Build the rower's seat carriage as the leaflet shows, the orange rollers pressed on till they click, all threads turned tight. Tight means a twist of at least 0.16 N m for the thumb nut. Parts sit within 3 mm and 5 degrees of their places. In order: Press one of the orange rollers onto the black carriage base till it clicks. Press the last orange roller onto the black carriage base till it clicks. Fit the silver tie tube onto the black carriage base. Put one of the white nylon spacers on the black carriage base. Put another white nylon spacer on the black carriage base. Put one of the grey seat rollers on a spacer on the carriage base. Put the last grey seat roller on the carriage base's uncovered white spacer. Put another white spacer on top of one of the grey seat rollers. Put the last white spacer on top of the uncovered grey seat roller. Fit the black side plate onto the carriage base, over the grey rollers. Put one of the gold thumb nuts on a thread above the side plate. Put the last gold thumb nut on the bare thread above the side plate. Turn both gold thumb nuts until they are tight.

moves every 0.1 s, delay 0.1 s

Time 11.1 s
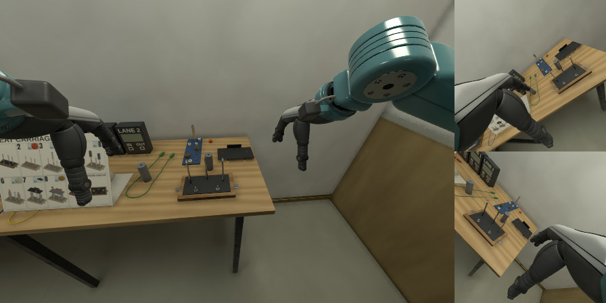C536 R538554325500600500480500598096t515488623i521606624m504606625e611530291 L446544298500600500519500402096t515512623i521394624m504394625e382513253

hold
B500502500
B502506499
B503511497
B505517495
B507524494
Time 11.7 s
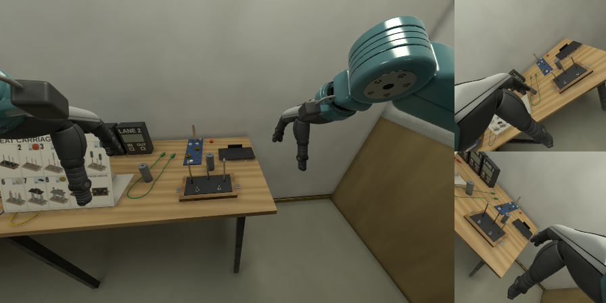C536 R538554325500600500480500598096t515488623i521606624m504606625e612530291 L446544298500600500519500402096t515512623i521394624m504394625e383512252

B508529494
B509534492
B511539491
B513543490
B514547489
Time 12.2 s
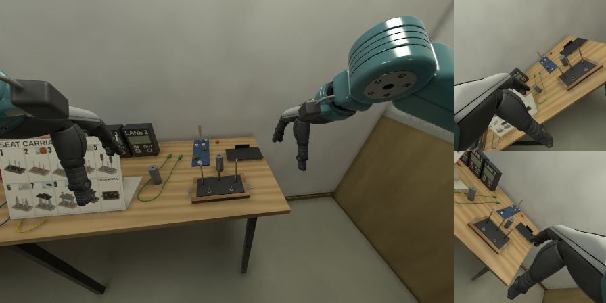C536 R538554325500600500480500598096t515488623i521606624m504606625e613530292 L446544298500600500519500402096t515512623i521394624m504394625e384512252

B515552487
B516556487
B517559486
B517561485
B518563485
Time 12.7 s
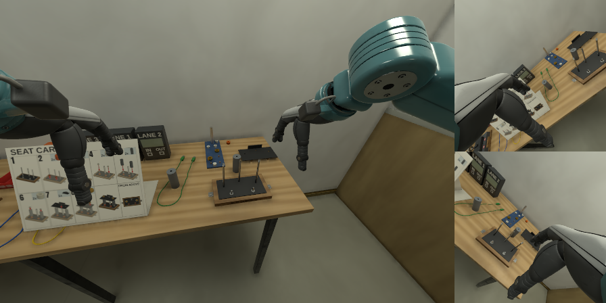C536 R538554325500600500480500598096t515488623i521606624m504606625e615530292 L446544298500600500519500402096t515512623i521394624m504394625e386512252

B519566485
B520568484
B520568484
B520569484
B520569483
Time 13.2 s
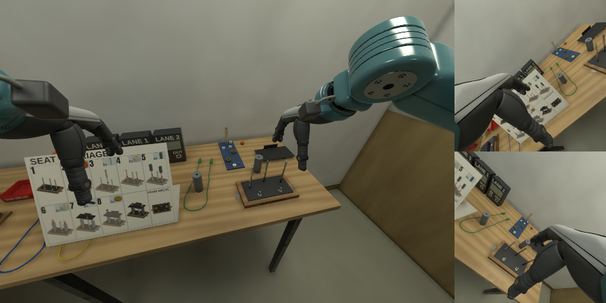C536 R538554325500600500480500598096t515488623i521606624m504606625e615530292 L446544298500600500519500402096t515512623i521394624m504394625e386512252

B520568483
B520567484
B519566485
B519565485
B518562485
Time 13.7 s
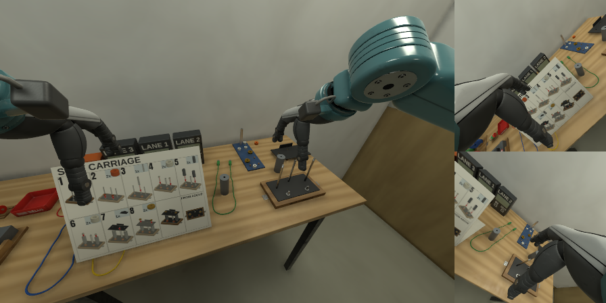C536 R538554325500600500480500598096t515488623i521606624m504606625e615530292 L446544298500600500519500402096t515512623i521394624m504394625e386512252

B517559486
B516556487
B515553487
B514549488
B513544490
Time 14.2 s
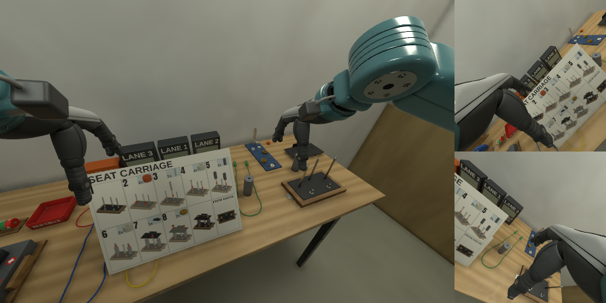C536 R538554325500600500480500598096t515488623i521606624m504606625e614530292 L446544298500600500519500402096t515512623i521394624m504394625e385512252

B511539491
B510534492
B508530493
B507525494
B505519495
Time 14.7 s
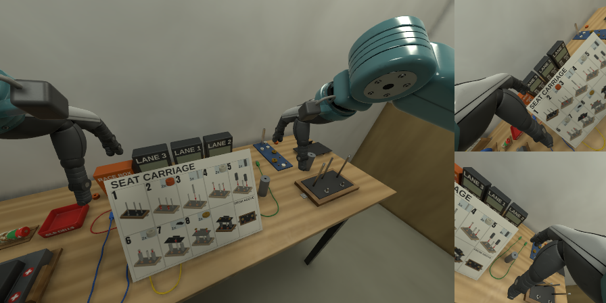C536 R538554325500600500480500598096t515488623i521606624m504606625e613530291 L446544298500600500519500402096t515512623i521394624m504394625e384513252

B504513497
B502507498
hold
hold
hold
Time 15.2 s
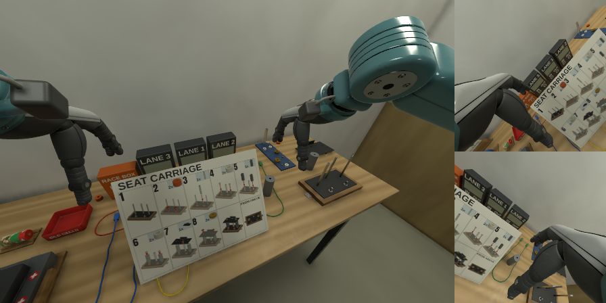C536 R538554325500600500480500598096t515488623i521606624m504606625e611530291 L446544298500600500519500402096t515512623i521394624m504394625e382513253

R500505501e497514506 L500505501e500514510
R499513501e492532513 L499513501e501533521
R499519502e490541516 L499520502e503543525
R500519501e489541516 L500519501e504541523
R500512499e489534515 L501512499e506533520
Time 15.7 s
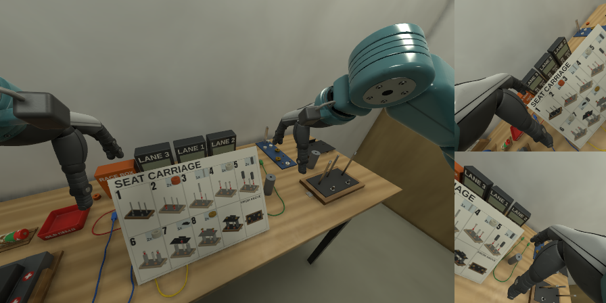C536 R538555324500600500480500598096t515488623i521606624m504606625e609537294 L446546297500600500519500402096t515512623i521394624m504394625e383519258

R500504498e490522511 Le506519515
L500500499
hold
hold
hold
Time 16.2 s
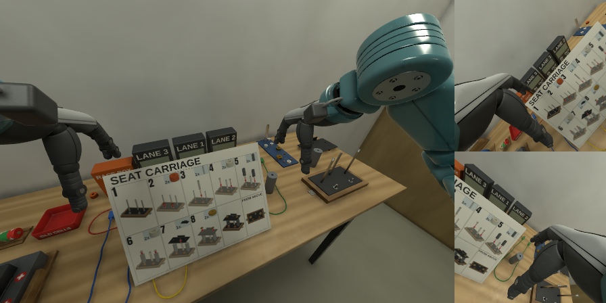C536 R538554322500600500480500598096t515488623i521606624m504606625e606543297 L447544295500600500519500402096t515512623i521394624m504394625e385525263

hold
hold
Li501500500m501500500
Li502500500m502500500
Li502500500
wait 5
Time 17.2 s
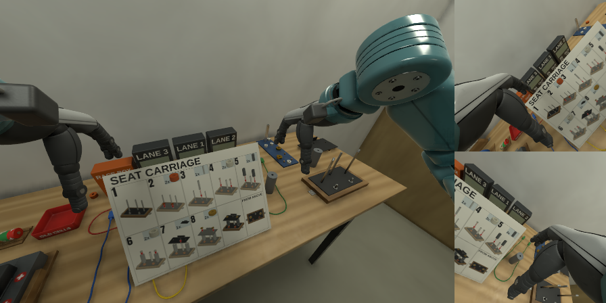C536 R538554322500600500480500598096t515488623i522605624m505606625e606543297 L447544295500600500519500402096t515512623i523394624m506394625e385525263

hold
Ri501500500m501500500
Ri502500500m502500500
Ri502500500
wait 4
R500489500t500503501i500493501m500496500e500490500 L492503505500499500500t500497501i501507501m500504500e494501493
R500478500t500509501i500488501m500491500e499480500 L483508511500498500500t500491501i501512501m500510500e487501484
R499470499t500511501i501486500m500488500e499472499 L473512516500496500500t500489501i500514500m500512500e482500476
R500470499t500512500i501489500m500488500e499471497 L467515520500495500500t500488500i500512500m500512500e481499471
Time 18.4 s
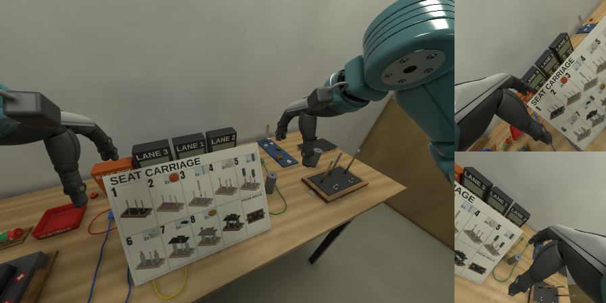C536 R538548322500600500480500598088t515494624i523595626m506600625e606539297 L442547298500600500521500402088t515506624i524405625m506401625e382526259

R500486500t500511500i500488500m500488500e504481494 L463517524500495500500t500489500i500512500m500512500e483507475
R500505500t500512500i500487500m501488500e508493492 L460518526501494500500t500488500i500513500m500512500e485515480
R501510500t500513500i500488500m501488500e507500494 L458520527501494500500t500487500i500512500m500512500e488516484
Rt500511500i500495500m500488500 L458519526500494500500t500489500i500505500m500512500e490514485
R500501500t500508500i500497500m500495500 L458519526500494500500t500490500i500504500m500505500e493515490
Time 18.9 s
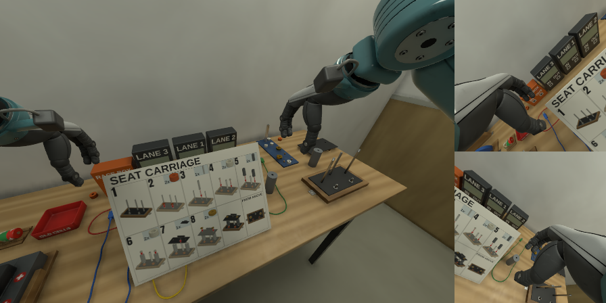C536 R539544322500600500480500598051t515513624i524576625m507581625e608531294 L421556312500600499532499405050t515487624i524424625m506420625e374530247

Rt500503500m500496500 L458519527501494500500t500497500m500505500e495518494
Rt500503500 L458520527501494500500t500497500e496515495
Rt500507499i499495500m500495499 L459519526500494501500t500497500i500502500
Rt500501500i500499500m500499500 L459519526500494501500t501487497i499507499m500507498
L459519527501494500500t500499500i500501500m501500500
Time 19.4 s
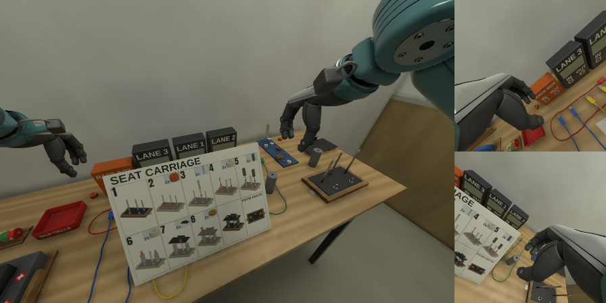C536 R539544322500600500480500598036t515521624i523573625m507573625e608531294 L399566326500600499542499409037t515479624i524427625m506427625e371537244

L459519527501494500500i500498500
Rt500499500 L460519527501494500500m500497501
L460520527501494501500
L461523526501494501500
L465529524501494500500
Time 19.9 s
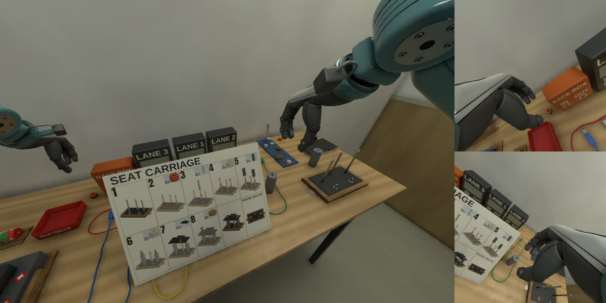C536 R539544322500600500480500598039t515519624i524574625m507574625e608531294 L377577341500600499552499414037t515479624i524427625m506427625e373542249

L469534521501493500500
L475541517500493500500
L482546513500493500500e510514514
L490547509501494501500e508515510
L496545505501494501500
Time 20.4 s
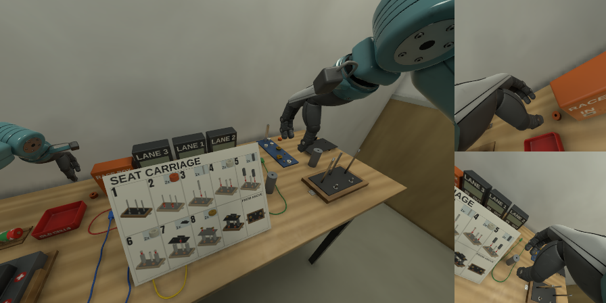C536 R539544322500600500480500598039t515519624i524574625m507574625e608531294 L362598350500600499562499421037t515479624i524427625m506427625e378549257

L500540502501495500500
L501533501501496500500
L501524501
L501516501500498500500
L500508500
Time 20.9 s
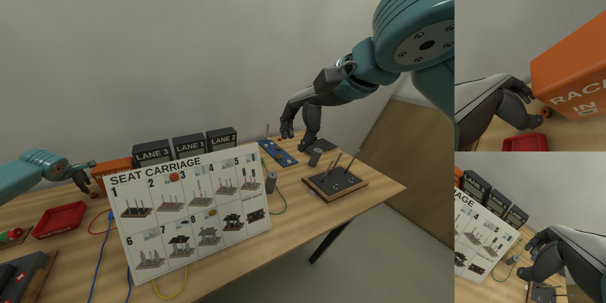C536 R539544322500600500480500598039t515519624i524574625m507574625e608531294 L362616351500600500567500426037t515479624i524427625m506427625e382557260

hold
hold
L500500500
L500501500t500499500i500501500m500501500
L501507501
L502513502
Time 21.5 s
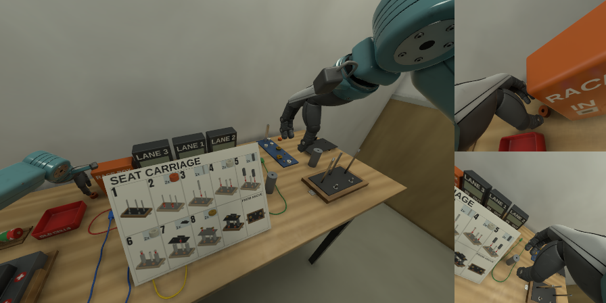C536 R539544322500600500480500598039t515519624i524574625m507574625e608531294 L362618351500600500568500427037t515479624i524427625m506427625e382558260

L502516502i500501500
L501515500
L500512500
L500509500
hold
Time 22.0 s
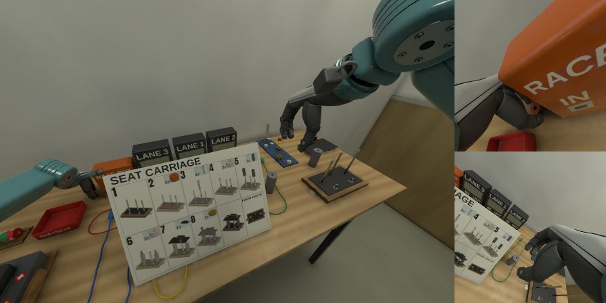C536 R539544322500600500480500598039t515519624i524574625m507574625e608531294 L363625351500600500568500427035t515478624i524428625m506428625e384561262

L500501500
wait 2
Lt500494500i500505500m500506500
Lt500489500i500510500m500511500
Lt500489500i500511500m500511500
Lt500494499i500502500m500503499
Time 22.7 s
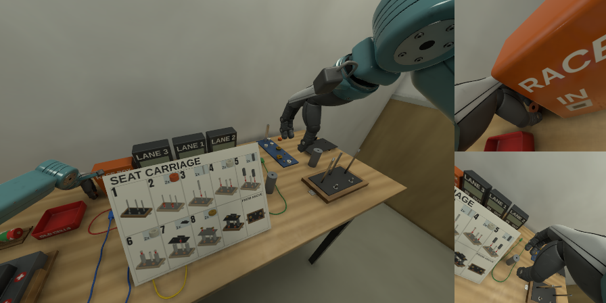C536 R539544322500600500480500598039t515519624i524574625m507574625e608531294 L363626351500600500568500427021t515471625i524435625m506435626e385562262

Lt501486495i499504498m500505497
Lt502477491i498508497m500509495
Lt502477491i498511496m499512495
L500499500i499512496m499513494
L500493500
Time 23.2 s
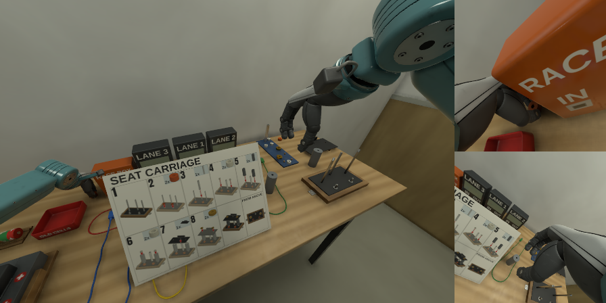C536 R539544322500600500480500598039t515519624i524574625m507574625e608531294 L363626351500600500568500427017t516467623i523436625m506435625e385562262

L500486500501501500500t501478492
L500481498501505500500m500513495
L501481495500509500500e488488489
L501480489499513500500
L502480483500516500500
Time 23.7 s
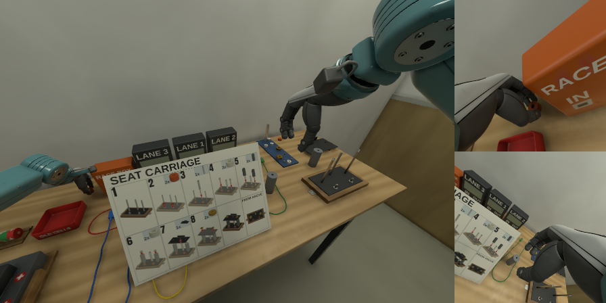C536 R539544322500600500480500598039t515519624i524574625m507574625e608531294 L363617350500600500561500421016t516468624i524437625m506436625e381558259

L503482477500518500500
L504485472500519499500
L504487469500519499500
L504488466500519500500
L505490464499518500500
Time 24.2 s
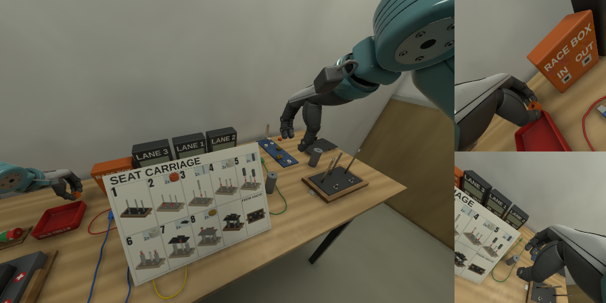C536 R539544322500600500480500598039t515519624i524574625m507574625e608531294 L365609336500600501531501405016t516468624i524437625m506436625e371553242

L505491464499518499500
L506492464499519499500
L508492465500519499500
L511492467500519499500
L513493468499519500500
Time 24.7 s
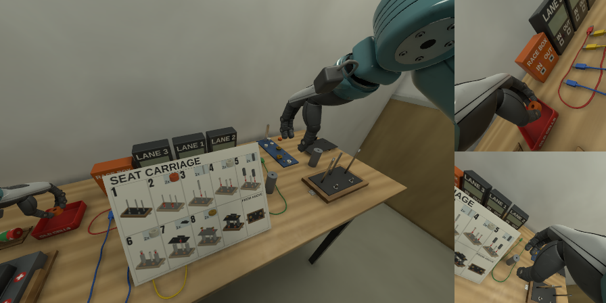C536 R539544322500600500480500598039t515519624i524574625m507574625e608531294 L368604317500600501497501400016t516468624i524437625m506436625e366549222

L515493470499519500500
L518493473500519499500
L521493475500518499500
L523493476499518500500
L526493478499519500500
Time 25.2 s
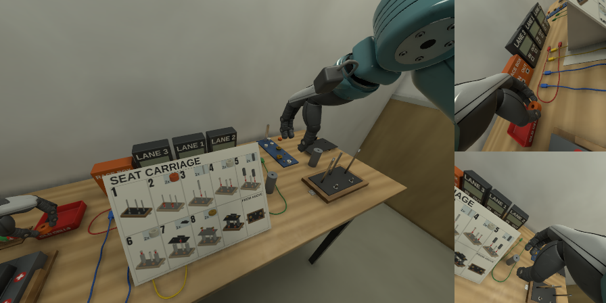C536 R539544322500600500480500598039t515519624i524574625m507574625e608531294 L377600301500600501463501407016t516468624i524437625m506436625e365545209

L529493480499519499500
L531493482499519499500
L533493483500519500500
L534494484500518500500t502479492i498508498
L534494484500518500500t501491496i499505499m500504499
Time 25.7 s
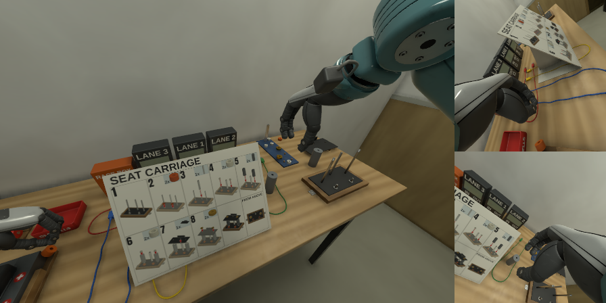C536 R539544322500600500480500598039t515519624i524574625m507574625e608531294 L394596291499600501433500426000t516453619i523444622m506446621e366543204

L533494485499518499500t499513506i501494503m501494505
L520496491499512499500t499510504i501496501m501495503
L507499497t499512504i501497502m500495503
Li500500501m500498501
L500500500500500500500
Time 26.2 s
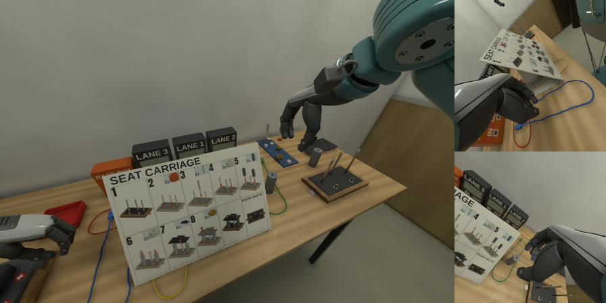C536 R539544322500600500480500598039t515519624i524574625m507574625e608531294 L405594286500600500419500441008t515463624i524440625m506441625e366543205

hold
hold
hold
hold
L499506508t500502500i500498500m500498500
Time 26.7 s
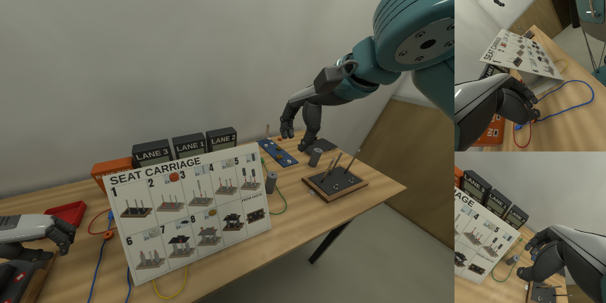C536 R539544322500600500480500598039t515519624i524574625m507574625e608531294 L405594286500600500419500441010t515466624i524441626m506441625e366543205

L499513516500501500500t500508500i500493500m500492500
L498521525500502500500t500513500i500487500m500487500
L498526531500502500500t500512500m500489500
L498529534500502500500t500507500i500493500
L498529534
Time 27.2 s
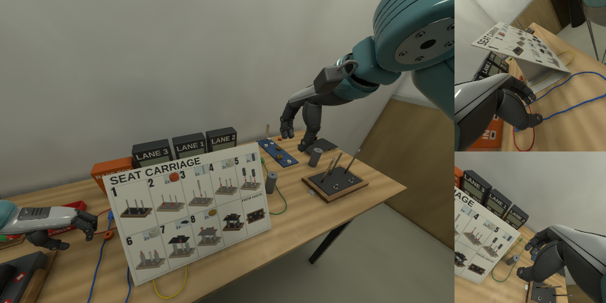C536 R539544322500600500480500598039t515519624i524574625m507574625e608531294 L404604297500600500418500443035t515478624i524428626m506428625e365548216

L498526528500502501500
L498522522
L499518514501501500500
L500514508
L500507504
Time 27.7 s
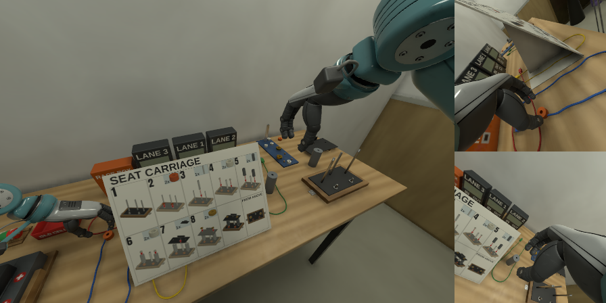C536 R539544322500600500480500598039t515519624i524574625m507574625e608531294 L403616309500600500416500446038t515480624i524427626m506427625e368556230

hold
L500500500
hold
L500501500t500499500i500501500m500501500
L500507501
L500513502
L500516501500501501500
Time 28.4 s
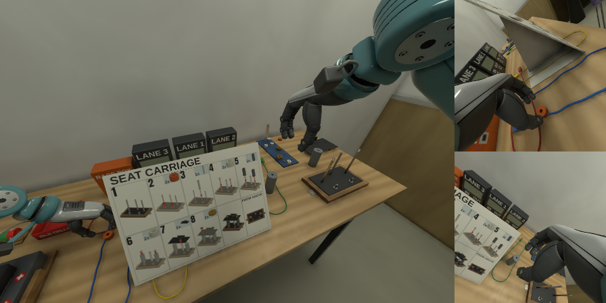C536 R539544322500600500480500598039t515519624i524574625m507574625e608531294 L403618310500600500416500446037t515479624i524427626m506428625e368557231

L500515501
L501512500500500500500
L500508500
L500504500
hold
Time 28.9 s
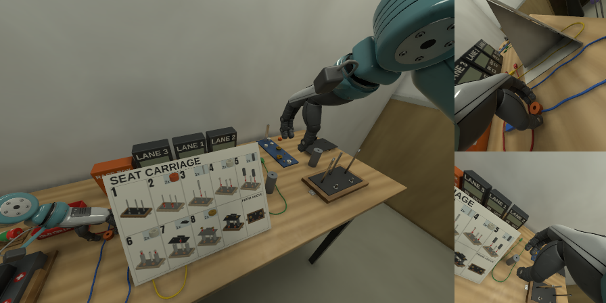C536 R539544322500600500480500598039t515519624i524574625m507574625e608531294 L403625311500600500416500446036t515479624i524428626m506428625e369560233

hold
Lt500498500i500504500m500503500
Lt500492500i500509500m500509500
Lt500488500i500512500m500512500
Lt500490500i500506500m500505500
Lt500501500m500502500
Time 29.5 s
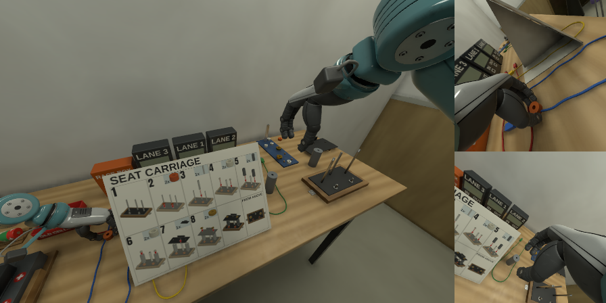C536 R539544322500600500480500598039t515519624i524574625m507574625e608531294 L403625311500600500416500446022t515472624i524436626m506436626e369560233

Lt501492497i499506498m500504498
Lt502482494i498511496m499509496
L500499500t503475491i498513495m499511495
L500494500i498513495
L500487500t504475491i498514495m500511495
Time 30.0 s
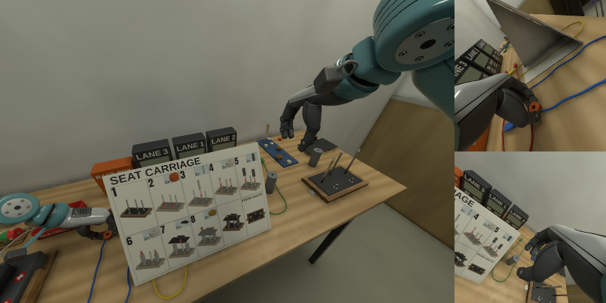C536 R539544322500600500480500598039t515519624i524574625m507574625e608531294 L403625311500600500416500446017t514470624i524438625m506439625e369560233

L500479500e497488498
L500472500
L501465499
L502460496499501500500
L505456490500503500500t503482494i498511496m499507497
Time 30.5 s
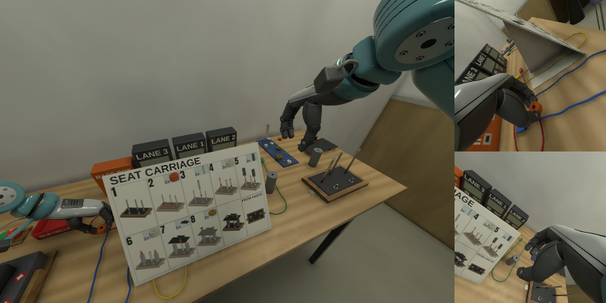C536 R539544322500600500480500598039t515519624i524574625m507574625e608531294 L404613311500600500416500446016t514470624i524438625m507439625e368554231

L510457483500506500500t503483495i498511497
L515464473500508500500t503482494
L519474465499510500500t504479493i498513496m500509497
L521485459499512499500t504477492i497514495m500510496
L523493458500513499500t504476491i497515494
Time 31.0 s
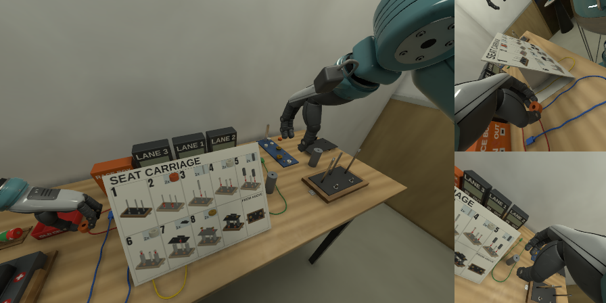C536 R539544322500600500480500598039t515519624i524574625m507574625e608531294 L410593299499600500410499456016t515470624i524437626m506439625e366548224

L524498459499513500500
L523499463499513500500i498515495
L522499470499511499500
L520499479499509499500
L514504489
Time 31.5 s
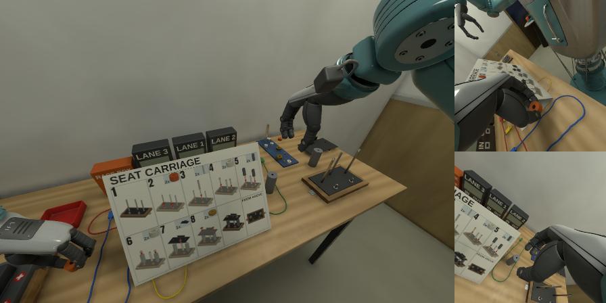C536 R539544322500600500480500598039t515519624i524574625m507574625e608531294 L422591279499600500403499478016t515469624i524438626m507439625e365545214

L508509496500503500500
L504508499
hold
hold
hold
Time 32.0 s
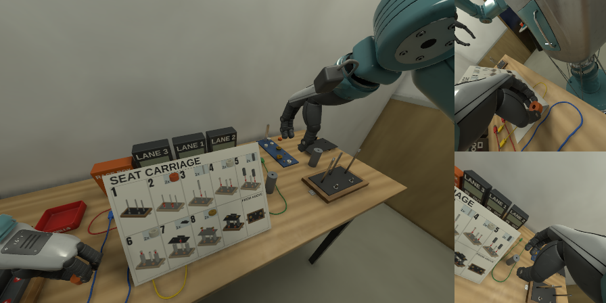C536 R539544322500600500480500598039t515519624i524574625m507574625e608531294 L426593276499600500401499483016t515469624i524438626m507439625e365546214

B500499500
B500495501
L500500500 B500490501
B500484502
B501479502
B501473503
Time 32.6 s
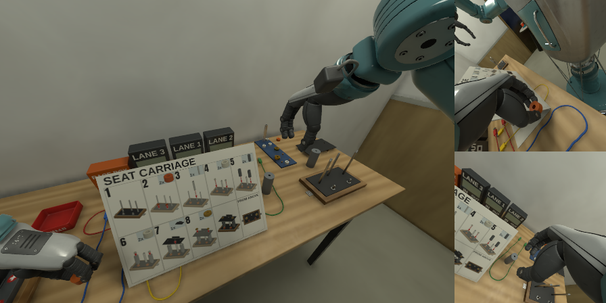C536 R539544322500600500480500598039t515519624i524574625m507574625e607531294 L426593276500600500401500483016t515469624i524438626m507439625e364546214

B501468504
B501464504
B501460504
B501455505
B501451506
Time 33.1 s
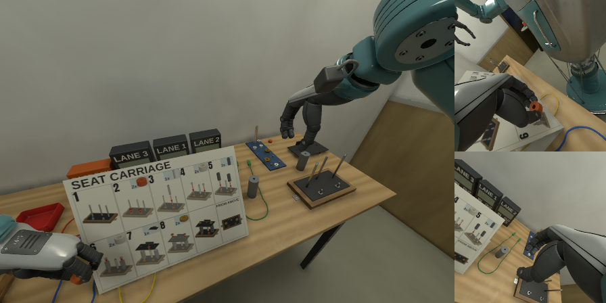C536 R539544322500600500480500598039t515519624i524574625m507574625e606531294 L426593276500600500401500483016t515469624i524438626m507439625e363546214

B502447507
B502444507
B502440507
B501437507
B501435507
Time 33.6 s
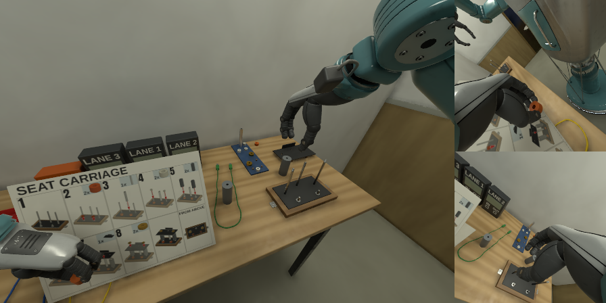C536 R539544322500600500480500598039t515519624i524574625m507574625e605531293 L426593276500600500401500483016t515469624i524438626m507439625e362546214

B502433508
B503431508
B502429508
B502428508
B502428509
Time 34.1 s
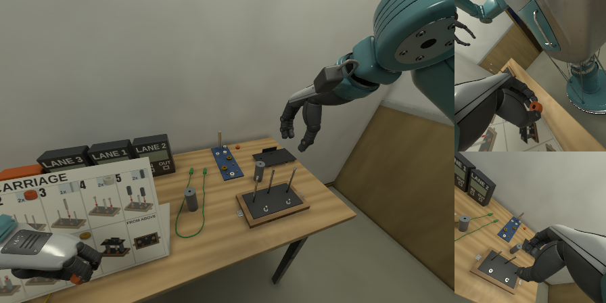C536 R539544322500600500480500598039t515519624i524574625m507574625e604531293 L426593276499600500401499483016t515469624i524438626m507439625e361546213

B502428509
Lt505476491i497516494 B502428508
B502428508
B502429508
B502430508
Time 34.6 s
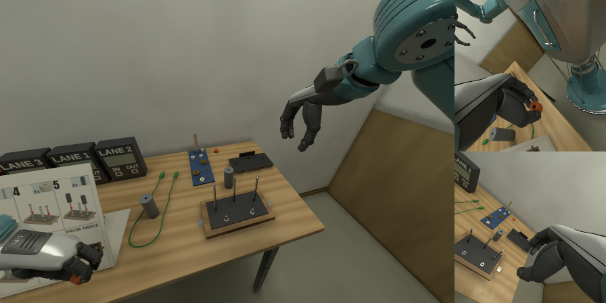C536 R539544322500600500480500598039t515519624i524574625m507574625e604531293 L426593276499600500401499483016t516470624i525438626m507439625e361546214

B502432508
B502434508
B502437508
B502440507
B502443506
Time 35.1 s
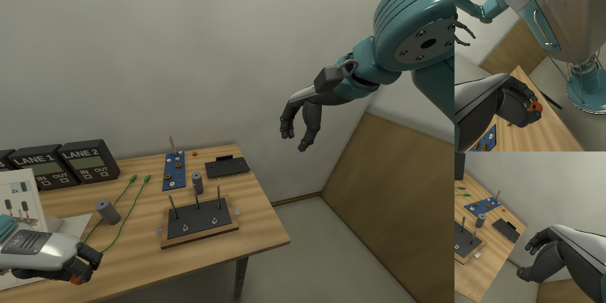C536 R539544322500600500480500598039t515519624i524574625m507574625e604531293 L426593276499600500401499483016t516470624i525438626m507439625e362546214

B502446506
B501450506
B501455506
B501459505
B501463504
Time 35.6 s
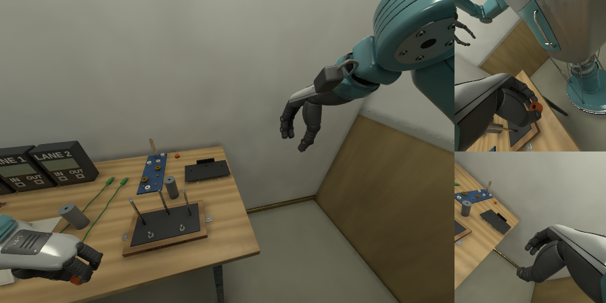C536 R539544322500600500480500598039t515519624i524574625m507574625e605531294 L426593276499600500401499483016t516470624i525438626m507439625e363546214

B501468504
B501473503
B501478502
B500483502
B500488502
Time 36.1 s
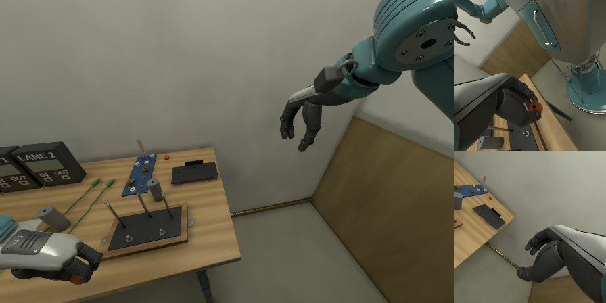C536 R539544322500600500480500598039t515519624i524574625m507574625e607531294 L426593276499600500401499483016t516470624i525438626m507439625e364546214

B500493501
hold
hold
Lt503476491m499509497
hold
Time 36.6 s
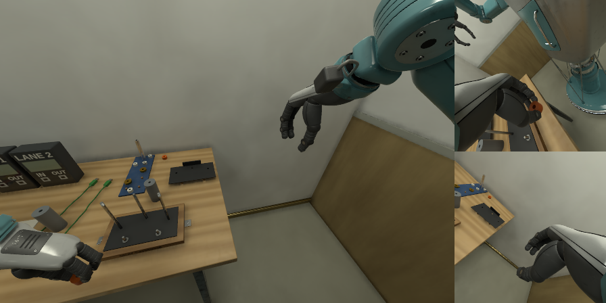C536 R539544322500600500480500598039t515519624i524574625m507574625e608531294 L426593276499600500401499483016t516470624i525438626m507439625e365546214

hold
L503502506
L506505512
L511508518500499500500
L514510524
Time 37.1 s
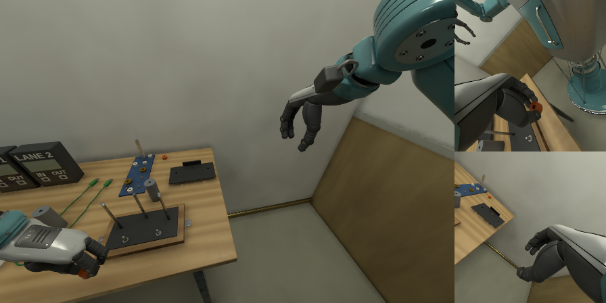C536 R539544322500600500480500598039t515519624i524574625m507574625e608531294 L428595279499600500401499483016t515469624i525438626m506439626e365547217

L517512531500499500500
L520515536500499500500
L522516538500498500500
L522517537
L519516534501498500500
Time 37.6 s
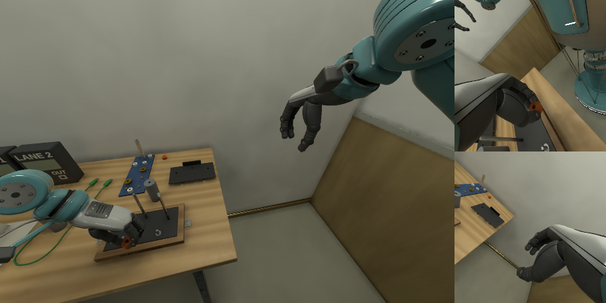C536 R539544322500600500480500598039t515519624i524574625m507574625e608531294 L438602297499600499402499480016t515469624i525438626m506439626e370555237

L516515529
L512514522501499500500e511506520
L509514516
L505512510501499500500
L502511504i496517493
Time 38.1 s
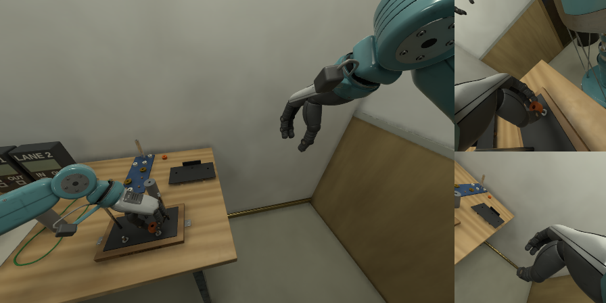C536 R539544322500600500480500598039t515519624i524574625m507574625e608531294 L445610309499600500402499479016t515469624i525438626m506439626e377561251

hold
L500502500
hold
hold
hold
L501501499500500499500
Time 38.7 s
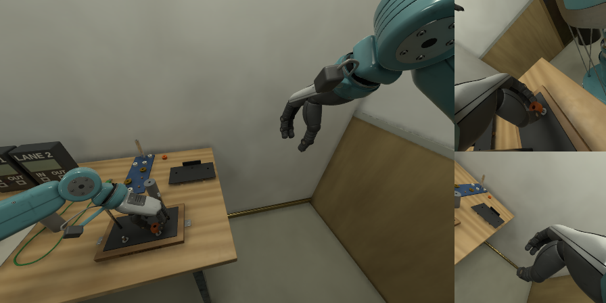C536 R539544322500600500480500598039t515519624i524574625m507574625e608531294 L446612310500600500402500478016t515470624i523438625m506440626e378562252

L501503499
L500504499
L500505500
L500505500
L500505500
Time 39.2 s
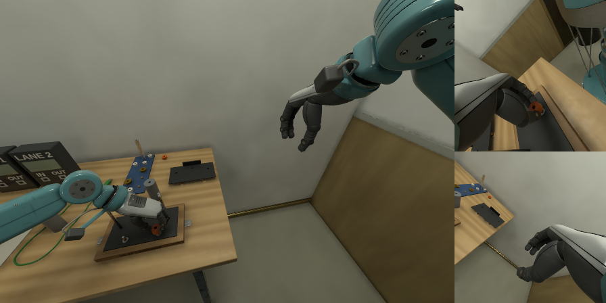C536 R539544322500600500480500598039t515519624i524574625m507574625e608531294 L446614310500600500402500478016t515470624i523438625m506440626e378563251

L500505500
L500504500
L500503500
hold
hold
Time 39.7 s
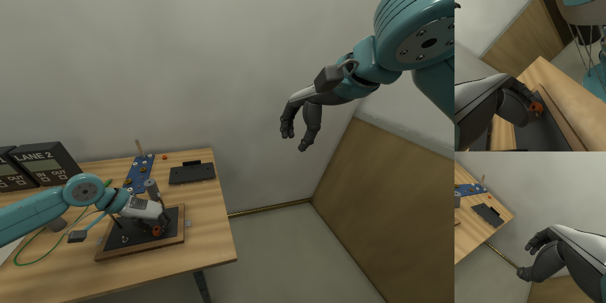C536 R539544322500600500480500598039t515519624i524574625m507574625e608531294 L446616309500600500402500478016t515470624i523438625m506440626e378564251

Lt502476491i499516494m500509496
Lt503472489i498518493m500511495
L500502500t504467485i497521491m500514493
L500504500
L500505500m499513493
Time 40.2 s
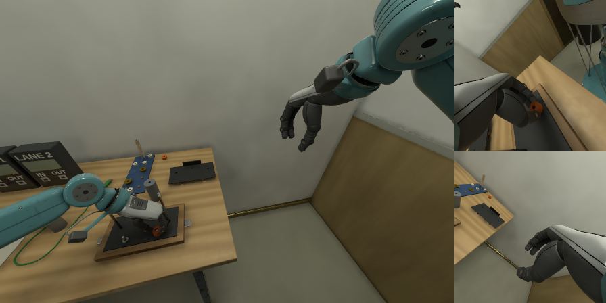C536 R539544322500600500480500598039t515519624i524574625m507574625e608531294 L446617310500600500402500478016t514469624i523438625m507439625e378564251

L500505500t504470488i498519493m498512494
L500505500t504477492i498516494m499509496
L500506500t504479493i498515495m499508497
L500507500t504476491i497516494m500509496
L500509500t505473490i497517494m499510496
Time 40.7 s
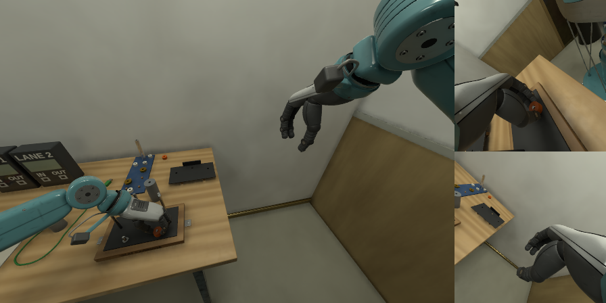C536 R539544322500600500480500598039t515519624i524574625m507574625e608531295 L446618310501600500402501478016t514470624i524438625m506440625e378565251

L500511500t505470488i497519493m499511495
L500513499t505465485m499515492
L500515499t506464484m499516492
L500516500t506463483i497519492
L500518500
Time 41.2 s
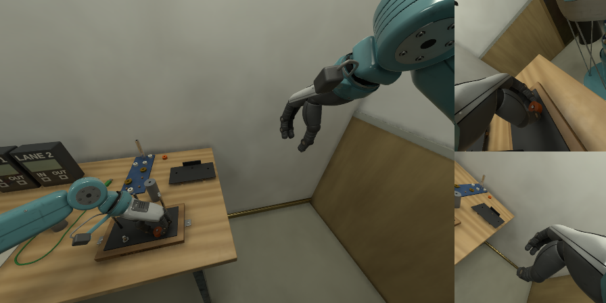C536 R539544322500600500480500598039t515519624i524574625m507574625e608531295 L446619310501600501402501478015t514470624i523439625m505441624e378566251

L500519499t506464484m500514493
L499520499
L499501501500500500500i498517494
R499501502
hold
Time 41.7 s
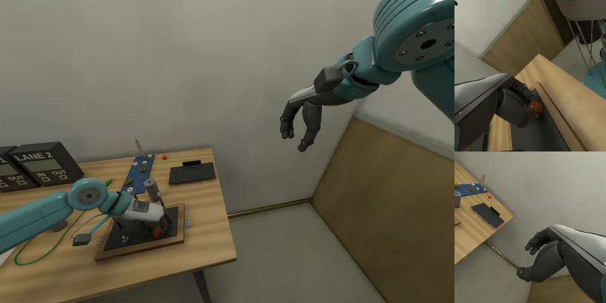C536 R539544322500600500480500598039t515519624i524574625m507574625e608531294 L446619310501600501402501478015t513471624i523439625m505443623e378566251

hold
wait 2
L500501501t505466485m500512494
L501500501t505468487i498516494m500511495
L501499501t505470488m501510495
L500498501t504471489i497515494m501509495
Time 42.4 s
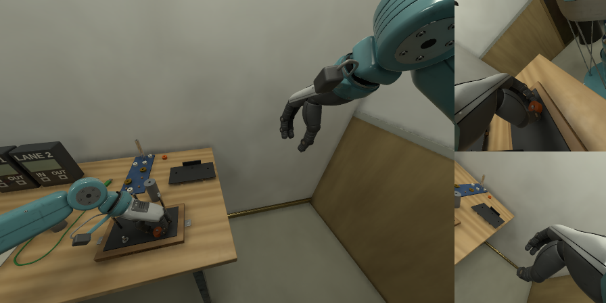C536 R539544322500600500480500598039t515519624i524574625m507574625e608531294 L446619310501600501402501478015t514471624i524439625m505443624e378566251

Lt504473490i497514495m500509496
L501498500t503474491i497513495m499508496
Lt503475491
hold
L500500500t504476491i498512495
hold
hold
hold
L500500500
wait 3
Lt503477492i497512496
L500499500t502489497i498506498m500504498
L500498501t500501500i501500500m500500501
L500498501i501499500m500499500
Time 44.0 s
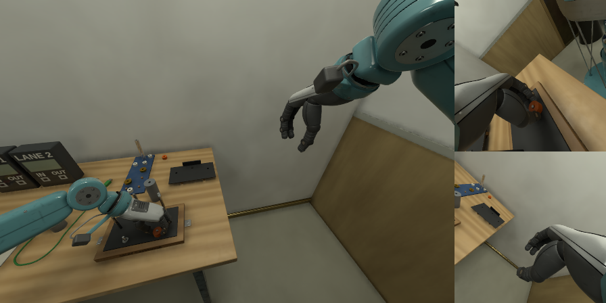C536 R539544322500600500480500598039t515519624i524574625m507574625e608531294 L446619310501600501402502478016t514471624i524439625m506442624e378566251

Lt500501500i500498500m500498500
L500499500t500501500i500498500
L500498500t500503500i500497500m500497500
L500493500t501508500i500491500m500489501
L500487499i499490500m500487501
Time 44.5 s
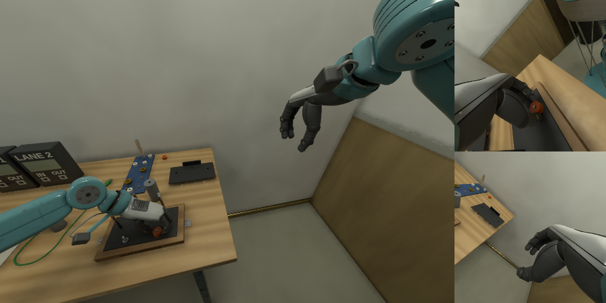C536 R539544322500600500480500598039t515519624i524574625m507574625e608531294 L446618310501600501402501478022t514474624i525436625m506439624e378565251

L500479496
L499472494t500501500
L499467488499501500500
L498465483
L498468482499501501500m501499500
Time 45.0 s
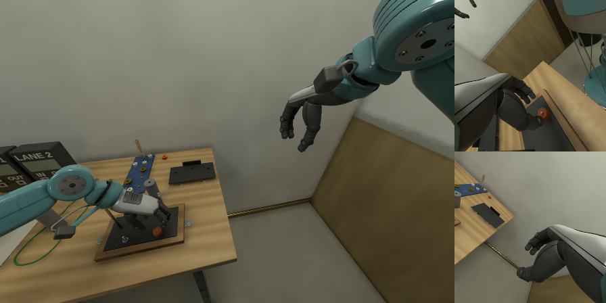C536 R539544322500600500480500598039t515519624i524574625m507574625e608531294 L446606307501600501402501478040t515481624i524426625m506426625e376561250

L498473484499501501500
L499483486
L499492489499501500500
L499498494
hold
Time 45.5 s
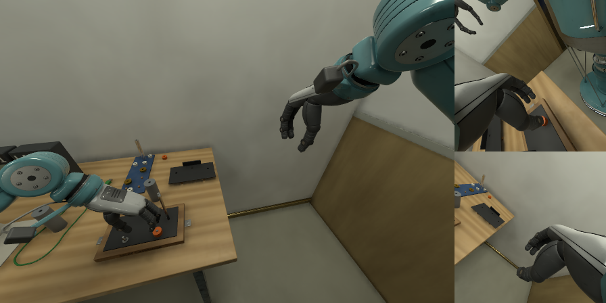C536 R539544322500600500480500598039t515519624i524574625m507574625e608531294 L445594299500600500402500480040t515481624i524426625m507426625e373556245

hold
L500500500
hold
B502502506
B505506517
B509511528
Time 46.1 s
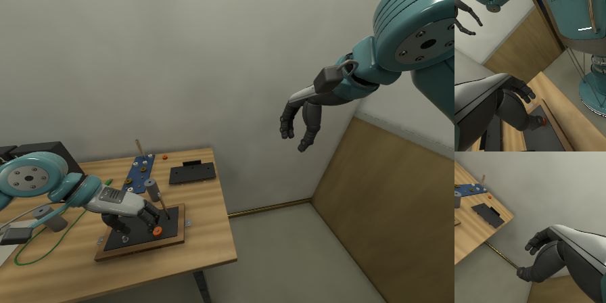C536 R538544322500600500480500598039t515519624i524574625m507574625e607531295 L444594299500600500402500480040t515481624i524426625m507425625e372556245

B513515539
B515519549
B517522558
B520525564
B521527570
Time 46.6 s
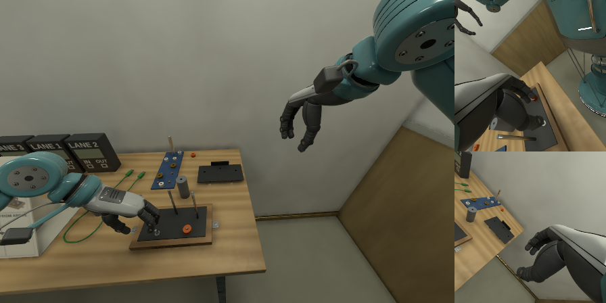C536 R538544322500600500480500598039t515519624i524574625m507574625e607531294 L444594299500600500402500480040t515481624i524426625m507425625e372556245

B522529574
B523530576
B523530576
R500500500 B522529574
B521527570
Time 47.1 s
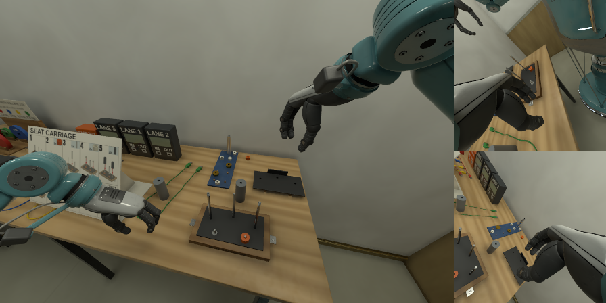C536 R539544322500600500480500598039t515519624i524574625m507574625e608531294 L445594299500600500402500480040t515481624i524426625m507425625e373556245

B519525565
B517522558
B515519550
B513515541
B509511530
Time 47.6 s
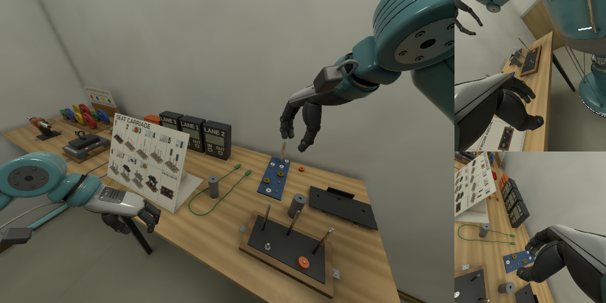C536 R539544322500600500480500598039t515519624i524574625m507574625e608531294 L445594299500600500402500480040t515481624i524426625m507425625e373556245

B506507518
B502503507
hold
hold
hold
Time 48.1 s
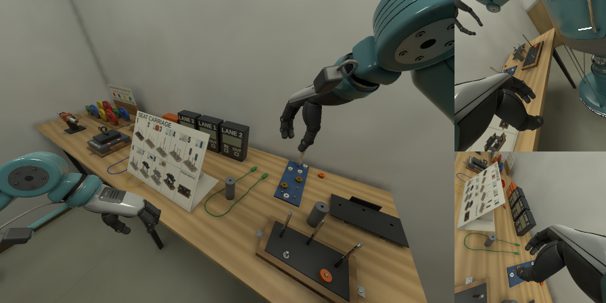C536 R539544322500600500480500598039t515519624i524574625m507574625e608531294 L445594299500600500402500480040t515481624i524426625m507425625e373556245

hold
R506506505t500501500m500499500e509501493
R514513511500499500500i500499500e517504485
R523520517e522511480
R528525521500499500500
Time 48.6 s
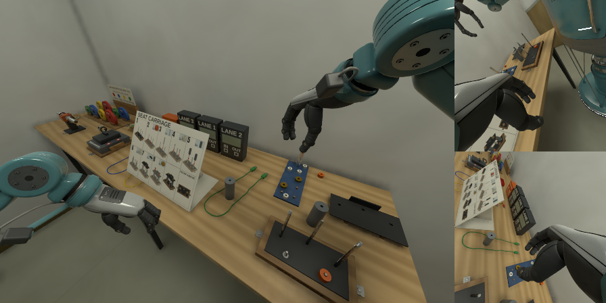C536 R541547324500600500480500598039t515520624i524574625m507573625e611531291 L445594299500600500402500480040t515481624i524426625m507425625e373556245

R531530524500498500500
R533532526
R535532526501498500500
R535532526
R534532526500498500500
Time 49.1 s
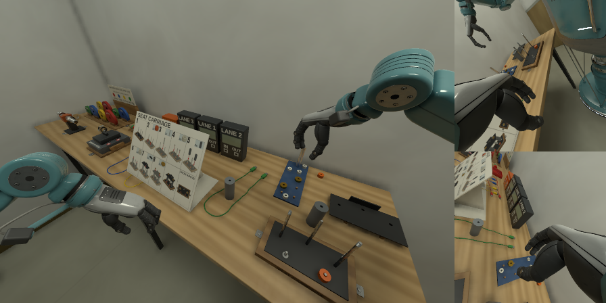C536 R558563337500600500477500597038t515520624i524573625m507573625e623540278 L445594299500600500402500480040t515481624i524426625m507425625e373556245

R534532527500498500500
R534533527
R534533526501499500500
R534532526501498500500
R534532527500498500500
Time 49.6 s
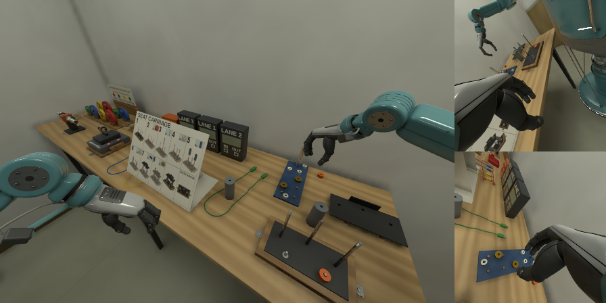C536 R577580351500600500474500596038t515520624i524573625m507573625e627544271 L445594299500600500402500480040t515481624i524426625m507425625e373556245

R534532527500498500500
R534532526
R534532526501499499500
R533532526501498499500
R532532525501498500500
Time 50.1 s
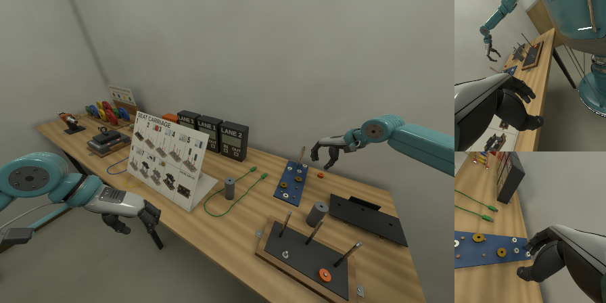C536 R595598365500600499471500596038t515520624i524573625m507573625e625549274 L445594299500600500402500480040t515481624i524426625m507425625e373556245

R530530523
R525526519500499500500
R519523515500498499500
R512519510
R508514506
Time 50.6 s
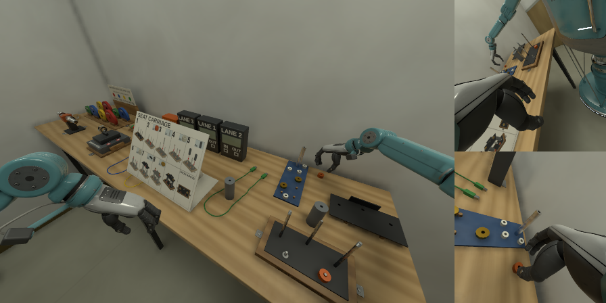C536 R610613376499600499467500594038t515520624i524573625m507573625e617556284 L445594299500600500402500480040t515481624i524426625m507425625e373556245

R504507503
R501502501
hold
hold
hold
R501507499t500502500i500499500m500499500
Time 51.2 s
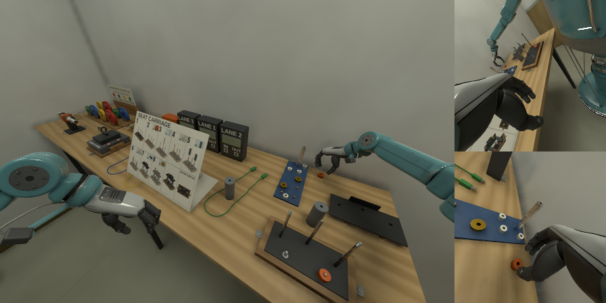C536 R612617378500600500467500594038t515520624i524573625m507573625e615558286 L445594299500600500402500480040t515481624i524426625m507425625e373556245

R501513499t500505499i500497499m500497499
R500516499t500501500i500499500m500499500
R500515499
R500513500
R500509500
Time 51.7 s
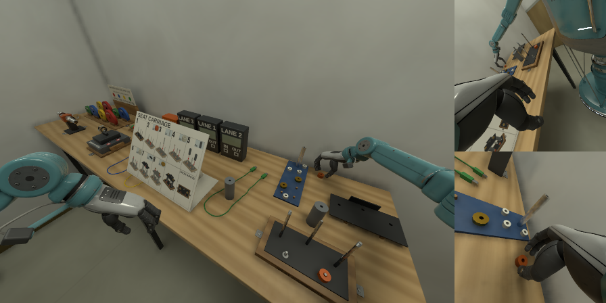C536 R612623378500600500467500594034t515522624i524572625m507572625e614560286 L445594299500600500402500480040t515481624i524426625m507425625e373556245

R500504500
hold
hold
R500501500
Rt500502500i500497500m500497500
R500500500t500508500i500492500m500492500
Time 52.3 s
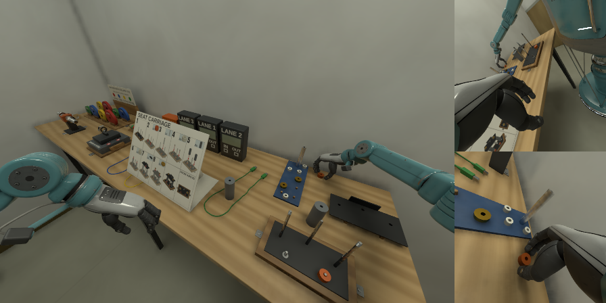C536 R612625378500600500467500594035t515522624i524572625m507572625e614562287 L445594299500600500402500480040t515481624i524426625m507425625e373556245

Rt500511500i500488500m500488500
Rt500502500i500499500m500499500
Rt501509497i499496498m500496498
Rt502519494i498492497m499492496
Rt502524491i498487496m499488495
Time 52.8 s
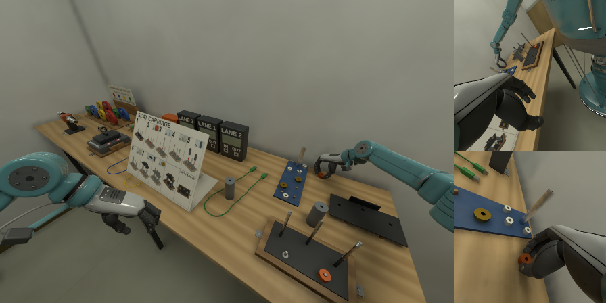C536 R612625378500600500467500594020t515529624i524565625m507565625e614562287 L445594299500600500402500480040t515481624i524426625m507425625e373556245

Rt502522492
R500499500t502522492i498487496
R500493500m500489495e503493499
R499486499
R494480493500495500500
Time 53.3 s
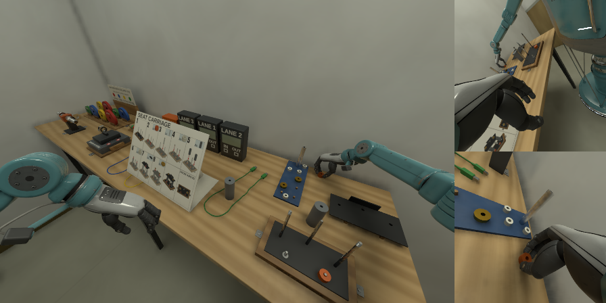C536 R612624377500600500467500594016t515532623i524563625m506563625e614560286 L445594299500600500402500480040t515481624i524426625m507425625e373556245

R488478485500490500500
R480478476500486500500
R473478468500484501500
R469479462500483501500
R468480460500482500500
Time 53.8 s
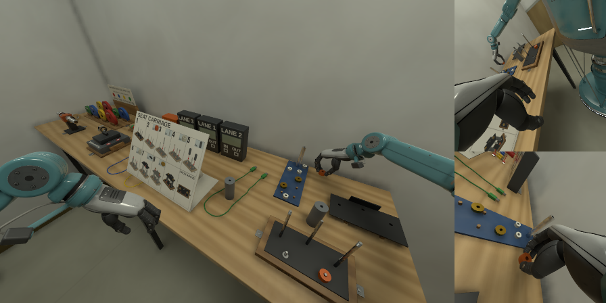C536 R604613368500600500450500587016t515532623i524563625m506563625e622554278 L445594299500600500402500480040t515481624i524426625m507425625e373556245

R467480460499482500500
R466480460499482501500
R466481460499481501500
R467481460499481501500
R467480460499482500500
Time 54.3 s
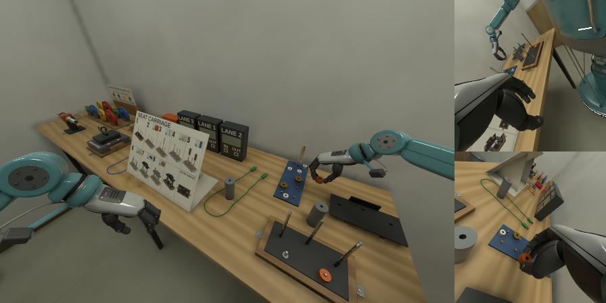C536 R586602347500600501425500566016t515532623i524563625m506563625e629547266 L445594299500600499402500480040t515481624i524426625m507425625e373556245

R467480460499482500500
R466480460500482501500
R466480460499482501500
R467480460499482500500t501522492
R466480460499481501500
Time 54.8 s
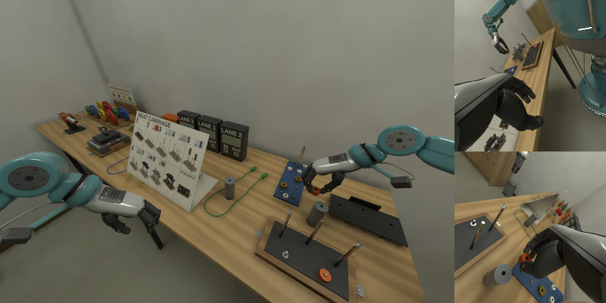C536 R568591325501600501407500538016t515532623i524563625m506563625e631543260 L445594299500600500402500480040t515481624i524426625m507425625e373556245

R466480460499481501500
R467482461500481500500
R469489464500481500500
R473497468499481501500
R478508473499481501500
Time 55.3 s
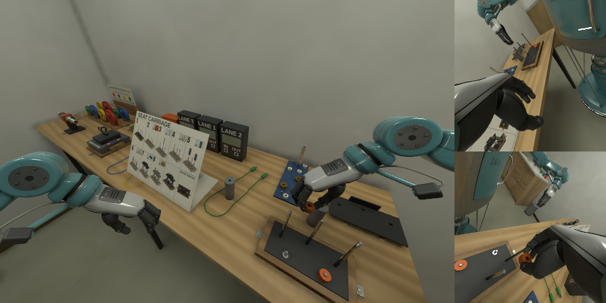C536 R551582304501600501400501504016t515532623i524563625m506563625e630543263 L445594299500600500402500480040t515481624i524426625m507425625e373556245

R482518478499481500500e493508517
R487529485499482500500e492510516
R491536491500482501500e492513514
R496540495500484501500e493514511
R499539498500487500500
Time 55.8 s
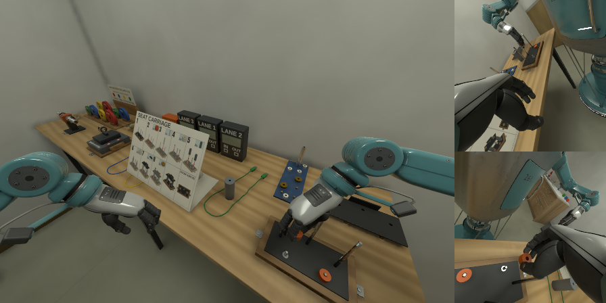C536 R542594294500600500405500469016t515532623i524563625m506563625e627549271 L445594299500600500402500480040t515481624i524426625m507425625e373556245

R500533500500489500500
R500527500500491500500
R500520500500495500500
R500514500500497500500
R500507500
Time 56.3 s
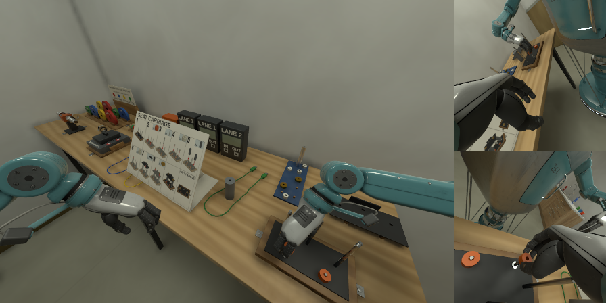C536 R542610293500600500412500452016t515532623i524563625m506563625e624555275 L445594299500600500402500480040t515481624i524426625m507425625e373556245

R500502500
hold
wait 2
R501501501
R501503501
R501505500
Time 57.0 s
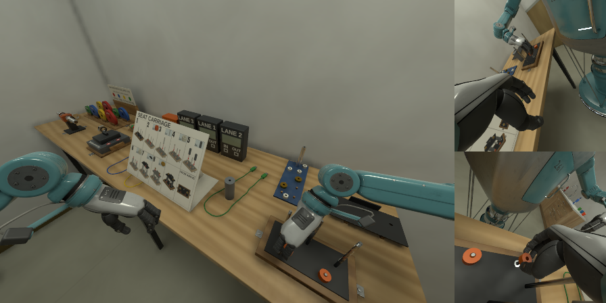C536 R542612294500600500413500451016t515532623i524563625m506563625e623556275 L445594299500600500402500480040t515481624i524426625m507425625e373556245

R500505500
R500505500501500499500
R500505500
R500505500500500500500
hold
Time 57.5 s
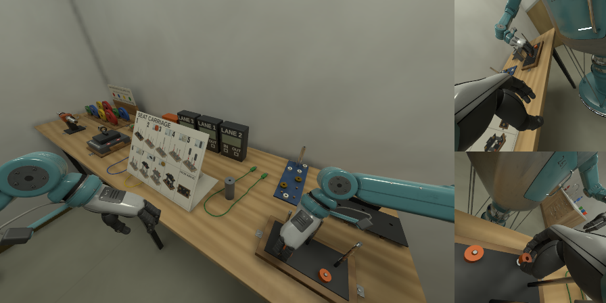C536 R542615294500600500413501451016t515532623i524563625m506563625e623557275 L445594299500600500402500480040t515481624i524426625m507425625e373556245

R500502500
hold
R500500500
hold
R500501500t504532485i497482493m499483492
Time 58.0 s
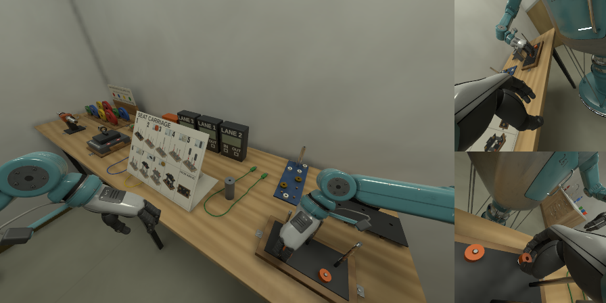C536 R542616294500600500413500451016t515532623i524563625m506563625e623557275 L445594299500600500402500480040t515481624i524426625m507425625e373556245

R500503500t505537482i497479492m499481491
R500505500t505538481i497478491m499480490
R500506500m500480490
R500505500
R500505500
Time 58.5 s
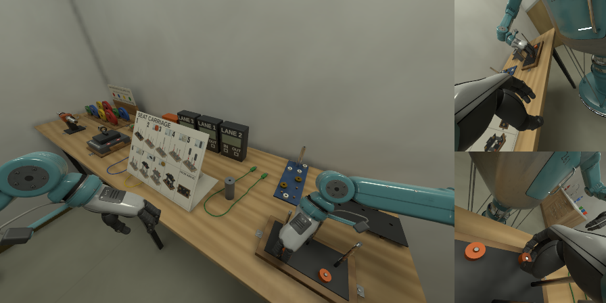C536 R542618294500600500413500451014t514532623i526562625m507562625e623558275 L445594299500600500402500480040t515481624i524426625m507425625e373556245

R501506499
R502508499t507536482i494481492m496481491
R502509500t509534484i495483493m496482491
R501511500t511532485i495484494m497483492
R500512501t509533485
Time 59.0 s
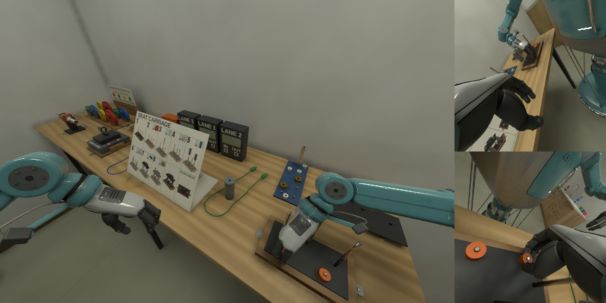C536 R542619294499600500413500451014t510532623i525561624m507562624e623558276 L445594299500600500402500480040t515481624i524426625m507425625e373556246

R501514501t509535484
R501516501t510538481i497482493m499482492
R501518501t510539480
R502518501i496481492m498482492
R503518500i495482493
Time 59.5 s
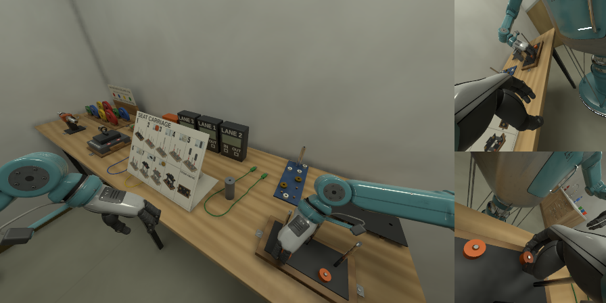C536 R541620294499600501413499451013t509532623i525560624m508560623e623559276 L445594299500600500402500480040t515481624i524426625m507425625e373556246

R500500501500500500500
L500501502
hold
hold
hold
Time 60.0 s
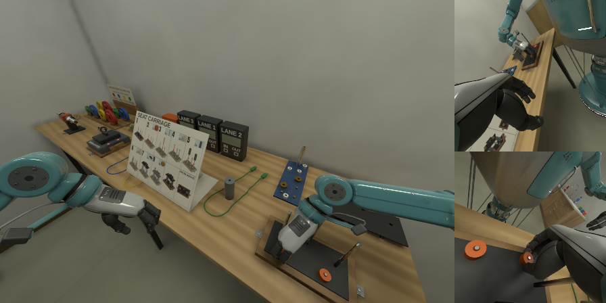C536 R541620294499600500413499451013t508532623i523561625m505560624e623559276 L445594299500600500402500480040t515481624i524426625m507425625e373556245

hold
R499501502t511537482m500484492
R499500502t510536483i498482493m500485493
R499498502
R499497502t510535484i498483493
hold
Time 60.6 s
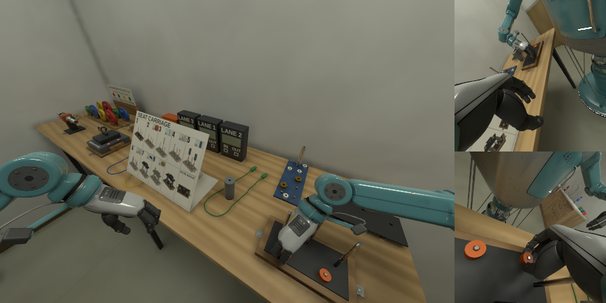C536 R541620293499600500413499451013t509532623i524561625m504560624e623559275 L445594299500600500402500480040t515481624i524426625m507425625e373556245

Rt509533485m501486493
Rt508532486i496484494m502487494
hold
R500500500500500500500t507531487i497484494
hold
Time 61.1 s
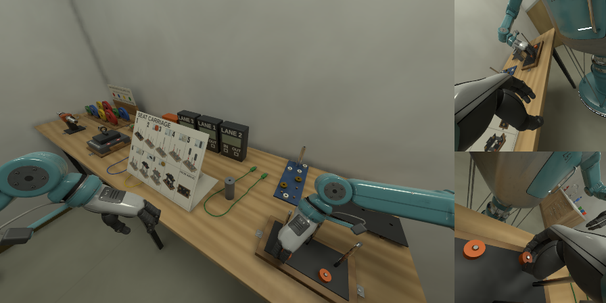C536 R541620294499600500413499451014t510532623i524562625m507560624e623559275 L445594299500600500402500480040t515481624i524426625m507425625e373556245

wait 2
R500499500t505527489i497487495m499489494
R500498500t502512497i498494498m499495498
Rt500499500i500501500m500501500
Rt500499500i500501500
Rt500499500i500502500m501502500
R500498500t500498500i500502500m500502500
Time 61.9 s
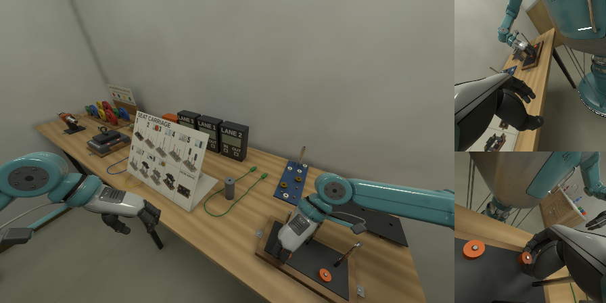C536 R541619294499600500413499451018t510530624i525564625m507562624e623559275 L445594299500600500402500480040t515481624i524426625m507425625e373556245

R500492500t501496500i500504500m500504500
R501485500t503491500i499508500m500509500
R501477499500504500500t504493500i499506500
R500469500500509500500i499504500
R500460500500513500500t502499501m499502501
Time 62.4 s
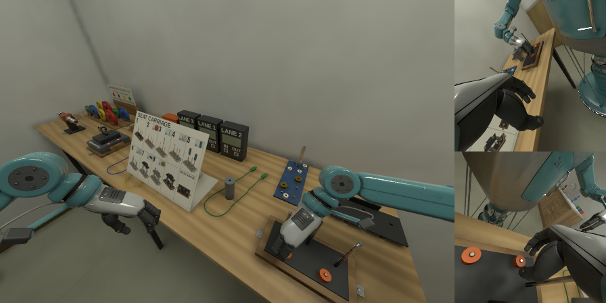C536 R542611294499600500411499455034t513522624i524571625m507571624e624556275 L445594299500600500402500480040t515481624i524426625m507425625e373556245

R500454501500515500500
R501453503500517500500
R504455507500518500500t501500500
R507461513499518500500
R509468519499518500500
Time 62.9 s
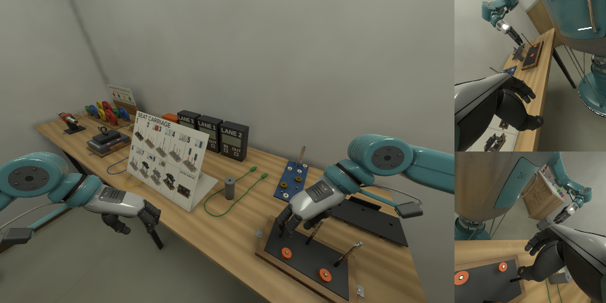C536 R543587296500600501401500484036t515521625i524572625m506572625e628547269 L445594299500600500402500480040t515481624i524426625m507425625e373556245

R513477527500518500500
R516485534500518500500
R519494540500518500500
R521500544500518500500
R522503546500517500500
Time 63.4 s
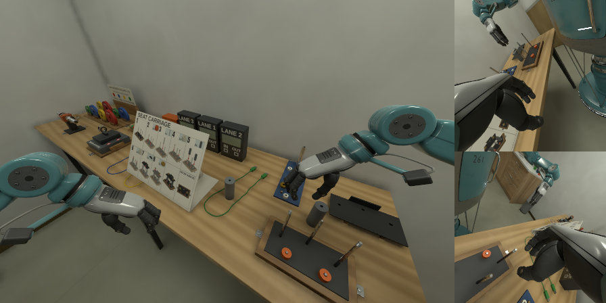C536 R551578313499600500401499517036t515521624i524572625m506572625e629544267 L445594299500600500402500480040t515481624i524426625m507425625e373556245

R523504547500517500500
R523505548501517500500
R522506548501517499500
R522506548501517499500e492504515
R523505548501518500500e491502516
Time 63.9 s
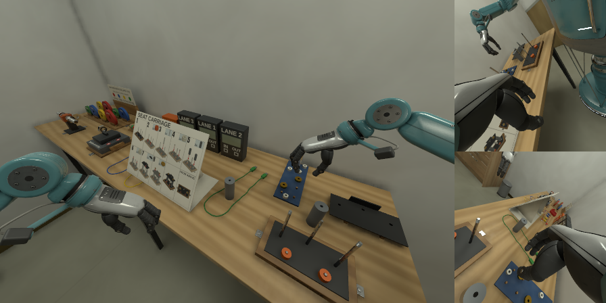C536 R563581338500600500412500547036t515521624i524572625m506572625e626547272 L445594299500600500402500480040t515481624i524426625m507425625e373556245

R523505548501518500500e490503517
R522506547500517499500e487503521
R522506548501517499500e485504522
R522505548501517499500
R523505548501517499500
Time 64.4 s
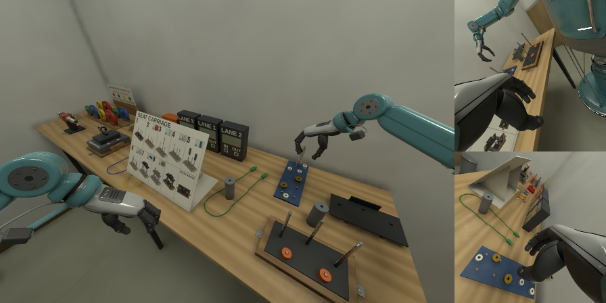C536 R576584364500600500432500573036t515521624i524572625m506572625e620549282 L445594299500600500402500480040t515481624i524426625m507425625e373556245

R522505548501517500500
R520507545501517500500
R519507542501516499500
R516507535501514499500
R511507527501511499500
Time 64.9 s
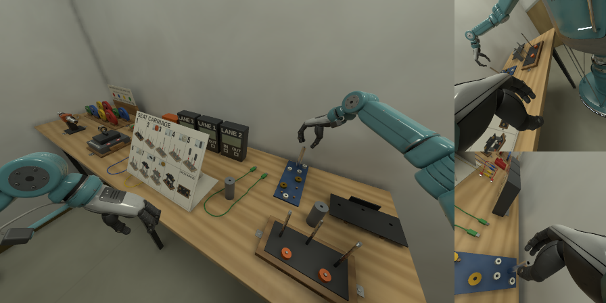C536 R588587387499600500457500590036t515521624i524572625m506572625e607550296 L445594299500600500402500480040t515481624i524426625m507425625e373556245

R507508518501508499500
R504508511501506499500
R502505505
hold
hold
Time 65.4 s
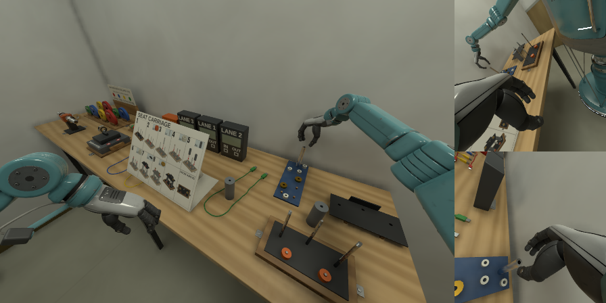C536 R591590394500600500468500595036t515521624i524572625m506572625e600550301 L445594299500600500402500480040t515481624i524426625m507425625e373556245

hold
R500506500t500503500i500498500m500497500
R499512499t500505500i500496500m500495500
R499518499t500502500i500498500m500499500
R500520499t501511498i499495499m500495498
R500521500499500500500t500502500i500498500m500499500
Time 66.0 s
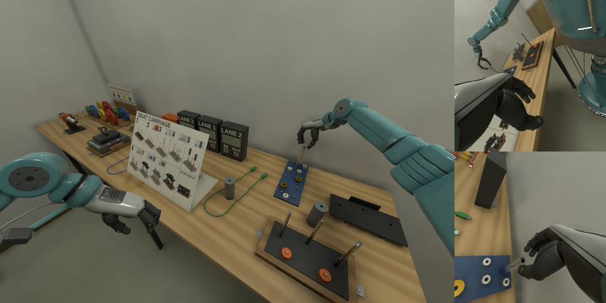C536 R590595394500600500467500595029t515524624i524569625m506569625e600552301 L445594299500600500402500480040t515481624i524426625m507425625e373556245

R500519500t501508498i499496499m500495499
R499517500t501517495i499491498m500491497
R499513500t500497501i500501501m500501501
R500510500t499491502
R500508500t499489502i501505501m500506502
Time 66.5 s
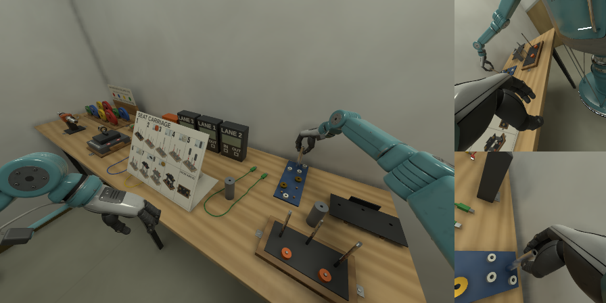C536 R590604394500600500467500595012t516535622i523564624m506562624e599556301 L445594299500600500402500480040t515481624i524426625m507425625e373556245

R500504500t500495501i500502500m500502500
R500501500t500499500
Ri500499500
hold
hold
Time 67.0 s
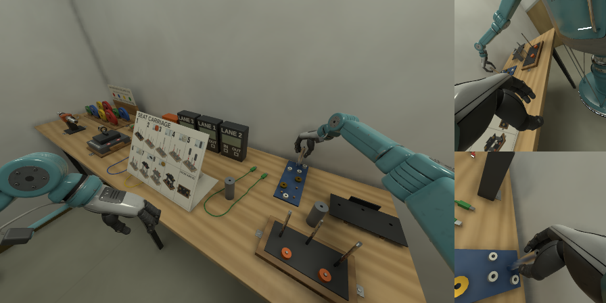C536 R590606394500600500467500595027t515526624i524568625m506568625e599557301 L445594299500600500402500480040t515481624i524426625m507425625e373556245

hold
hold
hold
Rt500503500i500497500m500497500
R500500500500499500500t500504500i500495500m500495500
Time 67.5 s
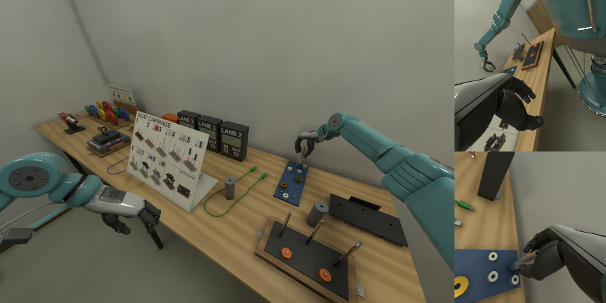C536 R590606394500600500467500595026t515526624i524567625m506567625e599557301 L445594299500600500402500480040t515481624i524426625m507425625e373556245

Rt500504500i500495500
R500500500t500504500i500495500m500495500
Rt500504500i500495500m500495500
Ri500495500m500495500
Rt500499500i500497500m500498500
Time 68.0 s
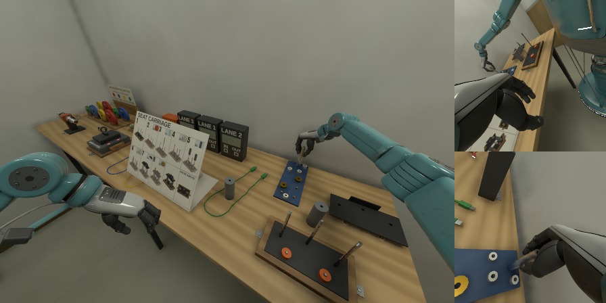C536 R590606394500600500467500594013t515532624i524560626m506560625e598557301 L445594299500600500402500480040t515481624i524426625m507425625e373556245

R500499500t501507498i499497499m500498499
R500493500500501500500t501516495i499494497m500495497
R500486500t502521493i498491496m499492496
R500477498500499500500
R498472494501496500500i498490497m500491496e511488496
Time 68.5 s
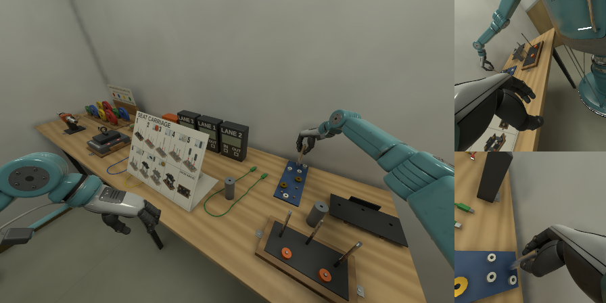C536 R590602394500600499467501594008t516535624i524558625m506558625e599556301 L445594299500600500402500480040t515481624i524426625m507425625e373556245

R494473481501491500500e523490487
R491476468500486501500t501517494i498490496e531493476
R488479457500483501500
R485482452500482501500
R484483451500482501500
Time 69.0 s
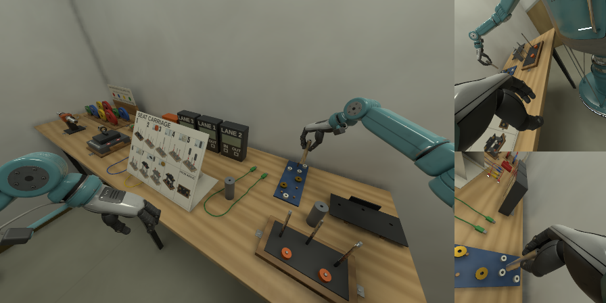C536 R586589379500600501447499585008t516535624i524557625m507558625e611551292 L445594299500600499402500480040t515481624i524426625m507425625e373556245

R485483451500482501500
R485483451500482501500
R485484450499482501500
R484484450499482501500
R485484450500482501500
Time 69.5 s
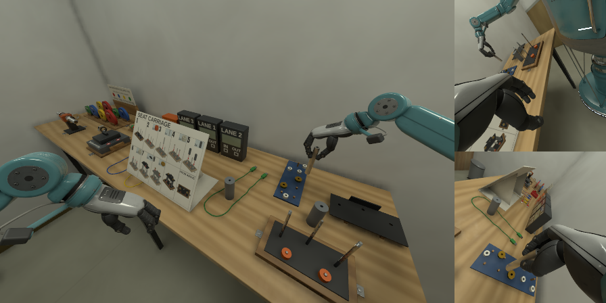C536 R577580353499600502423498564008t516535624i524557625m507558625e624548276 L445594299500600500402500480040t515481624i524426625m507425625e373556245

R485483451500482501500
R485483451500482501500
R484484451499482501500
R484484451499483501500
R485484452499483502500
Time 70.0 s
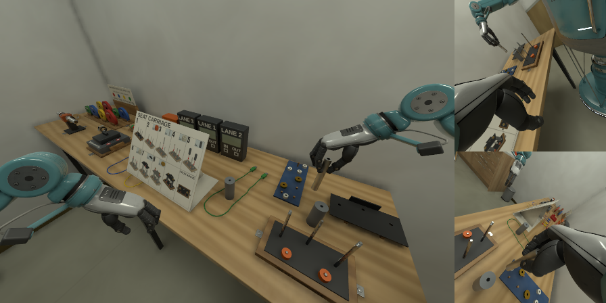C536 R569572326497600502407497536008t516535624i524557625m507558625e630543263 L445594299500600499402500480040t515481624i524426625m507425625e373556245

R486486455499483502500
R488489460500484501500
R489492466500486501500
R492496474500489501500
R494501482499491501500
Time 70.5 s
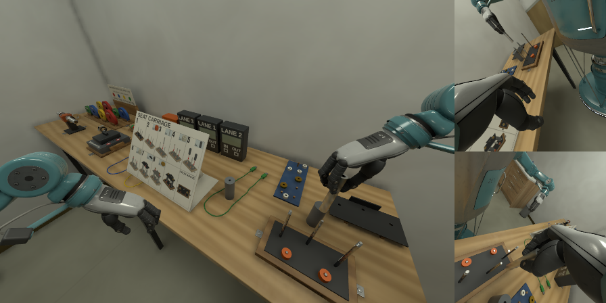C536 R562566305496600501400495509008t516535624i524557625m507558625e633539254 L445594299500600500402500480040t515481624i524426625m507425625e373556245

R497505490499494501500
R498507496
R499505499500499500500
R500502500
hold
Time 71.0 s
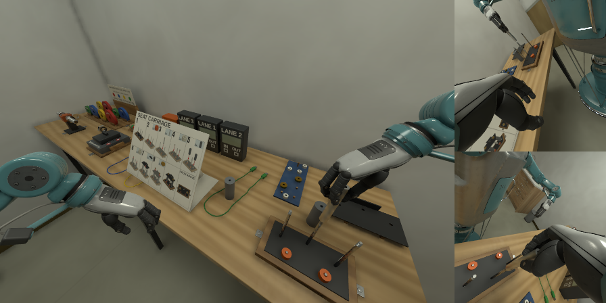C536 R561568301495600500400495501008t516535624i524557625m507558625e633538252 L445594299500600500402500480040t515481624i524426625m507425625e373556245

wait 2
R500501499501500499500
R500503499502500498500t500518494i498491497
R500505499
R500505500
R500505500
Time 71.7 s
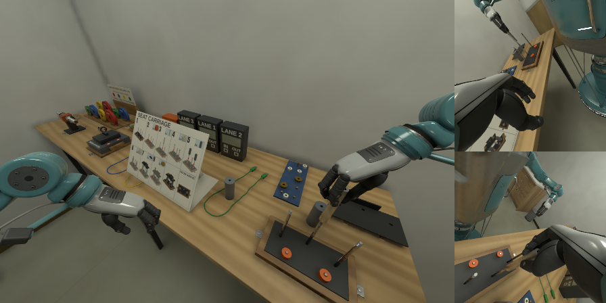C536 R561569301497600502400497501008t516535624i524558625m507559625e633538252 L445594299500600500402500480040t515481624i524426625m507425625e373556245

R500505500
R500504500
R500504500
hold
hold
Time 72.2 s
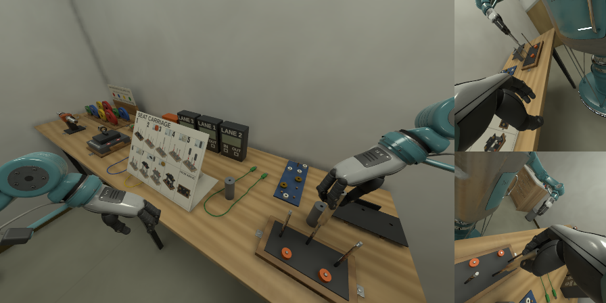C536 R561572301497600502400497501008t516535624i524558625m507559625e633538251 L445594299500600500402500480040t515481624i524426625m507425625e373556245

hold
R499508500
R499517500
R500526500
R501532500e501504497
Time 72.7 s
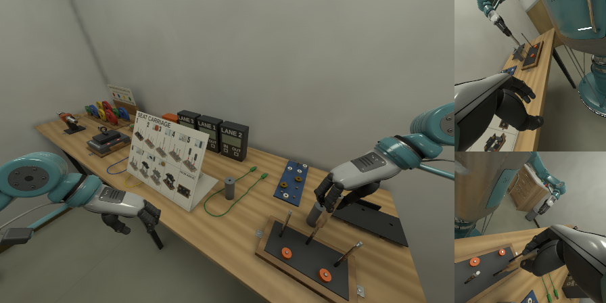C536 R561576301497600502400497501008t516535624i524558625m507559625e633537251 L445594299500600500402500480040t515481624i524426625m507425625e373556245

R500534499e501503497
R500533500501500500500
R500530500
R500526500
R500521500
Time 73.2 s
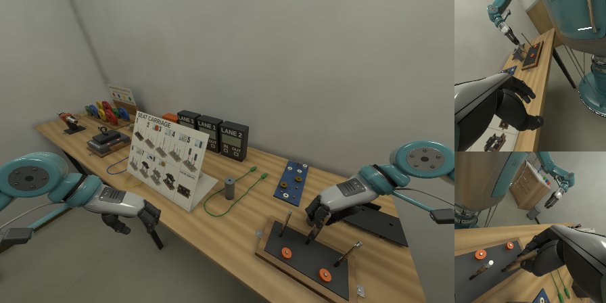C536 R561593301497600502400497501008t516535624i524558625m507559625e633538250 L445594299500600500402500480040t515481624i524426625m507425625e373556245

R500517500
R500513500
R500508500
R500504500
hold
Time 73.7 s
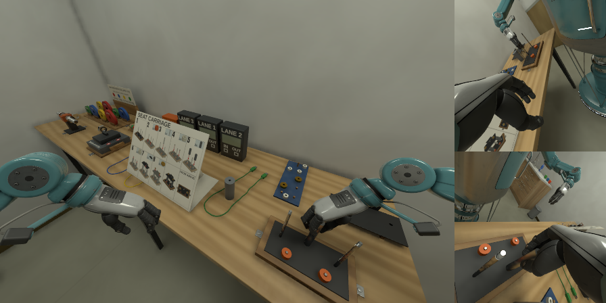C536 R561602301497600502400497501008t516535624i524558625m507559625e633539251 L445594299500600500402500480040t515481624i524426625m507425625e373556245

hold
Rt500509497i499495498m499495498
Rt501500500i500499500m500499500
Rt500499500i500501500m500501500
Rt500499500i500502500m501502500
Rt500499500i500502500m500503500
R500499500t500498500i500503500m500503500
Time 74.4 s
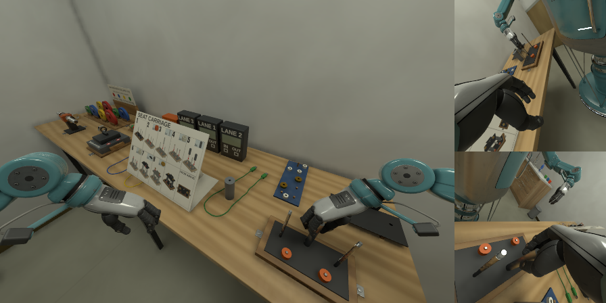C536 R561602301497600502400497501012t516533624i525560625m507561625e633539251 L445594299500600500402500480040t515481624i524426625m507425625e373556245

R500493500t499491500i500510500m500509500
R500484500t499490500i499511500m500510500
R500475500m500507500
R500469501500501500500
R503472510500507500500
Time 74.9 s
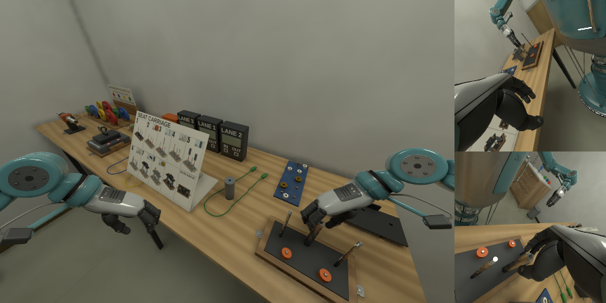C536 R561594301497600502400497501033t515523624i524571626m507571625e633538250 L445594299500600500402500480040t515481624i524426625m507425625e373556245

R506480520499514500500
R510493531499518500500
R512503539500519499500
R514511544500519499500
R514515546500518500500
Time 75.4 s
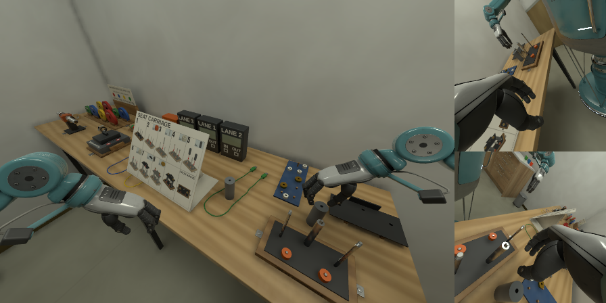C536 R565588315498600502404498529034t515522624i524572626m507571625e633539252 L445594299500600500402500480040t515481624i524426625m507425625e373556245

R515517548500518500500
R516518549500519499500
R516518549500519499500
R515518549500519499500
R515518549500519499500
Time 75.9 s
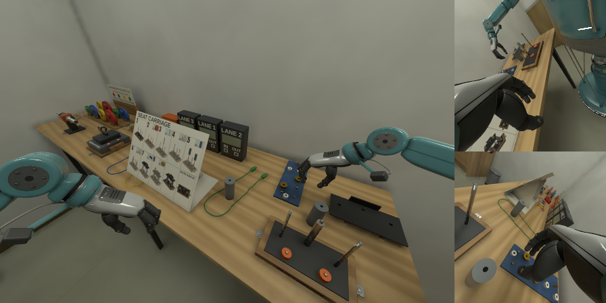C536 R574597341499600501420499560034t515522624i524572626m507571625e630546264 L445594299500600500402500480040t515481624i524426625m507425625e373556245

R516518549500519499500e486513526
R516518548500519499500e484511527
R515518548500519499500e482511527
R514519546500518500500
R513518542501517500500
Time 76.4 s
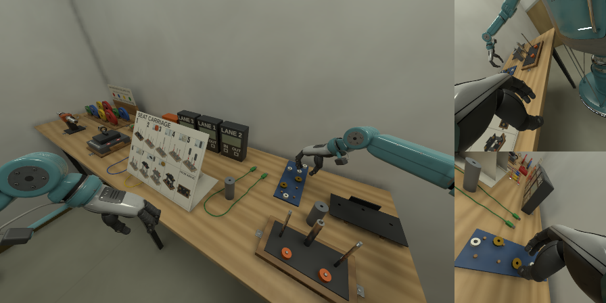C536 R582607367499600499445500584034t515522624i524572626m507571625e622553279 L445594299500600500402500480040t515481624i524426625m507425625e373555245

R511516534501515499500
R508514526501512499500
R505513518500509499500
R503511511500506499500
R502506505
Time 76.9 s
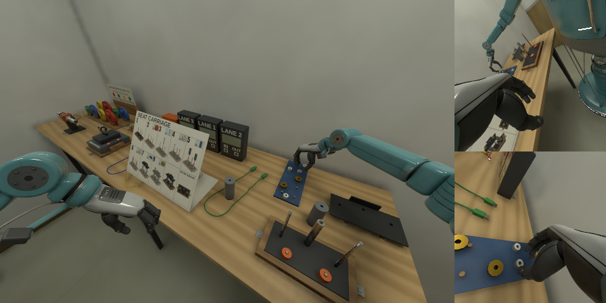C536 R587615381500600499465501594034t515522624i524572626m507571625e612558289 L445594299500600500402500480040t515481624i524426625m507425625e373556245

R501502501501501500500
hold
hold
R500507500t500503500i500497500m500497500
R501513500t500505499i500497499m500497499
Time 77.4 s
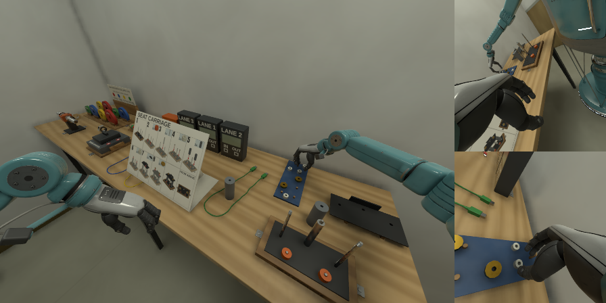C536 R587616382500600500467500594034t515522624i524572626m507571625e611559290 L445594299500600500402500480040t515481624i524426625m507425625e373556245

R500516500t500502500i500498500m500498500
R500514500t501506499i500497499m500497499
R500511500t500499500i500499500m500500501
R500508500t500505499i500497499m500497499
R500505500t500497501i500501501m500501501
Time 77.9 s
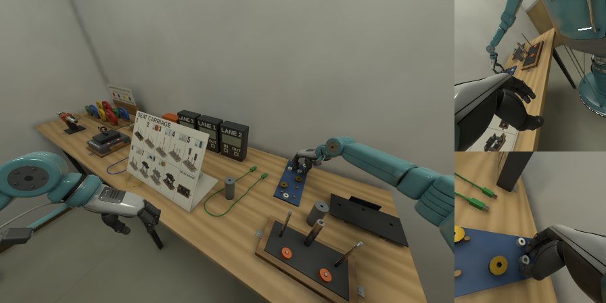C536 R587623382500600500467500594025t515527624i524568625m507568625e610562290 L445594299500600500402500480040t515481624i524426625m507425625e373556245

Rm500501500
hold
hold
Rt500503500i500496500m500497500
Rt500505500i500494500m500495500
Rt500505500i500494500m500495500
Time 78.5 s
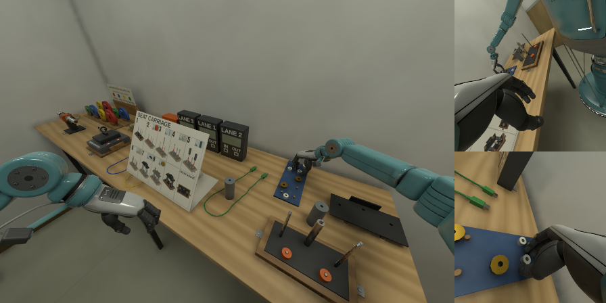C536 R587624382500600500467500594025t515527624i524567626m507567625e610563291 L445594299500600500402500480040t515481624i524426625m507425625e373556245

Rt500505500i500493500m500495500
Rt500504500i500493500m500495500
Rt500504500m500495500
Rt500501500i500497499m500499500
R500499500t500507498i499496498m499498499
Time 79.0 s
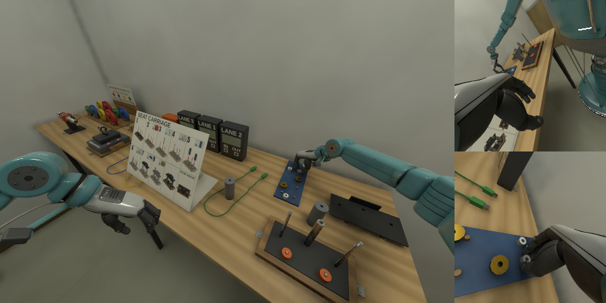C536 R587624382500600500467500594014t515531625i524559626m507560626e610563291 L445594299500600500402500480040t515481624i524426625m507425625e373556245

R500493500t501512496i499494498m499496498
R499486499t502515495i499493498m499495497
R496481493500495499500m500494497
R492479486500490500500i498492497m500493497
R486478476500487500500
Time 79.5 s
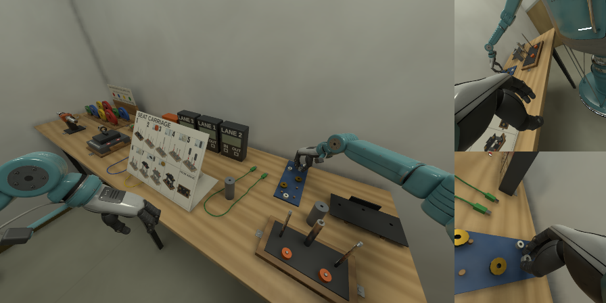C536 R586617380500600500462500593011t515533624i525558626m506561625e611560289 L445594299500600500402500480040t515481624i524426625m507425625e373556245

R481478467500484500500
R477478461500482500500
R475479458499481500500
R474479457499481501500
R474479456499481501500
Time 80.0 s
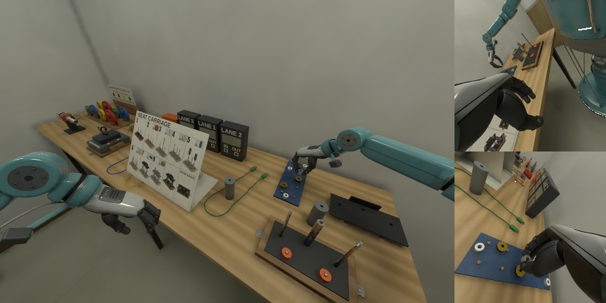C536 R575606361501600500436500577011t515533624i524557626m506560625e621555280 L445594299500600500402500480040t515481624i524426625m507425625e373556245

R474478456499481501500
R474479456499481500500
R473479456499481500500
R473479456499481501500
R474479457499481501500
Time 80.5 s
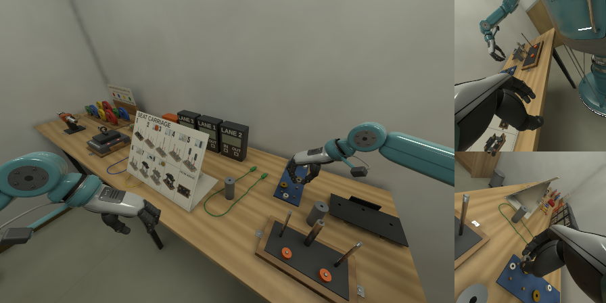C536 R561594338501600500414500550011t515533624i524557626m506560625e626550272 L445594299500600499402500480040t515481624i524426625m507425625e373556245

R474478457499481500500e503491496
R475480458499481500500
R476482460499482501500
R479486465499484501500
R482489471500486500500
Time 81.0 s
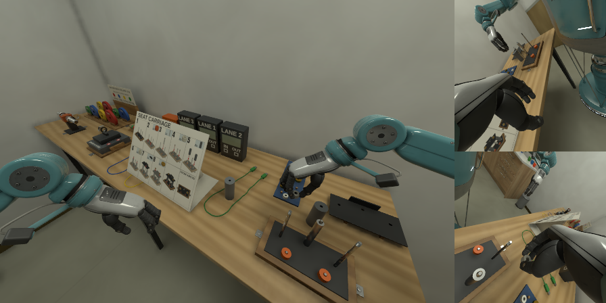C536 R547584316500600500402500519011t515533624i524557626m506560625e627547270 L445595299500600500402500480040t515481624i524426625m507425625e373556245

R486494478500488500500t501511497i499494498m500494498
R490499485499491500500t501509497i499495498m500495498
R495504492499494501500
R498508497
R500506499t501510498i499495499
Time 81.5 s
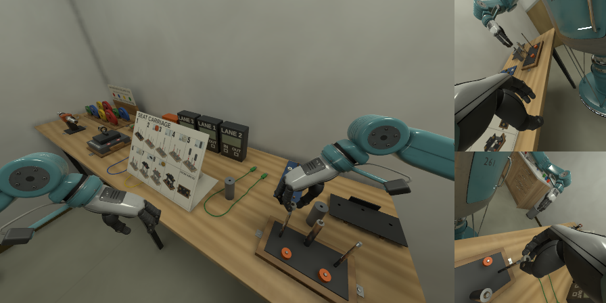C536 R542583307500600500400500502011t515532624i524557625m506560625e626547273 L445595299500600500402500480040t515481624i524426625m507425625e373556245

hold
R500500500
hold
hold
R499501499
R499503499
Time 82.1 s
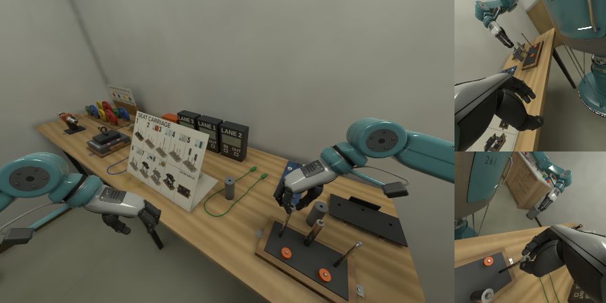C536 R542584307500600500400500502011t515532625i524557626m506560625e626548272 L445595299500600500402500480040t515481624i524426625m507425625e373556245

R499505499
R500505499
R500505500
R500505500
R500505500
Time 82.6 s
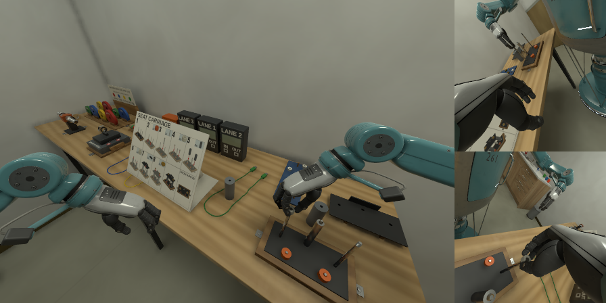C536 R542587306500600500400500502011t515532625i524557626m506560625e626548272 L445595299500600500402500480040t515481624i524426625m507425625e373556245

R500504500
hold
R500501500
Rt502511497
hold
R500501500t502510497m500496498
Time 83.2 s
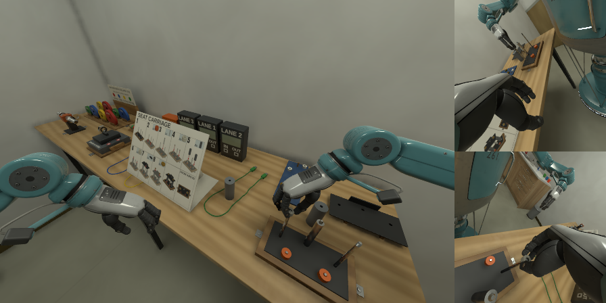C536 R542588306500600500400500502011t515532625i524557626m506560625e626548272 L445595299500600500402500480040t515481624i524426625m507425625e373556245

R500507501497500500500t501508498
R500515501494500500500t501507498i499496498m500497499
R500520502490500500500
R500522503486500500500t501507498
R500523503484499500500t501506498i499497499
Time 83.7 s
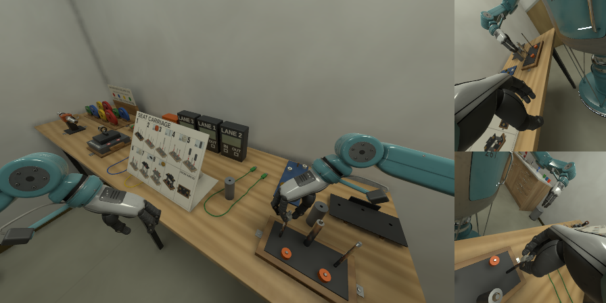C536 R542595306500599489400500502012t515532625i524558625m507560625e625551274 L445595299500600500402500480040t515481624i524426625m507425625e373556245

R499523503483500500500m500498499
R499525503483500500500
R500526502485500500500e489512513
R500527501491500500500t501507499
R500526501t501507498
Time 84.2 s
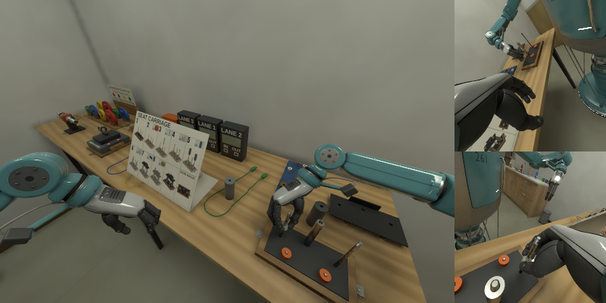C536 R542607307499592460400500501012t516531624i524557625m507560625e619558281 L445594299500600499402500480040t515481624i524426625m507425625e373555245

R500523500500500499500t500507499
R500519500
R500515500
R500510500
R500505500
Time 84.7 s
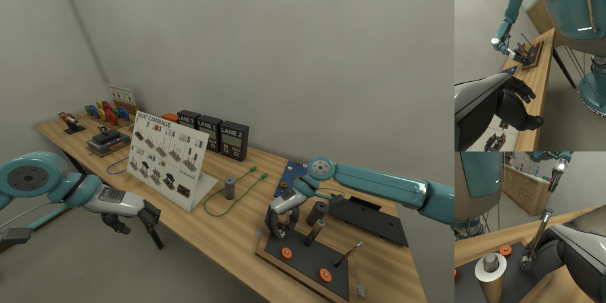C536 R542618307500591459400501501012t516532625i524557625m507560625e618562282 L445594299500600500402500480040t515481624i524426625m507425625e373555245

hold
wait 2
Rt500503499i500499500m500499500
Rt500499500i500499500m500499500
Ri500501500m500501500
Rt500499500i500502500m500502500
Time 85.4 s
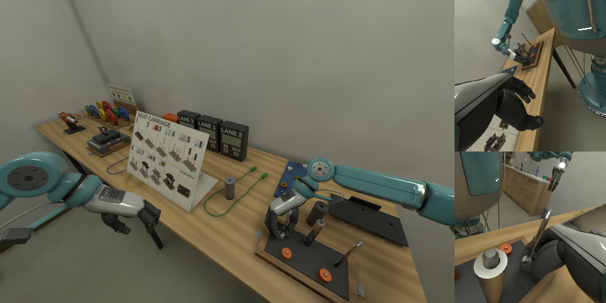C536 R542618307500591459400501501013t516531625i524558626m507561625e617562282 L445594299500600500402500480040t515481624i524426625m507425625e373556245

Rt500498500i500503500m500503500
R500499501t500497500i500503500m500503500
R500493503t500493500i500510500m500508500
R500486506t500493500i500511500m500508500
R501480510500502500500
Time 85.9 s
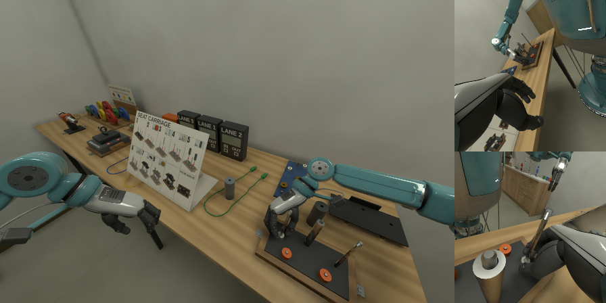C536 R542617307500591459400500501022t515527625i524563626m507565625e617562282 L445594299500600500402500480040t515481624i524426625m507425625e373556245

R504477515502505500500
R510482525504510500500
R516490534505514500500
R520497541506516499500
R521500545507517498500
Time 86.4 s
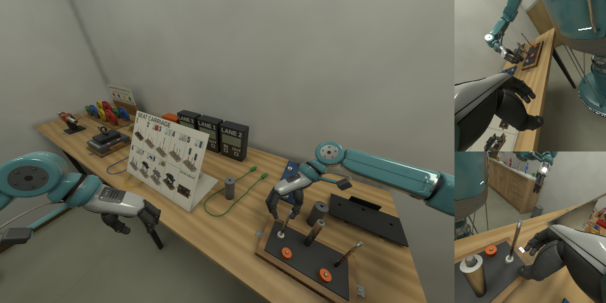C536 R545608318495593464401500515034t515522625i524571626m507571625e619558282 L445594299500600500402500480040t515481624i524426625m507425625e373556245

R522502547507518498500
R522502547507518498500e499496502
R522503547507517497500
R522503548507517496500
R522503548507517495500
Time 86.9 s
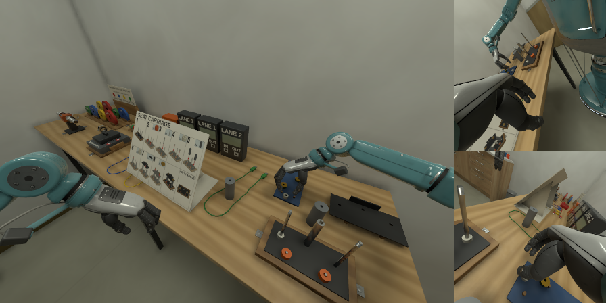C536 R557609344489597478411500546034t515522625i524571626m507571625e618557283 L445594299500600500402500480040t515481624i524426625m507425625e373556245

R522503548507518495500
R521503547506518495500
R521503547506517495500
R519504545505516495500
R518506541505516495500
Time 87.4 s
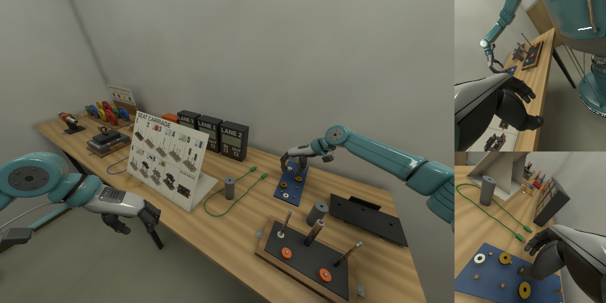C536 R569611370493599492430501572034t515522625i524571626m507571625e611559290 L445594299500600500402500480040t515481624i524426625m507425625e373556245

R514507533504514495500e484498514
R511507526503511495500
R507507517503508496500
R504507510502506498500
R502505504
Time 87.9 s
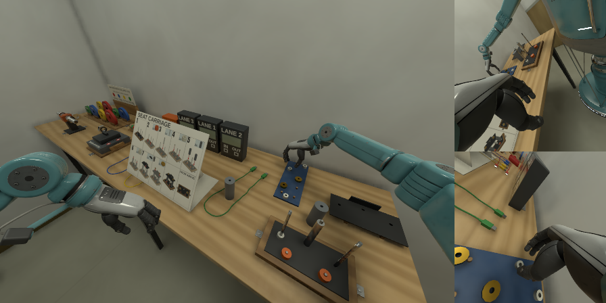C536 R577614386499600499449501586034t515522625i524571626m507571625e603559297 L445594299500600500402500480040t515481624i524426625m507425625e373556245

hold
hold
hold
R500507500t500503500i500497500m500497500
R501514500501500499500t500506499m499498500
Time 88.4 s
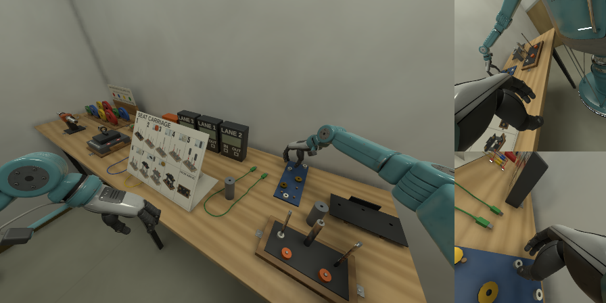C536 R577616387500600500451500587034t515522625i524571626m507571625e602559298 L445594299500600500402500480040t515481624i524426625m507425625e373556245

R501517500t500503499
R500516500m500499500
R500512500
R500508500
R500505500
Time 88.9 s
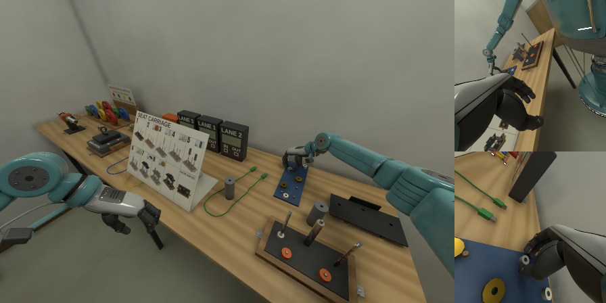C536 R578623387501600500451500587028t515526624i524569626m507569625e601563298 L445594299500600500402500480040t515481624i524426625m507425625e373556245

hold
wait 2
Rt500503500i500494499m500495500
hold
Ri500495500m500495500
Rt500503500i500496500m500495500
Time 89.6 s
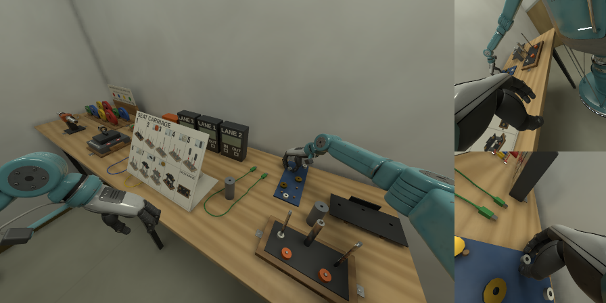C536 R578624387501600500451500587022t516527624i524564625m507565625e601563298 L445594299500600500402500480040t515481624i524426625m507425625e373556245

Ri500496500m500495500
Rt499503500i500495500m500495500
Rt499503500i500496500m500496500
R500499500t500502499i499500499m500499499
R500493500t501508498i499499499m500497498
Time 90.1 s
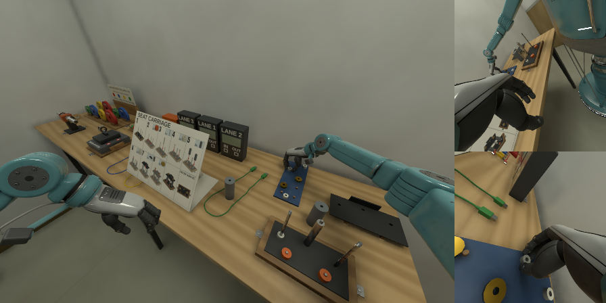C536 R578624387501600500451500587014t515529624i524558625m507559626e601563298 L445594299500600500402500480040t515481624i524426625m507425625e373556245

R499487499t502513496i499497498m499495497
R494481496500498500500i499496499
R487478491500495500500t501511497i499494498m499494497
R478475484500492501500
R471475479500490501500
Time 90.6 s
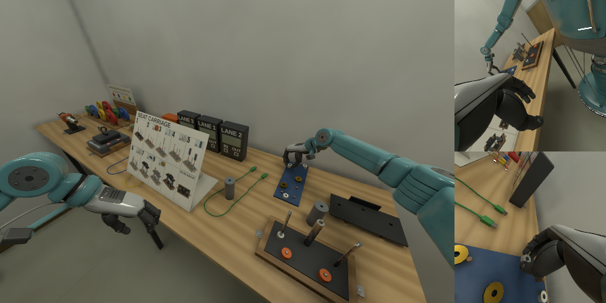C536 R575617385501600501448500585012t516532623i524559625m506559625e604560296 L445594299500600500402500480040t515481624i524426625m507425625e373556245

R466476476499489500500m500494498e510488494
R463476474499489500500
R462476473500489500500
R463477472500489500500
R464478474499490500500
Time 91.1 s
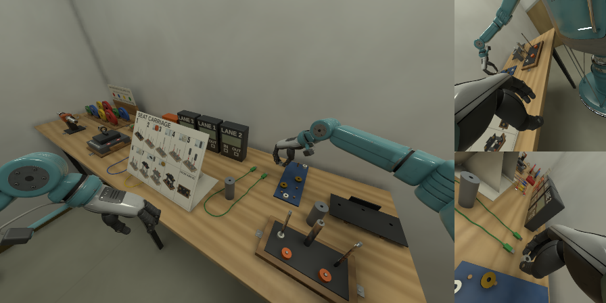C536 R557603373501600501432500574012t516532624i524559625m506559625e609555293 L445594299500600500402500480040t515481624i524426625m507425625e373556245

R466480476499490501500
R470484479499491501500
R475489482500492500500
R481495487500493500500
R488500491500494500500
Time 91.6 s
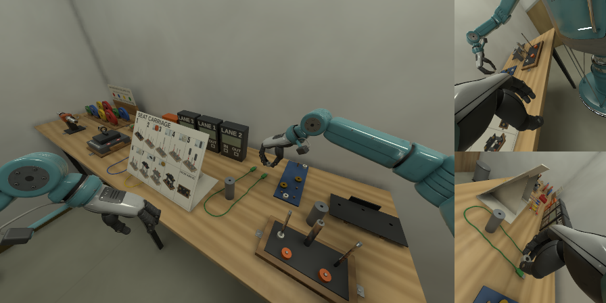C536 R540594361500600501421500561012t516532624i524559625m506559625e608553295 L445594299500600500402500480040t515481624i524426625m507425625e373556245

R494502495t499511497i499495499
R498501498499499501500
hold
hold
B500500499
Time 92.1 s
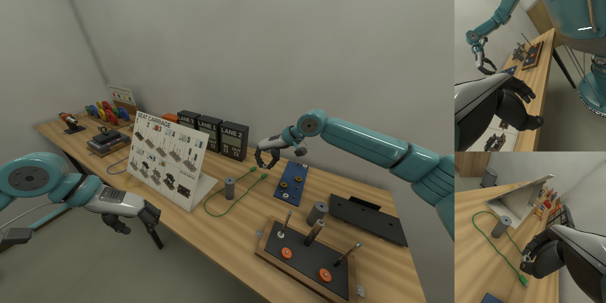C536 R536594358500600500417500556012t515532624i524558625m506559625e607553295 L445594299500600500402500480040t515481624i524426625m507425625e373556245

B499498492
B497495479
B494493464
B491490451
R501500500 B490488441
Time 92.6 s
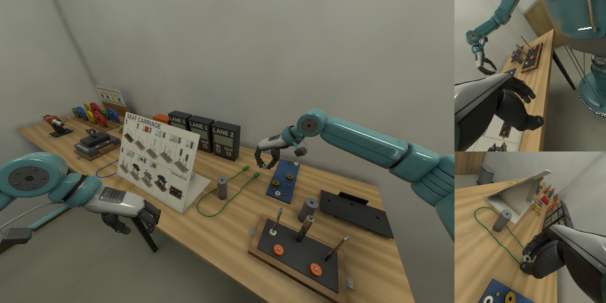C536 R536594358500600500418500557012t515531624i524558625m506559625e607553295 L445594299500600499402500480040t515481624i524426625m507425625e373556245

B489486434
B488486430
B488486430
B488486433
R499500500500500499500 B489487439
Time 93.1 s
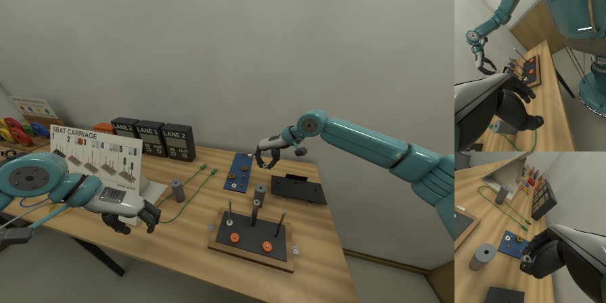C536 R537594358500600500418500557012t515531624i524558625m506559625e607553295 L445594299500600499402500480040t515481624i524426625m507425625e373556245

B491490449
B494492461
B496495475
B498498489
hold
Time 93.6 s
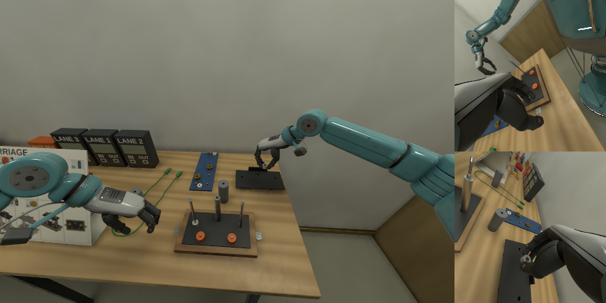C536 R536594358500600500418500557012t515531624i524558625m506559625e607553295 L444594299500600499402500480040t515481624i524426625m507425625e372556245

hold
hold
hold
hold
Rt501511497
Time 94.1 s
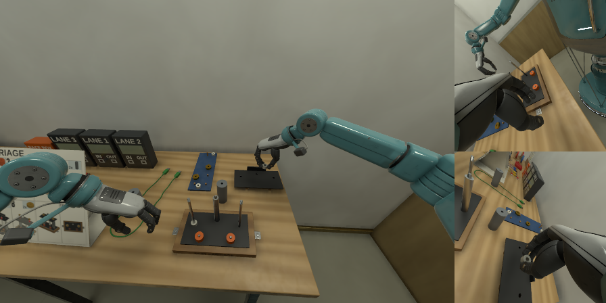C536 R536594358500600500418500557012t515531624i524558625m506559625e607553295 L445594299500600500402500480040t515481624i524426625m507425625e373556245

hold
hold
R497498495 L496500506500497500500t500505500i500495500m500495500
R493496489 L491500512500493500500t500506500i500494500m500494500
R489494482 L486500519500489500500
R486492476500499500500 L483500524500486500500
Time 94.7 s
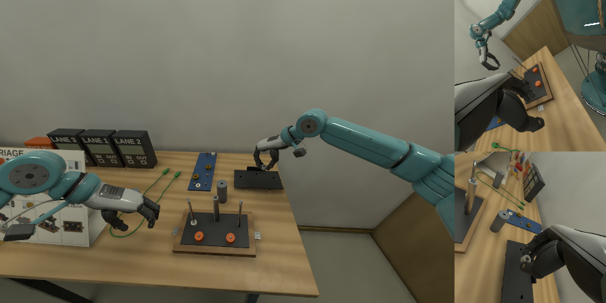C536 R534593355500600500418500557012t515531624i524558625m506559625e607553295 L442594302500600499404500474049t515485624i524421625m507421625e373556245

R483490470 L480500528500484500500
R479488466 L478500531501482500500
R477487462499499500500 L477500531501482500500
R475486459 L478500531500482500500
R476487460500499500500 L479500531500482501500
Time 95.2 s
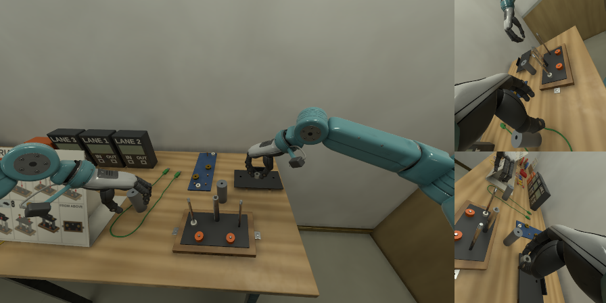C536 R524587337501600500417501555012t515531624i524558625m506559625e609551294 L431595318501600499416500445052t515486624i524420625m507420625e373555246

R477488462 L479501530501482501500
R480491466499499501500 L480502528501483500500e503497507
R482493471 L482504525501484500500
R485497476500499500500e492496507 L485504520500487501500
R488501481500499500500 L489505514500489501500
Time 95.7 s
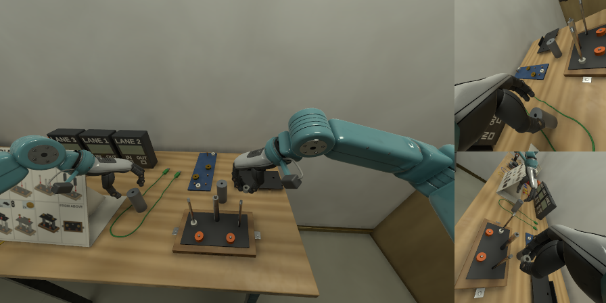C536 R512582319500600500416500554012t515531624i524558625m506559625e604550298 L421596333500600500437500422052t515486624i524420625m507420625e375555250

R493505489 L493506509501492500500
R497508495 L497506505501494500500
R500506499 L499504503
L500501501
hold
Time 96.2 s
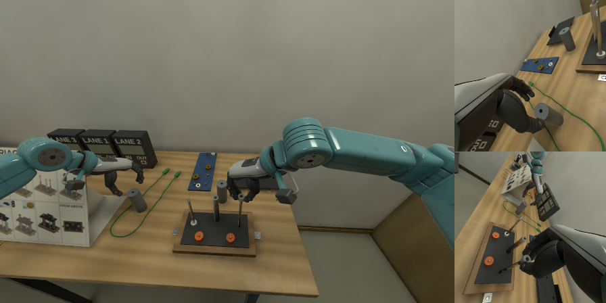C536 R510584315500600500416500554012t515531624i524558625m506559625e602550300 L418598337500600500446500416052t515486624i524420625m507420625e376556252

R500500500
hold
R499502500
R499504500
R499505500
R500505500
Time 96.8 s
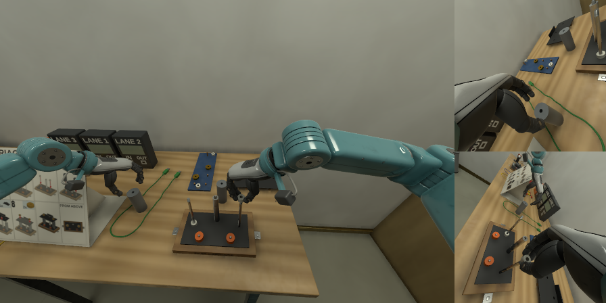C536 R510586315500600500416500554012t515531624i524558625m506559625e602551300 L418598337500600500446500416052t515486624i524420625m507420625e376556252

R500505500
R500505500
R500505500
R500504500
R500503500
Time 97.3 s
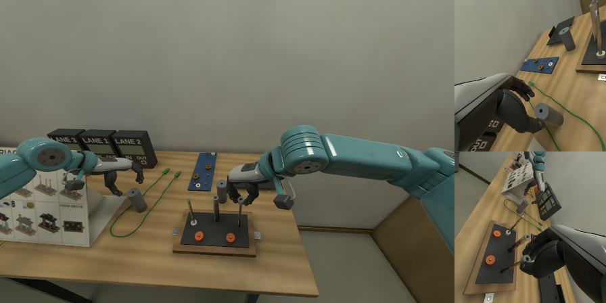C536 R510588315500600500416500554012t515531624i524558625m506559625e602552299 L418598337500600500446500416052t515486624i524420625m507420625e376556252

hold
hold
hold
R500507501498500502500t502508498m500495498 L500508500t501499500i500501500m500501500
R500515501495500503500t501507499i499497499m500496498 L499516500
R501520502491500505500t501506499 L499522500
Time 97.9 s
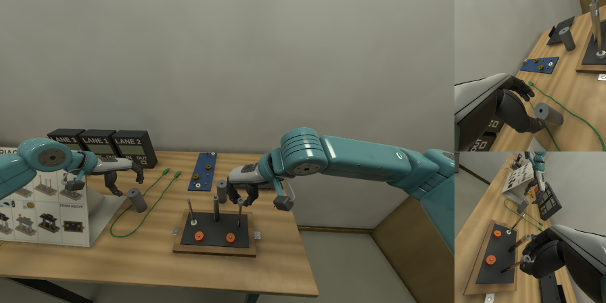C536 R510590315499600499416500554012t515531624i524558625m506559625e603553299 L418599337500600500446500416052t515486624i524420625m507420625e376556251

R501522503488500508500t500505499i499498499m500497499 L500524500
R502523503486500509500 L501522499
R502523503485500509500i500499499m500498499 L500518500
R501524503486500509500 L500514500
R501526502488500508500t500505499 L500510500
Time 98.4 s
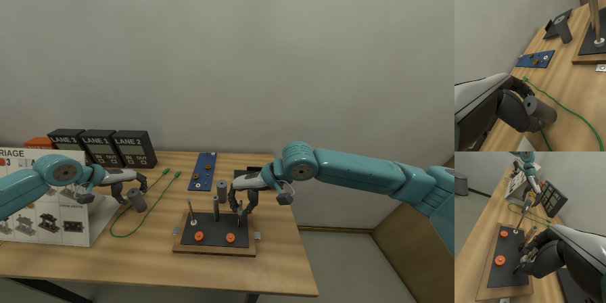C536 R510601315486596477416500554013t516530624i523559625m506558625e607560294 L418611337500600500446500416050t515486624i524421625m507420625e377561251

R501527501493500505500m500499500
R500526501497500502500
R500523500e499506499 L500500500
R500520500
R500515500
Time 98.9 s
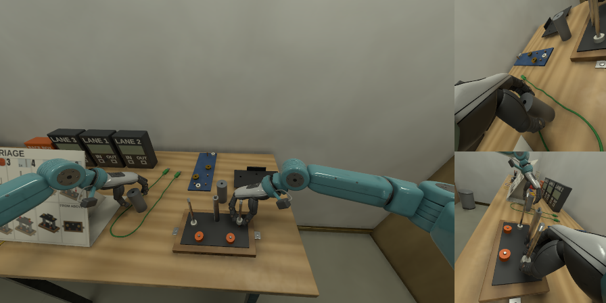C536 R510614315478591465415500553014t515530624i524559625m506559625e607566291 L418613337500600500446500416050t515486624i524421625m507420625e377562251

R500510500
R500505500
hold
hold
hold
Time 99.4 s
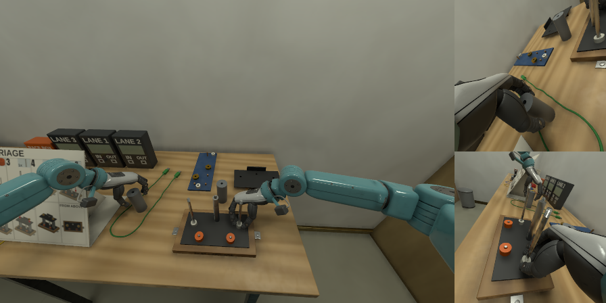C536 R510619315478591466415500553014t515530624i524559625m506559625e607568291 L418613337500600500446500416050t515486624i524421625m507420625e377562251

Rt500502499i500499500 Lt500495500i500505500m500505500
Rt500499500i500499500m500499500 L500500500499499500500t500489500i500511500m500511500
Ri500501500m500501500 Lt500488500i500512500m500512500
Rt500499500i500502500m500502500 L500500500500500500500t500490500i500510500m500510500
Rt500498500i500503500m500503500 Lt500496499i499501500m499500499
R500499500t500497500i500503500m500503500 Lt501485496i498504498m499503497
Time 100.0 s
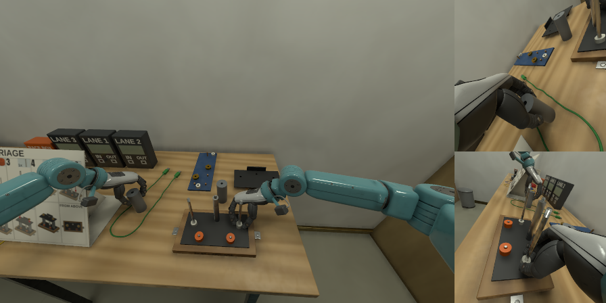C536 R510619315478591466415500553017t515528624i524560625m506561625e607568291 L418613337500600500447500415034t515479625i525430626m507430626e377562251

R501494502t500492500i500509500m500510500 Lt502475492i498509497m499508496
R503487505t500488500i500515501m500515500 L500499500i499511497m500510496
R504479507501500500500t500487500i500516501m500516500 L500493500t502476493i499515497m500514496
R503473509502499499500t500492500 L501486500i498515496
R496468513506497496500i500505500 L505478499
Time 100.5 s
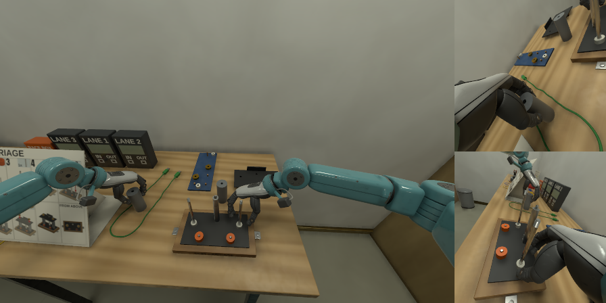C536 R511612318479592466415500553047t515515625i524577626m506578625e608565291 L418611336500600500447500415031t515476624i525429625m506430625e377561251

R488467519510495494500 L510473497e498487502
R480472528512494493500 L519470494
R477479535513494493500 L527468491
R476486537512494494500 L535469489
R478491534511495495500e468490519 L539470487
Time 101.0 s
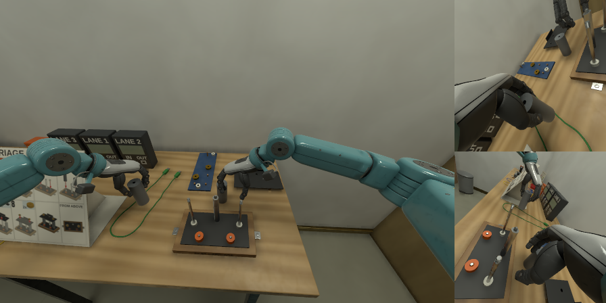C536 R504598332492598483411500545052t515513624i524580626m506580625e597559301 L427596333500600500447500415031t515476624i524430625m506430625e376556252

R481495529510496496500 L541471486
R485499523509496496500 L542471486
R490503515507497497500 L542472486
R495505509505498498500 L542473486e513485520
R498504503503499500500 L541474486
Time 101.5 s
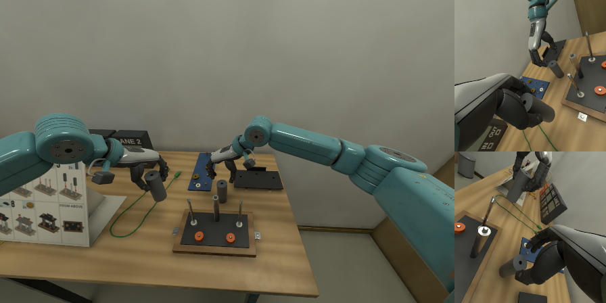C536 R496597345500600498408501538052t515513624i524580626m506580625e584556308 L449581325500600500447500415031t515476624i524430625m506430625e381550260

L539476487
L534479489
L530482490
L525488491
L521494493
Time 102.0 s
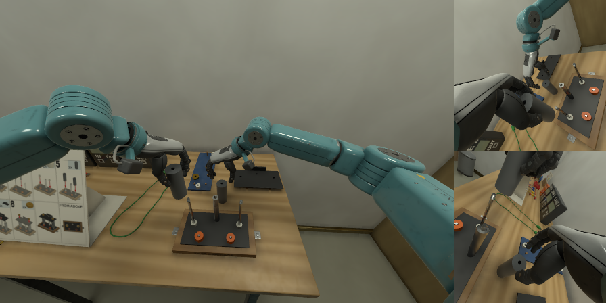C536 R495598346500600500407500538052t515513624i524580626m506580625e583557308 L468570319500600500447500415031t515476624i524430625m506430625e390543270

L513501496
L506506498
hold
hold
L500500500
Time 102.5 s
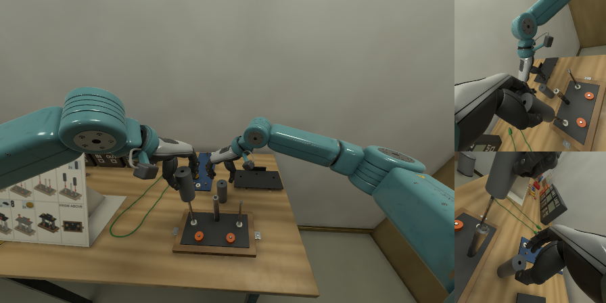C536 R495598346499600500407500538052t515513625i524580626m506580625e583557308 L473571317500600500447500415031t515476624i524430625m506430625e393542273

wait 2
L499501499
L499503499
L499504499
L500504500
L500505500
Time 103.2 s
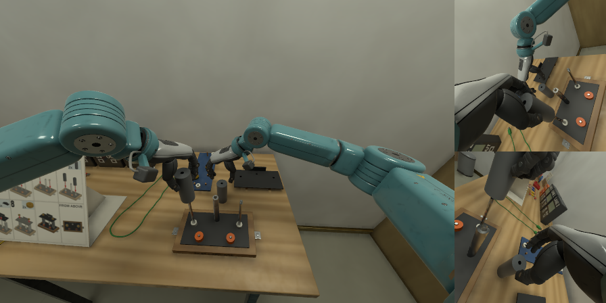C536 R495598346499600500407500538052t515513625i524580626m506580625e583557308 L473572317500600500447500415031t515476624i524430625m506430625e393543273

L500505500
L500504500
L500504500
hold
hold
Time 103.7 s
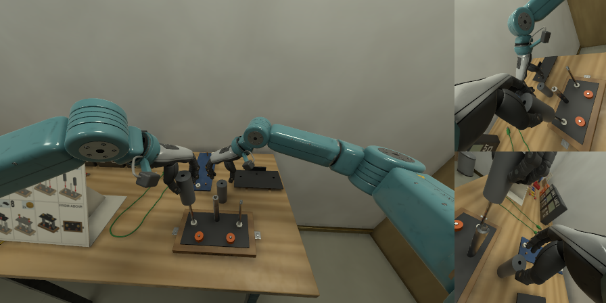C536 R495598346499600500407500538052t515513624i524580626m506580625e583557308 L473574317500600500447500415031t515476624i524430625m506430625e393545273

hold
R500507500t500502500i500499500m500499500 L500508500
R500515500500500499500 L500517500
R500522500t500501500 L500525500
R500524500 L500530500e497514496
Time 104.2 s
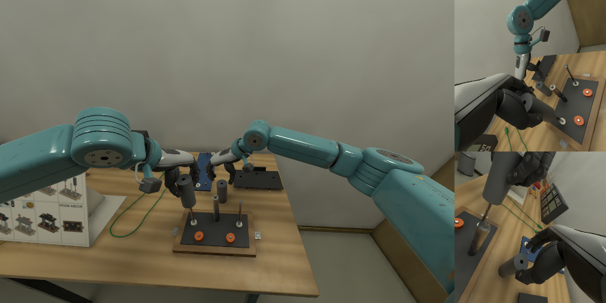C536 R495601346500600500407500538050t515514624i524580626m506580625e583558308 L473578317500600499447500415031t515476624i524430625m506430625e392547272

R500522500 L500533500e497516495
R500518500 L500532500e498517495
R500514500 L500529500e498516496
R500510500 L500526500501500500500e499514496
R500505500 L500521500
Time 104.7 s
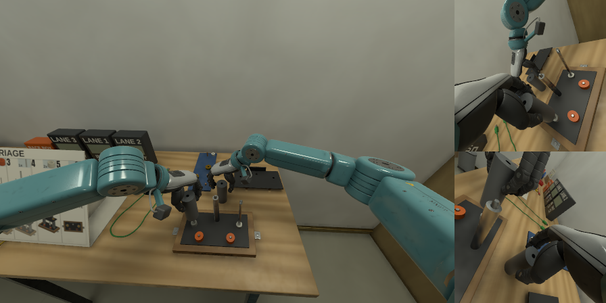C536 R495612346500600500407500538050t515514624i524579626m506580625e583563307 L473595317500600499447500415031t515476624i524430625m506430625e391556270

L499516500
L499512500
L500508500
L500505500
hold
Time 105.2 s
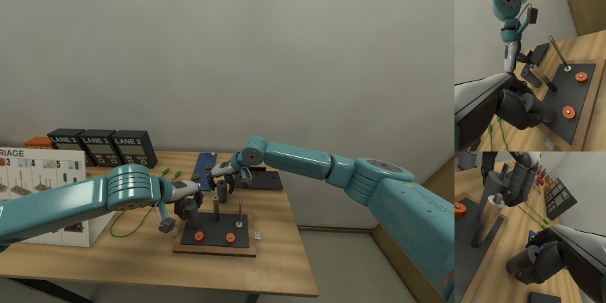C536 R495613346500600500407500538050t515514624i524579626m506580625e583564307 L472603317500600500447500415031t515476624i524430625m506430625e391561269

hold
hold
Rt500506500i500494500m500494500 Lt501487497i499507498m500506498
Rt500511500i500489500m500489500 Lt499500500i500501500m500501500
Rt500512500i500487500m500488500 Lt500501500i500499500m500499500
Rt500510500i500494500m500495500 Lt500501500i500498500m500498500
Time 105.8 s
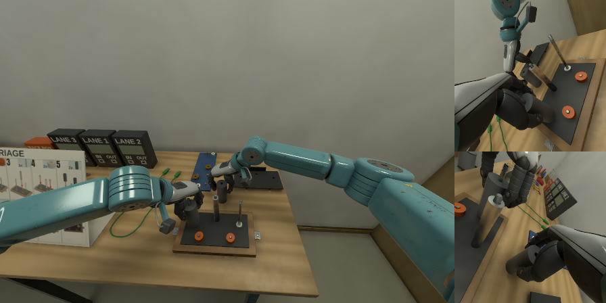C536 R495613346500600500407500538036t515521625i524572626m506572626e583564307 L473604317500600500447500415034t515478625i524429625m506430625e391561269

Rt501504499i499497499m500498499 Lt500501500i500498500m500498500
Rt502515496i499493498m500494497 L500499500t500502500i500497500m500497500
Rt502523492i498488496m500489495 L500493500t500508500i500492500m500491500
Rt502526492i498486496m499488496 L500485500t500507500m500493500
Rt502527492i498485496m499487496 L500477500i499496500
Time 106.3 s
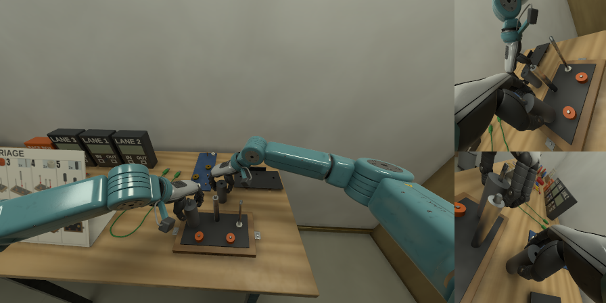C536 R495613346500600500407501538032t515523624i524570625m507570625e583564307 L472602317500600500447500415046t515483625i524422625m506422625e391560269

L500470502
L500467511500499500500
L498467523500497500500
L497475536499497500500
R500499500 L496485545500497500500e516487514
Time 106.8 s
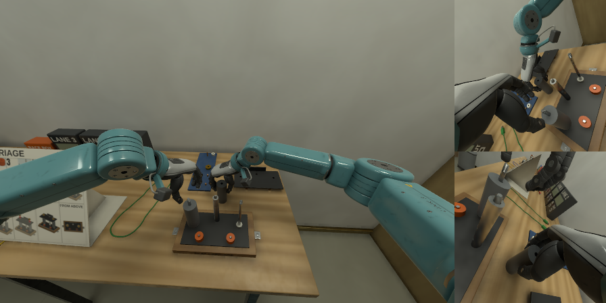C536 R495613346500600500407500538032t515523624i524570625m506569625e583564307 L472586324500600500449500414051t515486625i523420625m506420625e393552272

R500493501 L496494550500497500500
R501486500 L496500551501496500500
R502478495500498500500 L496509549501496500500
R505473490500495500500 L496518546501496500500
R507467484500492500500 L496530538501496500500
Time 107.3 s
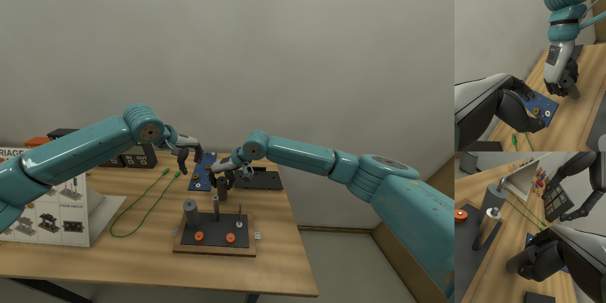C536 R496606345500600500407500536032t515523624i524570625m506569625e583561307 L470586350500600499454499411051t515486625i523420625m506420625e404549280

R509462480500490500500e514481499 L497539529501496500500
R511460476500489500500 L498544518501497501500
R513458473499489500500 L499544509501497501500e508518500
R513457472499489500500 L500539503e504516498
R513458472500489500500 L500532500501498500500e503515498
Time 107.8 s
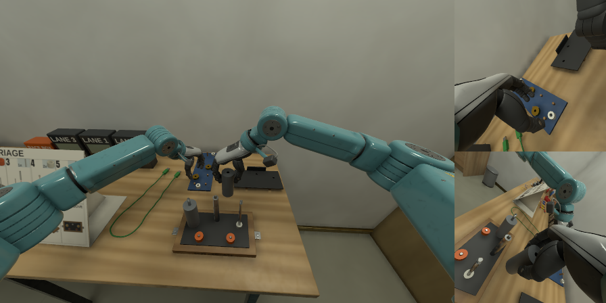C536 R502585333500600500402500518032t515523624i524570625m506569625e591552306 L469606361500600500460499408051t515486625i523420625m506420625e413558283

R513461472500489500500 L500524500e502512498
R513463473499489500500 L500516500
R512471475499488499500 L500509500
R510482478499488499500
R507496485499490500500
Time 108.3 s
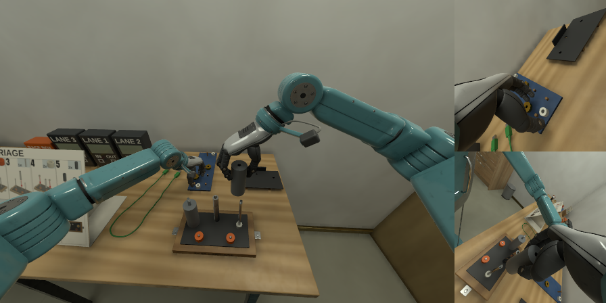C536 R508567318500600501400500497032t515523624i524570625m506569625e596544304 L469615361500600500461500408051t515486625i523420625m506420625e414563282

R504507491499492500500
R502511496
R500510499500498500500
R500506500
hold
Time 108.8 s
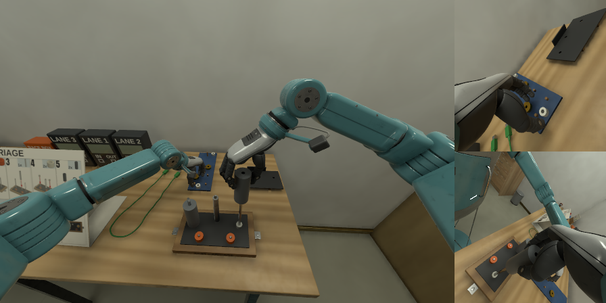C536 R510570315500600500401500487032t515523624i524570625m506569625e598546303 L469615361500600500461500408051t515486625i523420625m506420625e414563282

R500500500
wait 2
R500502499
R500504498499500501500
R500504499
R500504500
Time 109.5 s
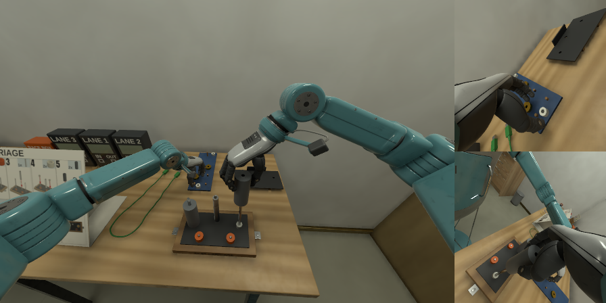C536 R510572314499600499401499487032t515523624i524570625m506569625e598547302 L469615361500600500461500408051t515486625i523420625m506420625e414563282

R500505500
R500505500
R500506500
R500500500500500500500
hold
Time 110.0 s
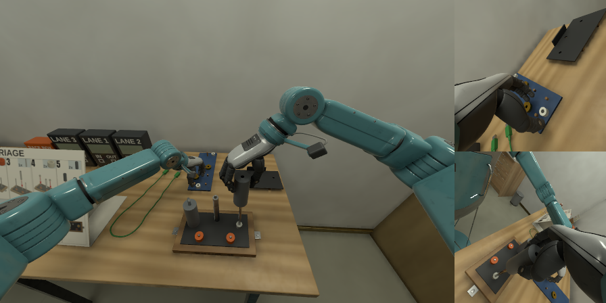C536 R509573314499600499401499487031t515523624i524570625m506569625e598548302 L469615361500600500461500408051t515486625i523420625m506420625e414563283

hold
hold
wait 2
R501498501
R501496500
R500495500
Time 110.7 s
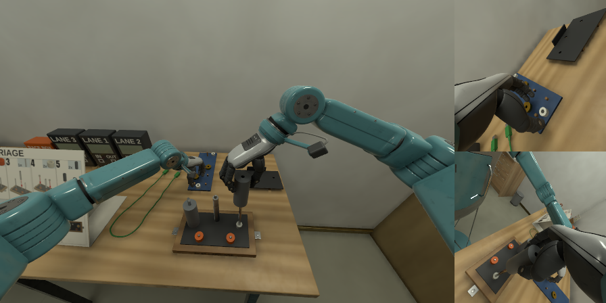C536 R510572314499600499401499487032t515523624i524570625m506569625e598548302 L469615361500600500461500408051t515486625i523420625m506420625e414563282

R499496500
R499497500
hold
hold
hold
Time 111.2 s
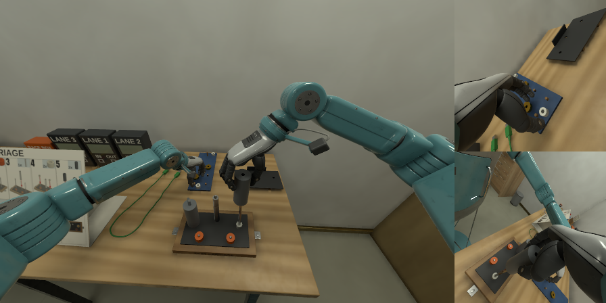C536 R510571314499600499401499487032t515523624i524570625m506569625e598547302 L469615361500600500461500408051t515486625i523420625m506420625e414563282

R501501500
R501502500
R501503500
R500504500
R500505500
R500505500
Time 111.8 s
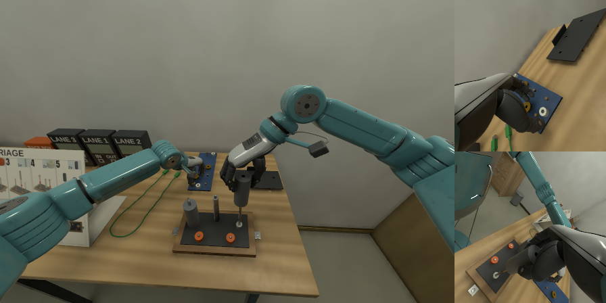C536 R510572314499600499401499487032t515523624i524570625m506569625e599548302 L469615361500600500461500408051t515486625i523420625m506420625e414563282

R500505500
R500499500
hold
hold
R500500500
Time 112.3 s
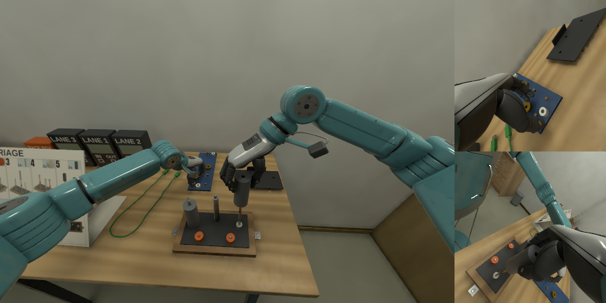C536 R510572314499600499401499487032t515523624i524570625m506569625e599548302 L469615361500600500461500408051t515486625i523420625m506420625e414563282

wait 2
R501498500
R501496500
R500495500
R499496500
hold
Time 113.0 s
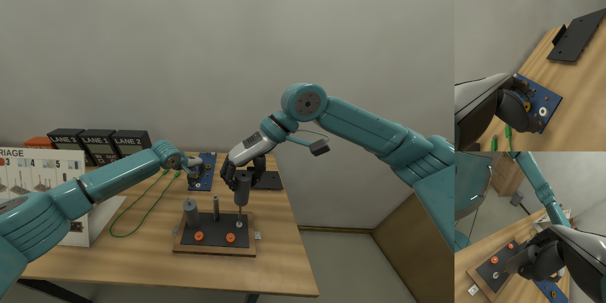C536 R510571314499600499401499487032t515523624i524570625m506569625e598547302 L469615361500600500461500408051t515486625i523420625m506420625e414563282

R500499500
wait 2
R500500500
R500502501501500500500
R500503501
R500504501
R500504500
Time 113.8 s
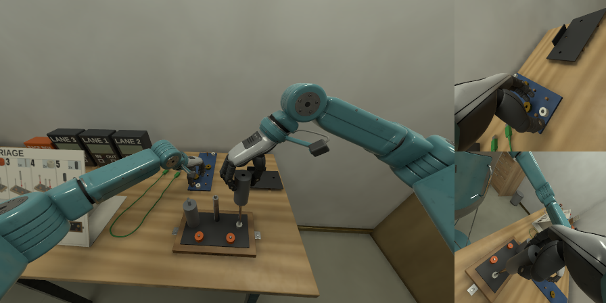C536 R510572315499600500401499487032t515523624i524570625m506569625e598548302 L469615361500600500461500408051t515486625i523420625m506420625e414563282

R500505500
R500505500
R500500500
hold
hold
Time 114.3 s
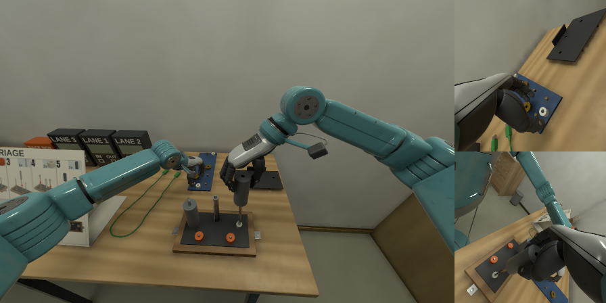C536 R510573315499600500401499487031t515523624i524570625m506569625e599548302 L469615361500600500461500408051t515486625i523420625m506420625e414563283

hold
hold
hold
R501498500
R501496500
R500495500
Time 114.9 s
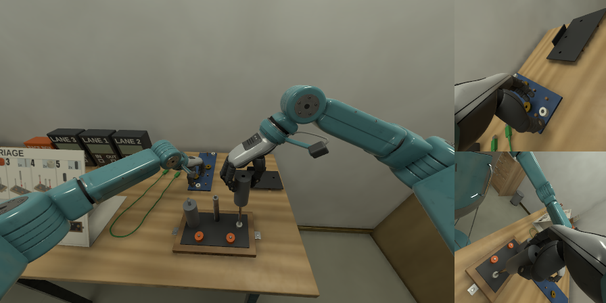C536 R510572315499600500401499487032t515523624i524570625m506569625e599548302 L469615361500600500461500408051t515486625i523420625m506420625e414563282

R500496500
R500497500
hold
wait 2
R500501499
R499502498499500500500
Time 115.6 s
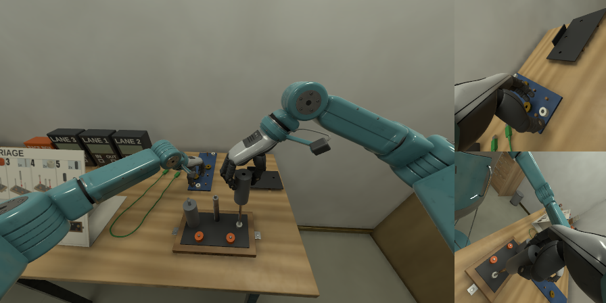C536 R510571315499600500401499487032t515523624i524570625m506569625e598547302 L469615361500600500461500408051t515486625i523420625m506420625e414563282

R499504498
R499504499
R500504500
R500505500
R500506500
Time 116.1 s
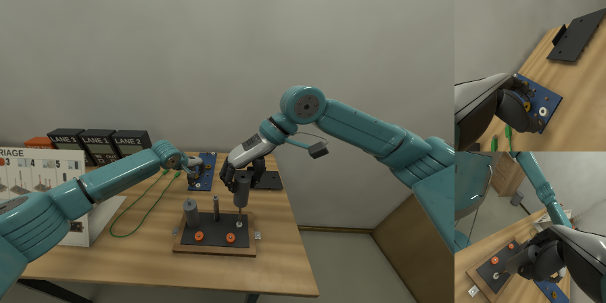C536 R510573314499600499401499487031t515523624i524570625m506569625e598548302 L469615361500600500461500408051t515486625i523420625m506420625e414563282

R500499500
Rt501527492m500488496
R500500501
hold
hold
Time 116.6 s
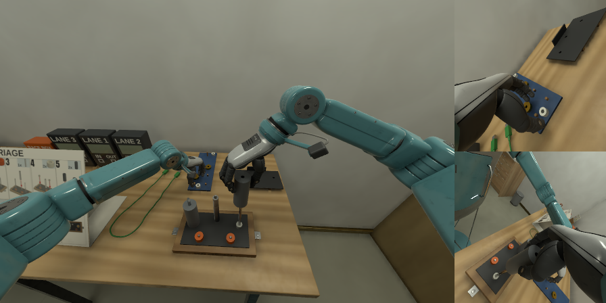C536 R510572314499600499401499487031t514523624i524570625m506569625e598548302 L469616361500600500461500408051t515486625i523420625m506420625e414563282

hold
R500498500
R501496500
R500495500
R500496500t504527492
hold
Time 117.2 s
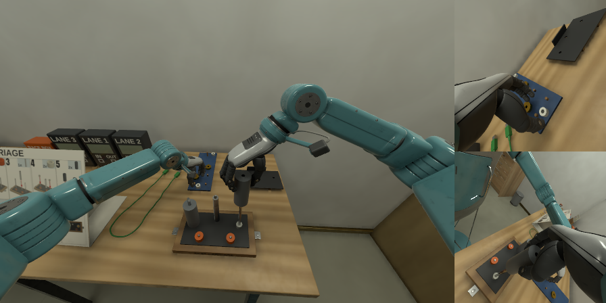C536 R510571314499600499401499487031t513523624i524569625m506570625e598548302 L469615361500600500461500408051t515486625i523420625m506420625e414563282

hold
hold
R500500500
R499501502501500500500
R499503502
R500504501501500500500
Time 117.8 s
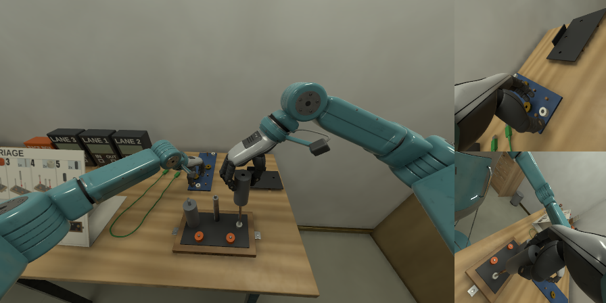C536 R510571314499600500401499487032t514523624i524570625m506569625e598548302 L469615361500600500461500408051t515486625i523420625m506420625e414563282

R500505500
R500505500
R500505500
R500507500
R500500500
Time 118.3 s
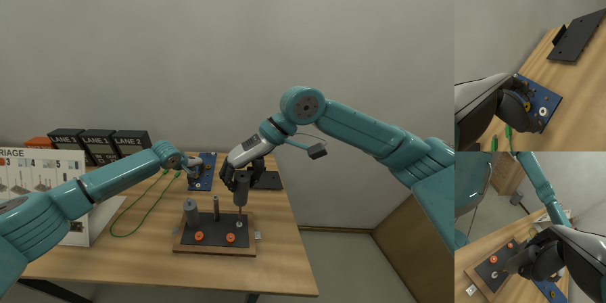C536 R509573315498600501401499487031t514523624i524570625m506569625e598549302 L469615361500600500461500408051t515486625i523420625m506420625e414563283

R501499500
hold
hold
hold
hold
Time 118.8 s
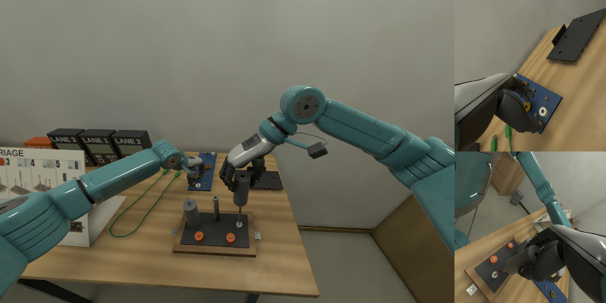C536 R510573315499600501401499487031t514523624i524570625m506569625e598549302 L469615361500600500461500408051t515486625i523420625m506420625e414563282

R500498500
R500496500
R500495500
R500496500
hold
hold
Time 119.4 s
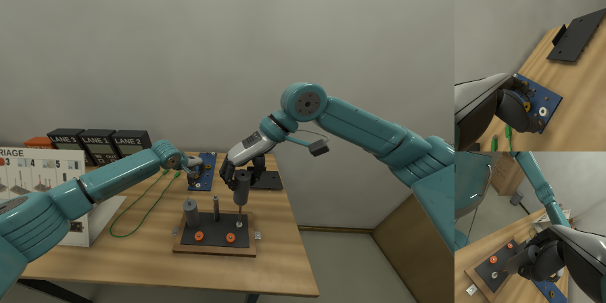C536 R510571315499600501401499487031t514523624i524570625m506569625e598548302 L469615361500600500461500408051t515486625i523420625m506420625e414563282

hold
R501500500
R502501501500500499500t504527492
R502503501
R501504500
R500505500
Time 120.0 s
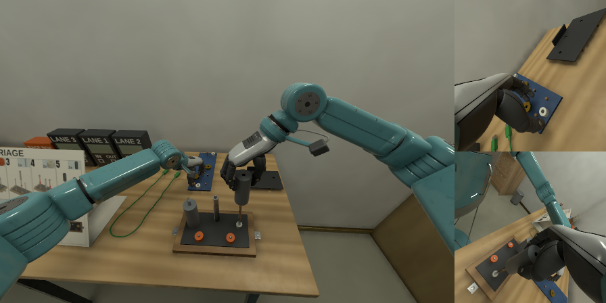C536 R510572315500600501401500487032t515523624i524570625m506569625e598548302 L469615361500600500461500408051t515486625i523420625m506420625e414563282

R500505500
R500505500
R500504500
R500503500
hold
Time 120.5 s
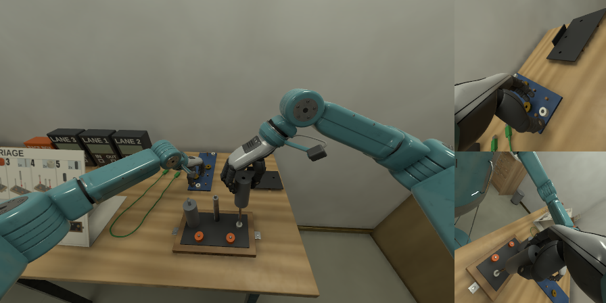C536 R510574315500600501401500487032t515523624i524570625m506569625e599549302 L469615361500600500461500408051t515486625i523420625m506420625e414563282

hold
hold
R500507500 L500506499t500493500i500505500m500506500
R500516500 L500513499500499500500i500511500m500511500
R501526500 L500517499m500507500
R500532500 L500515500t500495500i500505500m500505500
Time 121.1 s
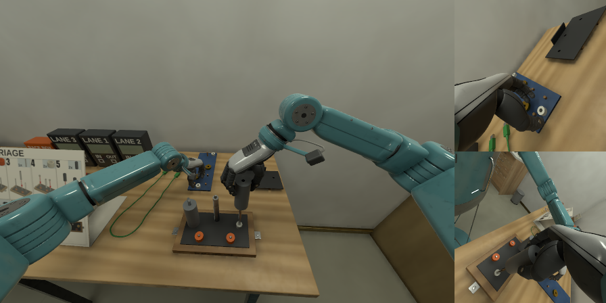C536 R510578315500600501401500487032t515523624i524570625m506569625e599551302 L469618361500600500462500408041t515482625i523425625m506426625e414564282

R500533499 L501512500t500496500i500502500m500503500
R501532500 L501509500t500496500
R501529500 Lt501494499i500504500m500503499
R501525500 Lt500498500i500501500m501500500
R500520501e502505497 L500500500m500499500
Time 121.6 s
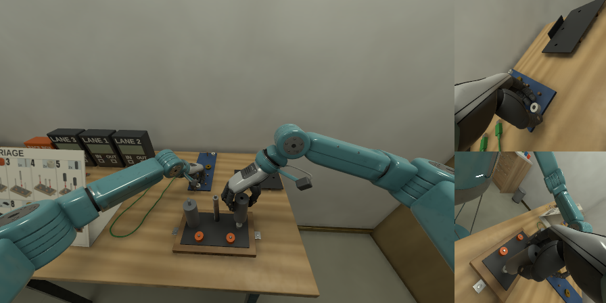C536 R510595315500600501401500487031t515523624i524570625m506569625e601559299 L469624361500600500462500407028t515475624i523432625m506432625e416567282

R500517501
R501512500
R501509500
hold
R500501500
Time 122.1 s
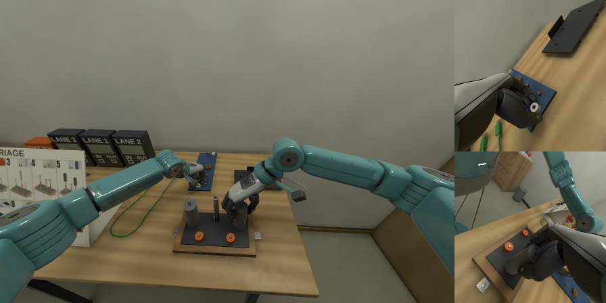C536 R510603315500600501401500487031t516523624i524570626m506569625e601562298 L469624361500600500462500407028t515475625i523432625m506431625e416567282

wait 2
Rt501520495i499489497m500491497 Lt500497500i500503500m500503500
R501500500500499500500t500507499i500496499m500497499 Lt500494500i500505500m500505500
Rt500499500i500501500m500501500 Lm500505500
R500500500500500500500t500499500i500501500m500501500 Lt500495500i500505500m500505500
Rt500498500i499501500m500501500 Lt500495500i500505500m500505500
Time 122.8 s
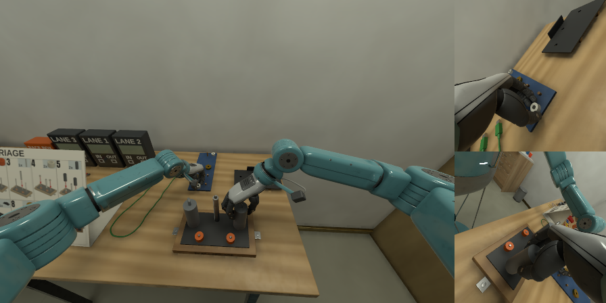C536 R510604315500600501401500486034t515522624i524571626m506571625e601562298 L469624361500600500462500407019t515470625i524436625m506435625e416567282

R500499500t500498500i500502500m500502500 Lt500495500i500505500m500505500
R500493500t500495500i500505500m500505500 Lt500500499i500500499m500505500
R500484500t500493500i500508500m500508500 L500499500t500495498i500502499m500501499
R500475500500501500500i500505500 L500494500t501490497i499505499m500502498
R501469500500502500500t500497500m500503500 L500486499t501488497i499505499m500502498
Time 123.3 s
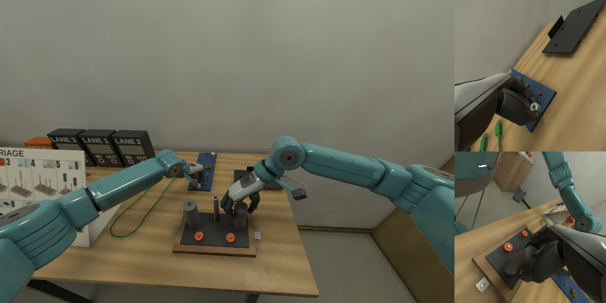C536 R510600315500600501401500486045t515517625i524577626m506577626e601561298 L469624361500600500462500407014t515469625i524439625m506440626e416567282

R502466501500508500500 L500479494i499506498m500504498
R505468503500514500500 L501474488t501491498
R510472505500517500500 L502471479
R515478506500518500500 L503468472e478485494
R520484508500518500500 L503465467t501490497
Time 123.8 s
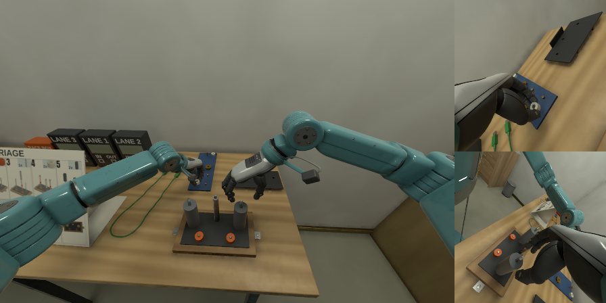C536 R513584316500600501400500504051t515514625i524579626m506580626e604554298 L470613356500600501462500407013t515467625i524439625m506440625e410563281

R524489510499518500500 L503464464t501488496i499506498
R528494513500519500500e522490481 L503464462t502487496i499507498m500505498
R532499514500519500500 L504465462t502487496
R535503515500518500500 L504467463i498508498
R537505516500518500500 L504469464
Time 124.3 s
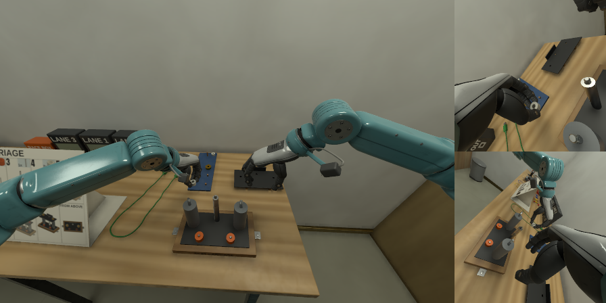C536 R526579322500600501408499538051t515514625i524579626m506580626e614548289 L471594337500600501462501407012t515466624i524439626m507440625e399555277

R538506517500518499500 L503473467
R538507516500518499500 L503479471
R538508517500518500500 L502490476e494491497
R538507517500518500500 L502499481
R538507517500519500500 L501506489t501491498i499506498m499503499
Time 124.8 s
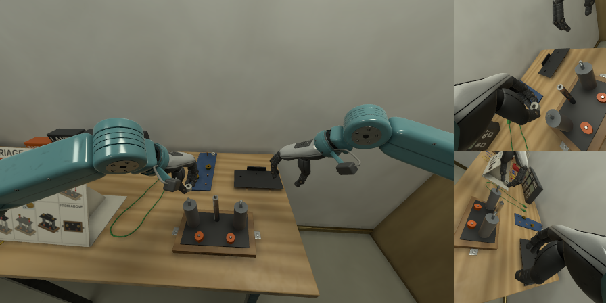C536 R547582331500600501426500567051t515514625i524579626m506580626e624547275 L472581320500600501462501407012t515466624i524439626m507440625e395548274

R538507517500519500500 L501509496
R538507516500518499500 L500506499
R539508516500518499500 L500502500m500503499
R538507517500518500500
R537508517500518500500
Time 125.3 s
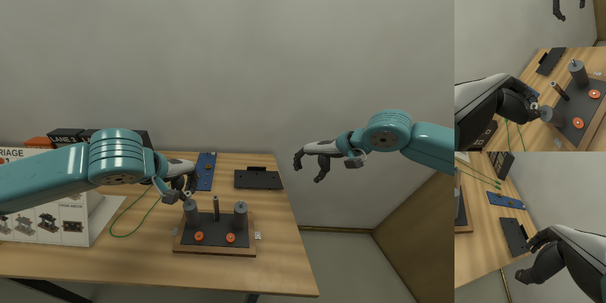C536 R568586339500600500453500588051t515514625i524579626m506580626e629545266 L473584317500600500462500407012t515467625i524439626m506440625e394549274

R535508516500518500500
R533509514500517500500
R528509511500515499500
R521508509500513499500
R514508506501510500500
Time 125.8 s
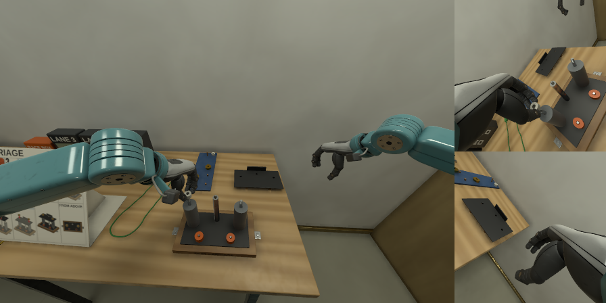C536 R586590347500600499483501598051t515514625i524579626m506580626e630544262 L473584317500600500462500407012t515467625i524439626m506440625e394549274

R508508504501506500500
R504505502500503500500
hold
hold
hold
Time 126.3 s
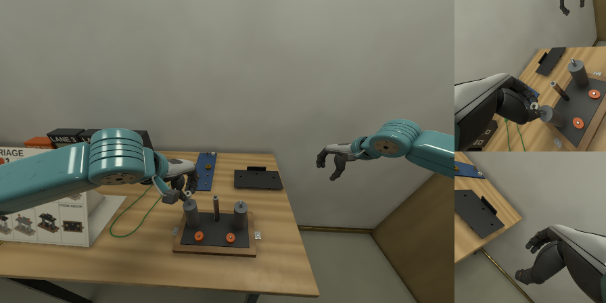C536 R590593349500600500493500600051t515514625i524579626m506580626e630544262 L473584317500600500462500407012t515467625i524439626m506440625e394549274

L500501500
L499503499500500499500
L499505499
L500505499
L500506500
L500506500
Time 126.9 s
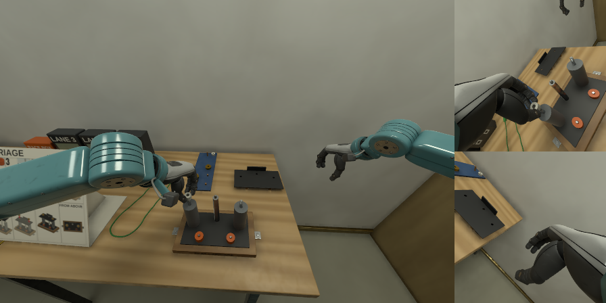C536 R590593349500600500493500600051t515514625i524579626m506580626e630544262 L473585317500600500462500407012t515467625i524439626m506440625e394551273

L500505500
L500505500
L500506500
L500506500
L500506500
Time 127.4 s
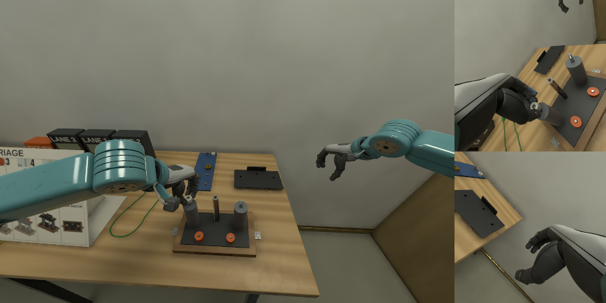C536 R590593349500600500493500600051t515514625i524579626m506580626e630544262 L472588317500600500462500407012t515467625i524439626m506440625e393553273

L500507500t502489497i499507498
L500506501t502491497i499506498
L500505500
L500506500
L500506500t501490497m500502499
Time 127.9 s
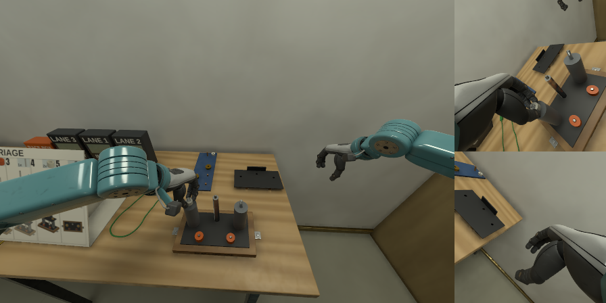C536 R590593349500600500493500600051t515514625i524579626m506580626e630544262 L473591317500600500462500407012t515467625i524439626m506440625e393554272

L500504501
hold
L500501500
Lt501488497i499507498m500503499
Lt502487496i499508498m500504499
Lt501493498i499504499m500502499
Lt500501500i499500500m500499500
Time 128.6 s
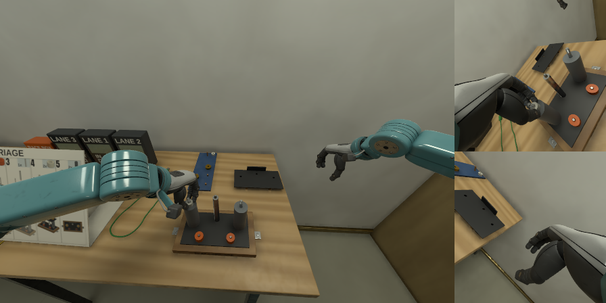C536 R590593349500600500493500600051t515514625i524579626m506580626e630544262 L472593317501600500462500407012t515467624i524439626m506440625e393555272

Li500499500
Lt500502500i500498500m500498500
Lt500502500i500498500m500497500
Lt500503500i500497500m500497500
L500498500t500509500i500491500m500492500
L500492500t500511500i500485499m500489500
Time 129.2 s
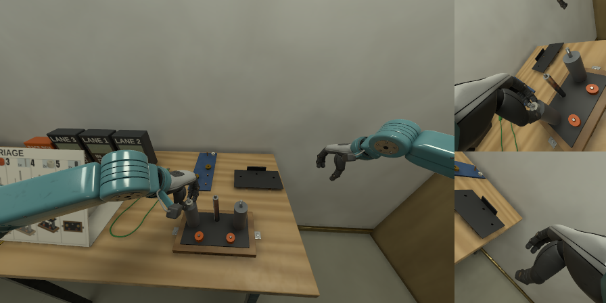C536 R590593349500600500493500600051t515514625i524579626m506580626e630544262 L472593317500600500462500407018t515470625i524437626m506437625e393555272

L499484501i500489500
L498479502500501500500i500496500
L493476505i500501500
L487474508500502500500
L484475510
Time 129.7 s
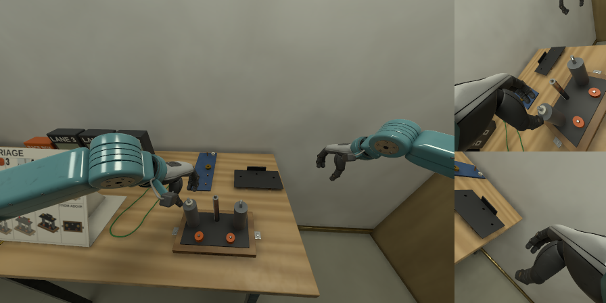C536 R590593349500600500493500600051t515514625i524579626m506580626e630544262 L471584318500600500461500408040t515481625i524425625m506426625e393551272

L484479511500502500500e494486495
L486486510500502500500
L489496507
L493501505500501500500
L496502502
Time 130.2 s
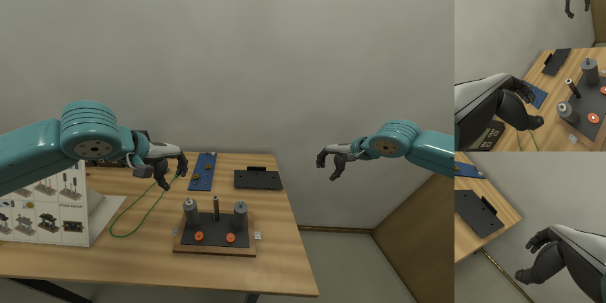C536 R590593349500600500493500600051t515514625i524579626m506580626e630544262 L464576323501600500458500409040t515481625i524425625m506426625e389546270

hold
hold
hold
B500501503
B502502511
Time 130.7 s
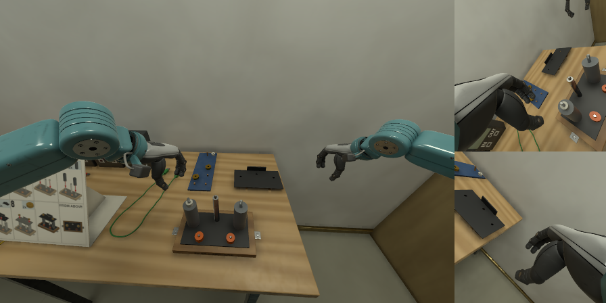C536 R590593349500600500493500600051t515514625i524579626m506580626e630544262 L463576323501600500458500409040t515481625i524425625m506426625e388546269

L500500500 B504504522
B506507533
B507509544
B508511554
B509512562
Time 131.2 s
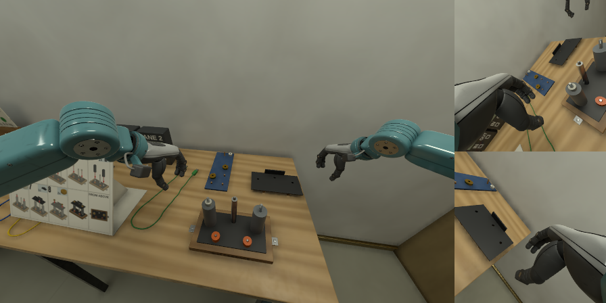C536 R590593349500600500493500600051t515514625i524579626m506580626e632544259 L463576323500600500458500409040t515481625i524425625m506426625e390546271

B510514567
B511515572
B512515575
B512515576
B511515575
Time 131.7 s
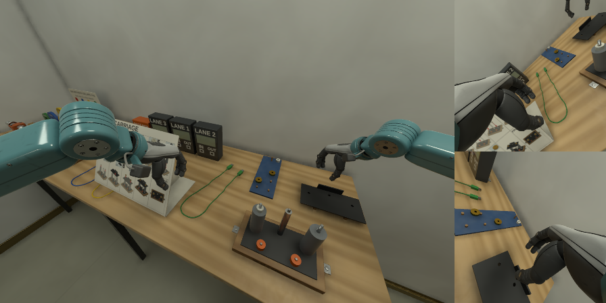C536 R590593349500600500493500600051t515514625i524579626m506580626e633544258 L463576323501600500458500409040t515481625i524425625m506426625e391546272

B510515572
B510514567
B510512561
B508510553
B507509544
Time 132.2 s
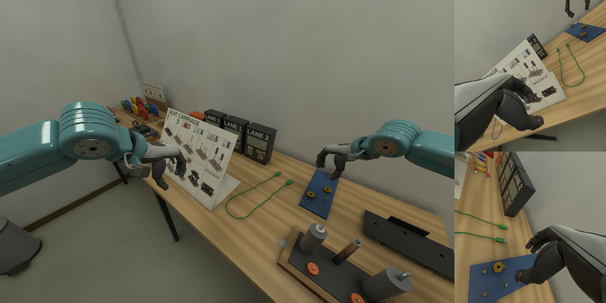C536 R590593349500600499493501600051t515514625i524579626m506580626e632544259 L463576323501600500458500409040t515481625i524425625m506426625e391546271

B505507534
B504505524
B502502512
hold
hold
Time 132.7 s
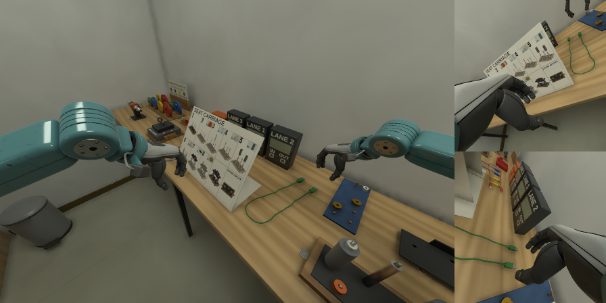C536 R590593349500600500493500600051t515514625i524579626m506580626e631544262 L463576323501600500458500409040t515481625i524425625m506426625e389546269

hold
hold
hold
hold
R502500500t500502500i500499500m500499500
R508503501t500506500i500495500m500494500
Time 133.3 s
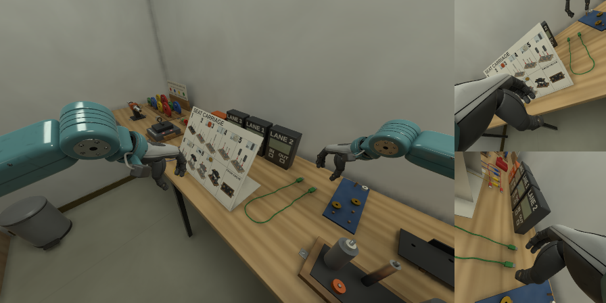C536 R590593349500600500493500600051t515514625i524579626m506580626e630544262 L463576323501600500458500409040t515481625i524425625m506426625e389546269

R517506502
R527509504t500505500i500494500m500494500
R535511505t500504500i500496500
R541513506t500504499i500497499m500498499
R545514506t500501500i500499500m500499500
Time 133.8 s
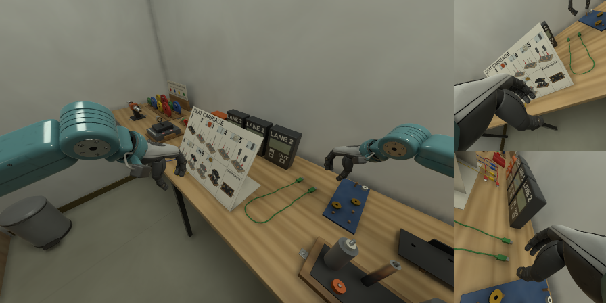C536 R601597350500600500493500600037t515520625i524572626m506572626e631543259 L463576323501600500458500409040t515481625i524425625m506426625e389546269

R547515506t500502500i500498500m500498500
R547515506t500506499i500496499m500496499
R546515507t499500500i500501500m501500500
R545516506500499500500t500498500i500502500m500501500
R543515506
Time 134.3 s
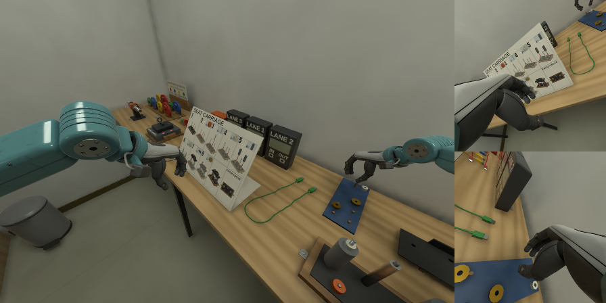C536 R626605353499600500493500600029t515525624i524569625m506569625e631544259 L463576323501600500458500409040t515481625i524425625m506426625e389546269

R539515505t500499500m500501500
R532514504
R525513503
R517512502
R510510502
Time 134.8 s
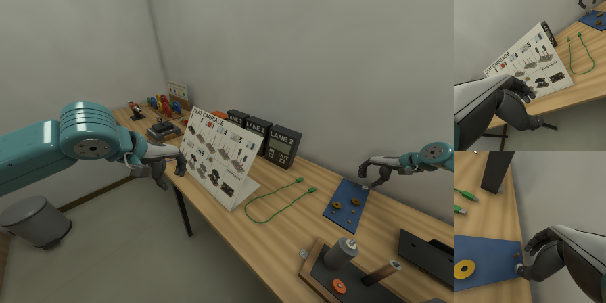C536 R645613356499600500492500600034t515522624i524571625m507571625e629549265 L463576323501600500458500409040t515481625i524425625m506426625e389546269

R505505501
hold
hold
R499507500501500499500t500502500i500498500m500497500
R498514500i500499500m500499500
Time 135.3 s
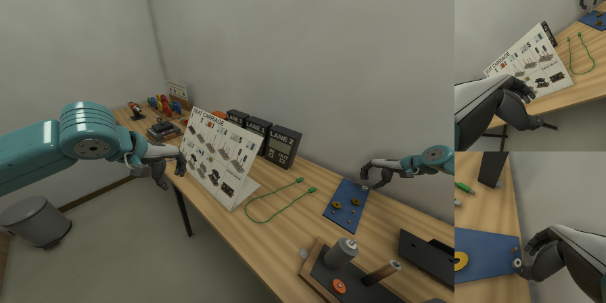C536 R647615356499600500492500600034t515522624i524571625m507571625e628551267 L463576323501600500458500409040t515481625i524425625m506426625e389546269

R498517500t500507499i500497500m500497499
R500515500t500500501i500501500m500499500
R500512500t500504500i500498500m500497500
R500509500t500499500i500499500m500500501
Rt500499500
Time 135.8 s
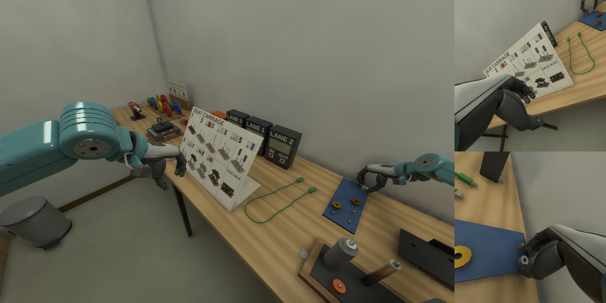C536 R647623356500600500492500600028t515526624i524570625m507568625e627553268 L463576323501600500458500409040t515481625i524425625m506426625e389546269

R500501500m500501500
hold
hold
Rt500505500i500496500m500495500
R500500500500499500500
Rt500505500i500496500m500495500
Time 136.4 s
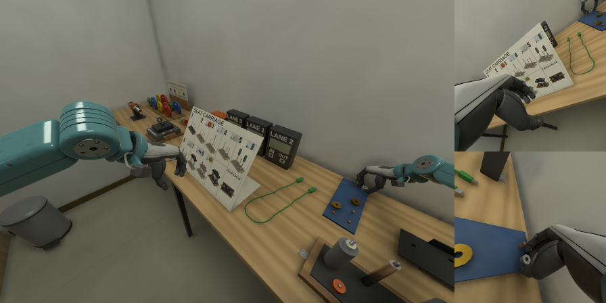C536 R647624356500600500492500600024t515527624i524567625m507566625e627554269 L463576323501600500458500409040t515481625i524425625m506426625e389546269

R500500500500500500500t500504500i500496500m500495500
Rt500504500i500496500m500495500
R500500500t500504500i500495500m500495500
Rt500499500i500495500m500499500
R500499500t500501500i500499500m500499500
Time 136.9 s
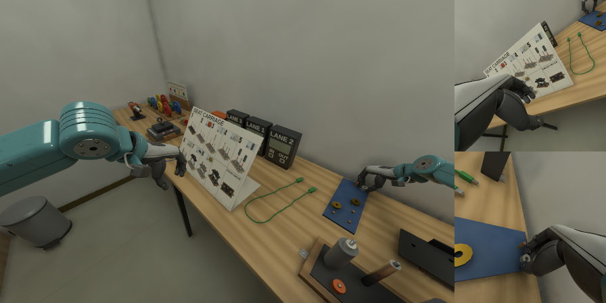C536 R647624356500600501492499600013t515532625i524561626m507560626e627554269 L463576323501600500458500409040t515481625i524425625m506426625e389546269

R500493500t500507498i499499499m500497498
R500487500t501512497i499498499m499495498
R498483500500496500500i499497499
R495482499500491500500i499496499
R490482499500487500500m500495498
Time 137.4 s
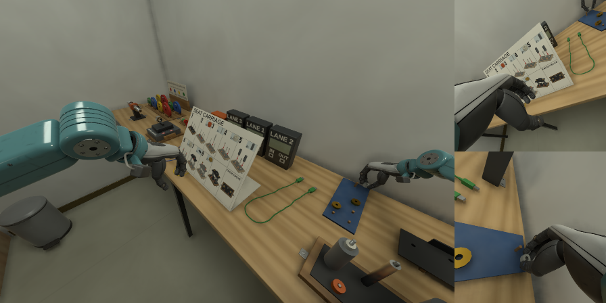C536 R646618356500600501488499599011t516534624i524561625m506560626e628552268 L463576323501600500458500409040t515481625i524425625m506426625e389546269

R486482498500484500500
R481482497499482500500
R477483498499482500500
R474485497500482500500
R472486497500481500500
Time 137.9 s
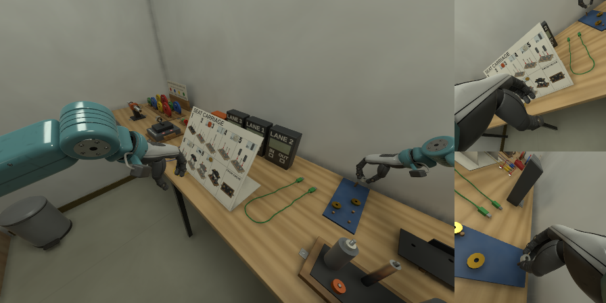C536 R637609355501600500458500591011t516533624i523561625m506559626e628550267 L463576323501600500458500409040t515481625i524425625m506426625e389546269

R472487497500481500500
R470488497500482501500
R469489497499482501500e498496506
R469489496499481500500e497497507
R470488497500481500500
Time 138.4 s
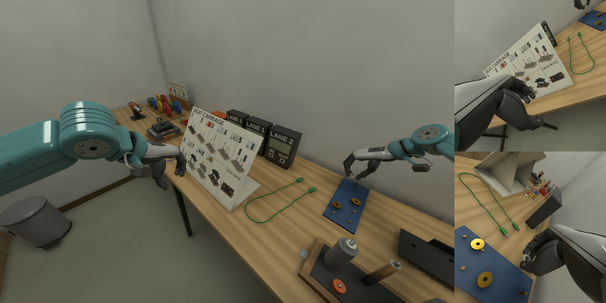C536 R621602353501600500430500571011t516533624i523561625m506559626e628548269 L463576323500600500458500409040t515481625i524425625m506426625e389546269

R470489496500482500500
R469489497500482500500t499509497
R469490497500482500500
R469490497499481501500
R471491496499482500500
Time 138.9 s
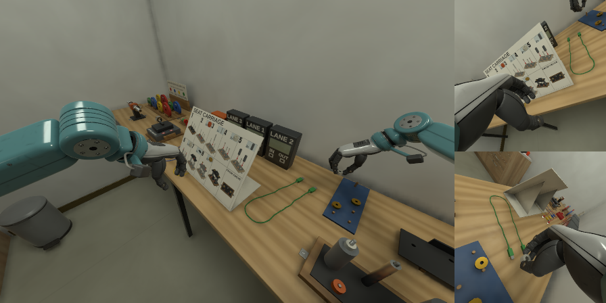C536 R604596352501600501410500543011t515534624i523561625m506560626e626549273 L463576323500600500458500409040t515481625i524425625m506426625e389546269

R473492497500482500500
R475494497500483500500
R480497498499486500500
R484499498499488500500t501509497i500495498
R490502499500491501500t501510497m500494497
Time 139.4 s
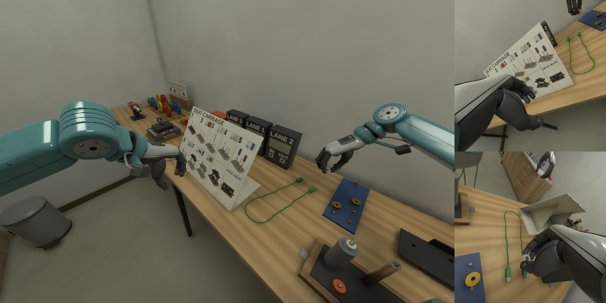C536 R591593350501600500401501514011t515533624i523560625m506560626e621550280 L463576323500600500458500409040t515481625i524425625m506426625e389546269

R494503499500494501500
R497503500500497500500m500494498
hold
hold
hold
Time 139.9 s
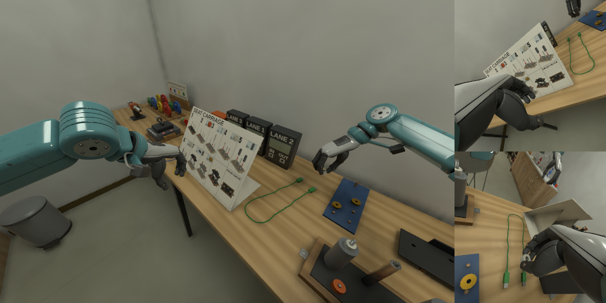C536 R589594350500600501400500506011t515533624i524560625m506559626e619551282 L463576323501600500458500409040t515481625i524425625m506426625e389546269

B500500497
B500500489
B500501478
B501501467
B501501456
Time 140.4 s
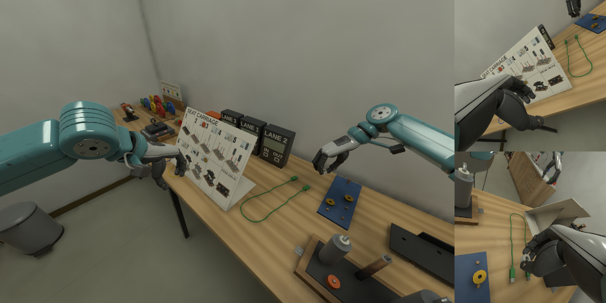C536 R589594350501600500400500506011t515533624i524560625m506559626e619551284 L463576323501600500458500409040t515481625i524425625m506426625e388546268

B501502446
B501502439
B501502433
B501502428
B501502425
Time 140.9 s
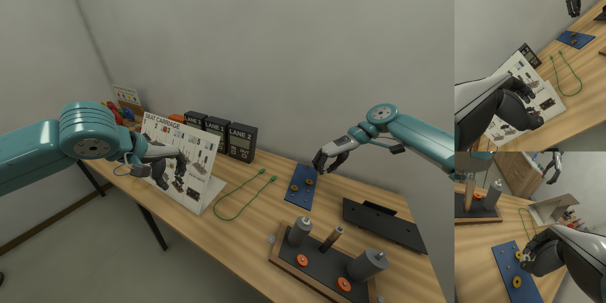C536 R589594350500600501400500506011t515533624i524560625m506559626e618551286 L463576323501600500458500409040t515481625i524425625m506426625e387546266

B501503424
B501503425
B501502427
B501502432
B501502438
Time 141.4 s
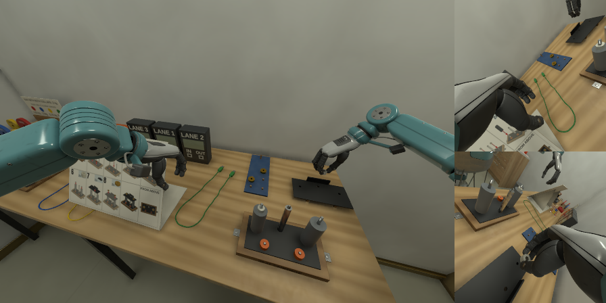C536 R589594350500600501400500506011t515533624i524560625m506559626e618551285 L463576323500600500458500409040t515481625i524425625m506426625e387546266

B501502446
B501501455
B501501465
B500501476
B500500487
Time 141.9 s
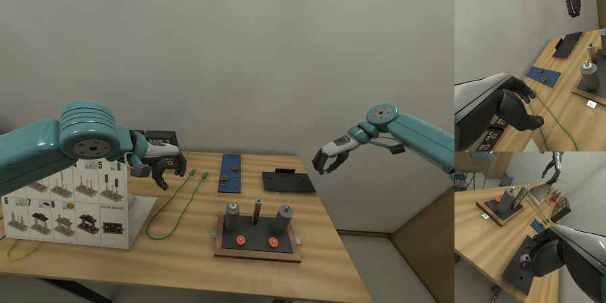C536 R589594350500600501400500506011t515533624i524560625m506559626e619551283 L463576323500600500458500409040t515481625i524425625m506426625e388546268

hold
R500500500
hold
hold
hold
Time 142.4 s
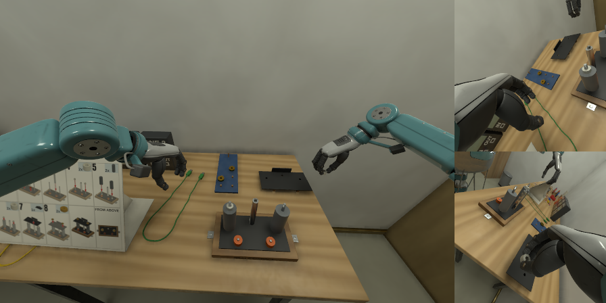C536 R589594350500600500400500506011t515533624i524560625m506559626e620551282 L463576323501600500458500409040t515481625i524425625m506426625e389546269

Rt502510497i498495499m500494497
hold
hold
R495498496
R489497492
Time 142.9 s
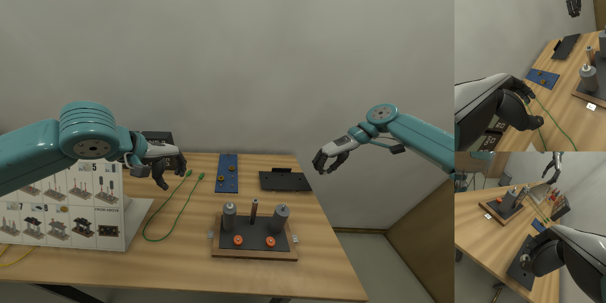C536 R589594350500600500400500506011t516533624i523560625m507559625e619551282 L463576323501600500458500409040t515481625i524425625m506426625e389546269

R483495487
R478493483
R473491478
R468490475500499501500
R464489472t500511497
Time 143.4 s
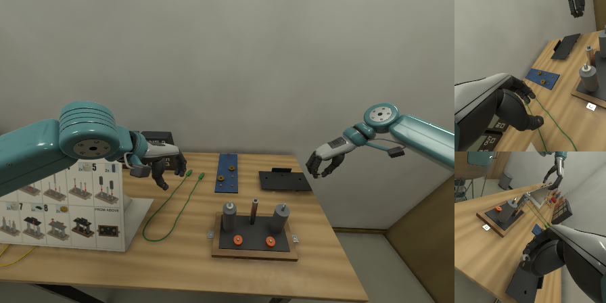C536 R577590341501600501400501506011t516533624i523560625m507559625e623550277 L463576323501600500458500409040t515481625i524425625m506426625e389546269

R462489470t500512497i499494498
R461489469499499500500t500513496m499493497
R461488470
R462489471
R465490473
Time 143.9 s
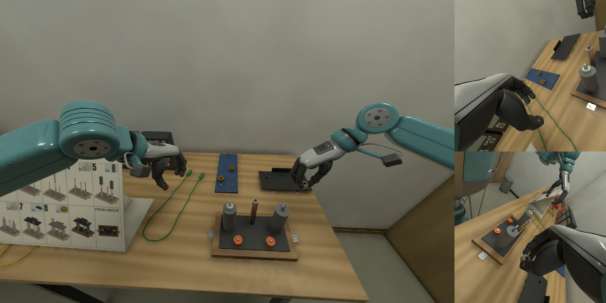C536 R557584325501600500400501505011t516533624i523560625m506559625e625548274 L463576323501600500458500409040t515481625i524425625m506426625e389546269

R469492475
R473495479500499501500e497497506
R478499483t500510497m500494498
R482502487t499509498i499495499m500495498
R489506492t499508498
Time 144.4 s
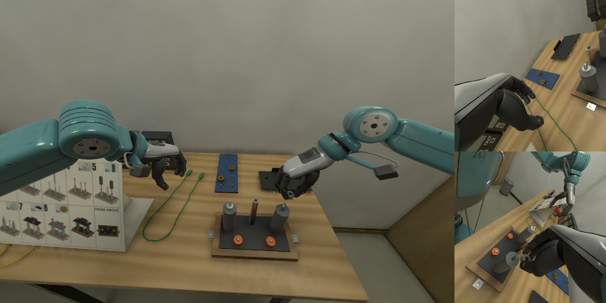C536 R542581314500600501400500504011t516533624i523560625m506559625e624547276 L463576323500600500458500409040t515481625i524425625m506426625e389546269

R496508496
R500506499t500509497i500496498
hold
hold
hold
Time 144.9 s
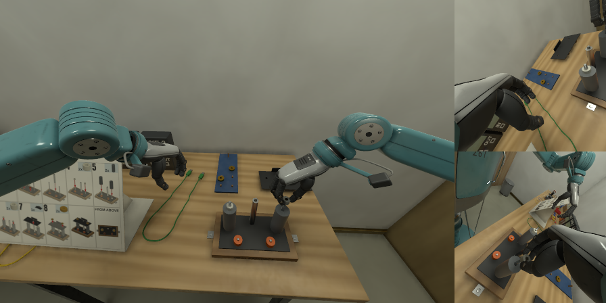C536 R540584312500600500400500504011t515533624i524559625m506559625e623548277 L463576323501600500458500409040t515481625i524425625m506426625e389546269

R500500500
R499502500499500500500
R499503500
R499504500
R500505500
R500506499
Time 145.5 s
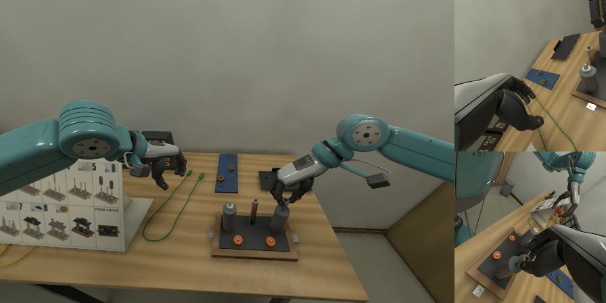C536 R539585312500600499400500504011t515533624i524559625m506559625e623549277 L463576323501600500458500409040t515481625i524425625m506426625e389546269

R500506500
R500506500
R500505500
R500505500
R500506500
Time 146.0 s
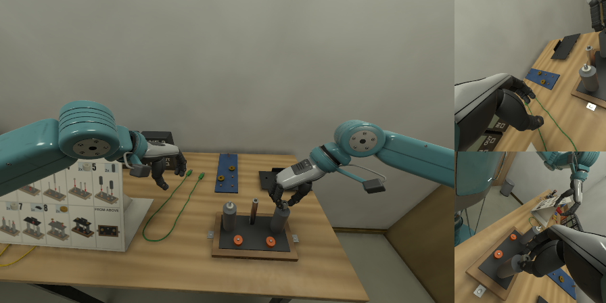C536 R539588312500600500400500504011t515533624i524559625m506559625e623549277 L463576323501600500458500409040t515481625i524425625m506426625e389546269

R500506500
R500505500
R500505500
R500506500
R500506500
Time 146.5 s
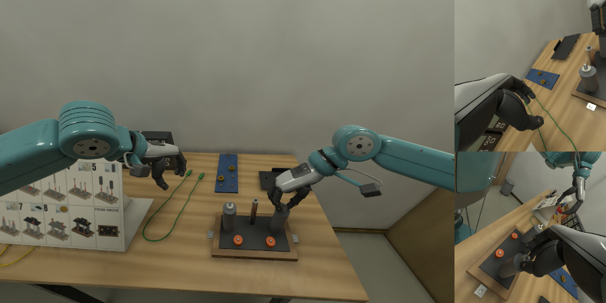C536 R539591312500600499400500504011t515533624i524559625m506559625e623550276 L463576323501600500458500409040t515481625i524425625m506426625e389546269

R500505500
hold
R500501500
hold
Rt501510498
Rt501507498i499497499m500497498
Rt500502500i500499500m500499500
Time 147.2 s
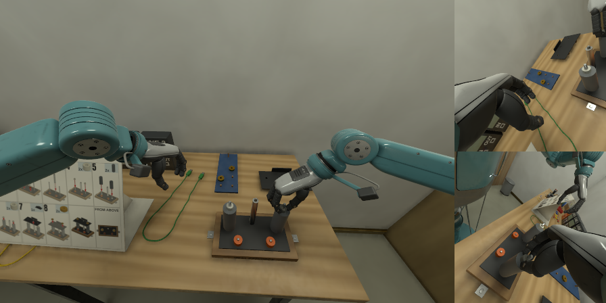C536 R539593312500600500400500504012t515533624i524560625m506559625e624551276 L463576323501600500458500409040t515481625i524425625m506426625e389546269

Rt500499500i500501500m500501500
Rt500499500i500501500m500501500
Rt500498500i500502500m500502500
Rt500498500i500503500m500502500
R500499500t500494500i500506500m500508500
R500493500t500489499i500509500m500511500
R500485500t500492499m500508500
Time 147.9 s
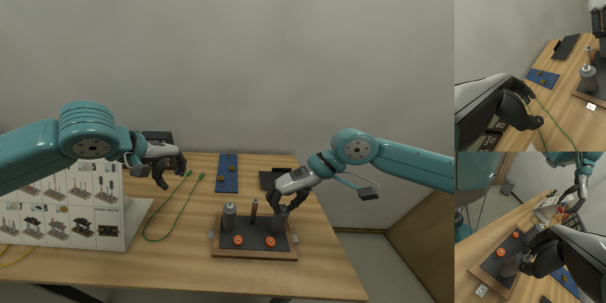C536 R540592312500600499400500504023t515527625i524565625m506565625e624551276 L463576323501600500458500409040t515481625i524425625m506426625e389546269

R500480502500505500500t500496500
R501480504500510499500
R502481508500514498500t500501500
R504484512499516498500
R506490518499518498500t500501500
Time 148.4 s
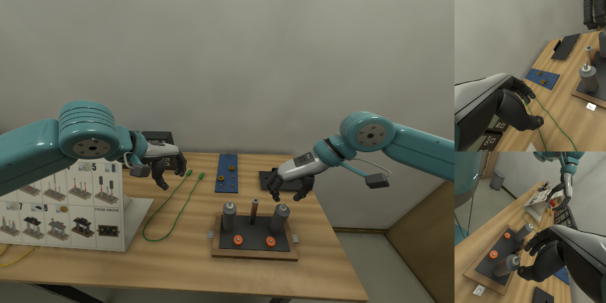C536 R540582314502600499402502519034t515522624i524571625m506571625e624548277 L463576323501600500458500409040t515481625i524425625m506426625e389546269

R508496522499519497500
R509501526499519497500
R509506528499518498500
R510511531499518498500
R512514533499519498500
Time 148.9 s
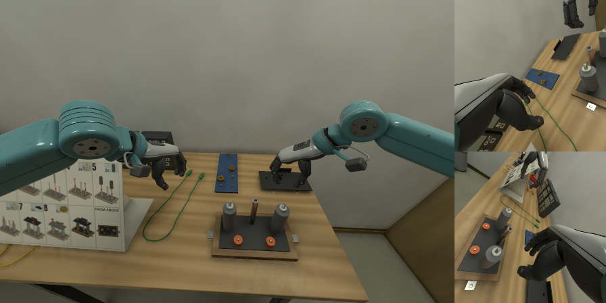C536 R545582327505600495414507551033t515523624i524571625m506571625e622548279 L463576323501600500458500409040t515481625i524425625m506426625e389546269

R512515534499519497500
R512515534499518497500
R512515534499518498500e492502510
R512516534499519498500
R512515535499519498500
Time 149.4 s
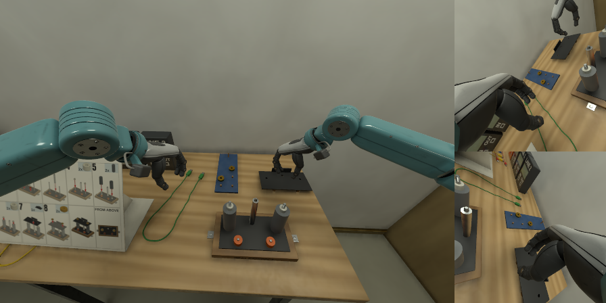C536 R552591345507599490438512577033t515523624i524571625m506571625e618550284 L463576323500600500458500409040t515481625i524425625m506426625e389546269

R512516535498518498500
R512516535498518499500
R512516534499519499500
R512516533499519499500
R512516533498518499500
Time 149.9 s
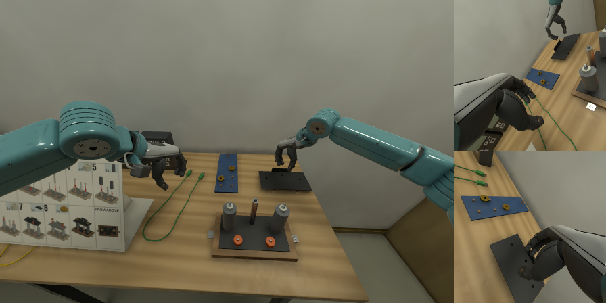C536 R558599364505599484468517593033t515523624i524571625m506571625e611554292 L463576323500600500458500409040t515481625i524425625m506426625e389546269

R511516531498518499500
R510516529499517499500
R508515523499514499500
R506513517499511499500
R504510511500509500500
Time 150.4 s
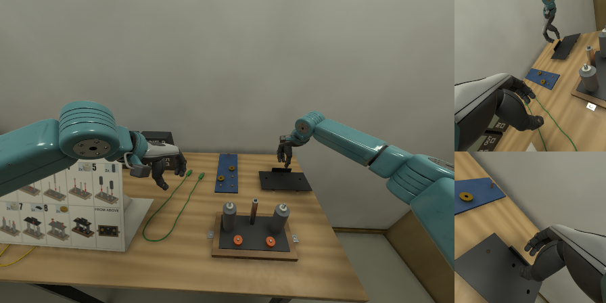C536 R564608378500598479498521598033t515523624i524571625m506571625e600557300 L463576323500600500458500409040t515481625i524425625m506426625e389546269

R503508507500506500500
R501505503500503500500
hold
hold
hold
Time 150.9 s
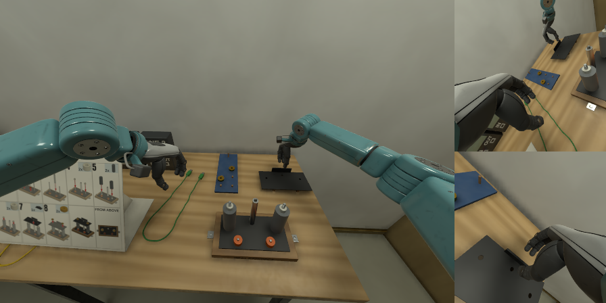C536 R564610381499598478505522598033t515523624i524571625m506571625e597558302 L463576323501600500458500409040t515481625i524425625m506426625e389546269

R501505500t500502500i500498500m500497500
R501510500t500504500i500496500m500496500
R501514500t500501500i499500500m500499500
R501516501501500499500t500505499i499499500m500498499
R500514500t500501500i500499500m500499500e499502500
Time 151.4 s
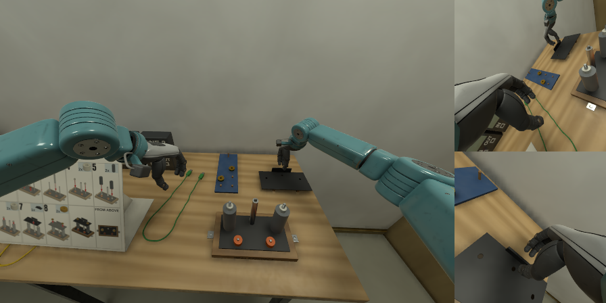C536 R565615381499598479505521598029t515525624i524569625m506568625e596559302 L463576323501600500458500409040t515481625i524425625m506426625e389546269

R500512500t500502500i500499500m500498500
R500509500t501506499i500497499m500496499
R500507500t500500501i500499500m500499500
R500503500t500501500m500499500
Rt500497501m500502501
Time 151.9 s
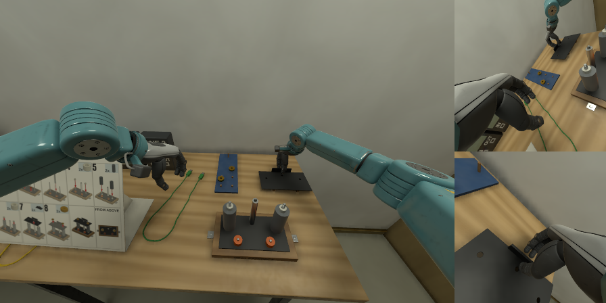C536 R565620381499598479505521598022t515529624i524567625m506565625e596561302 L463576323501600500458500409040t515481625i524425625m506426625e389546269

Rt500498500
hold
Rt500503500i500498500m500497500
Rt500505500i500496500m500495500
Rt500505500m500495500
Rt500504500i500496500m500495500
Rt500504500i500496500m500495500
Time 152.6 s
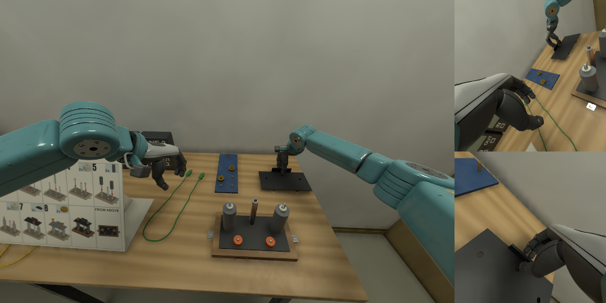C536 R565620381499598479505521598017t515531624i524564625m506562625e596561302 L463576323501600500458500409040t515481625i524425625m506426625e389546269

Rt500504500i500496500m500495500
Rt500504500i500496500m500494500
Rt500504500i500496500m500494500
Rt500504500i500496500m500497500
Rt499500500i500495500m500500499
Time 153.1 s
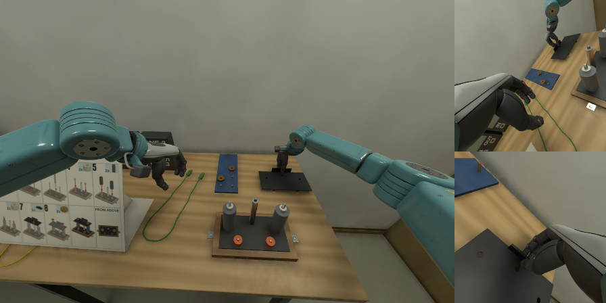C536 R565620381499598479505521598005t516537625i524558625m506555626e596561301 L463576323501600500458500409040t515481625i524425625m506426625e389546269

Ri500495500
hold
Rt502518494i498494497m499491496
Rt504534484i496487493m498483492
Rt506543475i495481490m498479488
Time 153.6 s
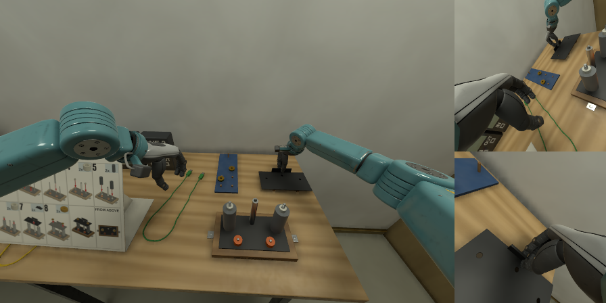C536 R565620381499598479505521598002t515537624i524554626m506554625e596561302 L463576323501600500458500409040t515481625i524425625m506426625e389546269

Ri496481490
hold
hold
Rt508541475
hold
Rt507541475
hold
hold
Rt506541475
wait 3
R500493500
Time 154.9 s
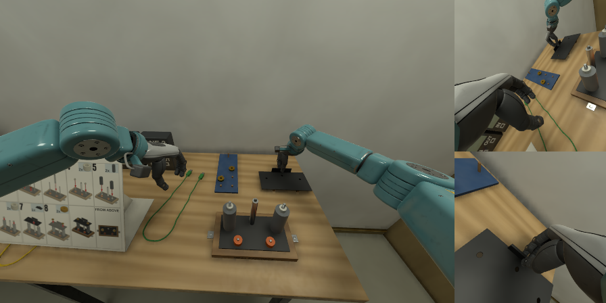C536 R565620381499598480505520598000t516539624i524553625m506553625e596561301 L463576323501600500458500409040t515481625i524425625m506426625e389546269

R500485500
R499474500
R498465498
R495456494
R492453489
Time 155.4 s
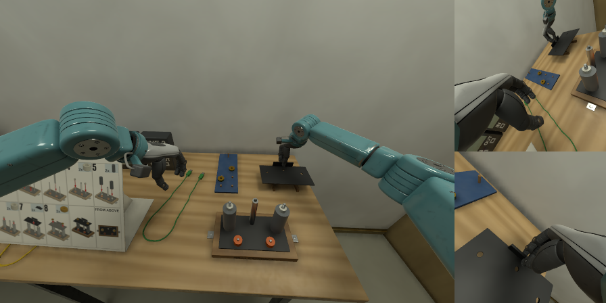C536 R564609380499598480505520598000t516539624i524553625m506553625e597558301 L463576323501600500458500409040t515481625i524425625m506426625e389546269

R486455481
R479459473e509485496
R473467465e508488496
R470476460e506491497
R469482458e504494498
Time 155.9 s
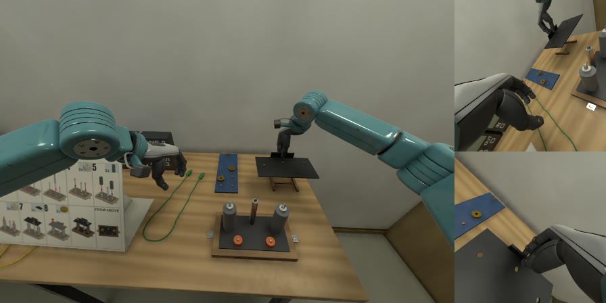C536 R554588367500598480505520598000t516539624i524553625m506553625e602550300 L463576323501600500458500409040t515481625i524425625m506426625e389546269

R468485457e501495500
R467487456
R466487456
R467487457
R469488459
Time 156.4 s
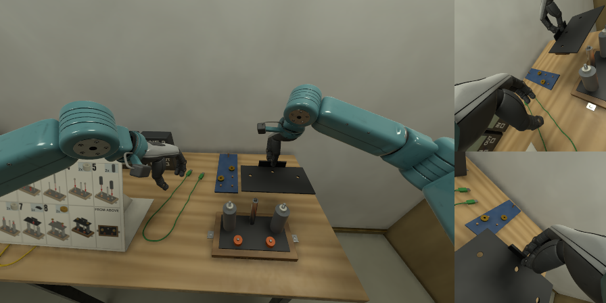C536 R537580344500598481505519598000t516539624i524553625m506553625e601547300 L463576323501600500458500409040t515481625i524425625m506426625e389546269

R471491463e486486509
R474493468e487479508
R479496473e489479506
R484501478e489486505
R490505487e495490502
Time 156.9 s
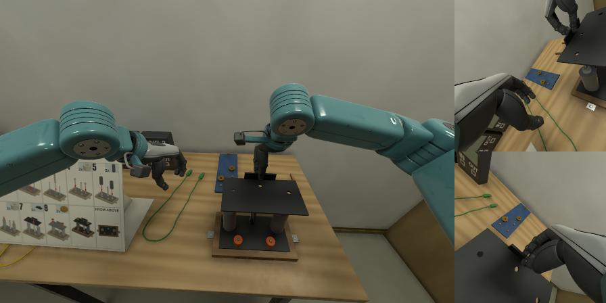C536 R524577327500598480505520598000t516539624i524553625m506553625e595540304 L463576323501600500458500409040t515481625i524425625m506426625e389546269

R496508494e499496500
R499505498e500499500
hold
hold
R500498500499500500500
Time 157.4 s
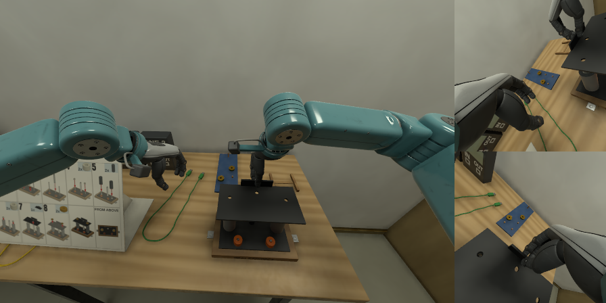C536 R522579324500598480505520598000t516539624i524553625m506553625e593538305 L463576323501600500458500409040t515481625i524425625m506426625e389546269

R500499500
hold
R500502501498500500500
R501504501497499500500
R501505500
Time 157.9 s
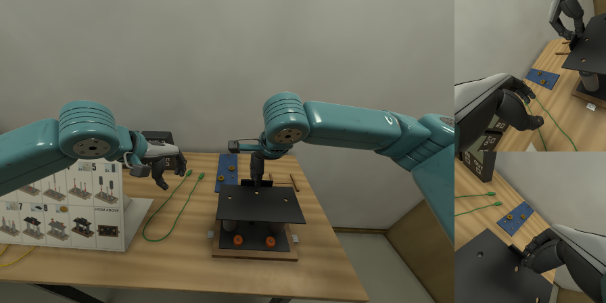C536 R522580324500598478505522597000t516539624i524553625m506553625e593538305 L463576323501600500458500409040t515481625i524425625m506426625e389546269

R500504500
R500504500
R500505500
R500505500
R500504500
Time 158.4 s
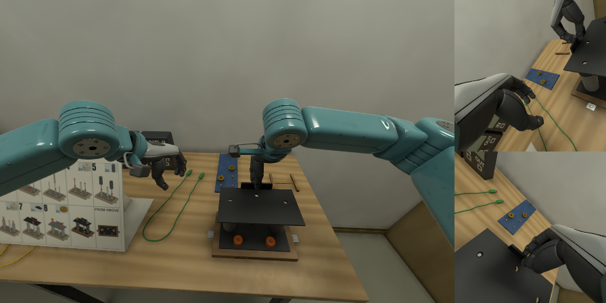C536 R522583324500597477505523597000t516539624i524553625m506553625e594540305 L463576323501600500458500409040t515481625i524425625m506426625e389546269

R500504500
R500505500
R500505500
R500505500
R500504500
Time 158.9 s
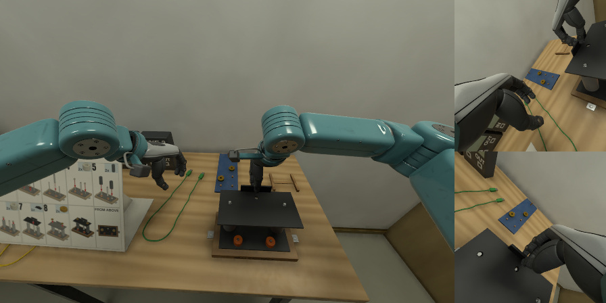C536 R522586324500597477505523597000t516539624i524553625m506553625e594541305 L463576323501600500458500409040t515481625i524425625m506426625e389546269

R500504500
hold
hold
hold
R500501500t504525489i497490495m499488494
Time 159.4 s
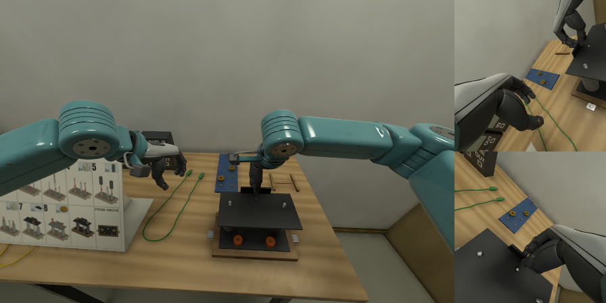C536 R522587324500597477505523597000t516539624i524553625m506553625e594542305 L463576323501600500458500409040t515481625i524425625m506426625e389546269

Rt500502500i500499500m500499500
Rt500499500i500501500m500501500
Rt500499500i500501500m499502500
Rt500499499i500502500m500503500
R500499500t500499499i500503500m500503500
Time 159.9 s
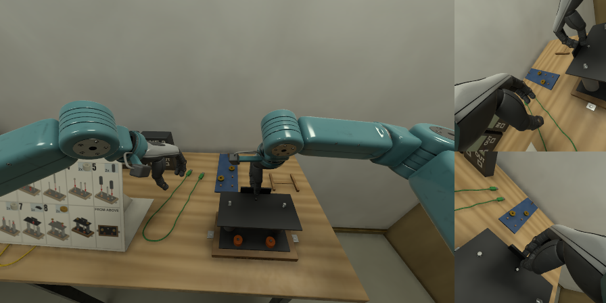C536 R522588324500597477505523597004t515536625i524554625m506555625e594542305 L463576323501600500458500409040t515481625i524425625m506426625e389546269

R500493500t500493499i500509500m500508500
R500485500t500487499i500514500m500513500
R498482503501497500500t500484500i500517501m500517500
R495483507502493500500
R490490516502489500500
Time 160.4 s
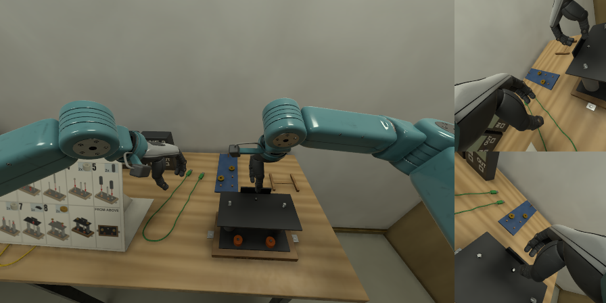C536 R521582325501597478502522597034t515522624i524571625m506571625e594540305 L463576323501600500458500409040t515481625i524425625m506426625e389546269

R485497524503485500500
R481504530503483501500e489502505
R480507532503482501500e489503505
R479509533504482501500e488505505
R479511534504482502500
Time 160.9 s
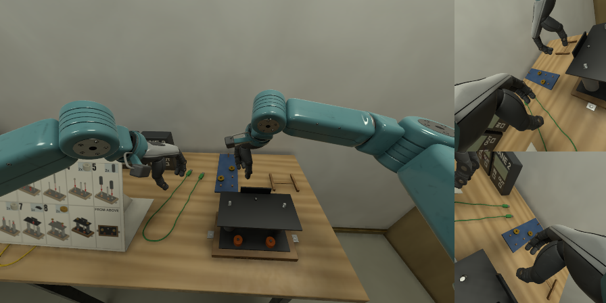C536 R513582340506598483473518595042t515518624i524575626m506575625e589540307 L463576323500600500458500409040t515481625i524425625m506426625e389546269

R478511534503482502500
R479511534503482502500
R480513532504482503500
R481515530504481503500
R484519527503482503500
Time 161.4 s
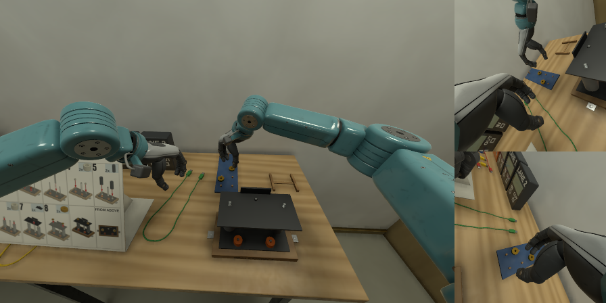C536 R502589358507599491443511581042t515518624i524575626m506575625e579545311 L463576323500600500458500409040t515481625i524425625m506426625e389546269

R486522523503482503500
R488525519503482503500
R490527516503482503500
R493530512502483503500
R495530508502484503500
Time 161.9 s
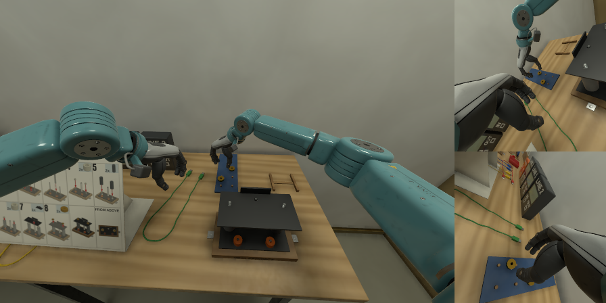C536 R495601369504600497419505558042t515518624i524575626m506575625e570553312 L463576323500600500458500409040t515481625i524425625m506426625e389546269

R497527505502486502500
R499523503502489502500
R500518501501492502500
R500514500500494501500
R500507500
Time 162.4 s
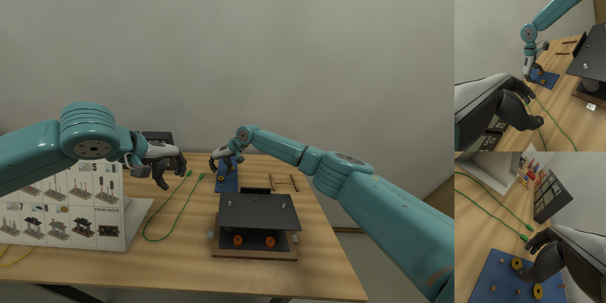C536 R494614371500600499408500540042t515518624i524575626m506575625e565562311 L463576323500600500458500409040t515481625i524425625m506426625e389546269

hold
hold
hold
R499507500501499500500t500502500i500498500m500499500
R498513500t500508499i500495499m500496499e498503500
R499516500t500503500i500498500m500499500
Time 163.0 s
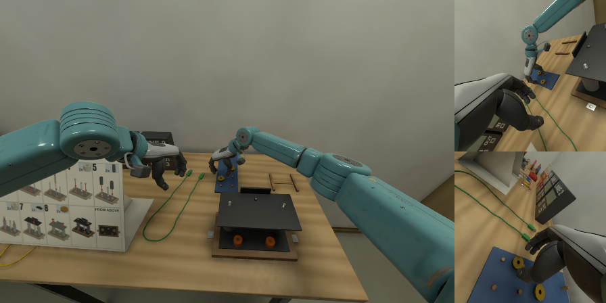C536 R494616371500600500407500538042t515518624i524574626m506575625e564563311 L463576323501600500458500409040t515481625i524425625m506426625e389546269

R500515500t500500501i500501500
R500513499t500497501
R500509500
R500505500
hold
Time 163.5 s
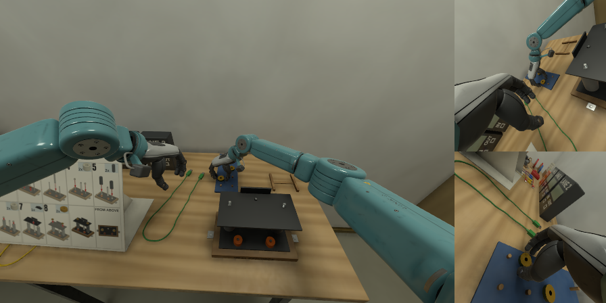C536 R493623371500600500407500537039t515520625i524573625m506574625e562566310 L463576323501600500458500409040t515481625i524425625m506426625e389546269

R500500500
hold
Rt500504500i500497500m500498500
Rt500509500i500491500m500492500
R500500500500499500500t500513500i500488500m500488500
Rt500505500i500495500m500495500
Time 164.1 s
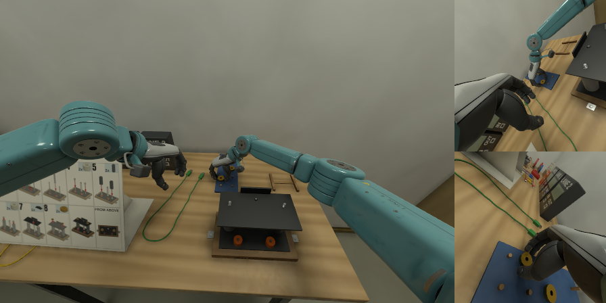C536 R493623371500600500407500537032t515523625i524570626m506571625e562566310 L463576323501600500458500409040t515481625i524425625m506426625e389546269

R500500500500500500500t500505498i500498499m500500499
Rt501512496i499496498m500498498
Rt502518494i499492497m499494497
hold
R500499500i498490497m500492497
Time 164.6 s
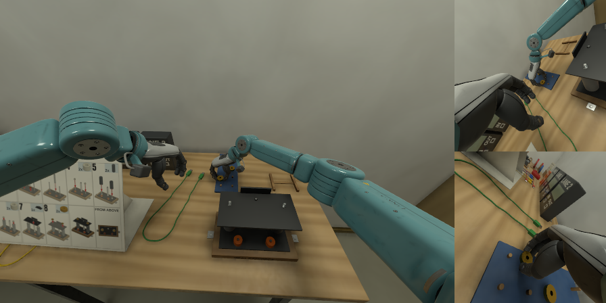C536 R493623371500600500407500537022t515529624i524566625m506567625e562566310 L463576323501600500458500409040t515481625i524425625m506426625e389546269

R500493500
R500485500t501515496
R500477499
R501470496
R502464489
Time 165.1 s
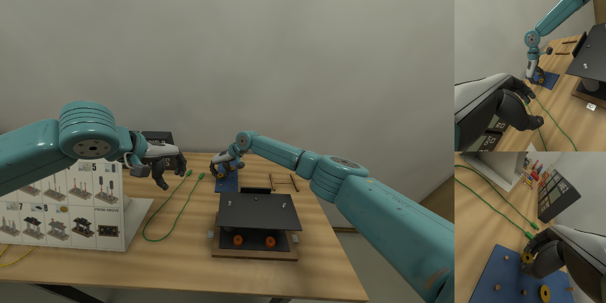C536 R493618371500600500407500537021t515529624i524566625m507566624e564564311 L463576323501600500458500409040t515481625i524425625m506426625e389546269

R503460482
R504461472e528480499
R506465464
R507471457
R508476454
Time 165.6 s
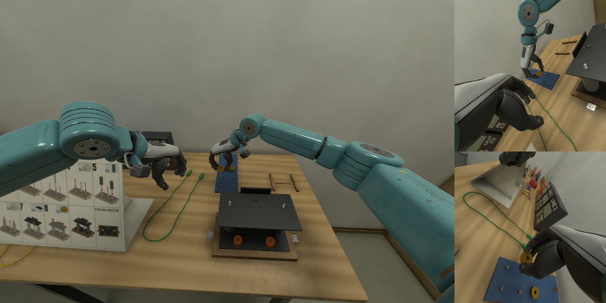C536 R495598359500600501407500537021t515529624i524566625m507566624e577555311 L463576323501600500458500409040t515481625i524425625m506426625e389546269

R508478452
R508480451
R507482453e520489493
R507483455
R506485459
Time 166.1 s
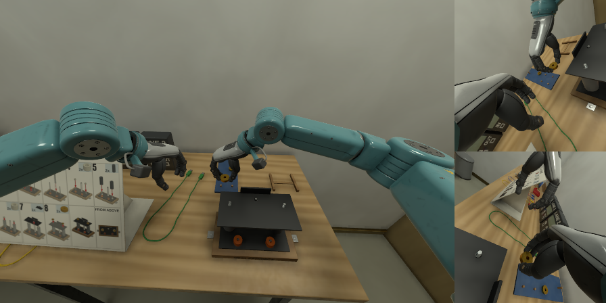C536 R499587334500600501407499537021t515529624i524566625m507566624e591550306 L463576323501600500458500409040t515481625i524425625m506426625e389546269

R505488464
R505494470
R504498477
R502503486
R500507494t501514496i499492498m499494498
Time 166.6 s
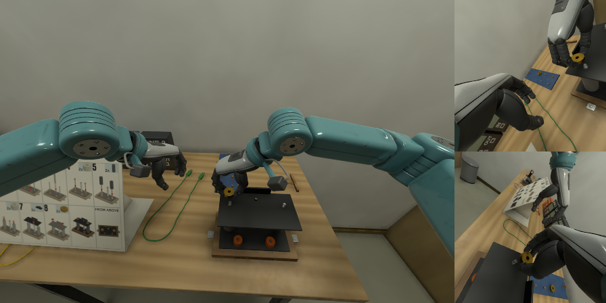C536 R502582316500600501407500537021t515529624i524566625m507566624e596547304 L463576323501600500458500409040t515481625i524425625m506426625e389546269

R500506498t501511497i499494499m499495499
hold
R500500500
hold
hold
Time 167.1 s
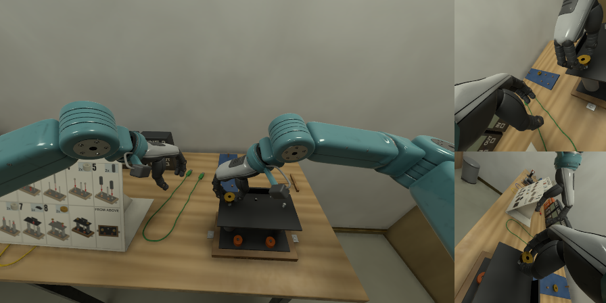C536 R502584314500600500407500537022t515529624i524566625m506566625e597548303 L463576323501600500458500409040t515481625i524425625m506426625e389546269

R500502500
R500503500
R500504500
R500504500
R501504500
R501504499
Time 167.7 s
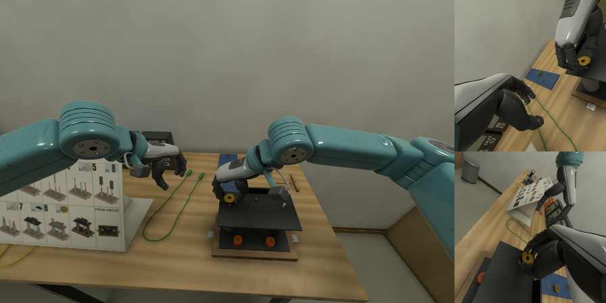C536 R502585314500600500407500537022t515529624i524566625m506566625e597549303 L463576323501600500458500409040t515481625i524425625m506426625e389546269

R500505499
R500505500
hold
hold
Rt501509498i500494499m500496499
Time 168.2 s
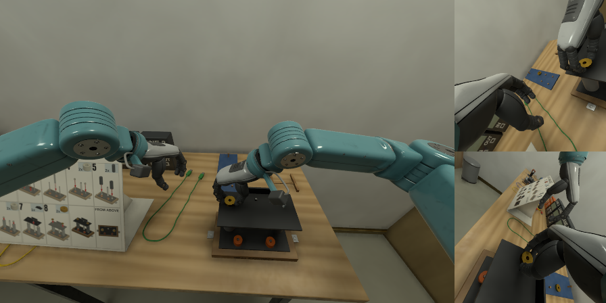C536 R502587314500600500407500537023t515528624i524566626m506566625e597550303 L463576323501600500458500409040t515481625i524425625m506426625e389546269

Rt500503500i500498500m500499500
Rt500499500i500501500m500501500
Rt500499500i499502500m500501500
Rt500499500i499502500m500502500
R500500500t500498500i500503500m500503500
R500493500t500494500i500505500m500506500
R499485501t500492500i500507500m500506500
R500477503500503500500m500505500e498485502
R500473508499505500500
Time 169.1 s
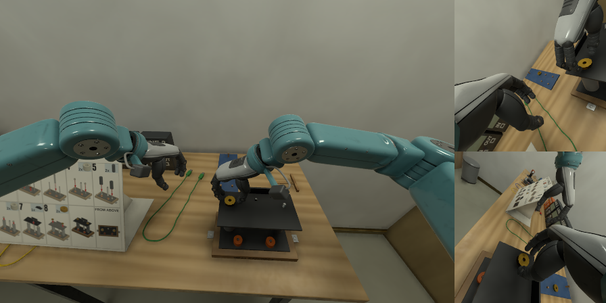C536 R502583314500600500407500537038t515521624i523574626m506574625e597548303 L463576323501600500458500409040t515481625i524425625m506426625e389546269

R501478522499508500500
R501490536500511500500
R502505545500511500500
R502518546500509500500
R502525545501508500500
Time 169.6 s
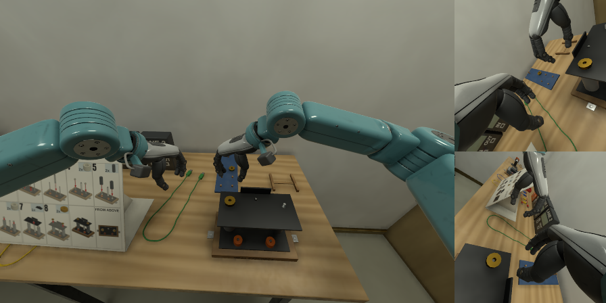C536 R503578330500600499415500552042t515519624i523576626m506575625e594544305 L463576323500600500458500409040t515481625i524425625m506426625e389546269

R502526545501508500500e491509504
R502526545501508500500
R502527545501508500500
R502528545501508500500
R502527545501508500500
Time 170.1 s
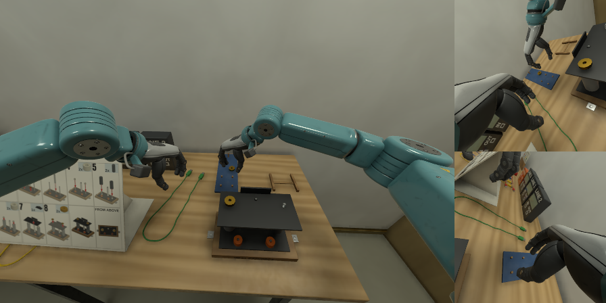C536 R504592354500600499423500564042t515519624i523576626m506575625e589550307 L463576323500600500458500409040t515481625i524425625m506426625e389546269

R502527545501507500500
R502527544501507500500
R502526541501507500500
R501525538501507500500
R501522531501506500500
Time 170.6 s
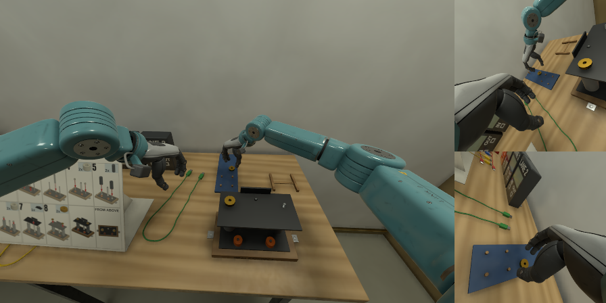C536 R506606377500600499433501574042t515519624i523576626m506575625e576556310 L463576323500600500458500409040t515481625i524425625m506426625e389546269

R501520524501505500500
R500516517501504500500
R500512510501503500500
R500507504
hold
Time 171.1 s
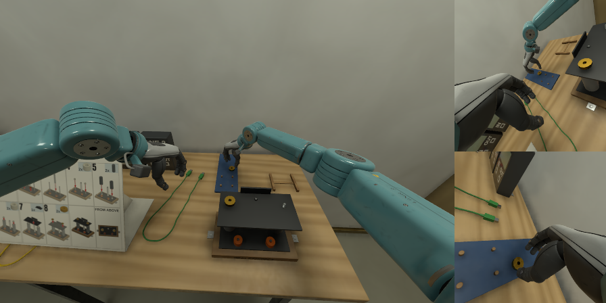C536 R506615387500600500438500579042t515519624i523576626m506575625e565560311 L463576323500600500458500409040t515481625i524425625m506426625e389546269

hold
hold
R500507501t500501500i501498500m501498500
R500514501
R500517501m500499500
R500515501e496504499
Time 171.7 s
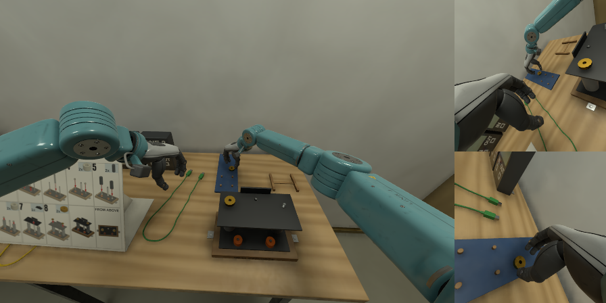C536 R506618388500600500438500579040t515519624i524574626m507574625e563562311 L463576323501600500458500409040t515481625i524425625m506426625e389546269

R500512500e497502500
R500508500
R500505500
R500502500
hold
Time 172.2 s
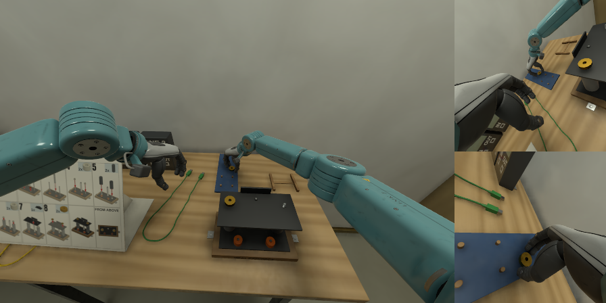C536 R506624388500600500438500579039t515519624i524574626m506574625e562563311 L463576323501600500458500409040t515481625i524425625m506426625e389546269

hold
Rt500506500i500493500m500495500 L509500498500497500500t501497500
Rt500511500i500487500m500489500 L519500496500494500500t501491499i500503500m500503500
Rt500512500i500490500m500488500 L530501493500491500500t500497499i500501500m500501500
Rt500505500i499493499m500495500 L537501491500489500500t500502500i500501500
Rt501503499m500499499 L542501490500487500500
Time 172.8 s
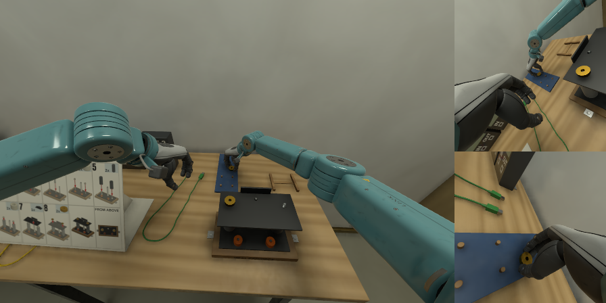C536 R506623388500600500438500579023t515527625i525565626m506565626e562563311 L470576322501600500465500406033t515475624i524427625m506427625e394546274

Rt501510497i499493498m500496498 L544502490500486500500
Rt502518495i498491497m500493497 L543502491500487500500t500501500
R500499500t502520494i498489497m500492497 L540503491500488500500e545492518
R500493500m500491497 L535504492500488500500e542490514
R500487499i498489497 L529506493500489500500e535485509
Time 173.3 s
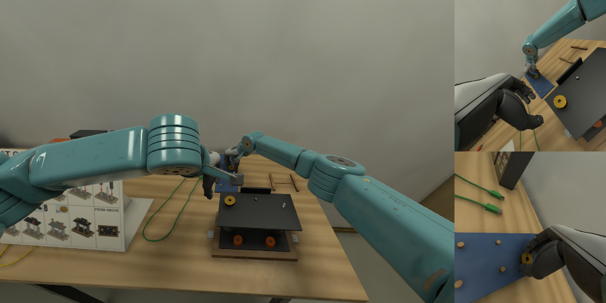C536 R506624388500600500438500579021t515528624i524563626m506565625e562563311 L492577316500600500488500401038t515479624i524427625m506427625e417543286

R503481494500497500500 L520510495500492500500e525490505
R506476486500493500500 L512513497500494500500
R510475477500490500500 L506516498500497500500
R514474470499488500500 L502515500
R517473464499487501500 L500512500
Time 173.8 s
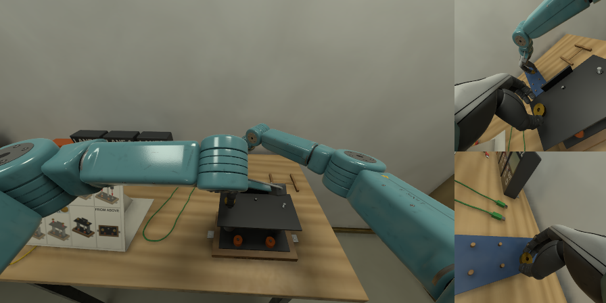C536 R509614382500600501432500573021t515528624i524563626m507564625e572560311 L502583314500600500502500400038t515479624i524427625m506427625e429541289

R517472460499486501500 L499508500
R518474458499486500500 L500504500
R518474459500486500500e536488486
R518474459499486500500
R519473459499486500500
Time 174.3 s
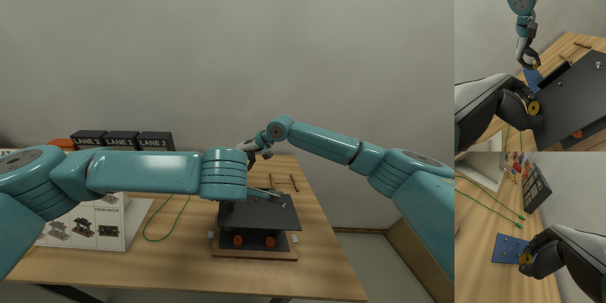C536 R518599362500600501416499554021t515528624i524563626m507564625e594555304 L502587314500600500502500400038t515479624i524427625m506427625e429543289

R518473459499486500500
R518474459499486500500
R518474459499486500500
R519474459499486500500
R519474459499485500500
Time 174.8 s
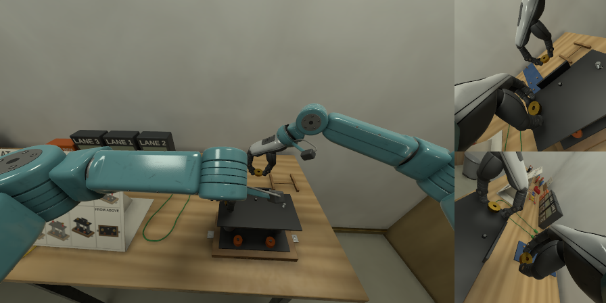C536 R527585339500600501405500531021t515528624i524563626m507564625e609550294 L502587314500600500502500400038t515479624i524427625m506427625e429543289

R518476459499485500500e519488481
R517482461499485500500
R515489464499484500500
R512499472499485500500
R509509481499487500500
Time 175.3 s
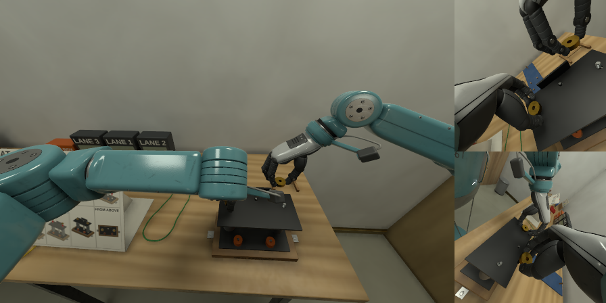C536 R537575318500600500400500504021t515528624i524563626m507564625e619545284 L502587314500600500502500400038t515479624i524427625m506427625e429543289

R505516489499490500500
R503518494500492500500
R501516497500495500500
R500512499
R500506500500499500500
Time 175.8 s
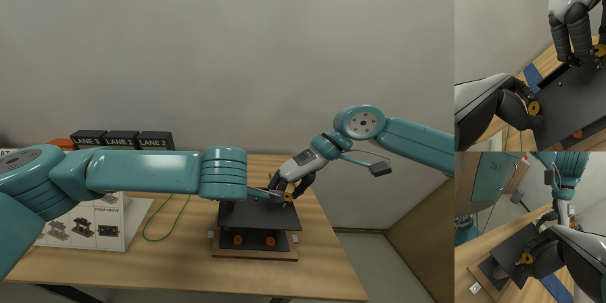C536 R539582312500600500401500487021t515528624i524563626m507564625e621547280 L502587314500600500502500400038t515479624i524427625m506427625e429543289

hold
hold
hold
R500501500
R500502500
R500503499
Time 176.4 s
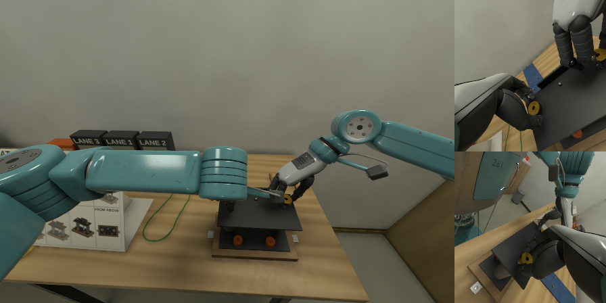C536 R539584312500600500401500486021t515528624i524563626m507564625e621548280 L502587314500600500502500400038t515479624i524427625m506427625e429543289

R500504499
R500504500
R500504500
R500505500
R500504500
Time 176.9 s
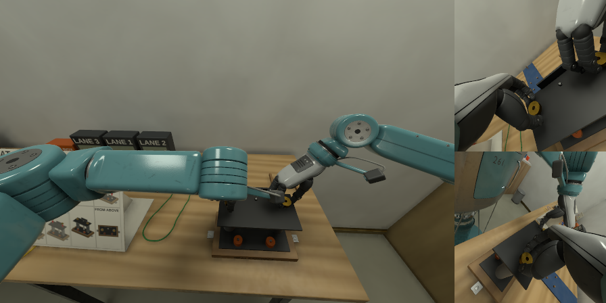C536 R539586312500600500401500486021t515528624i524563626m507564625e622548280 L502587314500600500502500400038t515479624i524427625m506427625e429543289

R500502500
hold
R500500500
hold
Rt501514496i499492498m499493497 Lt500499500i500501500m500501500
Rt500505499i500497499m500498499 L499501500t500496500i500502500
R500500500499499500500t500499500i500501500m500501500 L499501500500499500500t500499500i500501500
R500500500499496500500t500499500 L500500500500496500500t500495499i500502500m500502500
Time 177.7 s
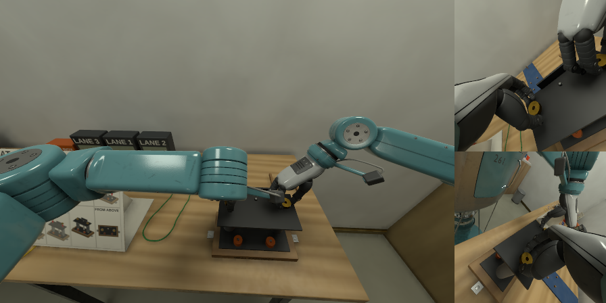C536 R539587312500600500401500486022t515527624i524563626m506565625e622549279 L502587314500600500502500400036t515478624i524428625m506428625e429543289

R500500500500490500500t500499500i499502500m500502500 L500500500500493500500t500501500i500500501m500500501
R500500500500476500500t500498500i500502500m500502500 Li500499500
R500500501500462500500t500495500i500507500m500506500e478504527 L500500500500499500500i500499500
R499500501500454500500t500495500i500507500 L500500500500502500500
R499500500500453500500t500497500i500505499
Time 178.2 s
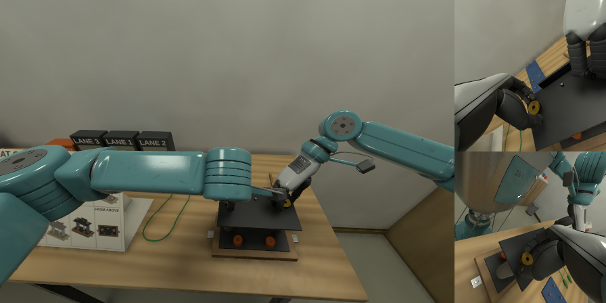C536 R539587312500600499411499454029t515524625i524568626m507568625e616550286 L502587314500600500509500400035t515478624i524428625m506428626e430543289

R500500500501453500500t501500500 L500500500500502500500m500500499
R500500500501453500500
R499500500500453500500t500501500e468492523 L500500500500501500500
R499500500500453499500i500499500e471478520 L500500500500502500500
R500499500501453499500e473471517
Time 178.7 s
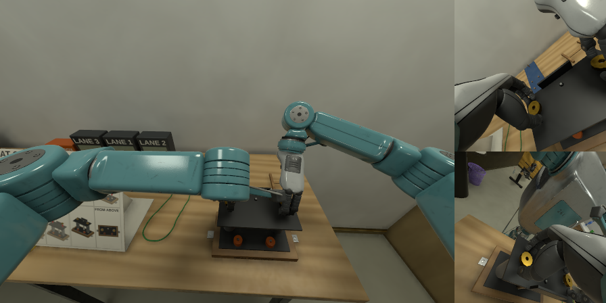C536 R539587312499600499479499402036t515522625i524572625m507572626e599552301 L502587314500600500506500400035t515478624i524428625m506428625e430543289

R500500500501457500500e479472512 L500500500500501500500
R500500500500473500500
R500500500500490500500
hold
hold
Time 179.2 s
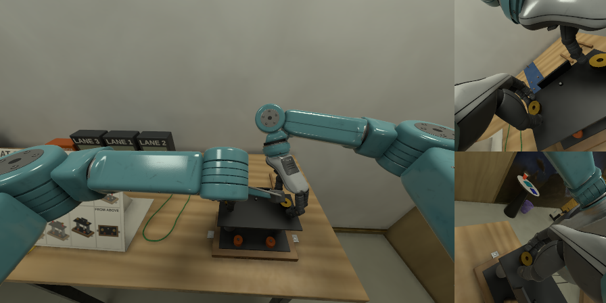C536 R539587312500600500537499407035t515522625i524571625m507572626e590541307 L502587314500600500504500400035t515478624i524428625m506428625e430543289

R501500499t500503500i500498500m500497500e502494499 L500500500500501500500t500498500i500503500m500502500
R501500499500502500500t500509500i500492500m500491500e504493498 Lt500492500i500509500m500508500
R501500500500504500500t500504500i500496500m500497500e504496498 L500500500500504500500t500489500i500511500m500511500
R500500500500510500500t500505499m500499499e506498497 L500500500500510500500t500498500i500501500m501500500
R500500500500527500500t501509497i499499499m500499498 L500500500500527500500t501495498i499500499m500498499
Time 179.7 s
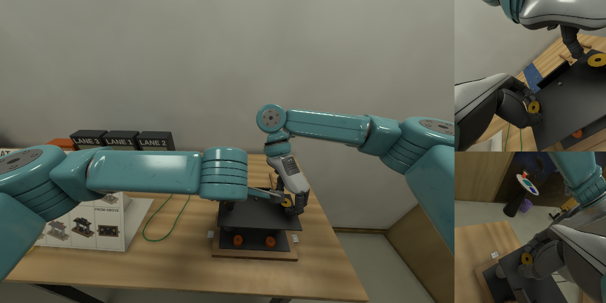C536 R540587312500600500535500406026t515525625i524566625m507566626e591540306 L502587314500600500501500400024t515474625i524435626m506435625e429543289

R501500500500544500500t502514496i499496499m500496498 L500501500500544500500t500489496i499502498m500500498e464502491
R501500499499552500500 L499501501500552500500t500487496i499504498m499504498
R500500499499554500500t502513497i500495499m499494499e537500475 L499499501500553499500t499487497i500505499m500505499
R500500499500551500500 L499499502500551499500
R500500499500549500500 L499499502500549499500e490502496
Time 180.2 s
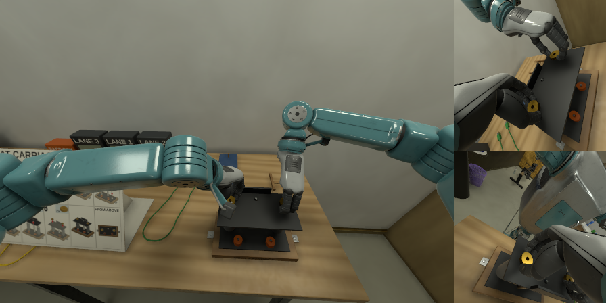C536 R540587312500600500462500408022t514528624i524565625m506566624e604540298 L502587313499600499433499426022t517471624i523435625m506434624e413545285

R500500499500548501500t502514497m500494498 L500500502500548499500
R500500500500547501500i499496499 L500500502501547499500t499489497i499506498
R500500500500548500500 L500500502501548500500
R500500500500551500500e524497466 L500500502500551500500e533505511
R500500500500552500500 L501500501500553500500
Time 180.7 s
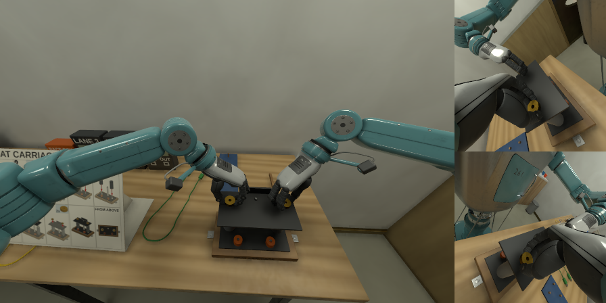C536 R540587312501600500404501472021t514529624i524565625m506566625e620541282 L502587314500600500400500505022t517471624i524435625m507434624e416549286

R500500500500549501500 L501500501500551500500
R500500500500543501500 L501500501499544500500e544490507
R500500500500526501500 L501499500499526500500
L501499500500510500500
hold
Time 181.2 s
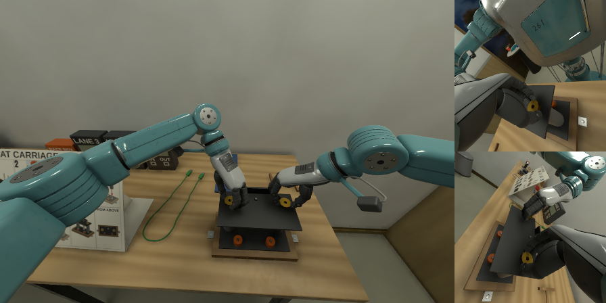C536 R540587312500600500412500547021t514529624i524565625m506566625e627541271 L502587314500600500433500574022t517471624i524435625m507434624e435547290

hold
Rt502509497i499496499m500495498 Lt499493498i499504499m500503499
Rt500503500i500499500m500499500 L500500500500499500500t500498500i500501500m500501500e498496500
R500500500500496500500t500499500i500501500m500501500 L500500500500495500500t500501500i500499500m500499500e494496500
R500500500500490500500t500499500i500501500m500501500 L500500500500490500500t500501500i500499500m500498500
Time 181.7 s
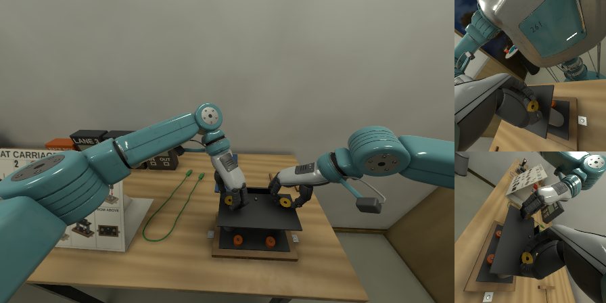C536 R540587312500600500412500547023t514528624i524566625m506567625e627541271 L502587314500600500433500574023t517472624i524434625m507434625e435546290

R500501500499476500500t500498500i500502500m500502500 L500500501500476500500t500502500i500498500m500498500
R500501500499462500500t500498500i500503500m500503500 L500500501500462500500t500502500i500497500m500497500
R500500501500453500500t500494500i500505500m500505500 L499500500500453500500t500503500i500497500e456494490
R500499501501449500500t500495500m500503500 L499500500500449500500t500502500i500498500
R500500500500450501500t501497500i500502500 L500499500500450499500t499503500m500499500
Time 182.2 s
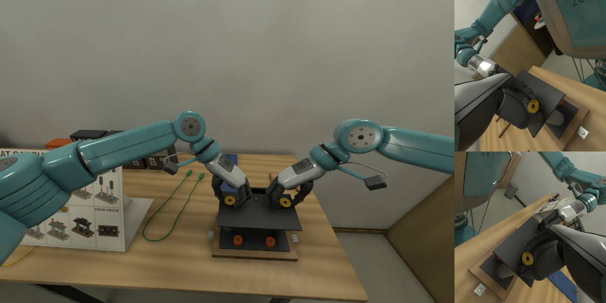C536 R540587312500600499401500489033t514523624i524570625m506571625e624541277 L502587314499600500403499523030t517475624i524430625m507430625e421546287

R500500500500453501500e475497532 L501500499500454499500i500499500m500499500e478474490
R500500500500456500500 L500500499500456499500t499502500i500499500
R500500500501458500500 L500500499500458499500t499501500e495489497
R500501500501459500500 L500500500499459499500e502509502
R500500501500456500500 L501500501499455499500
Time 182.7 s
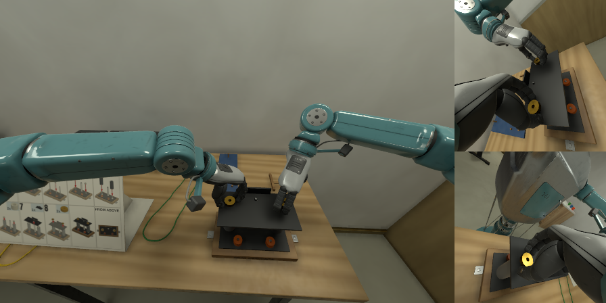C536 R540587312500600499442499418035t515522624i524572625m506572625e610540293 L502588314500600500417500444034t516478624i524429625m507429625e411535283

R500500500500451500500 L501499501500450500500i500499500
R500500500501448500500e465495522 L501499501501447500500
R499500500501447500500e465480518 L500500500500446500500
R499500500500460500500e474477511 L500500500500459500500
R500500500500482500500 L500499500501481500500
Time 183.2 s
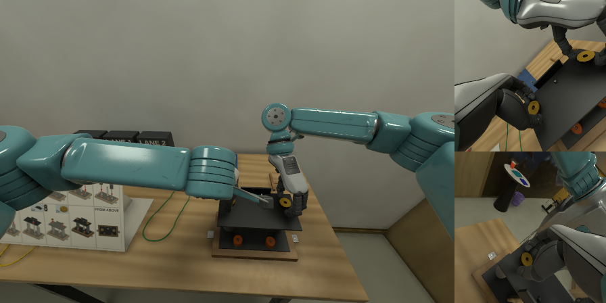C536 R539587312500600499529499404035t515522624i524572625m506572625e593537305 L502587314501600500494500400034t516478624i524428625m507429625e424535288

R501500500500496500500 L500500500500495501500
hold
Rt500502500 Lt499500500
Rt500507500i500495500m500494500 Lt499495500i500506500m500505500
R500500500501501499500t500511500i500489500m500489500e498494500 Lt499489500i500511500m500511500
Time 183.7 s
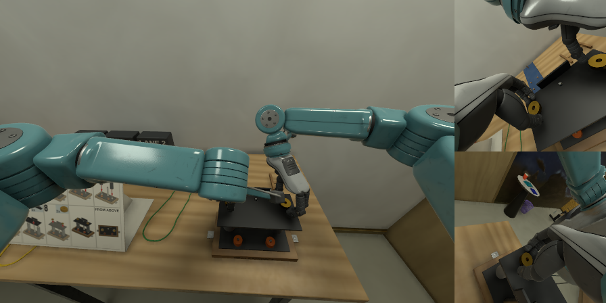C536 R540587312500600499537499407034t515523624i524571625m506572625e590534306 L502587314500600500503500400034t515477624i524428625m507429625e429534289

R500500500501503499500t500503499i500499500m500499500e500493499 L500500501500503500500t500497500i500503500m500502500
R499500500500506500500t501506498i499501499m500501499e502493498 L500500501500506500500t501497499i499498500
R500500500500520500500t501512497i499500499m500499498 L500501501500519500500t501492497i499499499m499499498
R500500500500538500500t501513496i499497499m500496498 L500501501499538500500t501487496i499503498m499503498
R501500499500550500500t502514496i500495499m500495498 L499500501500550500500i499504499
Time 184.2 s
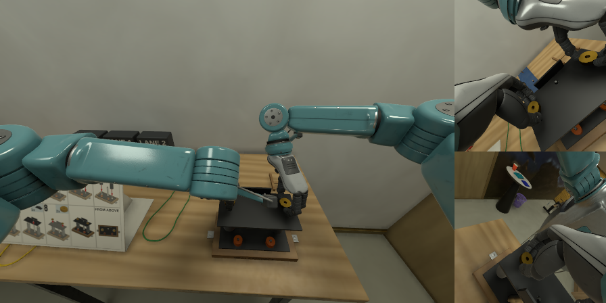C536 R540587312501600500516500401024t514528624i523567625m506567624e592531305 L502587314500600499482499402025t516474624i523434625m506434624e426534288

R501500499500554500500i500495499m500495499 L498499502500554500500t499487497i500504499m500504499
R500500499500552500500e537503474 L499500502500552499500i500503500e475505491
R500500499500548501500t503513497 L499499502500548499500
R500500500500546501500 L499499502501546499500
R501500500500545501500 L500500503500545499500t498489497i499504499e506514503
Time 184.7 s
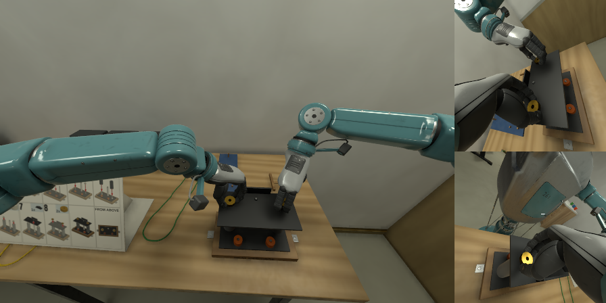C536 R540587312501600500431501427022t514528624i524565624m507566624e609534294 L502587313499600499411498455022t518471624i524434625m506434624e411538284

R500500499500545500500 L500500503500545499500m500504499e514513506
R500500500500548500500 L501500502500548499500i499505499
R500500500500551500500 L500500502500552499500
R500500500500550501500 L501500502500551499500
R500500500500547501500 L501500501500548500500t498489497i499506498m500506498e547499509
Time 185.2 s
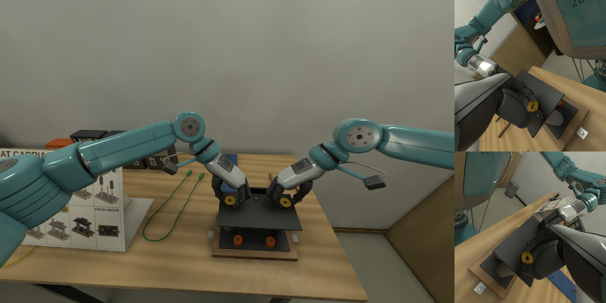C536 R540587312501600500400501507022t515529624i524566625m507566625e623537277 L502587314500600500409500540022t518471624i524434625m506434624e421546287

R500500500500537501500 L501500500500538500500e539491506
R500499500500520501500 L501500500500520500500
hold
hold
hold
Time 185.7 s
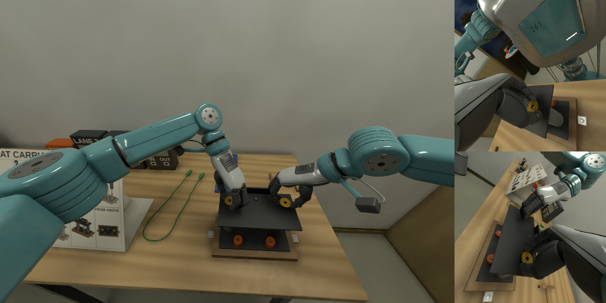C536 R540587312500600500412500548022t515529624i524566625m507567625e627538271 L502587314500600500434500575022t517471624i523434625m506434624e435545290

Rt502507498i499497499m500497499 Lt499494498i500503499m500503499
R500500500500499500500t500501500i500499500m500499500 L501500501500499500500t500499500i500501500m500501500e500495500
R500500500500496500500t500499500i500501500m500501500 L501500501500496500500t500501500i500499500m500499500
R500500500500491500500t500499500i500502500m500502500 L500500501500490500500t500501500i500498500m500498500
R500500500500477499500t500498500i500502500m500502500 L500500501500477500500t500502500i500498500m500498500
R500500500500463499500t500498500i500503500m500503500e492493514 L500500500500463500500i500498500m500497500e461496493
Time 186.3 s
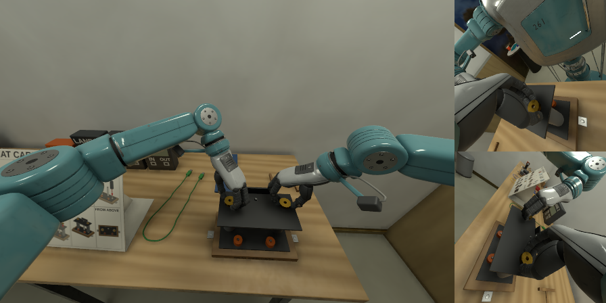C536 R540587312500600500409500542025t515527624i524567625m507568625e627538271 L502587314500600500429500570025t518473624i524433625m506433624e433544290

R499500501500454500500t500497500m500503500 L499500500500454500500t500502500m500498500
R500500501500449500500t500496500m500502500 L499499500500450500500
R500500500500450500500i500501500 L500500500500451499500e469476488
R500500500500455500500 L500500499500456499500t499502500i500499500m500499500
R500500499500459500500i500501500e476494527 L500499499500459499500t498502501i500498501m500498501
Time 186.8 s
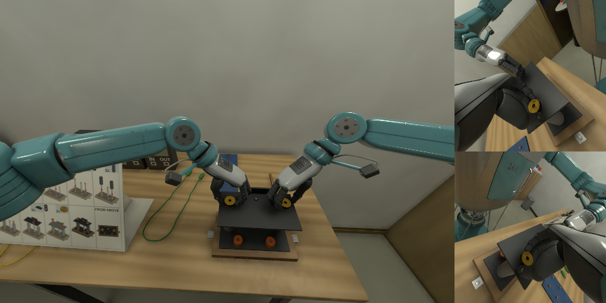C536 R540587312501600500407501463033t515523624i524570625m507571625e619535283 L502588314499600500400499497030t518475624i524431625m506430624e414537285

R500501500500461500500 L501499500500461499500t498502501
R500500501500462500500 L501500500500461499500e504488499
R499500500500461500500 L500500500499460500500t499501500e507511505
R499500500500455499500 L500500500500454500500
R500501500500449499500e465498523 L500499501500449500500
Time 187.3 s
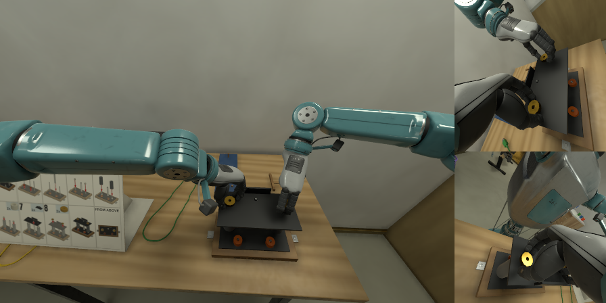C536 R540587312500600500456500410034t515522624i524571625m507571625e605533297 L502588314499600499428499431034t516478625i524429626m506429625e413529283

R500500500500447500500m500501500 L501499501501446500500
R500500500500452500500e472496514 L501499500501451500500
R500500500500471500500 L501499500501470500500
L500500500
hold
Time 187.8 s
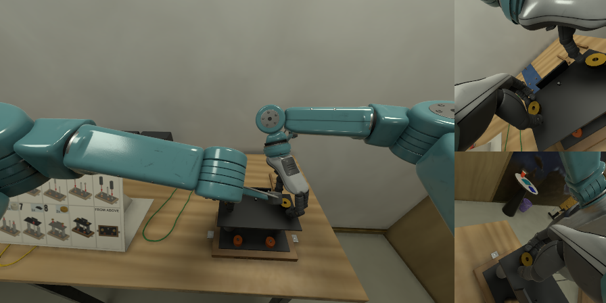C536 R540587312500600500536500407034t515522624i524571625m507572625e590532306 L502587314500600500502500400035t515478625i524429626m506429625e430527287

hold
Rt501503500i500498500m500497500 Lt500496500i500505500m500503500
R500500500500501500500t501509500i500493500m500491500 L500500500500501500500t500490500i500506500m500509500
R500500501500504500500t500511500i500489500m500489500 L500500500500504500500t500489500i500506500m500511500
R500500501500510500500t500502499i499500500m500500499 L500500500500510500500t500500499i500506500m500505500
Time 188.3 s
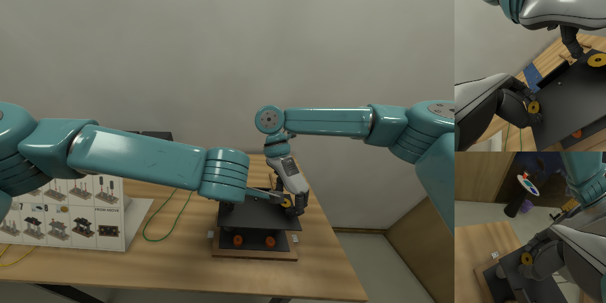C536 R540587312500600500536500407025t515526624i524567625m507567625e590532306 L502588314500600500502500400026t515475625i524433626m506434625e430527288

R501500500500527500500t501506498i499501500m499501499 L500500501500527500500t500496498i500502499m500501499
R500500500500544500500t502512496i499499498m499497497e527501486 L500501501500543500500t500489497i499503499m500503498
R500500500500551500500 L499500500500551500500t500483496i499505498m500505498
R500500499500551500500t502512497i500494499m500493498 L499500500500552500500t500482496i499506498m500505498
R500500499500548500500e534501475 L500500501500548499500e480505493
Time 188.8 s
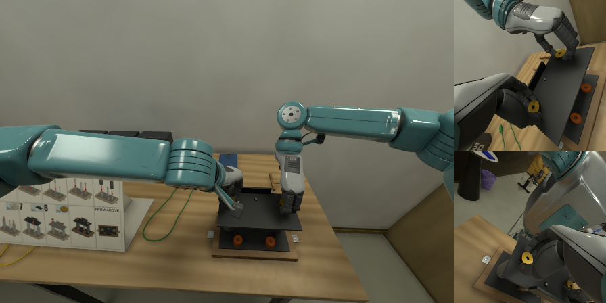C536 R540587312501600500471500404023t515529623i524567624m506567624e600533301 L502587314499600500441499420022t516473624i524435625m506436625e417529285

R500499499500544500500m500494499 L500500501500544499500t499485496i499507498m500506498
R500499500500541501500m500495499 L500500501500542500500
R501500500500541501500 L500500501499542500500e505521505
R501500500500543500500t502511498i499496499m500496499 L500500501499543500500
R500500500500546500500m500495498e524502468 L500500501499547500500e522522509
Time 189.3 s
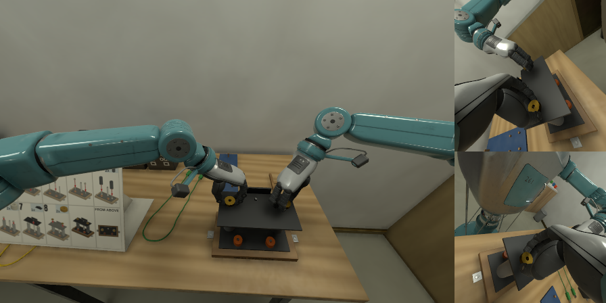C536 R540587312500600500411500455022t514529624i524566625m506566625e616535287 L502587314499600500401499487022t516472624i524435625m507436625e412536284

R500500500500550500500t503512497i498495498 L500500500500551500500
R500500500500550500500 L500500500500550500500
R500500500500547500500t503513497i499492498m500493498 L500500500499547500500
R500500500500537501500 L500500500499537500500e539499506
R500500500500520501500 L500500500500520500500
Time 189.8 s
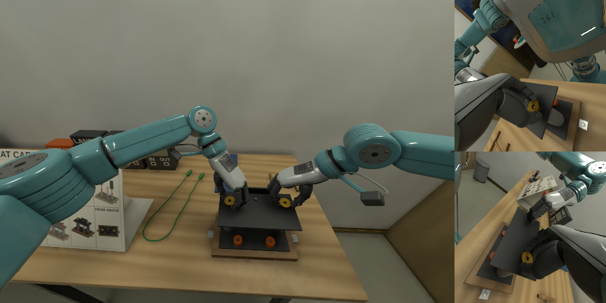C536 R540587312501600500408501539022t515529624i524566625m506566625e626537272 L502588314500600500426500568022t516472624i524435625m507436625e430545289

Rt502511497i499494498m500494498 Lt499489497
Rt501509498i499495499m500495499 Lt498491498i499506499m499505498
hold
Rt501505499i499497499m500497499 Lt499495499i500503499m500503499
R500500500500499500500t500501500i500499500m500499500 Lt500499500i500500499m501500500
R500500500500497500500t500499500i500501500m500501500 L499500501500498500500t501500500i500499500m501499500
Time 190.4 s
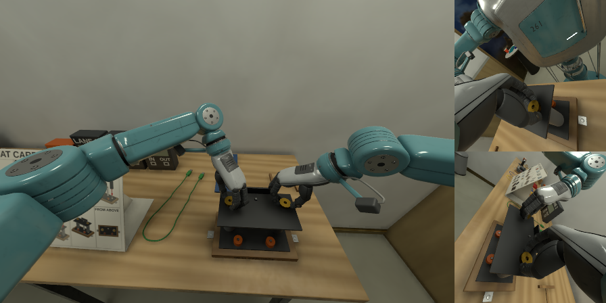C536 R540587312500600500412500548023t515528624i524566625m507566625e627538271 L502587314500600500434500575023t515472625i524434626m506435625e435544290

R500500500500495500500t500499500i500501500m500501500 L499500500500494500500t501501500i500498500m500499500
R500500500500486500500t500498500i500502500m500502500 L500500500500485500500t500502500i500498500m500498500
R500501500500471499500t500497500i500503500m500503500 L500500500500471500500t500503500i500498500m500498500
R500501500500459499500t500495500i500504500m500505500 L500500500500460500500t500505500i500496500m500494500e460495492
R499500501499452500500i500502500m500503500e484492527 L499500500500452500500t500504500
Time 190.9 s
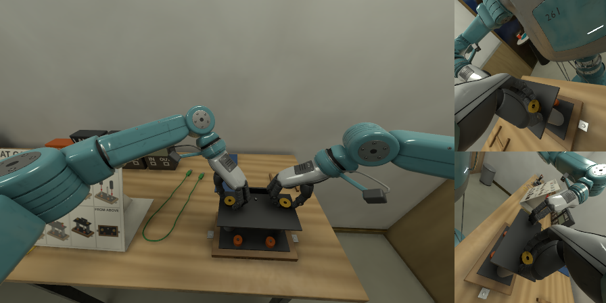C536 R540587312501600500402501519029t515525625i524570625m507570626e626537273 L502587314499600500414499550029t516475625i524431626m507432626e428544289

R500499501500449500500 L499500500500449499500m500497500
R500500500500452501500i499500500e476492531 L500499499500453499500e473470488
R499500499500457501500 L501499499500458499500
R500500500500460500500 L501499500500460499500
R500500500500461500500 L500500499500461499500
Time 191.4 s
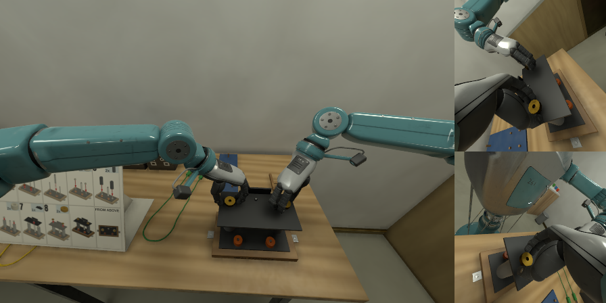C536 R540587312500600500421500438034t515522625i524571625m507572626e615534288 L502588314499600500405499469036t515478625i524428626m507428626e412532284

R500500500500462500500e473496524 L500500499500461500500e504493500
R500500500500459500500 L501500500500458500500e509513507
R500501501501453499500 L501500502500451499500
R499500500501448500500e464496522 L501499502500447499500
R500500500500447500500 L501499500501446500500
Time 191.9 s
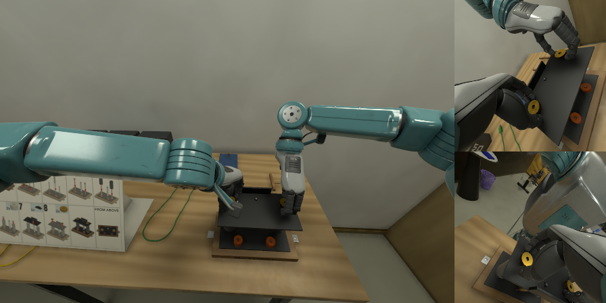C536 R540587312500600500490500401034t515522625i523571625m507572626e600532300 L502588314500600499457499410036t515478625i524428626m507428626e417528284

R500500500500459500500 L500499500501458500500
R500501500500480500500 L500499500501479500500
R500500500
hold
R500500500500500500500
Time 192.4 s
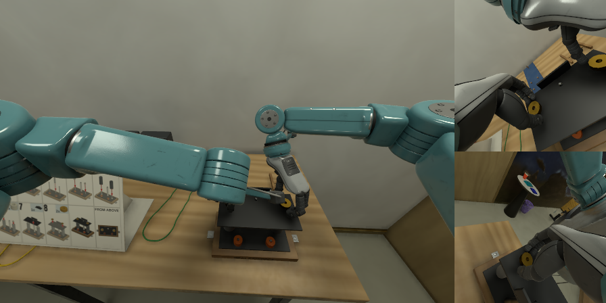C536 R540587312500600500537500407034t515522625i523571625m507572626e590532306 L502587314500600500503500400036t515478625i524428626m507428626e430526287

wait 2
Rt500506500i500495500m500494500 L500501501499500500500t500493500i500506500m500507500
R500500500500501499500t500511500i500489500m500488500 L500501501499501500500t500488500i500512500m500512500
R500500500500504499500t500505499i500498500m500498499 L500500500499504500500t500495499i499502499m500502499
R500500500500510500500t501509498i500498499m499497498e505496497 L500500501500510500500t500492498i499500499m499500498
R500500500500527500500t501514496i499497498m499495497 L500500501500527500500t501487496i499501498m499502497
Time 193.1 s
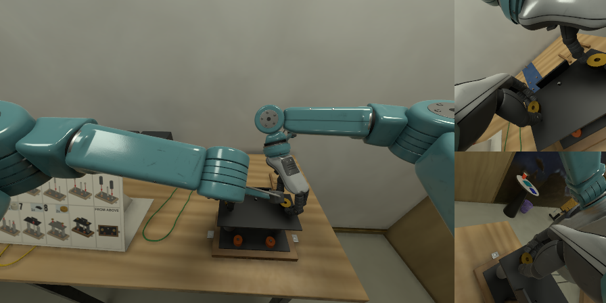C536 R540587312501600500535499406024t515526625i524565626m507566626e590532306 L502587314500600499501499400024t515474625i524435626m507435626e430526287

R500500500501544500500t502514496i499495498 L499500501500543500500t501486496i499503499e463504492
R500500499500552500500t502514496i499494499m500494498 L499500501500552500500t500485496i500505499m500505499
R501500499500553500500e537503476 L499500501500553500500e467505490
R500500500500549500500 L499500502500549499500t498487497
R500500500500544501500 L499499502500545499500
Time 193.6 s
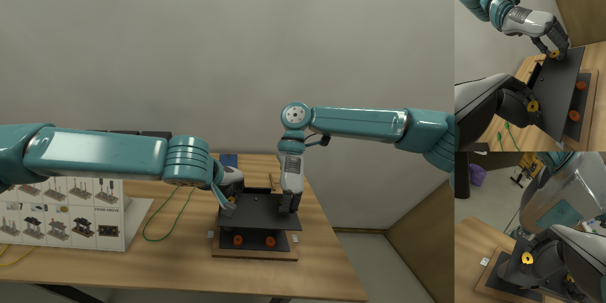C536 R540587312501600500462500408022t514528624i523565625m506566625e603533298 L502588313498600499433498426022t517472624i524434625m506435624e415529284

R500500500500542501500e529502473 L500500502500542499500i499506499e496517501
R500500500500541500500 L500500502500541499500e503520504
R500500500501541500500 L500500502500542499500
R501500500501545500500 L500500502499546499500
R501500500500550500500 L500500502499551500500e534519511
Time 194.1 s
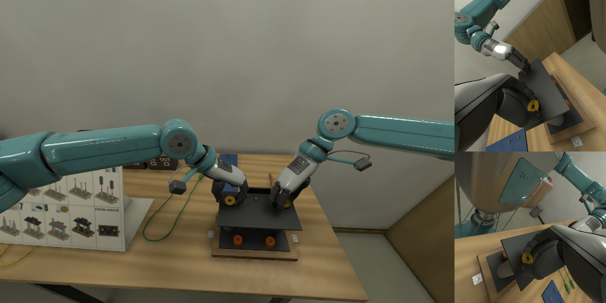C536 R540587312501600500407501462022t514529624i524565625m506566625e618534284 L502588314499600500400499495022t517471624i524434625m506435625e414538285

R501500500500550500500 L500500501500551500500
R501500500500547500500 L501500501500548499500
R500500501500537501500 L500500500499538499500
R500500501500519501500 L500500500500520500500
hold
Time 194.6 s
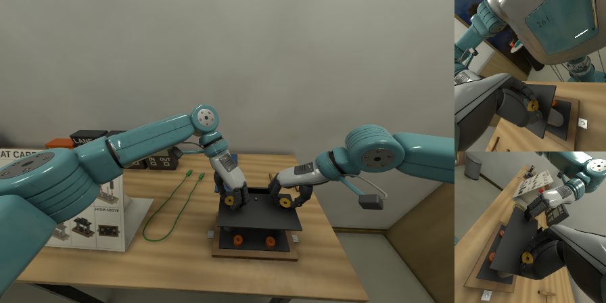C536 R540587312500600500410500544022t515529624i524566625m506566625e627538271 L502588314500600499430501571022t517471624i524433625m506434625e434545290

Lt498491497i499506498
Lt498494498i499505499m500504499
Rt501507498i499496499m500497499 Lt499496499i499503499m500502499
Rt500501500i500499500m500499500 Lt500499500i500500501m500501500
R500500500500498499500t500499500i500501500m500501500 L500500501500498500500t501500500i500499500m500499500
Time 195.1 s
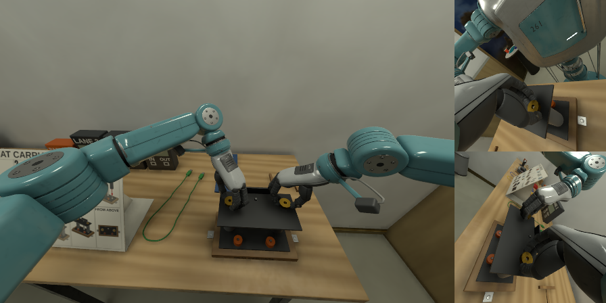C536 R540587312500600500412500548022t515528624i524566625m506566625e627538271 L502588314500600499434500575023t516472624i524433625m506434625e436545290

R501500500500495499500t500499500i500502500m500502500 L500500501500494500500t500501500i500498500m500498500e494497500
R501500500500486500500t500498500i500502500m500502500 L500500500500485500500t500502500i500498500m500498500
R500500500500471500500t500498500i500503500m500503500 L500500500500471500500t500502500i500497500m500497500
R500501500499459500500t500496500i500504500m500504500e489491518 L500500500500460500500t500505500i500497500m500497500e460495492
R499500500499452500500m500503500 L499500500500452500500t499504500m500497500
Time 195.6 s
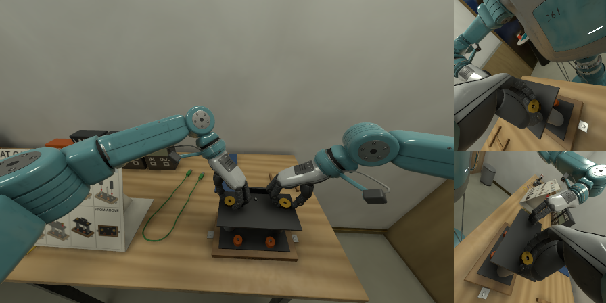C536 R540587312501600500402501519029t515526624i524569626m506570625e626537273 L502588314499600500414500550029t516474624i524430626m506431625e428544289

R500499500500449500500m500501500 L500500500500449500500
R500500500500452500500t500498500 L501500500500453500500e475469489
R499500500500457500500 L501499500500458499500e487459490
R500500500500460500500t501499500 L500499500500460499500
R500500500500461500500 L500499499500461499500e501473494
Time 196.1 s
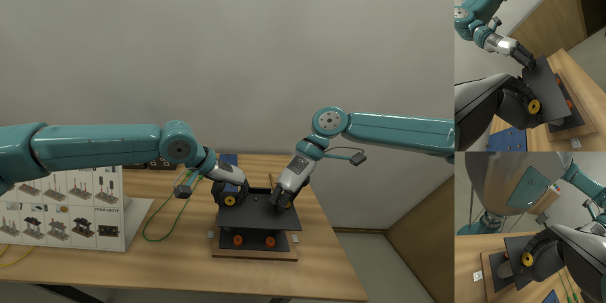C536 R540587312501600500422500438035t514522624i524572626m506572625e615534288 L502588314499600500405499469035t515478624i524428626m506428625e413531284

R500501500500462500500e473496523 L500500499500461500500e504493500
R500501501500458500500 L500500500500458500500e509510506
R500500500500452500500 L501499501500451500500
R499500500500449500500e465495521 L501500501500447500500
R500500500500447500500 L501499502501446500500
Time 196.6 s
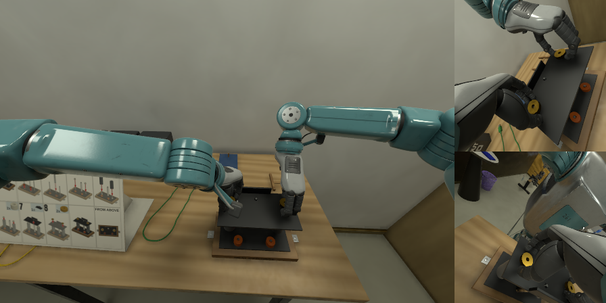C536 R540587312500600499491500400035t515522624i524572626m506572625e600532301 L502588314499600498457498410035t515478624i524428626m506428625e418526284

R500500500500459500500 L500500500501458500500
R500500500500480500500 L500500500501479500500
L500500500500494501500
L500500500
hold
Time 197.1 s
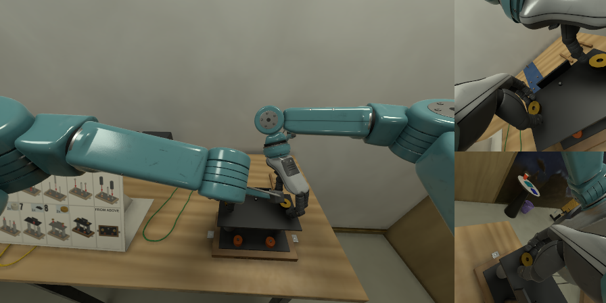C536 R540588312500600500538500407035t515522624i524572626m506572625e590532306 L502588314499600499504499400035t515478624i524428626m506428625e431525287

Rt500505500i500493500m500495500 Lt500494500i500506500m500505500
Rt500510500i500488500m500489500 Lt500489500i500511500m500511500
R500501500500502500500t500502500i500498500m500499500 L500499499501502499500t500496500i500502500m500501500
R500501500500506500500t500506499i499498499m500498499 L500499500501506499500t501493498i499500499m500499499
R500501500500518500500t501512497i499497498m500496498e508498496 L500500501500518500500t501489496i499502498m500500498
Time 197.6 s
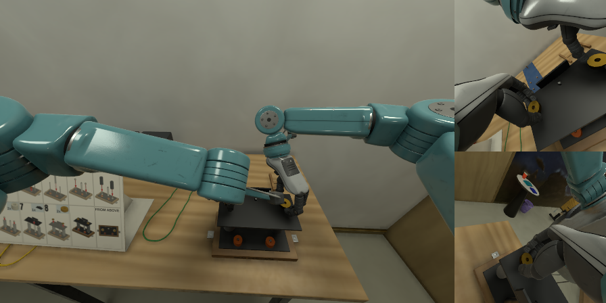C536 R540588312500600500535500406025t515526624i524566626m506567625e590532306 L502588314500600500501500400025t515474625i524434626m506434625e430525287

R500500500500536500500t501514496i499495498m500494498 L500500501499536500500t501487496m500503498
R500500499500548500500t502514496i499494498m500494498 L500500501500548500500t501486497i500505499m500505499e461508492
R500500499500552500500e535503479 L499500501500552500500t500487497
R500500500500550500500 L500499501500550500500i499506499e473503491
R500500500500545500500t502513497 L500500501500545499500
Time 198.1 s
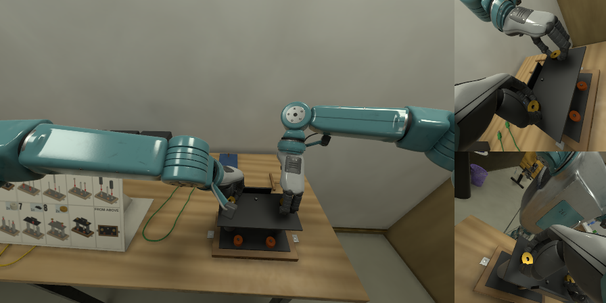C536 R540587312501600500463500407022t515528624i524565625m506566625e601532299 L502588313499600499434499425022t517471624i524434625m506434624e416527284

R500500500500541500500 L500500502500542499500
R500500500500540501500 L500500502500541499500e499518503
R501500500500540501500 L500500501500541499500
R501500500500542500500 L500500501500543500500
R500500500500547500500e523503470 L500500501499548500500
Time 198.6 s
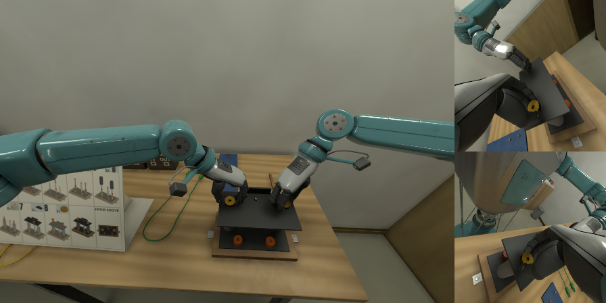C536 R540588312500600500408500460022t515529624i524565625m506566625e617534286 L502588314499600500400499492022t517471624i523434625m506434624e412535284

R501500500500550500500 L501500501499551500500
R501500500500549500500 L501500501500550500500
R500500500500546500500 L500500501500547500500
R500500500501532501500 L500500500499532500500t498489497e535499506
R500499501500514501500 L501500500499514500500
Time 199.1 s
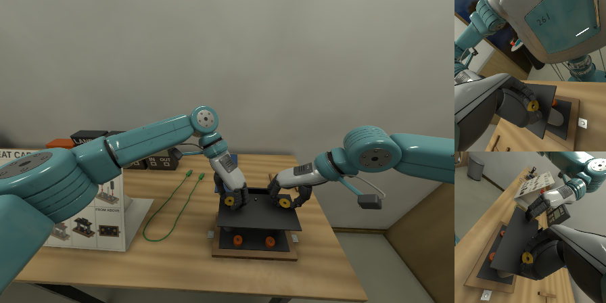C536 R540588312500600500410500543022t515529624i524565625m506566625e626537272 L502588314500600500429500571022t517471624i523433625m506434624e431545290

R500499501
hold
Rt502511497i499494499 Lt498494498i500504499m500502499
R500500500t501505499i500497500m500497499 Lt499497499i500502499m500501499
R500500500500499499500t500499500i500500499m500501500 Lt500499500i500499500m500499500
R501500500500497499500i500501500 L500500500501497500500t500501500
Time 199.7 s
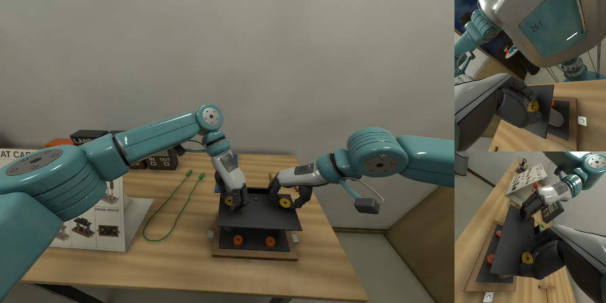C536 R540588312500600500412500548022t515528624i524566625m506566625e627538271 L502588314500600499434500575023t516472624i524434625m506434624e436544290

R501500500500493500500t500499500i500502500m500502500 L500500500500493500500t500501500i500498500m500498500
R500500500500481500500t500498500i500502500m500502500 L500500500500481500500t500502500i500497500m500497500
R500500500500467500500t500496500i500504500m500504500 L500500500500467500500t500503500i500496500m500496500
R500500500500457500500e488491519 L499500500500457500500t500503500m500498500e458492491
R500500500500451500500t500497500i500502500m500502500 L499500500500451500500
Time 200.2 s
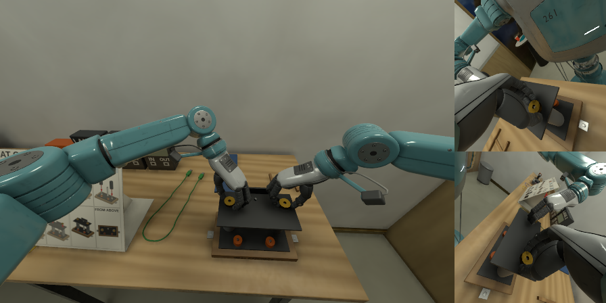C536 R540588312501600500402501522029t515525624i524569625m506570625e625537273 L502588314499600500416500554030t516475624i524430625m506430624e427544289

R500500500500450500500t500498500 L500500500500450500500t500502500e467473488
R499501500499454500500 L500500500500455499500m500499501e477464488
R499500500500459500500i500501500 L500499500500459499500t499501500
R500500500500462500500e476496525 L500499500500461499500
R500500500500463500500 L501499499500463499500e503475496
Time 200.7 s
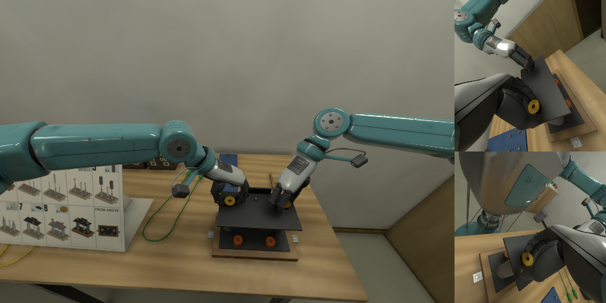C536 R540588312501600500419500441034t515522624i524571625m506572625e614533288 L502588314499600500404499472034t516478624i524428625m506429625e413528283

R500500500500463500500e485497514 L501500499500463499500e505497501
R500500500500459500500e471496522 L500500501500458500500e509512507
R500501501500452499500 L500500501500451500500
R499501501500448499500e464497522 L500500501500447500500
R500500500500447500500 L501498501501446500500
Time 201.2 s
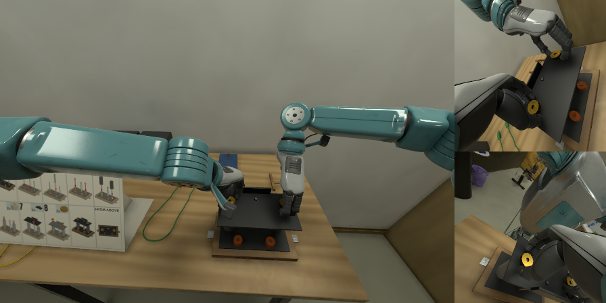C536 R540587312500600500482500402034t515522624i524572625m506572625e599531301 L502588314499600499449499414035t515478624i524428625m506428625e418525284

R500499499500460500500e476495511 L501499500501460500500
R500500500500482500500 L501500500501481500500
hold
L500500500
Lm500501500
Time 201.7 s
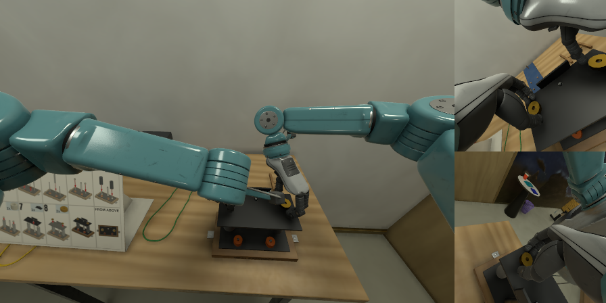C536 R540588312500600500537500407034t515522624i524572625m506572625e590530306 L502588314500600500503500400035t515478624i524428625m506428625e431523287

Rt500505500i500494500m500494500 L500500500499500500500t500494500i500506500m500506500
Rt500511500i500489500m500489500 Lt500489500i500511500m500511500
R500499500500503500500t500501500i500499500m500499500 L500500500499503500500t500496500i500501500m500502500
R500499500500506500500t500504499i499501500m500500499 L500500500500506500500t501494498i500500499m500500498
R500500500500519500500t501510497i499499499m500498498 L500501500500520500500t501489496i499501498m500502497
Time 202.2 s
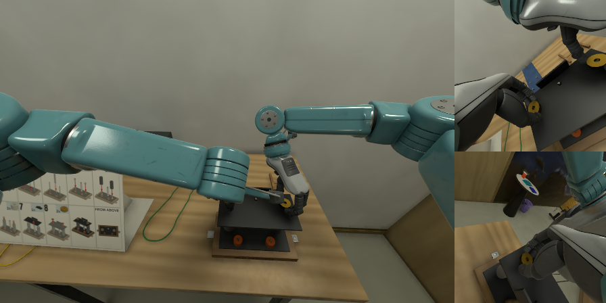C536 R540587312500600500534500406026t515525625i524566625m506567626e590530306 L502587314500600499500499400025t515474625i524434625m506434626e431523287

R500501500500538500500t501514497i499495499m500495498 L499501501500538500500t501487496i499504499e466505494
R501500500500550500500e531501483 L499500501500549500500t500487497i499505499m500505499
R501500499500552500500t503513497i499495499m500495499 L500499501500552500500
R501500499500549500500t504513497i499494499m500494499 L500500501500549499500e475504492
R501500499499545500500 L500500501500545499500
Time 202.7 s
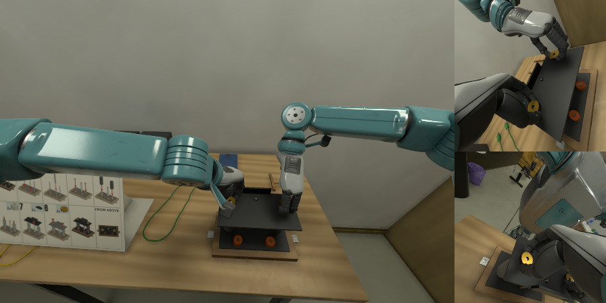C536 R540588312501600500462500408022t513528624i523565625m507565625e602531299 L502588314499600499432498426022t516472624i523434625m506435624e416526284

R501500499500542501500 L500500501500542499500
R501500499500541501500t504514496 L500500501500541499500e499522504
R501500499500541500500e527502473 L500500501500541499500
R501500499500542500500 L500500501500543500500
R501501499500547500500 L500500501500548500500
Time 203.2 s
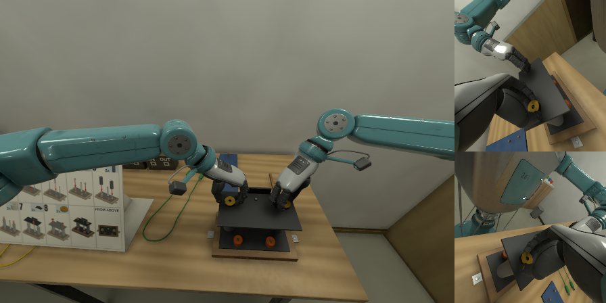C536 R540587312501600500408501461021t513529624i523566625m507565625e617533286 L502588314499600499400499494022t517471624i523433625m506435624e413534284

R501501499500551500500 L501500501499551500500t498489497
R500500499500550500500 L501500500499550499500e544510511
R500500499500545501500t504512497i499493498m499493497 L500500500500546499500
R500500500500530501500 L500500500500531500500
R500500500500513501500
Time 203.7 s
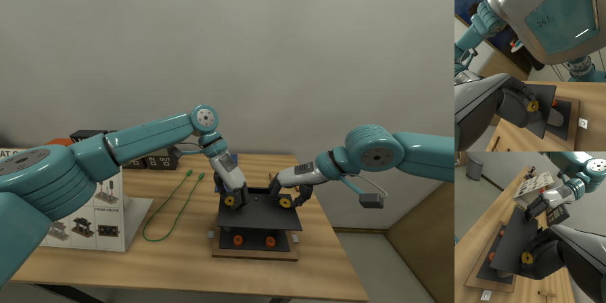C536 R540587312500600499410500543021t514529624i523566625m506565625e626537272 L502588314500600499430501571022t516471624i523433625m506434625e431543289

hold
Rt503509498i500495499m500496499
Rt503507498i500496499m500497499 Lt498491498i500505499
Rt501503500i500498500m500499500 Lt499496499i500502499m500502499
R500500499500499499500t499500500i499500500m500500499 Lt500501500i500499500m500499500
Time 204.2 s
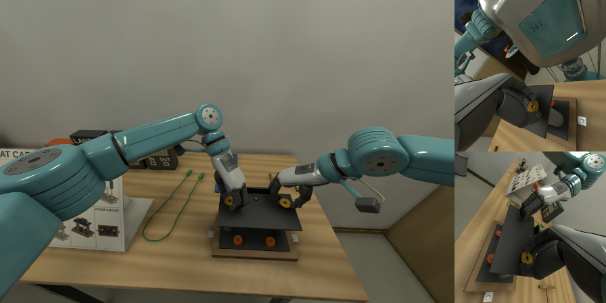C536 R540587312499600499412500548022t515528624i524566625m506565625e627537271 L502588314500600499433500575022t515471624i524433625m506434625e435543290

R500500499500497499500t500499500i499501500m500501500 L501500500500497500500m500499500
R500500500500493500500t500499500i500502500m500501500e499497500 L501500500500493500500t500502500i500498500m500498500
R500500500500480500500t500498500i500502500m500502500 L500500500500480500500t500502500i500497500m500498500
R500501499500465500500t500496500i500504500m500504500 L500500500500465500500t500503500i500497500m500497500
R500501499500455500500m500504500 L499501500500455500500i500499500e456492491
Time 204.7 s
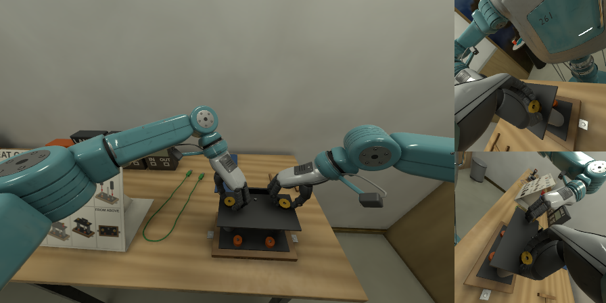C536 R540588312500600500404501528027t514526624i523569626m506568625e626537272 L502588314499600499419500559029t515474624i524430625m506431625e431544290

R500500501500450500500e482492529 L499500500500450500500
R500499500500450500500t501498500 L500499500500451500500t500502500m500499500
R499499500500455501500e475491531 L500499499500456499500e480465489
R499501500500460501500 L500500499500460499500t500502500i500499500m500499500
R500500501500462500500m501501500 L500499500500462500500
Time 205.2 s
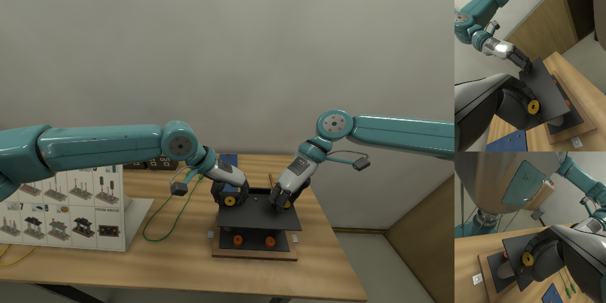C536 R540588312500600499416500446034t515522624i523572626m506571625e617533286 L502588314499600499403499478033t515477624i524429625m506429625e413532284

R500500500500463500500 L501499500500462500500
R500500500501463500500e474495522 L500500499500462500500e508488500
R500500500501458500500e485495512 L500500500500458500500e509511507
R499500500500452500500e465494523 L500500501500451499500
R499501501500448499500 L501499502500447499500
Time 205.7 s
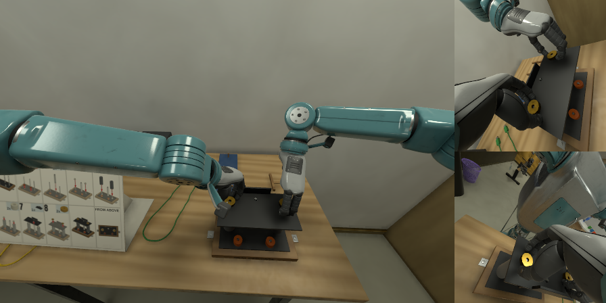C536 R540588312499600500475500403035t515522624i523572626m507572625e603532298 L502588314499600499443498418034t515478624i524428625m506429625e416522283

R500500501500447499500 L501499501501447500500
R501500500500462500500 L501499500501461501500
R500500500500484500500
L500500500500496500500
hold
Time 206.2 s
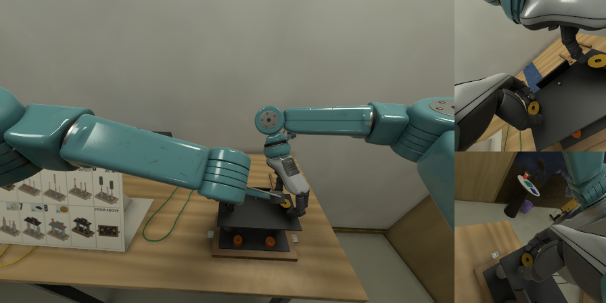C536 R540588312500600499538499407035t515522624i523572626m507572625e590531306 L502588314500600500503500400034t515478624i524428625m506429625e431521286

hold
Rt500501500i500498499m500499500
R500500499500501500500t500506500i500492499m500494500e501497499 L500500500500501500500t500494500i500505500m500506500
R500500499500504500500t500511500i501489500m500489500e503496498 L500500500500504500500t500489500i500510500m500511500
R500500500500510500500t500503500i500499500m500499500 L500500500500510500500i500510500
R500500500500527500500t501507498i500500499m499500499 L500500501500527500500t500499499i500497500m500497500e477502496
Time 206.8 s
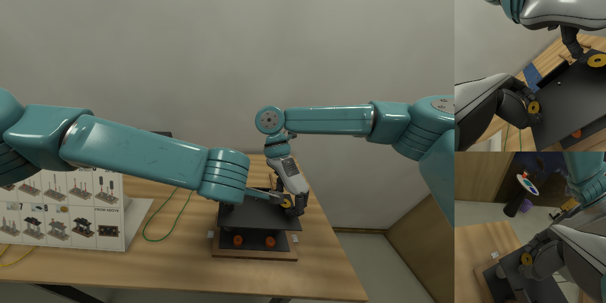C536 R540587312500600500535500406025t515526625i524565625m507566625e590530306 L502588314500600500501500400026t515474624i524433625m506434625e431521286

R500501500500544500500t502513496i499498498m499498498 L500501501499544500500t500494497i499497499m500498498
R501501500500551500500i499496499 L499501500499551500500t501487496i499500499m500501498
R502500499500551500500t503513497i499494499m500495499e535502477 L500500500500551500500t500488497i499503499e468505492
R501500499500547500500 L500499501501547499500t499488497i500505499m500505499
R501500499499542500500 L500499502500542499500
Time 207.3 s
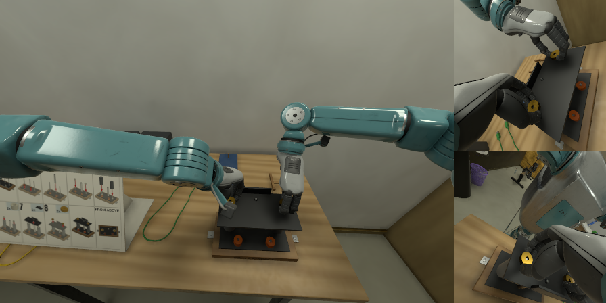C536 R540588312500600500463500407022t513528624i523565625m506565624e603531298 L502588313499600499434498425023t517471623i523433625m506434624e416524283

R501500499499539500500 L500500502500539499500m500506498e495517502
R501500499500538500500t504513497 L501500502500539499500
R501500499500538500500 L501499501500539499500
R501501499500541500500e524503471 L500500501499541500500e515527509
R501501499500547500500 L500500501499547500500
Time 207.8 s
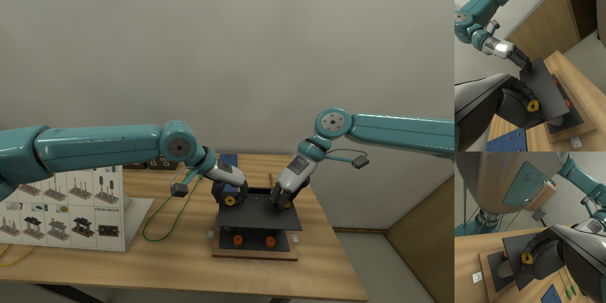C536 R540588312501600500410501456021t513529624i523565625m506565625e617533285 L502588314499600500401499489022t518471623i524434625m507434624e413534284

R501500499501550500500 L501500501500550500500
R500501499500549501500 L501500500499549499500
R500500499500544501500 L501500500499545500500e547503508
R500500499500528501500 L501500500499529500500
R500500499501511500500 L501499500500512500500
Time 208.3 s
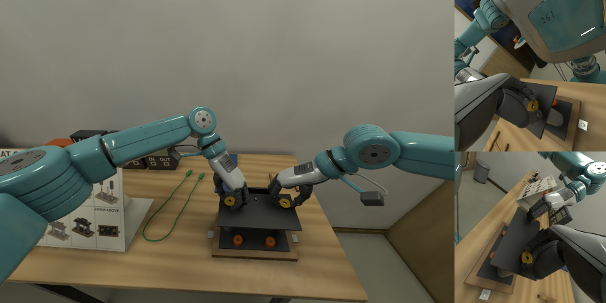C536 R540588312500600499408501539021t514529624i524566625m506565625e626536271 L502588314500600499427500568022t518470623i524434625m507434624e432543290

hold
R499500500500500500500
Rt503509498i499494499 Lt497492498m500505498
R500500499t501504499i500498499m500499499 Lt499497500i500501500m500502500
Rt500499500i500501500m500501500 L500500500500499500500t500501500i500499500m500499500
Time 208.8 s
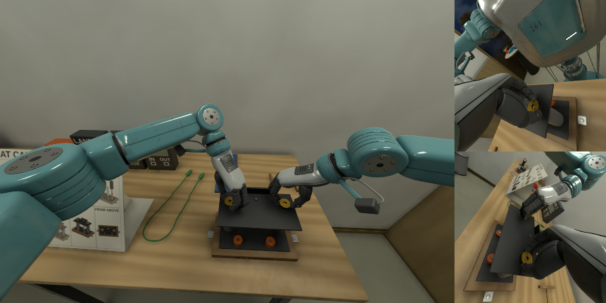C536 R540588312500600500412500548021t514529624i524566625m506565625e627537271 L502588314500600499434500575022t518470623i524434625m507434624e436543290

R500500499500496500500i500502500m500501500 L500500500500496500500i500499500m500499500
R500500500500491500500t500498500i500502500m500502500 L500500500500491500500t500502500i500498500m500498500
R500501500500478499500t500498500i500502500m500502500 L500500500500478500500t500502500i500498500m500498500
R500501500500465499500t500496500i500504500m500504500 L500500500500464500500t500502500i500498500m500498500e463495494
R500500500500455500500m500504500 L499500500500455500500
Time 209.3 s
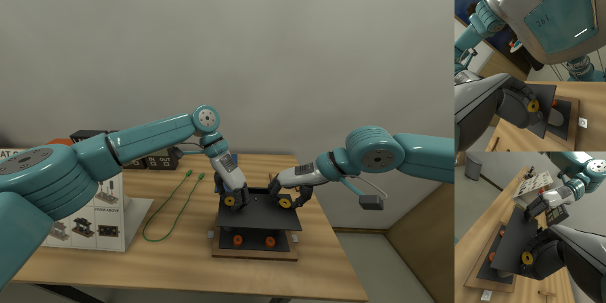C536 R540588312500600500406500533027t513527624i524569625m506568625e626537272 L502588314500600500422500563027t518473624i524431625m507431625e430543289

R500499500500450500500i500501500m500503500 L499500500500450500500t500501500
R499500500500450500500t501498500m500501500 L500499499500451500500t498502500i500499500m500499500e469470487
R499500500500455501500t502498500 L501499499500456499500t498503500e483458488
R500500500500460501500 L501499500500460499500i500499500m500499500
R500500500500463500500i500501500 L501499500500463499500t499502500
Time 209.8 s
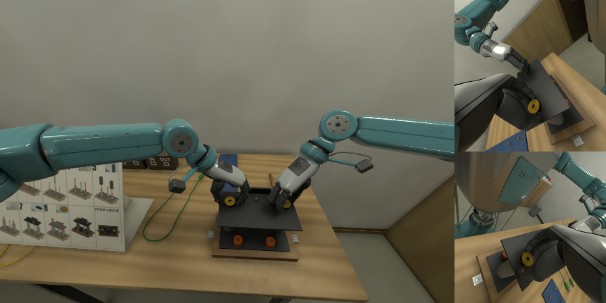C536 R540588311500600500413500451033t514523624i524571625m506572625e617534286 L502588314499600500401499483031t517476624i524429625m507429625e414530284

R500500500500464499500 L500499500500464499500m500499500
R500500500500464499500e474495522 L500500499499464500500t499501501e508487499
R500500500500459500500 L500500499499458500500e509510507
R500501501500452500500e466491522 L500500501500451500500
R500501501500448500500 L501499502501447500500
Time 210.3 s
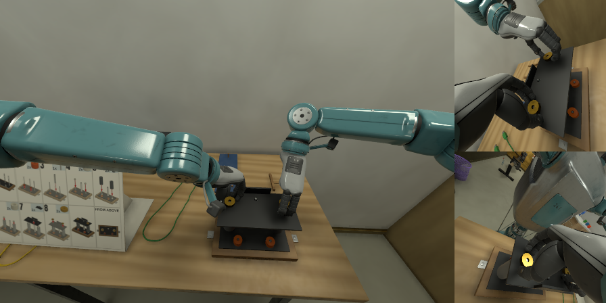C536 R540588312500600500466500406035t515522624i524572625m506572625e603532299 L502588314499600498435498424035t516478625i524429625m507428625e417519282

R500500500500448500500e467495517 L501499501501447500500
R500499500500463500500 L501499500501461500500
R500500500500484500500
L500500500500496501500
hold
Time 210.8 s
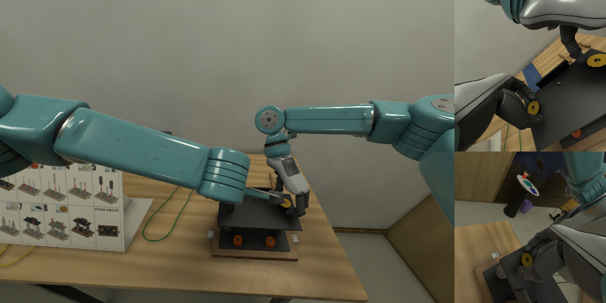C536 R540587312500600499537499407035t515522624i524572625m506572625e590530306 L502588314500600499503499400035t515478625i524429625m507428625e432518285

L500500500500500500500
Lt500498500
R499499500t500506500i500494500m500494500 Lt500492500i500505501m499506501
R499499500501501500500t500511500i500489500m500489500 L500500500500501499500t500494500i500511501m499511501
R500499500501503500500t500501500i500499500m500501500 L500500500500503499500t500494500m500510500
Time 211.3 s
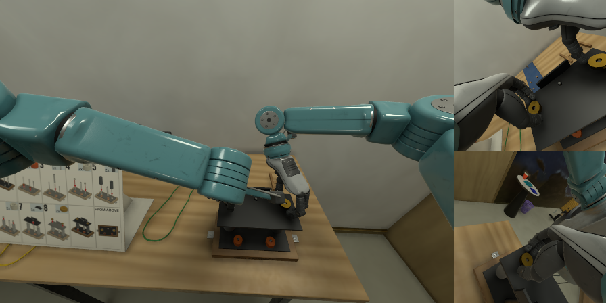C536 R540588312500600499537499407032t515523624i524571625m506570625e590530306 L502588314500600500503500400031t516476625i524430625m507430625e433517285

R500500500500507500500t501503499i500501500m500502500 L500500501501507500500t500496499i499499499m500498499
R500500500500521500500t501508498i499500499m500500499 L500500500500521500500t500490497i499498498m500499498
R500500500500539500500t501512497i499496499m500495499e524502488 L500500500500539500500t501484495i499501498m500501497
R500500499500550500500t502512497m500495498 L499500501500550500500i499503499m500504498
R501500499500552500500t503514497i500495499m500495499e535501478 L499500501501552500500t499485496i499505499m500505498e466508491
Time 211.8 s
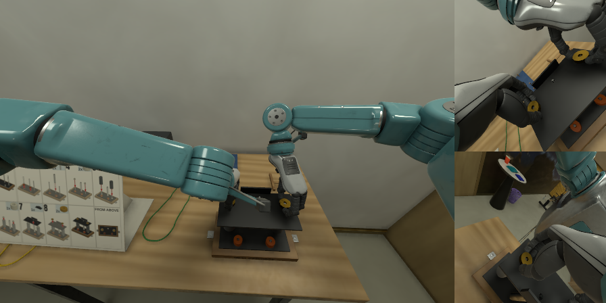C536 R540588312500600500506500400024t514527624i523566625m506566624e595531303 L502588313500600499471499404023t517472624i524435625m506434624e424519284

R501500499500548500500i500495499 L500500502501548500500
R501500499500542500500 L500499502500542499500
R501500499499539501500 L500499503500539499500
R501500499500539501500e527502474 L500500503501539499500t498487496e495536506
R501500499500541500500 L500500502501541500500m500505499
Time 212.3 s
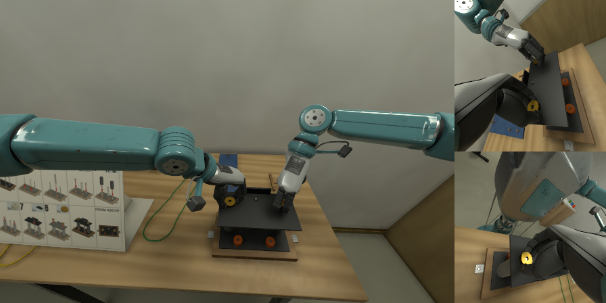C536 R540588312501600500430501429022t513528624i524565625m506565625e611533292 L502588314500600499410499457021t517471624i523435625m506434624e413526283

R500500499500544500500 L500500502500544500500
R501501499500549501500 L501500502500549500500
R500500499500551501500 L501500502500552499500
R500500499500549501500 L501500501500550499500
R500500499500545501500 L501500501500546500500e547502509
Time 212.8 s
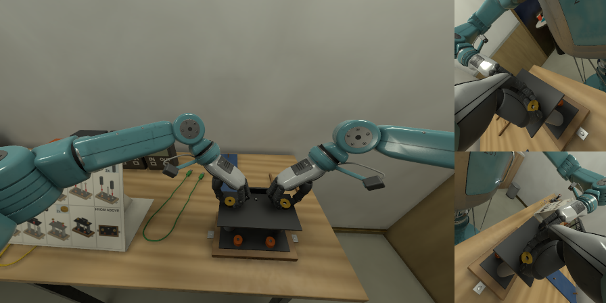C536 R540588312501600500400501505022t513529624i524566625m506565625e624536276 L502588314500600500408500539021t518471624i523434625m507434625e422543288

R499500499500531501500 L501500500500531500500
L501500500500513500500
hold
Lt497488497
R500500500
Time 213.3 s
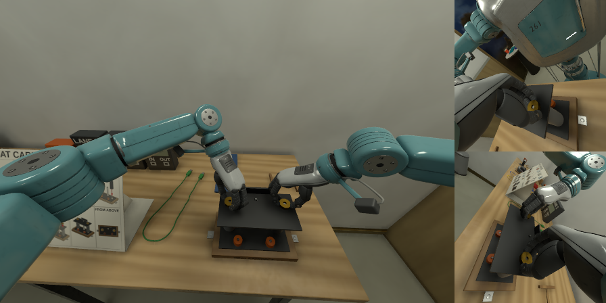C536 R540588312500600500412500548022t514529624i524566625m506565625e627537271 L502588314501600500434501575021t517470624i523434625m507434625e435544290

hold
hold
hold
R500500500
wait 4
Rt502507498i499497499m500497499 Lt498493498i500503499m500503499
R499500499500499500500t500501500i500499500m500499500 L501500501500499500500t500499500i500501500m500501500
R499500499500496500500t500499500i500501500m500501500 L501500501500496500500t500501500i500499500m500499500
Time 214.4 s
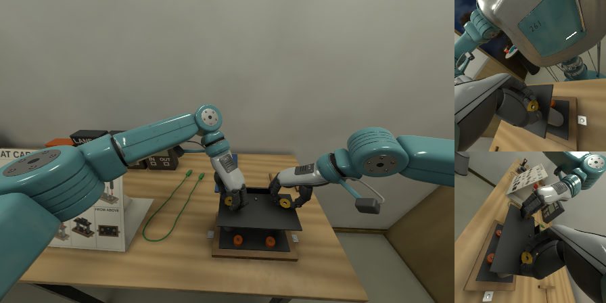C536 R540588312500600500412500548022t514529624i524566625m506565625e627537271 L502588314501600500434500575022t517471624i523434625m507434625e435544290

R500500500500491500500t500499500i500502500m500502500 L501500500500490500500t500501500i500498500m500498500
R500501500500477500500t501498500i500503500m500503500 L501500500500477500500t499502500i500498500m500498500
R500500500500463499500t500498500i500503500m500503500 L500500500500463500500t500502500i500497500m500497500
R500500500500455499500t500496500i500503500m500504500 L500500500500454500500t500504500i499496500e458490490
R499500500500450500500m500504500 L500500500500450500500t500504500m500498500
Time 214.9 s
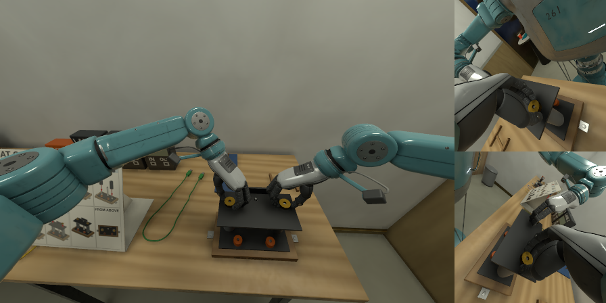C536 R540588312501600500401501517028t514526624i524569625m506569625e625536274 L502588314500600500413500549028t517474624i524431625m507431625e425544288

R499500500500451501500t501497500m500502500 L500499500500452499500t499503500i500499500e470470488
R500500500500456500500 L500499500500457499500t499502500m500499500
R500500500500460500500e475494527 L500499500499460499500t499501500i501500500e493461491
R500500500500462500500i500501500 L500499499499462499500
R500500500500463500500e486498515 L500500499499463499500e505480497
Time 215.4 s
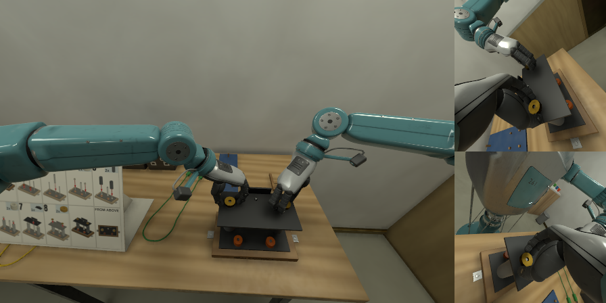C536 R540588311500600500422500438034t514522624i524571625m506572625e614534289 L502588314499600500405500468034t516478624i524429625m507429625e412528283

R500500500500462500500e473496522 L501500500500462499500e505503503
R499500501500457499500t501500500 L501500501500456500500e512512508
R499500501500451499500 L500500501500449500500
R500501500500447499500e466497520 L501499501500446499500
R501500500500449500500 L501499500501448500500
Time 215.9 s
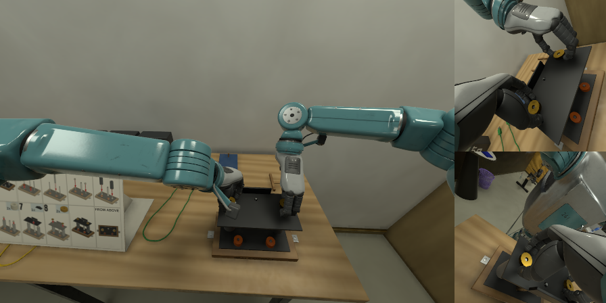C536 R540588312500600500488500401035t515522624i524572625m506572625e598532301 L502588314500600499455499411034t516478624i524429625m507429625e419526285

R500500500500467500500 L500499500501466500500
L500499500500486500500
R499500500500498500500
hold
hold
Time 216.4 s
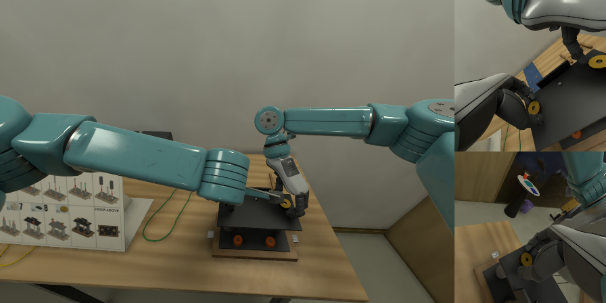C536 R540588312500600500537500407035t515522624i524572625m506572625e590532306 L502588314501600500504500400034t516478624i524429625m507429625e431524287

R501501500t500502500i500498500m500498500 L500501500500501501500t499497500i500501500m500502500
R501501500501502500500t500507500i500493500m500493500 L500501500500502501500t499492500i500507500m500508500
R501501500501504500500t500508500i500491500m500491500 L500501500500504501500t500492500i500509500
R500500500500510500500t500504500i500499500m500499500 L500500500500510500500t500496499i499500500m500500499
R500500500500527500500t501507498i499500499m500500499e514499493 L500500501500527500500t501492497i499499499m499500498e477502496
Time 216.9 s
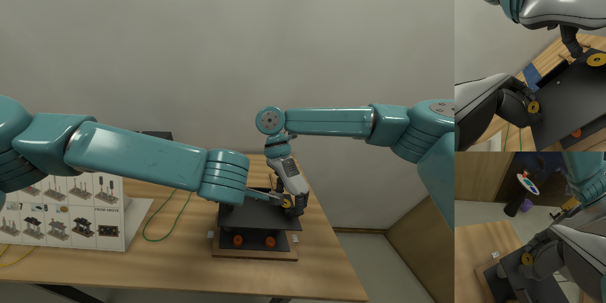C536 R540588312500600501535501406025t515525625i524566625m506566625e590532306 L502588314499600500500500400025t515474625i524434625m507435625e430524287

R501500500500544500500t502513496i499498499m500498498 L500501501500543500500t501487496i499501499m499502498
R501500500500551500500e533501481 L499500501500551500500i500503499e461505490
R501500499499551500500t502513497i500495499m500494499 L499500502500552500500t499487497i500504500m500504500e468503490
R500500499500548500500 L499499502500548499500i500504499m500504499
R500500499500543501500m500494498 L500499503500543499500
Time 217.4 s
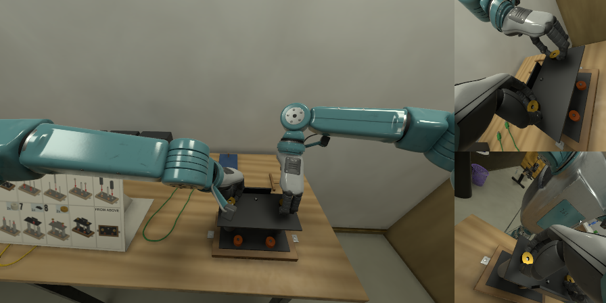C536 R540588312501600501463501407022t514528624i523565625m506566624e603532298 L502589313499600500433499426022t517472624i523434625m506434624e415526284

R500500500500541501500t502514497i499496499 L500500503500540499500
R501500500500541501500 L500500502500540500500e501520504
R501500500500542500500e525503472 L500500502500542500500
R500500500500545500500t502508498i500497500m499496499 L501500502500545500500
R500500500500549501500t502509497i500496499m499494498 L501500502499550499500
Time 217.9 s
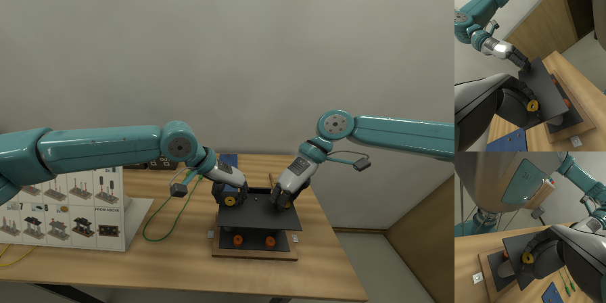C536 R540588312501600500408501460021t514529624i523565625m507567625e618535284 L502588314499600500400499493022t518471624i524434624m506434624e414535285

R501500500500550501500t502511497i499495499 L501500502499551499500m500505499e541516512
R500500501500548501500t502513497m500493498 L501500501499549500500
R500500501500540501500t502512497 L501500500500541500500
R500500501500523501500 L502500500500523500500
Rt501511497 L501500500500508500500
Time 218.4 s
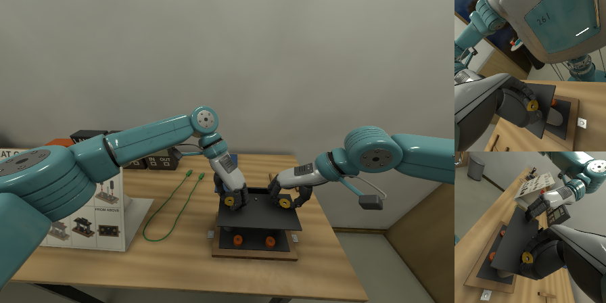C536 R540588312500600500409500542021t515529624i523565625m506566625e626538271 L502588314500600500429500571022t518470624i524434625m506434624e433544290

Rt501508498i500496499m500495498
Rt501510497m500495498
Rt500508498m500496499
Rt500508498i499497499 Lt498490497m500505498
Rt500504499i500499499m500498499 Lt499496499i500502500m500502499
Rt500499500i500501500m500500499 Lt500501500i500499500m500499500
R501500500500497499500m500501500 L501500501500497500500
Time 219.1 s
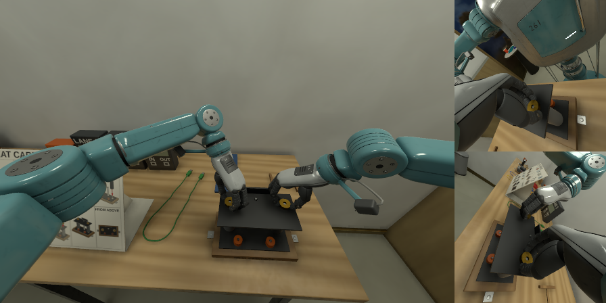C536 R540588312500600500412500548023t515528624i524566625m507566625e627538271 L502588314500600500434500575023t518471624i524434625m506434624e435544290

R501500500500493500500t500499500i500502500m500502500 L501500501500493500500t500501500i500498500m500498500
R500500500500481500500t500498500i500502500m500502500 L500500500500481500500t500501500i500497500m500497500
R500500500500467500500t500496500i500504500m500504500e493493512 L500500500500467500500t499503500i500497500m500497500e464495494
R500500500500457499500t500496500 L499500500500457500500i500499500
R500500501500451500500t500497500m500502500 L499500500500451500500t499502500
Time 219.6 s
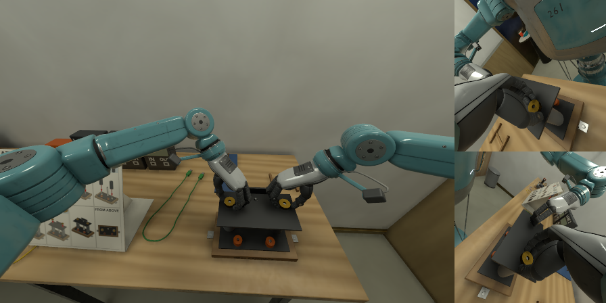C536 R540588312501600500401501514030t515525624i524570625m507570625e625537273 L502588314499600500412499547030t518475624i524430625m506430624e427543289

R500501500499449500500t500498500i500501500 L500500500500450499500t499502500i500499500m500499500e465474487
R499500500500454500500 L500499500500455499500t498502500e478462488
R499499500500459500500 L500499500500459499500t498502500
R500500500500462500500i500501500e476495525 L501499499500462499500
R500501500500464500500 L501500499500463499500i500499501m500499501e504471494
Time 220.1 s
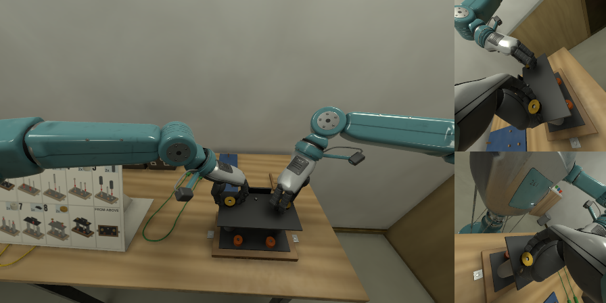C536 R540588312501600500424500436034t515522624i524571625m507571625e614533288 L502588314499600500406499466033t516477624i524429625m506429625e413528283

R500500500500464500500 L500500500500464499500e504495501
R500500500500460500500e485499513 L500500501500460499500e507512506
R500501500500454500500e468496522 L500500501500452500500
R499501500500449499500 L501499501501447500500
R500500500500447499500 L501500501501446500500
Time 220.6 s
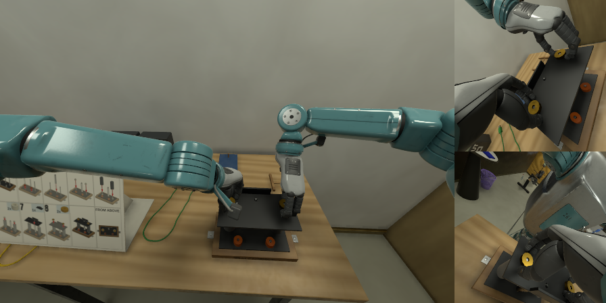C536 R540588312500600500490500400034t515522624i524572625m507571625e600532300 L502589314499600500456499410035t515478624i524428626m506428625e418524284

R500499501500458500500e475496512 L501499501501458500500
R500500500500480500500 L500499499500479500500
L500500499500494500500
L500500500
R500500500500500500500
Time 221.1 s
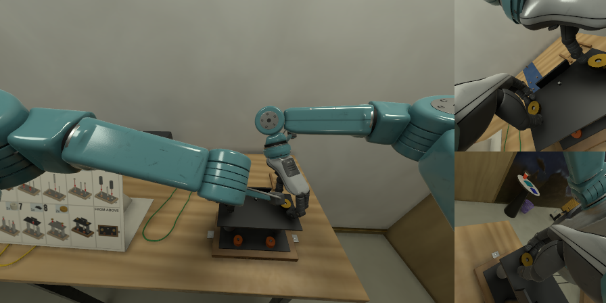C536 R540588312500600500537500407034t515522624i524572625m507571625e590530306 L502588314500600500503500400035t515478624i524428626m506428625e431522287

hold
hold
Rt500505500i500495500m500495500 Lt500495500i500507500m500506500
R499500501500501500500t500511500i500489500m500489500 L499499500500501500500t500489500i500512500m500512500
R499500501500504500500t500501500i500499500m499500500 L499499500500504500500t500497499i500503499m500502499
R500500500500511500500t500504499i499501500m500501500 L499500501500510500500t500494499i499500499m500500499e491498498
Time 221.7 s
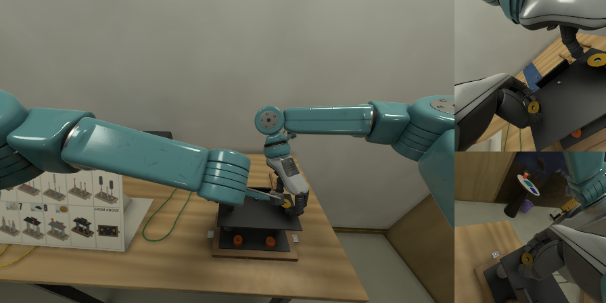C536 R540588312500600500536500407024t515527625i524565625m507565625e590530306 L502588314500600500501500400024t516474625i524436626m506435626e431522287

R500500500500527500500t500509497i499500499m500499498 L500500501499527500500t500489497i499501498m500501498
R500500500500543500500t501513497i499496499m500495498 L500500501499544500500t500487496i499504498m500503498
R500500500500551500500e534504481 L499500501500551500500t500485496i499506498m500505498e459507491
R500500499500551500500t502512497i499495499m500494499 L499500501501551499500i499505499e468502490
R500500499500547500500t502512497i499494499 L499499502501547499500t499487497m500504499
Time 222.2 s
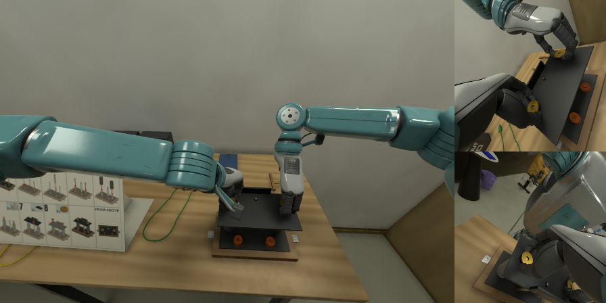C536 R540588312501600500471500404023t514529624i523566625m506567624e599532301 L502588313499600499441499420023t517472624i523435624m506435624e418524284

R500500500500542501500 L499499502500542499500
R500500500500539501500t502513497 L500500502500539499500i500506499
R500500500500538500500e525502474 L500500502500539500500e501521505
R500500500500538500500 L500500502500539500500
R500500500500540500500 L500500502500541500500
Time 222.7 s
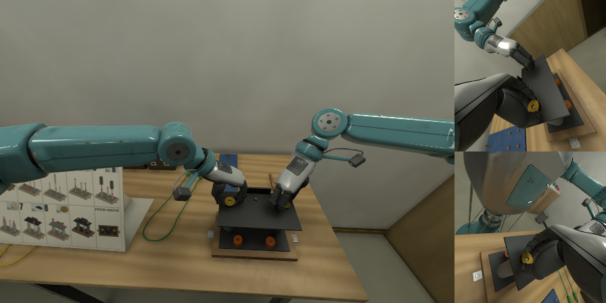C536 R540588312501600500413501451022t514528624i523565625m507566625e615533288 L502588314499600500402499482022t517472624i524434625m507435624e412531284

R501501500500546500500 L500500502500547500500
R501501500500550500500 L500500501500551500500e538519512
R500500500500548500500 L500500501499549499500
R500500500500544501500 L501500501499544500500
R500500501500528501500 L501500500500529500500
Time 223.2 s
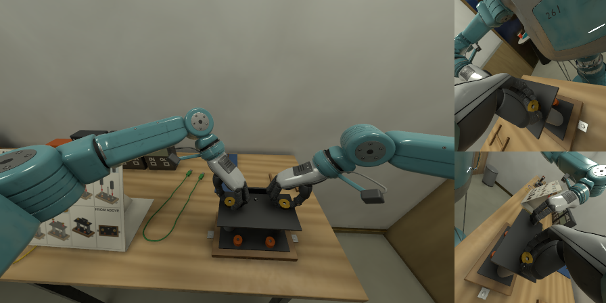C536 R540588312501600500405501532022t515529624i523566625m507566625e625537273 L502588314500600500422500562022t517471624i524434625m507434624e427543289

R500500501500511501500 L500500500500512500500
L500500500
Lt499491498
Rt501510497i500496499 Lt499495499i499504499m500503499
Rt500504499i500498499m500498499 Lt500498500i500501500m500501500
R500500500500499499500t500499500i500501500m500501500 L500500501500499500500t500499500i500499500m500499500
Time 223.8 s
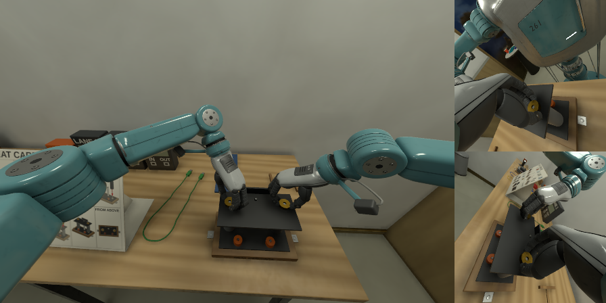C536 R540588312500600500412500548022t515529624i524566625m507566625e627538271 L502588314500600500434500575023t516472624i524434625m507434624e435544290

R500500500500496499500t500499500 L500500501500496500500t500500499i500498500
R500500500500492500500t500498500i500502500m500502500 L500500500500492500500t500501500i500498500m500498500
R500501500500479500500t500498500i500503500m500503500 L500500500501479500500t500502500i500498500m500498500e477496498
R500501500500464500500t500496500i500504500m500504500 L500500500501464500500t500503500i500497500m500496500
R500500501500455500500t500496500e486490522 L499500500500455500500t500503500m500498500e457489490
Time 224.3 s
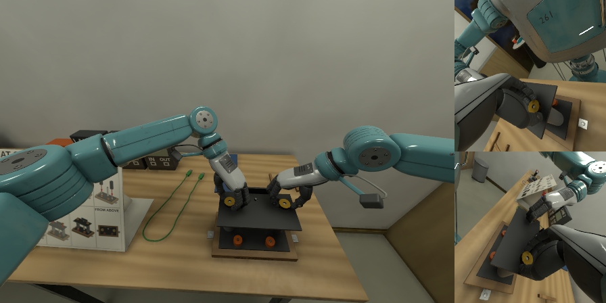C536 R540588312500600500404500526028t515526624i524569625m507570625e626537272 L502588314499600501418499558028t517474624i524431625m507431625e430543289

R500500501500450500500 L499500500500450499500t499503500i500498500
R500499500500450500500 L500500500500451499500m500499500e469470487
R499500499499455500500 L501499499500456499500
R499500500500460500500 L500499500500460499500e495458490
R500500500500463500500 L500500500500462499500
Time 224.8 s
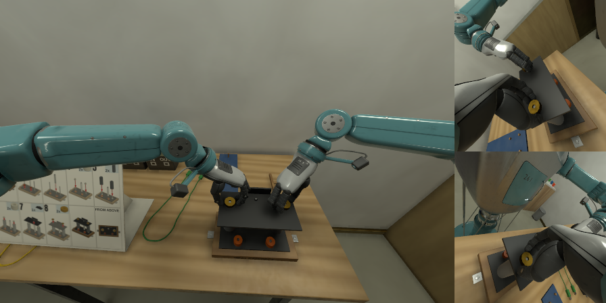C536 R540588312500600499417500444034t515522624i524571625m507572625e616533286 L502588314499600501403499477034t516478624i524429625m507429625e413531284

R500500500500464500500e475495523 L500500499499463499500e509472495
R500500500500464500500 L501500499499464499500e505496501
R500501500501459500500 L500500500500459500500e508513508
R500501500501452500500 L500499501500451500500
R500500500500448499500e466496520 L501499502501447499500
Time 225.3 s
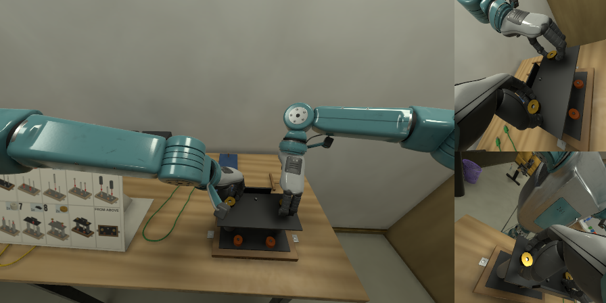C536 R540588311500600500475500403034t515522624i524571625m507572625e603531298 L502588313499600499443499418034t516478624i524429625m507428625e416521283

R500499500500448499500 L502499501501447500500
R500500500500463500500 L500499500501461500500
R500501500500484500500 L500500500500482500500
hold
hold
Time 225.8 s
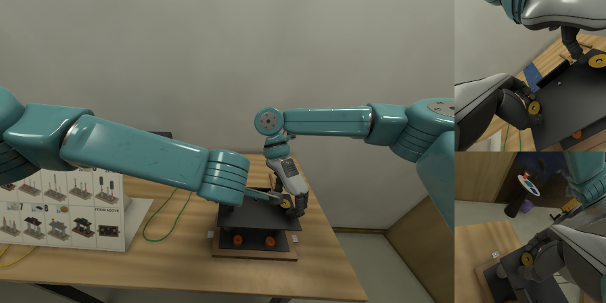C536 R540588312500600500538500407034t515522624i524571625m507572625e590531306 L502588314500600500503500400034t516478624i524429625m507428625e432521286

Rt500501500m500499500 L500500499t499499500i499501500m500500501
R500500500500501500500t500507500i500494500m500493500 L500501499500501501500t499493500i499507500m500506501
R500500500500504500500t500511500i500489500m500489500 L500501500500504501500t500489500i500511500m500511500
R500500500500510500500t501504500i500499500m499499500e506498497 L500500500500510500500t500496499i500501499m500502499
R500500500500525500500t501507498i499500499m499500498 L499500501500525500500t501493498i500500499m500500498e476501496
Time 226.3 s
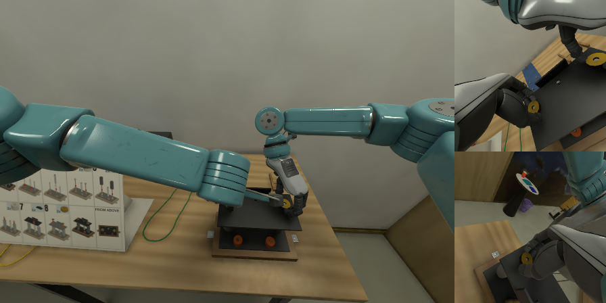C536 R540588312500600500533500406023t515527625i524565626m507565626e590531306 L502588314499600500499500400024t515474625i524436626m507435626e432521286

R500500500500540500500t502513496i499499498m499497497e524502488 L500501501499540500500t501488496i499502498m499501498
R501500500500547500500i499496499 L500500501499547500500t501487497i499504499
R501500499500548500500t503513497i500494499m500495499e532501480 L500499500500548499500t500487497i499505499m500504499
R501500499499544501500t503512497 L500500501500544499500i499506499e478505494
R501500499499540501500 L500500501500540499500m500504499
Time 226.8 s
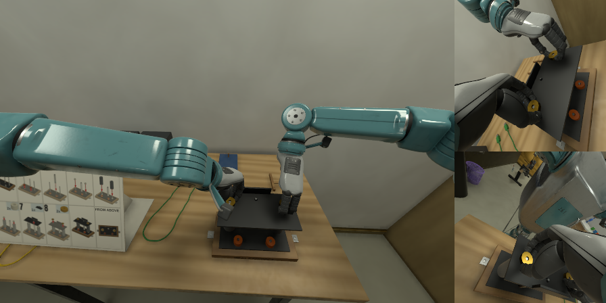C536 R540588312501600500461501408022t513529624i524566625m506565624e602531299 L502589313499600499432499427022t517471624i523434625m506435624e417523283

R501500499500531500500 L501499501500531499500t499488497i499507499e492508499
R500500499500516500500 L500499501500516499500m500504499
Rt504512497
L501500501500501500500
hold
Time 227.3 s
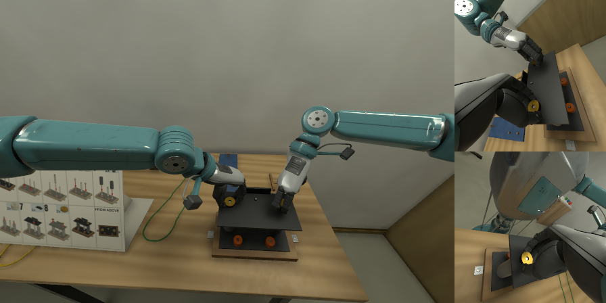C536 R540588312500600500431500428021t513529624i524566625m506565624e611533292 L502589314500600500411500455022t516471624i523434625m506435624e412526282

hold
Rt503507498i499497499m500498499 Lt499493498i500504499m500502499
R500500499500499500500t500501500i500499500m500499500 L500500500500499500500t500499500i500501500m500501500
R500500499500496500500t500499500i500501500m500501500 L500500500500496500500t500501500i500499500m500499500
R501500499500491500500t500499500i500502500m500502500 L500500500500491500500t500501500i500498500m500498500
R501500500500479500500t500499500i500503500m500503500 L500500500500479500500t500502500i500497500m500497500e501503501
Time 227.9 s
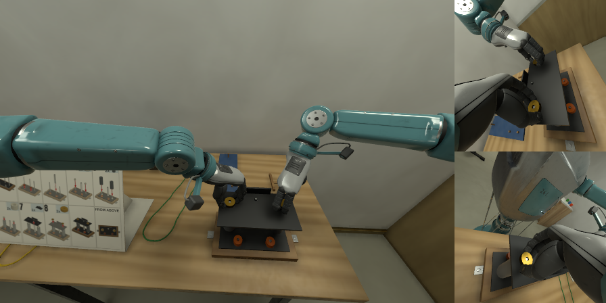C536 R540588312500600500434500425024t513527624i524567625m506566624e610533292 L502588314500600500412500452025t516474624i523433626m506434624e413525282

R500500500500466500500t500498500i500503500m500503500 L500500500500467500500t500502500i500497500m500497500e506511505
R499500500500458500500t501497500m500503500e471495521 L500500500500459500500t500504500i500496500m500497500
R500500500500455500500m500502500 L500500501500454500500t500503500
R500499500500453500500t500498500 L501499500501452500500m500498501
R500500500500452499500t501498500i500501500e469496516 L501500499501451500500t499501500
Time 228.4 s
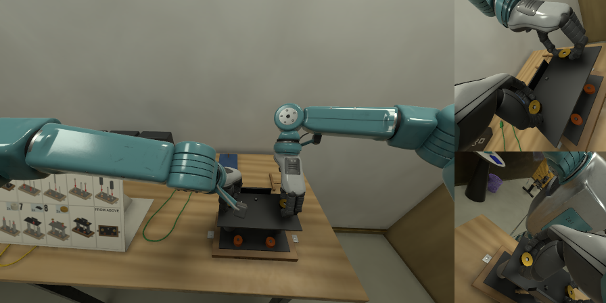C536 R540588312500600500497500400031t513524624i524570625m506570624e598531301 L502588314500600499462499407033t516477624i524428625m506430624e419525285

R499500501500464499500m500501500 L500500500501464500500m500498501
R499500500500484500500i500501500 L500500500500483500500m500499500
Rt501500500i500501500
Rt501500500m500501500
Rm500501501 Lt500499500i500501500
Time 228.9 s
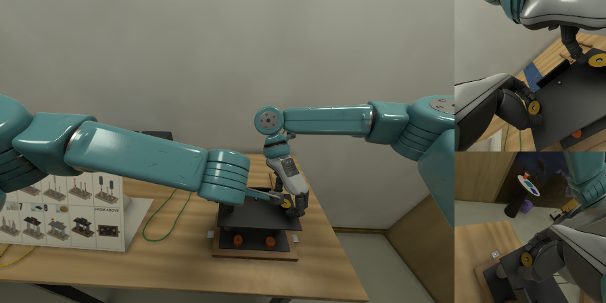C536 R540588312500600500537500407034t515522624i524571625m506571624e589530306 L502588314500600500503500400035t515478624i524428625m507428625e431524287

Rt501506501i500495501m500495501 Lt500494500i500506500m500506500
R501500500t500511500i500489500m500489500 L501500500t500489500i500511500m500511500
Rt500504500i499499500m500498500 L501500500500501500500t500492498i500504499m500504499
R501500500500501500500t501513496i499496498m500496498 Lt501482495i499505498m499505497
R500500500500503500500t503525491i498492496m500491495 L500500501500503500500t503472489i498509496m499509495
R500500500500506500500t504531487i498487495m500487494 L500499501500506500500t503471489i498511496m499510495
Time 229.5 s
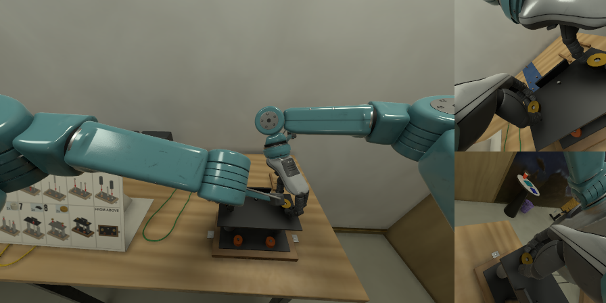C536 R540588312500600500536500407024t515527625i523566625m506566625e590530306 L502588314500600500502500400023t515473624i523435625m506435624e431524287

R500500499500516500500i499489497 L500499502500516500500t503470488i499514496m500513495
R500499499500529500500t503530488i499488497m499486495e517501492 L500499502500529500500e475502495
R500499499500538500500 L499499502501538500500t502470488
R500500499500541500500i498488496e526500485 L500499501501541499500i498512496
R500500499500541500500 L500499501500541499500m499512495
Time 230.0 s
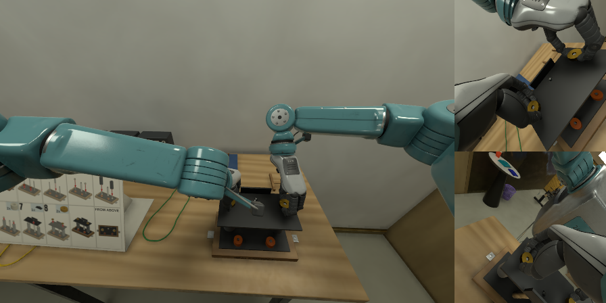C536 R540588312500600500499500400020t515529624i524563624m506565625e596531303 L502589314499600500464499407020t516472624i524437625m506436624e421526285

R500500499500541500500 L500500502500541500500
R500500500500541500500 L500500502500541500500
R500500500500541500500e528501476 L500499502500542499500
R500500500500541501500 L500500502500542499500
R500500500500540501500 L500500502500541499500
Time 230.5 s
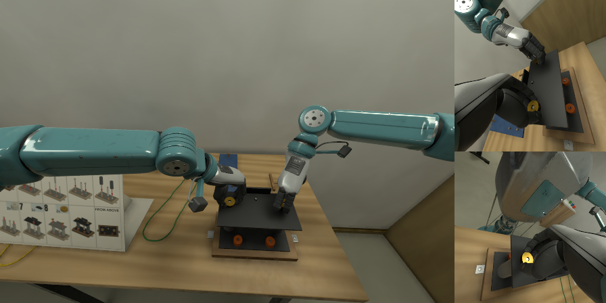C536 R540588312501600500430501429020t515529624i524563624m506565625e611533292 L502589314499600499410499456020t516471624i524436625m506436624e412531283

R500500500500530500500 L501499501500531499500
R500500501500514500500 L501499501500515499500
hold
Lt498470488
hold
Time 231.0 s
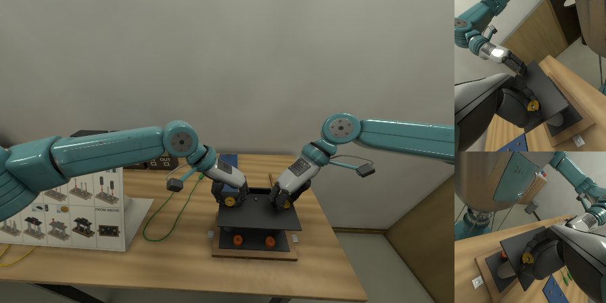C536 R540589312500600500407500464020t513529624i524563624m506566625e619534283 L502589314500600500400500497020t518471624i524436625m506436624e414540285

R500500501500511500500 L501500501500511500500
R500500501500527499500t507530488m499485493 L501500501500528500500
R500500501500536499500 L501500501500537500500
R500500502501535500500 L501500500500536500500e529508509
R500499501501525501500e509500485 L500500498500526500500t498472488i498516494m500509496e517501504
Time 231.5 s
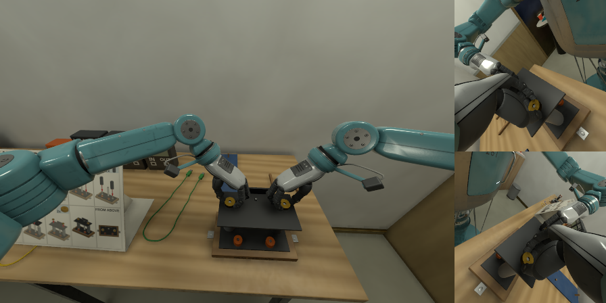C536 R540589311501600499400501501019t510530623i525563624m505566625e623536277 L502589315500600500406500535019t517470624i524434625m505438624e420544287

R500499502500512500500t511529489 L500499498500513499500
hold
R500499502t514529488i496488496
R500500500500500500500 L500500500500500500500
hold
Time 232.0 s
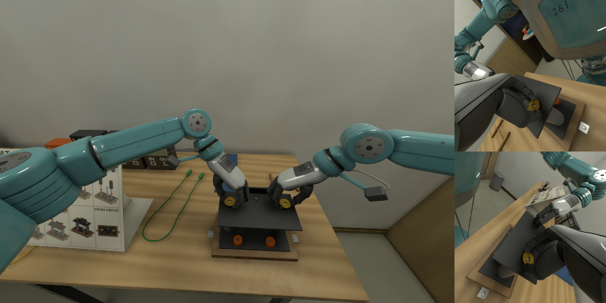C536 R540588311500600499401500517019t510530623i525563624m505566624e625535273 L502588314500600500413500549019t517470624i524434625m505438624e425544288

Lt497473489i498518494
hold
Rt514529488
R500500500500500500500 L500500500500500500500
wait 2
Lt496473489
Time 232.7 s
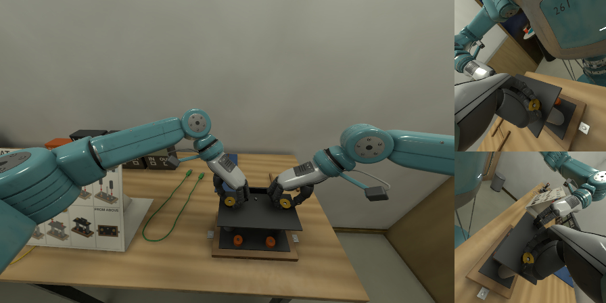C536 R540588311500600499401500515019t512530623i524563624m505566625e625535273 L502588315500600500412500548019t517469623i524433625m505438624e425544288

Rt510520493i498492497m501490496 Lt497482494i498512497m500505498
R500500501t502505499i499498499m500497499 L500500498500502500500t499496499i500503500m500501500
R500499502501502499500t500499500i500501500m500501500 L500499497t501501500i500499500m500499500
Rt500499500i500501500 L500500497500502501500t501501500i500499500m500499500
R500500502500502500500t501498500i500502500m500501500 Lt500501500i500498500m500498500
R500500502500501500500t501498500i499502500m500502500 Lt500501500i500497500m500498500
R500498501t501492500i499507500m500507500 L500498500t500507500i500493500m500492500
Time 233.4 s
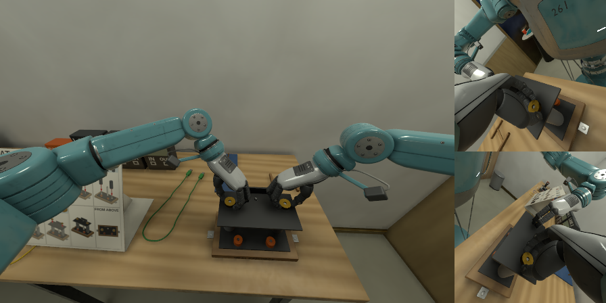C536 R540588311500600500401500517024t511527624i525566625m505568625e625535273 L502588314500600500413500550024t516473624i524432625m505436624e425544288

R500492500t502492500i499510500m501507500 L500491500t500509500m501489501
R500486501500502500500t503494500i500507500m501504500 L498485500500499500500t499507500i500497500
R499482505500505500500i500502501 L493484500500496500500t499503500m501497501
R496482512500509500500 L486486501500491500500t499500500
R492485523500512500500 L477489502500487500500
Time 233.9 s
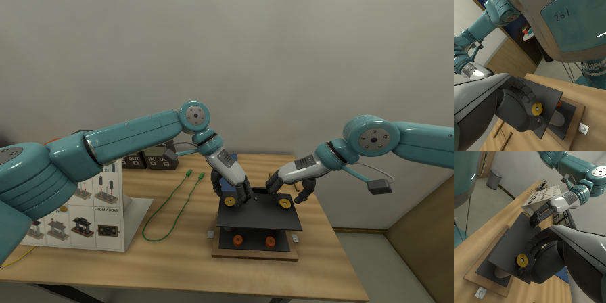C536 R540583313500600500402500521040t514519624i524575625m506574625e625534274 L501583314500600500412500548041t516481624i524425625m506425625e424541288

R489488531500514500500 L469491502500484500500e463493487
R487491535500515500500t500500501 L463493502500483499500e460494484
R488494534500515500500 L460495502500483499500e459494480
R490498528501513500500 L459496502499482500500
R493502521501511500500 L459497502499482500500
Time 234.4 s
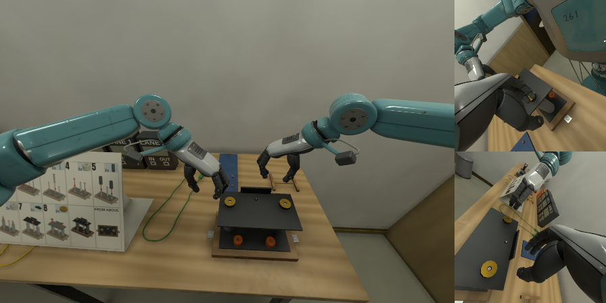C536 R534577328500600499411501545040t515519624i524574626m506574625e618527282 L485578315500600500402500521040t515481624i524425625m506426625e405538281

R496505513501508500500e493494506 L459497502500483500500
R498506507500506500500 L459497503500483500500
L459497503500482501500
R500502501 L460497502500482501500
L463499502500484500500e477496473
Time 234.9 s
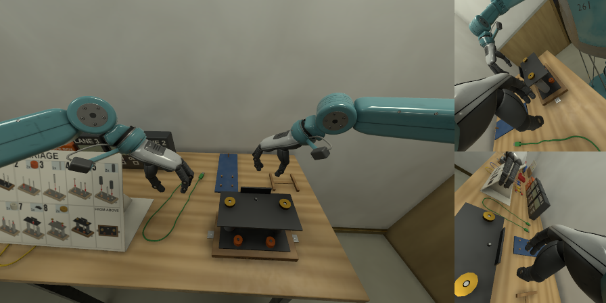C536 R532579335500600500417501557040t515519625i524574626m506574625e614525286 L462577316500600500401500488040t515481624i524425625m506426625e387537268

L467501502500485500500
L472502502500487500500
L479503501500489500500
L487505500500491500500
L492505500500494501500
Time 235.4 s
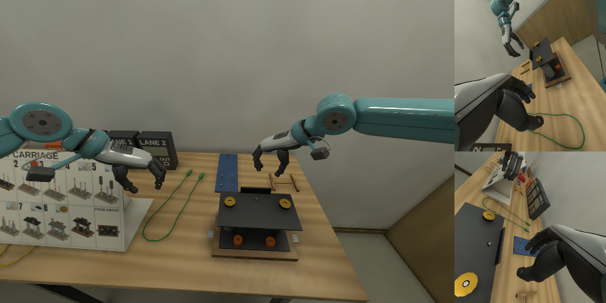C536 R532579335500600500417500556040t515519625i524574626m506574625e614525286 L446577317500600500407500462040t515481624i524425625m506426625e378537256

hold
L499501501
hold
hold
hold
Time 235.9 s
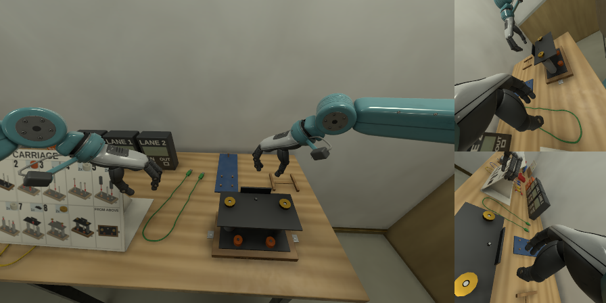C536 R532579335500600500417501556040t515519625i524574626m506574625e614525286 L444579318500600500410500457040t515481624i524425625m506426625e377537254

hold
hold
hold
hold
hold
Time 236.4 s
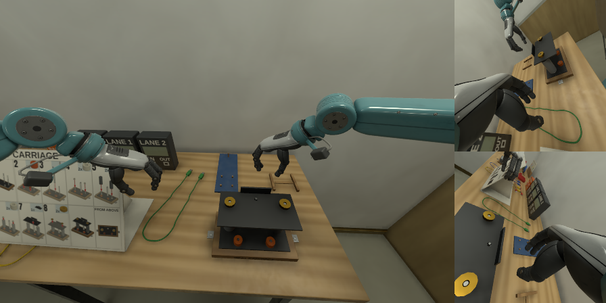C536 R532579335500600500417501556040t515519625i524574626m506574625e614525286 L444579318499600500410500457040t515481624i524425625m506426625e377537254

done
